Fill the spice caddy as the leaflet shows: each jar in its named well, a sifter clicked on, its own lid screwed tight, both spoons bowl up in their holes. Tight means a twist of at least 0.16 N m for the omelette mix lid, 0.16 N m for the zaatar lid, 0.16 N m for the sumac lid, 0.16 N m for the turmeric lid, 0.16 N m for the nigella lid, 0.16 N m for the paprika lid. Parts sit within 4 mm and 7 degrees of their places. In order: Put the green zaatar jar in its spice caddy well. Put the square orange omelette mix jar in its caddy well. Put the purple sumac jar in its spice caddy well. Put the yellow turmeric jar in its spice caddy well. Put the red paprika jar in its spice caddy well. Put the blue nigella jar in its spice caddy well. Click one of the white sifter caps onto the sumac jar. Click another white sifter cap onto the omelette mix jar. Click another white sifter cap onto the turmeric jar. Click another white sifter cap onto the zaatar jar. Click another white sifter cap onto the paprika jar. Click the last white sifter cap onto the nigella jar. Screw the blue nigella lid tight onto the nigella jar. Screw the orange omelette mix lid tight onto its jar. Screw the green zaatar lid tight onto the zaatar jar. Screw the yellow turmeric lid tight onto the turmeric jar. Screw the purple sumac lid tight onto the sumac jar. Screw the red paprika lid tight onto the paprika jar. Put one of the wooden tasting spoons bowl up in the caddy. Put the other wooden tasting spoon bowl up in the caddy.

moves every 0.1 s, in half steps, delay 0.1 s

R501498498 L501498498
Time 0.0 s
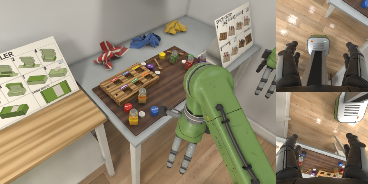C547 R630628383500600500456500410126t518426647i518574647m482574647r482426647e620591312 L537628315500600500545500590126t518574647i518426647m482426647r482574647e565593249

B503498500
B509492500
L501500498 B519484500
B528475500
B537468499
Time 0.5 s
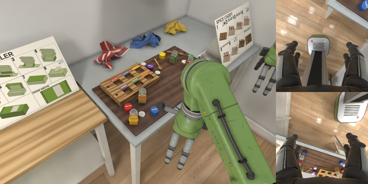C547 R628627388500600500456500410126t518426647i518574647m482574647r482426647e618591316 L535627319500600501544500590126t518574647i518426647m482426647r482574647e563593253

B543463499
B549459499
B551456500
B552455500
B550457500
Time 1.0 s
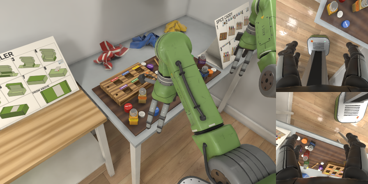C547 R615628418500600500456500410126t518426647i518574647m482574647r482426647e607591343 L522628350500600500545500589126t518574647i518426647m482426647r482574647e552593280

B548460499
B543463499
B537469499
B528476500
B519484500
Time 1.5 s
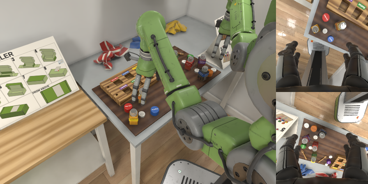C547 R604628445500600499456499410126t518426647i518574647m482574647r482426647e595590371 L511628377500600499545500589126t518574647i518426647m482426647r482574647e540593308

B509492500
hold
hold
R502498494
hold
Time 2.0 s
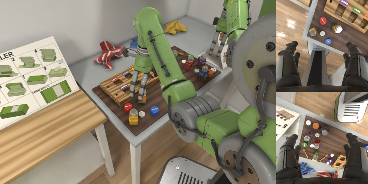C547 R603628448500600500455500410126t518426647i518574647m482574647r482426647e592590377 L510627380500600500545500589126t518574647i518426647m482426647r482574647e537593314

hold
hold
hold
hold
hold
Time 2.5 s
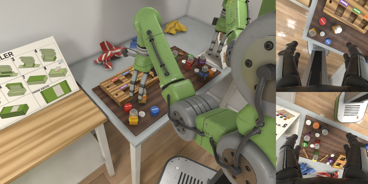C547 R602628449500600499456499410126t518426647i518574647m482574647r482426647e592591377 L509628381500600500545500589126t518574647i518426647m482426647r482574647e537593314

R484506510500494500500t500504500i500496500m500496500r500504500 L482498477500492500500
R465520531500486500500t500510500i500490500m500490500r500510500e501500521 L459500459500484500500e495490475
R444530549500480500500t500512500i500489500m500489500r500511500e500502534 L435500441500474500500
R433536558502476501500t500510500i500489500m500489500r500511500e496510543 L423500428500470500500
R428540560504474501500t500507500i500489500m500489500r500511500 L419502421500468500500
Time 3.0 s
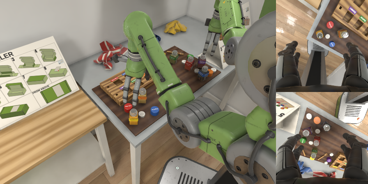C547 R594633456500600499465499406110t518437647i518563647m482563647r482437647e592590381 L500628372500600500533500594126t518574647i518426647m482426647r482574647e536591310

R427538562504472501500t500505500i500489500m500489500r500511500 L419500421500466500500
R427538562502472501500t500505500i500489500m500489500r500511500 L419498421499466502500
R427538562502472501500t500506500i500489500m500489500r500511500 L419498421499466502500
R429540561504474501500t500507500i500489500m500489500r500511500 L419500421497468501500
R432538560504474501500t500508500i500489500m500489500r500511500 L422500424497468501500
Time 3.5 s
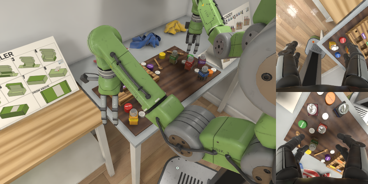C547 R576643472501600499489499401084t518447647i518547647m482547647r482453647e589594397 L479628352500600501504499600126t518574647i518426647m482426647r482574647e532592303

R439536552503478503500t500509500i500489500m500489500r500511500 L428500430499470502500
R448532544503480503500t500509500i500495500m500495500r500505500 L435498436499474502500
R460530533504484501500t500509500i500495500m500495500r500505500 L446498446499478502500
R468524525504488501500t500509500i500496500m500496500r500504500 L459498457497484501500
R483520513502494501500t500502499i500494499m500494499r500506499 L472498470499488502500
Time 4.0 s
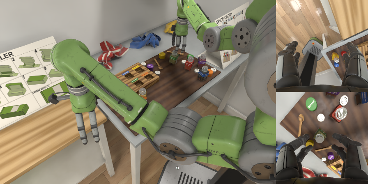C547 R562652484501600500506499400059t518460647i518536647m482536647r482464647e583595410 L462628337500600501480499598126t518574647i518426647m482426647r482574647e526591301

R494516504t500511498i500480496m500480496r500520496 L483498480500492500500
Rt500504500i500500499m500500499r500500499 L493498489
Rt500510499i500491498m500491498r500509498
Rt500498501i500510502m500509502r500491502 L501500496499500502500
Ri500507501m500507501
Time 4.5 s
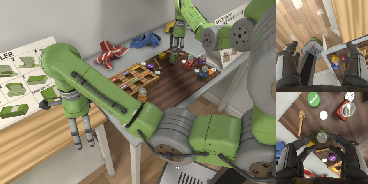C547 R560655486500600500508500400038t518471646i518525645m482525645r482475645e582595412 L459628334500600501476500597126t518574647i518426647m482426647r482574647e523591300

hold
Rr500496500
hold
hold
L501498496
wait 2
R501498496
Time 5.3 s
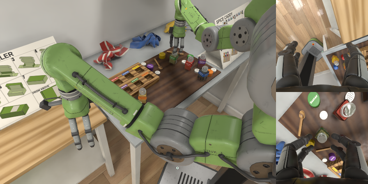C547 R560655486500600500508500400050t518467647i518533646m482533646r482467647e582596411 L459628333500600500476500597126t518574647i518426647m482426647r482574647e524591300

hold
R501510498500496500500t500505500i500495500m500495500r500505500
R501530498500490500500
R499548497499490502500t500506500r500505500
R499554497t500506500i500495500m500495500r500505500 L503498499
R501546498t500506500i500495500m500495500r500505500
R503528497t500506500r500505500
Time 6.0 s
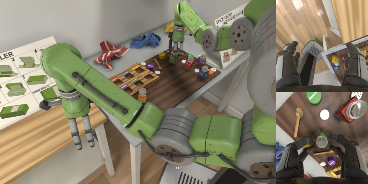C547 R560664486500600499513499401038t518474647i518528646m482528646r482472647e582597412 L459628333500600500476500597126t518574647i518426647m482426647r482574647e524591300

R501512496t500506500i500496500m500496500r500505500
Rt500506500i500496500m500496500r500505500
Rt500500499i500496500m500496500r500505500
R501498498i500495500m500496500r500505500
Ri500501500m500501500r500505500
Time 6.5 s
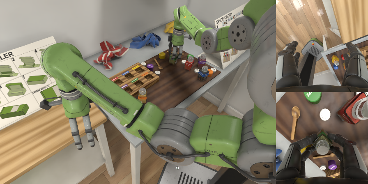C547 R560668485499600500513500401026t518480647i518523647m482523647r482479647e582598412 L459628333500600500476500597126t518574647i518426647m482426647r482574647e524591300

Rt500507498i500494498m500494498r500507497
Rt500516495i500481493m500481493r500519492
Rt500521492i500472488m500471488r500527487
Ri500472488m500472488
R495486490
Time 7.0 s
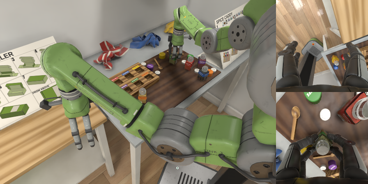C547 R560668486499600500513500401021t519483646i518520646m482520646r482483646e582598412 L459628333500600500476500597126t518574647i518426647m482426647r482574647e524591300

R483466480m500474489
R463454458500504500500
R441456436500506500500t499519492i500472487m500473488r500527487
R426466419500508500500t499521491i500470485m500471486r500529485
R419472412500508500500
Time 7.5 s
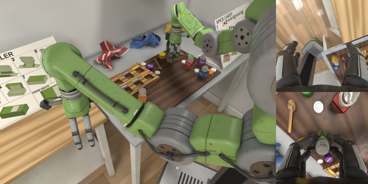C547 R553661478499600500511500401020t519483646i518520646m482519646r482483646e581599406 L459628333500600500476500597126t518574647i518426647m482426647r482574647e524591300

R417476412500508500500
R417478414497508501500
R419480414497508501500
R419480414497508501500
R417480412500508500500
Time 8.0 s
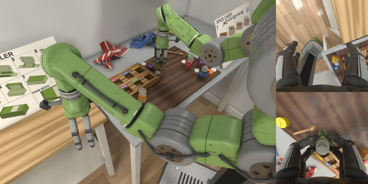C547 R532655457500600501504501400020t519484646i518520646m482519646r482483645e579600395 L459628333500600500476500597126t518574647i518426647m482426647r482574647e524591300

R417480412500510500500
R421486415497508501500
R427494421497508501500
R440506434497506501500
R454516449499504502500
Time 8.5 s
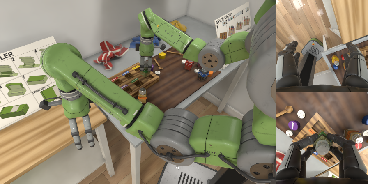C547 R512652435500600501497501400019t519484646i518520646m482519646r482483645e574600390 L459628333500600500476500597126t518574647i518426647m482426647r482574647e524591300

R471522467499502502500
R486522485499502502500
R499516496
R502506501
R502500501
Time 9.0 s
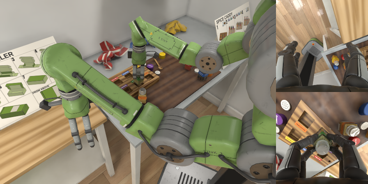C547 R505657428500600500494500400019t519484646i518520646m482519646r482483645e571602389 L459628333500600500476500597126t518574647i518426647m482426647r482574647e524591300

hold
Rt499520490i501470485m501470486r501528486
R502500501
R504504501499498502500
R504506501
R503508499
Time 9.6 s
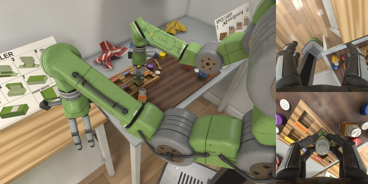C547 R505658428499600500494500400019t519484645i518520646m482519646r482483645e571602389 L459628333500600500476500597126t518574647i518426647m482426647r482574647e524591300

R503510499
R503512499
R503510499
R501510498
R501510498
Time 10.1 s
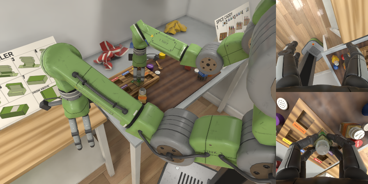C547 R505661428499600500495500400019t519484645i518520646m482519646r482483645e572603389 L459628333500600500476500597126t518574647i518426647m482426647r482574647e524591300

R503510499i501470485m501471486r501528487
R502510501
R502510501500500500500i501470485m501471486r501528487
R503510499i501470485m501471486r501528487
R503510499i501470485m501471486r501528487
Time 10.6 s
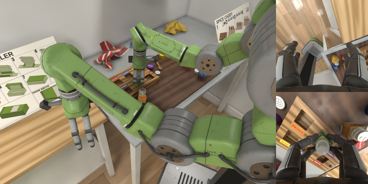C547 R505664428499600500495500400019t519484645i518519646m482519646r482483646e572604389 L459628333500600500476500597126t518574647i518426647m482426647r482574647e524591300

Ri501470485m501471486r501528487
Rt498520490i501470486m501471486r501528487
R503504499i501470486m501471486r501528487
Ri501470486m502471486r502528487
Rt499517492i501475489m501476489r501523490
Rt500507498i501490497m501490497r501509497
R503502499t500499500i500500501m500500501r500499500
R503500499t500499500i500501500m500501500
R503498499t500498500i500501500m500501500r500499500
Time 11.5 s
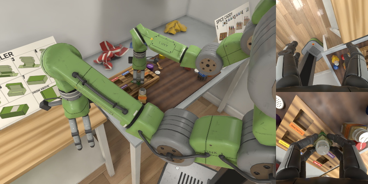C547 R505665428499600500495500400022t520483646i518521646m482521646r482482646e572604389 L459628333500600500476500597126t518574647i518426647m482426647r482574647e524591300

Rt500498500i500502500m500502500r500499500
Rt499495500i500505500m500505500r500494500
R503498499t499489500i500510500m500510500r500488500
Rt499490501i500510500m500511500r500488500
Ri500505500m500505500r500493500
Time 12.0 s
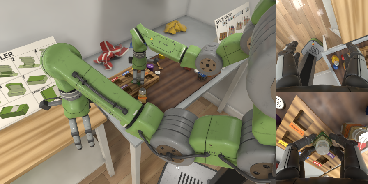C547 R505665428499600500495500400038t519474646i518528646m482528646r482474646e572604389 L459628333500600500476500597126t518574647i518426647m482426647r482574647e524591300

R501496498
R501474498t500497500i500501500m500501500r500498500
R502450494500504500500t500497500
R506428477500520500500
R511420455500540500500i500501500m500501500
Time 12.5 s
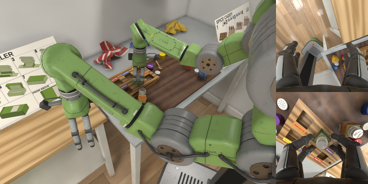C547 R505658428499600500492500400048t519468647i518532646m482532646r482468646e572603389 L459628333500600500476500597126t518574647i518426647m482426647r482574647e524591300

R513436435501560498500
R515466421499574497500
R515496421499574497500
R513512428498568499500
R509526446498550499500
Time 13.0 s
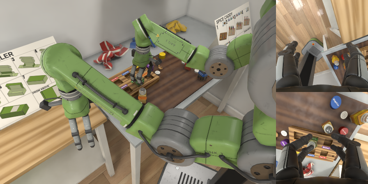C547 R508648411500600501441501419049t519467647i518533646m482533646r482468646e577603383 L459628333500600500476500597126t518574647i518426647m482426647r482574647e524591300

R507534466498532499500
R506532483498516499500
R504524493
hold
hold
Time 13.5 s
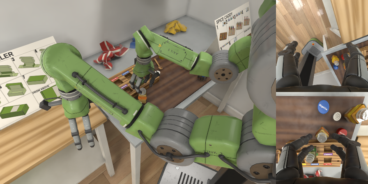C547 R509655404500600500425501433049t519467647i518533646m482533646r482468646e581606380 L459628333500600500476500597126t518574647i518426647m482426647r482574647e524591300

hold
R502500501
R500502500t500502500i500498500m500498500r500502500
R500520500499502502500t500505500i500495500m500495500r500504500
R501540498r500504500
R502554501t500505500i500495500m500495500r500504500
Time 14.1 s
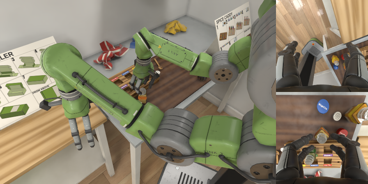C547 R509658404500600500425500434043t519470647i518530646m482530646r482470646e581607380 L459628333500600500476500597126t518574647i518426647m482426647r482574647e524591300

R502554501t500505500i500495500m500495500r500504500
R502538501t500505500i500495500m500495500r500504500
R503520499t500505500i500496500m500495500r500504500
R503508499t500505500i500496500m500495500r500504500
Rt500505500i500496500m500495500r500504500
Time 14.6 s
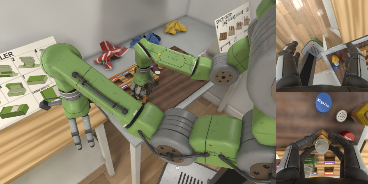C547 R509668405500600500425500434030t519478647i518524646m482523646r482475646e582609380 L459628333500600500476500597126t518574647i518426647m482426647r482574647e524591300

Rt500499500i500496500m500495500r500504500
Ri500501500m500501500r500504500
Ri500501500m500501500r500504501
Rt500505499i500494499m500494499r500504499
Rt500514496i500482494m500481494r500516494
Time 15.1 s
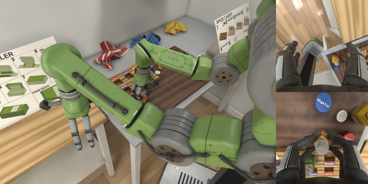C547 R509668404499600500425500434029t519477647i518523647m482521647r482480647e583609380 L459628333500600500476500597126t518574647i518426647m482426647r482574647e524591300

Rt500518493i500475490m500475490r500522490
hold
hold
R507472504500504500500t499515494i500479491m500479491
R517448512500510500500
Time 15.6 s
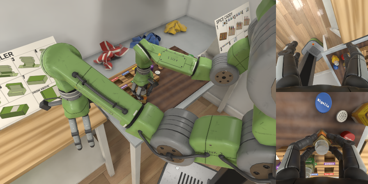C547 R509668404500600500425500434022t519481646i518519646m482518646r482482646e583609380 L459628333500600500476500597126t518574647i518426647m482426647r482574647e524591300

R537442527500522500500t499516494i500477491m500477490r500522491
R553454543500532500500t499518492i500474488m500474488r500525489
R554468554500538500500t499520491i500471486m500471486r500527487
R546478557501540498500t499521490i500470485m500470484r500529486
R534486562501542498500
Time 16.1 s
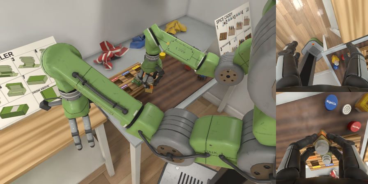C547 R519657414499600500411499454021t519481646i518519646m482517646r482482645e587608379 L459628333500600500476500597126t518574647i518426647m482426647r482574647e524591300

R523490564501542498500m500470485
R512494567500540500500
R503494566500538500500
R494496563500536500500
R489498560501534498500
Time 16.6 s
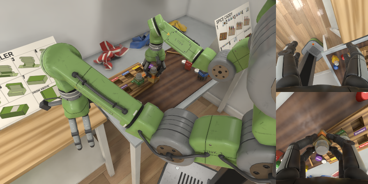C547 R523655431499600499401499488021t519482646i518519646m482517646r482482645e584608383 L459628333500600500476500597126t518574647i518426647m482426647r482574647e524591300

R486502550501528498500
R485504539502520501500
R491510522502512501500
R497512510
R502508501
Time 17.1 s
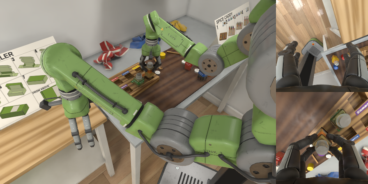C547 R519657441500600499400500507021t519482646i518519646m482517646r482482645e576607391 L459628333500600500476500597126t518574647i518426647m482426647r482574647e524591300

hold
R501498498
hold
hold
R501500496499498502500
R502502494501496503500
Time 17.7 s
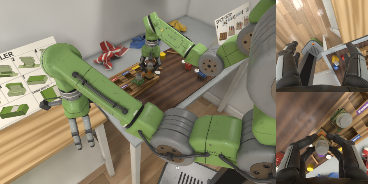C547 R519658441500600500400500507021t519482646i518519646m482517646r482482645e576607391 L459628333500600500476500597126t518574647i518426647m482426647r482574647e524591300

R503506497
R501510496500498500500
R501510498
R501510498
R503510499r501528487
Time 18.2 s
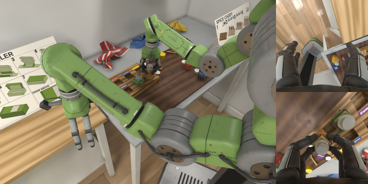C547 R519660441499600500400499504021t519482646i518518646m482517646r482482645e577608390 L459628333500600500476500597126t518574647i518426647m482426647r482574647e524591300

R501510498
R501510498
R501510498
R503510499
R501510498
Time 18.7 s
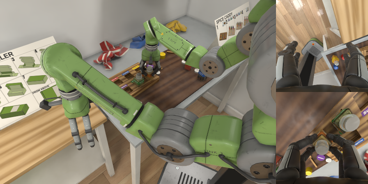C547 R519664441499600500400499505021t519482646i518518646m482517646r482482645e577608390 L459628333500600500476500597126t518574647i518426647m482426647r482574647e524591300

R501510498
hold
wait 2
Rt499518493i501474489m501474488r501524490
Rt500508497i500489496m500489496r500511496
R501498498t500499500i500500501m500500501r500500501
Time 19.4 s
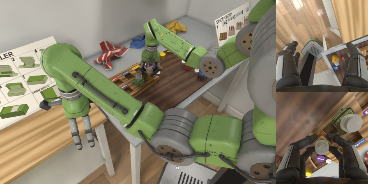C547 R519665441499600500400499504021t519482646i518518646m482517646r482482645e577608390 L459628333500600500476500597126t518574647i518426647m482426647r482574647e524591300

R501496498t500499500i500501500m500501500r500499500
Rt500499500i500501500m500502500r500499500
Rt500499499i500502499m500502499r500499499
R501498498501500503500t499496500i500504500m500505500r500496500
Rt499490500i500510500m500511500r500491500
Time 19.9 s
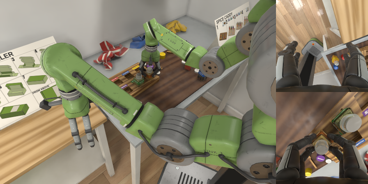C547 R519665441499600500400499504027t520478646i518521646m482520646r482479646e577608390 L459628333500600500476500597126t518574647i518426647m482426647r482574647e524591300

Rt499489500r500489500
Rt499494500i500506500r500492500
R502494501i500503500r500496500
R504470501t500499500i500503500m500503500r500498500
R508444502500502500500
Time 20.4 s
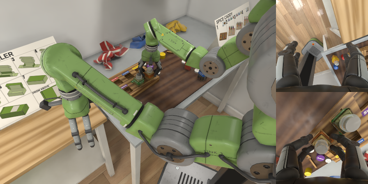C547 R519664441498600500400498504046t518469646i518530646m482530646r482468646e578608389 L459628333500600500476500597126t518574647i518426647m482426647r482574647e524591300

R525420508499508497500t500499501
R547414517499516496500
R570430529499524496500
R589454538499528497500
R601478544498532499500
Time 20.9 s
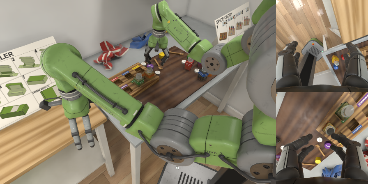C547 R530646445500600501401500517049t518467647i518532646m482532646r482468646e579605390 L459628333500600500476500597126t518574647i518426647m482426647r482574647e524591300

R605496545499534497500e528494497
R608506544499534497500e524498497
R606510543501534498500e521502501
R606512543501534498500e518506504
R606512543501534498500e516504509
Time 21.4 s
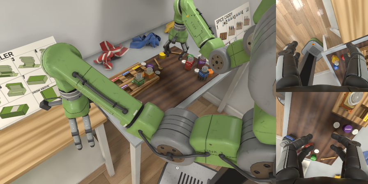C547 R556646457499600500411499545049t518467647i518532646m482532646r482468646e586604389 L459628333500600500476500597126t518574647i518426647m482426647r482574647e524591300

R608512544501536498500e515500513
R607512546501536498500
R605514545501534498500
R604514543501532498500
R595514538501530498500
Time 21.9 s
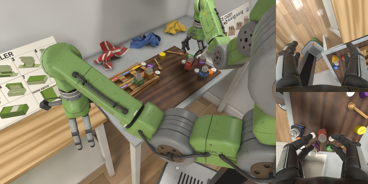C547 R582649468499600499428500569049t518467647i518532646m482532646r482468646e590605394 L459628333500600500476500597126t518574647i518426647m482426647r482574647e524591300

R584512534501528498500
R569514527501522496500
R554514522503518497500
R532516511503510499500
R516516503
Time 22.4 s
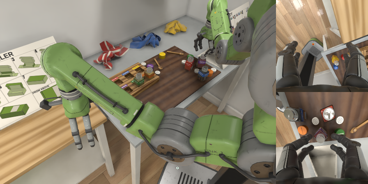C547 R600653476500600500444500583049t518467647i518532646m482532646r482468646e594605401 L459628333500600500476500597126t518574647i518426647m482426647r482574647e524591300

hold
R501502498
hold
hold
R500520494t500505500i500496501m500495501r500504501
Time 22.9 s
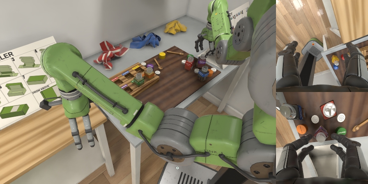C547 R601655476500600500444500583049t518467647i518532646m482532646r482468646e594605401 L459628333500600500476500597126t518574647i518426647m482426647r482574647e524591300

R501542490500498500500
R501554490t500506499i500495500m500495500r500504500
R501550496502498501500t500506500i500495500m500494500r500505500
R501536498t500505500i500494500m500494500r500505500
R501520496t500504500i500495500m500494500r500505500
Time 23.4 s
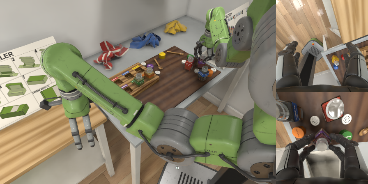C547 R601666475500600500443500582035t518475647i518527647m482526647r482473647e594607399 L459628333500600500476500597126t518574647i518426647m482426647r482574647e524591300

Rt500505500i500495500m500494500r500505500
Rt500505500i500495500m500494500r500505500
Rt500505500i500495500m500499500r500505500
Rt500499500i500495500m500500499r500505500
Rt500505498i500494498m500491497r500506498
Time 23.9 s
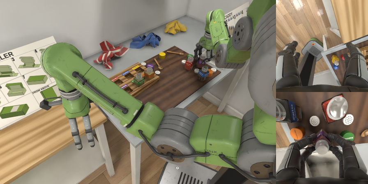C547 R601668475500600500443500582025t518480647i518521647m482522648r482479647e594608398 L459628333500600500476500597126t518574647i518426647m482426647r482574647e524591300

Rt500514495i500481493m500478492r500517493
Rt500522490i500471486m500468485r500528486
Rt500523489i500468484m500466483r500531484
R501492498
R501468498i500470485m500468484r500530486
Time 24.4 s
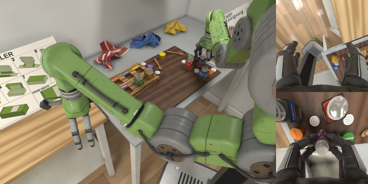C547 R601668475500600500443500582019t519483646i518518646m482518646r482482645e594608398 L459628333500600500476500597126t518574647i518426647m482426647r482574647e524591300

R497436495
R486408491500498500500
R474394483500494500500
R454398474498490499500
R436412464498486499500
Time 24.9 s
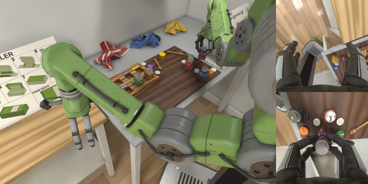C547 R598649473500600501441499580019t519483646i518518646m482518646r482482645e594605398 L459628333500600500476500597126t518574647i518426647m482426647r482574647e524591300

R418434454497482501500
R407456449499478502500
R399478444497476501500
R397490443497476501500
R395496440499476502500
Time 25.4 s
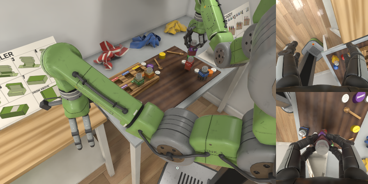C547 R575637461501600500427500569019t519483646i518518646m482518646r482482645e590601391 L459628333500600500476500597126t518574647i518426647m482426647r482574647e524591300

R397498441499476502500
R395500440499476502500
R395500442499476502500
R395500440499474502500
R395500440497474501500t499521491i501469484m501468484r501529486
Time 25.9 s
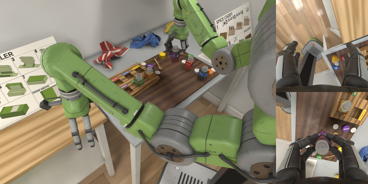C547 R549637447501600501415500552019t519483645i518518646m482518646r482482645e587602386 L459628333500600500476500597126t518574647i518426647m482426647r482574647e524591300

R395498440497476501500
R397498443499476502500
R397498443499476502500
R395498440499476502500
R395500440499476502500
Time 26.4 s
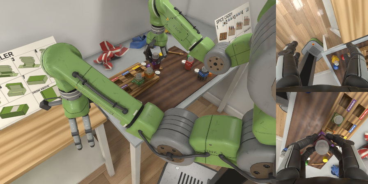C547 R522637433501600500405501533019t519483646i518518646m482518646r482482645e579602387 L459628333500600500476500597126t518574647i518426647m482426647r482574647e524591300

R397504441499476504500i501470484m501469485r501529486
R399516444499476504500
R404530445499478502500
R420548455499480502500i501470485m501469485r501529486
R442560466499486502500i501470485m501469485r501529486
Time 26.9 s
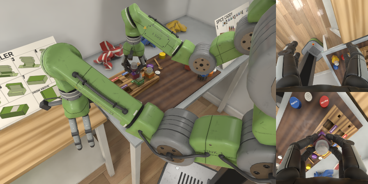C547 R497642419501600500401501513019t519483646i518518646m482518646r482482645e565603389 L459628333500600500476500597126t518574647i518426647m482426647r482574647e524591300

R465562478499492504500i501470485m501469485r501529486
R483554486499496504500i501470484m501469485r501529486
R496542494i501470484m501469485r501529486
R501528498i501470484m501469485r501529486
R500514500i502470485m502469485r502529486
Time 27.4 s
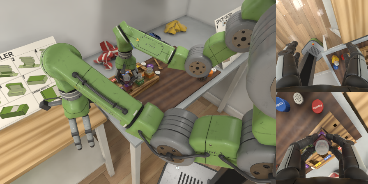C547 R490656415501600500400501507018t519483646i518518646m482518646r482482645e561606388 L459628333500600500476500597126t518574647i518426647m482426647r482574647e524591300

Ri502470485m502469485r502529486
Ri502470485m502469485r502529486
Rt498521491i502470484m502469485r502529486
Ri502470484m502469485r502529486
Ri502470484m502469485r502529486
Ri502470484m502469485r502529486
R504498501i502470484m502469485r502529486
Ri502470484m502469485r502529486
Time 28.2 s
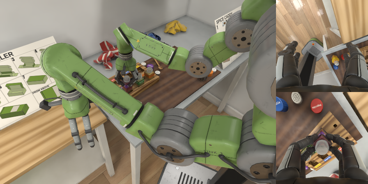C547 R490657415500600500400500507019t519483646i518518646m482518646r482482645e561606388 L459628333500600500476500597126t518574647i518426647m482426647r482574647e524591300

Ri502470484m502469485r502529486
Ri502470484m502469485r502529486
Ri502470484m502469485r502529486
R503498499500498500500i502470484m502469485r502529486
R505502497500496500500i502470484m502469485r502529486
R505506497502494501500i502470484m502469485r502529486
R503508499i502470484m502469485r502529486
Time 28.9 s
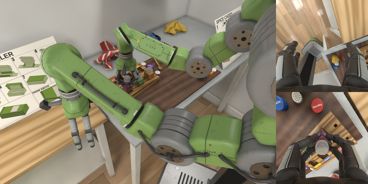C547 R490658415500600500400500506019t519483646i518518646m482518646r482482645e562606388 L459628333500600500476500597126t518574647i518426647m482426647r482574647e524591300

R503508499i502470484m502469485r502529486
R503510499i502470484m502469485r502529486
R503510499i502470484m502469485r502529486
R503510499i502470484m502469485r502529486
R502510501t498521490i502470484m502469485r502529486
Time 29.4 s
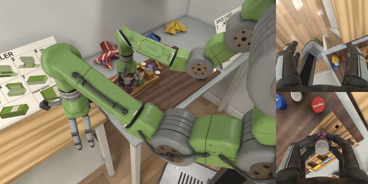C547 R490660415500600500400500504019t519483646i518518646m482518646r482482645e562607388 L459628333500600500476500597126t518574647i518426647m482426647r482574647e524591300

R503510499i502470484m502469485r502529486
R503510499i502470484m503469485r502529486
R503510499i502470484m503469485r503529486
R502510501i503470484m503469485r503529486
R502510501i503470484m503469485r503529486
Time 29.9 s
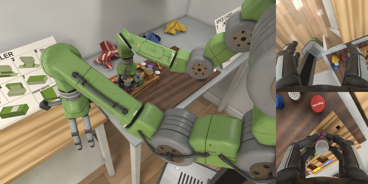C547 R490664415500600501400500504019t519483646i518518646m482518646r482482645e563607388 L459628333500600500476500597126t518574647i518426647m482426647r482574647e524591300

Ri503470484m503469485r503529486
R503502499i503470484m503469485r503529486
Ri503470484m503469485r503529486
Ri503470484m503469485r503529486
Rt499515494i502478491m502477491r502521492
Rt500504498i501493498m501493498r501507498
R503500499t500499500i500501500m500501500r500499500
R503498499t500499500i500501500m500501500r500499500
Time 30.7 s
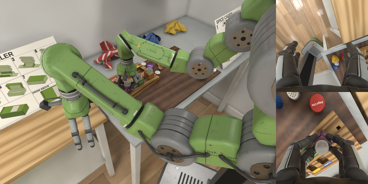C547 R490665415500600501400500504021t519481646i518519646m482519646r482480646e563607388 L459628333500600500476500597126t518574647i518426647m482426647r482574647e524591300

R503496499t499499500i500501500m500502500r500499500
R503496499500498500500t499498500i500502500m500502500r500498500
Rt499493500i500506500m500507500r500494500
Rt500489500i500511500m500511500r500489500
Rt500490500i500510500r500490500
Rt500495500i500505500m500505500r500495500
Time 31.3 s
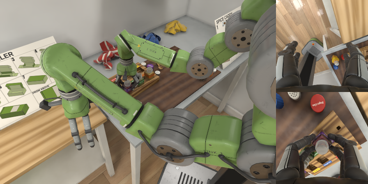C547 R490664415500600501400500504035t518474646i518525646m482526647r482474646e563607388 L459628333500600500476500597126t518574647i518426647m482426647r482574647e524591300

R501494498t500498500i500503500m500502500r500498500
R501472496t500498500i500503500m500502500r500498500
R503446490500496500500
R507432471500484500500
R512432449500474500500
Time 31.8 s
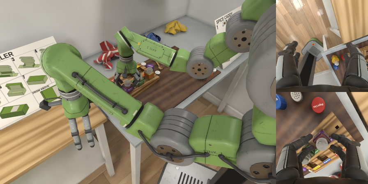C547 R490659414500600501400500503049t518467646i518532646m482532647r482468646e563607387 L459628333500600500476500597126t518574647i518426647m482426647r482574647e524591300

R513448435500466500500
R515466429501464498500
R515484427499462497500
R513492428499462497500
R512498430498464499500
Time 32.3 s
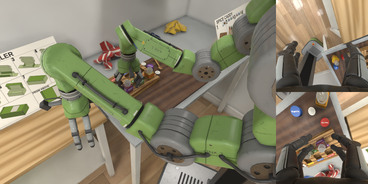C547 R493647399499600501403500475050t518467646i518533646m482533647r482467646e566607382 L459628333500600500476500597126t518574647i518426647m482426647r482574647e524591300

R515500429498464499500
R517504430500464500500
R514506433500464500500
R513512441498468499500
R511516449498472499500
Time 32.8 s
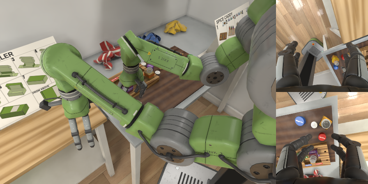C547 R497648381499600501416500445050t518467646i518533646m482533647r482467646e571608377 L459628333500600500476500597126t518574647i518426647m482426647r482574647e524591300

R509524459498480499500
R507528471500486500500
R505526485500492500500
R504518495
R502508501
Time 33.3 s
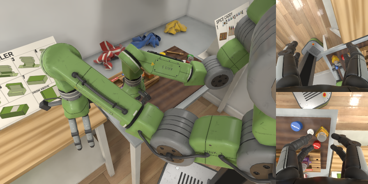C547 R498654372500600501427501432050t518467646i518533646m482533647r482467646e573609376 L459628333500600500476500597126t518574647i518426647m482426647r482574647e524591300

R502502501
hold
hold
R502520501t500503500i500497500m500497500r500503500
R504542501497500501500t500504500i500496500m500495500r500504500
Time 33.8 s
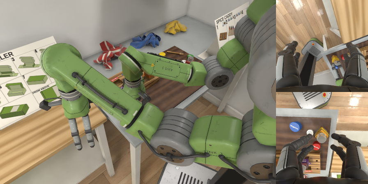C547 R498655372500600500427500432050t518467646i518533646m482533647r482467646e573609376 L459628333500600500476500597126t518574647i518426647m482426647r482574647e524591300

R504554501t500504500i500496500m500495500r500504500
R504552501t500504500i500496500m500495500r500504500
R502536501t500504500i500496500m500495500r500504500
R503520499t500504500i500496500m500495500r500504500
Rt500504500i500496500m500495500r500504500
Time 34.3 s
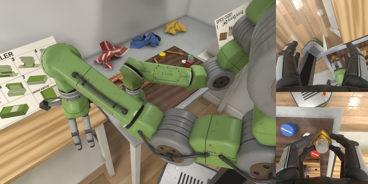C547 R498667372500600499427499432038t518474646i518527646m482526647r482473646e575611376 L459628333500600500476500597126t518574647i518426647m482426647r482574647e524591300

Rt500504500i500496500m500495500r500504500
R502498501t500504500i500496500m500495500r500504500
Rt500504501i500496501m500495500r500504501
Rt500504500i500496500m500500499r500504500
Rt500499500i500495500m500500499r500501500
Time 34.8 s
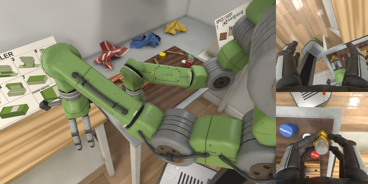C547 R498668372500600499427499432027t518479647i518522647m482521647r482478647e576611376 L459628333500600500476500597126t518574647i518426647m482426647r482574647e524591300

Ri500494500r500499500
Rt500505498i500494498m500492498r500507498
R502494501t500515495i500482493m500480493r500520493
R501470503t500523491i500472486m500470487r500531486
R502438507499502502500t500523490i500469484m500469485r500533484
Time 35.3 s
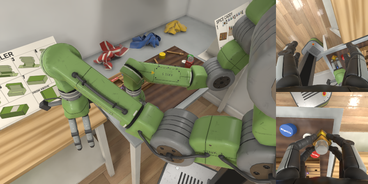C547 R499667372500600499427499432021t519481646i518518646m482519646r482480646e576611376 L459628333500600500476500597126t518574647i518426647m482426647r482574647e524591300

R505412525500508500500r500531485
R506402546501514498500
R508414572501520498500i500469484
R510434592501526498500i500471485
R511456607501530498500
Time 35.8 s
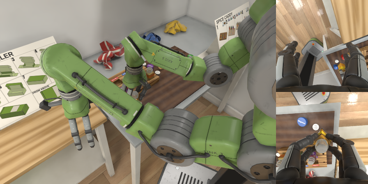C547 R500647383499600499420499440017t521483645i518517646m482517645r482482646e574608378 L459628333500600500476500597126t518574647i518426647m482426647r482574647e524591300

R513472616501532498500
R514482618501532498500
R514486618501534498500
R514488618503534499500
R512488618502534501500
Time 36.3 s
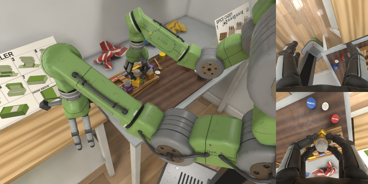C547 R502641412500600498406500465017t521484645i518517646m482517645r482482646e570604385 L459628333500600500476500597126t518574647i518426647m482426647r482574647e524591300

R512490618502534501500
R514494618502534501500
R514506618503532499500t497519491i501471486m501471485r501530485
R512520611502530501500
R510540592502526501500i501471486m501471485r501530485
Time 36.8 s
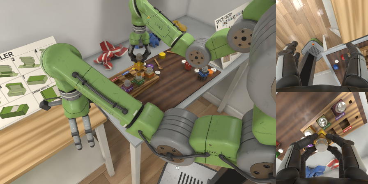C547 R505641443500600499400500493017t521483645i518517646m482517645r482482646e564602397 L459628333500600500476500597126t518574647i518426647m482426647r482574647e524591300

R509556570502520501500i501471486m501471485r501530485
R506560540502514501500i502471486m501471485r502530485
R503554518i502471486m502471485r502530485
R503542505i502471486m502471485r502530485
R503528499i502472486m502471485r502530485
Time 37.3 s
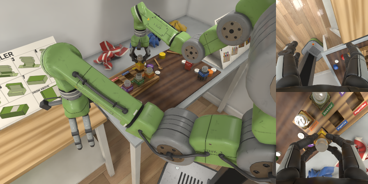C547 R506655456500600498400500507018t520483645i518517646m482517645r482482646e562602405 L459628333500600500476500597126t518574647i518426647m482426647r482574647e524591300

R501512496i502472486m502471485r502530485
R499502496502500501500i502472486m502471485r502530485
R501500498i502472486m502471485r502530485
Ri502472486m502471485r502530485
Ri502472486m502471485r502530485
R501494498i502472486m502471485r502530485
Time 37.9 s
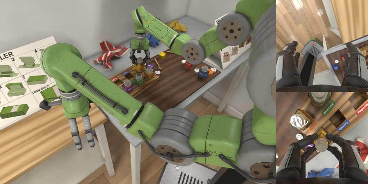C547 R506657456500600500400500507018t520483645i518517646m482517645r482482646e563603404 L459628333500600500476500597126t518574647i518426647m482426647r482574647e524591300

R499492497499498502500i502472486m502471485r502530485
R499490497499496502500i503472486m502471485r503530485
R499490496501496503500i503472486m503471485r503530485
Ri503472486m503471485r503530485
R501494496500498500500t497520491i503472486m503471485r503530485
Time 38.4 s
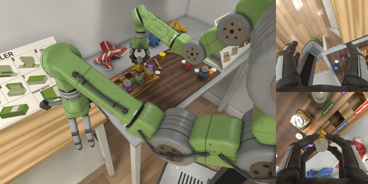C547 R506656456498600500400498504018t520483645i518517646m482517645r482482646e563603404 L459628333500600500476500597126t518574647i518426647m482426647r482574647e524591300

Ri503472486m503471485r503530485
Ri503472486m503471485r503530485
Ri503472487m503471485r503530485
R501498498i503472487m503471485r503530485
Ri503472487m503471485r503530485
Ri503472487m503471485r503530485
Ri503472487m503471485r503530485
R501498496i504472487m503471485r503530485
Ri504472487m504471485r504530485
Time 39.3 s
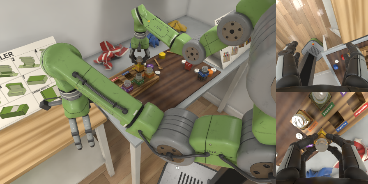C547 R506656455499600499400499504018t520483645i518517646m482517645r482482646e563603404 L459628333500600500476500597126t518574647i518426647m482426647r482574647e524591300

Ri504472487m504471485r504530485
Ri504472487m504471485r504530485
Rt496520491i504472487m504471485r504530485
Ri504472487m504471485r504530485
R503500499500496500500i504472487m504470485r504530485
R503504499t497520491i504472487m504470485r504530485
R503508499i504472487m504470485r504530485
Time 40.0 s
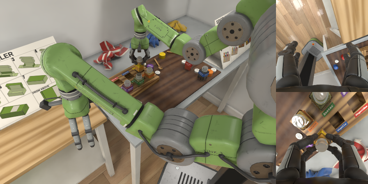C547 R506656455499600499400499502018t520483646i518517646m482517646r482482646e563603404 L459628333500600500476500597126t518574647i518426647m482426647r482574647e524591300

R503510499i504472487m504470485r504530485
R503510499i504472487m504470484r504530485
R501510498i504472487m504470485r504530485
R501514496i504472487m504470485r504530485
R499514497i504472487m504470485r504530485
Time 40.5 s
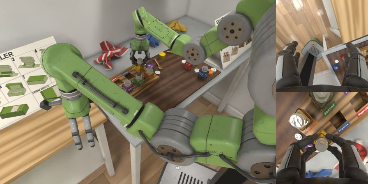C547 R506659456499600500400499502018t520483646i518517646m482517645r482482646e563603404 L459628333500600500476500597126t518574647i518426647m482426647r482574647e524591300

R501510496i505472487m504470485r504530485
R501508496i505472487m504470485r504530485
R501508496i505472487m504470484r505530485
R501510498i505472487m505470484r505530485
R501510498i505472487m505470484r505530485
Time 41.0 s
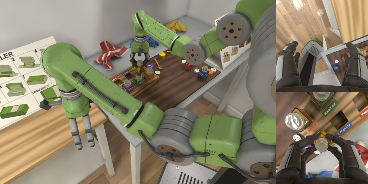C547 R506662456499600500400499502018t520483646i518517646m482517645r482482646e563604403 L459628333500600500476500597126t518574647i518426647m482426647r482574647e524591300

Ri505472487m505470484r505530485
Ri505472487m505470484r505530485
R501498498i505472487m505470484r505530485
Ri505472487m505470484r505530485
Ri505472487m505470484r505530485
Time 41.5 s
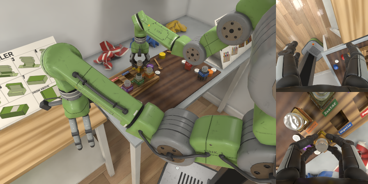C547 R506662456499600500400499502018t520483646i518517646m482517645r482482646e563604403 L459628333500600500476500597126t518574647i518426647m482426647r482574647e524591300

Ri505472487m505470484r505530485
Ri505472487m505470484r505530485
Ri505472487m505470484r505530485
Rt499511496i503485495m503484494r503516494
R501498496t500499500i500499500m500499500r500501500
R501496498i500501500m500501500r500499500
Rt499498500i500501500m500502500r500499500
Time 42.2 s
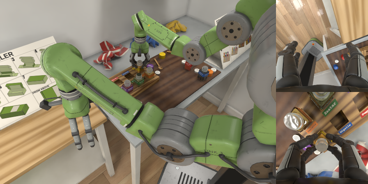C547 R506662456499600499400499502019t520482646i518518646m482517646r482481646e563604403 L459628333500600500476500597126t518574647i518426647m482426647r482574647e524591300

Rt499498500i500502500m500502500r500499500
Rt499498500i500502500m500502500r500498500
Rt499491500i500510500m500509500r500491500
Rt499489500i500512499m500512500r500489500
Ri500509500r500490500
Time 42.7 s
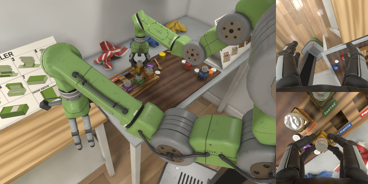C547 R506662455499600499400499502033t519475646i518525647m482524646r482474646e563604403 L459628333500600500476500597126t518574647i518426647m482426647r482574647e524591300

Rt499497500i500503500m500504500r500497500
R504484499t499497500i500503500m500503500r500498500
R506460500t500498500i500502500
R522440503501500498500
R553434507501498498500
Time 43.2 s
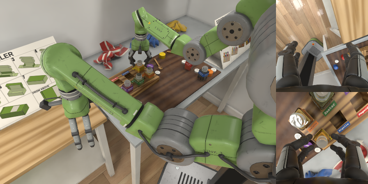C547 R507657456499600500400499502049t518467646i518532646m482532646r482468646e563604403 L459628333500600500476500597126t518574647i518426647m482426647r482574647e524591300

R578444511499494497500
R598464515499492497500
R606484518499492497500
R610498519501494498500
R608504518501494498500
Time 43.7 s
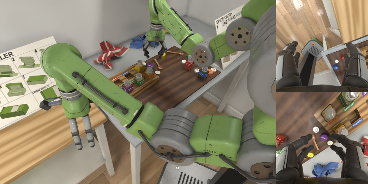C547 R528647460499600500400499497049t519467646i518532646m482532646r482467646e572605401 L459628333500600500476500597126t518574647i518426647m482426647r482574647e524591300

R608508518501492498500
R610510517499492497500
R610508517501492498500
R608510517501492498500
R606510518501492498500
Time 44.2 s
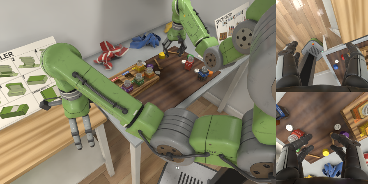C547 R555649465499600500400499490049t519467646i518532646m482532646r482467646e583607396 L459628333500600500476500597126t518574647i518426647m482426647r482574647e524591300

R600510516501494498500
R590510515501494496500
R575512510
R559514507501496498500
R540514505
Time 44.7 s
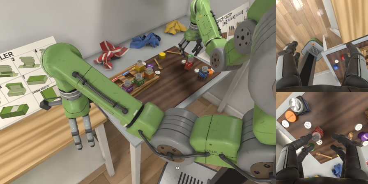C547 R578652469500600500401500485049t519467646i518532646m482532646r482467646e589608395 L459628333500600500476500597126t518574647i518426647m482426647r482574647e524591300

R522514503
R508512501
hold
hold
hold
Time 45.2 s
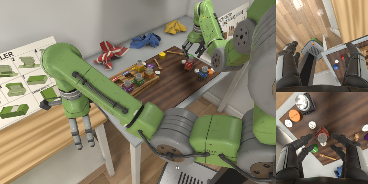C547 R582655470500600500401500484049t519467646i518532646m482532646r482467646e590609394 L459628333500600500476500597126t518574647i518426647m482426647r482574647e524591300

R501522498t500504500i500495500m500496500r500505500
R503544499
R503554499t500504500m500496500
R503550499500500500500t500504500i500495500m500496500r500505500
R501536498t500504500i500496500m500496500r500505500
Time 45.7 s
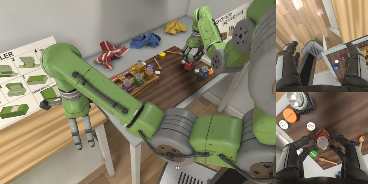C547 R582664470500600500401500484041t519471646i518528646m482529646r482472646e590610394 L459628333500600500476500597126t518574647i518426647m482426647r482574647e524591300

R501520498t500504500i500496500m500496500r500505500
Rt500504500i500496500m500496500r500505500
Rt500504500i500496500m500496500r500505500
Rt500504500i500496500m500496500r500505500
Rt500504500i500496500m500496500r500505500
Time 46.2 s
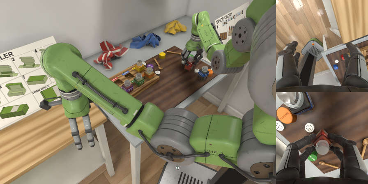C547 R582668469500600500401500484029t519477646i518522646m482524646r482479647e590610393 L459628333500600500476500597126t518574647i518426647m482426647r482574647e524591300

Rt500504500i500501500m500501500r500499500
Rt500504500i500501500r500499500
Rt500504500
Rt500506498i500487496m500487497r500513496
R501494498t500512495i500476491m500477492r500523491
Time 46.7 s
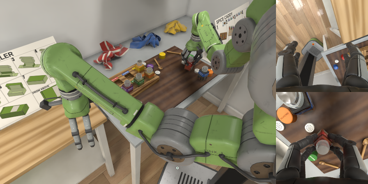C547 R582668470500600500401500484024t519482647i518523647m482524646r482479647e590610393 L459628333500600500476500597126t518574647i518426647m482426647r482574647e524591300

R499470497t500514494i500474490m500475490r500524490
R495442496i500477491m500478491
R480416489t499515493i500477490m500477491r500525489
R462406481500502500500t499517492i500474488m500475489r500528487
R437414473498504499500t499519491i500471486m500472487r500530485
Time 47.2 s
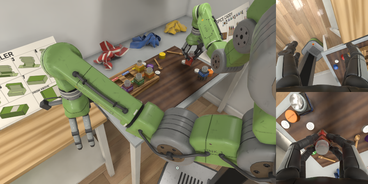C547 R579656468500600500401500484019t519483646i518519646m482520646r482482646e590609393 L459628333500600500476500597126t518574647i518426647m482426647r482574647e524591300

R418434467497504501500t499519490i500470485m500471486r500531484
R405454462497506501500t499519491
R399470461499506502500
R395482459500506500500
R394488459499506502500
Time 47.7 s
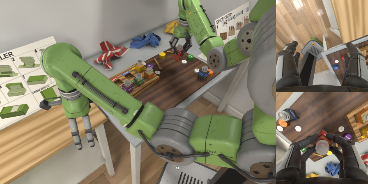C547 R557643460500600500401500489018t519484645i518519646m482520645r482482646e586606393 L459628333500600500476500597126t518574647i518426647m482426647r482574647e524591300

R394488457499506502500
R394490457499506502500
R394490457499506502500
R396492457499506502500
R396490457499506502500
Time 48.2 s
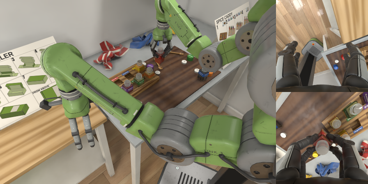C547 R530641450501600500400501494018t519484645i518519646m482520645r482482646e578605394 L459628333500600500476500597126t518574647i518426647m482426647r482574647e524591300

R394490457499506502500
R394490457499506502500
R396490457499506502500
R396492457499506502500
R396498457499506502500
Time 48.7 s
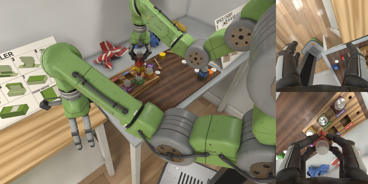C547 R503639439501600500400501500018t519484645i518518646m482520645r482482646e564603397 L459628333500600500476500597126t518574647i518426647m482426647r482574647e524591300

R398510458499506502500
R406526461499506504500
R424544469501504504500
R445556476501504504500
R469558486
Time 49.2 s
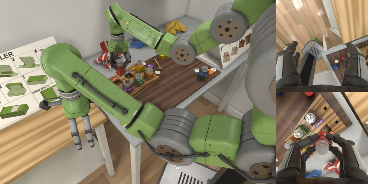C547 R480646430501600500400501505018t519484645i518518646m482520645r482482646e549599398 L459628333500600500476500597126t518574647i518426647m482426647r482574647e524591300

R485552493
R497538497
R501524498
R503512499
Re497488501
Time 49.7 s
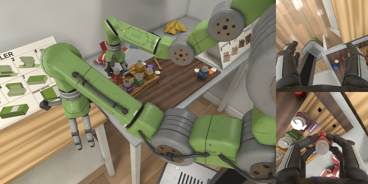C547 R477657429500600500400500506018t519484645i518518646m482520645r482482646e547598397 L459628333500600500476500597126t518574647i518426647m482426647r482574647e524591300

hold
Re495486503
Re495486503
hold
R502498501
hold
R504496501
Re495486503
Re495486503
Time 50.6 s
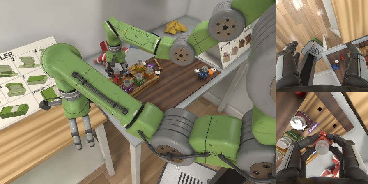C547 R477657429500600500400500506018t519484645i518518646m482519645r482482646e547599397 L459628333500600500476500597126t518574647i518426647m482426647r482574647e524591300

hold
R503500499
R504502501501500498500
R503506503
R501506503
R503508499
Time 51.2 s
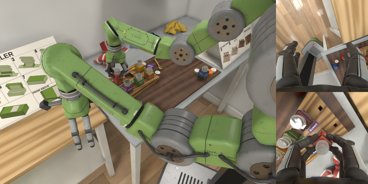C547 R477658430501600500400501506018t519484645i518518646m482519645r482482646e547598397 L459628333500600500476500597126t518574647i518426647m482426647r482574647e524591300

R503510499
R503512499
R503510499i501471486m501471487r501531485
R503510499
R503510499
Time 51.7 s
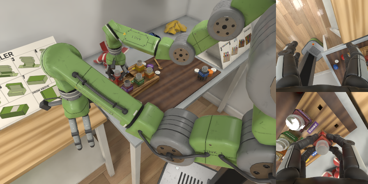C547 R477661430501600500400501506018t519484645i518518646m482519645r482482646e547598397 L459628333500600500476500597126t518574647i518426647m482426647r482574647e524591300

R503510499
R503508499
R503508499
R503508499
R503506499
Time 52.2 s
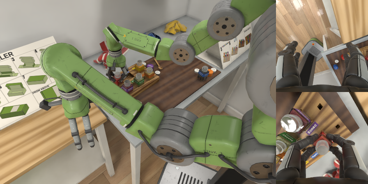C547 R477665430501600500400501506018t519484645i518518646m482519645r482483646e547599397 L459628333500600500476500597126t518574647i518426647m482426647r482574647e524591300

Ri501471486m501471487r501531485
Ri501471486m501471487r501531485
Ri501471486m501471487r501531485
Rt499515493i501476489m501476490r501525488
Rt500506498i500490497m500491497r500510497
R503500499t500499500i500501500m500501500r500500501
R503498499t500499500m500501500r500499500
R503498499t500498500i500501500m500501500r500499500
Rt500498500i500501500m500502500r500498500
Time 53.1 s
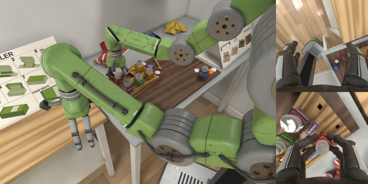C547 R477665430501600500400501506021t520483646i518520646m482521646r482481646e547598397 L459628333500600500476500597126t518574647i518426647m482426647r482574647e524591300

R503496499t499494500i500505500m500505500r500494500
Rt499488500i500510500m500510500r500489500
Rt499490501i500511500m500511501r500489500
Ri500506500m500506501r500494500
R503496499t500497500r500497500
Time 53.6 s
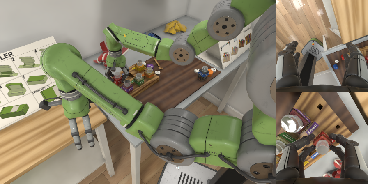C547 R477664430501600500400501506041t519472646i518529646m482530646r482471646e547599397 L459628333500600500476500597126t518574647i518426647m482426647r482574647e524591300

R504472499t500497500i500502500m500501500r500498500
R508440501r500498500
R528418503500502500500
R555410505500504500500
R583428510500504500500
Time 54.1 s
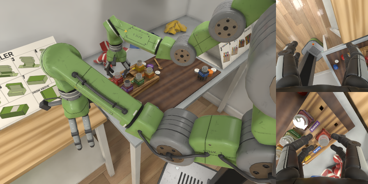C547 R479654430500600500400500506049t519468646i518533646m482533647r482468646e549600397 L459628333500600500476500597126t518574647i518426647m482426647r482574647e524591300

R603452515500506500500
R617480515499506497500
R621496517499506497500
R620506518499508497500
R619510516499508496500
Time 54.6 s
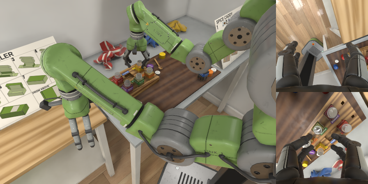C547 R505643433498600500401498511049t519468646i518533646m482533647r482467646e566607394 L459628333500600500476500597126t518574647i518426647m482426647r482574647e524591300

R621512517501506496500
R621512517501506498500
R623512517499508497500
R621512517499508497500
R621512517501506496500
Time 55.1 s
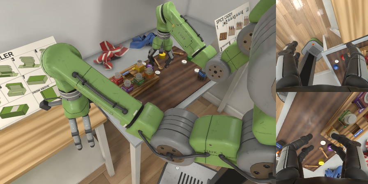C547 R535646438499600500401499517049t519468646i518533646m482533647r482467646e584611385 L459628333500600500476500597126t518574647i518426647m482426647r482574647e524591300

R621512517501506496500
R621512517501508498500
R621512517501508498500
R622512515501506498500
R622512515501506496500
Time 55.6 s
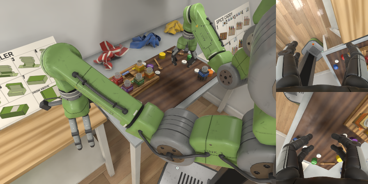C547 R565649443498600500403498523049t519468646i518533646m482533647r482467646e593612375 L459628333500600500476500597126t518574647i518426647m482426647r482574647e524591300

R613512514501506496500
R603514513499506496500
R585514511499506497500
R569514508501504498500
R545518504
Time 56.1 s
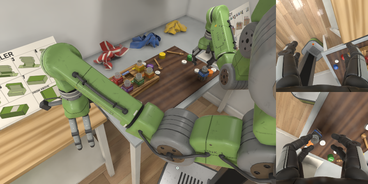C547 R591652446499600500404499528049t519468646i518533646m482533647r482467646e592612373 L459628333500600500476500597126t518574647i518426647m482426647r482574647e524591300

R523518501
R508512501
hold
hold
hold
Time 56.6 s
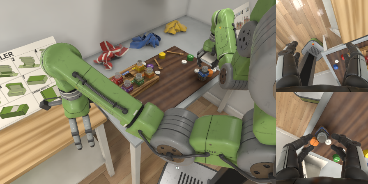C547 R597655447499600500404499529049t519468646i518533646m482533647r482467646e592612373 L459628333500600500476500597126t518574647i518426647m482426647r482574647e524591300

hold
R501520498t500502500i500498500m500498500r500502500
R501542498500498500500t500504500i500496500m500495500r500505500
R501554496t500504500
R501550498t500504500i500496500m500495500r500505500
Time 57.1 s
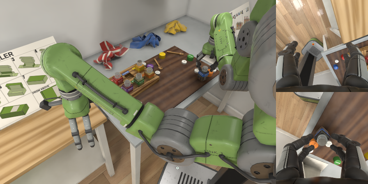C547 R597661447500600500404500528044t519470646i518531646m482531647r482470646e592613372 L459628333500600500476500597126t518574647i518426647m482426647r482574647e524591300

R501536498t500504500i500496500m500495500r500505500
R501520498t500504500i500496500m500495500r500505500
R501506498501500498500t500504500i500496500m500495500r500505500
Rt500504500i500496500m500495500r500505500
Rt500504500i500496500m500495500r500505500
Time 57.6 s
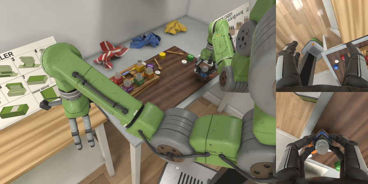C547 R597668447501600500404501528033t519476646i518525646m482524647r482477646e592613371 L459628333500600500476500597126t518574647i518426647m482426647r482574647e524591300

Rt500504500i500496500m500495500r500504500
Rt500504500i500496500m500498500r500505500
Rt500499500i500496500m500500499r500499500
Rt500504499i500494499m500492498r500507498
Rt500513495i500482493m500479492r500519492
R503500499t500517493i500478491m500475490r500524489
Rm500478491r500523490
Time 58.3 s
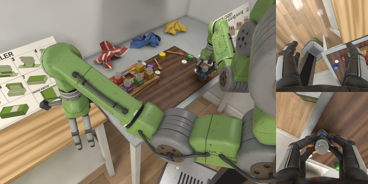C547 R597668447501600500404501528022t519481646i518520646m482519646r482481646e592613371 L459628333500600500476500597126t518574647i518426647m482426647r482574647e524591300

R498484499t499514494i500480492
R490458499
R467438498m500478491
R434434495500496500500t499515494i500478491m500477490r500523490
R409440495500494500500t499517493i500475489m500474488r500526488
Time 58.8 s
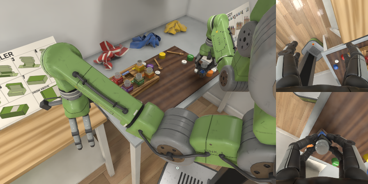C547 R592659447501600500404501528021t519482645i518519646m482518646r482482646e592613371 L459628333500600500476500597126t518574647i518426647m482426647r482574647e524591300

R397452494499494502500t499519492i500472487m500471486r500529486
R392460494499494502500t499520491i500471486m500469485r500530485
R390466495499494502500
R390468495499494502500m500470485
R390470495499494502500
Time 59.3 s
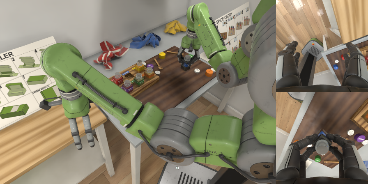C547 R566649446501600501403501522020t519482645i518519645m482518646r482483645e592611377 L459628333500600500476500597126t518574647i518426647m482426647r482574647e524591300

R390470495499492502500
R388468495499492502500
R388468495499494504500
R388468495499494504500
R390468495501494503500
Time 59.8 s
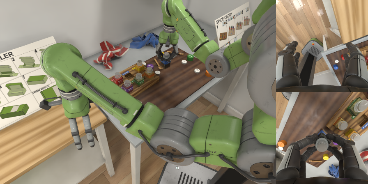C547 R537642445501600500401501516020t520482645i518519645m482517645r482483645e583607388 L459628333500600500476500597126t518574647i518426647m482426647r482574647e524591300

R389468493501494503500
R389472493499494502500
R386480494499492502500m500472486
R390500495
R398526496501494503500
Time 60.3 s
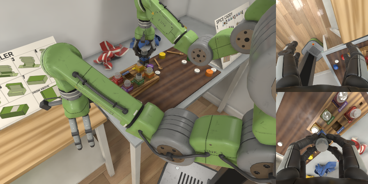C547 R508636444501600500401501510020t520483645i518519645m482517645r482483645e566600398 L459628333500600500476500597126t518574647i518426647m482426647r482574647e524591300

R417550496501494503500
R442566496
R470570496
R488564498
R496548499
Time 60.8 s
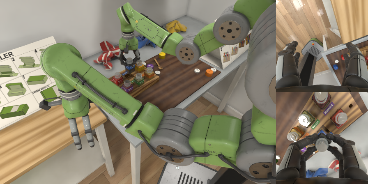C547 R492651443502600500400502508020t520483645i518519645m482517645r482483645e555601401 L459628333500600500476500597126t518574647i518426647m482426647r482574647e524591300

R500534500
R500518500
hold
R503500499i501471486m501472487r501529486
hold
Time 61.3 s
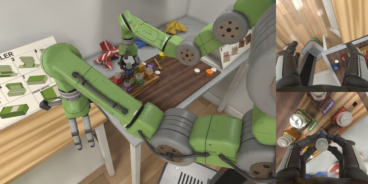C547 R492657443501600500400501508020t520483645i518519645m482517645r482483645e556602401 L459628333500600500476500597126t518574647i518426647m482426647r482574647e524591300

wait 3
R503500499i501471486m501472487r501529486
Ri501471486m501472487r501529486
Ri501471486m501472487r501529486
Ri501471485m501472487r501529486
Ri501471485m502472487r501529486
R503500499500498500500i502471486m502472487r502529486
R503496499498496499500i502471486m502472487r502529486
R503492499498496499500i502471486m502473487r502529486
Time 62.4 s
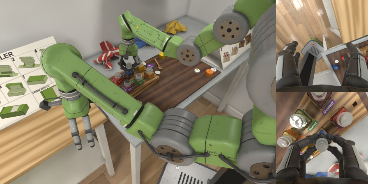C547 R492657443500600501400500507020t520483645i518519645m482517645r482483645e556602401 L459628333500600500476500597126t518574647i518426647m482426647r482574647e524591300

R501488498500496500500i502471486m502473487r502529486
R499488496500494500500i502471486m502473487r502529486
Ri502471486m502473487r502529486
R501494498i502471486m502473487r502529486
Ri502471485m502473487r502529486
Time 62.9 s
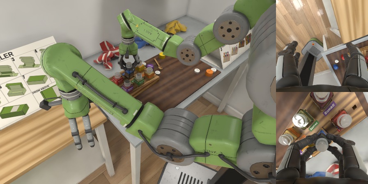C547 R492656443500600500400501503020t520483645i518519645m482517645r482483645e556602401 L459628333500600500476500597126t518574647i518426647m482426647r482574647e524591300

Ri502471485m502473487r502529486
Ri502471485m502473487r502529486
Ri502471485m502473487r502529486
Ri502471485m502473487r502529486
Ri502471485m502473487r502529486
Ri502471485m502473487r502529486
R501496498i502471485m502473487r502529486
Ri502471485m502473487r502529486
Ri502471485m502473487r502529486
Ri502471485m502473487r502529486
Ri502471485m503473487r502529486
R503498499500498500500i502471485m503473487r503529486
R501502498501496498500i503471485m503473487r503529486
R501504498501496498500t497520491i503471485m503473487r503529486
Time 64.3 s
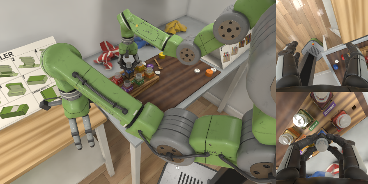C547 R492656443501600500400501502020t520483645i518519645m482517645r482483645e555601401 L459628333500600500476500597126t518574647i518426647m482426647r482574647e524591300

R501508498i503471485m503473487r503529486
R501508498i503471485m503473487r503529486
R501510498i503471485m503473487r503529486
R503510499t498520491i503471485m503473487r503529486
R503512497i503471486m503473488r503529486
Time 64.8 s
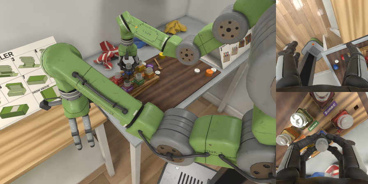C547 R491658443501600500400501501020t519482645i518519645m482517645r482483645e555601401 L459628333500600500476500597126t518574647i518426647m482426647r482574647e524591300

R503514497i503471486m503473488r503529486
R503512497i503471485m503473487r503529486
R503512497i503471485m503473487r503529486
R503510497i503471485m503473487r503529486
R503510497i503471485m503473487r503529486
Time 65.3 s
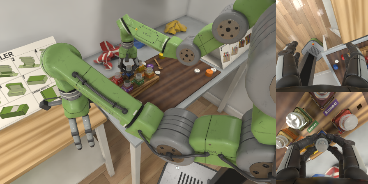C547 R491661443501600500400501501020t520482645i518519645m482517645r482483645e555602401 L459628333500600500476500597126t518574647i518426647m482426647r482574647e524591300

R503510497i503471485m503473487r503529486
Ri503471485m503473488r503529486
Ri503471486m503473488r503529486
Ri503471485m503473488r503529486
Ri503471485m503473488r503529486
Rt499514494i502479491m502481492r502521491
Rt499504498i501493498m501494498r501506498
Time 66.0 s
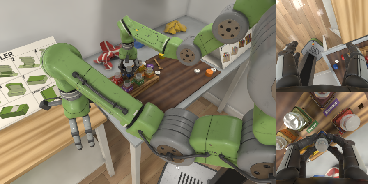C547 R491663443501600500400501501020t520482645i518519645m482517645r482483645e555602401 L459628333500600500476500597126t518574647i518426647m482426647r482574647e524591300

R503502497t500499500i500501500m500501500r500499500
R503498497t500499500i500501500m500501500r500499500
R503496499t500498500i500502500m500502500r500499500
R503496499t499498500i500502500m500502500r500498500
Rt499493500i500506500m500508500r500493500
Rt499490500i500510500m500512500r500489500
Rt499491501i500510501m500512501
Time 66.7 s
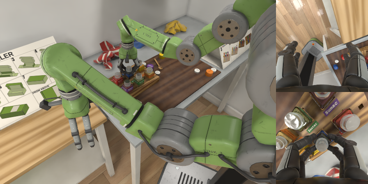C547 R492662443502600500400502501029t520478646i518523646m482521646r482478646e555602401 L459628333500600500476500597126t518574647i518426647m482426647r482574647e524591300

Rt499496501i500504501m500506501r500495501
R501492498t499503501i500497501m500497501r500504501
R501470496502498501500r500504500
R505444491502494501500t500505500i500495500m500495500r500505500
R509426471499480502500t500501500i500499500m500498500r500502500
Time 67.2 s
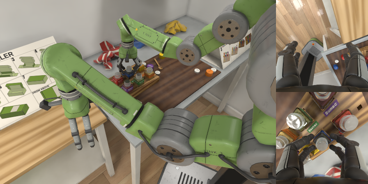C547 R492660443501600500400501500039t518472647i518528647m482528647r482473647e556602400 L459628333500600500476500597126t518574647i518426647m482426647r482574647e524591300

R515424448499466502500t500508498i500490497m500490497r500511497
R521446425499448502500t500502500i500497500m500497500r500502500
R526476409500438500500t500507498i500491498m500491498r500508498
R528504402499432497500t500498501i500502501m500502501r500497501
R529518400499430497500r500497501
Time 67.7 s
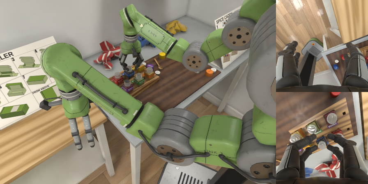C547 R495646429499600501406499467027t518478646i518521646m482521646r482480646e561605393 L459628333500600500476500597126t518574647i518426647m482426647r482574647e524591300

R528528402499430497500
R528534402499430497500
R527536404501430498500
R527540404500432500500
R526546408498436499500
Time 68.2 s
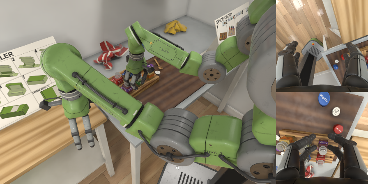C547 R502653404500600501442501418030t518477647i518523646m482523646r482477647e574610382 L459628333500600500476500597126t518574647i518426647m482426647r482574647e524591300

R524552413498440499500
R521556429498450499500
R516556446500462500500
R511554466499476502500
R506546481497486501500
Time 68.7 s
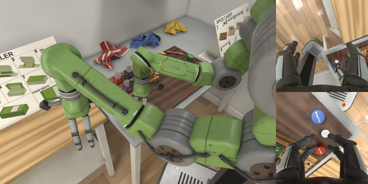C547 R507666384500600501487501401030t518477647i518523646m482523646r482477647e584612377 L459628333500600500476500597126t518574647i518426647m482426647r482574647e524591300

R505532491
R501520498
R503510499
R502502501
hold
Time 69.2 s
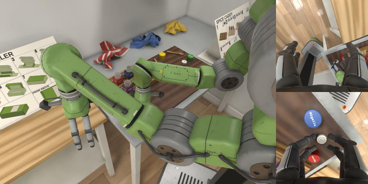C547 R508674382500600500493500400030t518477647i518523646m482523646r482477647e585613377 L459628333500600500476500597126t518574647i518426647m482426647r482574647e524591300

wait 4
R502500501
hold
hold
R500500500t500501500
R499512502t500505500i500496500m500496500r500505500
R499524502
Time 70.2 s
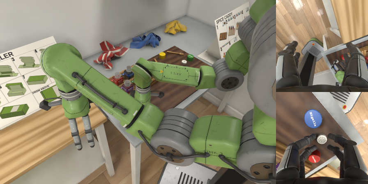C547 R508674382500600500493500400030t518477647i518523646m482523646r482477647e585613377 L459628333500600500476500597126t518574647i518426647m482426647r482574647e524591300

R499524502t500505500i500496500m500495500r500505500
R500516500t500505500i500496500m500495500r500505500
Rt500505500i500496500m500495500r500505500
Rt500505500i500496500m500495500r500505500
Rt500506500i500496500m500495500r500505500
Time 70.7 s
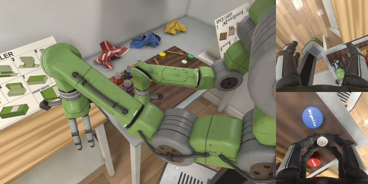C547 R507678382500600501493501400016t518484647i518517646m482516646r482485647e584613377 L459628333500600500476500597126t518574647i518426647m482426647r482574647e524591300

Rt500506500i500496500m500495500r500505500
Rt500501499i500495500m500501500r500505500
Rt500503499i500498499m500497499r500503499
Rt500506497i500493497m500492497r500507497
Rt500509497i500491496m500488495r500510495
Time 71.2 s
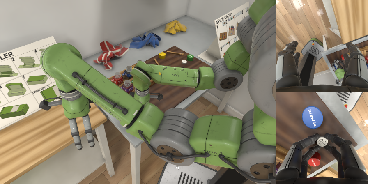C547 R507678382500600501493501400011t518487647i518514647m482514647r482488647e584613377 L459628333500600500476500597126t518574647i518426647m482426647r482574647e524591300

R504498499t500508497
R501472503500500500500m500491497
R496438507r500508497
R486412525i500491497
R477406543
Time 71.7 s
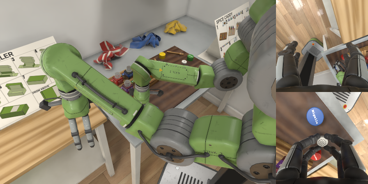C547 R507670383499600500493500400008t519489646i518513646m482512646r482490646e584613377 L459628333500600500476500597126t518574647i518426647m482426647r482574647e524591300

R466416565
R457430581
R452444589
R454456588
R460466577
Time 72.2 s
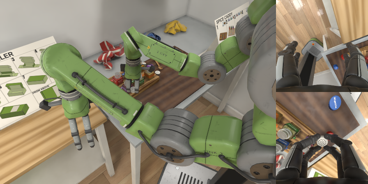C547 R497652402500600500493500400008t519489646i518513646m482511646r482490646e571609382 L459628333500600500476500597126t518574647i518426647m482426647r482574647e524591300

R468476565
R478490548
R486502531
R494512513
R499512504
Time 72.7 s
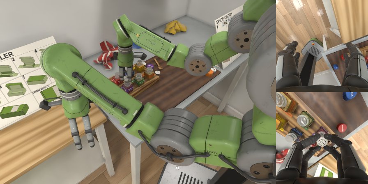C547 R490649415500600500493500400008t519489646i518513646m482511646r482490646e560604388 L459628333500600500476500597126t518574647i518426647m482426647r482574647e524591300

R503510499
R503506499
hold
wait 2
R503500499
R506502500497500501500
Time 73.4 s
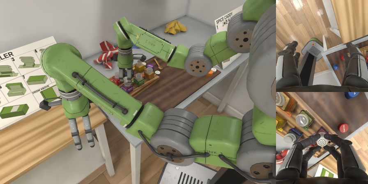C547 R489652415500600500493500400008t519489646i518513646m482511646r482490646e560605388 L459628333500600500476500597126t518574647i518426647m482426647r482574647e524591300

R507504498
R506506500t499505498i501492497r501507498
R503506499
R503508499i501492497m501492497r501507498
R501510498
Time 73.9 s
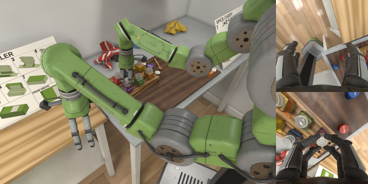C547 R490653415499600499493499400008t519489646i518513646m482511646r482490646e561605388 L459628333500600500476500597126t518574647i518426647m482426647r482574647e524591300

R503512499i501492497m501492497r501507497
R503510499i501492497m501492497r501507497
R502510501i501492497m501492497r501507497
R502508501i501492497m501492496r501507497
R503506499
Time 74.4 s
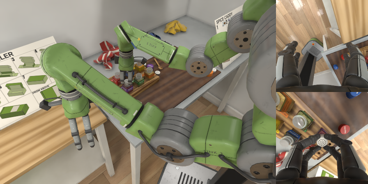C547 R490656415499600499493499400008t519489646i518513646m482511646r482490646e562606388 L459628333500600500476500597126t518574647i518426647m482426647r482574647e524591300

hold
Ri501492497m501493497r501507497
Rt499504498i501494498m501494498r501505498
R503502499t500502499i500498499m500498499r500502499
Rt500499500i500501500m500501500r500499500
R502498501t500499500i500501500m500501500r500499500
R502496501t500498500i500502500m500502500r500498500
Rt500498500i500502500m500502500r500498500
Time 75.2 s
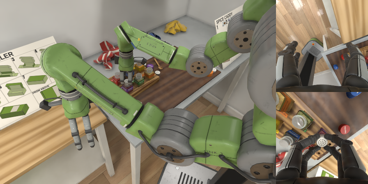C547 R490656415499600499493499400010t519487646i518514646m482512645r482488646e562606388 L459628333500600500476500597126t518574647i518426647m482426647r482574647e524591300

Rt500494500i500505500m500505500r500494500
Rt499490500i500510500m500510500r500489500
Rt499492500i500512501m500512501r500490501
Rt499496500i500506501m500506501r500494501
R503496499t500498501i500501501m500503501r500497501
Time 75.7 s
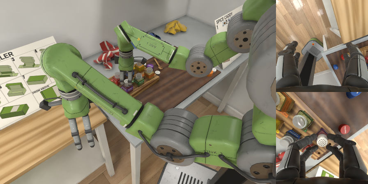C547 R490655415499600499493499400028t519478646i518523646m482521646r482479646e562605388 L459628333500600500476500597126t518574647i518426647m482426647r482574647e524591300

R506474500t500499500r500499500
R513448504
R539440517502500501500i500499500
R568450529
R592474541
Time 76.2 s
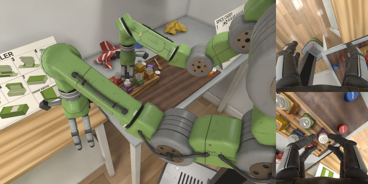C547 R493647417499600500493500400031t518476646i518524647m482524647r482477647e563605388 L459628333500600500476500597126t518574647i518426647m482426647r482574647e524591300

R601496546
R605516547
R603526546
R601532546
R601532546
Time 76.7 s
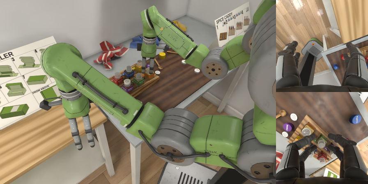C547 R517647428498600500493500400031t518476646i518524647m482524647r482477647e579607386 L459628333500600500476500597126t518574647i518426647m482426647r482574647e524591300

R601530544
R601530544
R601532544
R601532546
R601532544
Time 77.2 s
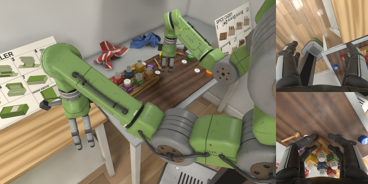C547 R543655440498600499493499400031t518476646i518524647m482524647r482477647e589610380 L459628333500600500476500597126t518574647i518426647m482426647r482574647e524591300

R601530546
R601530546
R601530544
R601530544
R599530545
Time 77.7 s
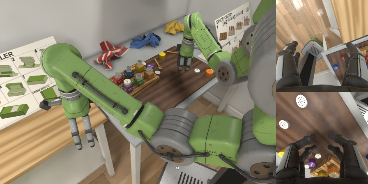C547 R568663451498600499493499400031t518476646i518524647m482524647r482477647e591610379 L459628333500600500476500597126t518574647i518426647m482426647r482574647e524591300

R590530540
R581530535
R567526528
R552524521
R531520514
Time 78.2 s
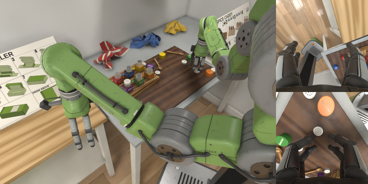C547 R589670461498600499493499400031t518476646i518524647m482524647r482477647e592611385 L459628333500600500476500597126t518574647i518426647m482426647r482574647e524591300

R515518505
R504512499
hold
R500498500503500499500
R501498498
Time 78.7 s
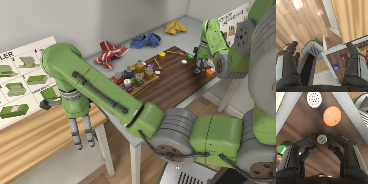C547 R593674463499600500493500400031t518476646i518524647m482524647r482477647e592611386 L459628333500600500476500597126t518574647i518426647m482426647r482574647e524591300

hold
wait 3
R501500496
hold
hold
R501498498
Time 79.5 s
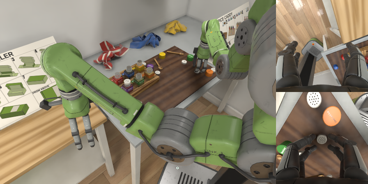C547 R593674463499600500493500400031t518476646i518524647m482524647r482477647e592611386 L459628333500600500476500597126t518574647i518426647m482426647r482574647e524591300

hold
R501504498t500504500i500495500m500495500r500505500
R500516500498500499500
R500522500t500504500i500495500m500495500r500505500
R500518500501500498500t500504500i500495500m500495500r500505500
R501510498t500504500i500495500m500495500r500505500
Rt500504500i500495500m500495500r500505500
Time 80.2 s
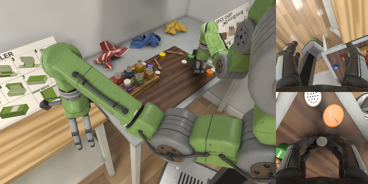C547 R593678463500600499493499400021t518481646i518518647m482519647r482482647e592611386 L459628333500600500476500597126t518574647i518426647m482426647r482574647e524591300

Rt500504500i500495500m500495500r500505500
Rt500504500i500495500m500495500r500505500
Rt500504500i500499500m500495500r500501500
Rt500501500i500497499m500498499r500502499
Rt500503498i500492497m500493497r500507497
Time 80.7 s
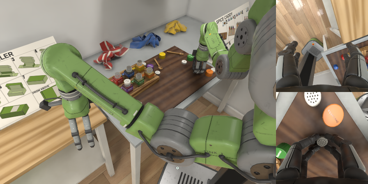C547 R593678463500600500493500400012t518487647i518514647m482514647r482487647e592611386 L459628333500600500476500597126t518574647i518426647m482426647r482574647e524591300

Rt500506497i500488495m500489495r500512495
Rm500490496r500511496
R495490496i500491497m500492497
R484468492r500509497
R460448487
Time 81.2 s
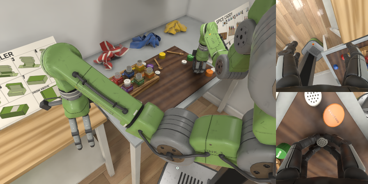C547 R593678463500600500493500400008t519488646i518512646m482511646r482489646e592611386 L459628333500600500476500597126t518574647i518426647m482426647r482574647e524591300

R430446477
R409452470
R399456467
R397460466
R397462466
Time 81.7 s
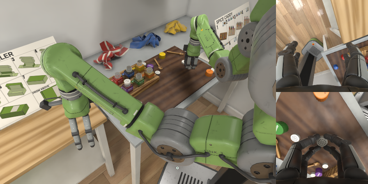C547 R575666458501600501493501400008t519488646i518512646m482511646r482489646e591610382 L459628333500600500476500597126t518574647i518426647m482426647r482574647e524591300

R397462468
R397462468
R397464468
R395464468
R397464466
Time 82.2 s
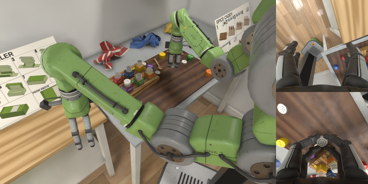C547 R549657450501600501493501400008t519488646i518512646m482511646r482489646e587609385 L459628333500600500476500597126t518574647i518426647m482426647r482574647e524591300

R403466468
R412472473
R423478477
R441486481
R463498486
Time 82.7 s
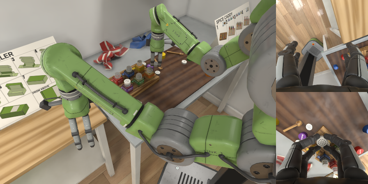C547 R525649442501600500493501400008t519488646i518512646m482511646r482489646e578607390 L459628333500600500476500597126t518574647i518426647m482426647r482574647e524591300

R480508491
R493512496
R501512498
R503510499499500502500
hold
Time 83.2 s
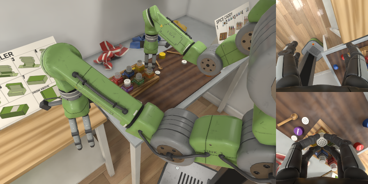C547 R519651441501600500493500400008t519488646i518512646m482511646r482489646e575607391 L459628333500600500476500597126t518574647i518426647m482426647r482574647e524591300

hold
hold
R503500499
R501504498502500501500
R501508498
R501508498502500501500
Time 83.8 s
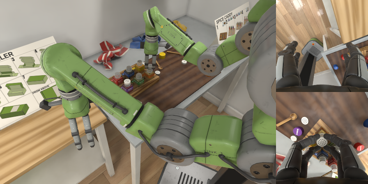C547 R519652441500600500493500400008t519488646i518512646m482511646r482489646e576607391 L459628333500600500476500597126t518574647i518426647m482426647r482574647e524591300

R503510499m501494498r501509496
R503510499
R503510499
R501510498
R501510498
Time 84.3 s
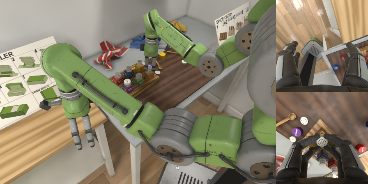C547 R519655441500600501493501400008t519488646i518512646m482511646r482489646e576608390 L459628333500600500476500597126t518574647i518426647m482426647r482574647e524591300

hold
R503504499
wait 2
Rt499502499i500495498m500496499r500505498
R503502499t500501500i500499500m500499500r500501500
R503498499t500499500i500501500m500501500r500499500
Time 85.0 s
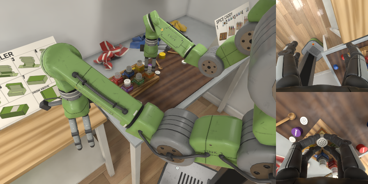C547 R519656441500600501493501400008t519488645i518512646m482511646r482489646e576608390 L459628333500600500476500597126t518574647i518426647m482426647r482574647e524591300

R503496499t500498500i500501500m500502500r500498500
Rt500498500i500502500m500502500r500498500
Rt500497500i500503500m500503500r500498500
Rt500491500i500509500m500509500r500491500
Rt500491500i500510500m500511500r500489500
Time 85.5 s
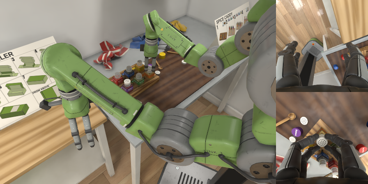C547 R519655441500600501493501400014t519485646i518515646m482515646r482486646e576608390 L459628333500600500476500597126t518574647i518426647m482426647r482574647e524591300

Rt499495501i500507500m500507500r500490500
R502494501t499498500r500495500
R507470504502498501500t500499500
R518450510502494501500t500499500
R546464532500486500500
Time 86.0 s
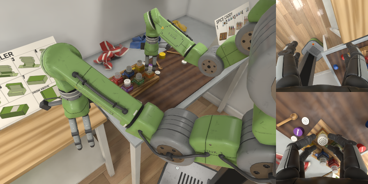C547 R520652441499600502494502400030t518477646i518524646m482523646r482476646e576608391 L459628333500600500476500597126t518574647i518426647m482426647r482574647e524591300

R575494554498476499500
R590518565498472499500
R592530566499472497500
R592538566501472498500
R590538565501470498500
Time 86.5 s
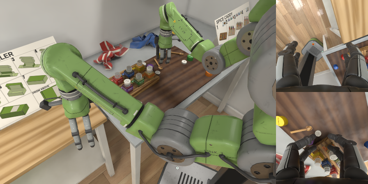C547 R539653456499600500515500401031t518476646i518524646m482523646r482476646e581607393 L459628333500600500476500597126t518574647i518426647m482426647r482574647e524591300

R590536565503470499500
R590536565503472499500
R592538566503472499500
R590536565503472499500
R583534561503474499500
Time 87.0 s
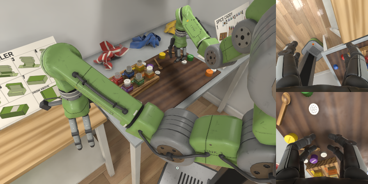C547 R562663473499600500540500408031t518476646i518524646m482523646r482476646e585607399 L459628333500600500476500597126t518574647i518426647m482426647r482574647e524591300

R573532553503478499500
R560530543503482499500
R544528531503486499500
R524524516503492499500
R511520506503496499500
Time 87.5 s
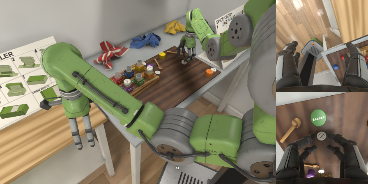C547 R578672484500600500555500416031t518476646i518524646m482523646r482476646e588605408 L459628333500600500476500597126t518574647i518426647m482426647r482574647e524591300

hold
R501502498
hold
hold
R498514499t500504500i500495500m500496500r500504500
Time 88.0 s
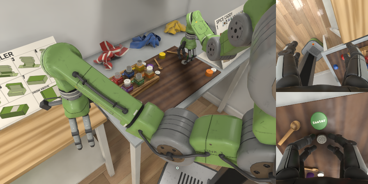C547 R578674485500600500556500417031t518476646i518524646m482523646r482476646e588605408 L459628333500600500476500597126t518574647i518426647m482426647r482574647e524591300

R497528501
R498526499t500504500i500495500
R501514498500502500500t500504500i500495500m500496500r500504500
R501506498t500504500i500495500m500496500
Rt500504500r500504500
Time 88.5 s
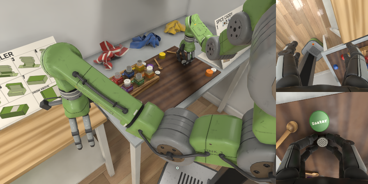C547 R578678485500600500555500417020t518482646i518518646m482518646r482481646e588605409 L459628333500600500476500597126t518574647i518426647m482426647r482574647e524591300

Rt500504500i500495500m500496500r500504500
Rt500504500i500495500m500496500
Rt500504500r500504500
Rt500504500i500495500m500499500
Rt500499500i500500501m500501500r500504500
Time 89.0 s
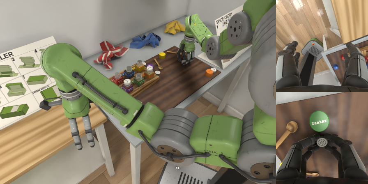C547 R578678485500600500555500416010t518487647i518514647m482515646r482485646e588605410 L459628333500600500476500597126t518574647i518426647m482426647r482574647e524591300

Rt500502499i500497499m500497499r500502499
R499500497t500505498i500492497m500491497r500506498
R488480492t500508497i500489496m500489496r500508497
R473456487r500508497
R445444476i500492497m500492497
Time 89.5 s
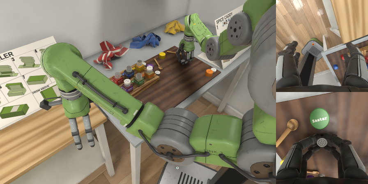C547 R576676485500600500555500416006t519489646i518511646m482513646r482487646e587605409 L459628333500600500476500597126t518574647i518426647m482426647r482574647e524591300

R419446465t500505498
R404452458
R401458457
R399462456
R401464457e470500496
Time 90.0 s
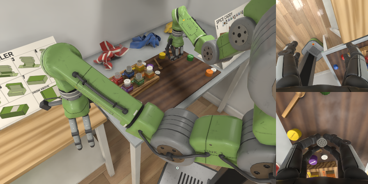C547 R554664476501600501555500416005t519489646i518511646m482512646r482487646e582605404 L459628333500600500476500597126t518574647i518426647m482426647r482574647e524591300

R400462459e466498500
R400462459e465492503
R400460459e460486506
R401464457e459486503
R404466458e458486505
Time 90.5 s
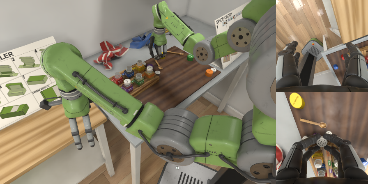C547 R529655465501600501555500416005t519489646i518511646m482512645r482487646e574604403 L459628333500600500476500597126t518574647i518426647m482426647r482574647e524591300

R412468461e458484505
R425474467499500502500e460484506
R435482472e465486503
R456496479e476492503
R473504487e484498503
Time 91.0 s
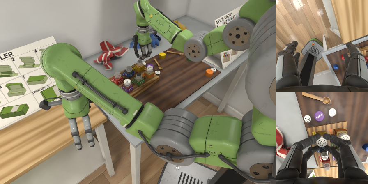C547 R508649457501600501555500416005t519490646i518511646m482512645r482487646e564600404 L459628333500600500476500597126t518574647i518426647m482426647r482574647e524591300

R488512492
R496512499
R502510501499500502500
R503506499
hold
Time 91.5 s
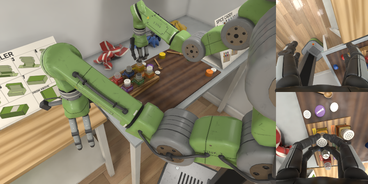C547 R506652456500600500555500416005t519490646i518511646m482512645r482487646e562600404 L459628333500600500476500597126t518574647i518426647m482426647r482574647e524591300

hold
hold
R505500497502500501500
R508502496504500501500
R508502496
R505502497502500501500
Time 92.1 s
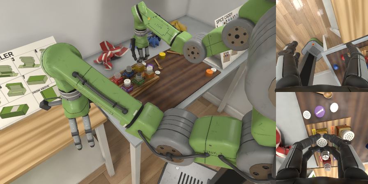C547 R506652456499600501555502416005t519490646i518511646m482512645r482487646e563601403 L459628333500600500476500597126t518574647i518426647m482426647r482574647e524591300

R503506499
R501510498
R501510498
R501510498
R503510499
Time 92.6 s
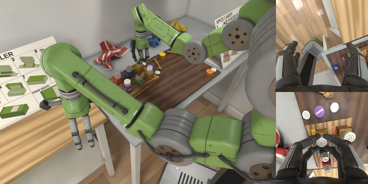C547 R506655455499600502555502416005t519490646i518511646m482512645r482487646e564602403 L459628333500600500476500597126t518574647i518426647m482426647r482574647e524591300

R503510499
hold
hold
hold
hold
R503502499t499501499i500497498m500496499r500504498
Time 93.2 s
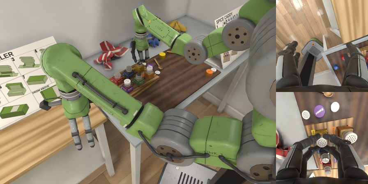C547 R506656456499600502555502416004t519490646i518511646m482512645r482487646e564602403 L459628333500600500476500597126t518574647i518426647m482426647r482574647e524591300

R503498499t499494500i500505500m500504500r500497500
R503496499t499489501i500511501m500510501r500491501
Rt499489501i500512501m500510501r500491501
Rt500491501m500509501r500491501
Rt500497500i500504500m500504500r500496500
Rm500501500r500499500
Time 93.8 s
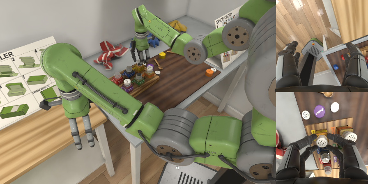C547 R506656456499600502555502416028t518478647i518522646m482522646r482478647e564602403 L459628333500600500476500597126t518574647i518426647m482426647r482574647e524591300

R503492497t500500499i500501500m500501500r500499500
R505470497t500499500
R515446499t500499500
R546438502
R578448505497500497500
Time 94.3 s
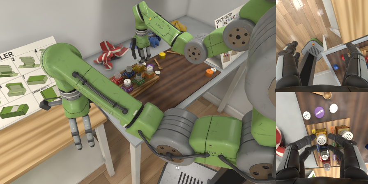C547 R508650455499600502555502416031t518476646i518524646m482523646r482476647e564601403 L459628333500600500476500597126t518574647i518426647m482426647r482574647e524591300

R603472506
R611494509
R615514508
R613522510
R611526507
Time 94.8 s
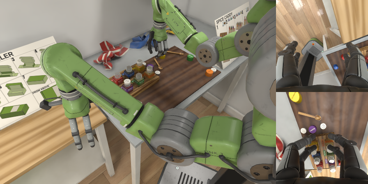C547 R532644458499600501555501416031t518476646i518524646m482524646r482476647e576603398 L459628333500600500476500597126t518574647i518426647m482426647r482574647e524591300

R611526507
R611528507
R613528508
R613526508
R611526507
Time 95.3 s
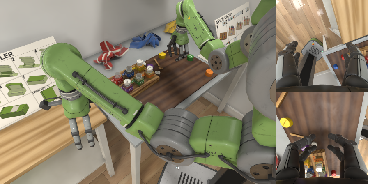C547 R560651460499600500555501416031t518476646i518524646m482524646r482476647e587606390 L459628333500600500476500597126t518574647i518426647m482426647r482574647e524591300

R611526507
R611526507
R611526507
R611528507
R611530509
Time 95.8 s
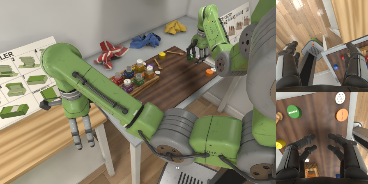C547 R588658462499600500555501416031t518476646i518524646m482524646r482476647e592607386 L459628333500600500476500597126t518574647i518426647m482426647r482574647e524591300

R607532508
R597534507
R585536505
R564538504
R543536504
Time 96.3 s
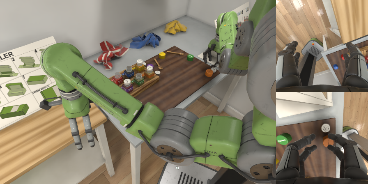C547 R613667464499600500555500416031t518476646i518524646m482524646r482476647e595608389 L459628333500600500476500597126t518574647i518426647m482426647r482574647e524591300

R523530501
R509524499
R503512499
hold
hold
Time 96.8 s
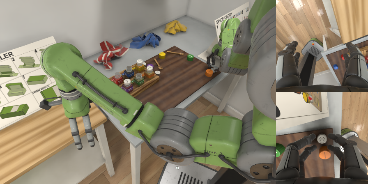C547 R619674465500600500555500416031t518476646i518524646m482524646r482476647e597609391 L459628333500600500476500597126t518574647i518426647m482426647r482574647e524591300

hold
R501512498500498500500t500502500i500498500m500498500r500503500
R501526498t500504500i500496500m500496500r500505500
R501526498t500504500i500496500m500496500r500505500
R501514498t500504500i500496500m500496500r500505500
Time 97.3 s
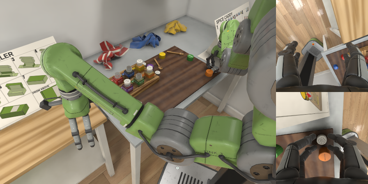C547 R619677465500600500556500417028t518478646i518522646m482522646r482478647e597609391 L459628333500600500476500597126t518574647i518426647m482426647r482574647e524591300

R501504498t500504500i500496500m500496500r500505500
Rt500504500i500496500m500496500r500505500
Rt500504500i500496500m500496500r500505500
Rt500504500i500496500m500496500r500505500
Rt500504500i500496500m500496500r500505500
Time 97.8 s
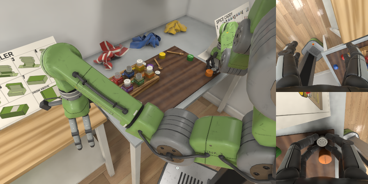C547 R619678465500600501556500417016t518484646i518516646m482517646r482485646e597610391 L459628333500600500476500597126t518574647i518426647m482426647r482574647e524591300

Rt500504500i500496500m500496500r500505500
Rt501500500i500499500m500499500r500501500
Rt500503499i500495498m500495498r500505498
R501498498t500506497i500490496m500490496r500510496
R499470497r500510496
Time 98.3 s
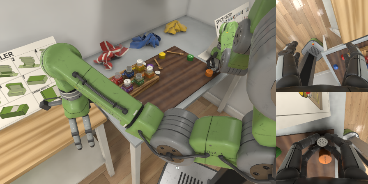C547 R619678465500600501556500417011t519487647i518514647m482514647r482487647e597610391 L459628333500600500476500597126t518574647i518426647m482426647r482574647e524591301

R497436497
R480410491m500493497
R459404482
R432416476
R413434469
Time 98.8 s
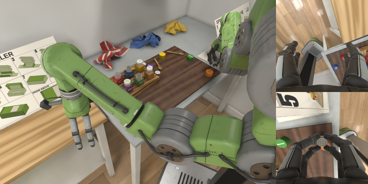C547 R615663463500600501556501417007t519489646i518512646m482512645r482489646e595608389 L459628333500600500476500597126t518574647i518426647m482426647r482574647e524591300

R400456465
R394472463
R390484462
R389488461
R388490463
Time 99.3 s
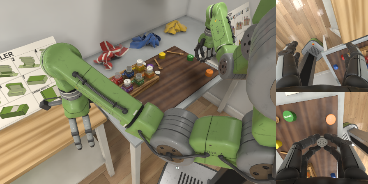C547 R590652455501600501556500417007t519489646i518512646m482512645r482489646e592606380 L459628333500600500476500597126t518574647i518426647m482426647r482574647e524591300

R388492463
R389492461499500504500
R389492461
R389490461m500494498
R389490461
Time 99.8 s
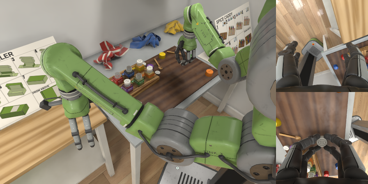C547 R562650446501600501556500417007t519489646i518512646m482512645r482489646e592607378 L459628333500600500476500597126t518574647i518426647m482426647r482574647e524591300

R390490462
R389492461
R389492461
R390490462
R394490463
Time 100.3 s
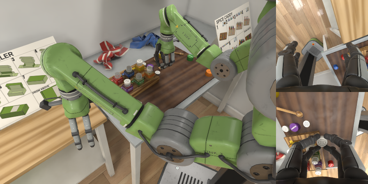C547 R533648437501600501556500417007t519489646i518512646m482512645r482489646e585607384 L459628333500600500476500597126t518574647i518426647m482426647r482574647e524591300

R400492465
R411498469
R427500474
R448506479
R468512487
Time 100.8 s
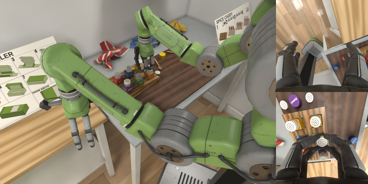C547 R509647429501600501556500417007t519489646i518512646m482512645r482489646e572605389 L459628333500600500476500597126t518574647i518426647m482426647r482574647e524591300

R487516494
R497514497
R501510498
R503506499i501492496m501495498r501509496
R503502499499500502500
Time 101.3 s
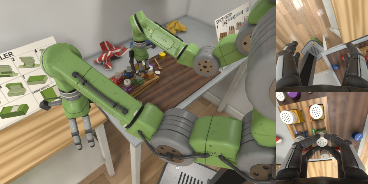C547 R505651427500600500556500417007t519489646i518512646m482512645r482489646e570606390 L459628333500600500476500597126t518574647i518426647m482426647r482574647e524591300

hold
Ri501492497m501495498r501508496
Ri501492497m501495498r501508496
Ri501492497m501494498r501508497
R500502500503500499500i501492497m501494498r501508497
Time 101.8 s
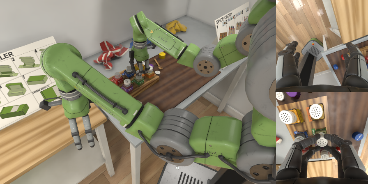C547 R505651427499600500556500417007t519489645i518512645m482512645r482489645e570606389 L459628333500600500476500597126t518574647i518426647m482426647r482574647e524591300

R499506502i501492497m501494498r501508497
R499506502t499504498i501492497m501495498r501508497
R502504501502500501500i501492497m501495498r501508497
R502506501i501492497m501495498r501508497
R503510499t499504499i501492497m501494498r501508497
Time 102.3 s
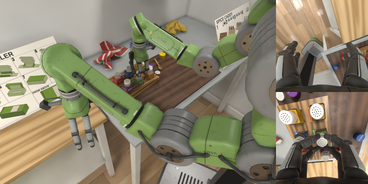C547 R505653428500600501556501417007t519489645i518512645m482512645r482489645e570606389 L459628333500600500476500597126t518574647i518426647m482426647r482574647e524591300

R501512498i501492497m501494498r501508497
R501510498i501492497m502494498r501508497
R500510500i502492497m502494498r502508497
R502508501i502492497m502494498r502508497
R503506499i502492497m502494498r502508497
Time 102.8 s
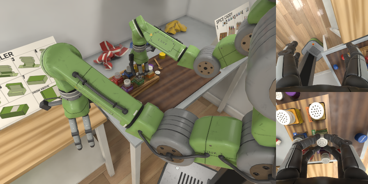C547 R505655428500600502556502417007t519489646i518512645m482512645r482489645e570607389 L459628333500600500476500597126t518574647i518426647m482426647r482574647e524591300

Ri502492497m502494498r502507497
Ri502492497m502494498r502508497
Ri502492497m502494498r502507497
Rt499502499i501495499m501497499r501504499
R503502499t500501500i500499500m500499500r500501500
R503500499t500499500i500501500m500501500r500499500
R503498499t500498500i500501500m500502500r500498500
R503498499t500497500i500502500m500502500r500498500
Rt500497500i500503500m500503500r500497500
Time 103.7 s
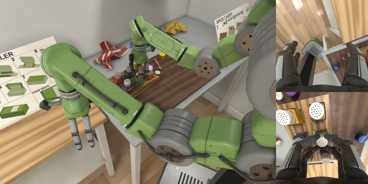C547 R505655428500600502556502417010t519488646i518514646m482513646r482488646e570607389 L459628333500600500476500597126t518574647i518426647m482426647r482574647e524591300

Rt500491500i500509500m500509500r500491500
Rt500491500i500510500m500510500r500489500
Rt500494501i500506501m500507501r500493501
Ri500502501m500502501
R505486504t500494501i500505501m500505501r500495501
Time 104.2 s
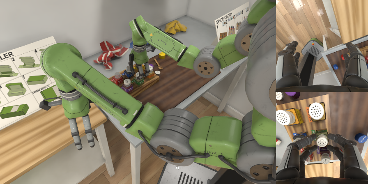C547 R505655428500600502556501417029t519478646i518523646m482523646r482478646e571607389 L459628333500600500476500597126t518574647i518426647m482426647r482574647e524591300

R512462508500498500500t500489500i500510500m500510500r500490500
R532452525500494500500t500484500i500515500m500515500r500484500
R560468547498488499500t500488500i500513500m500513500r500486500
R583490567498486499500
R591510574499484497500
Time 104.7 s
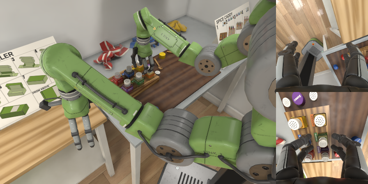C547 R511648433500600501559501419057t519463647i518536647m482536647r482464647e573606390 L459628333500600500476500597126t518574647i518426647m482426647r482574647e524591300

R588528571499484497500
R583548567500484500500
R572562557500486500500
R553574543503490499500
R534574526503494499500
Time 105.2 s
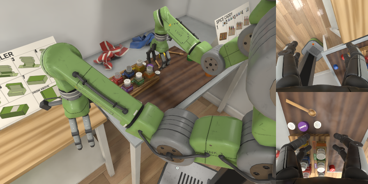C547 R532657451499600499570500428063t519461647i518540647m482539647r482460647e580607392 L459628333500600500476500597126t518574647i518426647m482426647r482574647e524591300

R519568513
R509554505
R502536501
R501520498
hold
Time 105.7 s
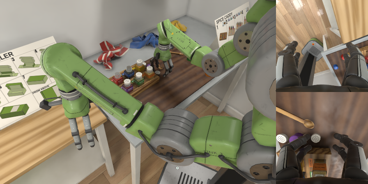C547 R537673455500600500571500430063t519461647i518540647m482539647r482460647e581610392 L459628333500600500476500597126t518574647i518426647m482426647r482574647e524591300

hold
hold
R500512500
R498526499
R501526498
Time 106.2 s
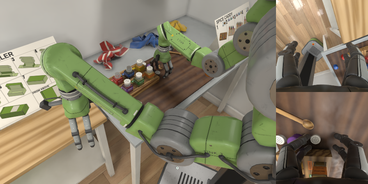C547 R537676455500600500571500430063t519461647i518540647m482539647r482460647e581610392 L459628333500600500476500597126t518574647i518426647m482426647r482574647e524591300

R501514498
R501504498
R501502498
hold
hold
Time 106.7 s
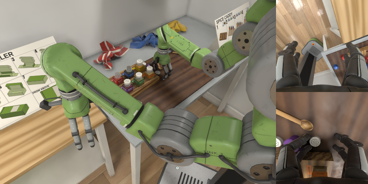C547 R537678455500600500571500430064t519461647i518540647m482539647r482460647e581610392 L459628333500600500476500597126t518574647i518426647m482426647r482574647e524591300

R501504498499500502500t500503500i500497500m500497500r500503500
R501506498t500505500i500495500m500495500r500505500
R500506500t500505500i500495500
R497506501t500505500m500495500r500505500
Rt500506500m500495500r500505500
R497506501t500506500m500495500r500505500
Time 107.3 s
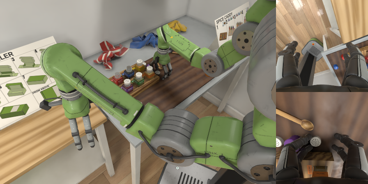C547 R536678455500600500571500430058t519466647i518541647m482536647r482464647e581610393 L459628333500600500476500597126t518574647i518426647m482426647r482574647e524591300

R497506501t500506500i500499500m500495500r500505500
R497506501t500506500m500495500r500505500
R499506502t500506500m500495500r500505500
R499506502t500506500i500499500m500495500r500505500
R500506500t500506500m500495500r500505500
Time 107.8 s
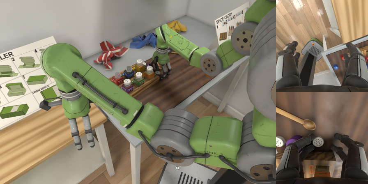C547 R535678456500600500571500430050t519475647i518541646m482532647r482469647e580610394 L459628333500600500476500597126t518574647i518426647m482426647r482574647e524591300

R500506500t500506500i500499500m500495500r500505500
R500508500t500506499m500495500r500505500
R500508500t500506499m500495500r500505500
Rt500506500i500499500m500495500r500505500
Rt500505500r500505500
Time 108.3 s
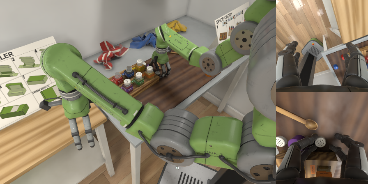C547 R534678457500600500571500430042t519483646i518542646m482529647r482476647e579610395 L459628333500600500476500597126t518574647i518426647m482426647r482574647e524591300

Rt500505500m500495500r500505500
Rt500505500m500495500r500505500
Rt500505500i500499500m500495500r500505500
Rt500505500r500505500
Rt500505500m500495500r500505500
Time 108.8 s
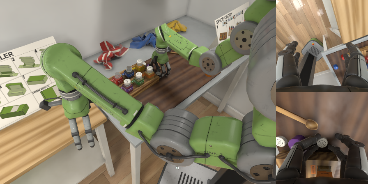C547 R534678457499600500571500430035t519491647i518543646m482524646r482482647e579610395 L459628333500600500476500597126t518574647i518426647m482426647r482574647e524591300

Ri500499500m500495500r500505500
Rr500505500
Rm500500501r500505500
Rt500502499i500497500m500498499r500503499
Rt500505498i500492500m500493498r500507497
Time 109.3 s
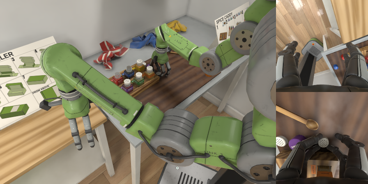C547 R534678457499600500571501430031t519495647i518542646m482521647r482487647e579610395 L459628333500600500476500597126t518574647i518426647m482426647r482574647e524591300

Rt500507496i500489499m500489496r500510495
hold
R501502498t499504498i500490500r500508497
R500498500m500491498
hold
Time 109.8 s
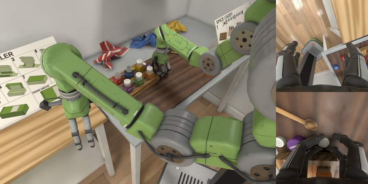C547 R534679457500600500571500430019t520500644i518535645m482518645r482493644e579610395 L459628333500600500476500597126t518574647i518426647m482426647r482574647e524591300

hold
hold
hold
hold
hold
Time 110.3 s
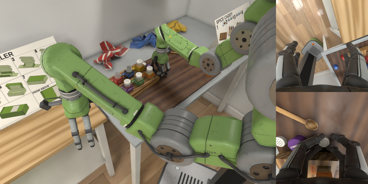C547 R534678457499600500571500430013t520501644i518530646m482519646r482493645e580610394 L459628333500600500476500597126t518574647i518426647m482426647r482574647e524591300

R501472498
R499440496
R490410492
R478398489
R458396480
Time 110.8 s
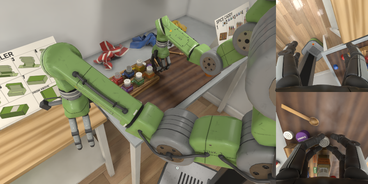C547 R533666456499600500571501430013t520501644i518530646m482519646r482493645e580609394 L459628333500600500476500597126t518574647i518426647m482426647r482574647e524591300

R440406472
R420426463
R406446459
R399464454
R397476454
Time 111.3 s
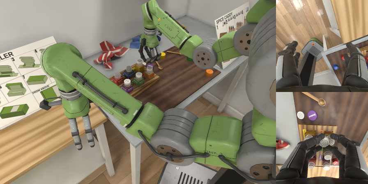C547 R515647448500600501571501430013t520501644i518530646m482519646r482493645e571603397 L459628333500600500476500597126t518574647i518426647m482426647r482574647e524591300

R396486451
R396490451
R400494452
R407500457
R420510461
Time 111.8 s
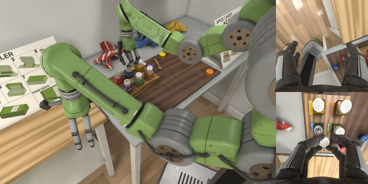C547 R488644436501600500571500430013t520501644i518530646m482519646r482493645e555598398 L459628333500600500476500597126t518574647i518426647m482426647r482574647e524591300

R437518469
R460524481
R482526492
R497524497
R503518499
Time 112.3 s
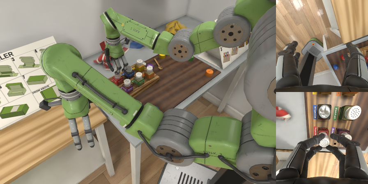C547 R476650431500600500571500430013t520501644i518530646m482519646r482493645e546595398 L459628333500600500476500597126t518574647i518426647m482426647r482574647e524591300

R503512499
R502506501
hold
hold
hold
hold
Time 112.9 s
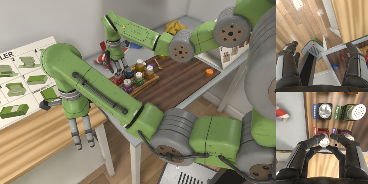C547 R476652431500600500571500430013t520501644i518530646m482519646r482493645e546596398 L459628333500600500476500597126t518574647i518426647m482426647r482574647e524591300

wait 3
R504500501496500499500
R503500505488500498500
R502500507488500498500
R503502505
R502506501498500499500
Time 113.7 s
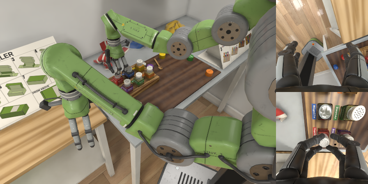C547 R476653431501600494571495430013t520501644i518530646m482519646r482493645e545594400 L459628333500600500476500597126t518574647i518426647m482426647r482574647e524591300

R503508499
R503508499
R503510497
R503514497
R503516497
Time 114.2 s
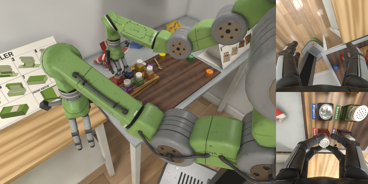C547 R476654432501600494571495430013t520501644i518530646m482518646r482493644e545594401 L459628333500600500476500597126t518574647i518426647m482426647r482574647e524591300

hold
R503498499
hold
hold
hold
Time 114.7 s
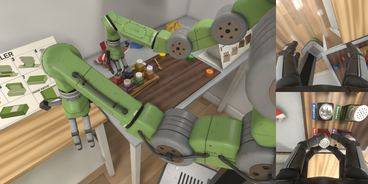C547 R476655432501600493571495430013t520501644i518530646m482519646r482493644e544594401 L459628333500600500476500597126t518574647i518426647m482426647r482574647e524591300

hold
hold
R503494497
R503488499
R503486499
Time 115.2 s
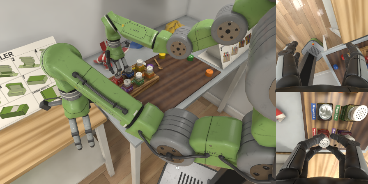C547 R476654431501600493571495430013t520501644i518530646m482518646r482493644e545594401 L459628333500600500476500597126t518574647i518426647m482426647r482574647e524591300

hold
R503492499
hold
hold
hold
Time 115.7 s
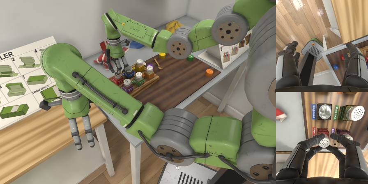C547 R476652431501600493571495430013t520501644i518530646m482518646r482493644e545594401 L459628333500600500476500597126t518574647i518426647m482426647r482574647e524591300

hold
R501502498505500497500
R499504497510500495500
R499508497
R501510498503500497500
R503512499
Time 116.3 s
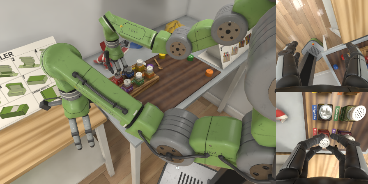C547 R476654431504600498571496430013t520501644i518530646m482518646r482493644e544594400 L459628333500600500476500597126t518574647i518426647m482426647r482574647e524591300

R503510499
R503510499
R502510501
hold
hold
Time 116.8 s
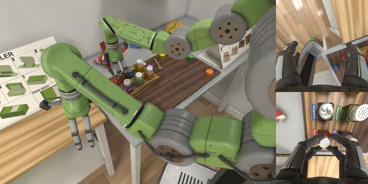C547 R476656431504600498571495430013t520501644i518530646m482519646r482493644e543594400 L459628333500600500476500597126t518574647i518426647m482426647r482574647e524591300

hold
Rr500504498
R503500499t499494501m500495498r500498500
R503498499t499481503i500498501m500503500r500487502
R503496499t499474503m500508501r500481502
Rt499477502i500498501m500510501r500481502
R500496500t499486500m500509501r500489501
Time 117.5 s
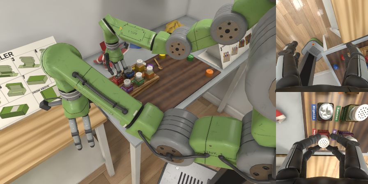C547 R476656431504600498571495430028t519485647i518529646m482521646r482483646e543594400 L459628333500600500476500597126t518574647i518426647m482426647r482574647e524591300

Rt500495499i500499500m500504500
Rt500499500m500501500
R503492499t500498500i500502500m500502500r500497500
R503468503t500492500i500508500m500508500r500491500
R505444516t500488500i500512500m500512500r500488500
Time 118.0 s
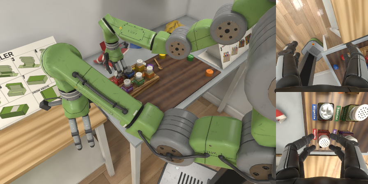C547 R476656431504600498571495430040t519472647i518528647m482528647r482472647e543593400 L459628333500600500476500597126t518574647i518426647m482426647r482574647e524591300

R511438550503500503500r500490500
R519450582506502506500
R531474603504502506500
R540496608501502503500
R550514605500502500500
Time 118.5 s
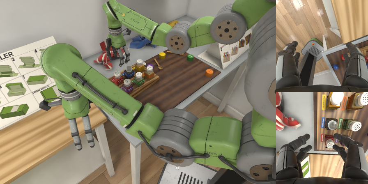C547 R479644446501600501571500429063t519460647i518540647m482540647r482461647e544590406 L459628333500600500476500597126t518574647i518426647m482426647r482574647e524591300

R560522600500504500500
R571528591
R577534580501502503500
R581546569501502503500
R580556558
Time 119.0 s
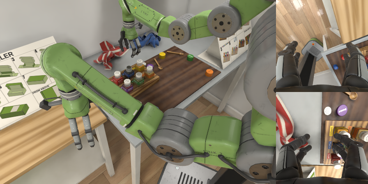C547 R494650471500600500569500428064t519460647i518540647m482540647r482460647e550589418 L459628333500600500476500597126t518574647i518426647m482426647r482574647e524591300

R570566544502502501500
R554572528
R535568516
R519556506502502501500
R506540500
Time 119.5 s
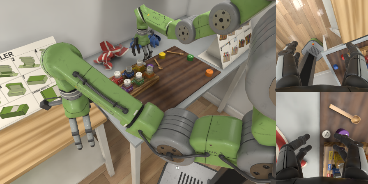C547 R510667482500600499568500427064t519460647i518540647m482540647r482460647e557592422 L459628333500600500476500597126t518574647i518426647m482426647r482574647e524591300

R503526497
R501510498
hold
hold
hold
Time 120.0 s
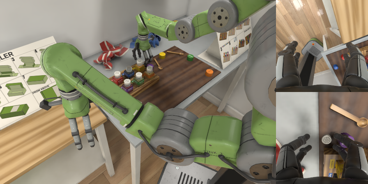C547 R511674482499600500568500427064t519460647i518540647m482540647r482460647e557591423 L459628333500600500476500597126t518574647i518426647m482426647r482574647e524591300

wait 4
R494500500501500498500
R489502503
R489508503
R497514497
R501512496500500500500
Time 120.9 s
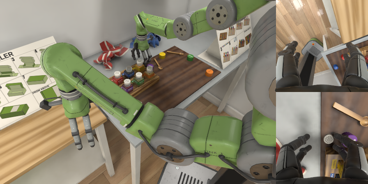C547 R509675483500600500568500427064t519460647i518540647m482540647r482460647e554589425 L459628333500600500476500597126t518574647i518426647m482426647r482574647e524591300

R503508497
hold
hold
hold
R503498497t500505500i500495500m500495500r500505500
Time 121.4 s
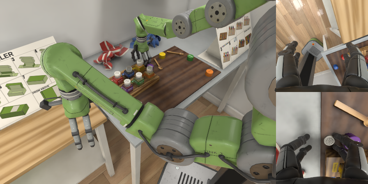C547 R509677483500600500568500427064t519460647i518540647m482540647r482460647e554588426 L459628333500600500476500597126t518574647i518426647m482426647r482574647e524591300

hold
R506498496t500505500i500495500m500495500r500505500
R504498493t500505500i500495500m500495500r500505500
R507498492t500505500i500495500m500495500r500505500
Rt500505500i500495500m500495500r500505500
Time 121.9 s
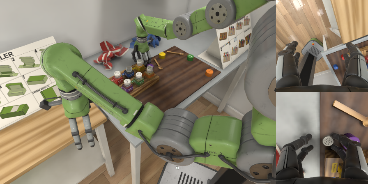C547 R509678482500600500568500427051t519467647i518534647m482534647r482466647e554589425 L459628333500600500476500597126t518574647i518426647m482426647r482574647e524591300

R504496495t500505500i500495500m500495500r500505500
R504498493t500505500i500495500m500495500r500506500
R507498492t500505500i500495500m500495500r500506500
R506498494t500505500i500495500m500495500r500506500
R504498495t500505500i500495500m500495500r500506500
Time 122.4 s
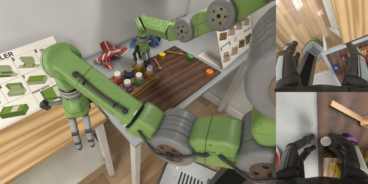C547 R510678481500600500568500427036t519475647i518527647m482527647r482474647e556591423 L459628333500600500476500597126t518574647i518426647m482426647r482574647e524591300

R504500493t500505500i500495500m500495500r500506500
R504500493t500505500i500495500m500495500r500506500
R504500493t500505500i500495500m500495500r500506500
R503498497t500505500i500495500m500495500r500506500
Rt500505500i500495500m500495500r500506500
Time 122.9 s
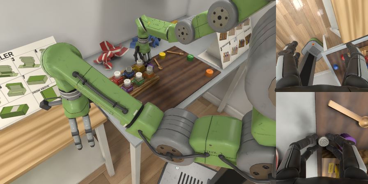C547 R511678480500600500568500427021t519482647i518520647m482520647r482483647e557592422 L459628333500600500476500597126t518574647i518426647m482426647r482574647e524591300

Rt500505500i500495500m500495500r500506500
Rt500505500i500495500m500495500r500506500
Rt500505500i500498500m500495500r500501500
Rt500501499i500497499m500497499r500504498
Rt500504498i500492497m500492497r500509496
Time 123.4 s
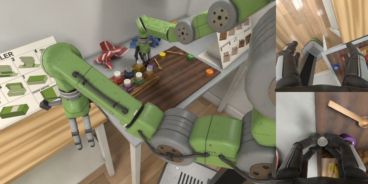C547 R511678480500600500568500427011t519488647i518515647m482515647r482488648e557592422 L459628333500600500476500597126t518574647i518426647m482426647r482574647e524591300

Rt500506497i500488495m500489495r500513495
R501494498i500489496m500490496r500511496
R499470497t500507497m500490496r500511496
R492442493
R473420485
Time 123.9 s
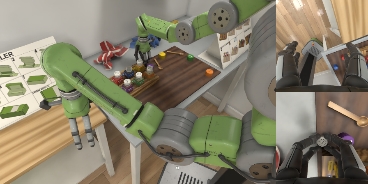C547 R511675480500600500568500427007t519490646i518513646m482512646r482490646e557593422 L459628333500600500476500597126t518574647i518426647m482426647r482574647e524591300

R454414472
R438420457
R431432441
R435446424
R444456414
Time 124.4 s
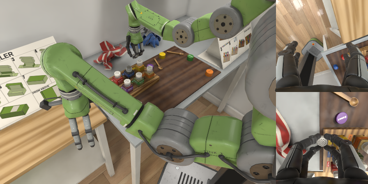C547 R497656471500600501568500427007t519490646i518513646m482512646r482490646e553592417 L459628333500600500476500597126t518574647i518426647m482426647r482574647e524591300

R464464406
R480470407
R496478417
R504488430
R506500449
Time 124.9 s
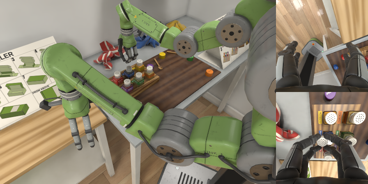C547 R490648449500600501568501427006t519490646i518513646m482512646r482491646e553596405 L459628333500600500476500597126t518574647i518426647m482426647r482574647e524591300

R506510470
R504514487
R503514497
R503510499
hold
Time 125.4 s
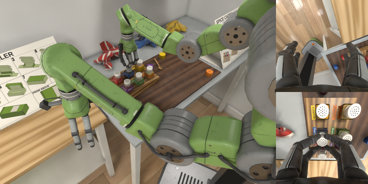C547 R491651443501600500568500427006t519490646i518513646m482512646r482491646e555598401 L459628333500600500476500597126t518574647i518426647m482426647r482574647e524591300

R503500499
R501500498499500502500
hold
hold
R502498501
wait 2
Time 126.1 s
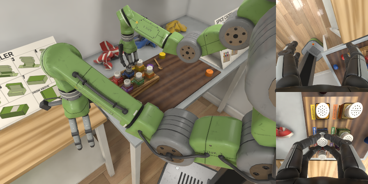C547 R491652443500600500568500427006t519490646i518513646m482512646r482491646e555599401 L459628333500600500476500597126t518574647i518426647m482426647r482574647e524591300

R504498501
hold
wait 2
R501500498
R503504499
R503506497
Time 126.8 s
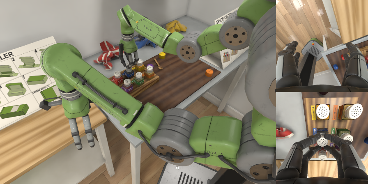C547 R491652443500600500568500427006t519490646i518513646m482512646r482491646e555599401 L459628333500600500476500597126t518574647i518426647m482426647r482574647e524591300

R503508497
R503510499
R502512501
R503512499
R503510499
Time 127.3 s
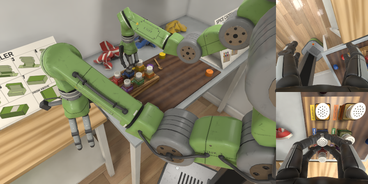C547 R491654443500600500568500427006t519490646i518513646m482512646r482491646e556599401 L459628333500600500476500597126t518574647i518426647m482426647r482574647e524591300

R503508499
R503506499
hold
hold
hold
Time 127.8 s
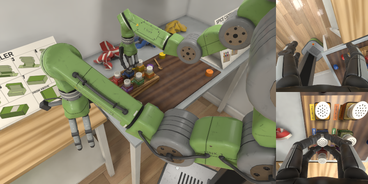C547 R491656443500600500568500427006t519491645i518513646m482512646r482491646e556600401 L459628333500600500476500597126t518574647i518426647m482426647r482574647e524591300

R504502499t499500499i500495498m500496498r500504497
R503498499t499493501i500503500m500504500r500494500
R501496498t499488501i500509500m500510500r500488500
Rt499489501i500510501m500510501r500487501
Ri500509501m500509501r500489501
Ri500504500m500504500r500495500
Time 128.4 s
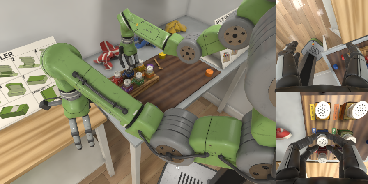C547 R491655443500600500568500427026t518479647i518521647m482521646r482480647e556599401 L459628333500600500476500597126t518574647i518426647m482426647r482574647e524591300

Ri500501500m500501500r500499500
Ri500499500
hold
hold
R501498498
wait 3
R508474488500496500500t500494500i500506500m500506500r500495500
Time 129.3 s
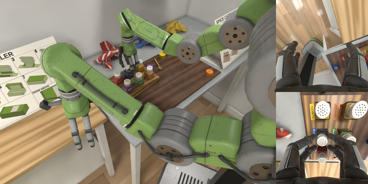C547 R491655443500600500568500427029t518477647i518522647m482523646r482477647e556599401 L459628333500600500476500597126t518574647i518426647m482426647r482574647e524591300

R514454475500490500500t500493500i500507500m500507500r500493500
R528456454500478500500i500507500
R539476433500466500500
R545492420501460498500
R545502420501460498500
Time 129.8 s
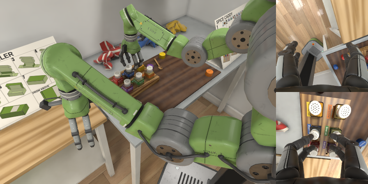C547 R496648435499600500578501437043t518470647i518530647m482529646r482471647e561601395 L459628333500600500476500597126t518574647i518426647m482426647r482574647e524591300

R545510420499460497500
R545514420498460499500
R545516422498460499500
R546516423498460499500
R546518423499460497500
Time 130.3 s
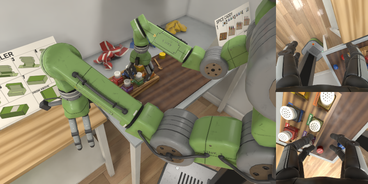C547 R507650415499600501595501468044t518470647i518530647m482530646r482470647e576606384 L459628333500600500476500597126t518574647i518426647m482426647r482574647e524591300

R545520422500460500500
R545526422500460500500
R544534424498462499500
R540542431498466499500
R534550442498470499500
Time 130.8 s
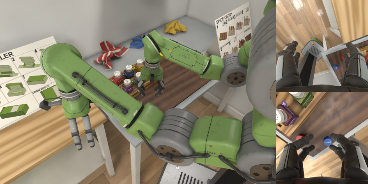C547 R518656395500600501600500502044t518470647i518530647m482530646r482470647e592608377 L459628333500600500476500597126t518574647i518426647m482426647r482574647e524591300

R526552458498478499500
R516548476500488500500
R508538488
R504526495499498502500
R501512498
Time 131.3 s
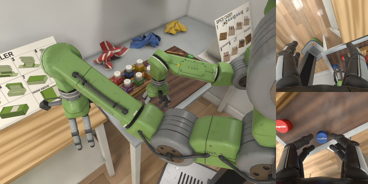C547 R524668386501600501598499519044t518470647i518530647m482530646r482470647e600610376 L459628333500600500476500597126t518574647i518426647m482426647r482574647e524591300

hold
hold
R502498501
R502502501t500503500i500497500m500498500r500503500
R500518500t500505500i500495500m500495500r500505500
R499532502498500499500t500505500i500495500r500505500
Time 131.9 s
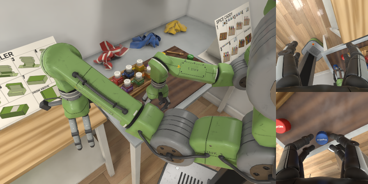C547 R524671385500600500598500519041t518472647i518529647m482529646r482471647e600610376 L459628333500600500476500597126t518574647i518426647m482426647r482574647e524591300

R499532502t500505500i500495500m500495500r500505500
R502522501t500505500i500495500m500495500r500505500
Rt500505500i500495500r500505500
R503502499t500505500i500495500m500496500r500505500
Rt500505500i500495500m500496500r500505500
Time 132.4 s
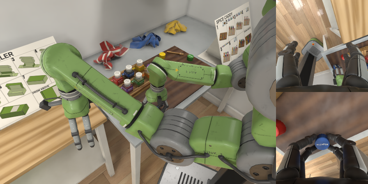C547 R523676386500600499598500519025t518480647i518522647m482522646r482479647e600611376 L459628333500600500476500597126t518574647i518426647m482426647r482574647e524591300

Rt500505500i500495500m500495500r500505500
Rt500501500i500499500m500499500r500501500
Rt500505498i500491497m500492498r500508497
Rt500510495i500484493m500485494r500515493
Rt500514494i500479491m500479492r500520492
R502484501m500481492r500519492
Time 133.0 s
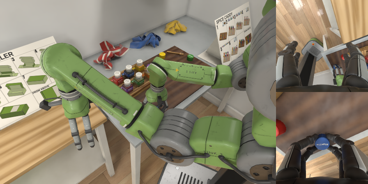C547 R524677386500600499598500519019t518483646i518518647m482519646r482482646e600611376 L459628333500600500476500597126t518574647i518426647m482426647r482574647e524591300

R499458504
R492432516500492500500t500510496i500484494m500485494r500515494
R482418536500482500500t500509496i500486495m500487495r500513495
R471420556501472498500t500510496i500484494m500485494r500515494
R462432570501466498500t500512495i500482493m500483493r500517493
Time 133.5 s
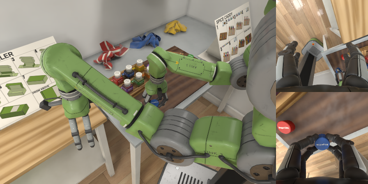C547 R522665389500600499597501525017t519484646i518517646m482518646r482483646e597609376 L459628333500600500476500597126t518574647i518426647m482426647r482574647e524591300

R458446577501462498500r500518493
R458458577500462500500m500483493
R460464577502462501500
R461468575502460501500
R461470575502460501500
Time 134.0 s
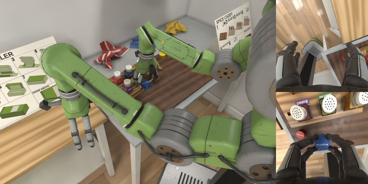C547 R511652408500600499584500554017t519484646i518517646m482518646r482483646e581604381 L459628333500600500476500597126t518574647i518426647m482426647r482574647e524591300

R461472575502462501500e438480541
R460474577502462501500e439478543
R460476577502462501500e441476544
R461480574502462501500
R465486568502464501500
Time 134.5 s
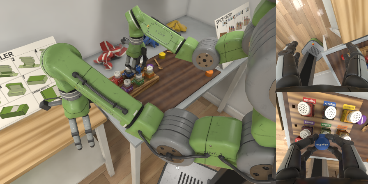C547 R500645428501600499561500579017t519484646i518517646m482518645r482483646e566598391 L459628333500600500476500597126t518574647i518426647m482426647r482574647e524591300

R468492559501470503500
R473500550501474503500
R482512536501480503500
R491520520502488501500
R498522508
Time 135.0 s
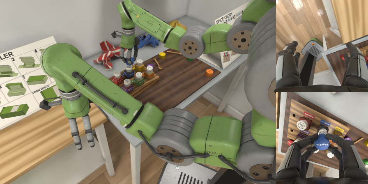C547 R492645442501600499538500592016t519484646i518517646m482518645r482483646e556593401 L459628333500600500476500597126t518574647i518426647m482426647r482574647e524591300

R500518500t499510496i501485494m501486495r501515494
R501514498t499508498i501488496m501489497r501512496
R503508499i501488496m501489497r501512496
Rt499508497i501487496m501489496r501513496
R503500499i501487496m501488496r501513496
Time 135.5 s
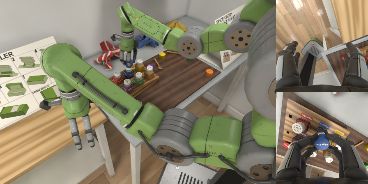C547 R492649444501600500536500593017t519484646i518517646m482518646r482483646e555594401 L459628333500600500476500597126t518574647i518426647m482426647r482574647e524591300

Ri501487495m501488495r501513495
Ri501487495m501488496r501512496
Ri501487495m501488496r501512496
R501498496i501487495m501488496r501513495
R499498496i502487495m502488496r502513495
R499498496499500502500i502487495m502488496r502513495
R499498496i502487495m502488496r502513495
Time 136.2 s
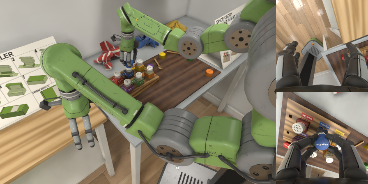C547 R492649443501600500536500593017t519484646i518517646m482518646r482483646e556594401 L459628333500600500476500597126t518574647i518426647m482426647r482574647e524591300

R499498496i502487495m502488496r502513495
R499498496498500499500i502487495m502488496r502513495
Ri502487495m502488496r502513495
Ri502487495m502488496r502513495
Ri502487495m502488496r502512495
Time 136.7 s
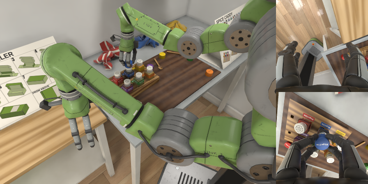C547 R491649443500600499536501593017t519484646i518517646m482518646r482483646e555594401 L459628333500600500476500597126t518574647i518426647m482426647r482574647e524591300

Rt499508497i502487495m502488496r502512495
Ri502487496m502488496r502512496
R503500499i502487495m502488496r502512496
R504502499502500501500i502487495m502488496r502512496
R504506499i502487495m502488496r502513496
R502508501i502487496m502488496r502513496
R502510501i502487496m502488496r502513496
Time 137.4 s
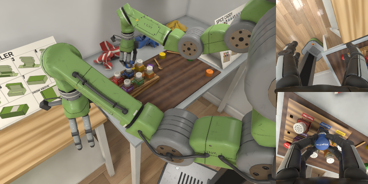C547 R491650443500600500537500593017t519484646i518517646m482518646r482483646e556594401 L459628333500600500476500597126t518574647i518426647m482426647r482574647e524591300

R503510499i502487495m502488496r502513495
R501510498i502487495m502488496r502513495
R501510498i502487495m502488496r502513495
R503510499i502487495m502488496r502512495
R503510499i502487495m502488496r502512495
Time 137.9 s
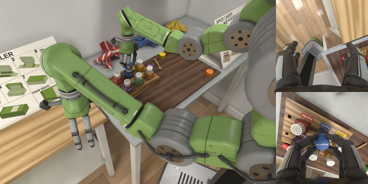C547 R491653443500600500536500593017t519484646i518517646m482518646r482483646e556595401 L459628333500600500476500597126t518574647i518426647m482426647r482574647e524591300

R503510499i502487495m502488496r502512496
Ri502487495m502488496r502512496
Ri502487495m502488496r502512496
R503500499i502487496m502488496r502513496
Ri502488496m502488496r502513496
R503500499500506500500i502488496m502488496r502513496
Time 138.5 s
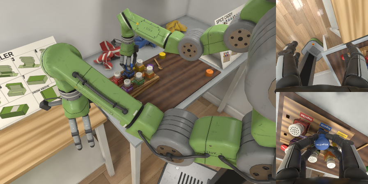C547 R491655443500600500536500593017t519484646i518517646m482518646r482483646e556596400 L459628333500600500476500597126t518574647i518426647m482426647r482574647e524591300

R503500499500526500500i502487495m502488496r502512496
R503500499500552500500t499510496i502485494m502486495r502514494
R502500501500582500500t499511495i502483493m502484493r502516493
R502500501500604500500t499512495i502482492m502482493r502518492
R502500501500616500500i502482492m502482493r502518493
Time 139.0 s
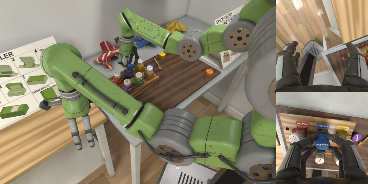C547 R491655443500600500572500569017t519484646i518517646m482518646r482483646e556596401 L459628333500600500476500597126t518574647i518426647m482426647r482574647e524591300

R503500499500618500500i503482493m503483493r503518493
R503500499500616500500i503482493m503483493r503518493
R504500499500616500500i503482493m503483493r503518493
R504500499500616500500i503482493m503483493r503518493
R503500499502616501500i503482493m503483493r503518493
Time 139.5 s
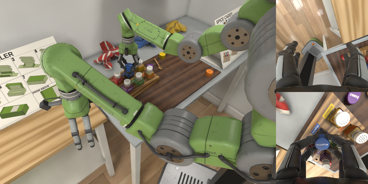C547 R492655443500600500596500473016t519484646i518517646m482518646r482483646e556598401 L459628333500600500476500597126t518574647i518426647m482426647r482574647e524591300

R503500499502616501500i503482493m503483493r503518493
R503500499499616502500i503482493m503483493r503518493
R503500499499616502500i503482493m503483493r503518493
R503500499499616502500i503482493m503483493r503518493
R503500499500616500500i503482493m503483493r503518493
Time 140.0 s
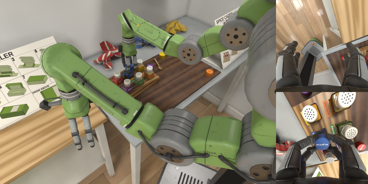C547 R492656443499600501528501404016t519484646i518517646m482518646r482483646e557600400 L459628333500600500476500597126t518574647i518426647m482426647r482574647e524591300

R503500499500616500500i503482493m503483493r503518493
R503500499500616500500i503482493m503483493r503518493
R503500497499616502500i503482493m503483493r503518493
R503500499499616502500i503482493m503483493r503518493
R501500498499616502500i503482493m503483493r503518493
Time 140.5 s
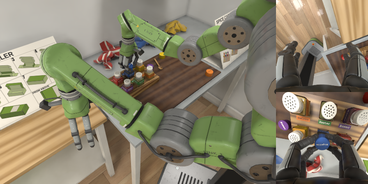C547 R492656443500600501432501426016t519484646i518517646m482518646r482483646e556601400 L459628333500600500476500597126t518574647i518426647m482426647r482574647e524591300

R501500498499616502500i503482493m503483493r503518493
R501500498500616500500i503482493m503483493r503518493
R501500498500616500500i503482493m503483493r503518493
R501500498499616502500i503482493m503483493r503518493
R503500499499616502500i503482493m503483493r503518493
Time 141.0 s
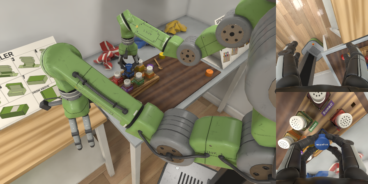C547 R492656443501600501402501520016t519484646i518517646m482518646r482483646e556602400 L459628333500600500476500597126t518574647i518426647m482426647r482574647e524591300

R503500499499612502500i503482493m503483493r503518493
R500500500500594500500i503482493m503483493r503518493
R500500500500572500500i503482493m503483493r503518493
R503500499500548500500i503482493m503483493r503518493
R503498499500532500500t499510496i503485494m503486495r503515494
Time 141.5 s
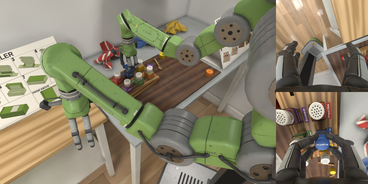C547 R491656443501600500447500585016t519484646i518517646m482518646r482483646e555602401 L459628333500600500476500597126t518574647i518426647m482426647r482574647e524591300

Rt499508497i503488496m503489496r503512496
Ri503488496m503489496r503512496
Ri503488496m503488496r503512496
Ri503488495m503488496r503512495
R503500499500502500500t499506498i502491497m502492497r502509497
R503498499500504500500t500502499i501497499m501497499r501503499
R503498499500506500500t500499500i500501500m500501500r500499500
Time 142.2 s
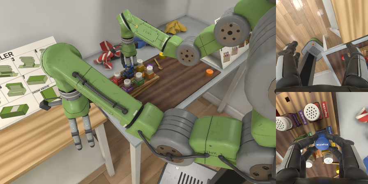C547 R491656443501600500457500590017t519484646i518518646m482519646r482483646e555602401 L459628333500600500476500597126t518574647i518426647m482426647r482574647e524591300

Rt500498500i500501500m500501500r500498500
R503498499500496500500t500498500i500502500m500502500r500498500
R503498499500480500500t500497500i500502500m500502500r500497500
R503498499502460501500t500493500i500507500m500507500r500493500
R503498499502430501500t500491500i500509500m500509500r500492500
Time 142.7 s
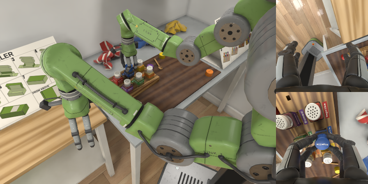C547 R492656443501600500450500587024t519480646i518521646m482522646r482480646e555602401 L459628333500600500476500597126t518574647i518426647m482426647r482574647e524591300

R503498499500406500500t500494500m500507500
R500498500500394500500i500503500m500502500
R500498500500392500500
R500498500500392500500
R503498499501392498500
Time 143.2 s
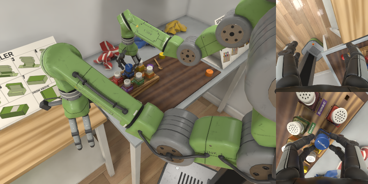C547 R491656443500600501402500520039t519473646i518528647m482528646r482472646e556602400 L459628333500600500476500597126t518574647i518426647m482426647r482574647e524591300

R503498499501392498500
R503498499500390500500
R503498499500392500500
R503500499500392500500
R501498498500390500500
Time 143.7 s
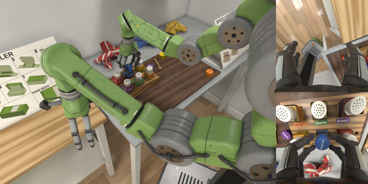C547 R492656443500600501427500431039t519473646i518528647m482528646r482472646e556601400 L459628333500600500476500597126t518574647i518426647m482426647r482574647e524591300

R501498498501390498500
R503498499503392499500
R503498499500392500500
R503498499500392500500
R500498500500392500500
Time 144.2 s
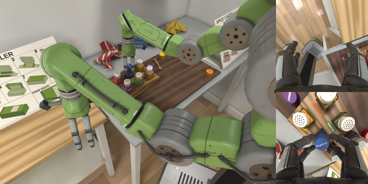C547 R492656443500600500515500401039t519473646i518528647m482528646r482472646e556600400 L459628333500600500476500597126t518574647i518426647m482426647r482574647e524591300

R503500499500392500500
R503498499500390500500
R503498499500390500500
R501498498502392501500
R501498498502392501500
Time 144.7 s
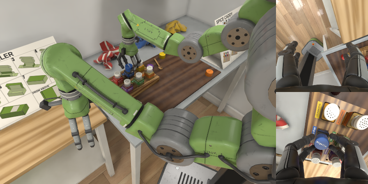C547 R492656443499600500590500457039t519473646i518528647m482528646r482472646e556599400 L459628333500600500476500597126t518574647i518426647m482426647r482574647e524591300

R503498499500392500500
R502498501500390500500e495496503
R502498501500396500500
R501500498500412500500
R501498498500434500500
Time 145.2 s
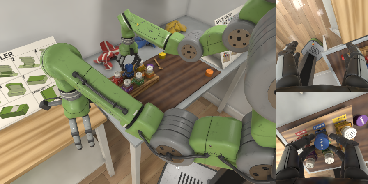C547 R492656443500600499589500546039t519473646i518528647m482528646r482472646e556597400 L459628333500600500476500597126t518574647i518426647m482426647r482574647e524591300

R501498498502462501500
hold
R503498499500498500500
R503498499
hold
Rt500502500i500497500m500498500r500503500
R503500499500502500500t500504500i500495500m500496500r500504500
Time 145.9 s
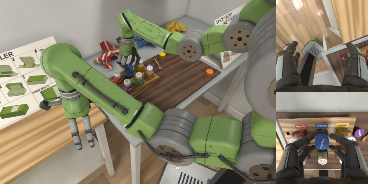C547 R492656443500600500575500566038t519473646i518528647m482528646r482472646e556597400 L459628333500600500476500597126t518574647i518426647m482426647r482574647e524591300

Rr500504500
R503500499500504500500t500504500i500495500m500496500r500504500
Rt500504500i500495500m500496500r500504500
R501498498500504500500i500495500r500504500
R501498498500506500500t500504500i500495500m500496500r500504500
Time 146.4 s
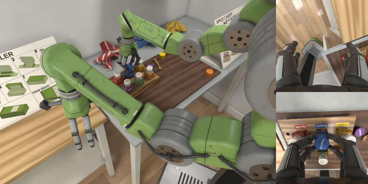C547 R492656443500600500577500564026t519479646i518521647m482522646r482478646e556597400 L459628333500600500476500597126t518574647i518426647m482426647r482574647e524591300

R503498499500508500500t500499500i500500499m500496500r500504500
R503498499500514500500i500500499r500504500
R503500499500526500500t500501500i500497499m500499500r500501500
R503500499500546500500t500510497i500486496m500490496r500511496
R503500499502576501500t500515495i500479493m500482493r500518492
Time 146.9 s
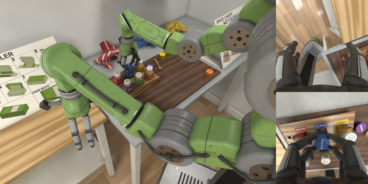C547 R492656443500600500586500552024t519479647i518520646m482519646r482481647e556597400 L459628333500600500476500597126t518574647i518426647m482426647r482574647e524591300

R501498498502602501500i500482493m500485494r500517493
R501498498500614500500t499514495i500480492m500484494r500519492
R501498498500616500500t499515494i500477490m500482493r500522491
R503498499500616500500t499517493i500474489m500480491r500524489
R503498499500616500500t500519492i500472487m500477489r500526487
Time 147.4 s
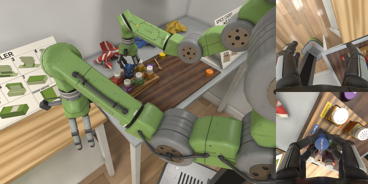C547 R492656443500600500593500464019t519482646i518517646m482516645r482484645e556599400 L459628333500600500476500597126t518574647i518426647m482426647r482574647e524591300

R503498499500616500500
R503498499500616500500
R503498499500616500500t499518492
R503498499500616500500
R503498499500616500500
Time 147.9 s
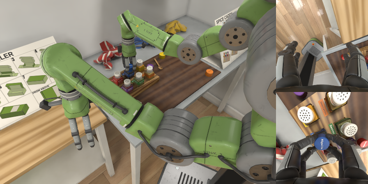C547 R492657443500600500518500402018t519483646i518517646m482515645r482484645e556600400 L459628333500600500476500597126t518574647i518426647m482426647r482574647e524591300

R503498499500616500500
R503498499500616500500
R503498499500616500500
R503498499500616500500
R503498499500616500500
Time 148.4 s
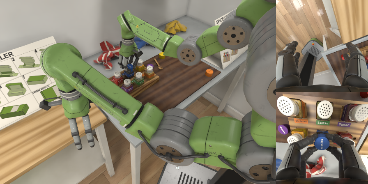C547 R492657443500600500425500434018t519483646i518517646m482515645r482484645e556601400 L459628333500600500476500597126t518574647i518426647m482426647r482574647e524591300

R503498499500610500500
R501498498500596500500
R501498498500570500500
R503498499500548500500
R503498499500538500500i500472486m500478490r500525489
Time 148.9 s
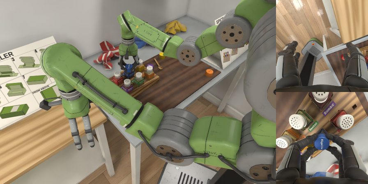C547 R492657443500600500400500508018t519483646i518517646m482515645r482484645e556602400 L459628333500600500476500597126t518574647i518426647m482426647r482574647e524591300

R503498499500534500500
R503498497500534500500
R503498497500534500500
R501498496500532500500
R501498496500528500500
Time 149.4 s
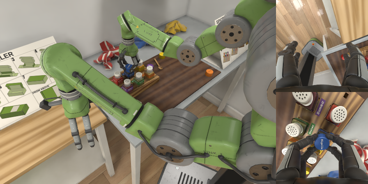C547 R492657443500600500407500537018t519483646i518517646m482516645r482484645e556602400 L459628333500600500476500597126t518574647i518426647m482426647r482574647e524591300

R503498497500518500500
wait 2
R501496496t500513494i500480491m500483493r500517492
Rt500504498i500494498m500495498r500505498
R503496499t500499500i500501500m500501500r500499500
R503496499500502500500t500499500m500501500r500499500
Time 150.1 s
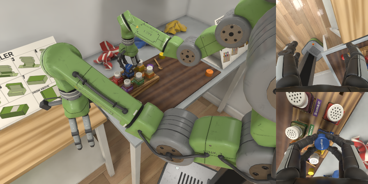C547 R492657443500600500410500544019t519482646i518517646m482517645r482484646e556602400 L459628333500600500476500597126t518574647i518426647m482426647r482574647e524591300

Rt500499500i500502500m500501500r500498500
Rt500498500i500502500m500501500r500498500
Rt500494500i500507500m500506500r500492500
Rt500492500i500510500m500510500r500488500
Ri500511500r500488500
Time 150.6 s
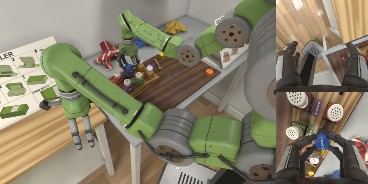C547 R492657443500600500411500545029t519477646i518522646m482522646r482479646e556602400 L459628333500600500476500597126t518574647i518426647m482426647r482574647e524591300

Ri500505501m500505501r500494501
R503494499t500497501i500502501m500503501
R504470499
R511442499500496500500
R531422502500486500500
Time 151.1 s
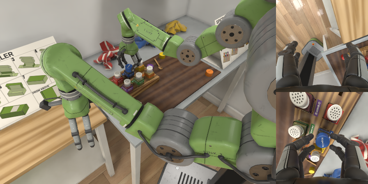C547 R492653443500600500411500545043t519470647i518530647m482530647r482470647e556602400 L459628333500600500476500597126t518574647i518426647m482426647r482574647e524591300

R556420504500476500500
R574442505500468500500
R584470508499464497500
R590496508499460497500
R590510508499460497500
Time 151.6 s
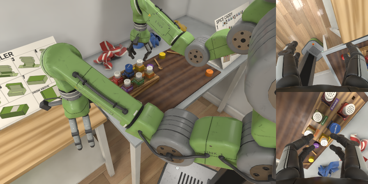C547 R508639445499600501402499522044t519470647i518530647m482530647r482470647e564602399 L459628333500600500476500597126t518574647i518426647m482426647r482574647e524591300

R590518508499460497500
R590522508501460498500
R590524508501460498500
R590524508501460498500
R590524508501462498500e544492468 Le497502501
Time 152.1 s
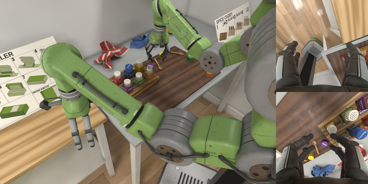C547 R530644447499600500401499486044t519470647i518530647m482530647r482470647e578605392 L459628333500600500476500597126t518574647i518426647m482426647r482574647e524591300

R590526508501462498500
R588524508501462498500
R588524508501460498500
R588522508501460498500
R590524508501462498500
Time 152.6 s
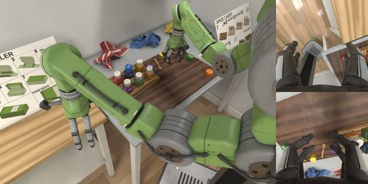C547 R553650450499600500412499453044t519470647i518530647m482530647r482470647e588605384 L459628333500600500476500597126t518574647i518426647m482426647r482574647e524592300

R588524508501462498500
R588524508501462498500
R588524508501462498500
R590524508501460498500
R590524508501460498500
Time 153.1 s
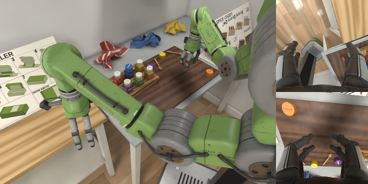C547 R575657452499600500433499426044t519470647i518530647m482530647r482470647e592605378 L459628333500600500476500597126t518574647i518426647m482426647r482574647e524592300

R588522508501462498500
R588524508501462498500
R588524508501462498500
R582524508501464498500
R571522507503468499500
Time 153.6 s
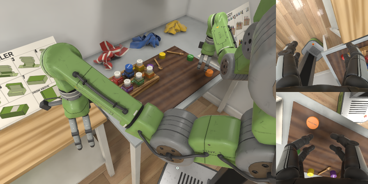C547 R598663454499600499462499408044t519470647i518530647m482530647r482470647e592605378 L459628333500600500476500597126t518574647i518426647m482426647r482574647e524592301

R559522507503474499500
R547522505501480498500
R529520501501488498500
R515516501501494498500
R506510500
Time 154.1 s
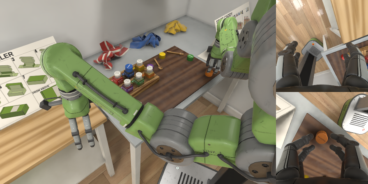C547 R610669456499600500479500402044t519470647i518530647m482530647r482470647e593605381 L459628333500600500476500597126t518574647i518426647m482426647r482574647e523592301

hold
hold
hold
R501516498t500506500i500494500m500495500r500506500
R500534500503498499500
R500534500t500506500i500494500m500495500r500506500
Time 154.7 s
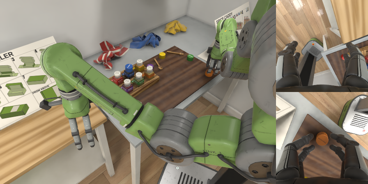C547 R610671456500600500480500402042t519471647i518529647m482529647r482471647e593606381 L459628333500600500476500597126t518574647i518426647m482426647r482574647e524592301

R500520500t500506500i500494500m500495500r500506500
Rt500506500i500494500m500495500r500506500
R501502496t500506500i500494500m500495500r500506500
Rt500506500i500494500m500495500r500506500
Rt499506500i500497500m500499500r500501500
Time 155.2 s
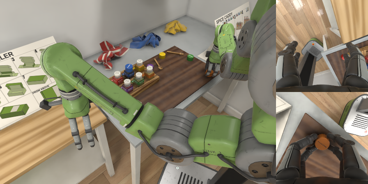C547 R610676456500600501481501402022t519481647i518520647m482522647r482480647e593607381 L459628333500600500476500597126t518574647i518426647m482426647r482574647e524592301

Rt499503499i500495498m500495499r500506498
Rt500507497i500487495m500487496r500514495
Rt500510495i500483493m500483494r500517493
Ri500485494r500516494
R492486498500492500500
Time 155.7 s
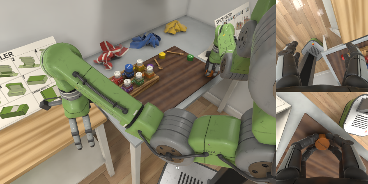C547 R610676456500600501481501402016t519485647i518517647m482520647r482481647e593607381 L459628333500600500476500597126t518574647i518426647m482426647r482574647e523592301

R479464493500480500500t500508497
R453450489501458498500r500516494
R423450485500432500500i500485494m500484494r500517493
R401458482498414499500t499509496i500483493m500482493r500519492
R393462480497406501500t499511495i500482492m500480492r500521491
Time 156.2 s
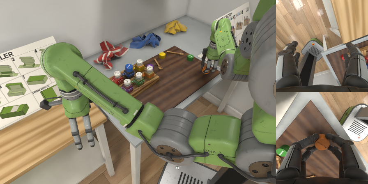C547 R601668454501600501509501400015t519486646i518517646m482520646r482481647e592605377 L459628333500600500476500597126t518574647i518426647m482426647r482574647e523592301

R391466479499404502500i500481492r500522491
R390466481499404502500m500480492r500521491
R390468481499404502500
R390468481497404501500
R390468481499404502500
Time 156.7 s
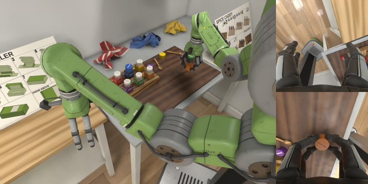C547 R573659449501600501580500440014t519486646i518516646m482520646r482482647e593602375 L459628333500600500476500597126t518574647i518426647m482426647r482574647e524592301

R390466481499406502500
R391466479499404502500
R391468479497404501500
R393470480497406501500
R396470483499410502500
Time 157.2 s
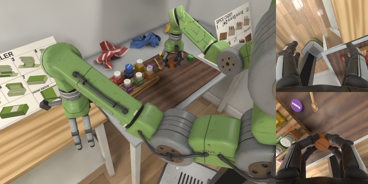C547 R545651444501600501598499520014t519486646i518516646m482520646r482482646e589598382 L459628333500600500476500597126t518574647i518426647m482426647r482574647e524592301

R406474484499418502500
R418480486499428502500
R439490488499446502500
R459502491499464502500
R478510495499478502500
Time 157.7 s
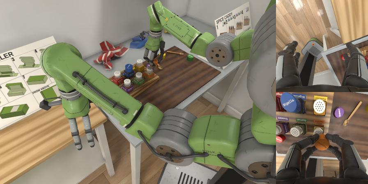C547 R522646441501600501564499576014t519486646i518516646m482520646r482482646e579594389 L459628333500600500476500597126t518574647i518426647m482426647r482574647e524592300

R492512498t499506498i500488496m500486495r500515495
R500510500
R501508498m500485495
R501504498r500516494
hold
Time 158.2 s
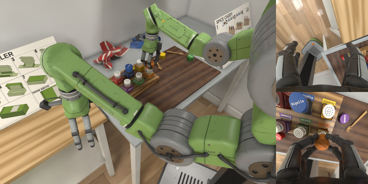C547 R519649440500600500557499582015t519485646i518516646m482520646r482481647e577594390 L459628333500600500476500597126t518574647i518426647m482426647r482574647e524592300

hold
R502500501499500502500
R499500504497500503500
R499502504
R499502502
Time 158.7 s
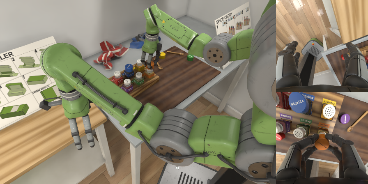C547 R519650441499600500557501582015t519485646i518516646m482520646r482481647e577594390 L459628333500600500476500597126t518574647i518426647m482426647r482574647e524592300

R503506499
R503508499
R503510499
R501512498
R501512498
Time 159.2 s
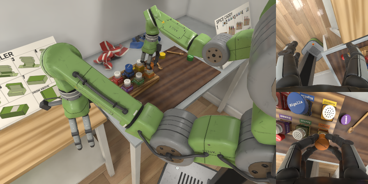C547 R519651441499600499557502582015t519485646i518516646m482520646r482481647e577595390 L459628333500600500476500597126t518574647i518426647m482426647r482574647e524592300

R501510498
R503510499
R503510499
R502508501
R500502500
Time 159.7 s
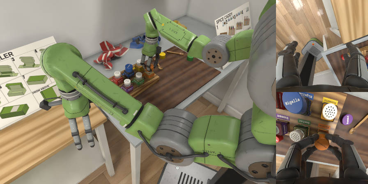C547 R519655441499600499557501582015t519485646i518516646m482520646r482481647e577596390 L459628333500600500476500597126t518574647i518426647m482426647r482574647e524592300

Rt499508497i500487496
Rt499509496i500485494m500483493r500518492
Rt499511495i500482493m500480492r500521491
R501500498500518500500
R503500499500542500500
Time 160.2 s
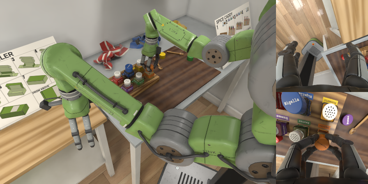C547 R519655441499600499557501582014t519486646i518516646m482519646r482482646e577596390 L459628333500600500476500597126t518574647i518426647m482426647r482574647e524592300

R502500501500572500500
R502500501499598502500
R502500501499612502500
R502500501500614500500
R503500499500616500500
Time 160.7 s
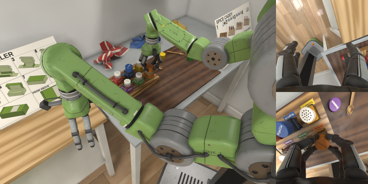C547 R519655441498600500598502520014t519486646i518516646m482519646r482482646e577598390 L459628333500600500476500597126t518574647i518426647m482426647r482574647e524592300

R503500499500616500500
R503500499500616500500
R503500499500616500500
R503500499500616500500
R503500499500616500500
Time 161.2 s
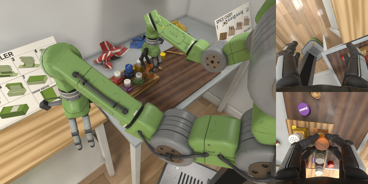C547 R519655441499600501568501426014t519486646i518516646m482519646r482482646e577601390 L459628333500600500476500597126t518574647i518426647m482426647r482574647e524592300

R503500499500616500500
R503500499500616500500
R503500499500616500500
R501500496500616500500
R501500498500616500500
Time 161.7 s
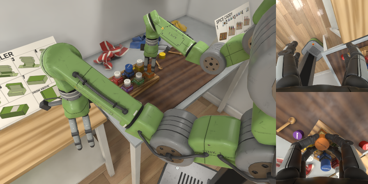C547 R520655441501600501473501404014t519486646i518516646m482519646r482482646e577604390 L459628333500600500476500597126t518574647i518426647m482426647r482574647e524592300

R501500498500616500500
R501500498500616500500
R501500498500616500500
R501500498499616502500
R501500498499616502500
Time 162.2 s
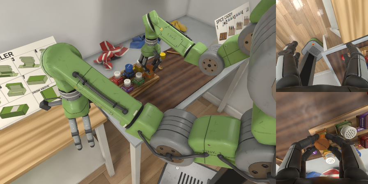C547 R519656440501600500403501474014t519486646i518516646m482519646r482482646e576606390 L459628333500600500476500597126t518574647i518426647m482426647r482574647e524592300

R501500498500616500500
R500500500498616499500
R500500500499616502500
R500500500499616502500
R501500498500600500500
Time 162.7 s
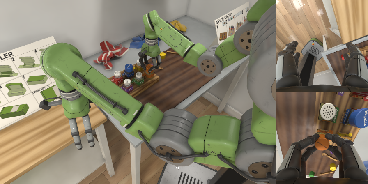C547 R519656440500600499428501569014t519486646i518516646m482519646r482482646e576608391 L459628333500600500476500597126t518574647i518426647m482426647r482574647e524592300

R500500500500580500500
R500500500500550500500
hold
hold
R501498498500504500500t499509497i500484494m500482493r500519493
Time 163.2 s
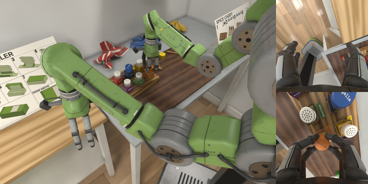C547 R519656441500600499469501595014t519486646i518516646m482519646r482482646e576609391 L459628333500600500476500597126t518574647i518426647m482426647r482574647e524592300

R502498501500506500500t500504498i500493497m500492497r500509497
Rt500499500i500500501m500500501r500499500
R502498501500498500500i500501500m500501500
R503498499500482500500t500499500i500502500m500502500r500499500
R503500499500462500500t500498500i500502500m500502500r500499500
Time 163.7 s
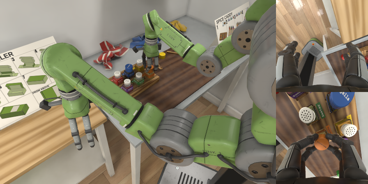C547 R519656441500600499470501595017t519484646i518518647m482521647r482480647e575609391 L459628333500600500476500597126t518574647i518426647m482426647r482574647e524592300

R503500499499434502500t500496500i500504500m500504500r500497500
R501498498500408500500t499488500i500510500m500509500r500492500
R501498498500396500500t499488500i500508500m500508500r500491499
R503500499500392500500t499493500m500504500r500495500
R503498499500392500500t500499500m500499500r500499500
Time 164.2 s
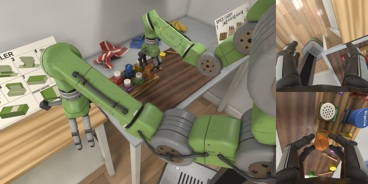C547 R519656441501600499415501553038t519472646i518526647m482529647r482471646e575608391 L459628333500600500476500597126t518574647i518426647m482426647r482574647e524592300

R503498499502392501500r500502500
R501498498502392501500
R501500498500390500500
R501498498500390500500
R501498498500392500500
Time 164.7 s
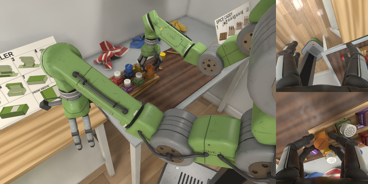C547 R519656441501600500408501461038t519473646i518527647m482527647r482472646e576606391 L459628333500600500476500597126t518574647i518426647m482426647r482574647e524592300

R503498499500392500500
R503500499500392500500
R503498499502392501500
R501500498502392501500
R501498498500392500500
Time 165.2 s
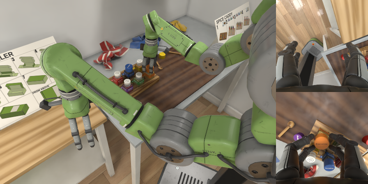C547 R519656440500600501479501402038t519473646i518527647m482527647r482472646e577605390 L459628333500600500476500597126t518574647i518426647m482426647r482574647e524592300

R503498499500392500500
R503498499502392501500
R503500499502392501500
R503500499500392500500
R502498501500392500500
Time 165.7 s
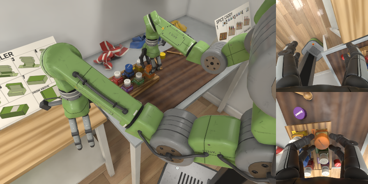C547 R519656441499600501568501427038t519473646i518527647m482527647r482472646e577603389 L459628333500600500476500597126t518574647i518426647m482426647r482574647e524592300

R501498498500392500500
R501498498502392501500
R501498498502392501500
R503500499500394500500
R503498499500410500500
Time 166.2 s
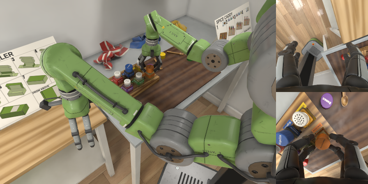C547 R519656440499600500599501513038t519473646i518527647m482527647r482472646e578600389 L459628333500600500476500597126t518574647i518426647m482426647r482574647e524592300

R502498501500430500500
R503498499500460500500
hold
hold
hold
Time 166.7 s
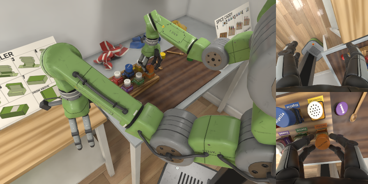C547 R519656441499600499585501553038t519473646i518527647m482527647r482472646e577599390 L459628333500600500476500597126t518574647i518426647m482426647r482574647e524592300

R503502499t500504500i500495500m500495500r500505500
R503502499503502499500
R503500499503504499500t500504500i500495500m500495500
Rt500504500i500495500m500495500r500505500
R501500498500504500500t500504500i500495500m500495500r500505500
R501500498500506500500t500504500i500495500m500495500
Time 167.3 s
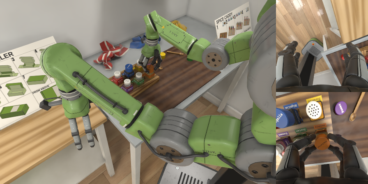C547 R519656441499600500586500551028t519478646i518522647m482522646r482477646e578599389 L459628333500600500476500597126t518574647i518426647m482426647r482574647e524592300

R501498498500508500500t500504500i500499500m500495500r500505500
R501498498500512500500t499500500i500498499m500499499r500501499
R500500500500526500500t500507498i500487496m500488496r500512496
R502500501500544500500t500515494i500476490m500477490r500522491
R503498499500572500500t500520491i500470486m500470486r500529487
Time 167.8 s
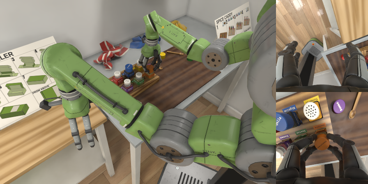C547 R519656441500600500591500541023t518480646i518519647m482519647r482481646e577599390 L459628333500600500476500597126t518574647i518426647m482426647r482574647e524592300

R501498498499598502500m500472486
R501498498499612502500i500473487m500473487
R501498498500616500500r500527487
R501498498500616500500
R501498498500616500500
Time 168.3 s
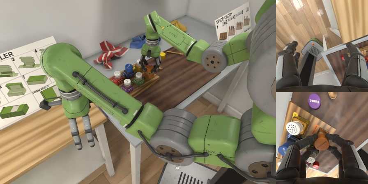C547 R519657441500600500592500461018t519482646i518517646m482517646r482483646e577602390 L459628333500600500476500597126t518574647i518426647m482426647r482574647e524592300

R503498499499618502500
R502498501499618502500
R502498501500616500500
R501498498498616499500
R501498498500616500500
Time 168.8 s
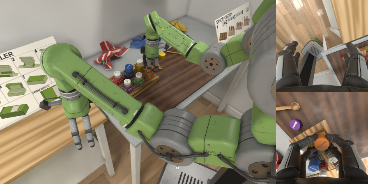C547 R519657441500600500513500401018t519482646i518517646m482517646r482483646e577604390 L459628333500600500476500597126t518574647i518426647m482426647r482574647e524592300

R503498499499616502500
R503498499499616502500
R503500499500616500500
R501500498500616500500
R501498498499616502500
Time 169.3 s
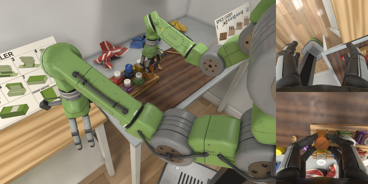C547 R519657441500600500422500437018t519483646i518517646m482517646r482483646e577607390 L459628333500600500476500597126t518574647i518426647m482426647r482574647e524592300

R503498499497616501500
R503498499497610501500
R501498498500584500500
R501498498500554500500
R501498498500538500500
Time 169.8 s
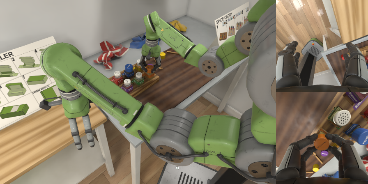C547 R519657441500600500403500526018t519482646i518516646m482517646r482483646e577608390 L459628333500600500476500597126t518574647i518426647m482426647r482574647e524592300

R503498499500534500500
R501498498500534500500
R501498498500536500500
R501498496500536500500
R501498496499536502500
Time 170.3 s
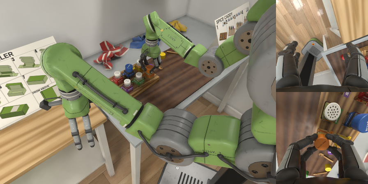C547 R519657441500600500415500553019t519482646i518517646m482515646r482484646e576608391 L459628333500600500476500597126t518574647i518426647m482426647r482574647e524592300

R501498496499526502500m500478489r500523489
R499496496500518500500
hold
hold
R499496496m501480490
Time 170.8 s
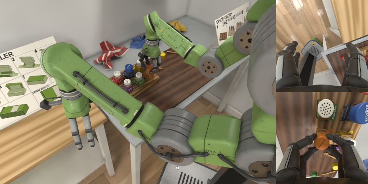C547 R520657441500600501425500566021t519480646i518518646m482513645r482486645e576609390 L459628333500600500476500597126t518574647i518426647m482426647r482574647e524592300

hold
Rt499516494i500478491m500485494r500516493
Rt500505498i500492498m500495498r500506498
Rt500499500i500501500m500501500r500499500
R501496498499504502500t500499500i500501500m500501500r500498500
R503498499500500500500t500498500i500502500m500501500r500499500
Rt500498500i500501500m500501500r500499500
Rt500495500i500506500m500507500r500493500
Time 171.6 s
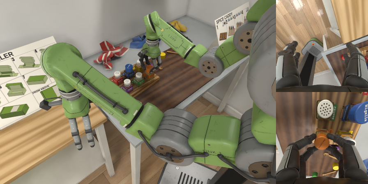C547 R520657441500600500426500567026t519478646i518521647m482516646r482483646e577609390 L459628333500600500476500597126t518574647i518426647m482426647r482574647e524592300

Rt499491500i500509499m500513500r500487500
Rt499494500i500509499m500515500r500487500
Rt499499501i500504500m500508501r500493501
R502494501t500500501i500502500m500504501r500497500
R503470503500496500500
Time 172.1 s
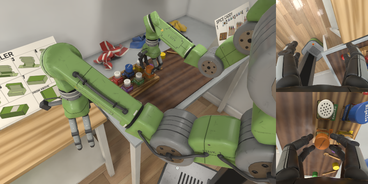C547 R520657441500600500426500567043t518470646i518530646m482530646r482471646e576609390 L459628333500600500476500597126t518574647i518426647m482426647r482574647e524592300

R509448511500484500500t500499500
R524442535500452500500
R542454558500420500500
R554474572501402498500
R560496574501396498500
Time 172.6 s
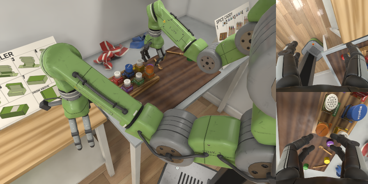C547 R524646448499600500409499541044t518470647i518530646m482530647r482470646e576605394 L459628333500600500476500597126t518574647i518426647m482426647r482574647e524592300

R562512573501392498500
R564520569501392498500
R565522565503392499500
R567524560502392501500
R570526557502392501500
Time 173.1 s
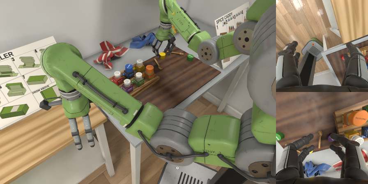C547 R540649466500600500413500451044t518470647i518530646m482530647r482470646e578602401 L459628333500600500476500597126t518574647i518426647m482426647r482574647e524592300

R572526555503392499500
R576526552503394499500
R577526548503392499500
R580526545503392499500
R581526541503392499500
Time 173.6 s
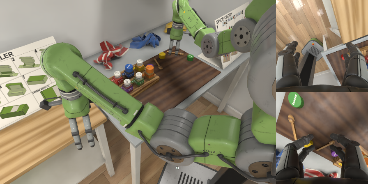C547 R558656481499600499489499401044t518470647i518530646m482530647r482470646e582599408 L459628333500600500476500597126t518574647i518426647m482426647r482574647e524592300

R584526540503394499500
R585528536503396499500
R579528530502404501500
R572526524502414501500
R561522518503428499500
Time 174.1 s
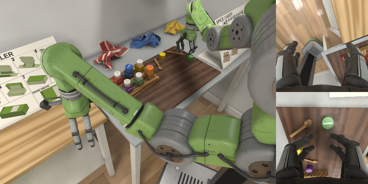C547 R579664491499600499573500431044t518470647i518530646m482530647r482470646e588597415 L459628333500600500476500597126t518574647i518426647m482426647r482574647e524592300

R549522512503444499500
R528518505503466499500
R515516501503484499500
hold
R501502498
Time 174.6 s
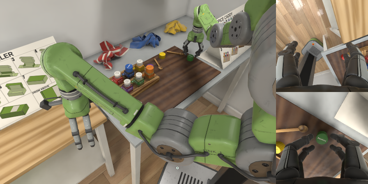C547 R589670494500600500594500467044t518470647i518530646m482530647r482470646e591596418 L459628333500600500476500597126t518574647i518426647m482426647r482574647e524592300

R499498497500500500500
R501498498
hold
R501500498t500504499i500498500m500497500r500502500
R497516495t500506499i500496500m500495500r500504500
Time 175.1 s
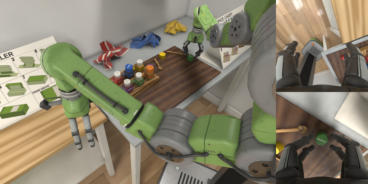C547 R589670494500600500595500468044t518470647i518530646m482530647r482470646e591596418 L459628333500600500476500597126t518574647i518426647m482426647r482574647e524592300

R496532494t500505500i500496500m500495500
R497532495t500504500i500496500m500495500r500504500
R501520498t500504500i500496500m500495500r500504500
Rt500505500i500496500m500495500r500504500
R501500498t500504500i500496500m500495500r500504500
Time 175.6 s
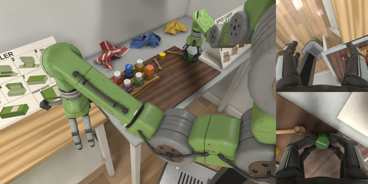C547 R589676494500600500595500468032t518477646i518525646m482524647r482475646e591597418 L459628333500600500476500597126t518574647i518426647m482426647r482574647e524592300

R501498498t500504500i500496500m500495500r500504500
Rt500505500i500496500m500495500r500504500
Rt500499500i500496500m500499500r500504500
Rt500499500i500496501r500504501
Ri500501500m500501499r500504500
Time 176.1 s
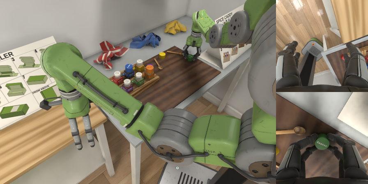C547 R589676494500600500595500468022t518481647i518520646m482519647r482480646e591597419 L459628333500600500476500597126t518574647i518426647m482426647r482574647e524592300

Rt500507498i500495498m500492497r500505498
Rt500512496i500486494m500484494r500513494
hold
Rm500485495r500512495
Rr500512496
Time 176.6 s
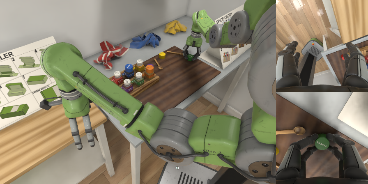C547 R589677494500600500595500468019t519483646i518518646m482518646r482483646e591597419 L459628333500600500476500597126t518574647i518426647m482426647r482574647e524592300

Ri500486495m500485495
R499492496t500510496r500513495
R494470492500496500500m500485495r500514495
R485446487500492500500t500511496i500486495m500484494
R461434470500480500500i500484494m500483494r500515494
R438438450500468500500t499513495i500482493m500481492r500517493
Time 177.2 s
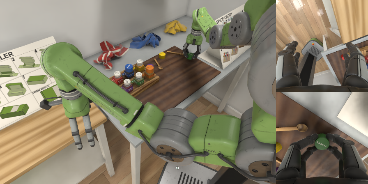C547 R587671493500600500595500470018t519483646i518518646m482517646r482483646e591597416 L459628333500600500476500597126t518574647i518426647m482426647r482574647e524592300

R426450438500460500500r500518493
R424462437500460500500
R424470437498460499500
R423474439497460501500
R423476439497458501500
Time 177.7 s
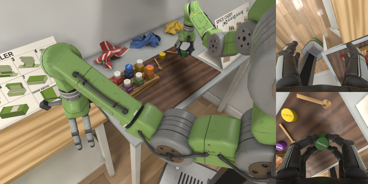C547 R570659479501600501600499501018t519483646i518517646m482517646r482483646e586598403 L459628333500600500476500597126t518574647i518426647m482426647r482574647e524592301

R423476439497458501500
R424476437497460501500
R424476437499460502500
R424476437500460500500
R426476438498460499500
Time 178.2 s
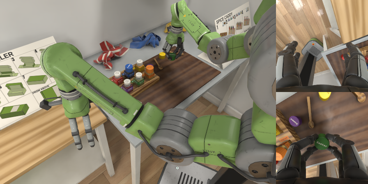C547 R550653464500600501593500536018t519483646i518517646m482517646r482483646e584597394 L459628333500600500476500597126t518574647i518426647m482426647r482574647e524592301

R425476440497460501500
R425476440497460501500
R426476438499460502500
R426476438499460502500
R425478440499460502500
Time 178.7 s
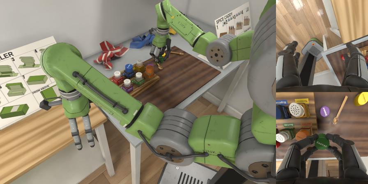C547 R531647448500600501574499567018t519483646i518517646m482517646r482483646e581595390 L459628333500600500476500597126t518574647i518426647m482426647r482574647e524592301

R425478440498460499500
R428482443498462499500
R431488446499464502500
R442498452499468502500
R452508459499474502500
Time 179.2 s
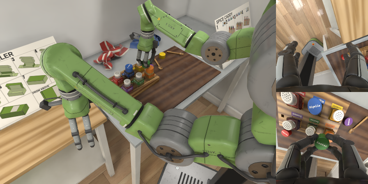C547 R512643434501600501547499588018t519483646i518517646m482517646r482483646e574592389 L459628333500600500476500597126t518574647i518426647m482426647r482574647e524592300

R469518473499482502500
R484524484499490502500
R494522492i501483494m501481493r501517494
R499516497
R502510501
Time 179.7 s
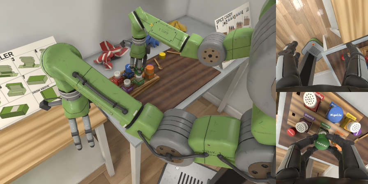C547 R504648427500600500534500594017t519483646i518517646m482517646r482483646e571594389 L459628333500600500476500597126t518574647i518426647m482426647r482574647e524592300

R502506501
hold
Ri501483493m501481492r501517493
R503500499
hold
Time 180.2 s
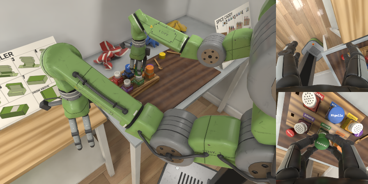C547 R504649427500600500534500594017t519483646i518517646m482516646r482483646e571594389 L459628333500600500476500597126t518574647i518426647m482426647r482574647e524592300

hold
R504500501i501483494m501481492r501517493
R508502502498500499500i501483494m501481492r501517493
R506504500i501483494m501481492r501517493
R503504499i501483493m501481492r501517493
R501506498i501483493m501481492r501517493
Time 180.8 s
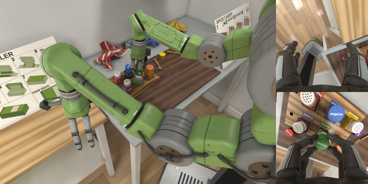C547 R505650428500600499534500594017t519483646i518517646m482516646r482483646e571594389 L459628333500600500476500597126t518574647i518426647m482426647r482574647e524592300

R503508499i501483493m501481491r501517493
R503510499i501483493m501481491r501517493
R503512499i501484493m501481492r501517493
R501512498i501484493m501481492r501517493
R503512499i502484493m501482492r502517493
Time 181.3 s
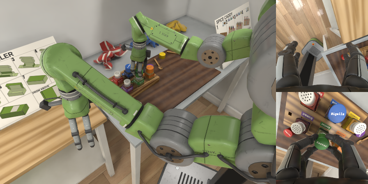C547 R505653428500600499534500594017t519483646i518517646m482516646r482483646e571595389 L459628333500600500476500597126t518574647i518426647m482426647r482574647e524592300

R503510499i502484493m502482492r502517493
R503510499i502484494m502481492r502517493
Ri502484494m502481492r502517493
Ri502484494m502481492r502516493
Ri502484494m502481492r502516493
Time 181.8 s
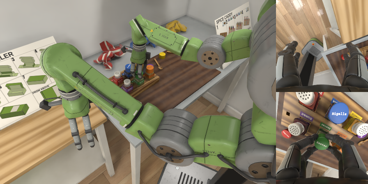C547 R505655428500600500534500594017t519483646i518517646m482516646r482483646e571596389 L459628333500600500476500597126t518574647i518426647m482426647r482574647e524592300

Ri502484494m502481492r502516493
R503502499500504500500i502484494m502481492r502516494
R503502499500524500500i502484494m502481492r502516494
R503500499500550500500i502484494m502481492r502516494
R503500499500582500500t499514494i502484494m502481492r502516494
R503502499500604500500i502484494m502481492r502516494
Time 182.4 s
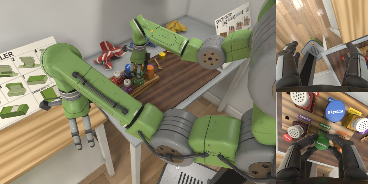C547 R505655428500600500549500587017t519483646i518517646m482516646r482483646e571597389 L459628333500600500476500597126t518574647i518426647m482426647r482574647e524592300

R503502499500614500500i502484494m502481492r502516494
R503502499500616500500i502484494m502481492r502516494
R503502499500616500500i502484494m502481492r502516494
R503502499500616500500i502484494m502481492r502516494
R503502499498616499500i502484494m502481492r502516494
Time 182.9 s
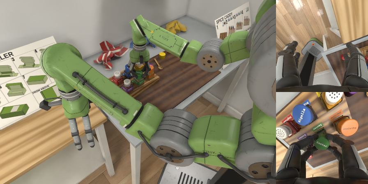C547 R505655428500600500600500509017t519483646i518517646m482516646r482483646e572600389 L459628333500600500476500597126t518574647i518426647m482426647r482574647e524592300

R503502499498618499500i502484494m502481492r502516494
R503500499500618500500i502484494m502481492r502516494
R503502499500616500500i502484494m502481492r502516494
R503502499500616500500i502484494m502481492r502516494
R503502499498616499500i502484494m502481492r502516494
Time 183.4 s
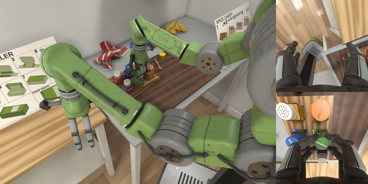C547 R505655428499600500559501419017t519484646i518517646m482516646r482483646e571602389 L459628333500600500476500597126t518574647i518426647m482426647r482574647e524592300

R503502499498616499500i502484494m502481492r502516494
R503502499500616500500i502484494m502481492r502516494
R503502499500616500500i502484494m502481492r502516494
R503502499498616499500i502484494m502481492r502516494
R503502499498616499500t498514494i502484494m502481492r502516494
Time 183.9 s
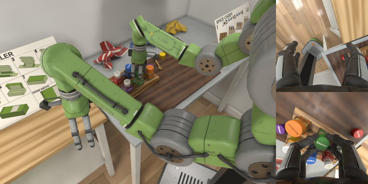C547 R505656428500600501462500408017t519484646i518517646m482516646r482483646e571605389 L459628333500600500476500597126t518574647i518426647m482426647r482574647e524592300

R503502499500616500500i503484494m502481492r503516494
R503502499500616500500i503484494m502481492r503516494
R503502499500618500500i503484494m503481492r503516494
R503502499498618499500i503484494m503481491r503515494
R503502499500616500500i503484494m503481492r503516494
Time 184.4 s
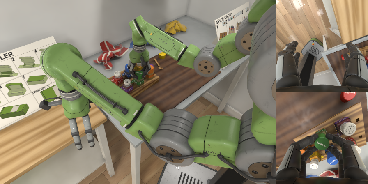C547 R505656428500600500401500485017t519484646i518517646m482516646r482483646e570606389 L459628333500600500476500597126t518574647i518426647m482426647r482574647e524592300

R503502499500616500500i503484494m503481492r503516494
R503500499500612500500i503484494m503481492r503516494
R503500499500596500500i503484494m503480491r503515494
R501500498500572500500i503484494m503480491r503516494
R503500499500548500500i503484494m503480492r503515494
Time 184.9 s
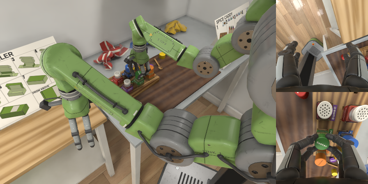C547 R505656428501600500432501573017t519484646i518517646m482517646r482483646e570608390 L459628333500600500476500597126t518574647i518426647m482426647r482574647e524592300

R503500499499528502500i503484494m503480491r503515494
R503500499500514500500i503484494m503480491r503515494
R503500499500504500500i503484494m503480491r503515494
Ri503484494m503480492r503516494
Ri503484494m503480491r503515494
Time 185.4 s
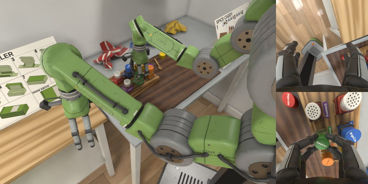C547 R505656428500600499452501588017t519484646i518517646m482517646r482483646e570608390 L459628333500600500476500597126t518574647i518426647m482426647r482574647e524592300

Rt499510496i502488496m502485494r502512496
R503500499500504500500t500504499i501496499m501495499r501504499
R503498499500506500500t500499500i500501500m500501500r500499500
Rt500499500i500501500m500501500r500499500
R503500499500498500500t500498500i500501500m500501500r500498500
R503500499500482500500t500498500i500502500m500502500r500497500
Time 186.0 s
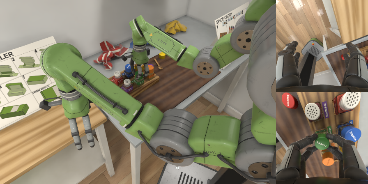C547 R505656428500600499454501589021t519482646i518519646m482519646r482482646e570608390 L459628333500600500476500597126t518574647i518426647m482426647r482574647e524592300

R503500499500462500500t499494500i500506500m500506500r500494500
R501500498500434500500t499491500i500509500m500509500r500491500
R500498500500410500500i500509500m500508500r500493500
R500496500500396500500t500496500i500504500m500504500
R500498500500392500500
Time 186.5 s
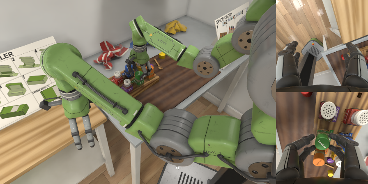C547 R505656428501600499416501554039t518473646i518528646m482527646r482473646e570607390 L459628333500600500476500597126t518574647i518426647m482426647r482574647e524592300

R501498498500392500500i500499500
R501498498499394502500
R501498498499392502500
R502500501502392501500
R503500499502394501500
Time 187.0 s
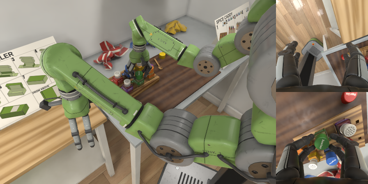C547 R505656427500600499407500462040t518472646i518528646m482528646r482472646e570606389 L459628333500600500476500597126t518574647i518426647m482426647r482574647e524592300

R503500499500394500500
R501498498500392500500
R503498499500392500500
R502498501500394500500
R502498501500394500500
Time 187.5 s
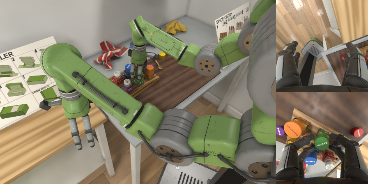C547 R505656427500600500477500403040t518472646i518528646m482528646r482472646e571605389 L459628333500600500476500597126t518574647i518426647m482426647r482574647e524592300

R501498498502392501500
R501498498502392501500
R503500499500394500500
R503500499500394500500
R502498501500392500500
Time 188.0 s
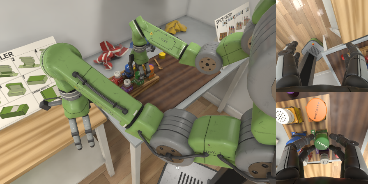C547 R505656428500600500565500424040t518472646i518528646m482528646r482472646e571603389 L459628333500600500476500597126t518574647i518426647m482426647r482574647e524592300

R503498499500392500500
R503498499500392500500
R501498498499394502500
R501498498499394502500
R502498501500396500500
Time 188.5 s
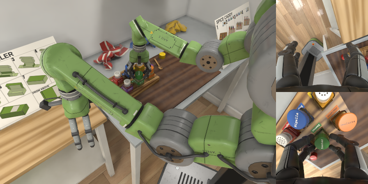C547 R505656427500600499600500509040t518472646i518528646m482528646r482472646e571600389 L459628333500600500476500597126t518574647i518426647m482426647r482574647e524592300

R502500501500410500500
R501500498500430500500
R501498498499460502500
R503498499
hold
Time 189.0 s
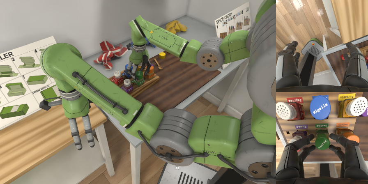C547 R505656427500600499576501565040t518472646i518528646m482528646r482472646e571599389 L459628333500600500476500597126t518574647i518426647m482426647r482574647e524592300

hold
R501500498503502499500t500502500i500498500m500498500r500502500
R501500498504502499500t500504500i500496500m500496500r500504500
Rt500504500
R503498499500504500500t500504500i500496500m500496500r500504500
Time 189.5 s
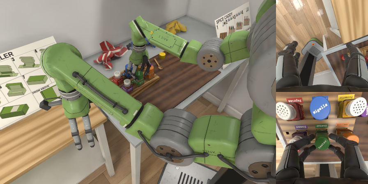C547 R505656427500600501577499564035t518475646i518526646m482525646r482475646e571599389 L459628333500600500476500597126t518574647i518426647m482426647r482574647e524592300

Rt500504500i500496500m500496500r500504500
R502498501500506500500t500504500i500496500m500496500
R502500501500508500500t500504500i500496500m500496500r500504500
R503500499500512500500t500504500i500496500m500496500
R503498499500526500500t500499500i500496500m500501500r500504500
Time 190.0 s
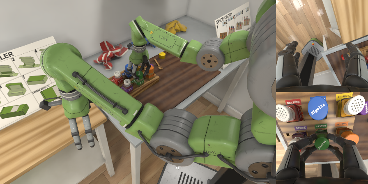C547 R505656428500600500580499560024t518480646i518520646m482521646r482480646e571599389 L459628333500600500476500597126t518574647i518426647m482426647r482574647e524592300

R503498499500544500500t500501500i500500501m500499500r500500501
R501500498501574503500t500508497i500490497m500489496r500510497
R501500498501598503500t500516494i500479491m500477491r500521491
R503500499499612502500t500520491i500472486m500472487r500528486
R503500499500616500500r500526487
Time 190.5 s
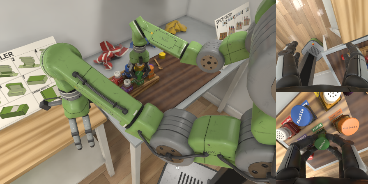C547 R505656427500600501600500505018t519483646i518517646m482517645r482483646e572600388 L459628333500600500476500597126t518574647i518426647m482426647r482574647e524592300

R502498501500616500500
R501498498500616500500i500475488m500476489
R501498498499616502500
R503498499499616502500
R502498501500616500500
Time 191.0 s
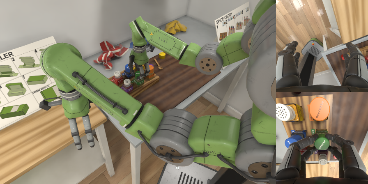C547 R505656427500600501556501417017t519484645i518516645m482516645r482483645e571603389 L459628333500600500476500597126t518574647i518426647m482426647r482574647e524592300

R502498501500616500500
R501498498500616500500
R503498499499616502500
R503498499499616502500
R503500499500616500500
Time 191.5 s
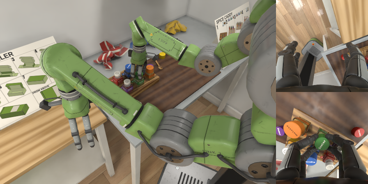C547 R505657427500600500458500409017t519484645i518517645m482516645r482483645e571605389 L459628333500600500476500597126t518574647i518426647m482426647r482574647e524592300

R501498498500616500500
R503498499500616500500
R503498499499616502500
R502498501500612500500
R503498499500584500500
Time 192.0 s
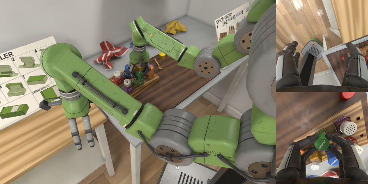C547 R505657427500600500401500489017t519484645i518517645m482516645r482483645e571607389 L459628333500600500476500597126t518574647i518426647m482426647r482574647e524592300

R503498499500554500500t499515494i500478490m500479491r500522491
R503498499500538500500t499512495i501482492m501482492r501518492
R503498499500536500500t499515494i501479490m501479491r501521491
R503498499500534500500t500517493i501476489m501476489r501524489
R503498499500534500500t500518492i501475488m501474488r501525488
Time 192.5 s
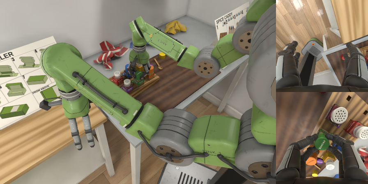C547 R505657428500600500406500533017t518483645i518516645m482517645r482484645e570607389 L459628333500600500476500597126t518574647i518426647m482426647r482574647e524592300

R503498499500534500500
R503498499502532501500
R503498499502524501500
R503498499500514500500
hold
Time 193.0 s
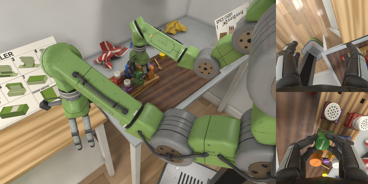C547 R505657428500600501414500551017t519483645i518516645m482517646r482484645e571608389 L459628333500600500476500597126t518574647i518426647m482426647r482574647e524592300

R503498499500500500500
hold
hold
hold
hold
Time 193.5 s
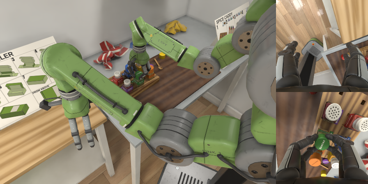C547 R505657428500600501413500549017t519483645i518516645m482517646r482484645e571608389 L459628333500600500476500597126t518574647i518426647m482426647r482574647e524592300

Rt500511496i500485494m500483494r500515494
R503496499t500502499i500497499m500497499r500503499
Rt500499500i500501500m500501500r500499500
Rt500499500i500502500m500501500r500498500
Rt500498500i500502500m500501500r500497500
Rt500498500i500503500m500501500r500497500
Rt500492500i500509500m500507500r500491500
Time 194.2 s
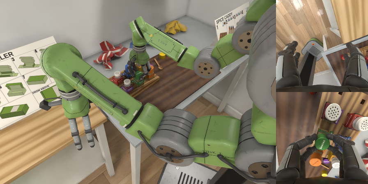C547 R505656427500600501414500550022t519481646i518519646m482521646r482481646e571608389 L459628333500600500476500597126t518574647i518426647m482426647r482574647e524592300

Ri500511501m500509500r500489501
Rt500494501i500511501r500490501
Ri500504500m500503500r500496500
R500494500t500497500i500502500m500502500r500498500
R503472503500496500500
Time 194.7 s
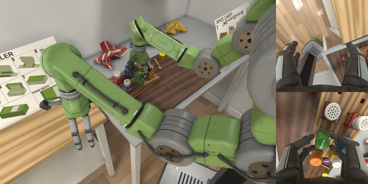C547 R505656428500600501414500551041t519472647i518530646m482529646r482471646e571608389 L459628333500600500476500597126t518574647i518426647m482426647r482574647e524592300

R507448511500488500500
R522438535500460500500
R537444561501430498500
R547466581501408498500
R551488588501400498500
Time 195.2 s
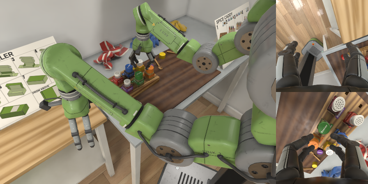C547 R510644436500600501402500519044t519470646i518530647m482530646r482470646e570604392 L459628333500600500476500597126t518574647i518426647m482426647r482574647e524592300

R552506591501396498500
R552514591501396498500
R552518591501396498500
R551518588502396501500
R551518588502396501500
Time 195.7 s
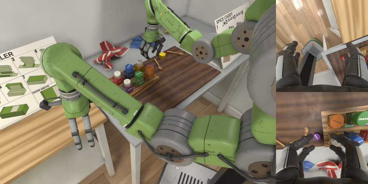C547 R523647460500600500425500434044t519470646i518530647m482530646r482470646e571600401 L459628333500600500476500597126t518574647i518426647m482426647r482574647e524592300

R552520591503396499500
R552522591503394499500
R551524588502396501500
R551530588502398501500
R548536585504402499500
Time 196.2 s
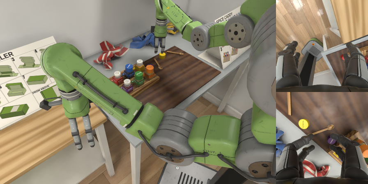C547 R535653483500600499507499400044t519470646i518530647m482530646r482470646e572595414 L459628333500600500476500597126t518574647i518426647m482426647r482574647e524592300

R541544573504414499500
R532548557504432501500
R522550537502456501500
R513546519502474501500
R504536506504488501500
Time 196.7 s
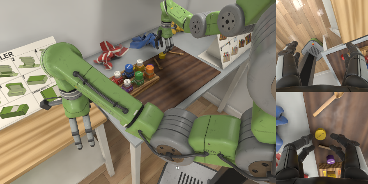C547 R544665498500600499562499422044t519470646i518530647m482530646r482470646e572589428 L459628333500600500476500597126t518574647i518426647m482426647r482574647e524592300

R500522500
R501510498
hold
hold
hold
hold
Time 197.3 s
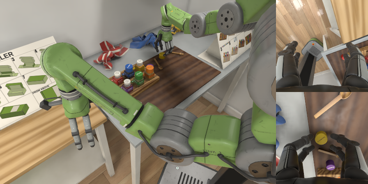C547 R544670499500600500565500424044t519470646i518530647m482530646r482470646e572590429 L459628333500600500476500597126t518574647i518426647m482426647r482574647e524592300

hold
R499498496
hold
R499496496
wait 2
R500518500501498498500t500502500i500497500m500498500r500502500
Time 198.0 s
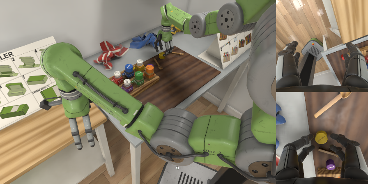C547 R544670499500600500565501424044t519470646i518530647m482530646r482470646e572590428 L459628333500600500476500597126t518574647i518426647m482426647r482574647e524592300

R497536501499496497500t500504500i500495500m500495500r500505500
R498534499
R498520499t500504500i500495500m500495500r500504500
Rt500504500i500495500m500496500r500504500
R501500498i500495500m500496500r500504500
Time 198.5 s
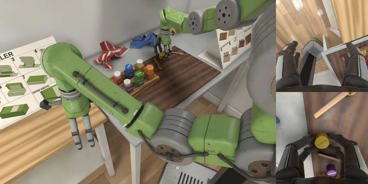C547 R544676499501600499566499425035t519474646i518525646m482525646r482475646e570588432 L459628334500600500476500597126t518574647i518426647m482426647r482574647e524592300

Rt500504500i500495500m500496500r500504500
Rt500504500i500495500m500496500r500504500
Ri500495500m500496500r500504500
Rt500504500i500499500m500496500r500504500
Rt500499500i500501500m500496500r500499500
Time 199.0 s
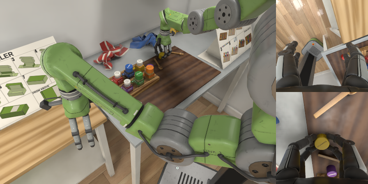C547 R544677499501600500566499425023t519480646i518520647m482520646r482479646e570588432 L459628333500600500476500597126t518574647i518426647m482426647r482574647e524592300

Rt500502499i500494498m500496498r500504498
Rt500507498i500485495m500489496r500512496
Rt499512496i500481493m500485494r500518494
Rt499509497i500487495m500489496r500514495
Ri500487495m500489496
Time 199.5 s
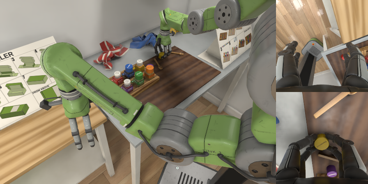C547 R544677499501600500566499425019t519482646i518517646m482517646r482482646e570588432 L459628333500600500476500597126t518574647i518426647m482426647r482574647e524592300

Rt500509497m500488496
R501492496i500486495r500514496
R498472493500494500500m500487495r500514495
R490450486500484500500i500485494
R471434465500458500500t499510496i500484494m500486495r500516494
R454430443500434500500t499512495i500482493m500484494r500518493
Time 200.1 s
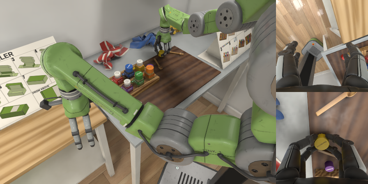C547 R542670498501600500572500430019t519482646i518517646m482517646r482482646e571589429 L459628333500600500476500597126t518574647i518426647m482426647r482574647e524592300

R442436426500416500500m500483493
R437446422498408499500
R436454420498402499500
R434458419498402499500
R434462419498402499500
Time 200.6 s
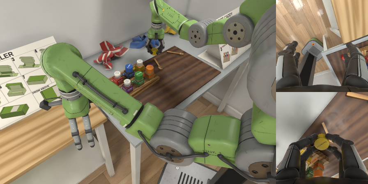C547 R527656480500600501600500500018t519482646i518517646m482517646r482482646e569592415 L459628333500600500476500597126t518574647i518426647m482426647r482574647e524592300

R434462419496402499500
R436466424496408499500
R443470431498416499500
R452478440497428501500
R459484451497440501500
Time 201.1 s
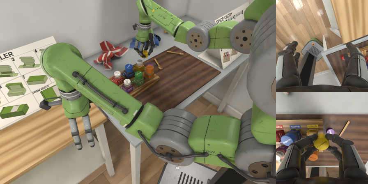C547 R511648462501600501570499571018t519482646i518517646m482517645r482482646e565590406 L459628333500600500476500597126t518574647i518426647m482426647r482574647e524592300

R474496464498458499500
R484506478500476500500
R495512490499490502500
R499512497
R502508501
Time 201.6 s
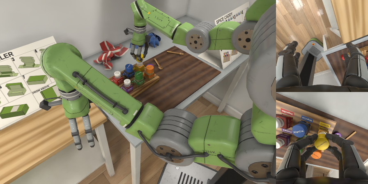C547 R506649455500600500549500587018t519482646i518517646m482517645r482482646e563590403 L459628333500600500476500597126t518574647i518426647m482426647r482574647e524592300

R503506499
R503502499500500500500
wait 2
R501498498
hold
R503500499
R504500499
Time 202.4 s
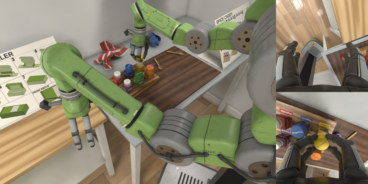C547 R506650455500600500549500587018t519482646i518517646m482517645r482482646e563590403 L459628333500600500476500597126t518574647i518426647m482426647r482574647e524592300

R504502499
R503504499
R503506499
R501508498502500501500
R501510498
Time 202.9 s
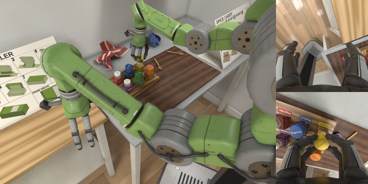C547 R506651455500600500549500587018t519482646i518517646m482517645r482482646e563590403 L459628333500600500476500597126t518574647i518426647m482426647r482574647e524592300

R501512498
R503510499
R503510499
R503510499
R501510498
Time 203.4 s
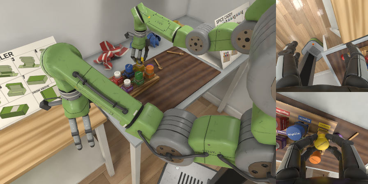C547 R506654455500600501549499587018t519482646i518517646m482517645r482482646e563592403 L459628333500600500476500597126t518574647i518426647m482426647r482574647e524592300

hold
hold
R503500499500504500500
R503500499500524500500
R503500499500550500500
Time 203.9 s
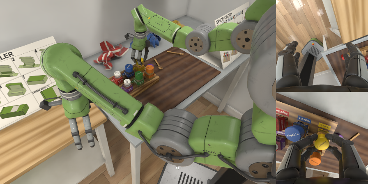C547 R506655455500600501549499587018t519483646i518517646m482517645r482483646e563592403 L459628333500600500476500597126t518574647i518426647m482426647r482574647e524592300

R503500499500580500500
R503500497500602500500
R501500496500614500500
R501500496500616500500
R501500496500616500500
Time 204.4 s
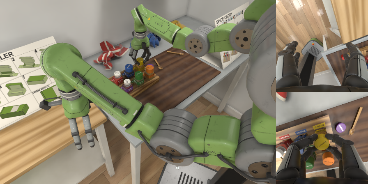C547 R506655455500600500594499533018t519483646i518517646m482517645r482483646e563594403 L459628333500600500476500597126t518574647i518426647m482426647r482574647e524592300

R501500496500616500500
R501500496500616500500
R499500497499616502500
R499500497499616502500
R499500497500616500500
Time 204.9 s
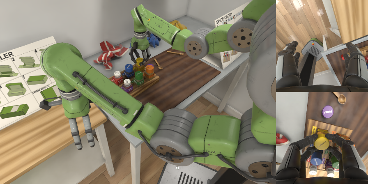C547 R506656455500600500577500437018t519483646i518517646m482517645r482483646e563596403 L459628333500600500476500597126t518574647i518426647m482426647r482574647e524592300

R499500497498616499500
R501500498500616500500
R501500498500616500500
R501500498499616502500
R501500498499616502500
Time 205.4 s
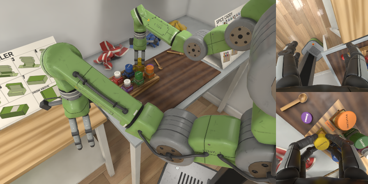C547 R506656455501600500486500401018t519482646i518517646m482517645r482483646e563598403 L459628333500600500476500597126t518574647i518426647m482426647r482574647e524592300

R501500498499616502500
R500500500500616500500
R500500500500616500500
R500500500500616500500
R500500500499616502500
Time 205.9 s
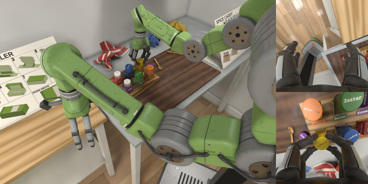C547 R506656455500600500408500461018t519482646i518516646m482517645r482483646e563600404 L459628333500600500476500597126t518574647i518426647m482426647r482574647e524592300

R502500501499616502500m500484494
R503500499499616502500
R503500499500616500500
R503500499500612500500
R501500498500596500500
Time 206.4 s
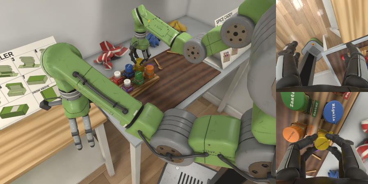C547 R506656455499600500419500558018t519483646i518516646m482517645r482483646e563602404 L459628333500600500476500597126t518574647i518426647m482426647r482574647e524592300

R501500498500574500500
R501500498500548500500
R503500499500526500500
R503498499500512500500
hold
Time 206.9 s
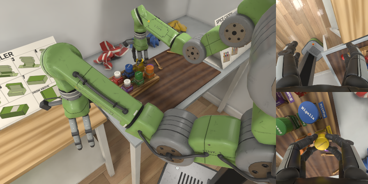C547 R506656456500600500464500593018t519483646i518517646m482517645r482483646e563602404 L459628333500600500476500597126t518574647i518426647m482426647r482574647e524592300

hold
R501498498502502501500t500509497i500486495m500488496r500513495
R501498498502506501500t500503499i500495499m500496499r500505499
R501496498500504500500t500499500i500501500m500501500r500499500
R503498499500498500500t500499500i500501500m500501500r500499500
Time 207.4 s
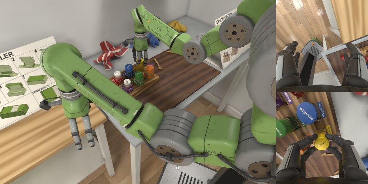C547 R506656456500600501467499595018t519482646i518517646m482517646r482482646e563602403 L459628333500600500476500597126t518574647i518426647m482426647r482574647e524592300

R501498498500482500500t500498500i500501500m500501500r500498500
R501498498500462500500t500498500i500502500m500502500r500498500
R501498498500434500500t499494500i500507500m500506500r500494500
R503498497500408500500t499492500i500509499m500509500r500492500
R503498497500394500500t499494500r500494500
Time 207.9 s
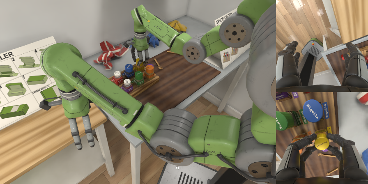C547 R506656456500600500445500583026t519478646i518521647m482520646r482479646e563602403 L459628333500600500476500597126t518574647i518426647m482426647r482574647e524592300

R503500497500392500500i500504500
R501498498500392500500m500501500
R501498498500392500500t500500501i500500501
R503498499500392500500
R503498499500392500500
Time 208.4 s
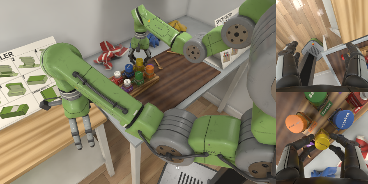C547 R506656455499600500400500504039t518472646i518528646m482528646r482473646e563601403 L459628333500600500476500597126t518574647i518426647m482426647r482574647e524592300

R502498501500392500500
R500498500500392500500
R501500498500392500500
R501498498500392500500
R503498497500392500500
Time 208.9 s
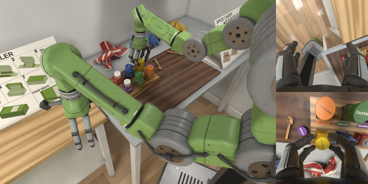C547 R506656455500600499439499421039t518473647i518528647m482527646r482473646e563599404 L459628333500600500476500597126t518574647i518426647m482426647r482574647e524592300

R501498498502392501500
R501498498502392501500
R501498498500392500500
R503498499500392500500e497484501 Le497502501
R503498499500392500500
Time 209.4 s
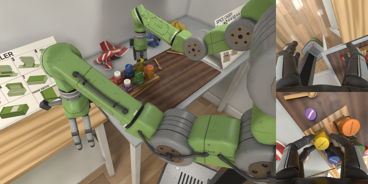C547 R506656455500600499530499405039t518473647i518528647m482527646r482473646e563598403 L459628333500600500476500597126t518574647i518426647m482426647r482574647e524592300

R503498499502390501500
R501500496500390500500
R501498498500392500500
R502498501500392500500
R503498499502392501500
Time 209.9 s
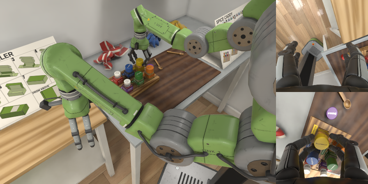C547 R506656455501600500595499470039t518473647i518528647m482527646r482473646e563595403 L459628333500600500476500597126t518574647i518426647m482426647r482574647e524592300

R503498499500396500500
R501498498500410500500
R500498500499430502500
R503500497500460500500
R503498499
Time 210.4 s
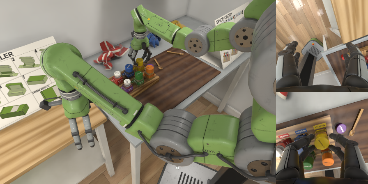C547 R506656455500600500586500551039t518473647i518528647m482527646r482473646e563593403 L459628333500600500476500597126t518574647i518426647m482426647r482574647e524592300

hold
hold
R501500498499502502500t500506500i500494500m500496501r500504501
hold
R503500499499504502500t500506500m500496500r500505500
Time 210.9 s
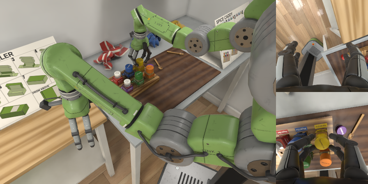C547 R506656455500600500583500556034t518475647i518525647m482526647r482474647e563593403 L459628333500600500476500597126t518574647i518426647m482426647r482574647e524592300

Rt500506500i500494500m500494500r500506500
R503498499500504500500t500506500i500494500m500494500r500506500
R503498499500506500500t500501500i500494500r500506500
R501498498500508500500i500499500m500499500r500506500
R501498498500512500500t500506498i500494498m500494498r500506498
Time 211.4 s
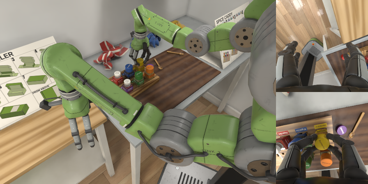C547 R506656455500600500585500552023t518480647i518519647m482520647r482481647e563593403 L459628333500600500476500597126t518574647i518426647m482426647r482574647e524592300

R501498498500526500500t500514495i500484494m500484494r500516494
R503498499500544500500t500518493i500477490m500477490r500521490
R503498499500572500500i500477490m500478491
R503498499500598500500t500515494
R501498498500612500500t500515494i500477490m500479491r500521491
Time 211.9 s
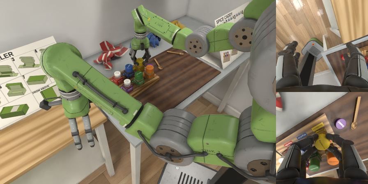C547 R506656455500600500599500514017t519484646i518518646m482518646r482484646e563594403 L459628333500600500476500597126t518574647i518426647m482426647r482574647e524592300

R501498498500616500500t500517492i500474488m500476489r500523489
R501498498500616500500t499519491i500471486m500473487r500526487
R501498498500616500500t499520491i500470485m500472487r500527486
R501498498500616500500
R501498498500616500500
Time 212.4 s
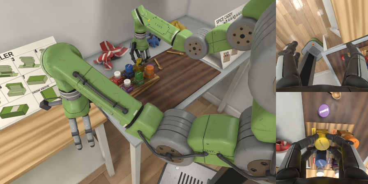C547 R506656455500600500564500423016t519485646i518517646m482517646r482484646e563596403 L459628333500600500476500597126t518574647i518426647m482426647r482574647e524592300

R503498499499616502500
R503498499499616502500
R501498498500616500500
R501498498500616500500
R501498498500616500500
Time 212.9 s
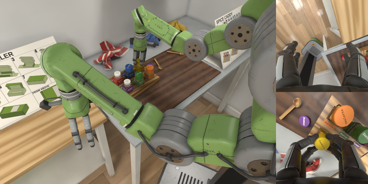C547 R506657455500600500467500405016t519485646i518517646m482517646r482484646e563598403 L459628333500600500476500597126t518574647i518426647m482426647r482574647e524592300

R503498499499616502500
R501498498499616502500
R501498498499616502500
R501498498498616499500
R501498498498610499500
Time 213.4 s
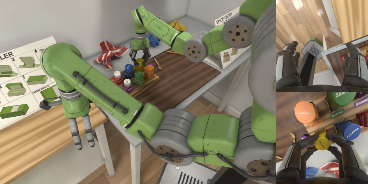C547 R506657455500600500402500479016t519485646i518517646m482517646r482484646e563600403 L459628333500600500476500597126t518574647i518426647m482426647r482574647e524592300

R501498498500584500500
R501496498501554503500t499517493i501474488m501476489r501523489
R501496498499538502500t499518492i501472487m501474488r501525488
R503496499500536500500t499520491i501471485m501473487r501527487
R501496498500536500500i501471485m501473487r501527487
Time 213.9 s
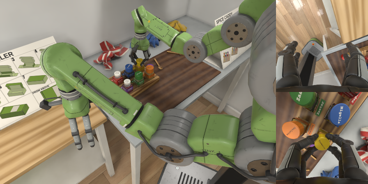C547 R506657455500600500407500537016t519484646i518517646m482517646r482484646e563601403 L459628333500600500476500597126t518574647i518426647m482426647r482574647e524592300

R501496498500534500500i501471485m501473487r501527487
R501496498500534500500
R501496498500536500500
R501496498501534503500
R501496498499532502500i501472486m501472487r501526487
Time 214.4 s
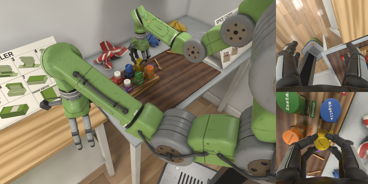C547 R506657455500600500420500560017t518483647i518516646m482517646r482484646e563601403 L459628333500600500476500597126t518574647i518426647m482426647r482574647e524592300

R501498498500524500500
hold
hold
R501496498t500517492i501477489m501477490r501522490
Rt500507498i500491497m500491497r500509497
R501496498499506502500t500499500i500501500m500501500r500499500
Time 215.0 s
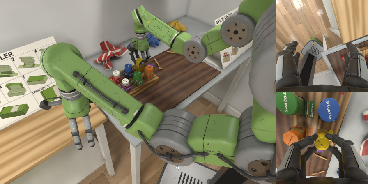C547 R506657455500600500425500566018t518482647i518516646m482518646r482484646e563601403 L459628333500600500476500597126t518574647i518426647m482426647r482574647e524592300

R501496498500502500500t500499500
R503496499502502501500t500499500i500502500m500501500r500498500
Rt500499500i500503500m500502500r500497500
Rt500496500i500506500m500505500r500494500
Rt500490499i500512500m500510500r500488500
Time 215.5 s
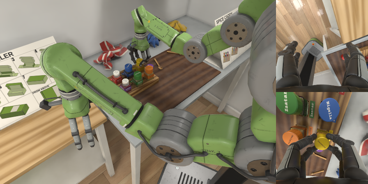C547 R506657455500600500424500565023t518479647i518519647m482521647r482481646e563601403 L459628333500600500476500597126t518574647i518426647m482426647r482574647e524592300

Ri500512500m500508500r500487500
Rt500495500i500507500m500504500r500492500
Rt500499500i500501500m500501500r500498500
R503500499t500501500r500502500
hold
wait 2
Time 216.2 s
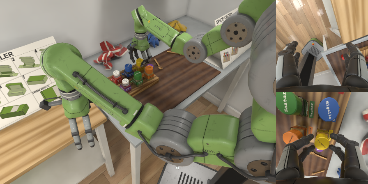C547 R506657455500600500425500566042t518471647i518529647m482528647r482471647e563601403 L459628333500600500476500597126t518574647i518426647m482426647r482574647e524592300

R504474501500484500500t500499500i500501500m500502500r500499500
R507450504500466500500
R512446508500436500500m500501500
R520460511499410497500
R523472514499396497500
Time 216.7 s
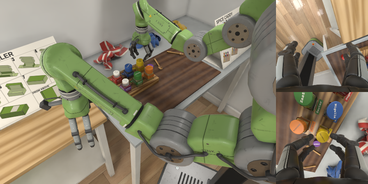C547 R508649457500600500408499539043t518470647i518530647m482530647r482471647e563600404 L459628333500600500476500597126t518574647i518426647m482426647r482574647e524592300

R522480518498392499500
R520488515500390500500
R520490515500392500500
R521492513500392500500
R520492515500392500500
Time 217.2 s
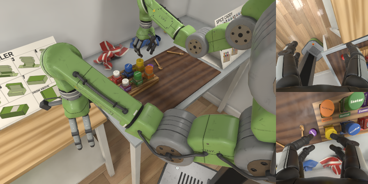C547 R513645461500600499415499448043t518470647i518530647m482530647r482470647e565597405 L459628333500600500476500597126t518574647i518426647m482426647r482574647e524592300

R520498515500392500500
R520504515502392501500
R520510515502392501500
R523520514500392500500
R522536516501392498500
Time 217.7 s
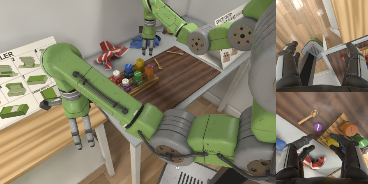C547 R518646465500600499494499400043t518470647i518530647m482530647r482470647e567594407 L459628333500600500476500597126t518574647i518426647m482426647r482574647e524592300

R519552513502396501500
R515568511502416501500
R513576506502440501500
R508572502502464501500
R504560499502482501500
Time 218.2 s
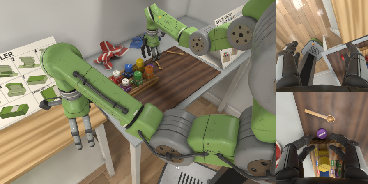C547 R522662468501600499562499422043t518470647i518530647m482530647r482470647e569596408 L459628333500600500476500597126t518574647i518426647m482426647r482574647e524592300

R502540501
R503526497
R501510498501500503500
hold
hold
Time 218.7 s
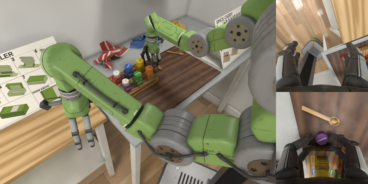C547 R522670469500600499566500425043t518470647i518530647m482530647r482470647e569598408 L459628333500600500476500597126t518574647i518426647m482426647r482574647e524592300

hold
hold
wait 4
R501516498t500505500i500495500m500495500r500505500
R501534498501502498500
R501534498t500505500i500495500m500495500r500505500
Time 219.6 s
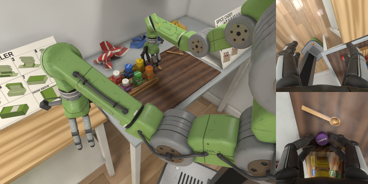C547 R522672469500600500566500425039t518473647i518528647m482528647r482472647e569598408 L459628333500600500476500597126t518574647i518426647m482426647r482574647e524592300

R501520498t500505500i500495500m500495500r500505500
R501508498t500505500i500495500m500495500r500505500
Rt500505500i500495500m500495500r500505500
Rt500505500i500495500m500495500r500505500
Rt500505500i500495500m500495500r500505500
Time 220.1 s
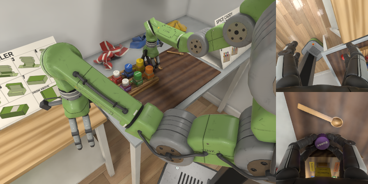C547 R522676469501600500565499424025t518480647i518521647m482521647r482480647e568598408 L459628333500600500476500597126t518574647i518426647m482426647r482574647e524592300

Rt500499500i500499500m500500499r500505500
Rt500503498i500495498m500495498r500504498
R501494498t500509496i500487495m500487495r500511495
R501470498t500512496i500484494m500484495r500513495
R499442496500498500500t500510497m500487496
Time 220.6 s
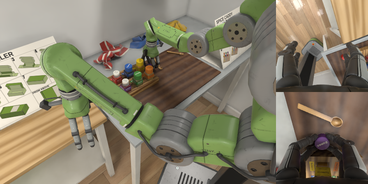C547 R522676469501600500566499424019t518483646i518518646m482517645r482483646e568598408 L459628333500600500476500597126t518574647i518426647m482426647r482574647e524592300

R498412493500494500500i500485495r500514495
R494398485500486500500t500509497i500483493m500487495r500517493
R487390477500472500500t500510496i500481492m500485494r500518492
R478396463500458500500t499511496m500484494r500519492
R469410448499438497500
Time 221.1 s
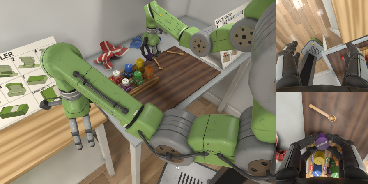C547 R520653465500600501575501434017t519484646i518517646m482516645r482483646e569596405 L459628333500600500476500597126t518574647i518426647m482426647r482574647e524592300

R460428430499418497500
R453452419499404497500
R451476412498398499500
R450494410498394499500
R449504412498394499500
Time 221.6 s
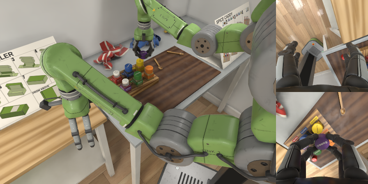C547 R509640447500600501600500505017t519484646i518517646m482516646r482483646e568590398 L459628333500600500476500597126t518574647i518426647m482426647r482574647e524592301

R449510412498394499500
R448512414498396499500
R453514417498402499500
R457512425497410501500
R463514433497422501500
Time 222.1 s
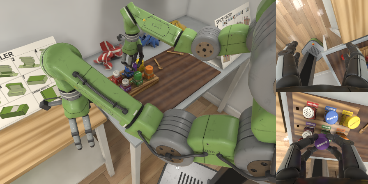C547 R496643425501600501557499582017t519484646i518517646m482516646r482484646e565589391 L459628333500600500476500597126t518574647i518426647m482426647r482574647e524592301

R469514446499436502500
R481516462499456502500
R490518480499474502500
R497516491499488502500t499510496i501484494m501487495r501515494
R501514496t499508497i501487496m501490497r501512496
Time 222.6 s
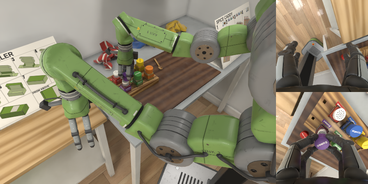C547 R490647415500600500517500599017t519484646i518517646m482516646r482484646e562589388 L459628333500600500476500597126t518574647i518426647m482426647r482574647e524592300

R502510501i501487495m501490496r501512495
R502506501i501487495m501489496r501512495
Ri501486495m501489496r501512496
hold
hold
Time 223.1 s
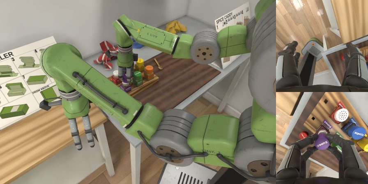C547 R490649415500600500517500599018t519484646i518518646m482517646r482483646e562590388 L459628333500600500476500597126t518574647i518426647m482426647r482574647e524592300

R502482501500496500500i501486495m501489496r501512495
R500466500500492500500i501486495m501489496r501512495
R493474502500488500500i501486495m501489496r501512495
R488494504500486500500i501486495m501489496r501512496
R490510505498488499500i501486495m501489496r501512496
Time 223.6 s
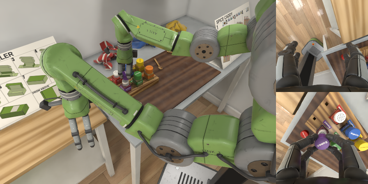C547 R489645415500600500510500599018t519484646i518518646m482517646r482483646e562588388 L459628333500600500476500597126t518574647i518426647m482426647r482574647e524592300

R495516503500492500500i501486495m501489496r501512496
R500518500i501486495m501489496r501512495
R503512499i502486495m502489496r502512495
R503506499i502486495m502489496r502512495
R503504499i502486495m502489496r502512496
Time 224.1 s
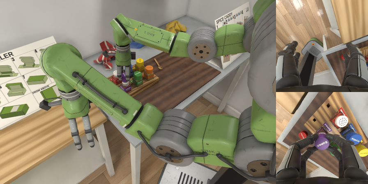C547 R488649416500600500505500600018t519484646i518518646m482517646r482483646e560588389 L459628333500600500476500597126t518574647i518426647m482426647r482574647e524592300

R502502501i502486495m502489496r502512496
Ri502486495m502489496r502512496
Ri502486495m502489496r502512495
Ri502486495m502489496r502512495
Ri502486495m502489496r502512495
R503500499i502486495m502489496r502512496
R504504499i502486495m502489496r502512496
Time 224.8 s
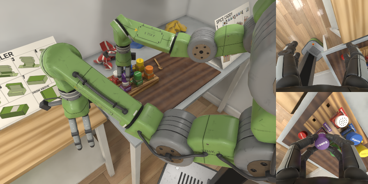C547 R488649416500600500506500600018t519484646i518518646m482517646r482483646e560589389 L459628333500600500476500597126t518574647i518426647m482426647r482574647e524592300

R504508499499500502500i502486495m502489496r502512496
R503510499i502486495m502489496r502512495
R501510498i502486495m502489496r502512495
R501510498i502486495m502489496r502512495
R503510499t498508497i502486495m502489496r502512496
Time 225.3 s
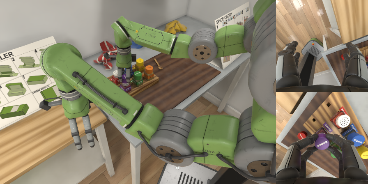C547 R488652416499600500506500600018t519484646i518518646m482517646r482483646e561590389 L459628333500600500476500597126t518574647i518426647m482426647r482574647e524592300

R503510499i502486495m502489496r502512496
R502510501i502486495m502489496r502512496
R502510501i502486495m502489496r502512496
R503508499i502487495m502489496r502512495
Ri502487495m502489496r502512495
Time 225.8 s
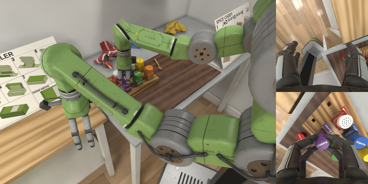C547 R488655416499600500506500600018t518483646i518518646m482517646r482483646e561591389 L459628333500600500476500597126t518574647i518426647m482426647r482574647e524592300

Ri502487495m502489496r502512495
Ri502487495m502489496r502512496
Ri502487495m502489496r502512496
Ri502487495m502489496r502512496
R502500501500508500500i502487495m502489496r502512496
R502500501500532500500i502487495m502489496r502512495
R503498499500560500500i502487495m502489496r502512495
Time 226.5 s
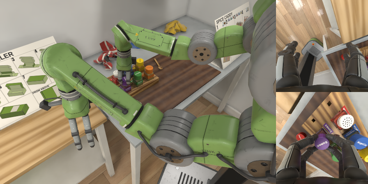C547 R488655416499600500507500600018t518483646i518517646m482517646r482483646e561591388 L459628333500600500476500597126t518574647i518426647m482426647r482574647e524592300

R503500499500588500500t499510496i502485494m502487495r502514494
R503500499500606500500t499509497i502486495m502488496r502513496
R503500499500614500500t499511496i502484494m502486495r502515494
R503500499500616500500t499512495i502482493m502484494r502517493
R503500497500616500500t499513495i502481493m502483494r502518493
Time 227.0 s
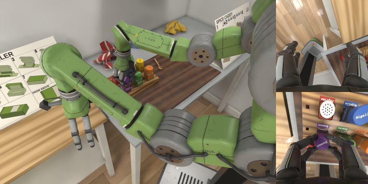C547 R488655416500600500574500567018t518483646i518517646m482517646r482483646e561593388 L459628333500600500476500597126t518574647i518426647m482426647r482574647e524592300

R503500497500616500500i502481493m502483494r502518493
R503500499500616500500i502481493m502484494r502518493
R503500499500616500500i502482492m503484493r502518492
R501500498500616500500i503482492m503484493r503518492
R501500498498616499500i503482492m503484494r503518493
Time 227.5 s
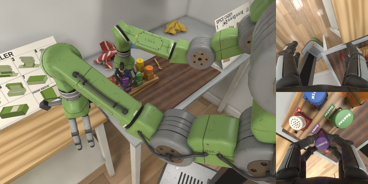C547 R488655415500600501596500471017t519483646i518517646m482517646r482484646e560596388 L459628333500600500476500597126t518574647i518426647m482426647r482574647e524592300

R501500498498616499500i503482492m503484494r503518493
R503500499500616500500i503482493m503484494r503518493
R501500498500616500500i503482493m503484494r503518493
R501500498500616500500i503482493m503484494r503518493
R501500498498616499500i503482492m503484494r503518493
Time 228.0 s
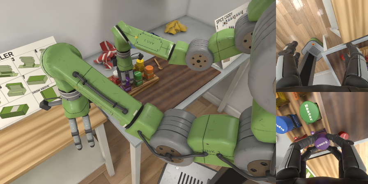C547 R488655415501600500525500403017t519483646i518517646m482517646r482484646e560598389 L459628333500600500476500597126t518574647i518426647m482426647r482574647e524592300

R503500499498616499500i503481492m503484494r503518493
R502500501500616500500i503481492m503484494r503518493
R502500501500616500500i503481492m503484494r503518493
R501500498500616500500i503482492m503484494r503518493
R503500499499616502500i503482492m503484494r503518493
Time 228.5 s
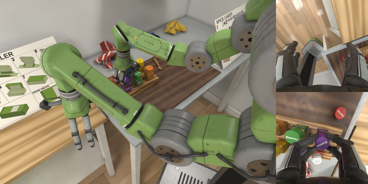C547 R488656416500600500430500429017t519483646i518517646m482517646r482484646e559600389 L459628333500600500476500597126t518574647i518426647m482426647r482574647e524592300

R503500499499616502500i503481492m503484494r503518493
R502500501497616501500i503481492m503484494r503518493
R502500501498616499500i503481492m503484494r503518493
R503500499500610500500i503481492m503484494r503518493
R503500499500592500500i503481492m503484494r503518493
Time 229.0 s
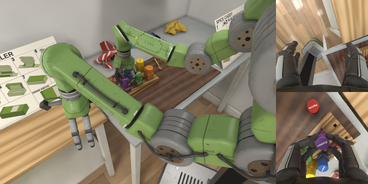C547 R488656416500600499403500523017t519483646i518517646m482517646r482484646e560602389 L459628333500600500476500597126t518574647i518426647m482426647r482574647e524592300

R503498499500570500500i503481492m503484494r503518493
R503500499500548500500i503481492m503484494r503518493
R503498499500530500500t499511495i503483493m503485494r503516493
R503498499500516500500t499509497i503486495m503489496r503513495
Rt499508497i503487495m503490496r503512496
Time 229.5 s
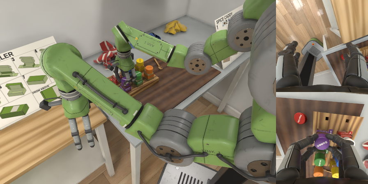C547 R488656416500600500430500572017t519483646i518517646m482517646r482484646e560603389 L459628333500600500476500597126t518574647i518426647m482426647r482574647e524592300

Ri503487495m503489496r503512496
Ri503487495m503489496r503512495
Rt499505498i502492497m502493498r502507497
R503498499500504500500t500501500i500498500m500499500r500501500
R503496499t500499500i500501500m500501500r500499500
Rt500499500i500501500m500501500r500499500
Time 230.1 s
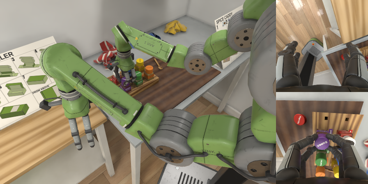C547 R488656416500600500434500575020t519482646i518518647m482518646r482483646e560603389 L459628333500600500476500597126t518574647i518426647m482426647r482574647e524592300

R501498498499494502500t500498500i500502500m500502500r500498500
R500498500499478502500t500497500i500502500m500502500r500498500
R502498501500456500500t500492500i500508500m500508500r500492500
R502498501500426500500t500492500i500509500m500510500r500490500
R503498499500404500500i500506500m500508500r500493500
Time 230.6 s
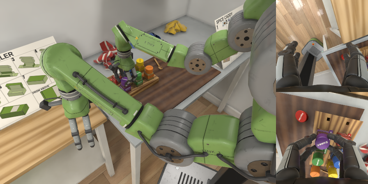C547 R488655416499600500419500559031t519476647i518524647m482523646r482477646e560603389 L459628333500600500476500597126t518574647i518426647m482426647r482574647e524592300

R503500499500394500500i500502500m500503500
R501500498500394500500
R500498500500394500500m500499500
R500496500500394500500
R502500501500394500500
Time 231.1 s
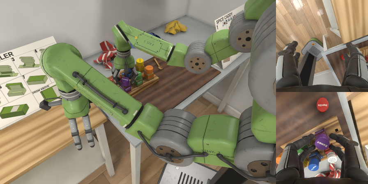C547 R488655416500600499404500471039t519472647i518528647m482528646r482472646e560602389 L459628333500600500476500597126t518574647i518426647m482426647r482574647e524592300

R503500499502394501500
R503498499502394501500
R503498499500394500500
R502498501500394500500
R502500501500394500500
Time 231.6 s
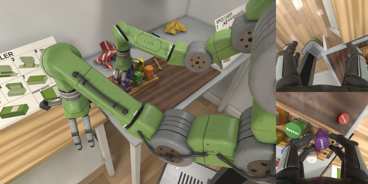C547 R488656416501600499467499405039t519472647i518528647m482528646r482472646e559600389 L459628333500600500476500597126t518574647i518426647m482426647r482574647e524592300

R502498501500394500500
R503498499500392500500
R503498499500394500500
R501498498500394500500
R501498498501394503500
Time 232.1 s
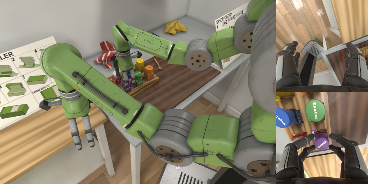C547 R488656416501600500557499418039t519472647i518528647m482528646r482472646e559598389 L459628333500600500476500597126t518574647i518426647m482426647r482574647e524592300

R503500499501394503500
R503500499500394500500
R502498501500394500500
R502498501500394500500
R503498499500394500500
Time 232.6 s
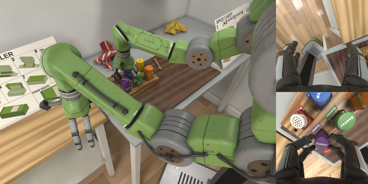C547 R488655416500600500600500498039t519472647i518528647m482528646r482472646e560596389 L459628333500600500476500597126t518574647i518426647m482426647r482574647e524592300

R503498499500394500500
R503498499502400501500
R502498501501416503500
R503500499500440500500
R502498501500468500500
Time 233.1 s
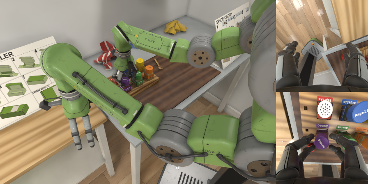C547 R488656416500600501568500573039t519472647i518528647m482528646r482472646e561595388 L459628333500600500476500597126t518574647i518426647m482426647r482574647e524592300

R500498500
hold
hold
R501500498498502499500t500504500i500495500m500496500r500504500
R501502498t500505500m500495500
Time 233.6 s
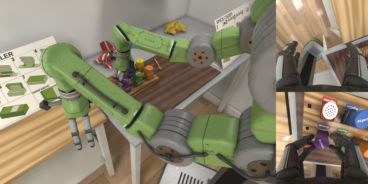C547 R488656416500600501561500579039t519472647i518528647m482528646r482472646e560594388 L459628333500600500476500597126t518574647i518426647m482426647r482574647e524592300

R501502498500504500500i500495500r500504500
R503500499500504500500t500505500i500495500m500496500r500504500
R503500499500504500500t500505500i500495500m500496500r500504500
R503500499500506500500t500505500i500495500m500496500r500504500
R503500499500508500500t500502500i500494500m500496500r500504500
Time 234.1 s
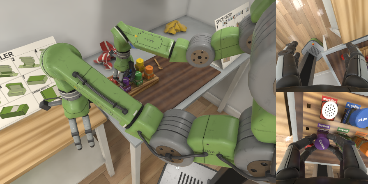C547 R488656416500600500564500577024t519480647i518520647m482521646r482479646e560594389 L459628333500600500476500597126t518574647i518426647m482426647r482574647e524592300

R503498499500512500500t500499500i500499500m500495500r500504500
R503498499500526500500m500501500r500504500
R501500498500542500500t500506498i500492497m500494498r500506498
R500500500500572500500t500513496i500482493m500485494r500514494
R500500500500598500500t500516494i500477490m500478491r500519491
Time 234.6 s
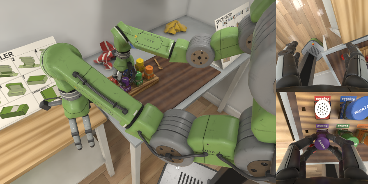C547 R488656416500600500581500559020t519482646i518518647m482519646r482482646e560595389 L459628333500600500476500597126t518574647i518426647m482426647r482574647e524592300

R502498501500614500500t499515494i500476490m500479491r500520491
R503498499499616502500t499516493i500474488m500477490r500523490
R503498499500616500500t499518492i500472486m500475488r500525488
R501498498500616500500i500471486m500474488r500527488
R501498498500616500500
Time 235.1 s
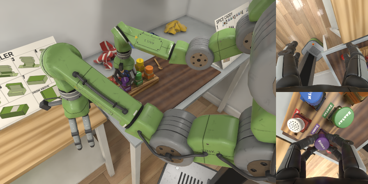C547 R488656416500600500594500465017t519484646i518517646m482516646r482483645e560597389 L459628333500600500476500597126t518574647i518426647m482426647r482574647e524592300

R501498498500616500500
R503498499500616500500
R503498499500616500500
R503498499500616500500
R501498498500616500500
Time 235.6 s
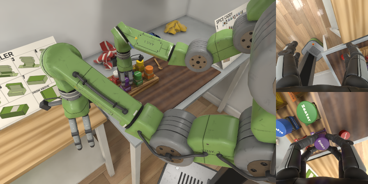C547 R488657416500600500518500402016t519484646i518516646m482516646r482483646e560599389 L459628333500600500476500597126t518574647i518426647m482426647r482574647e524592300

R501498498499616502500
R501498498499616502500
R503498499498616499500
R503498499498616499500
R500498500500612500500
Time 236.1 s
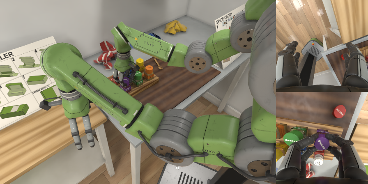C547 R488657416500600500426500433016t519484646i518516646m482516645r482483646e560601389 L459628333500600500476500597126t518574647i518426647m482426647r482574647e524592300

R501500498500604500500
R501498498499578502500
R503498499499552502500t499516493i500476489m500479491r500522490
R503498499500538500500t499518492i500473487m500476489r500525488
R501498498500534500500t499519491i500472486m500475488r500526487
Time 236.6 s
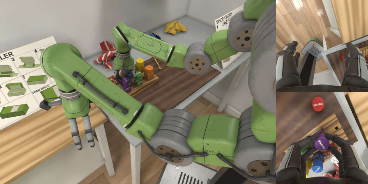C547 R488657416500600500400500497016t519484646i518516646m482516646r482484646e560602389 L459628333500600500476500597126t518574647i518426647m482426647r482574647e524592300

R501498498500534500500
R501498498499534502500
R501498498499532502500
R503498499500530500500
R501498498500522500500
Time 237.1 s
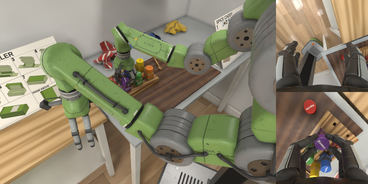C547 R488657416500600500403500524017t518483646i518516646m482517646r482484645e559603389 L459628333500600500476500597126t518574647i518426647m482426647r482574647e524592300

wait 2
R501496498t500515494i500479491m500480492r500519492
Rt500505499i500493498m500493498r500507498
R501496498500506500500t500499500i500501500m500501500r500499500
R503496499500502500500t500499500m500501500
Rt500499500i500502500m500501500r500498500
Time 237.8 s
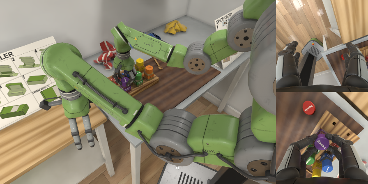C547 R488657416501600500404501527020t518481647i518516646m482519646r482483646e559603389 L459628333500600500476500597126t518574647i518426647m482426647r482574647e524592300

Rt500498500i500503500m500501500r500497500
Rt500495500i500508500m500505500r500494500
Rt500491499i500512499m500510499r500489500
Rt500493500i500512499m500509500r500489500
Ri500505500m500505500r500493500
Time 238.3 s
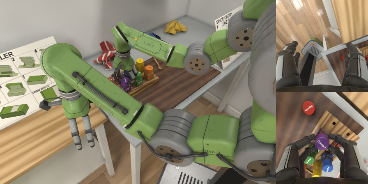C547 R488656416500600500404500528036t518473646i518526646m482526646r482475646e559603389 L459628333500600500476500597126t518574647i518426647m482426647r482574647e524592300

R503494499t500498501i500502501m500503501
R501470496500498500500t500499500
R504448489500490500500
R506454462499464502500r500500501
R512480432500436500500
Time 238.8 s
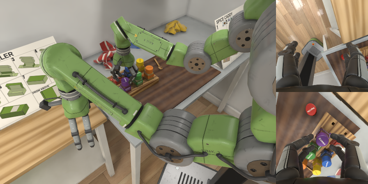C547 R488650414500600500403500524043t518470647i518530647m482530647r482470646e559602389 L459628333500600500476500597126t518574647i518426647m482426647r482574647e524592300

R515520415500420500500
R515552415500418500500
R514570427500428500500
R509570442500442500500
R507562460500460500500
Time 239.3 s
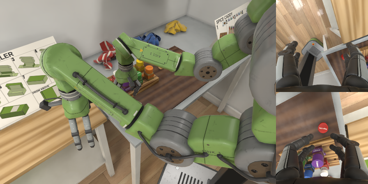C547 R491659395500600500409500459043t518470647i518530647m482530647r482470647e566605382 L459628333500600500476500597126t518574647i518426647m482426647r482574647e524592300

R504552474499476502500
R504538487499488502500
R504524495
R503510499
hold
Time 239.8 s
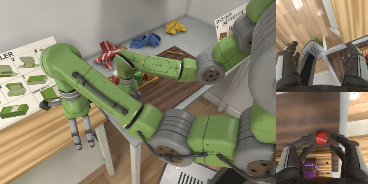C547 R491670390500600500416500445043t518470647i518530647m482530647r482470647e568607380 L459628333500600500476500597126t518574647i518426647m482426647r482574647e524592301

hold
hold
hold
R502500501
R504500501
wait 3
R501518503498500499500t500505500i500494500m500494500r500506500
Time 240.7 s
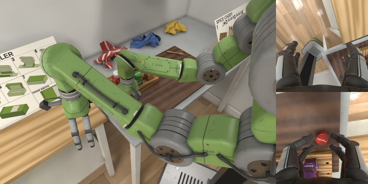C547 R492670390499600500416500445043t518470647i518530647m482530647r482470647e568607380 L459628333500600500476500597126t518574647i518426647m482426647r482574647e524592300

R503534503498498499500
R503534503t500505500i500494500r500506500
R501520503t500505500i500494500m500494500r500506500
Rt500505500i500494500m500494500r500506500
Rt500505500i500494500m500494500r500506500
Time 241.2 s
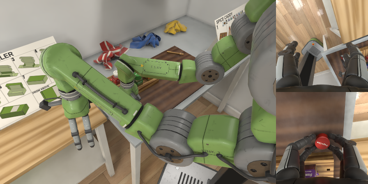C547 R492677391500600499417500445029t518477647i518523647m482523647r482477647e568607380 L459628333500600500476500597126t518574647i518426647m482426647r482574647e524592300

Rt500505500i500494500m500494500r500506500
Rt500505500i500499499m500499499r500501499
Rt500504498i500492497m500492497r500508497
Rt500509496i500484494m500485494r500516494
R503494499t500512494i500478491m500478491r500521491
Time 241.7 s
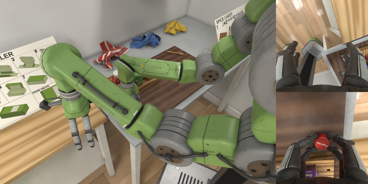C547 R492676391500600499417500445020t519482646i518518646m482519646r482482646e568608380 L459628333500600500476500597126t518574647i518426647m482426647r482574647e524592300

R502470501500498500500t500512495i500482493m500480492r500518493
R501440504500492500500
R496412511500474500500
R494400517501450498500
R489406526501424498500
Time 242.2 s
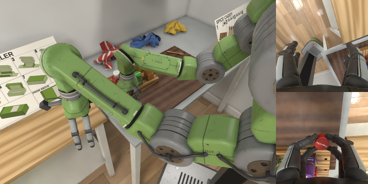C547 R491663392499600499424499435017t519483646i518516646m482516646r482483646e568606380 L459628333500600500476500597126t518574647i518426647m482426647r482574647e524592300

R487422534501404498500
R485444539501394498500
R485460539500390500500
R487472540500390500500
R488478538500390500500
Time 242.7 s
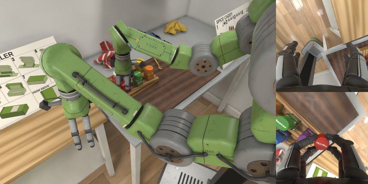C547 R487648401500600499501499400017t519483646i518516646m482516646r482483646e562600384 L459628333500600500476500597126t518574647i518426647m482426647r482574647e524592300

R488484538502392501500
R488488538502392501500
R488492538502392501500
R486494537500392500500
R488498538499392502500i501483493m501483493r501519492
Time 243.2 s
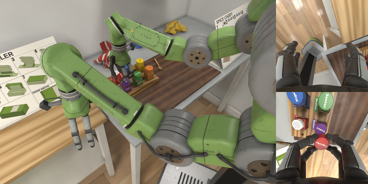C547 R484645411501600500582499443017t519483646i518516646m482516646r482483646e557594388 L459628333500600500476500597126t518574647i518426647m482426647r482574647e524592300

R487498540499392502500e481472519 Le497502501
R488498538501392503500
R486496537501392503500
R488500538502392501500
R488500538500392500500
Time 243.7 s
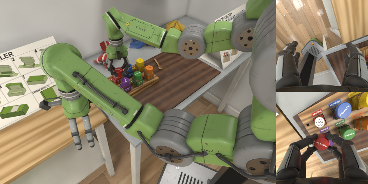C547 R480645421500600499594500534017t519483646i518516646m482516646r482483646e552588392 L459628333500600500476500597126t518574647i518426647m482426647r482574647e524592300

R488500536499396502500
R489500532499404502500
R491502529501416503500
R492504525501430503500
R494508517502450501500t498512495i501483493m501483493r501519492
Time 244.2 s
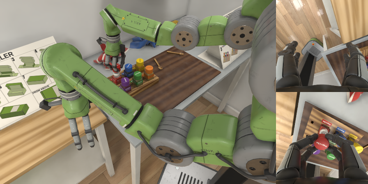C547 R476646430500600499537501593017t519483646i518516646m482516646r482483646e547582397 L459628333500600500476500597126t518574647i518426647m482426647r482574647e524592300

R497512510500468500500i501483493m501483493r501519492
R501514503500484500500i501483493m501483493r501519492
R502512501i501483493m501483493r501519492
R503510499i501483493m501483493r501519492
R503506499i501483493m501483493r501519492
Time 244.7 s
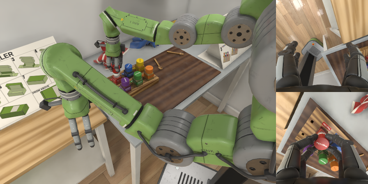C547 R475649432501600500517500599017t519483646i518516646m482516646r482483646e545581399 L459628333500600500476500597126t518574647i518426647m482426647r482574647e524592300

Ri502483493m502483493r502519492
Ri502483493m502483493r502519492
Ri502483493m502483493r502519492
Ri502483493m502483493r502519492
Ri502483493m502483493r502519492
R501500498501500503500i502483493m502483493r502519492
R501504496i502483493m502483493r502519492
R503508497i502483493m502483493r502519492
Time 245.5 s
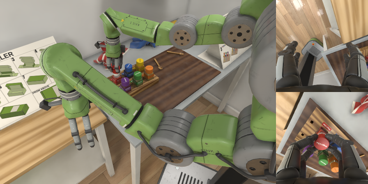C547 R475650432500600500517500598017t519483646i518516646m482516646r482483646e545582399 L459628333500600500476500597126t518574647i518426647m482426647r482574647e524592300

R503510499i502483493m502483493r502519492
R502510501i502483493m502483493r502519492
R502510501i502483493m502483493r502519492
R503510499i502483493m502483493r502519492
R503510499i502483493m502483493r502519492
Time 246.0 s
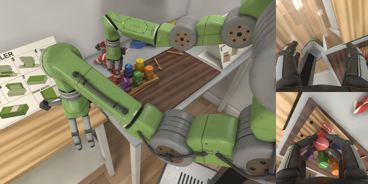C547 R476653432500600500517500598017t519483646i518516646m482516646r482483646e546583399 L459628333500600500476500597126t518574647i518426647m482426647r482574647e524592300

R501510498i502483493m502483493r502519492
R501510498i502483493m502483493r502519492
R503506499i502483493m502483493r502519492
Ri502483493m502483493r502519492
Ri502483493m502483493r502519492
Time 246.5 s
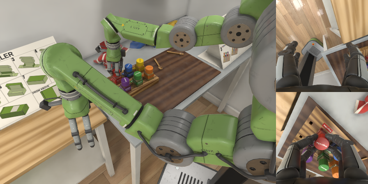C547 R475655432500600500517500598017t519483646i518516646m482516646r482483646e545584399 L459628333500600500476500597126t518574647i518426647m482426647r482574647e524592300

Ri502483493m502483493r502519492
R503500499500502500500i502483493m502483493r502519492
R503500499500520500500i502483493m502483493r502519492
R503500499500544500500i502483493m502483493r502519492
R503500499500574500500i502483493m502483493r502518492
R503500499500598500500i502483493m502483493r502518492
R503500499500612500500i502483493m502483493r502518492
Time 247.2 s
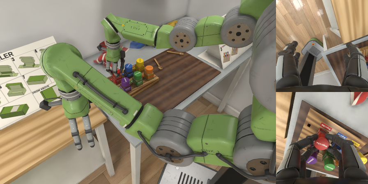C547 R476655432500600500545500589017t519483646i518516646m482516646r482483646e545585399 L459628333500600500476500597126t518574647i518426647m482426647r482574647e524592300

R501500496500616500500i502483494m502483493r502518493
R501500496500618500500i502483494m502483493r502518493
R501500496500616500500i502483494m502482493r502518493
R501500498499616502500i502483493m502482493r502518493
R501500498499616502500i502483493m502482493r502518493
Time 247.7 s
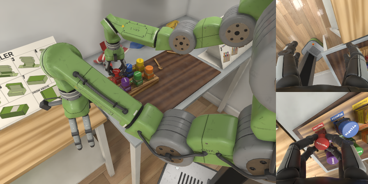C547 R476655431500600500600500510017t519483645i518516646m482516646r482483646e545587398 L459628333500600500476500597126t518574647i518426647m482426647r482574647e524592300

R501500498500616500500i502483493m502482493r502518493
R501500498498616499500i502483493m502482492r502518492
R501500498498616499500i502483493m502482492r502518492
R501500498500616500500i502483493m502482492r502518492
R501500498500616500500i502483494m502483493r502518493
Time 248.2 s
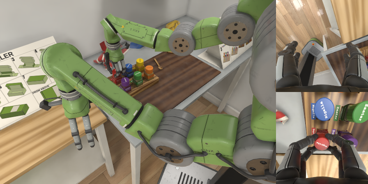C547 R475656431500600500560500420017t519483645i518516646m482516646r482483646e545589399 L459628333500600500476500597126t518574647i518426647m482426647r482574647e524592301

R501500498499616502500i502483493m502483493r502518493
R501500498499616502500i502483493m502483493r502518493
R501500498500616500500i502483493m502483493r502518493
R500500500500616500500i502483494m502483493r502518493
R500500500499616502500i502483494m502483493r502518493
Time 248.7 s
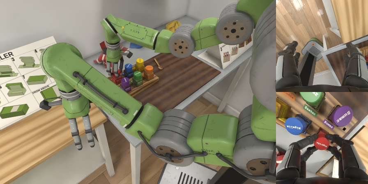C547 R475656431500600500463500407017t519483645i518516646m482516646r482483646e545591399 L459628333500600500476500597126t518574647i518426647m482426647r482574647e524592300

R500500500499616502500i503483493m502483493r502518493
R502500501499616502500i503483493m503482493r503518493
R502500501499616502500i503483493m503482493r503518493
R502500501499616502500i503483493m503482493r503518493
R502500501498616499500i503483493m503482493r503518493
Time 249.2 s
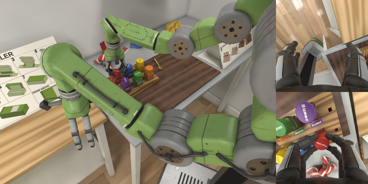C547 R475656432500600500401500484017t519483645i518516646m482516646r482483646e545592399 L459628333500600500476500597126t518574647i518426647m482426647r482574647e524592300

R502500501498614499500i503483493m503482493r503518493
R503500499500600500500i503483493m503482493r503518493
R503500499501578503500i503483493m503482493r503518493
R503500499499546502500i503483493m503482493r503518493
R503500499500518500500i503483493m503482493r503518493
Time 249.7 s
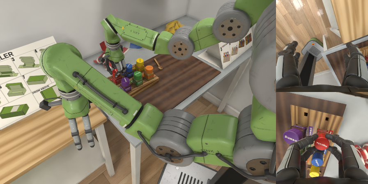C547 R475656432500600500426500568017t519483645i518516646m482516646r482483646e546593399 L459628333500600500476500597126t518574647i518426647m482426647r482574647e524592300

Ri503483493m503482493r503518493
Ri503483493m503482493r503518493
Rt499510496i502485494m502485494r502516494
R500498500500504500500t499504499i501494498m501493498r501507498
R500498500500506500500t500499500i500501500m500501500r500499500
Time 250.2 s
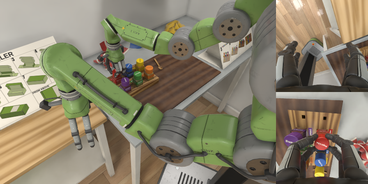C547 R475656432500600500432500573017t519483646i518516646m482517646r482483646e546593399 L459628333500600500476500597126t518574647i518426647m482426647r482574647e524592300

Rt500499500
R503498499499500502500t500499500i500502500m500502500r500499500
R503498499499486502500t500498500i500502500m500502500r500498500
R503498499500468500500t500495500i500505500m500505500r500495500
R501498498500438500500t499491500i500510500m500509500r500491500
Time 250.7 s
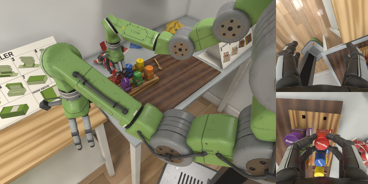C547 R475656432499600500429500570023t519480646i518519646m482519646r482480646e546593399 L459628333500600500476500597126t518574647i518426647m482426647r482574647e524592300

R501498498500410500500m500509500r500492500
R503500499502394501500t500496500i500505500m500505500r500495500
R503498499502392501500r500499500
R503498497500390500500
R503498499500390500500
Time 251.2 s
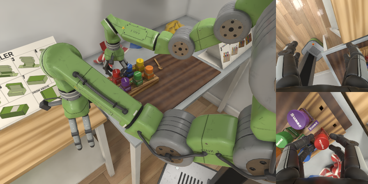C547 R475656432499600500400499496039t519472646i518528646m482528646r482472646e546593399 L459628333500600500476500597126t518574647i518426647m482426647r482574647e524592300

R503500499500390500500
R503498499502390501500
R503498499502390501500
R503498499503390499500
R500498500501390498500
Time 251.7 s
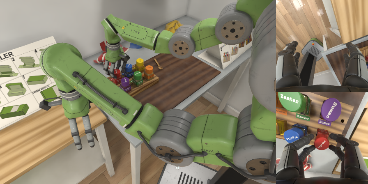C547 R475656431499600500448499415039t519472646i518528646m482528646r482472646e546592398 L459628333500600500476500597126t518574647i518426647m482426647r482574647e524592300

R503498499500390500500
R502498501500390500500
R503500499500390500500
R501498498502390501500
R503498499502390501500
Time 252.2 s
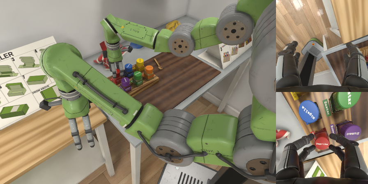C547 R475656431500600500541500409039t519472646i518528646m482528646r482472646e545590399 L459628333500600500476500597126t518574647i518426647m482426647r482574647e524592300

R503498499502390501500
R503498499500390500500
R503498499500390500500
R502498501500390500500
R503500499500388500500
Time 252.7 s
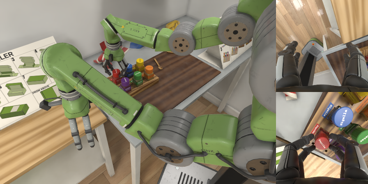C547 R475656431500600500599500483039t519472646i518528646m482528646r482472646e545589399 L459628333500600500476500597126t518574647i518426647m482426647r482574647e524592300

R503498499502388501500
R503498499502390501500
R503498499500392500500
R503498499500406500500
R502498501500424500500
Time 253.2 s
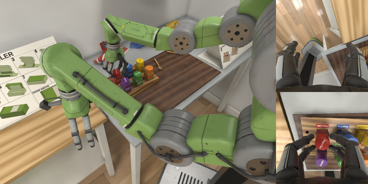C547 R475656431500600500570500572039t519472646i518528646m482528646r482472646e546587398 L459628333500600500476500597126t518574647i518426647m482426647r482574647e524592300

R503498499500454500500
hold
R503500499
hold
Ri500499500m500499500r500501500
Rt500504500i500495500m500495500r500505500
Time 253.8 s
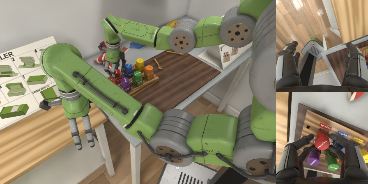C547 R475656432500600500548500588039t519472646i518528646m482528646r482472646e545586399 L459628333500600500476500597126t518574647i518426647m482426647r482574647e524592300

hold
R503498499500502500500i500496500r500505500
R503498499500504500500t500504500i500496500m500496500r500505500
R503498499500504500500i500496500m500496500r500504500
R503500499500504500500t500504500i500496500m500496500r500504500
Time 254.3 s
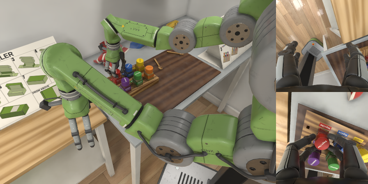C547 R476656431500600500549500587028t519477646i518522646m482522646r482479646e545586399 L459628333500600500476500597126t518574647i518426647m482426647r482574647e524592300

R503500499500508500500t500503500i500495500m500496500r500505500
R501498498500512500500t500503501i500501500m500501500r500499500
R501498498500522500500t500501500i500497499m500497499r500503499
R503500499500538500500t500509497i500485495m500485495r500514495
R503500499500566500500t500516493i500474489m500473489r500525489
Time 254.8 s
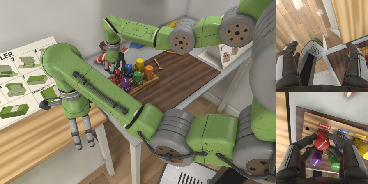C547 R475656431500600500560500580023t519481647i518520646m482521647r482481646e545586399 L459628333500600500476500597126t518574647i518426647m482426647r482574647e524592300

R503498499500594500500t499518492i500472487m500471487r500528487e497498501 Le497502501
R503498499500612500500
R501498498500616500500m500475488r500528487
R501498498502616501500i500475488
R503498499502616501500r500527487
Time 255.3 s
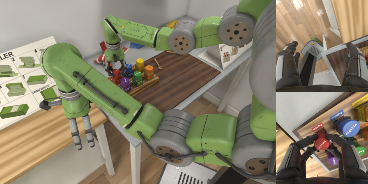C547 R476656431500600500600500505017t519483645i518516645m482516646r482483646e545587399 L459628333500600500476500597126t518574647i518426647m482426647r482574647e524592300

R503498499500616500500
R502498501499616502500
R502498501499616502500
R503498499500616500500
R503498499500616500500
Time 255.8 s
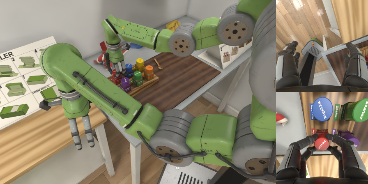C547 R476657431500600500556500417017t519483645i518516645m482516646r482483646e546589398 L459628333500600500476500597126t518574647i518426647m482426647r482574647e524592300

R501498498500616500500
R503498499500616500500
R503498499500616500500
R503498499499616502500
R503498499499616502500
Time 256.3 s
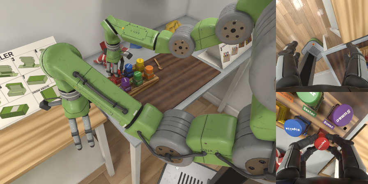C547 R475657431500600501458501409017t519483645i518516645m482516646r482483646e546591398 L459628333500600500476500597126t518574647i518426647m482426647r482574647e524592300

R503498499500616500500
R503498499498614499500
R503498499497590501500
R503498499499560502500
R503498499500540500500
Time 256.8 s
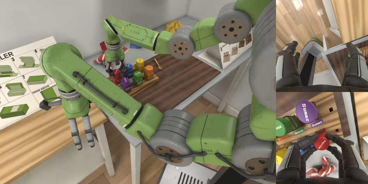C547 R476657432500600500403500477017t519483645i518516645m482516646r482483646e546592398 L459628333500600500476500597126t518574647i518426647m482426647r482574647e524592300

R503498499500534500500
R501498498500534500500
R503498499500534500500
R503498499500534500500
R503498499500534500500
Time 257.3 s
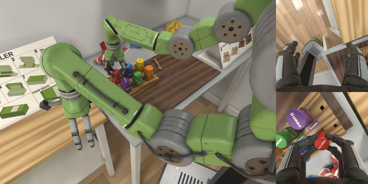C547 R475657432500600500400500507017t519483645i518516645m482516646r482483646e546592398 L459628333500600500476500597126t518574647i518426647m482426647r482574647e524592300

R503498499500528500500
R503496499500522500500
hold
hold
hold
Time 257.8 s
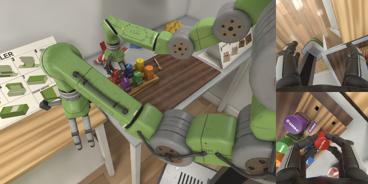C547 R476657432500600500403500522017t518483645i518516645m482517646r482484646e546593398 L459628333500600500476500597126t518574647i518426647m482426647r482574647e524592300

hold
hold
R501494496
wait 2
Rt500511495i500485494m500484493r500516493
R503492497t500502499i500497499m500497499r500503499
R503492499500504500500t500499500i500501500m500501500r500499500
R501494498500500500500t500499500i500501500m500501500r500498500
Rt500498500i500502500m500501500r500498500
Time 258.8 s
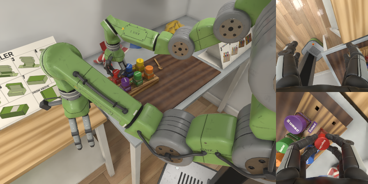C547 R476657431500600500403500522019t518481646i518517646m482519646r482483646e546593398 L459628333500600500476500597126t518574647i518426647m482426647r482574647e524592300

Rt500498500i500502500m500501500r500498500
Rt500492500i500509500m500508500r500492500
Rt500491500i500511500m500509500r500489500
Rt500494500m500507500r500490500
Ri500504500r500496500
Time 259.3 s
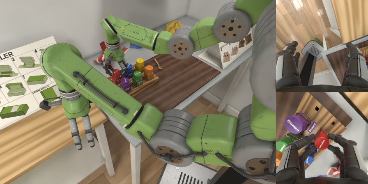C547 R475656431500600500402500522035t518474646i518525646m482525646r482475646e545592398 L459628333500600500476500597126t518574647i518426647m482426647r482574647e524592300

R502500501
R504502501i500499500
hold
R503500499
hold
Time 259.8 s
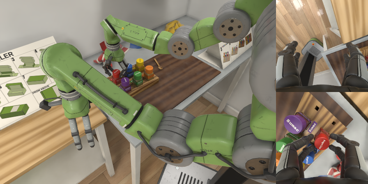C547 R476657432500600500403500522041t518471646i518529646m482528646r482471646e545592399 L459628333500600500476500597126t518574647i518426647m482426647r482574647e524592300

hold
R504468499500494500500t500504500i500496500m500495500r500504500
R508438502500486500500
R516426509502468501500i500496500r500504500
R525436514500448500500t500503500i500496500m500496500r500504500
R528452518498438499500t500503500i500496500m500496500r500504500
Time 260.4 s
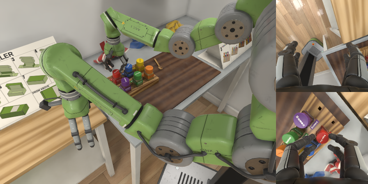C547 R477647432500600501401500512034t518475646i518525646m482524646r482474646e546592399 L459628333500600500476500597126t518574647i518426647m482426647r482574647e524592301

R527466519498434499500t500503500i500496500r500504500
R528478518499434497500t500499500i500500501m500499500r500501500
R528484518499436497500t500504499i500492498m500492498r500508498
R528490518497436497500t500501500i500499500m500499500r500501500
R528492518497434497500t500503500i500494499m500495499r500505499
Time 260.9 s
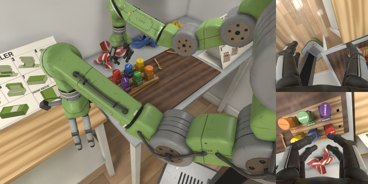C547 R483639437500600500410500456027t518478646i518521646m482519646r482479646e550590400 L459628333500600500476500597126t518574647i518426647m482426647r482574647e524592301

R528494518497434497500t500510497i500485495m500486495r500514495
R528496518497436495500t500500501i500499500m500499500r500501500
R528498518497436495500i500506502m500506502r500495502
R528500518498436493500
R526502517498436493500
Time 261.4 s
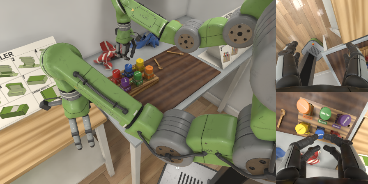C547 R490638442504600498448500414016t518482646i518514645m482513645r482485645e552588402 L459628333500600500476500597126t518574647i518426647m482426647r482574647e524592301

R526502517498436493500
R526502517499434491500
R527504515501434490500
R527506515503436490500
R527506515503436490500
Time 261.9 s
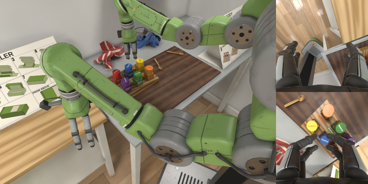C547 R497639447512599501503500400024t518480647i518520647m482519647r482480647e553585403 L459628333500600500476500597126t518574647i518426647m482426647r482574647e524592301

R527506515504436489500
R527504515506438489500
R527506515506438489500
R527506515508436488500
R527506513510436489500
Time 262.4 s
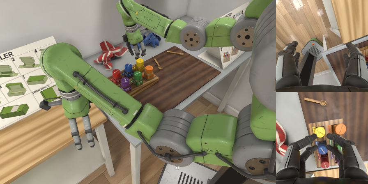C547 R503641451517598512556500417024t518480647i518520647m482519647r482480647e557585401 L459628333500600500476500597126t518574647i518426647m482426647r482574647e524592301

R527506513512438489500
R529506514513438492500
R529506514515438492500
R529506514516438495500
R529506516518438495500
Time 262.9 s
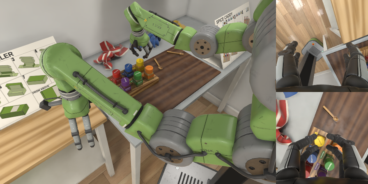C547 R510643456513594531592500460024t518480647i518520647m482519647r482480647e566589394 L459628333500600500476500597126t518574647i518426647m482426647r482574647e524592301

R529508514518438495500
R529508514520438498500
R532508517522440503500
R539512521528446505500
R551522529541464509500
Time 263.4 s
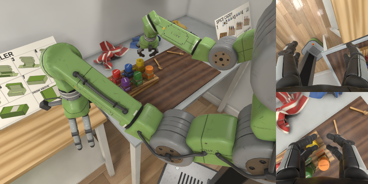C547 R516645461493587548599500515024t518480647i518520647m482519647r482480647e583595384 L459628333500600500476500597126t518574647i518426647m482426647r482574647e523592301

R563534538554482516500
R569546540561496520500
R566552536563500521500e551524447
R550560527553500517500
R537564521544500514500
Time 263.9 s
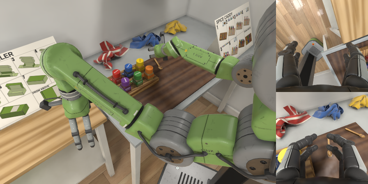C547 R531653471475556579595499531024t518480647i518520647m482519647r482480647e600602369 L459628333500600500476500597126t518574647i518426647m482426647r482574647e523592301

R525562514532500513500
R516562509520498509500
R509552505511500506500
R504536501506500502500
R503520499
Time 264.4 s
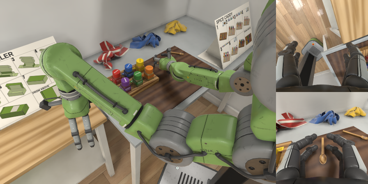C547 R536667475470533589595500532024t518480647i518520647m482519647r482480647e600610368 L459628333500600500476500597126t518574647i518426647m482426647r482574647e523592301

R503508499
hold
hold
hold
R503514499t500502499i500497499m500498499r500502499
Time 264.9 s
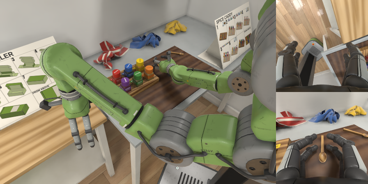C547 R537670475470533590595500532024t518480647i518520647m482519647r482480647e599611369 L459628333500600500476500597126t518574647i518426647m482426647r482574647e523592301

R504528499500502500500t500505499i500492498m500493498r500507498
R504530499t500501500i500498500m500499500r500501500
R501520498t500503500i500495499m500495499r500505499
R501510498t500500501i500502501m500502501r500499501
Rr500499501
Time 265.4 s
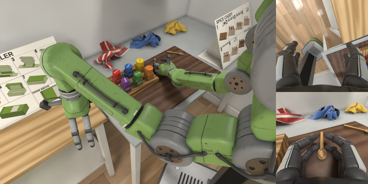C547 R537675475471532590595500531016t518483646i518515646m482516646r482484646e597612371 L459628333500600500476500597126t518574647i518426647m482426647r482574647e523592301

R503504499499500502500m500502501r500498501
Rr500498501
Rm500502501r500497501
hold
Rt500503500i500497500m500500501r500501501
Rt500506500i500495500m500497501r500504500
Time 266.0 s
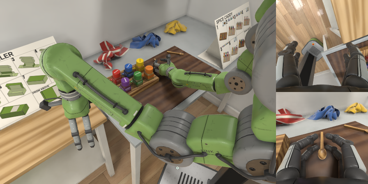C547 R537675475471532590595500531018t518483647i518517647m482516646r482483646e597612371 L459628333500600500476500597126t518574647i518426647m482426647r482574647e523592301

Ri500495500r500505500
Rt500506500i500495500m500495500r500506500
Rt500506500i500495500m500494500r500505500
Rt500506500i500495500r500505500
Rt500505500i500495500m500494500r500506500
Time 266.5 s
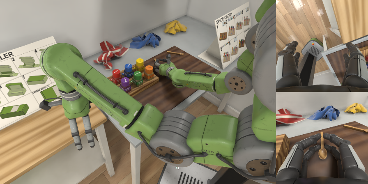C547 R537675475471532590595500531001t518492647i518510647m482514647r482489647e597612371 L459628333500600500476500597126t518574647i518426647m482426647r482574647e523592301

Rt500501499m500497499r500502499
Rt500503498i500495497m500493497r500506497
Rt500507496i500490494m500487494r500511494
Rt500509495i500488493m500484493r500514493
Rt500509496r500513494
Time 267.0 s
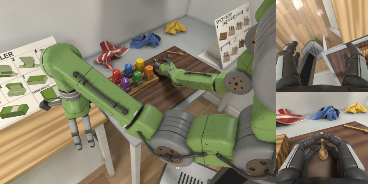C547 R537675475471532590595500531000t518495646i518507646m482513647r482491646e597612371 L459628333500600500476500597126t518574647i518426647m482426647r482574647e523592301

hold
R501500498498500499500t500510495i500486493m500482492r500515493
R496476501496504499500t500513494i500482491m500478490r500519491
R488446504492508499500t500513493i500481490m500477489r500520490
R473428506482514496500
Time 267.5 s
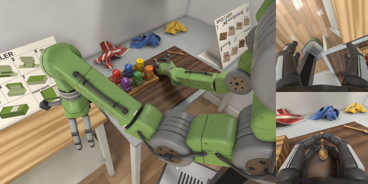C547 R536673475473533590596500529000t518496646i518507645m482512647r482491646e598611371 L459628333500600500476500597126t518574647i518426647m482426647r482574647e523592301

R460430500473516493500
R449434488465512491500
R446434478461506491500
R448434466461498491500
R449432458461494491500
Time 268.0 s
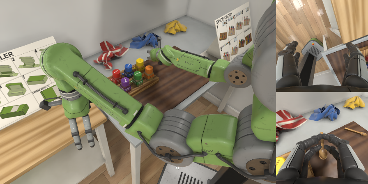C547 R526656473484557580598500520000t518496646i518507645m482512646r482491646e595606374 L459628333500600500476500597126t518574647i518426647m482426647r482574647e523592301

R450432452461490491500
R449432450461488491500
R452434446463488490500
R450434446464486488500
R449436443464486488500
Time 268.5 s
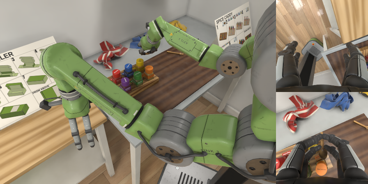C547 R513640459483581556596500529000t518496646i518507645m482512646r482491646e587600380 L459628333500600500476500597126t518574647i518426647m482426647r482574647e523592301

R446438440464486488500
R441444436465488486500
R436450433465490484500
R429464428465490484500
R425484427465492484500
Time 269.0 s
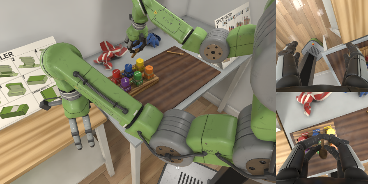C547 R497627442488595527591500541000t518496646i518507645m482512646r482491646e572589388 L459628333500600500476500597126t518574647i518426647m482426647r482574647e523592301

R428510430465492484500
R435530436465490484500
R443546443466486482500
R449554450468486483500
R457558457471486484500
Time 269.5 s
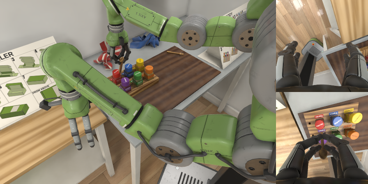C547 R480633424502600497587499550000t518496646i518507645m482512646r482491646e551580395 L459628333500600500476500597126t518574647i518426647m482426647r482574647e524592301

R462558460473486485500
R469556467477488486500
R477552474483490488500
R485544482488494492500
R493534489493496496500
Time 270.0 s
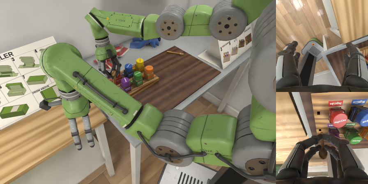C547 R472647414518596477580499560000t518496646i518507645m482512646r482491646e533573400 L459628333500600500476500597126t518574647i518426647m482426647r482574647e524592300

R497524495
R501518498499500502500
R503510499499500502500
R502506501
hold
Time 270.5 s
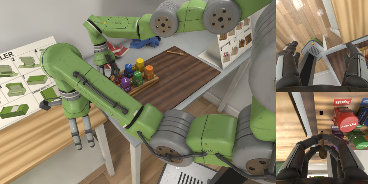C547 R470652413519595475579500561000t518496646i518507645m482512646r482491646e528572402 L459628333500600500476500597126t518574647i518426647m482426647r482574647e524592300

hold
hold
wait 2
R505496497
hold
hold
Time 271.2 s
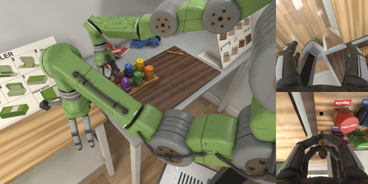C547 R470653413519595475579500561000t518496646i518507645m482512646r482491646e528572402 L459628333500600500476500597126t518574647i518426647m482426647r482574647e524592300

hold
hold
R503498497503500497500
R504500495504500493500
R503502497
R503502499
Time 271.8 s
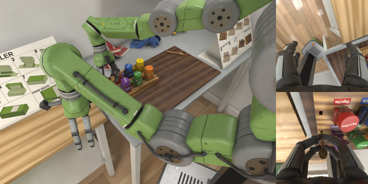C547 R470653413522595477579497561000t518496646i518507645m482512646r482491646e527571401 L459628333500600500476500597126t518574647i518426647m482426647r482574647e524592300

R503506499
R504508499
R504510499
R504508499
R503510499
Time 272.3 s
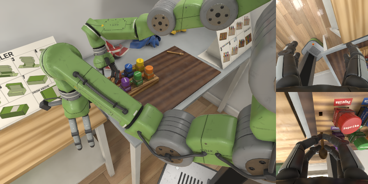C547 R470655413522595477579496561000t518496646i518507645m482512646r482491646e525570402 L459628333500600500476500597126t518574647i518426647m482426647r482574647e524592300

R503510499
R503510499
R504510499e496502501
R504508499
R504506499
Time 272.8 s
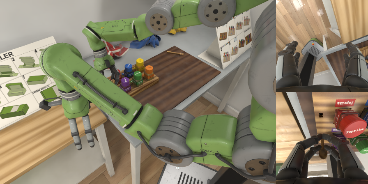C547 R470659413522595477579496561000t518496646i518507645m482512646r482491646e524570402 L459628333500600500476500597126t518574647i518426647m482426647r482574647e524592300

hold
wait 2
Rt500509495i500485492m500482491r500517492
Rt500499498i500496497m500492496r500506497
Rt500490501i500507501m500502500r500495500
Rt500489501i500510501m500504500r500493500
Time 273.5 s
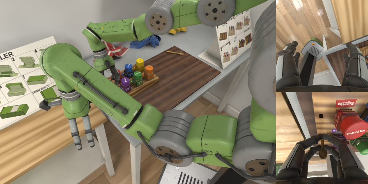C547 R470659413522595477579496561000t518495646i518506645m482512646r482491646e523570402 L459628333500600500476500597126t518574647i518426647m482426647r482574647e524593300

Ri500509502m500504501r500493501
Rr500495501
Rr500498500
hold
R501490503
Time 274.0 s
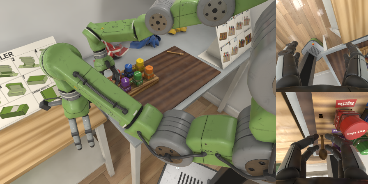C547 R470659413522595477579496561015t518484647i518515647m482516647r482483647e524570402 L459628333500600500476500597126t518574647i518426647m482426647r482574647e524593301

R497480510e491484510
R491462516e492480512
R490446518e492482510
R494452513
R501476504
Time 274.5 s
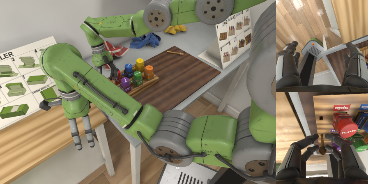C547 R468653416522595477579497561015t518484647i518516647m482516647r482484646e522567404 L459628333500600500476500597126t518574647i518426647m482426647r482574647e524593300

hold
R505496497
hold
hold
R504482499502500501500t500499500i500502500m500501499
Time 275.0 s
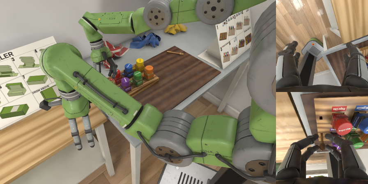C547 R467650417522595477579496561015t518484647i518516647m482516647r482484646e522566404 L459628333500600500476500597126t518574647i518426647m482426647r482574647e524593300

R505468497503500503500t500493500i500507500m500507499r500494500
R506466496507500511500t500488500i500512500m500512500r500488501
R508476496510500516500t500484500i500516500m500517500r500483500
R508486496510500514500t500484500i500517500m500517500r500483500
R505492497510500509500
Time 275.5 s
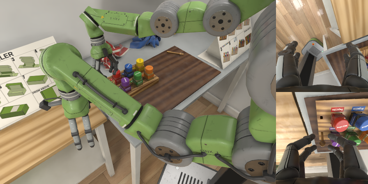C547 R467645417515597481580499560037t518473647i518526647m482526647r482474647e529573401 L459628333500600500476500597126t518574647i518426647m482426647r482574647e524593300

R503498499508500507500
R503502499505500504500
R503502499
hold
hold
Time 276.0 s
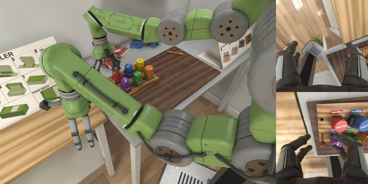C547 R468644417510599487580500560059t518462647i518538647m482538646r482462646e534577398 L459628333500600500476500597126t518574647i518426647m482426647r482574647e523593301

hold
R503482499503500503500
R503464499505500504500
R503448497507500504500
R505446497507500504500
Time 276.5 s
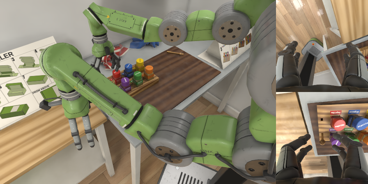C547 R467640417508599489580500560060t518462647i518538647m482538646r482462646e535577397 L459628333500600500476500597126t518574647i518426647m482426647r482574647e524593301

R505452497505500504500
R503462499503500503500
R502474501504500501500
R502482501
hold
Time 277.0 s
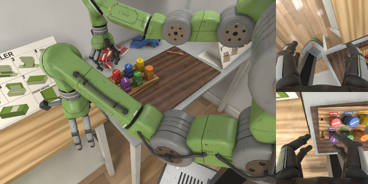C547 R468630417505600494580500560060t518462647i518538647m482538646r482462646e537575396 L459628333500600500476500597126t518574647i518426647m482426647r482574647e523593301

R503496499
hold
hold
B500500505
B500500519
B500500538
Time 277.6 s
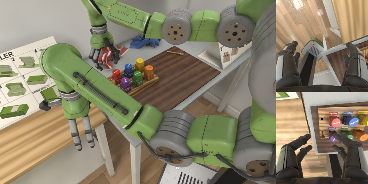C547 R467629416505600494579500561060t518462647i518538647m482538646r482462646e537575395 L459628332500600500475500597126t518574647i518426647m482426647r482574647e524593300

B500500552
B500500556
B500500551
B500500536
R504498502499500502500 B500500517
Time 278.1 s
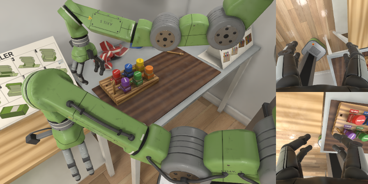C547 R453629393507600495567499574060t518462647i518538647m482538646r482462646e526575386 L459628309500600500459499591126t518574647i518426647m482426647r482574647e528593290

hold
hold
hold
hold
hold
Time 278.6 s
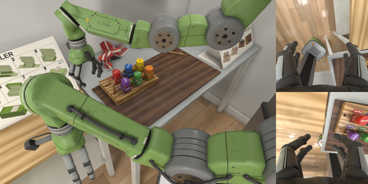C547 R452629391506600494566500575060t518462647i518538647m482538646r482462646e524575384 L459628308500600500457500590126t518574647i518426647m482426647r482574647e529593288

hold
R503504499 L503504499
R502518501e497518501 L502518501e497520501
R503536502e497534501 L502534501e497536501
R502548501e497546501 L503550499e497548501
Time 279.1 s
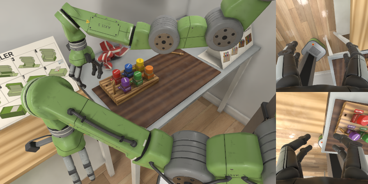C547 R452632391506600494566500575060t518462647i518538647m482538646r482462646e524576384 L459630308500600500457500590126t518574647i518426647m482426647r482574647e529594288

R500550500e497548501 L503552499e497552501
R503548499e497548501 L503550499e497550501
R503538499e498542499 L502538501e497540501
R503520499e497530501 L502520501e495526502
R503506499
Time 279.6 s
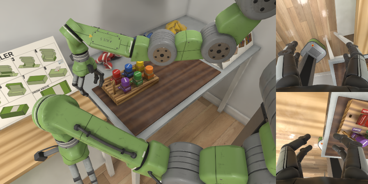C547 R452644391506600494566500575060t518462647i518538647m482538646r482462646e524588384 L459642308500600500457500590126t518574647i518426647m482426647r482574647e529606288

L503498499
hold
hold
R505498503500502500500t500501500i500499500m500499500
R521490519500512500500t500506500i500494500m500494500r500506500
R542484540500526500500t500512500i500488500m500488500r500512500
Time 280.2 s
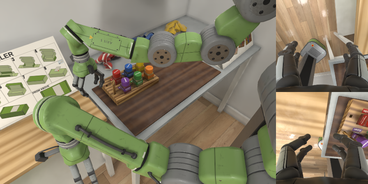C547 R452644391506600494567500575060t518462647i518538647m482538646r482462646e524590384 L459643308500600500457500590126t518574647i518426647m482426647r482574647e529608288

R564488561502540501500t500512500i500488500m500488500r500512500
R579496577502550501500t500512500i500488500m500488500r500512500
R585504582500554500500t500502499i500496499m500497499r500503499
R584506584501554498500t500507498i500489497m500490497r500510497
R582510583501554498500t500503500i500496500m500497500r500503500
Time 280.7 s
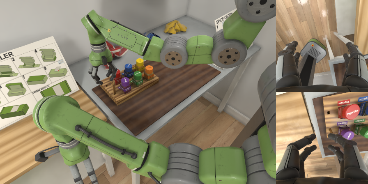C547 R467642407502600493588501547030t518477647i518524647m482524646r482476646e538596389 L460642308500600500457500590126t518574647i518426647m482426647r482574647e529608288

R582510583503554499500t500504499i500495499m500495499r500504499
R583510581503554499500t500508498i500489497m500490497r500510497
R584508582502554497500t500499501i500500501m500501501r500499501
R584508582502554497500t500503500i500494499m500495500r500505500
R584508582504554498500t500496502i500507503m500505503r500495503
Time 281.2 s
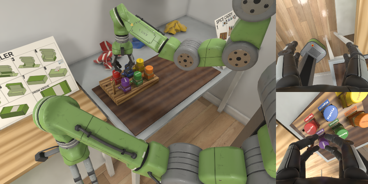C547 R488645428499600494600501501013t518484645i518513644m482515644r482485644e553602394 L459643308500600500457500590126t518574647i518426647m482426647r482574647e529608288

R583510581503554499500
R583508581501554498500
R583508581501554498500
R583508581502554497500i500501500
R581508580504554498500
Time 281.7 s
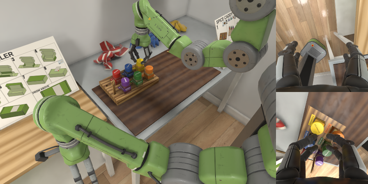C547 R509647449497600495589500455023t518480647i518520647m482519647r482480647e561605398 L459643308500600500457500590126t518574647i518426647m482426647r482574647e529608288

R581508580504554498500
R581508580504554498500
R581508580502554497500
R581508580501554498500
R581506580501552498500
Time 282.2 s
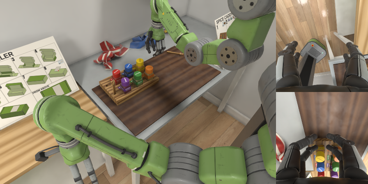C547 R529650470498600498558500418023t518480647i518520647m482519647r482480647e566607406 L459643308500600500457500590126t518574647i518426647m482426647r482574647e529608288

R584506579502552497500
R581506580504554498500
R581510580504554498500
R580514577502552497500
R577526576502550497500
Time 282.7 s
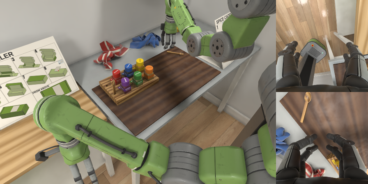C547 R550652491498600499514499401023t518480647i518520647m482519647r482480647e570605419 L460643308500600500457500590126t518574647i518426647m482426647r482574647e529608288

R571540570501548498500
R558556556503540499500
R544564541503528499500
R526562524503516499500
R514554512503508499500
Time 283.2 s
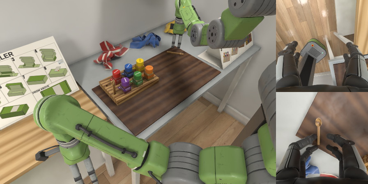C547 R566664508499600498477498403023t518480647i518520647m482520647r482480647e575602432 L460642308500600500457500590126t518574647i518426647m482426647r482574647e529608288

R502542504
R498528499
R499512497503500499500
hold
hold
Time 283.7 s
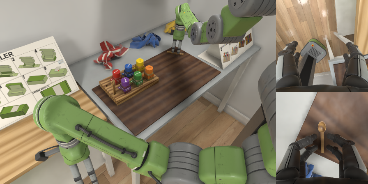C547 R568674510500600499473499404023t518480647i518520647m482520647r482480647e576603434 L459643308500600500457500590126t518574647i518426647m482426647r482574647e529608288

hold
hold
R499498497
R498498496
hold
hold
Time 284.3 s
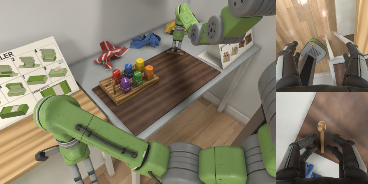C547 R567674509500600500473500404023t518480647i518520647m482520647r482480647e576603433 L459643308500600500457500590126t518574647i518426647m482426647r482574647e529608288

hold
R501512498502500501500t500502499i500497499m500497499r500503499
R502524497t500506498i500491497m500492497r500508497
R502526497t500501499i500497499m500498499r500502499
R501516498t500503500i500495499m500495499r500505499
R501506498t500498502i500503502m500503502r500498502
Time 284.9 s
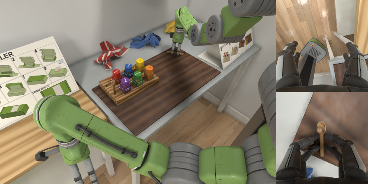C547 R567679509500600500473500404015t518484645i518515645m482515645r482485645e576603433 L460643308500600500457500590126t518574647i518426647m482426647r482574647e529608288

Rt500501500i500498500m500498500r500502500
R500504496t500505499i500493498m500493498r500507498
hold
Rt500503499i500497499m500497499r500503499
Rt500495501i500508502m500507502r500493502
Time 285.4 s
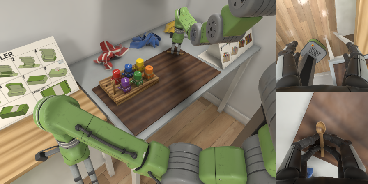C547 R567679510500600501473501404007t518487645i518510644m482511645r482488645e575603434 L460643308500600500457500590126t518574647i518426647m482426647r482574647e529608288

Rt500497502i500503502m500503502r500497502
Rt500502500i500497499m500497499r500504499
Rt500507498i500490497m500490497r500510497
Rt500508497i500488496m500488496r500512496
Rr500510496
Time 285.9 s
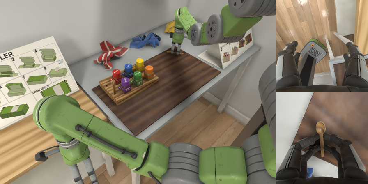C547 R567679510500600501473501404006t518487645i518510645m482511645r482489645e575603434 L459643308500600500457500590126t518574647i518426647m482426647r482574647e529608288

Ri500492497
hold
hold
R502494497500522500500
R501484498502546501500
R501476498501574503500
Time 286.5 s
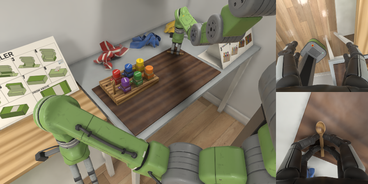C547 R567678510500600501464501407005t518487645i518509645m482510645r482489645e576603433 L459643308500600500457500590126t518574647i518426647m482426647r482574647e529608288

R501478498499590502500
R502490497497596501500
R501502494497590501500
R501508494499578502500
R502508497500564500500
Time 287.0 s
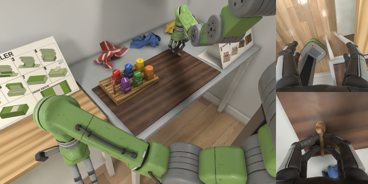C547 R567676509500600500409500458005t518487645i518509645m482510645r482489645e576604433 L460643308500600500457500590126t518574647i518426647m482426647r482574647e529608288

R503506499500548500500
R501504498500534500500
R501502498500522500500
R501500498502514501500
R501502498502508501500
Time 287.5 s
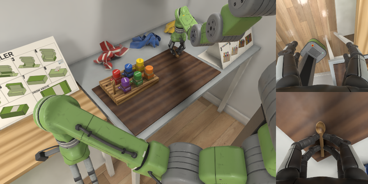C547 R567678509500600500400500491005t518487645i518509645m482510645r482489645e576604433 L459643308500600500457500590126t518574647i518426647m482426647r482574647e529608288

hold
R499500497
hold
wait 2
Rt500503499i500496498m500495498r500505498
R502496497t500501500i500499500m500499500r500501500
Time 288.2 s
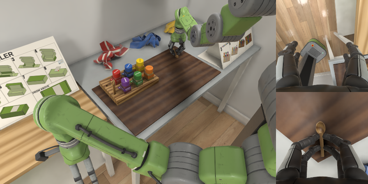C547 R567679509500600501400500493005t518487645i518509645m482510645r482489645e576605433 L459643308500600500457500590126t518574647i518426647m482426647r482574647e529608288

Rt500499500i500501500m500501500r500499500
hold
hold
hold
hold
R501466498t500496500i500504500m500504500r500496500
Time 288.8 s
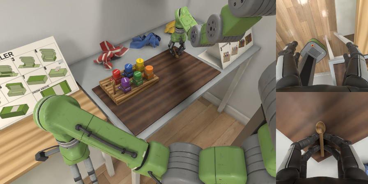C547 R567678509500600501400500493009t518486645i518511645m482512645r482487645e576605433 L459643308500600500457500590126t518574647i518426647m482426647r482574647e529608288

R501438498498496499500t500495500
R502446501490476497500t500497500i500504500m500504500r500496500
R500476500481452496500t500499501i500505501m500504501r500497501
R500490500476440493500t500499501i500505501m500504501r500497501
R500494500475438491500
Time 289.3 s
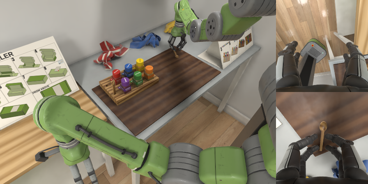C547 R567670509502600493404500472018t518482646i518516645m482517646r482483646e575600436 L460643308500600500457500590126t518574647i518426647m482426647r482574647e529608288

R500492500477438487500t500499500i500503501
R499492497480438486500t500499500r500499500e470440545
R498492496481438485500m500501500r500499500e466440536
R498492495485438482500e461438536
R497490494486438480500e459442523
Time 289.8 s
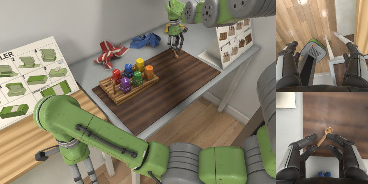C547 R567669509522595480433500425023t518480646i518520646m482519646r482481646e569585449 L459643308500600500457500590126t518574647i518426647m482426647r482574647e529608288

R498492492487438479500
R498496492490438476500
R498496492493438475500e472546456
R499496490495438476500e483590424 Le499500502
R502498485498438476500
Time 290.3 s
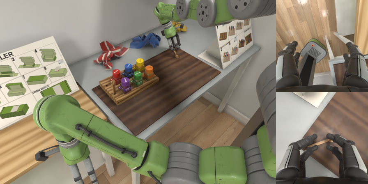C547 R567668509549587491483499401023t518480646i518520647m482520646r482480646e559579449 L459642308500600500457500590126t518574647i518426647m482426647r482574647e529608288

R501496487502438476500
R502498485505438475500
R502498488508438474500
R502500488509438475500
R502500488513438477500
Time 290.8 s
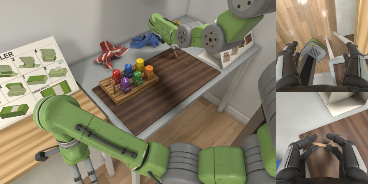C547 R567667507562575525538499407023t518480646i518520647m482520646r482480646e559600426 L459643308500600500457500590126t518574647i518426647m482426647r482574647e529608288

R505500487516438479500
R507500488518438480500
R507500488519438483500
R507500488522438485500
R509500489523436488500
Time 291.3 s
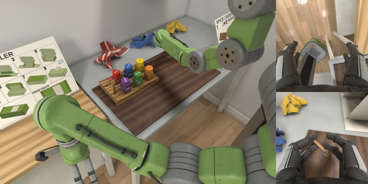C547 R568667506548559565581499441023t518480646i518520647m482520646r482480646e570613400 L460643308500600500457500590126t518574647i518426647m482426647r482574647e529608289

R509500489524436490500
R509500489525438493500
R508502491525442496500
R507502492523446499500
R507502495520456502500
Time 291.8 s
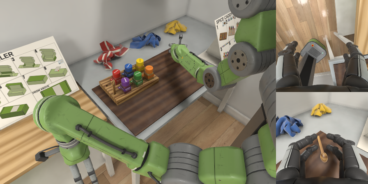C547 R568667505510541591599499490023t518480646i518520647m482520646r482480646e581618379 L460643308500600500457500590126t518574647i518426647m482426647r482574647e529608289

R509502496517466503500
R506510497
R506516497503494502500
R503512499502498501500
hold
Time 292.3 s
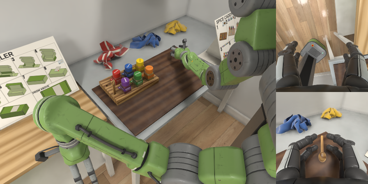C547 R568670505491533594599500510023t518480646i518520647m482520646r482480646e582616377 L459643308500600500457500590126t518574647i518426647m482426647r482574647e529608289

hold
hold
R501512498t500502500i500498500m500498500r500502500
R501526498t500503499i500495499m500496499r500504499
R500528500t500501500i500498500m500498500r500501500
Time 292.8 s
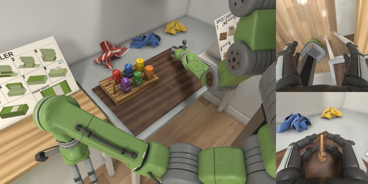C547 R568672505490533594599500510022t518481646i518519647m482519646r482481646e582617377 L459643308500600500457500590126t518574647i518426647m482426647r482574647e529608289

R500520500t500502499i500496499m500497499r500503499
Rt500505499i500493498m500493498r500507498
R501502498t500500501i500499500m500499500r500501500
Rt500502500i500496499m500495499r500504499
Rt500497501i500505502m500504502r500496502
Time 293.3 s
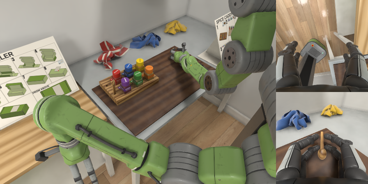C547 R568675505490532594599500510013t518484646i518513645m482514645r482486645e582622377 L459643308500600500457500590126t518574647i518426647m482426647r482574647e529608289

Ri500504501m500505502r500495502
Rr500494502
R501502498t500502500i500498500m500500501r500500501
Rt500504500i500495500m500496500r500504500
Rt500505500
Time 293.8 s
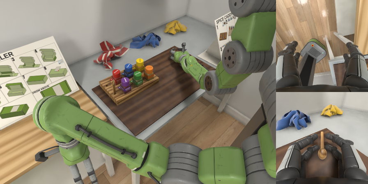C547 R568675505490532594599500510016t518484646i518516646m482516647r482483647e582622377 L459643308500600500457500590126t518574647i518426647m482426647r482574647e529608289

R503502499t500504500i500495500m500494500r500506500
Rt500504500i500495500m500494500r500505500
Rt500504500i500495500m500494500r500505500
Rt500504500i500495500m500493499r500506499
Rt500504500i500495500m500498499r500501499
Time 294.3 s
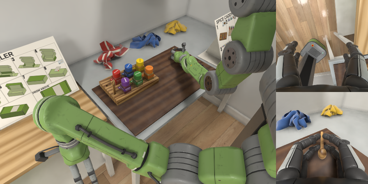C547 R568675505490532594599500510002t518490646i518508647m482512648r482488647e582622376 L459643308500600500457500590126t518574647i518426647m482426647r482574647e529608289

Rt500504500r500501499
Rt500501500i500497499m500494498r500506498
Rt500504498i500493496m500488496r500511496
Rt500507495i500488493m500484493r500516493
Rt500508495i500488493m500483492
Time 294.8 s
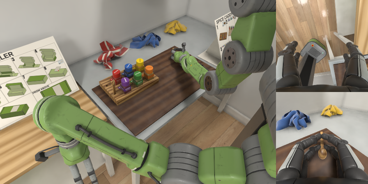C547 R568675505490532594599500510000t518493647i518505646m482511648r482490647e582622376 L459643308500600500457500590126t518574647i518426647m482426647r482574647e529608289

R498498499t500509495i500486493m500481491r500517492
R486476497496502500500t500512494i500482490m500476488r500522489
R465454496488506500500t500513494
R434446495478508499500i500482490m500476488r500523489
R406456488469510498500
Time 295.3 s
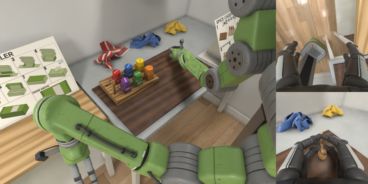C547 R563670504493538592600500508000t518494645i518504645m482510647r482490647e582619376 L459643308500600500457500590126t518574647i518426647m482426647r482574647e529608289

R391466477462508499500
R389470472460502498500
R393474462459496500500
R397472455460490498500
R400472450460486498500
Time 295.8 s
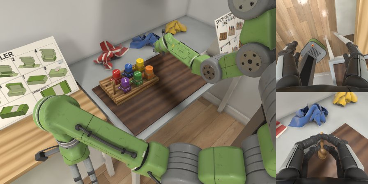C547 R536663497497565576600500505000t518494645i518504645m482510647r482490647e578611383 L459643308500600500457500590126t518574647i518426647m482426647r482574647e529608289

R401470448460484498500
R403472448461484496500
R404474446462482494500
R404474446462482494500
R403474448464480494500
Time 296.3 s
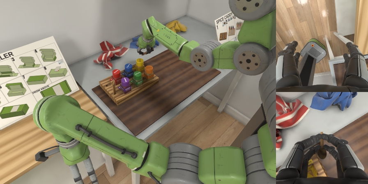C547 R511657483491586549598499519000t518494645i518504645m482510647r482490647e568602392 L459643308500600500457500590126t518574647i518426647m482426647r482574647e529608289

R401476447465480492500
R402478445465478492500
R402476442466478490500
R404478441467478488500
R405478440467478489500
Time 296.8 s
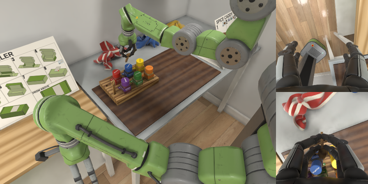C547 R485652467493598520593499536000t518494645i518504645m482510647r482490647e551592403 L459643308500600500457500590126t518574647i518426647m482426647r482574647e529608289

R410480435468478487500e408450537
R420480427469480485500
R428482420469480485500
R443482415469482485500
R456488411472484484500
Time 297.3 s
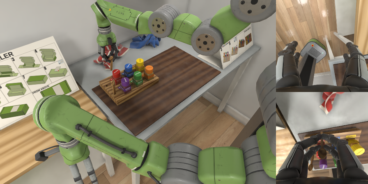C547 R464648449505600493585499553000t518494645i518504645m482510647r482490647e528578411 L459643308500600500457500590126t518574647i518426647m482426647r482574647e529608288

R473494418477488484500
R483502428480492486500
R494512446484494491500
R498518462490496494500
R502518480
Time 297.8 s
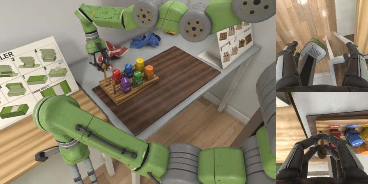C547 R459649430519595476580499561000t518494645i518504645m482510647r482490647e514569411 L459643308500600500457500590126t518574647i518426647m482426647r482574647e529608288

R501512489497500501500
R505510496
R504506498
hold
hold
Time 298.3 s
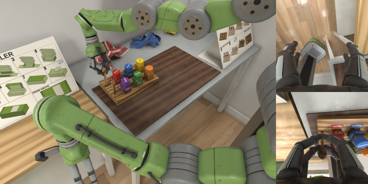C547 R458652428520595474579500561000t518494645i518504645m482510647r482490647e513570411 L459643308500600500457500590126t518574647i518426647m482426647r482574647e529608288

hold
hold
hold
R508496498
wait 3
R505498496501500498500
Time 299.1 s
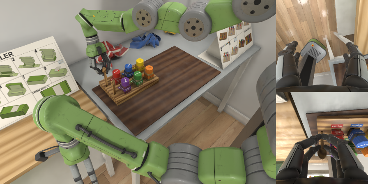C547 R459652428519595474579500561000t518494645i518504645m482510647r482490647e513571411 L459643308500600500457500590126t518574647i518426647m482426647r482574647e529608288

R507500495
R507502495501498498500e500512496
R506504497e502516497
R504504498e499514497
R504506498
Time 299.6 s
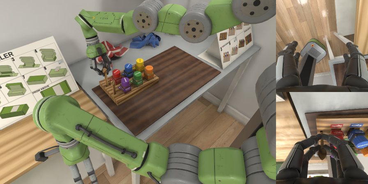C547 R459653428521595475579499561000t518494645i518504645m482510647r482490647e513572410 L459643308500600500457500590126t518574647i518426647m482426647r482574647e529608288

R504508498
R504510498
R504498498
hold
R504498498
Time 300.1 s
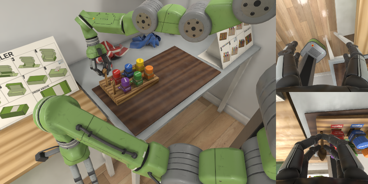C547 R459653428521594475579499561000t518494645i518504645m482510647r482490647e513573411 L460643308500600500457500590126t518574647i518426647m482426647r482574647e529608288

hold
hold
hold
R504494498
R504492498e502508497
R504490498e502510497
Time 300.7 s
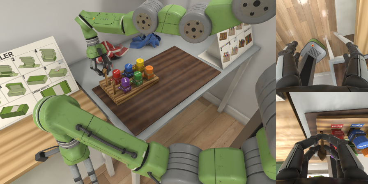C547 R459653428521594475579499561000t518494645i518504645m482510647r482490647e513573410 L459643308500600500457500590126t518574647i518426647m482426647r482574647e529608288

Re502510497
R503492499
Re498506499
hold
hold
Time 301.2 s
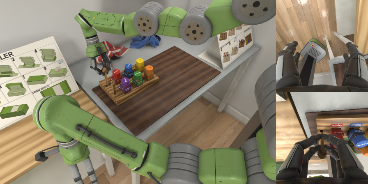C547 R459652428521595475579499561000t518494645i518504645m482510647r482490647e514576410 L459643308500600500457500590126t518574647i518426647m482426647r482574647e529608288

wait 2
R502498497
R501500498502502501500e500510500
hold
R503504499
R503504499
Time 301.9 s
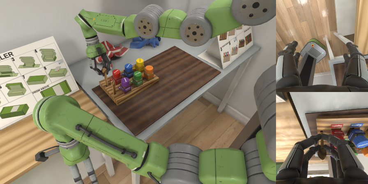C547 R459653428520595475579499561000t518494645i518504645m482510647r482490647e515578410 L459643308500600500457500590126t518574647i518426647m482426647r482574647e529608288

R504508498
R502510497499500502500
R504510498
R503508499
R503510499
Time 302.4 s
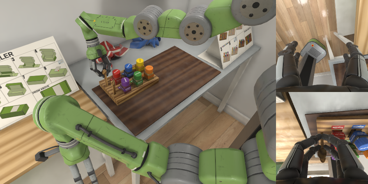C547 R459655428520595475579500561000t518494645i518504645m482510647r482490647e514578410 L459643308500600500457500590126t518574647i518426647m482426647r482574647e529608288

R504510498
R504510498
R504510498
R504508498
hold
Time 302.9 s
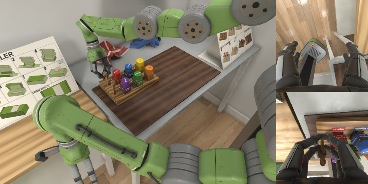C547 R459659428520595475579499561000t518494645i518504645m482510647r482490647e514579410 L459643308500600500457500590126t518574647i518426647m482426647r482574647e529608288

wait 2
Rt500512494m500477489r500522489
Rt500505497i500491495m500486493r500514493
Rt500496500i500504500m500498498r500501498
Rt500491501i500511501m500505500r500495500
Ri500511501m500506500r500494500
Rt500494501m500506500r500494500
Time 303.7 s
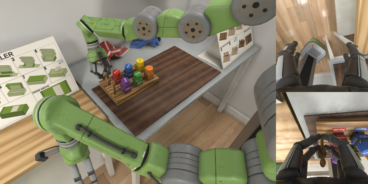C547 R459659428520595475579500561001t518490646i518507645m482512647r482488646e514579410 L459643308500600500457500590126t518574647i518426647m482426647r482574647e529608288

Ri500504501m500503500r500497500
Rr500499500
R503494499m500499500r500501500
R497486505
R494472510
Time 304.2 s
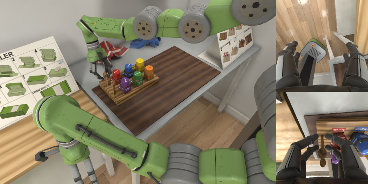C547 R459659428520595475579500561016t518484647i518516647m482517647r482483646e514579410 L459643308500600500457500590126t518574647i518426647m482426647r482574647e529608288

R489454515
R492448514
R496462507
R504486500
R506498497501500498500
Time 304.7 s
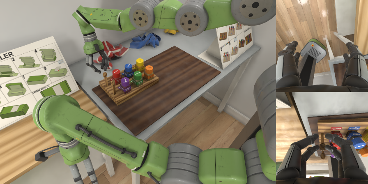C547 R456650432519595475579500561016t518484647i518516647m482516647r482484646e511571413 L459643308500600500457500590126t518574647i518426647m482426647r482574647e529608288

hold
hold
hold
R512472495502500501500t500496500i500504500m500504500r500496500e518538492
R521450491503500502500t500491500i500509500m500510500r500490500
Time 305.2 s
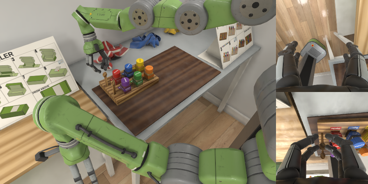C547 R456650431520595475579499561016t518484647i518516647m482516647r482484646e510571413 L459643308500600500457500590126t518574647i518426647m482426647r482574647e529608288

R538450482504500505500t500486500i500515500m500515500r500485500
R553464475505500507500t500483500i500517500m500518500r500482500
R562470471505500507500t500487500i500514500m500514500r500486500
R567472467506500506500t500492500
R573474465509500505500
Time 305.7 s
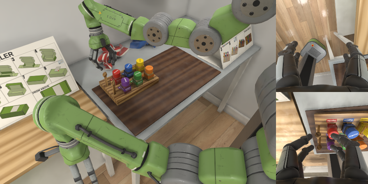C547 R465640428515597480580501561052t518465647i518534647m482534647r482466646e525584405 L459643308500600500457500590126t518574647i518426647m482426647r482574647e529608288

R569478468509500505500
R560480472507500504500
R541486480504500500500
R528492486503498499500
R516496493
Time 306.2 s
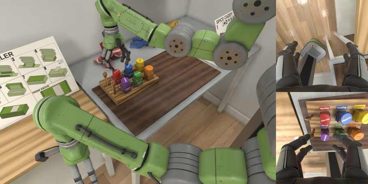C547 R480635421509599487580501560059t518462647i518537647m482538647r482462646e542588396 L460643308500600500457500590126t518574647i518426647m482426647r482574647e529608288

hold
hold
hold
hold
hold
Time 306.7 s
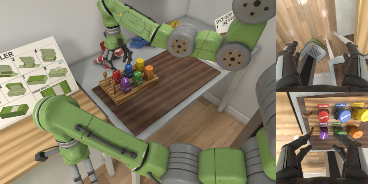C547 R482634420510599487579500561059t518462647i518537647m482538647r482462646e544588395 L459643308500600500457500590126t518574647i518426647m482426647r482574647e529608288

R501498498
hold
R500500500
hold
Re506464497
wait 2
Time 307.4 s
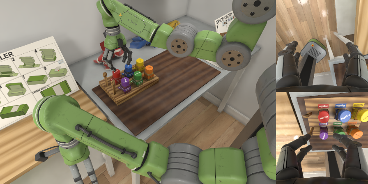C547 R481635420510599487579500561059t518462647i518537647m482538647r482462646e543588395 L459643308500600500457500590126t518574647i518426647m482426647r482574647e529608288

hold
hold
hold
hold
hold
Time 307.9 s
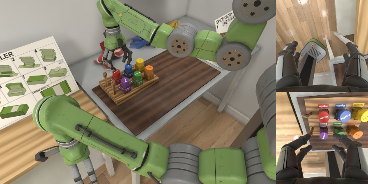C547 R481635420510599487579500561059t518462647i518537647m482538647r482462646e543588395 L459643308500600500457500590126t518574647i518426647m482426647r482574647e529608288

done
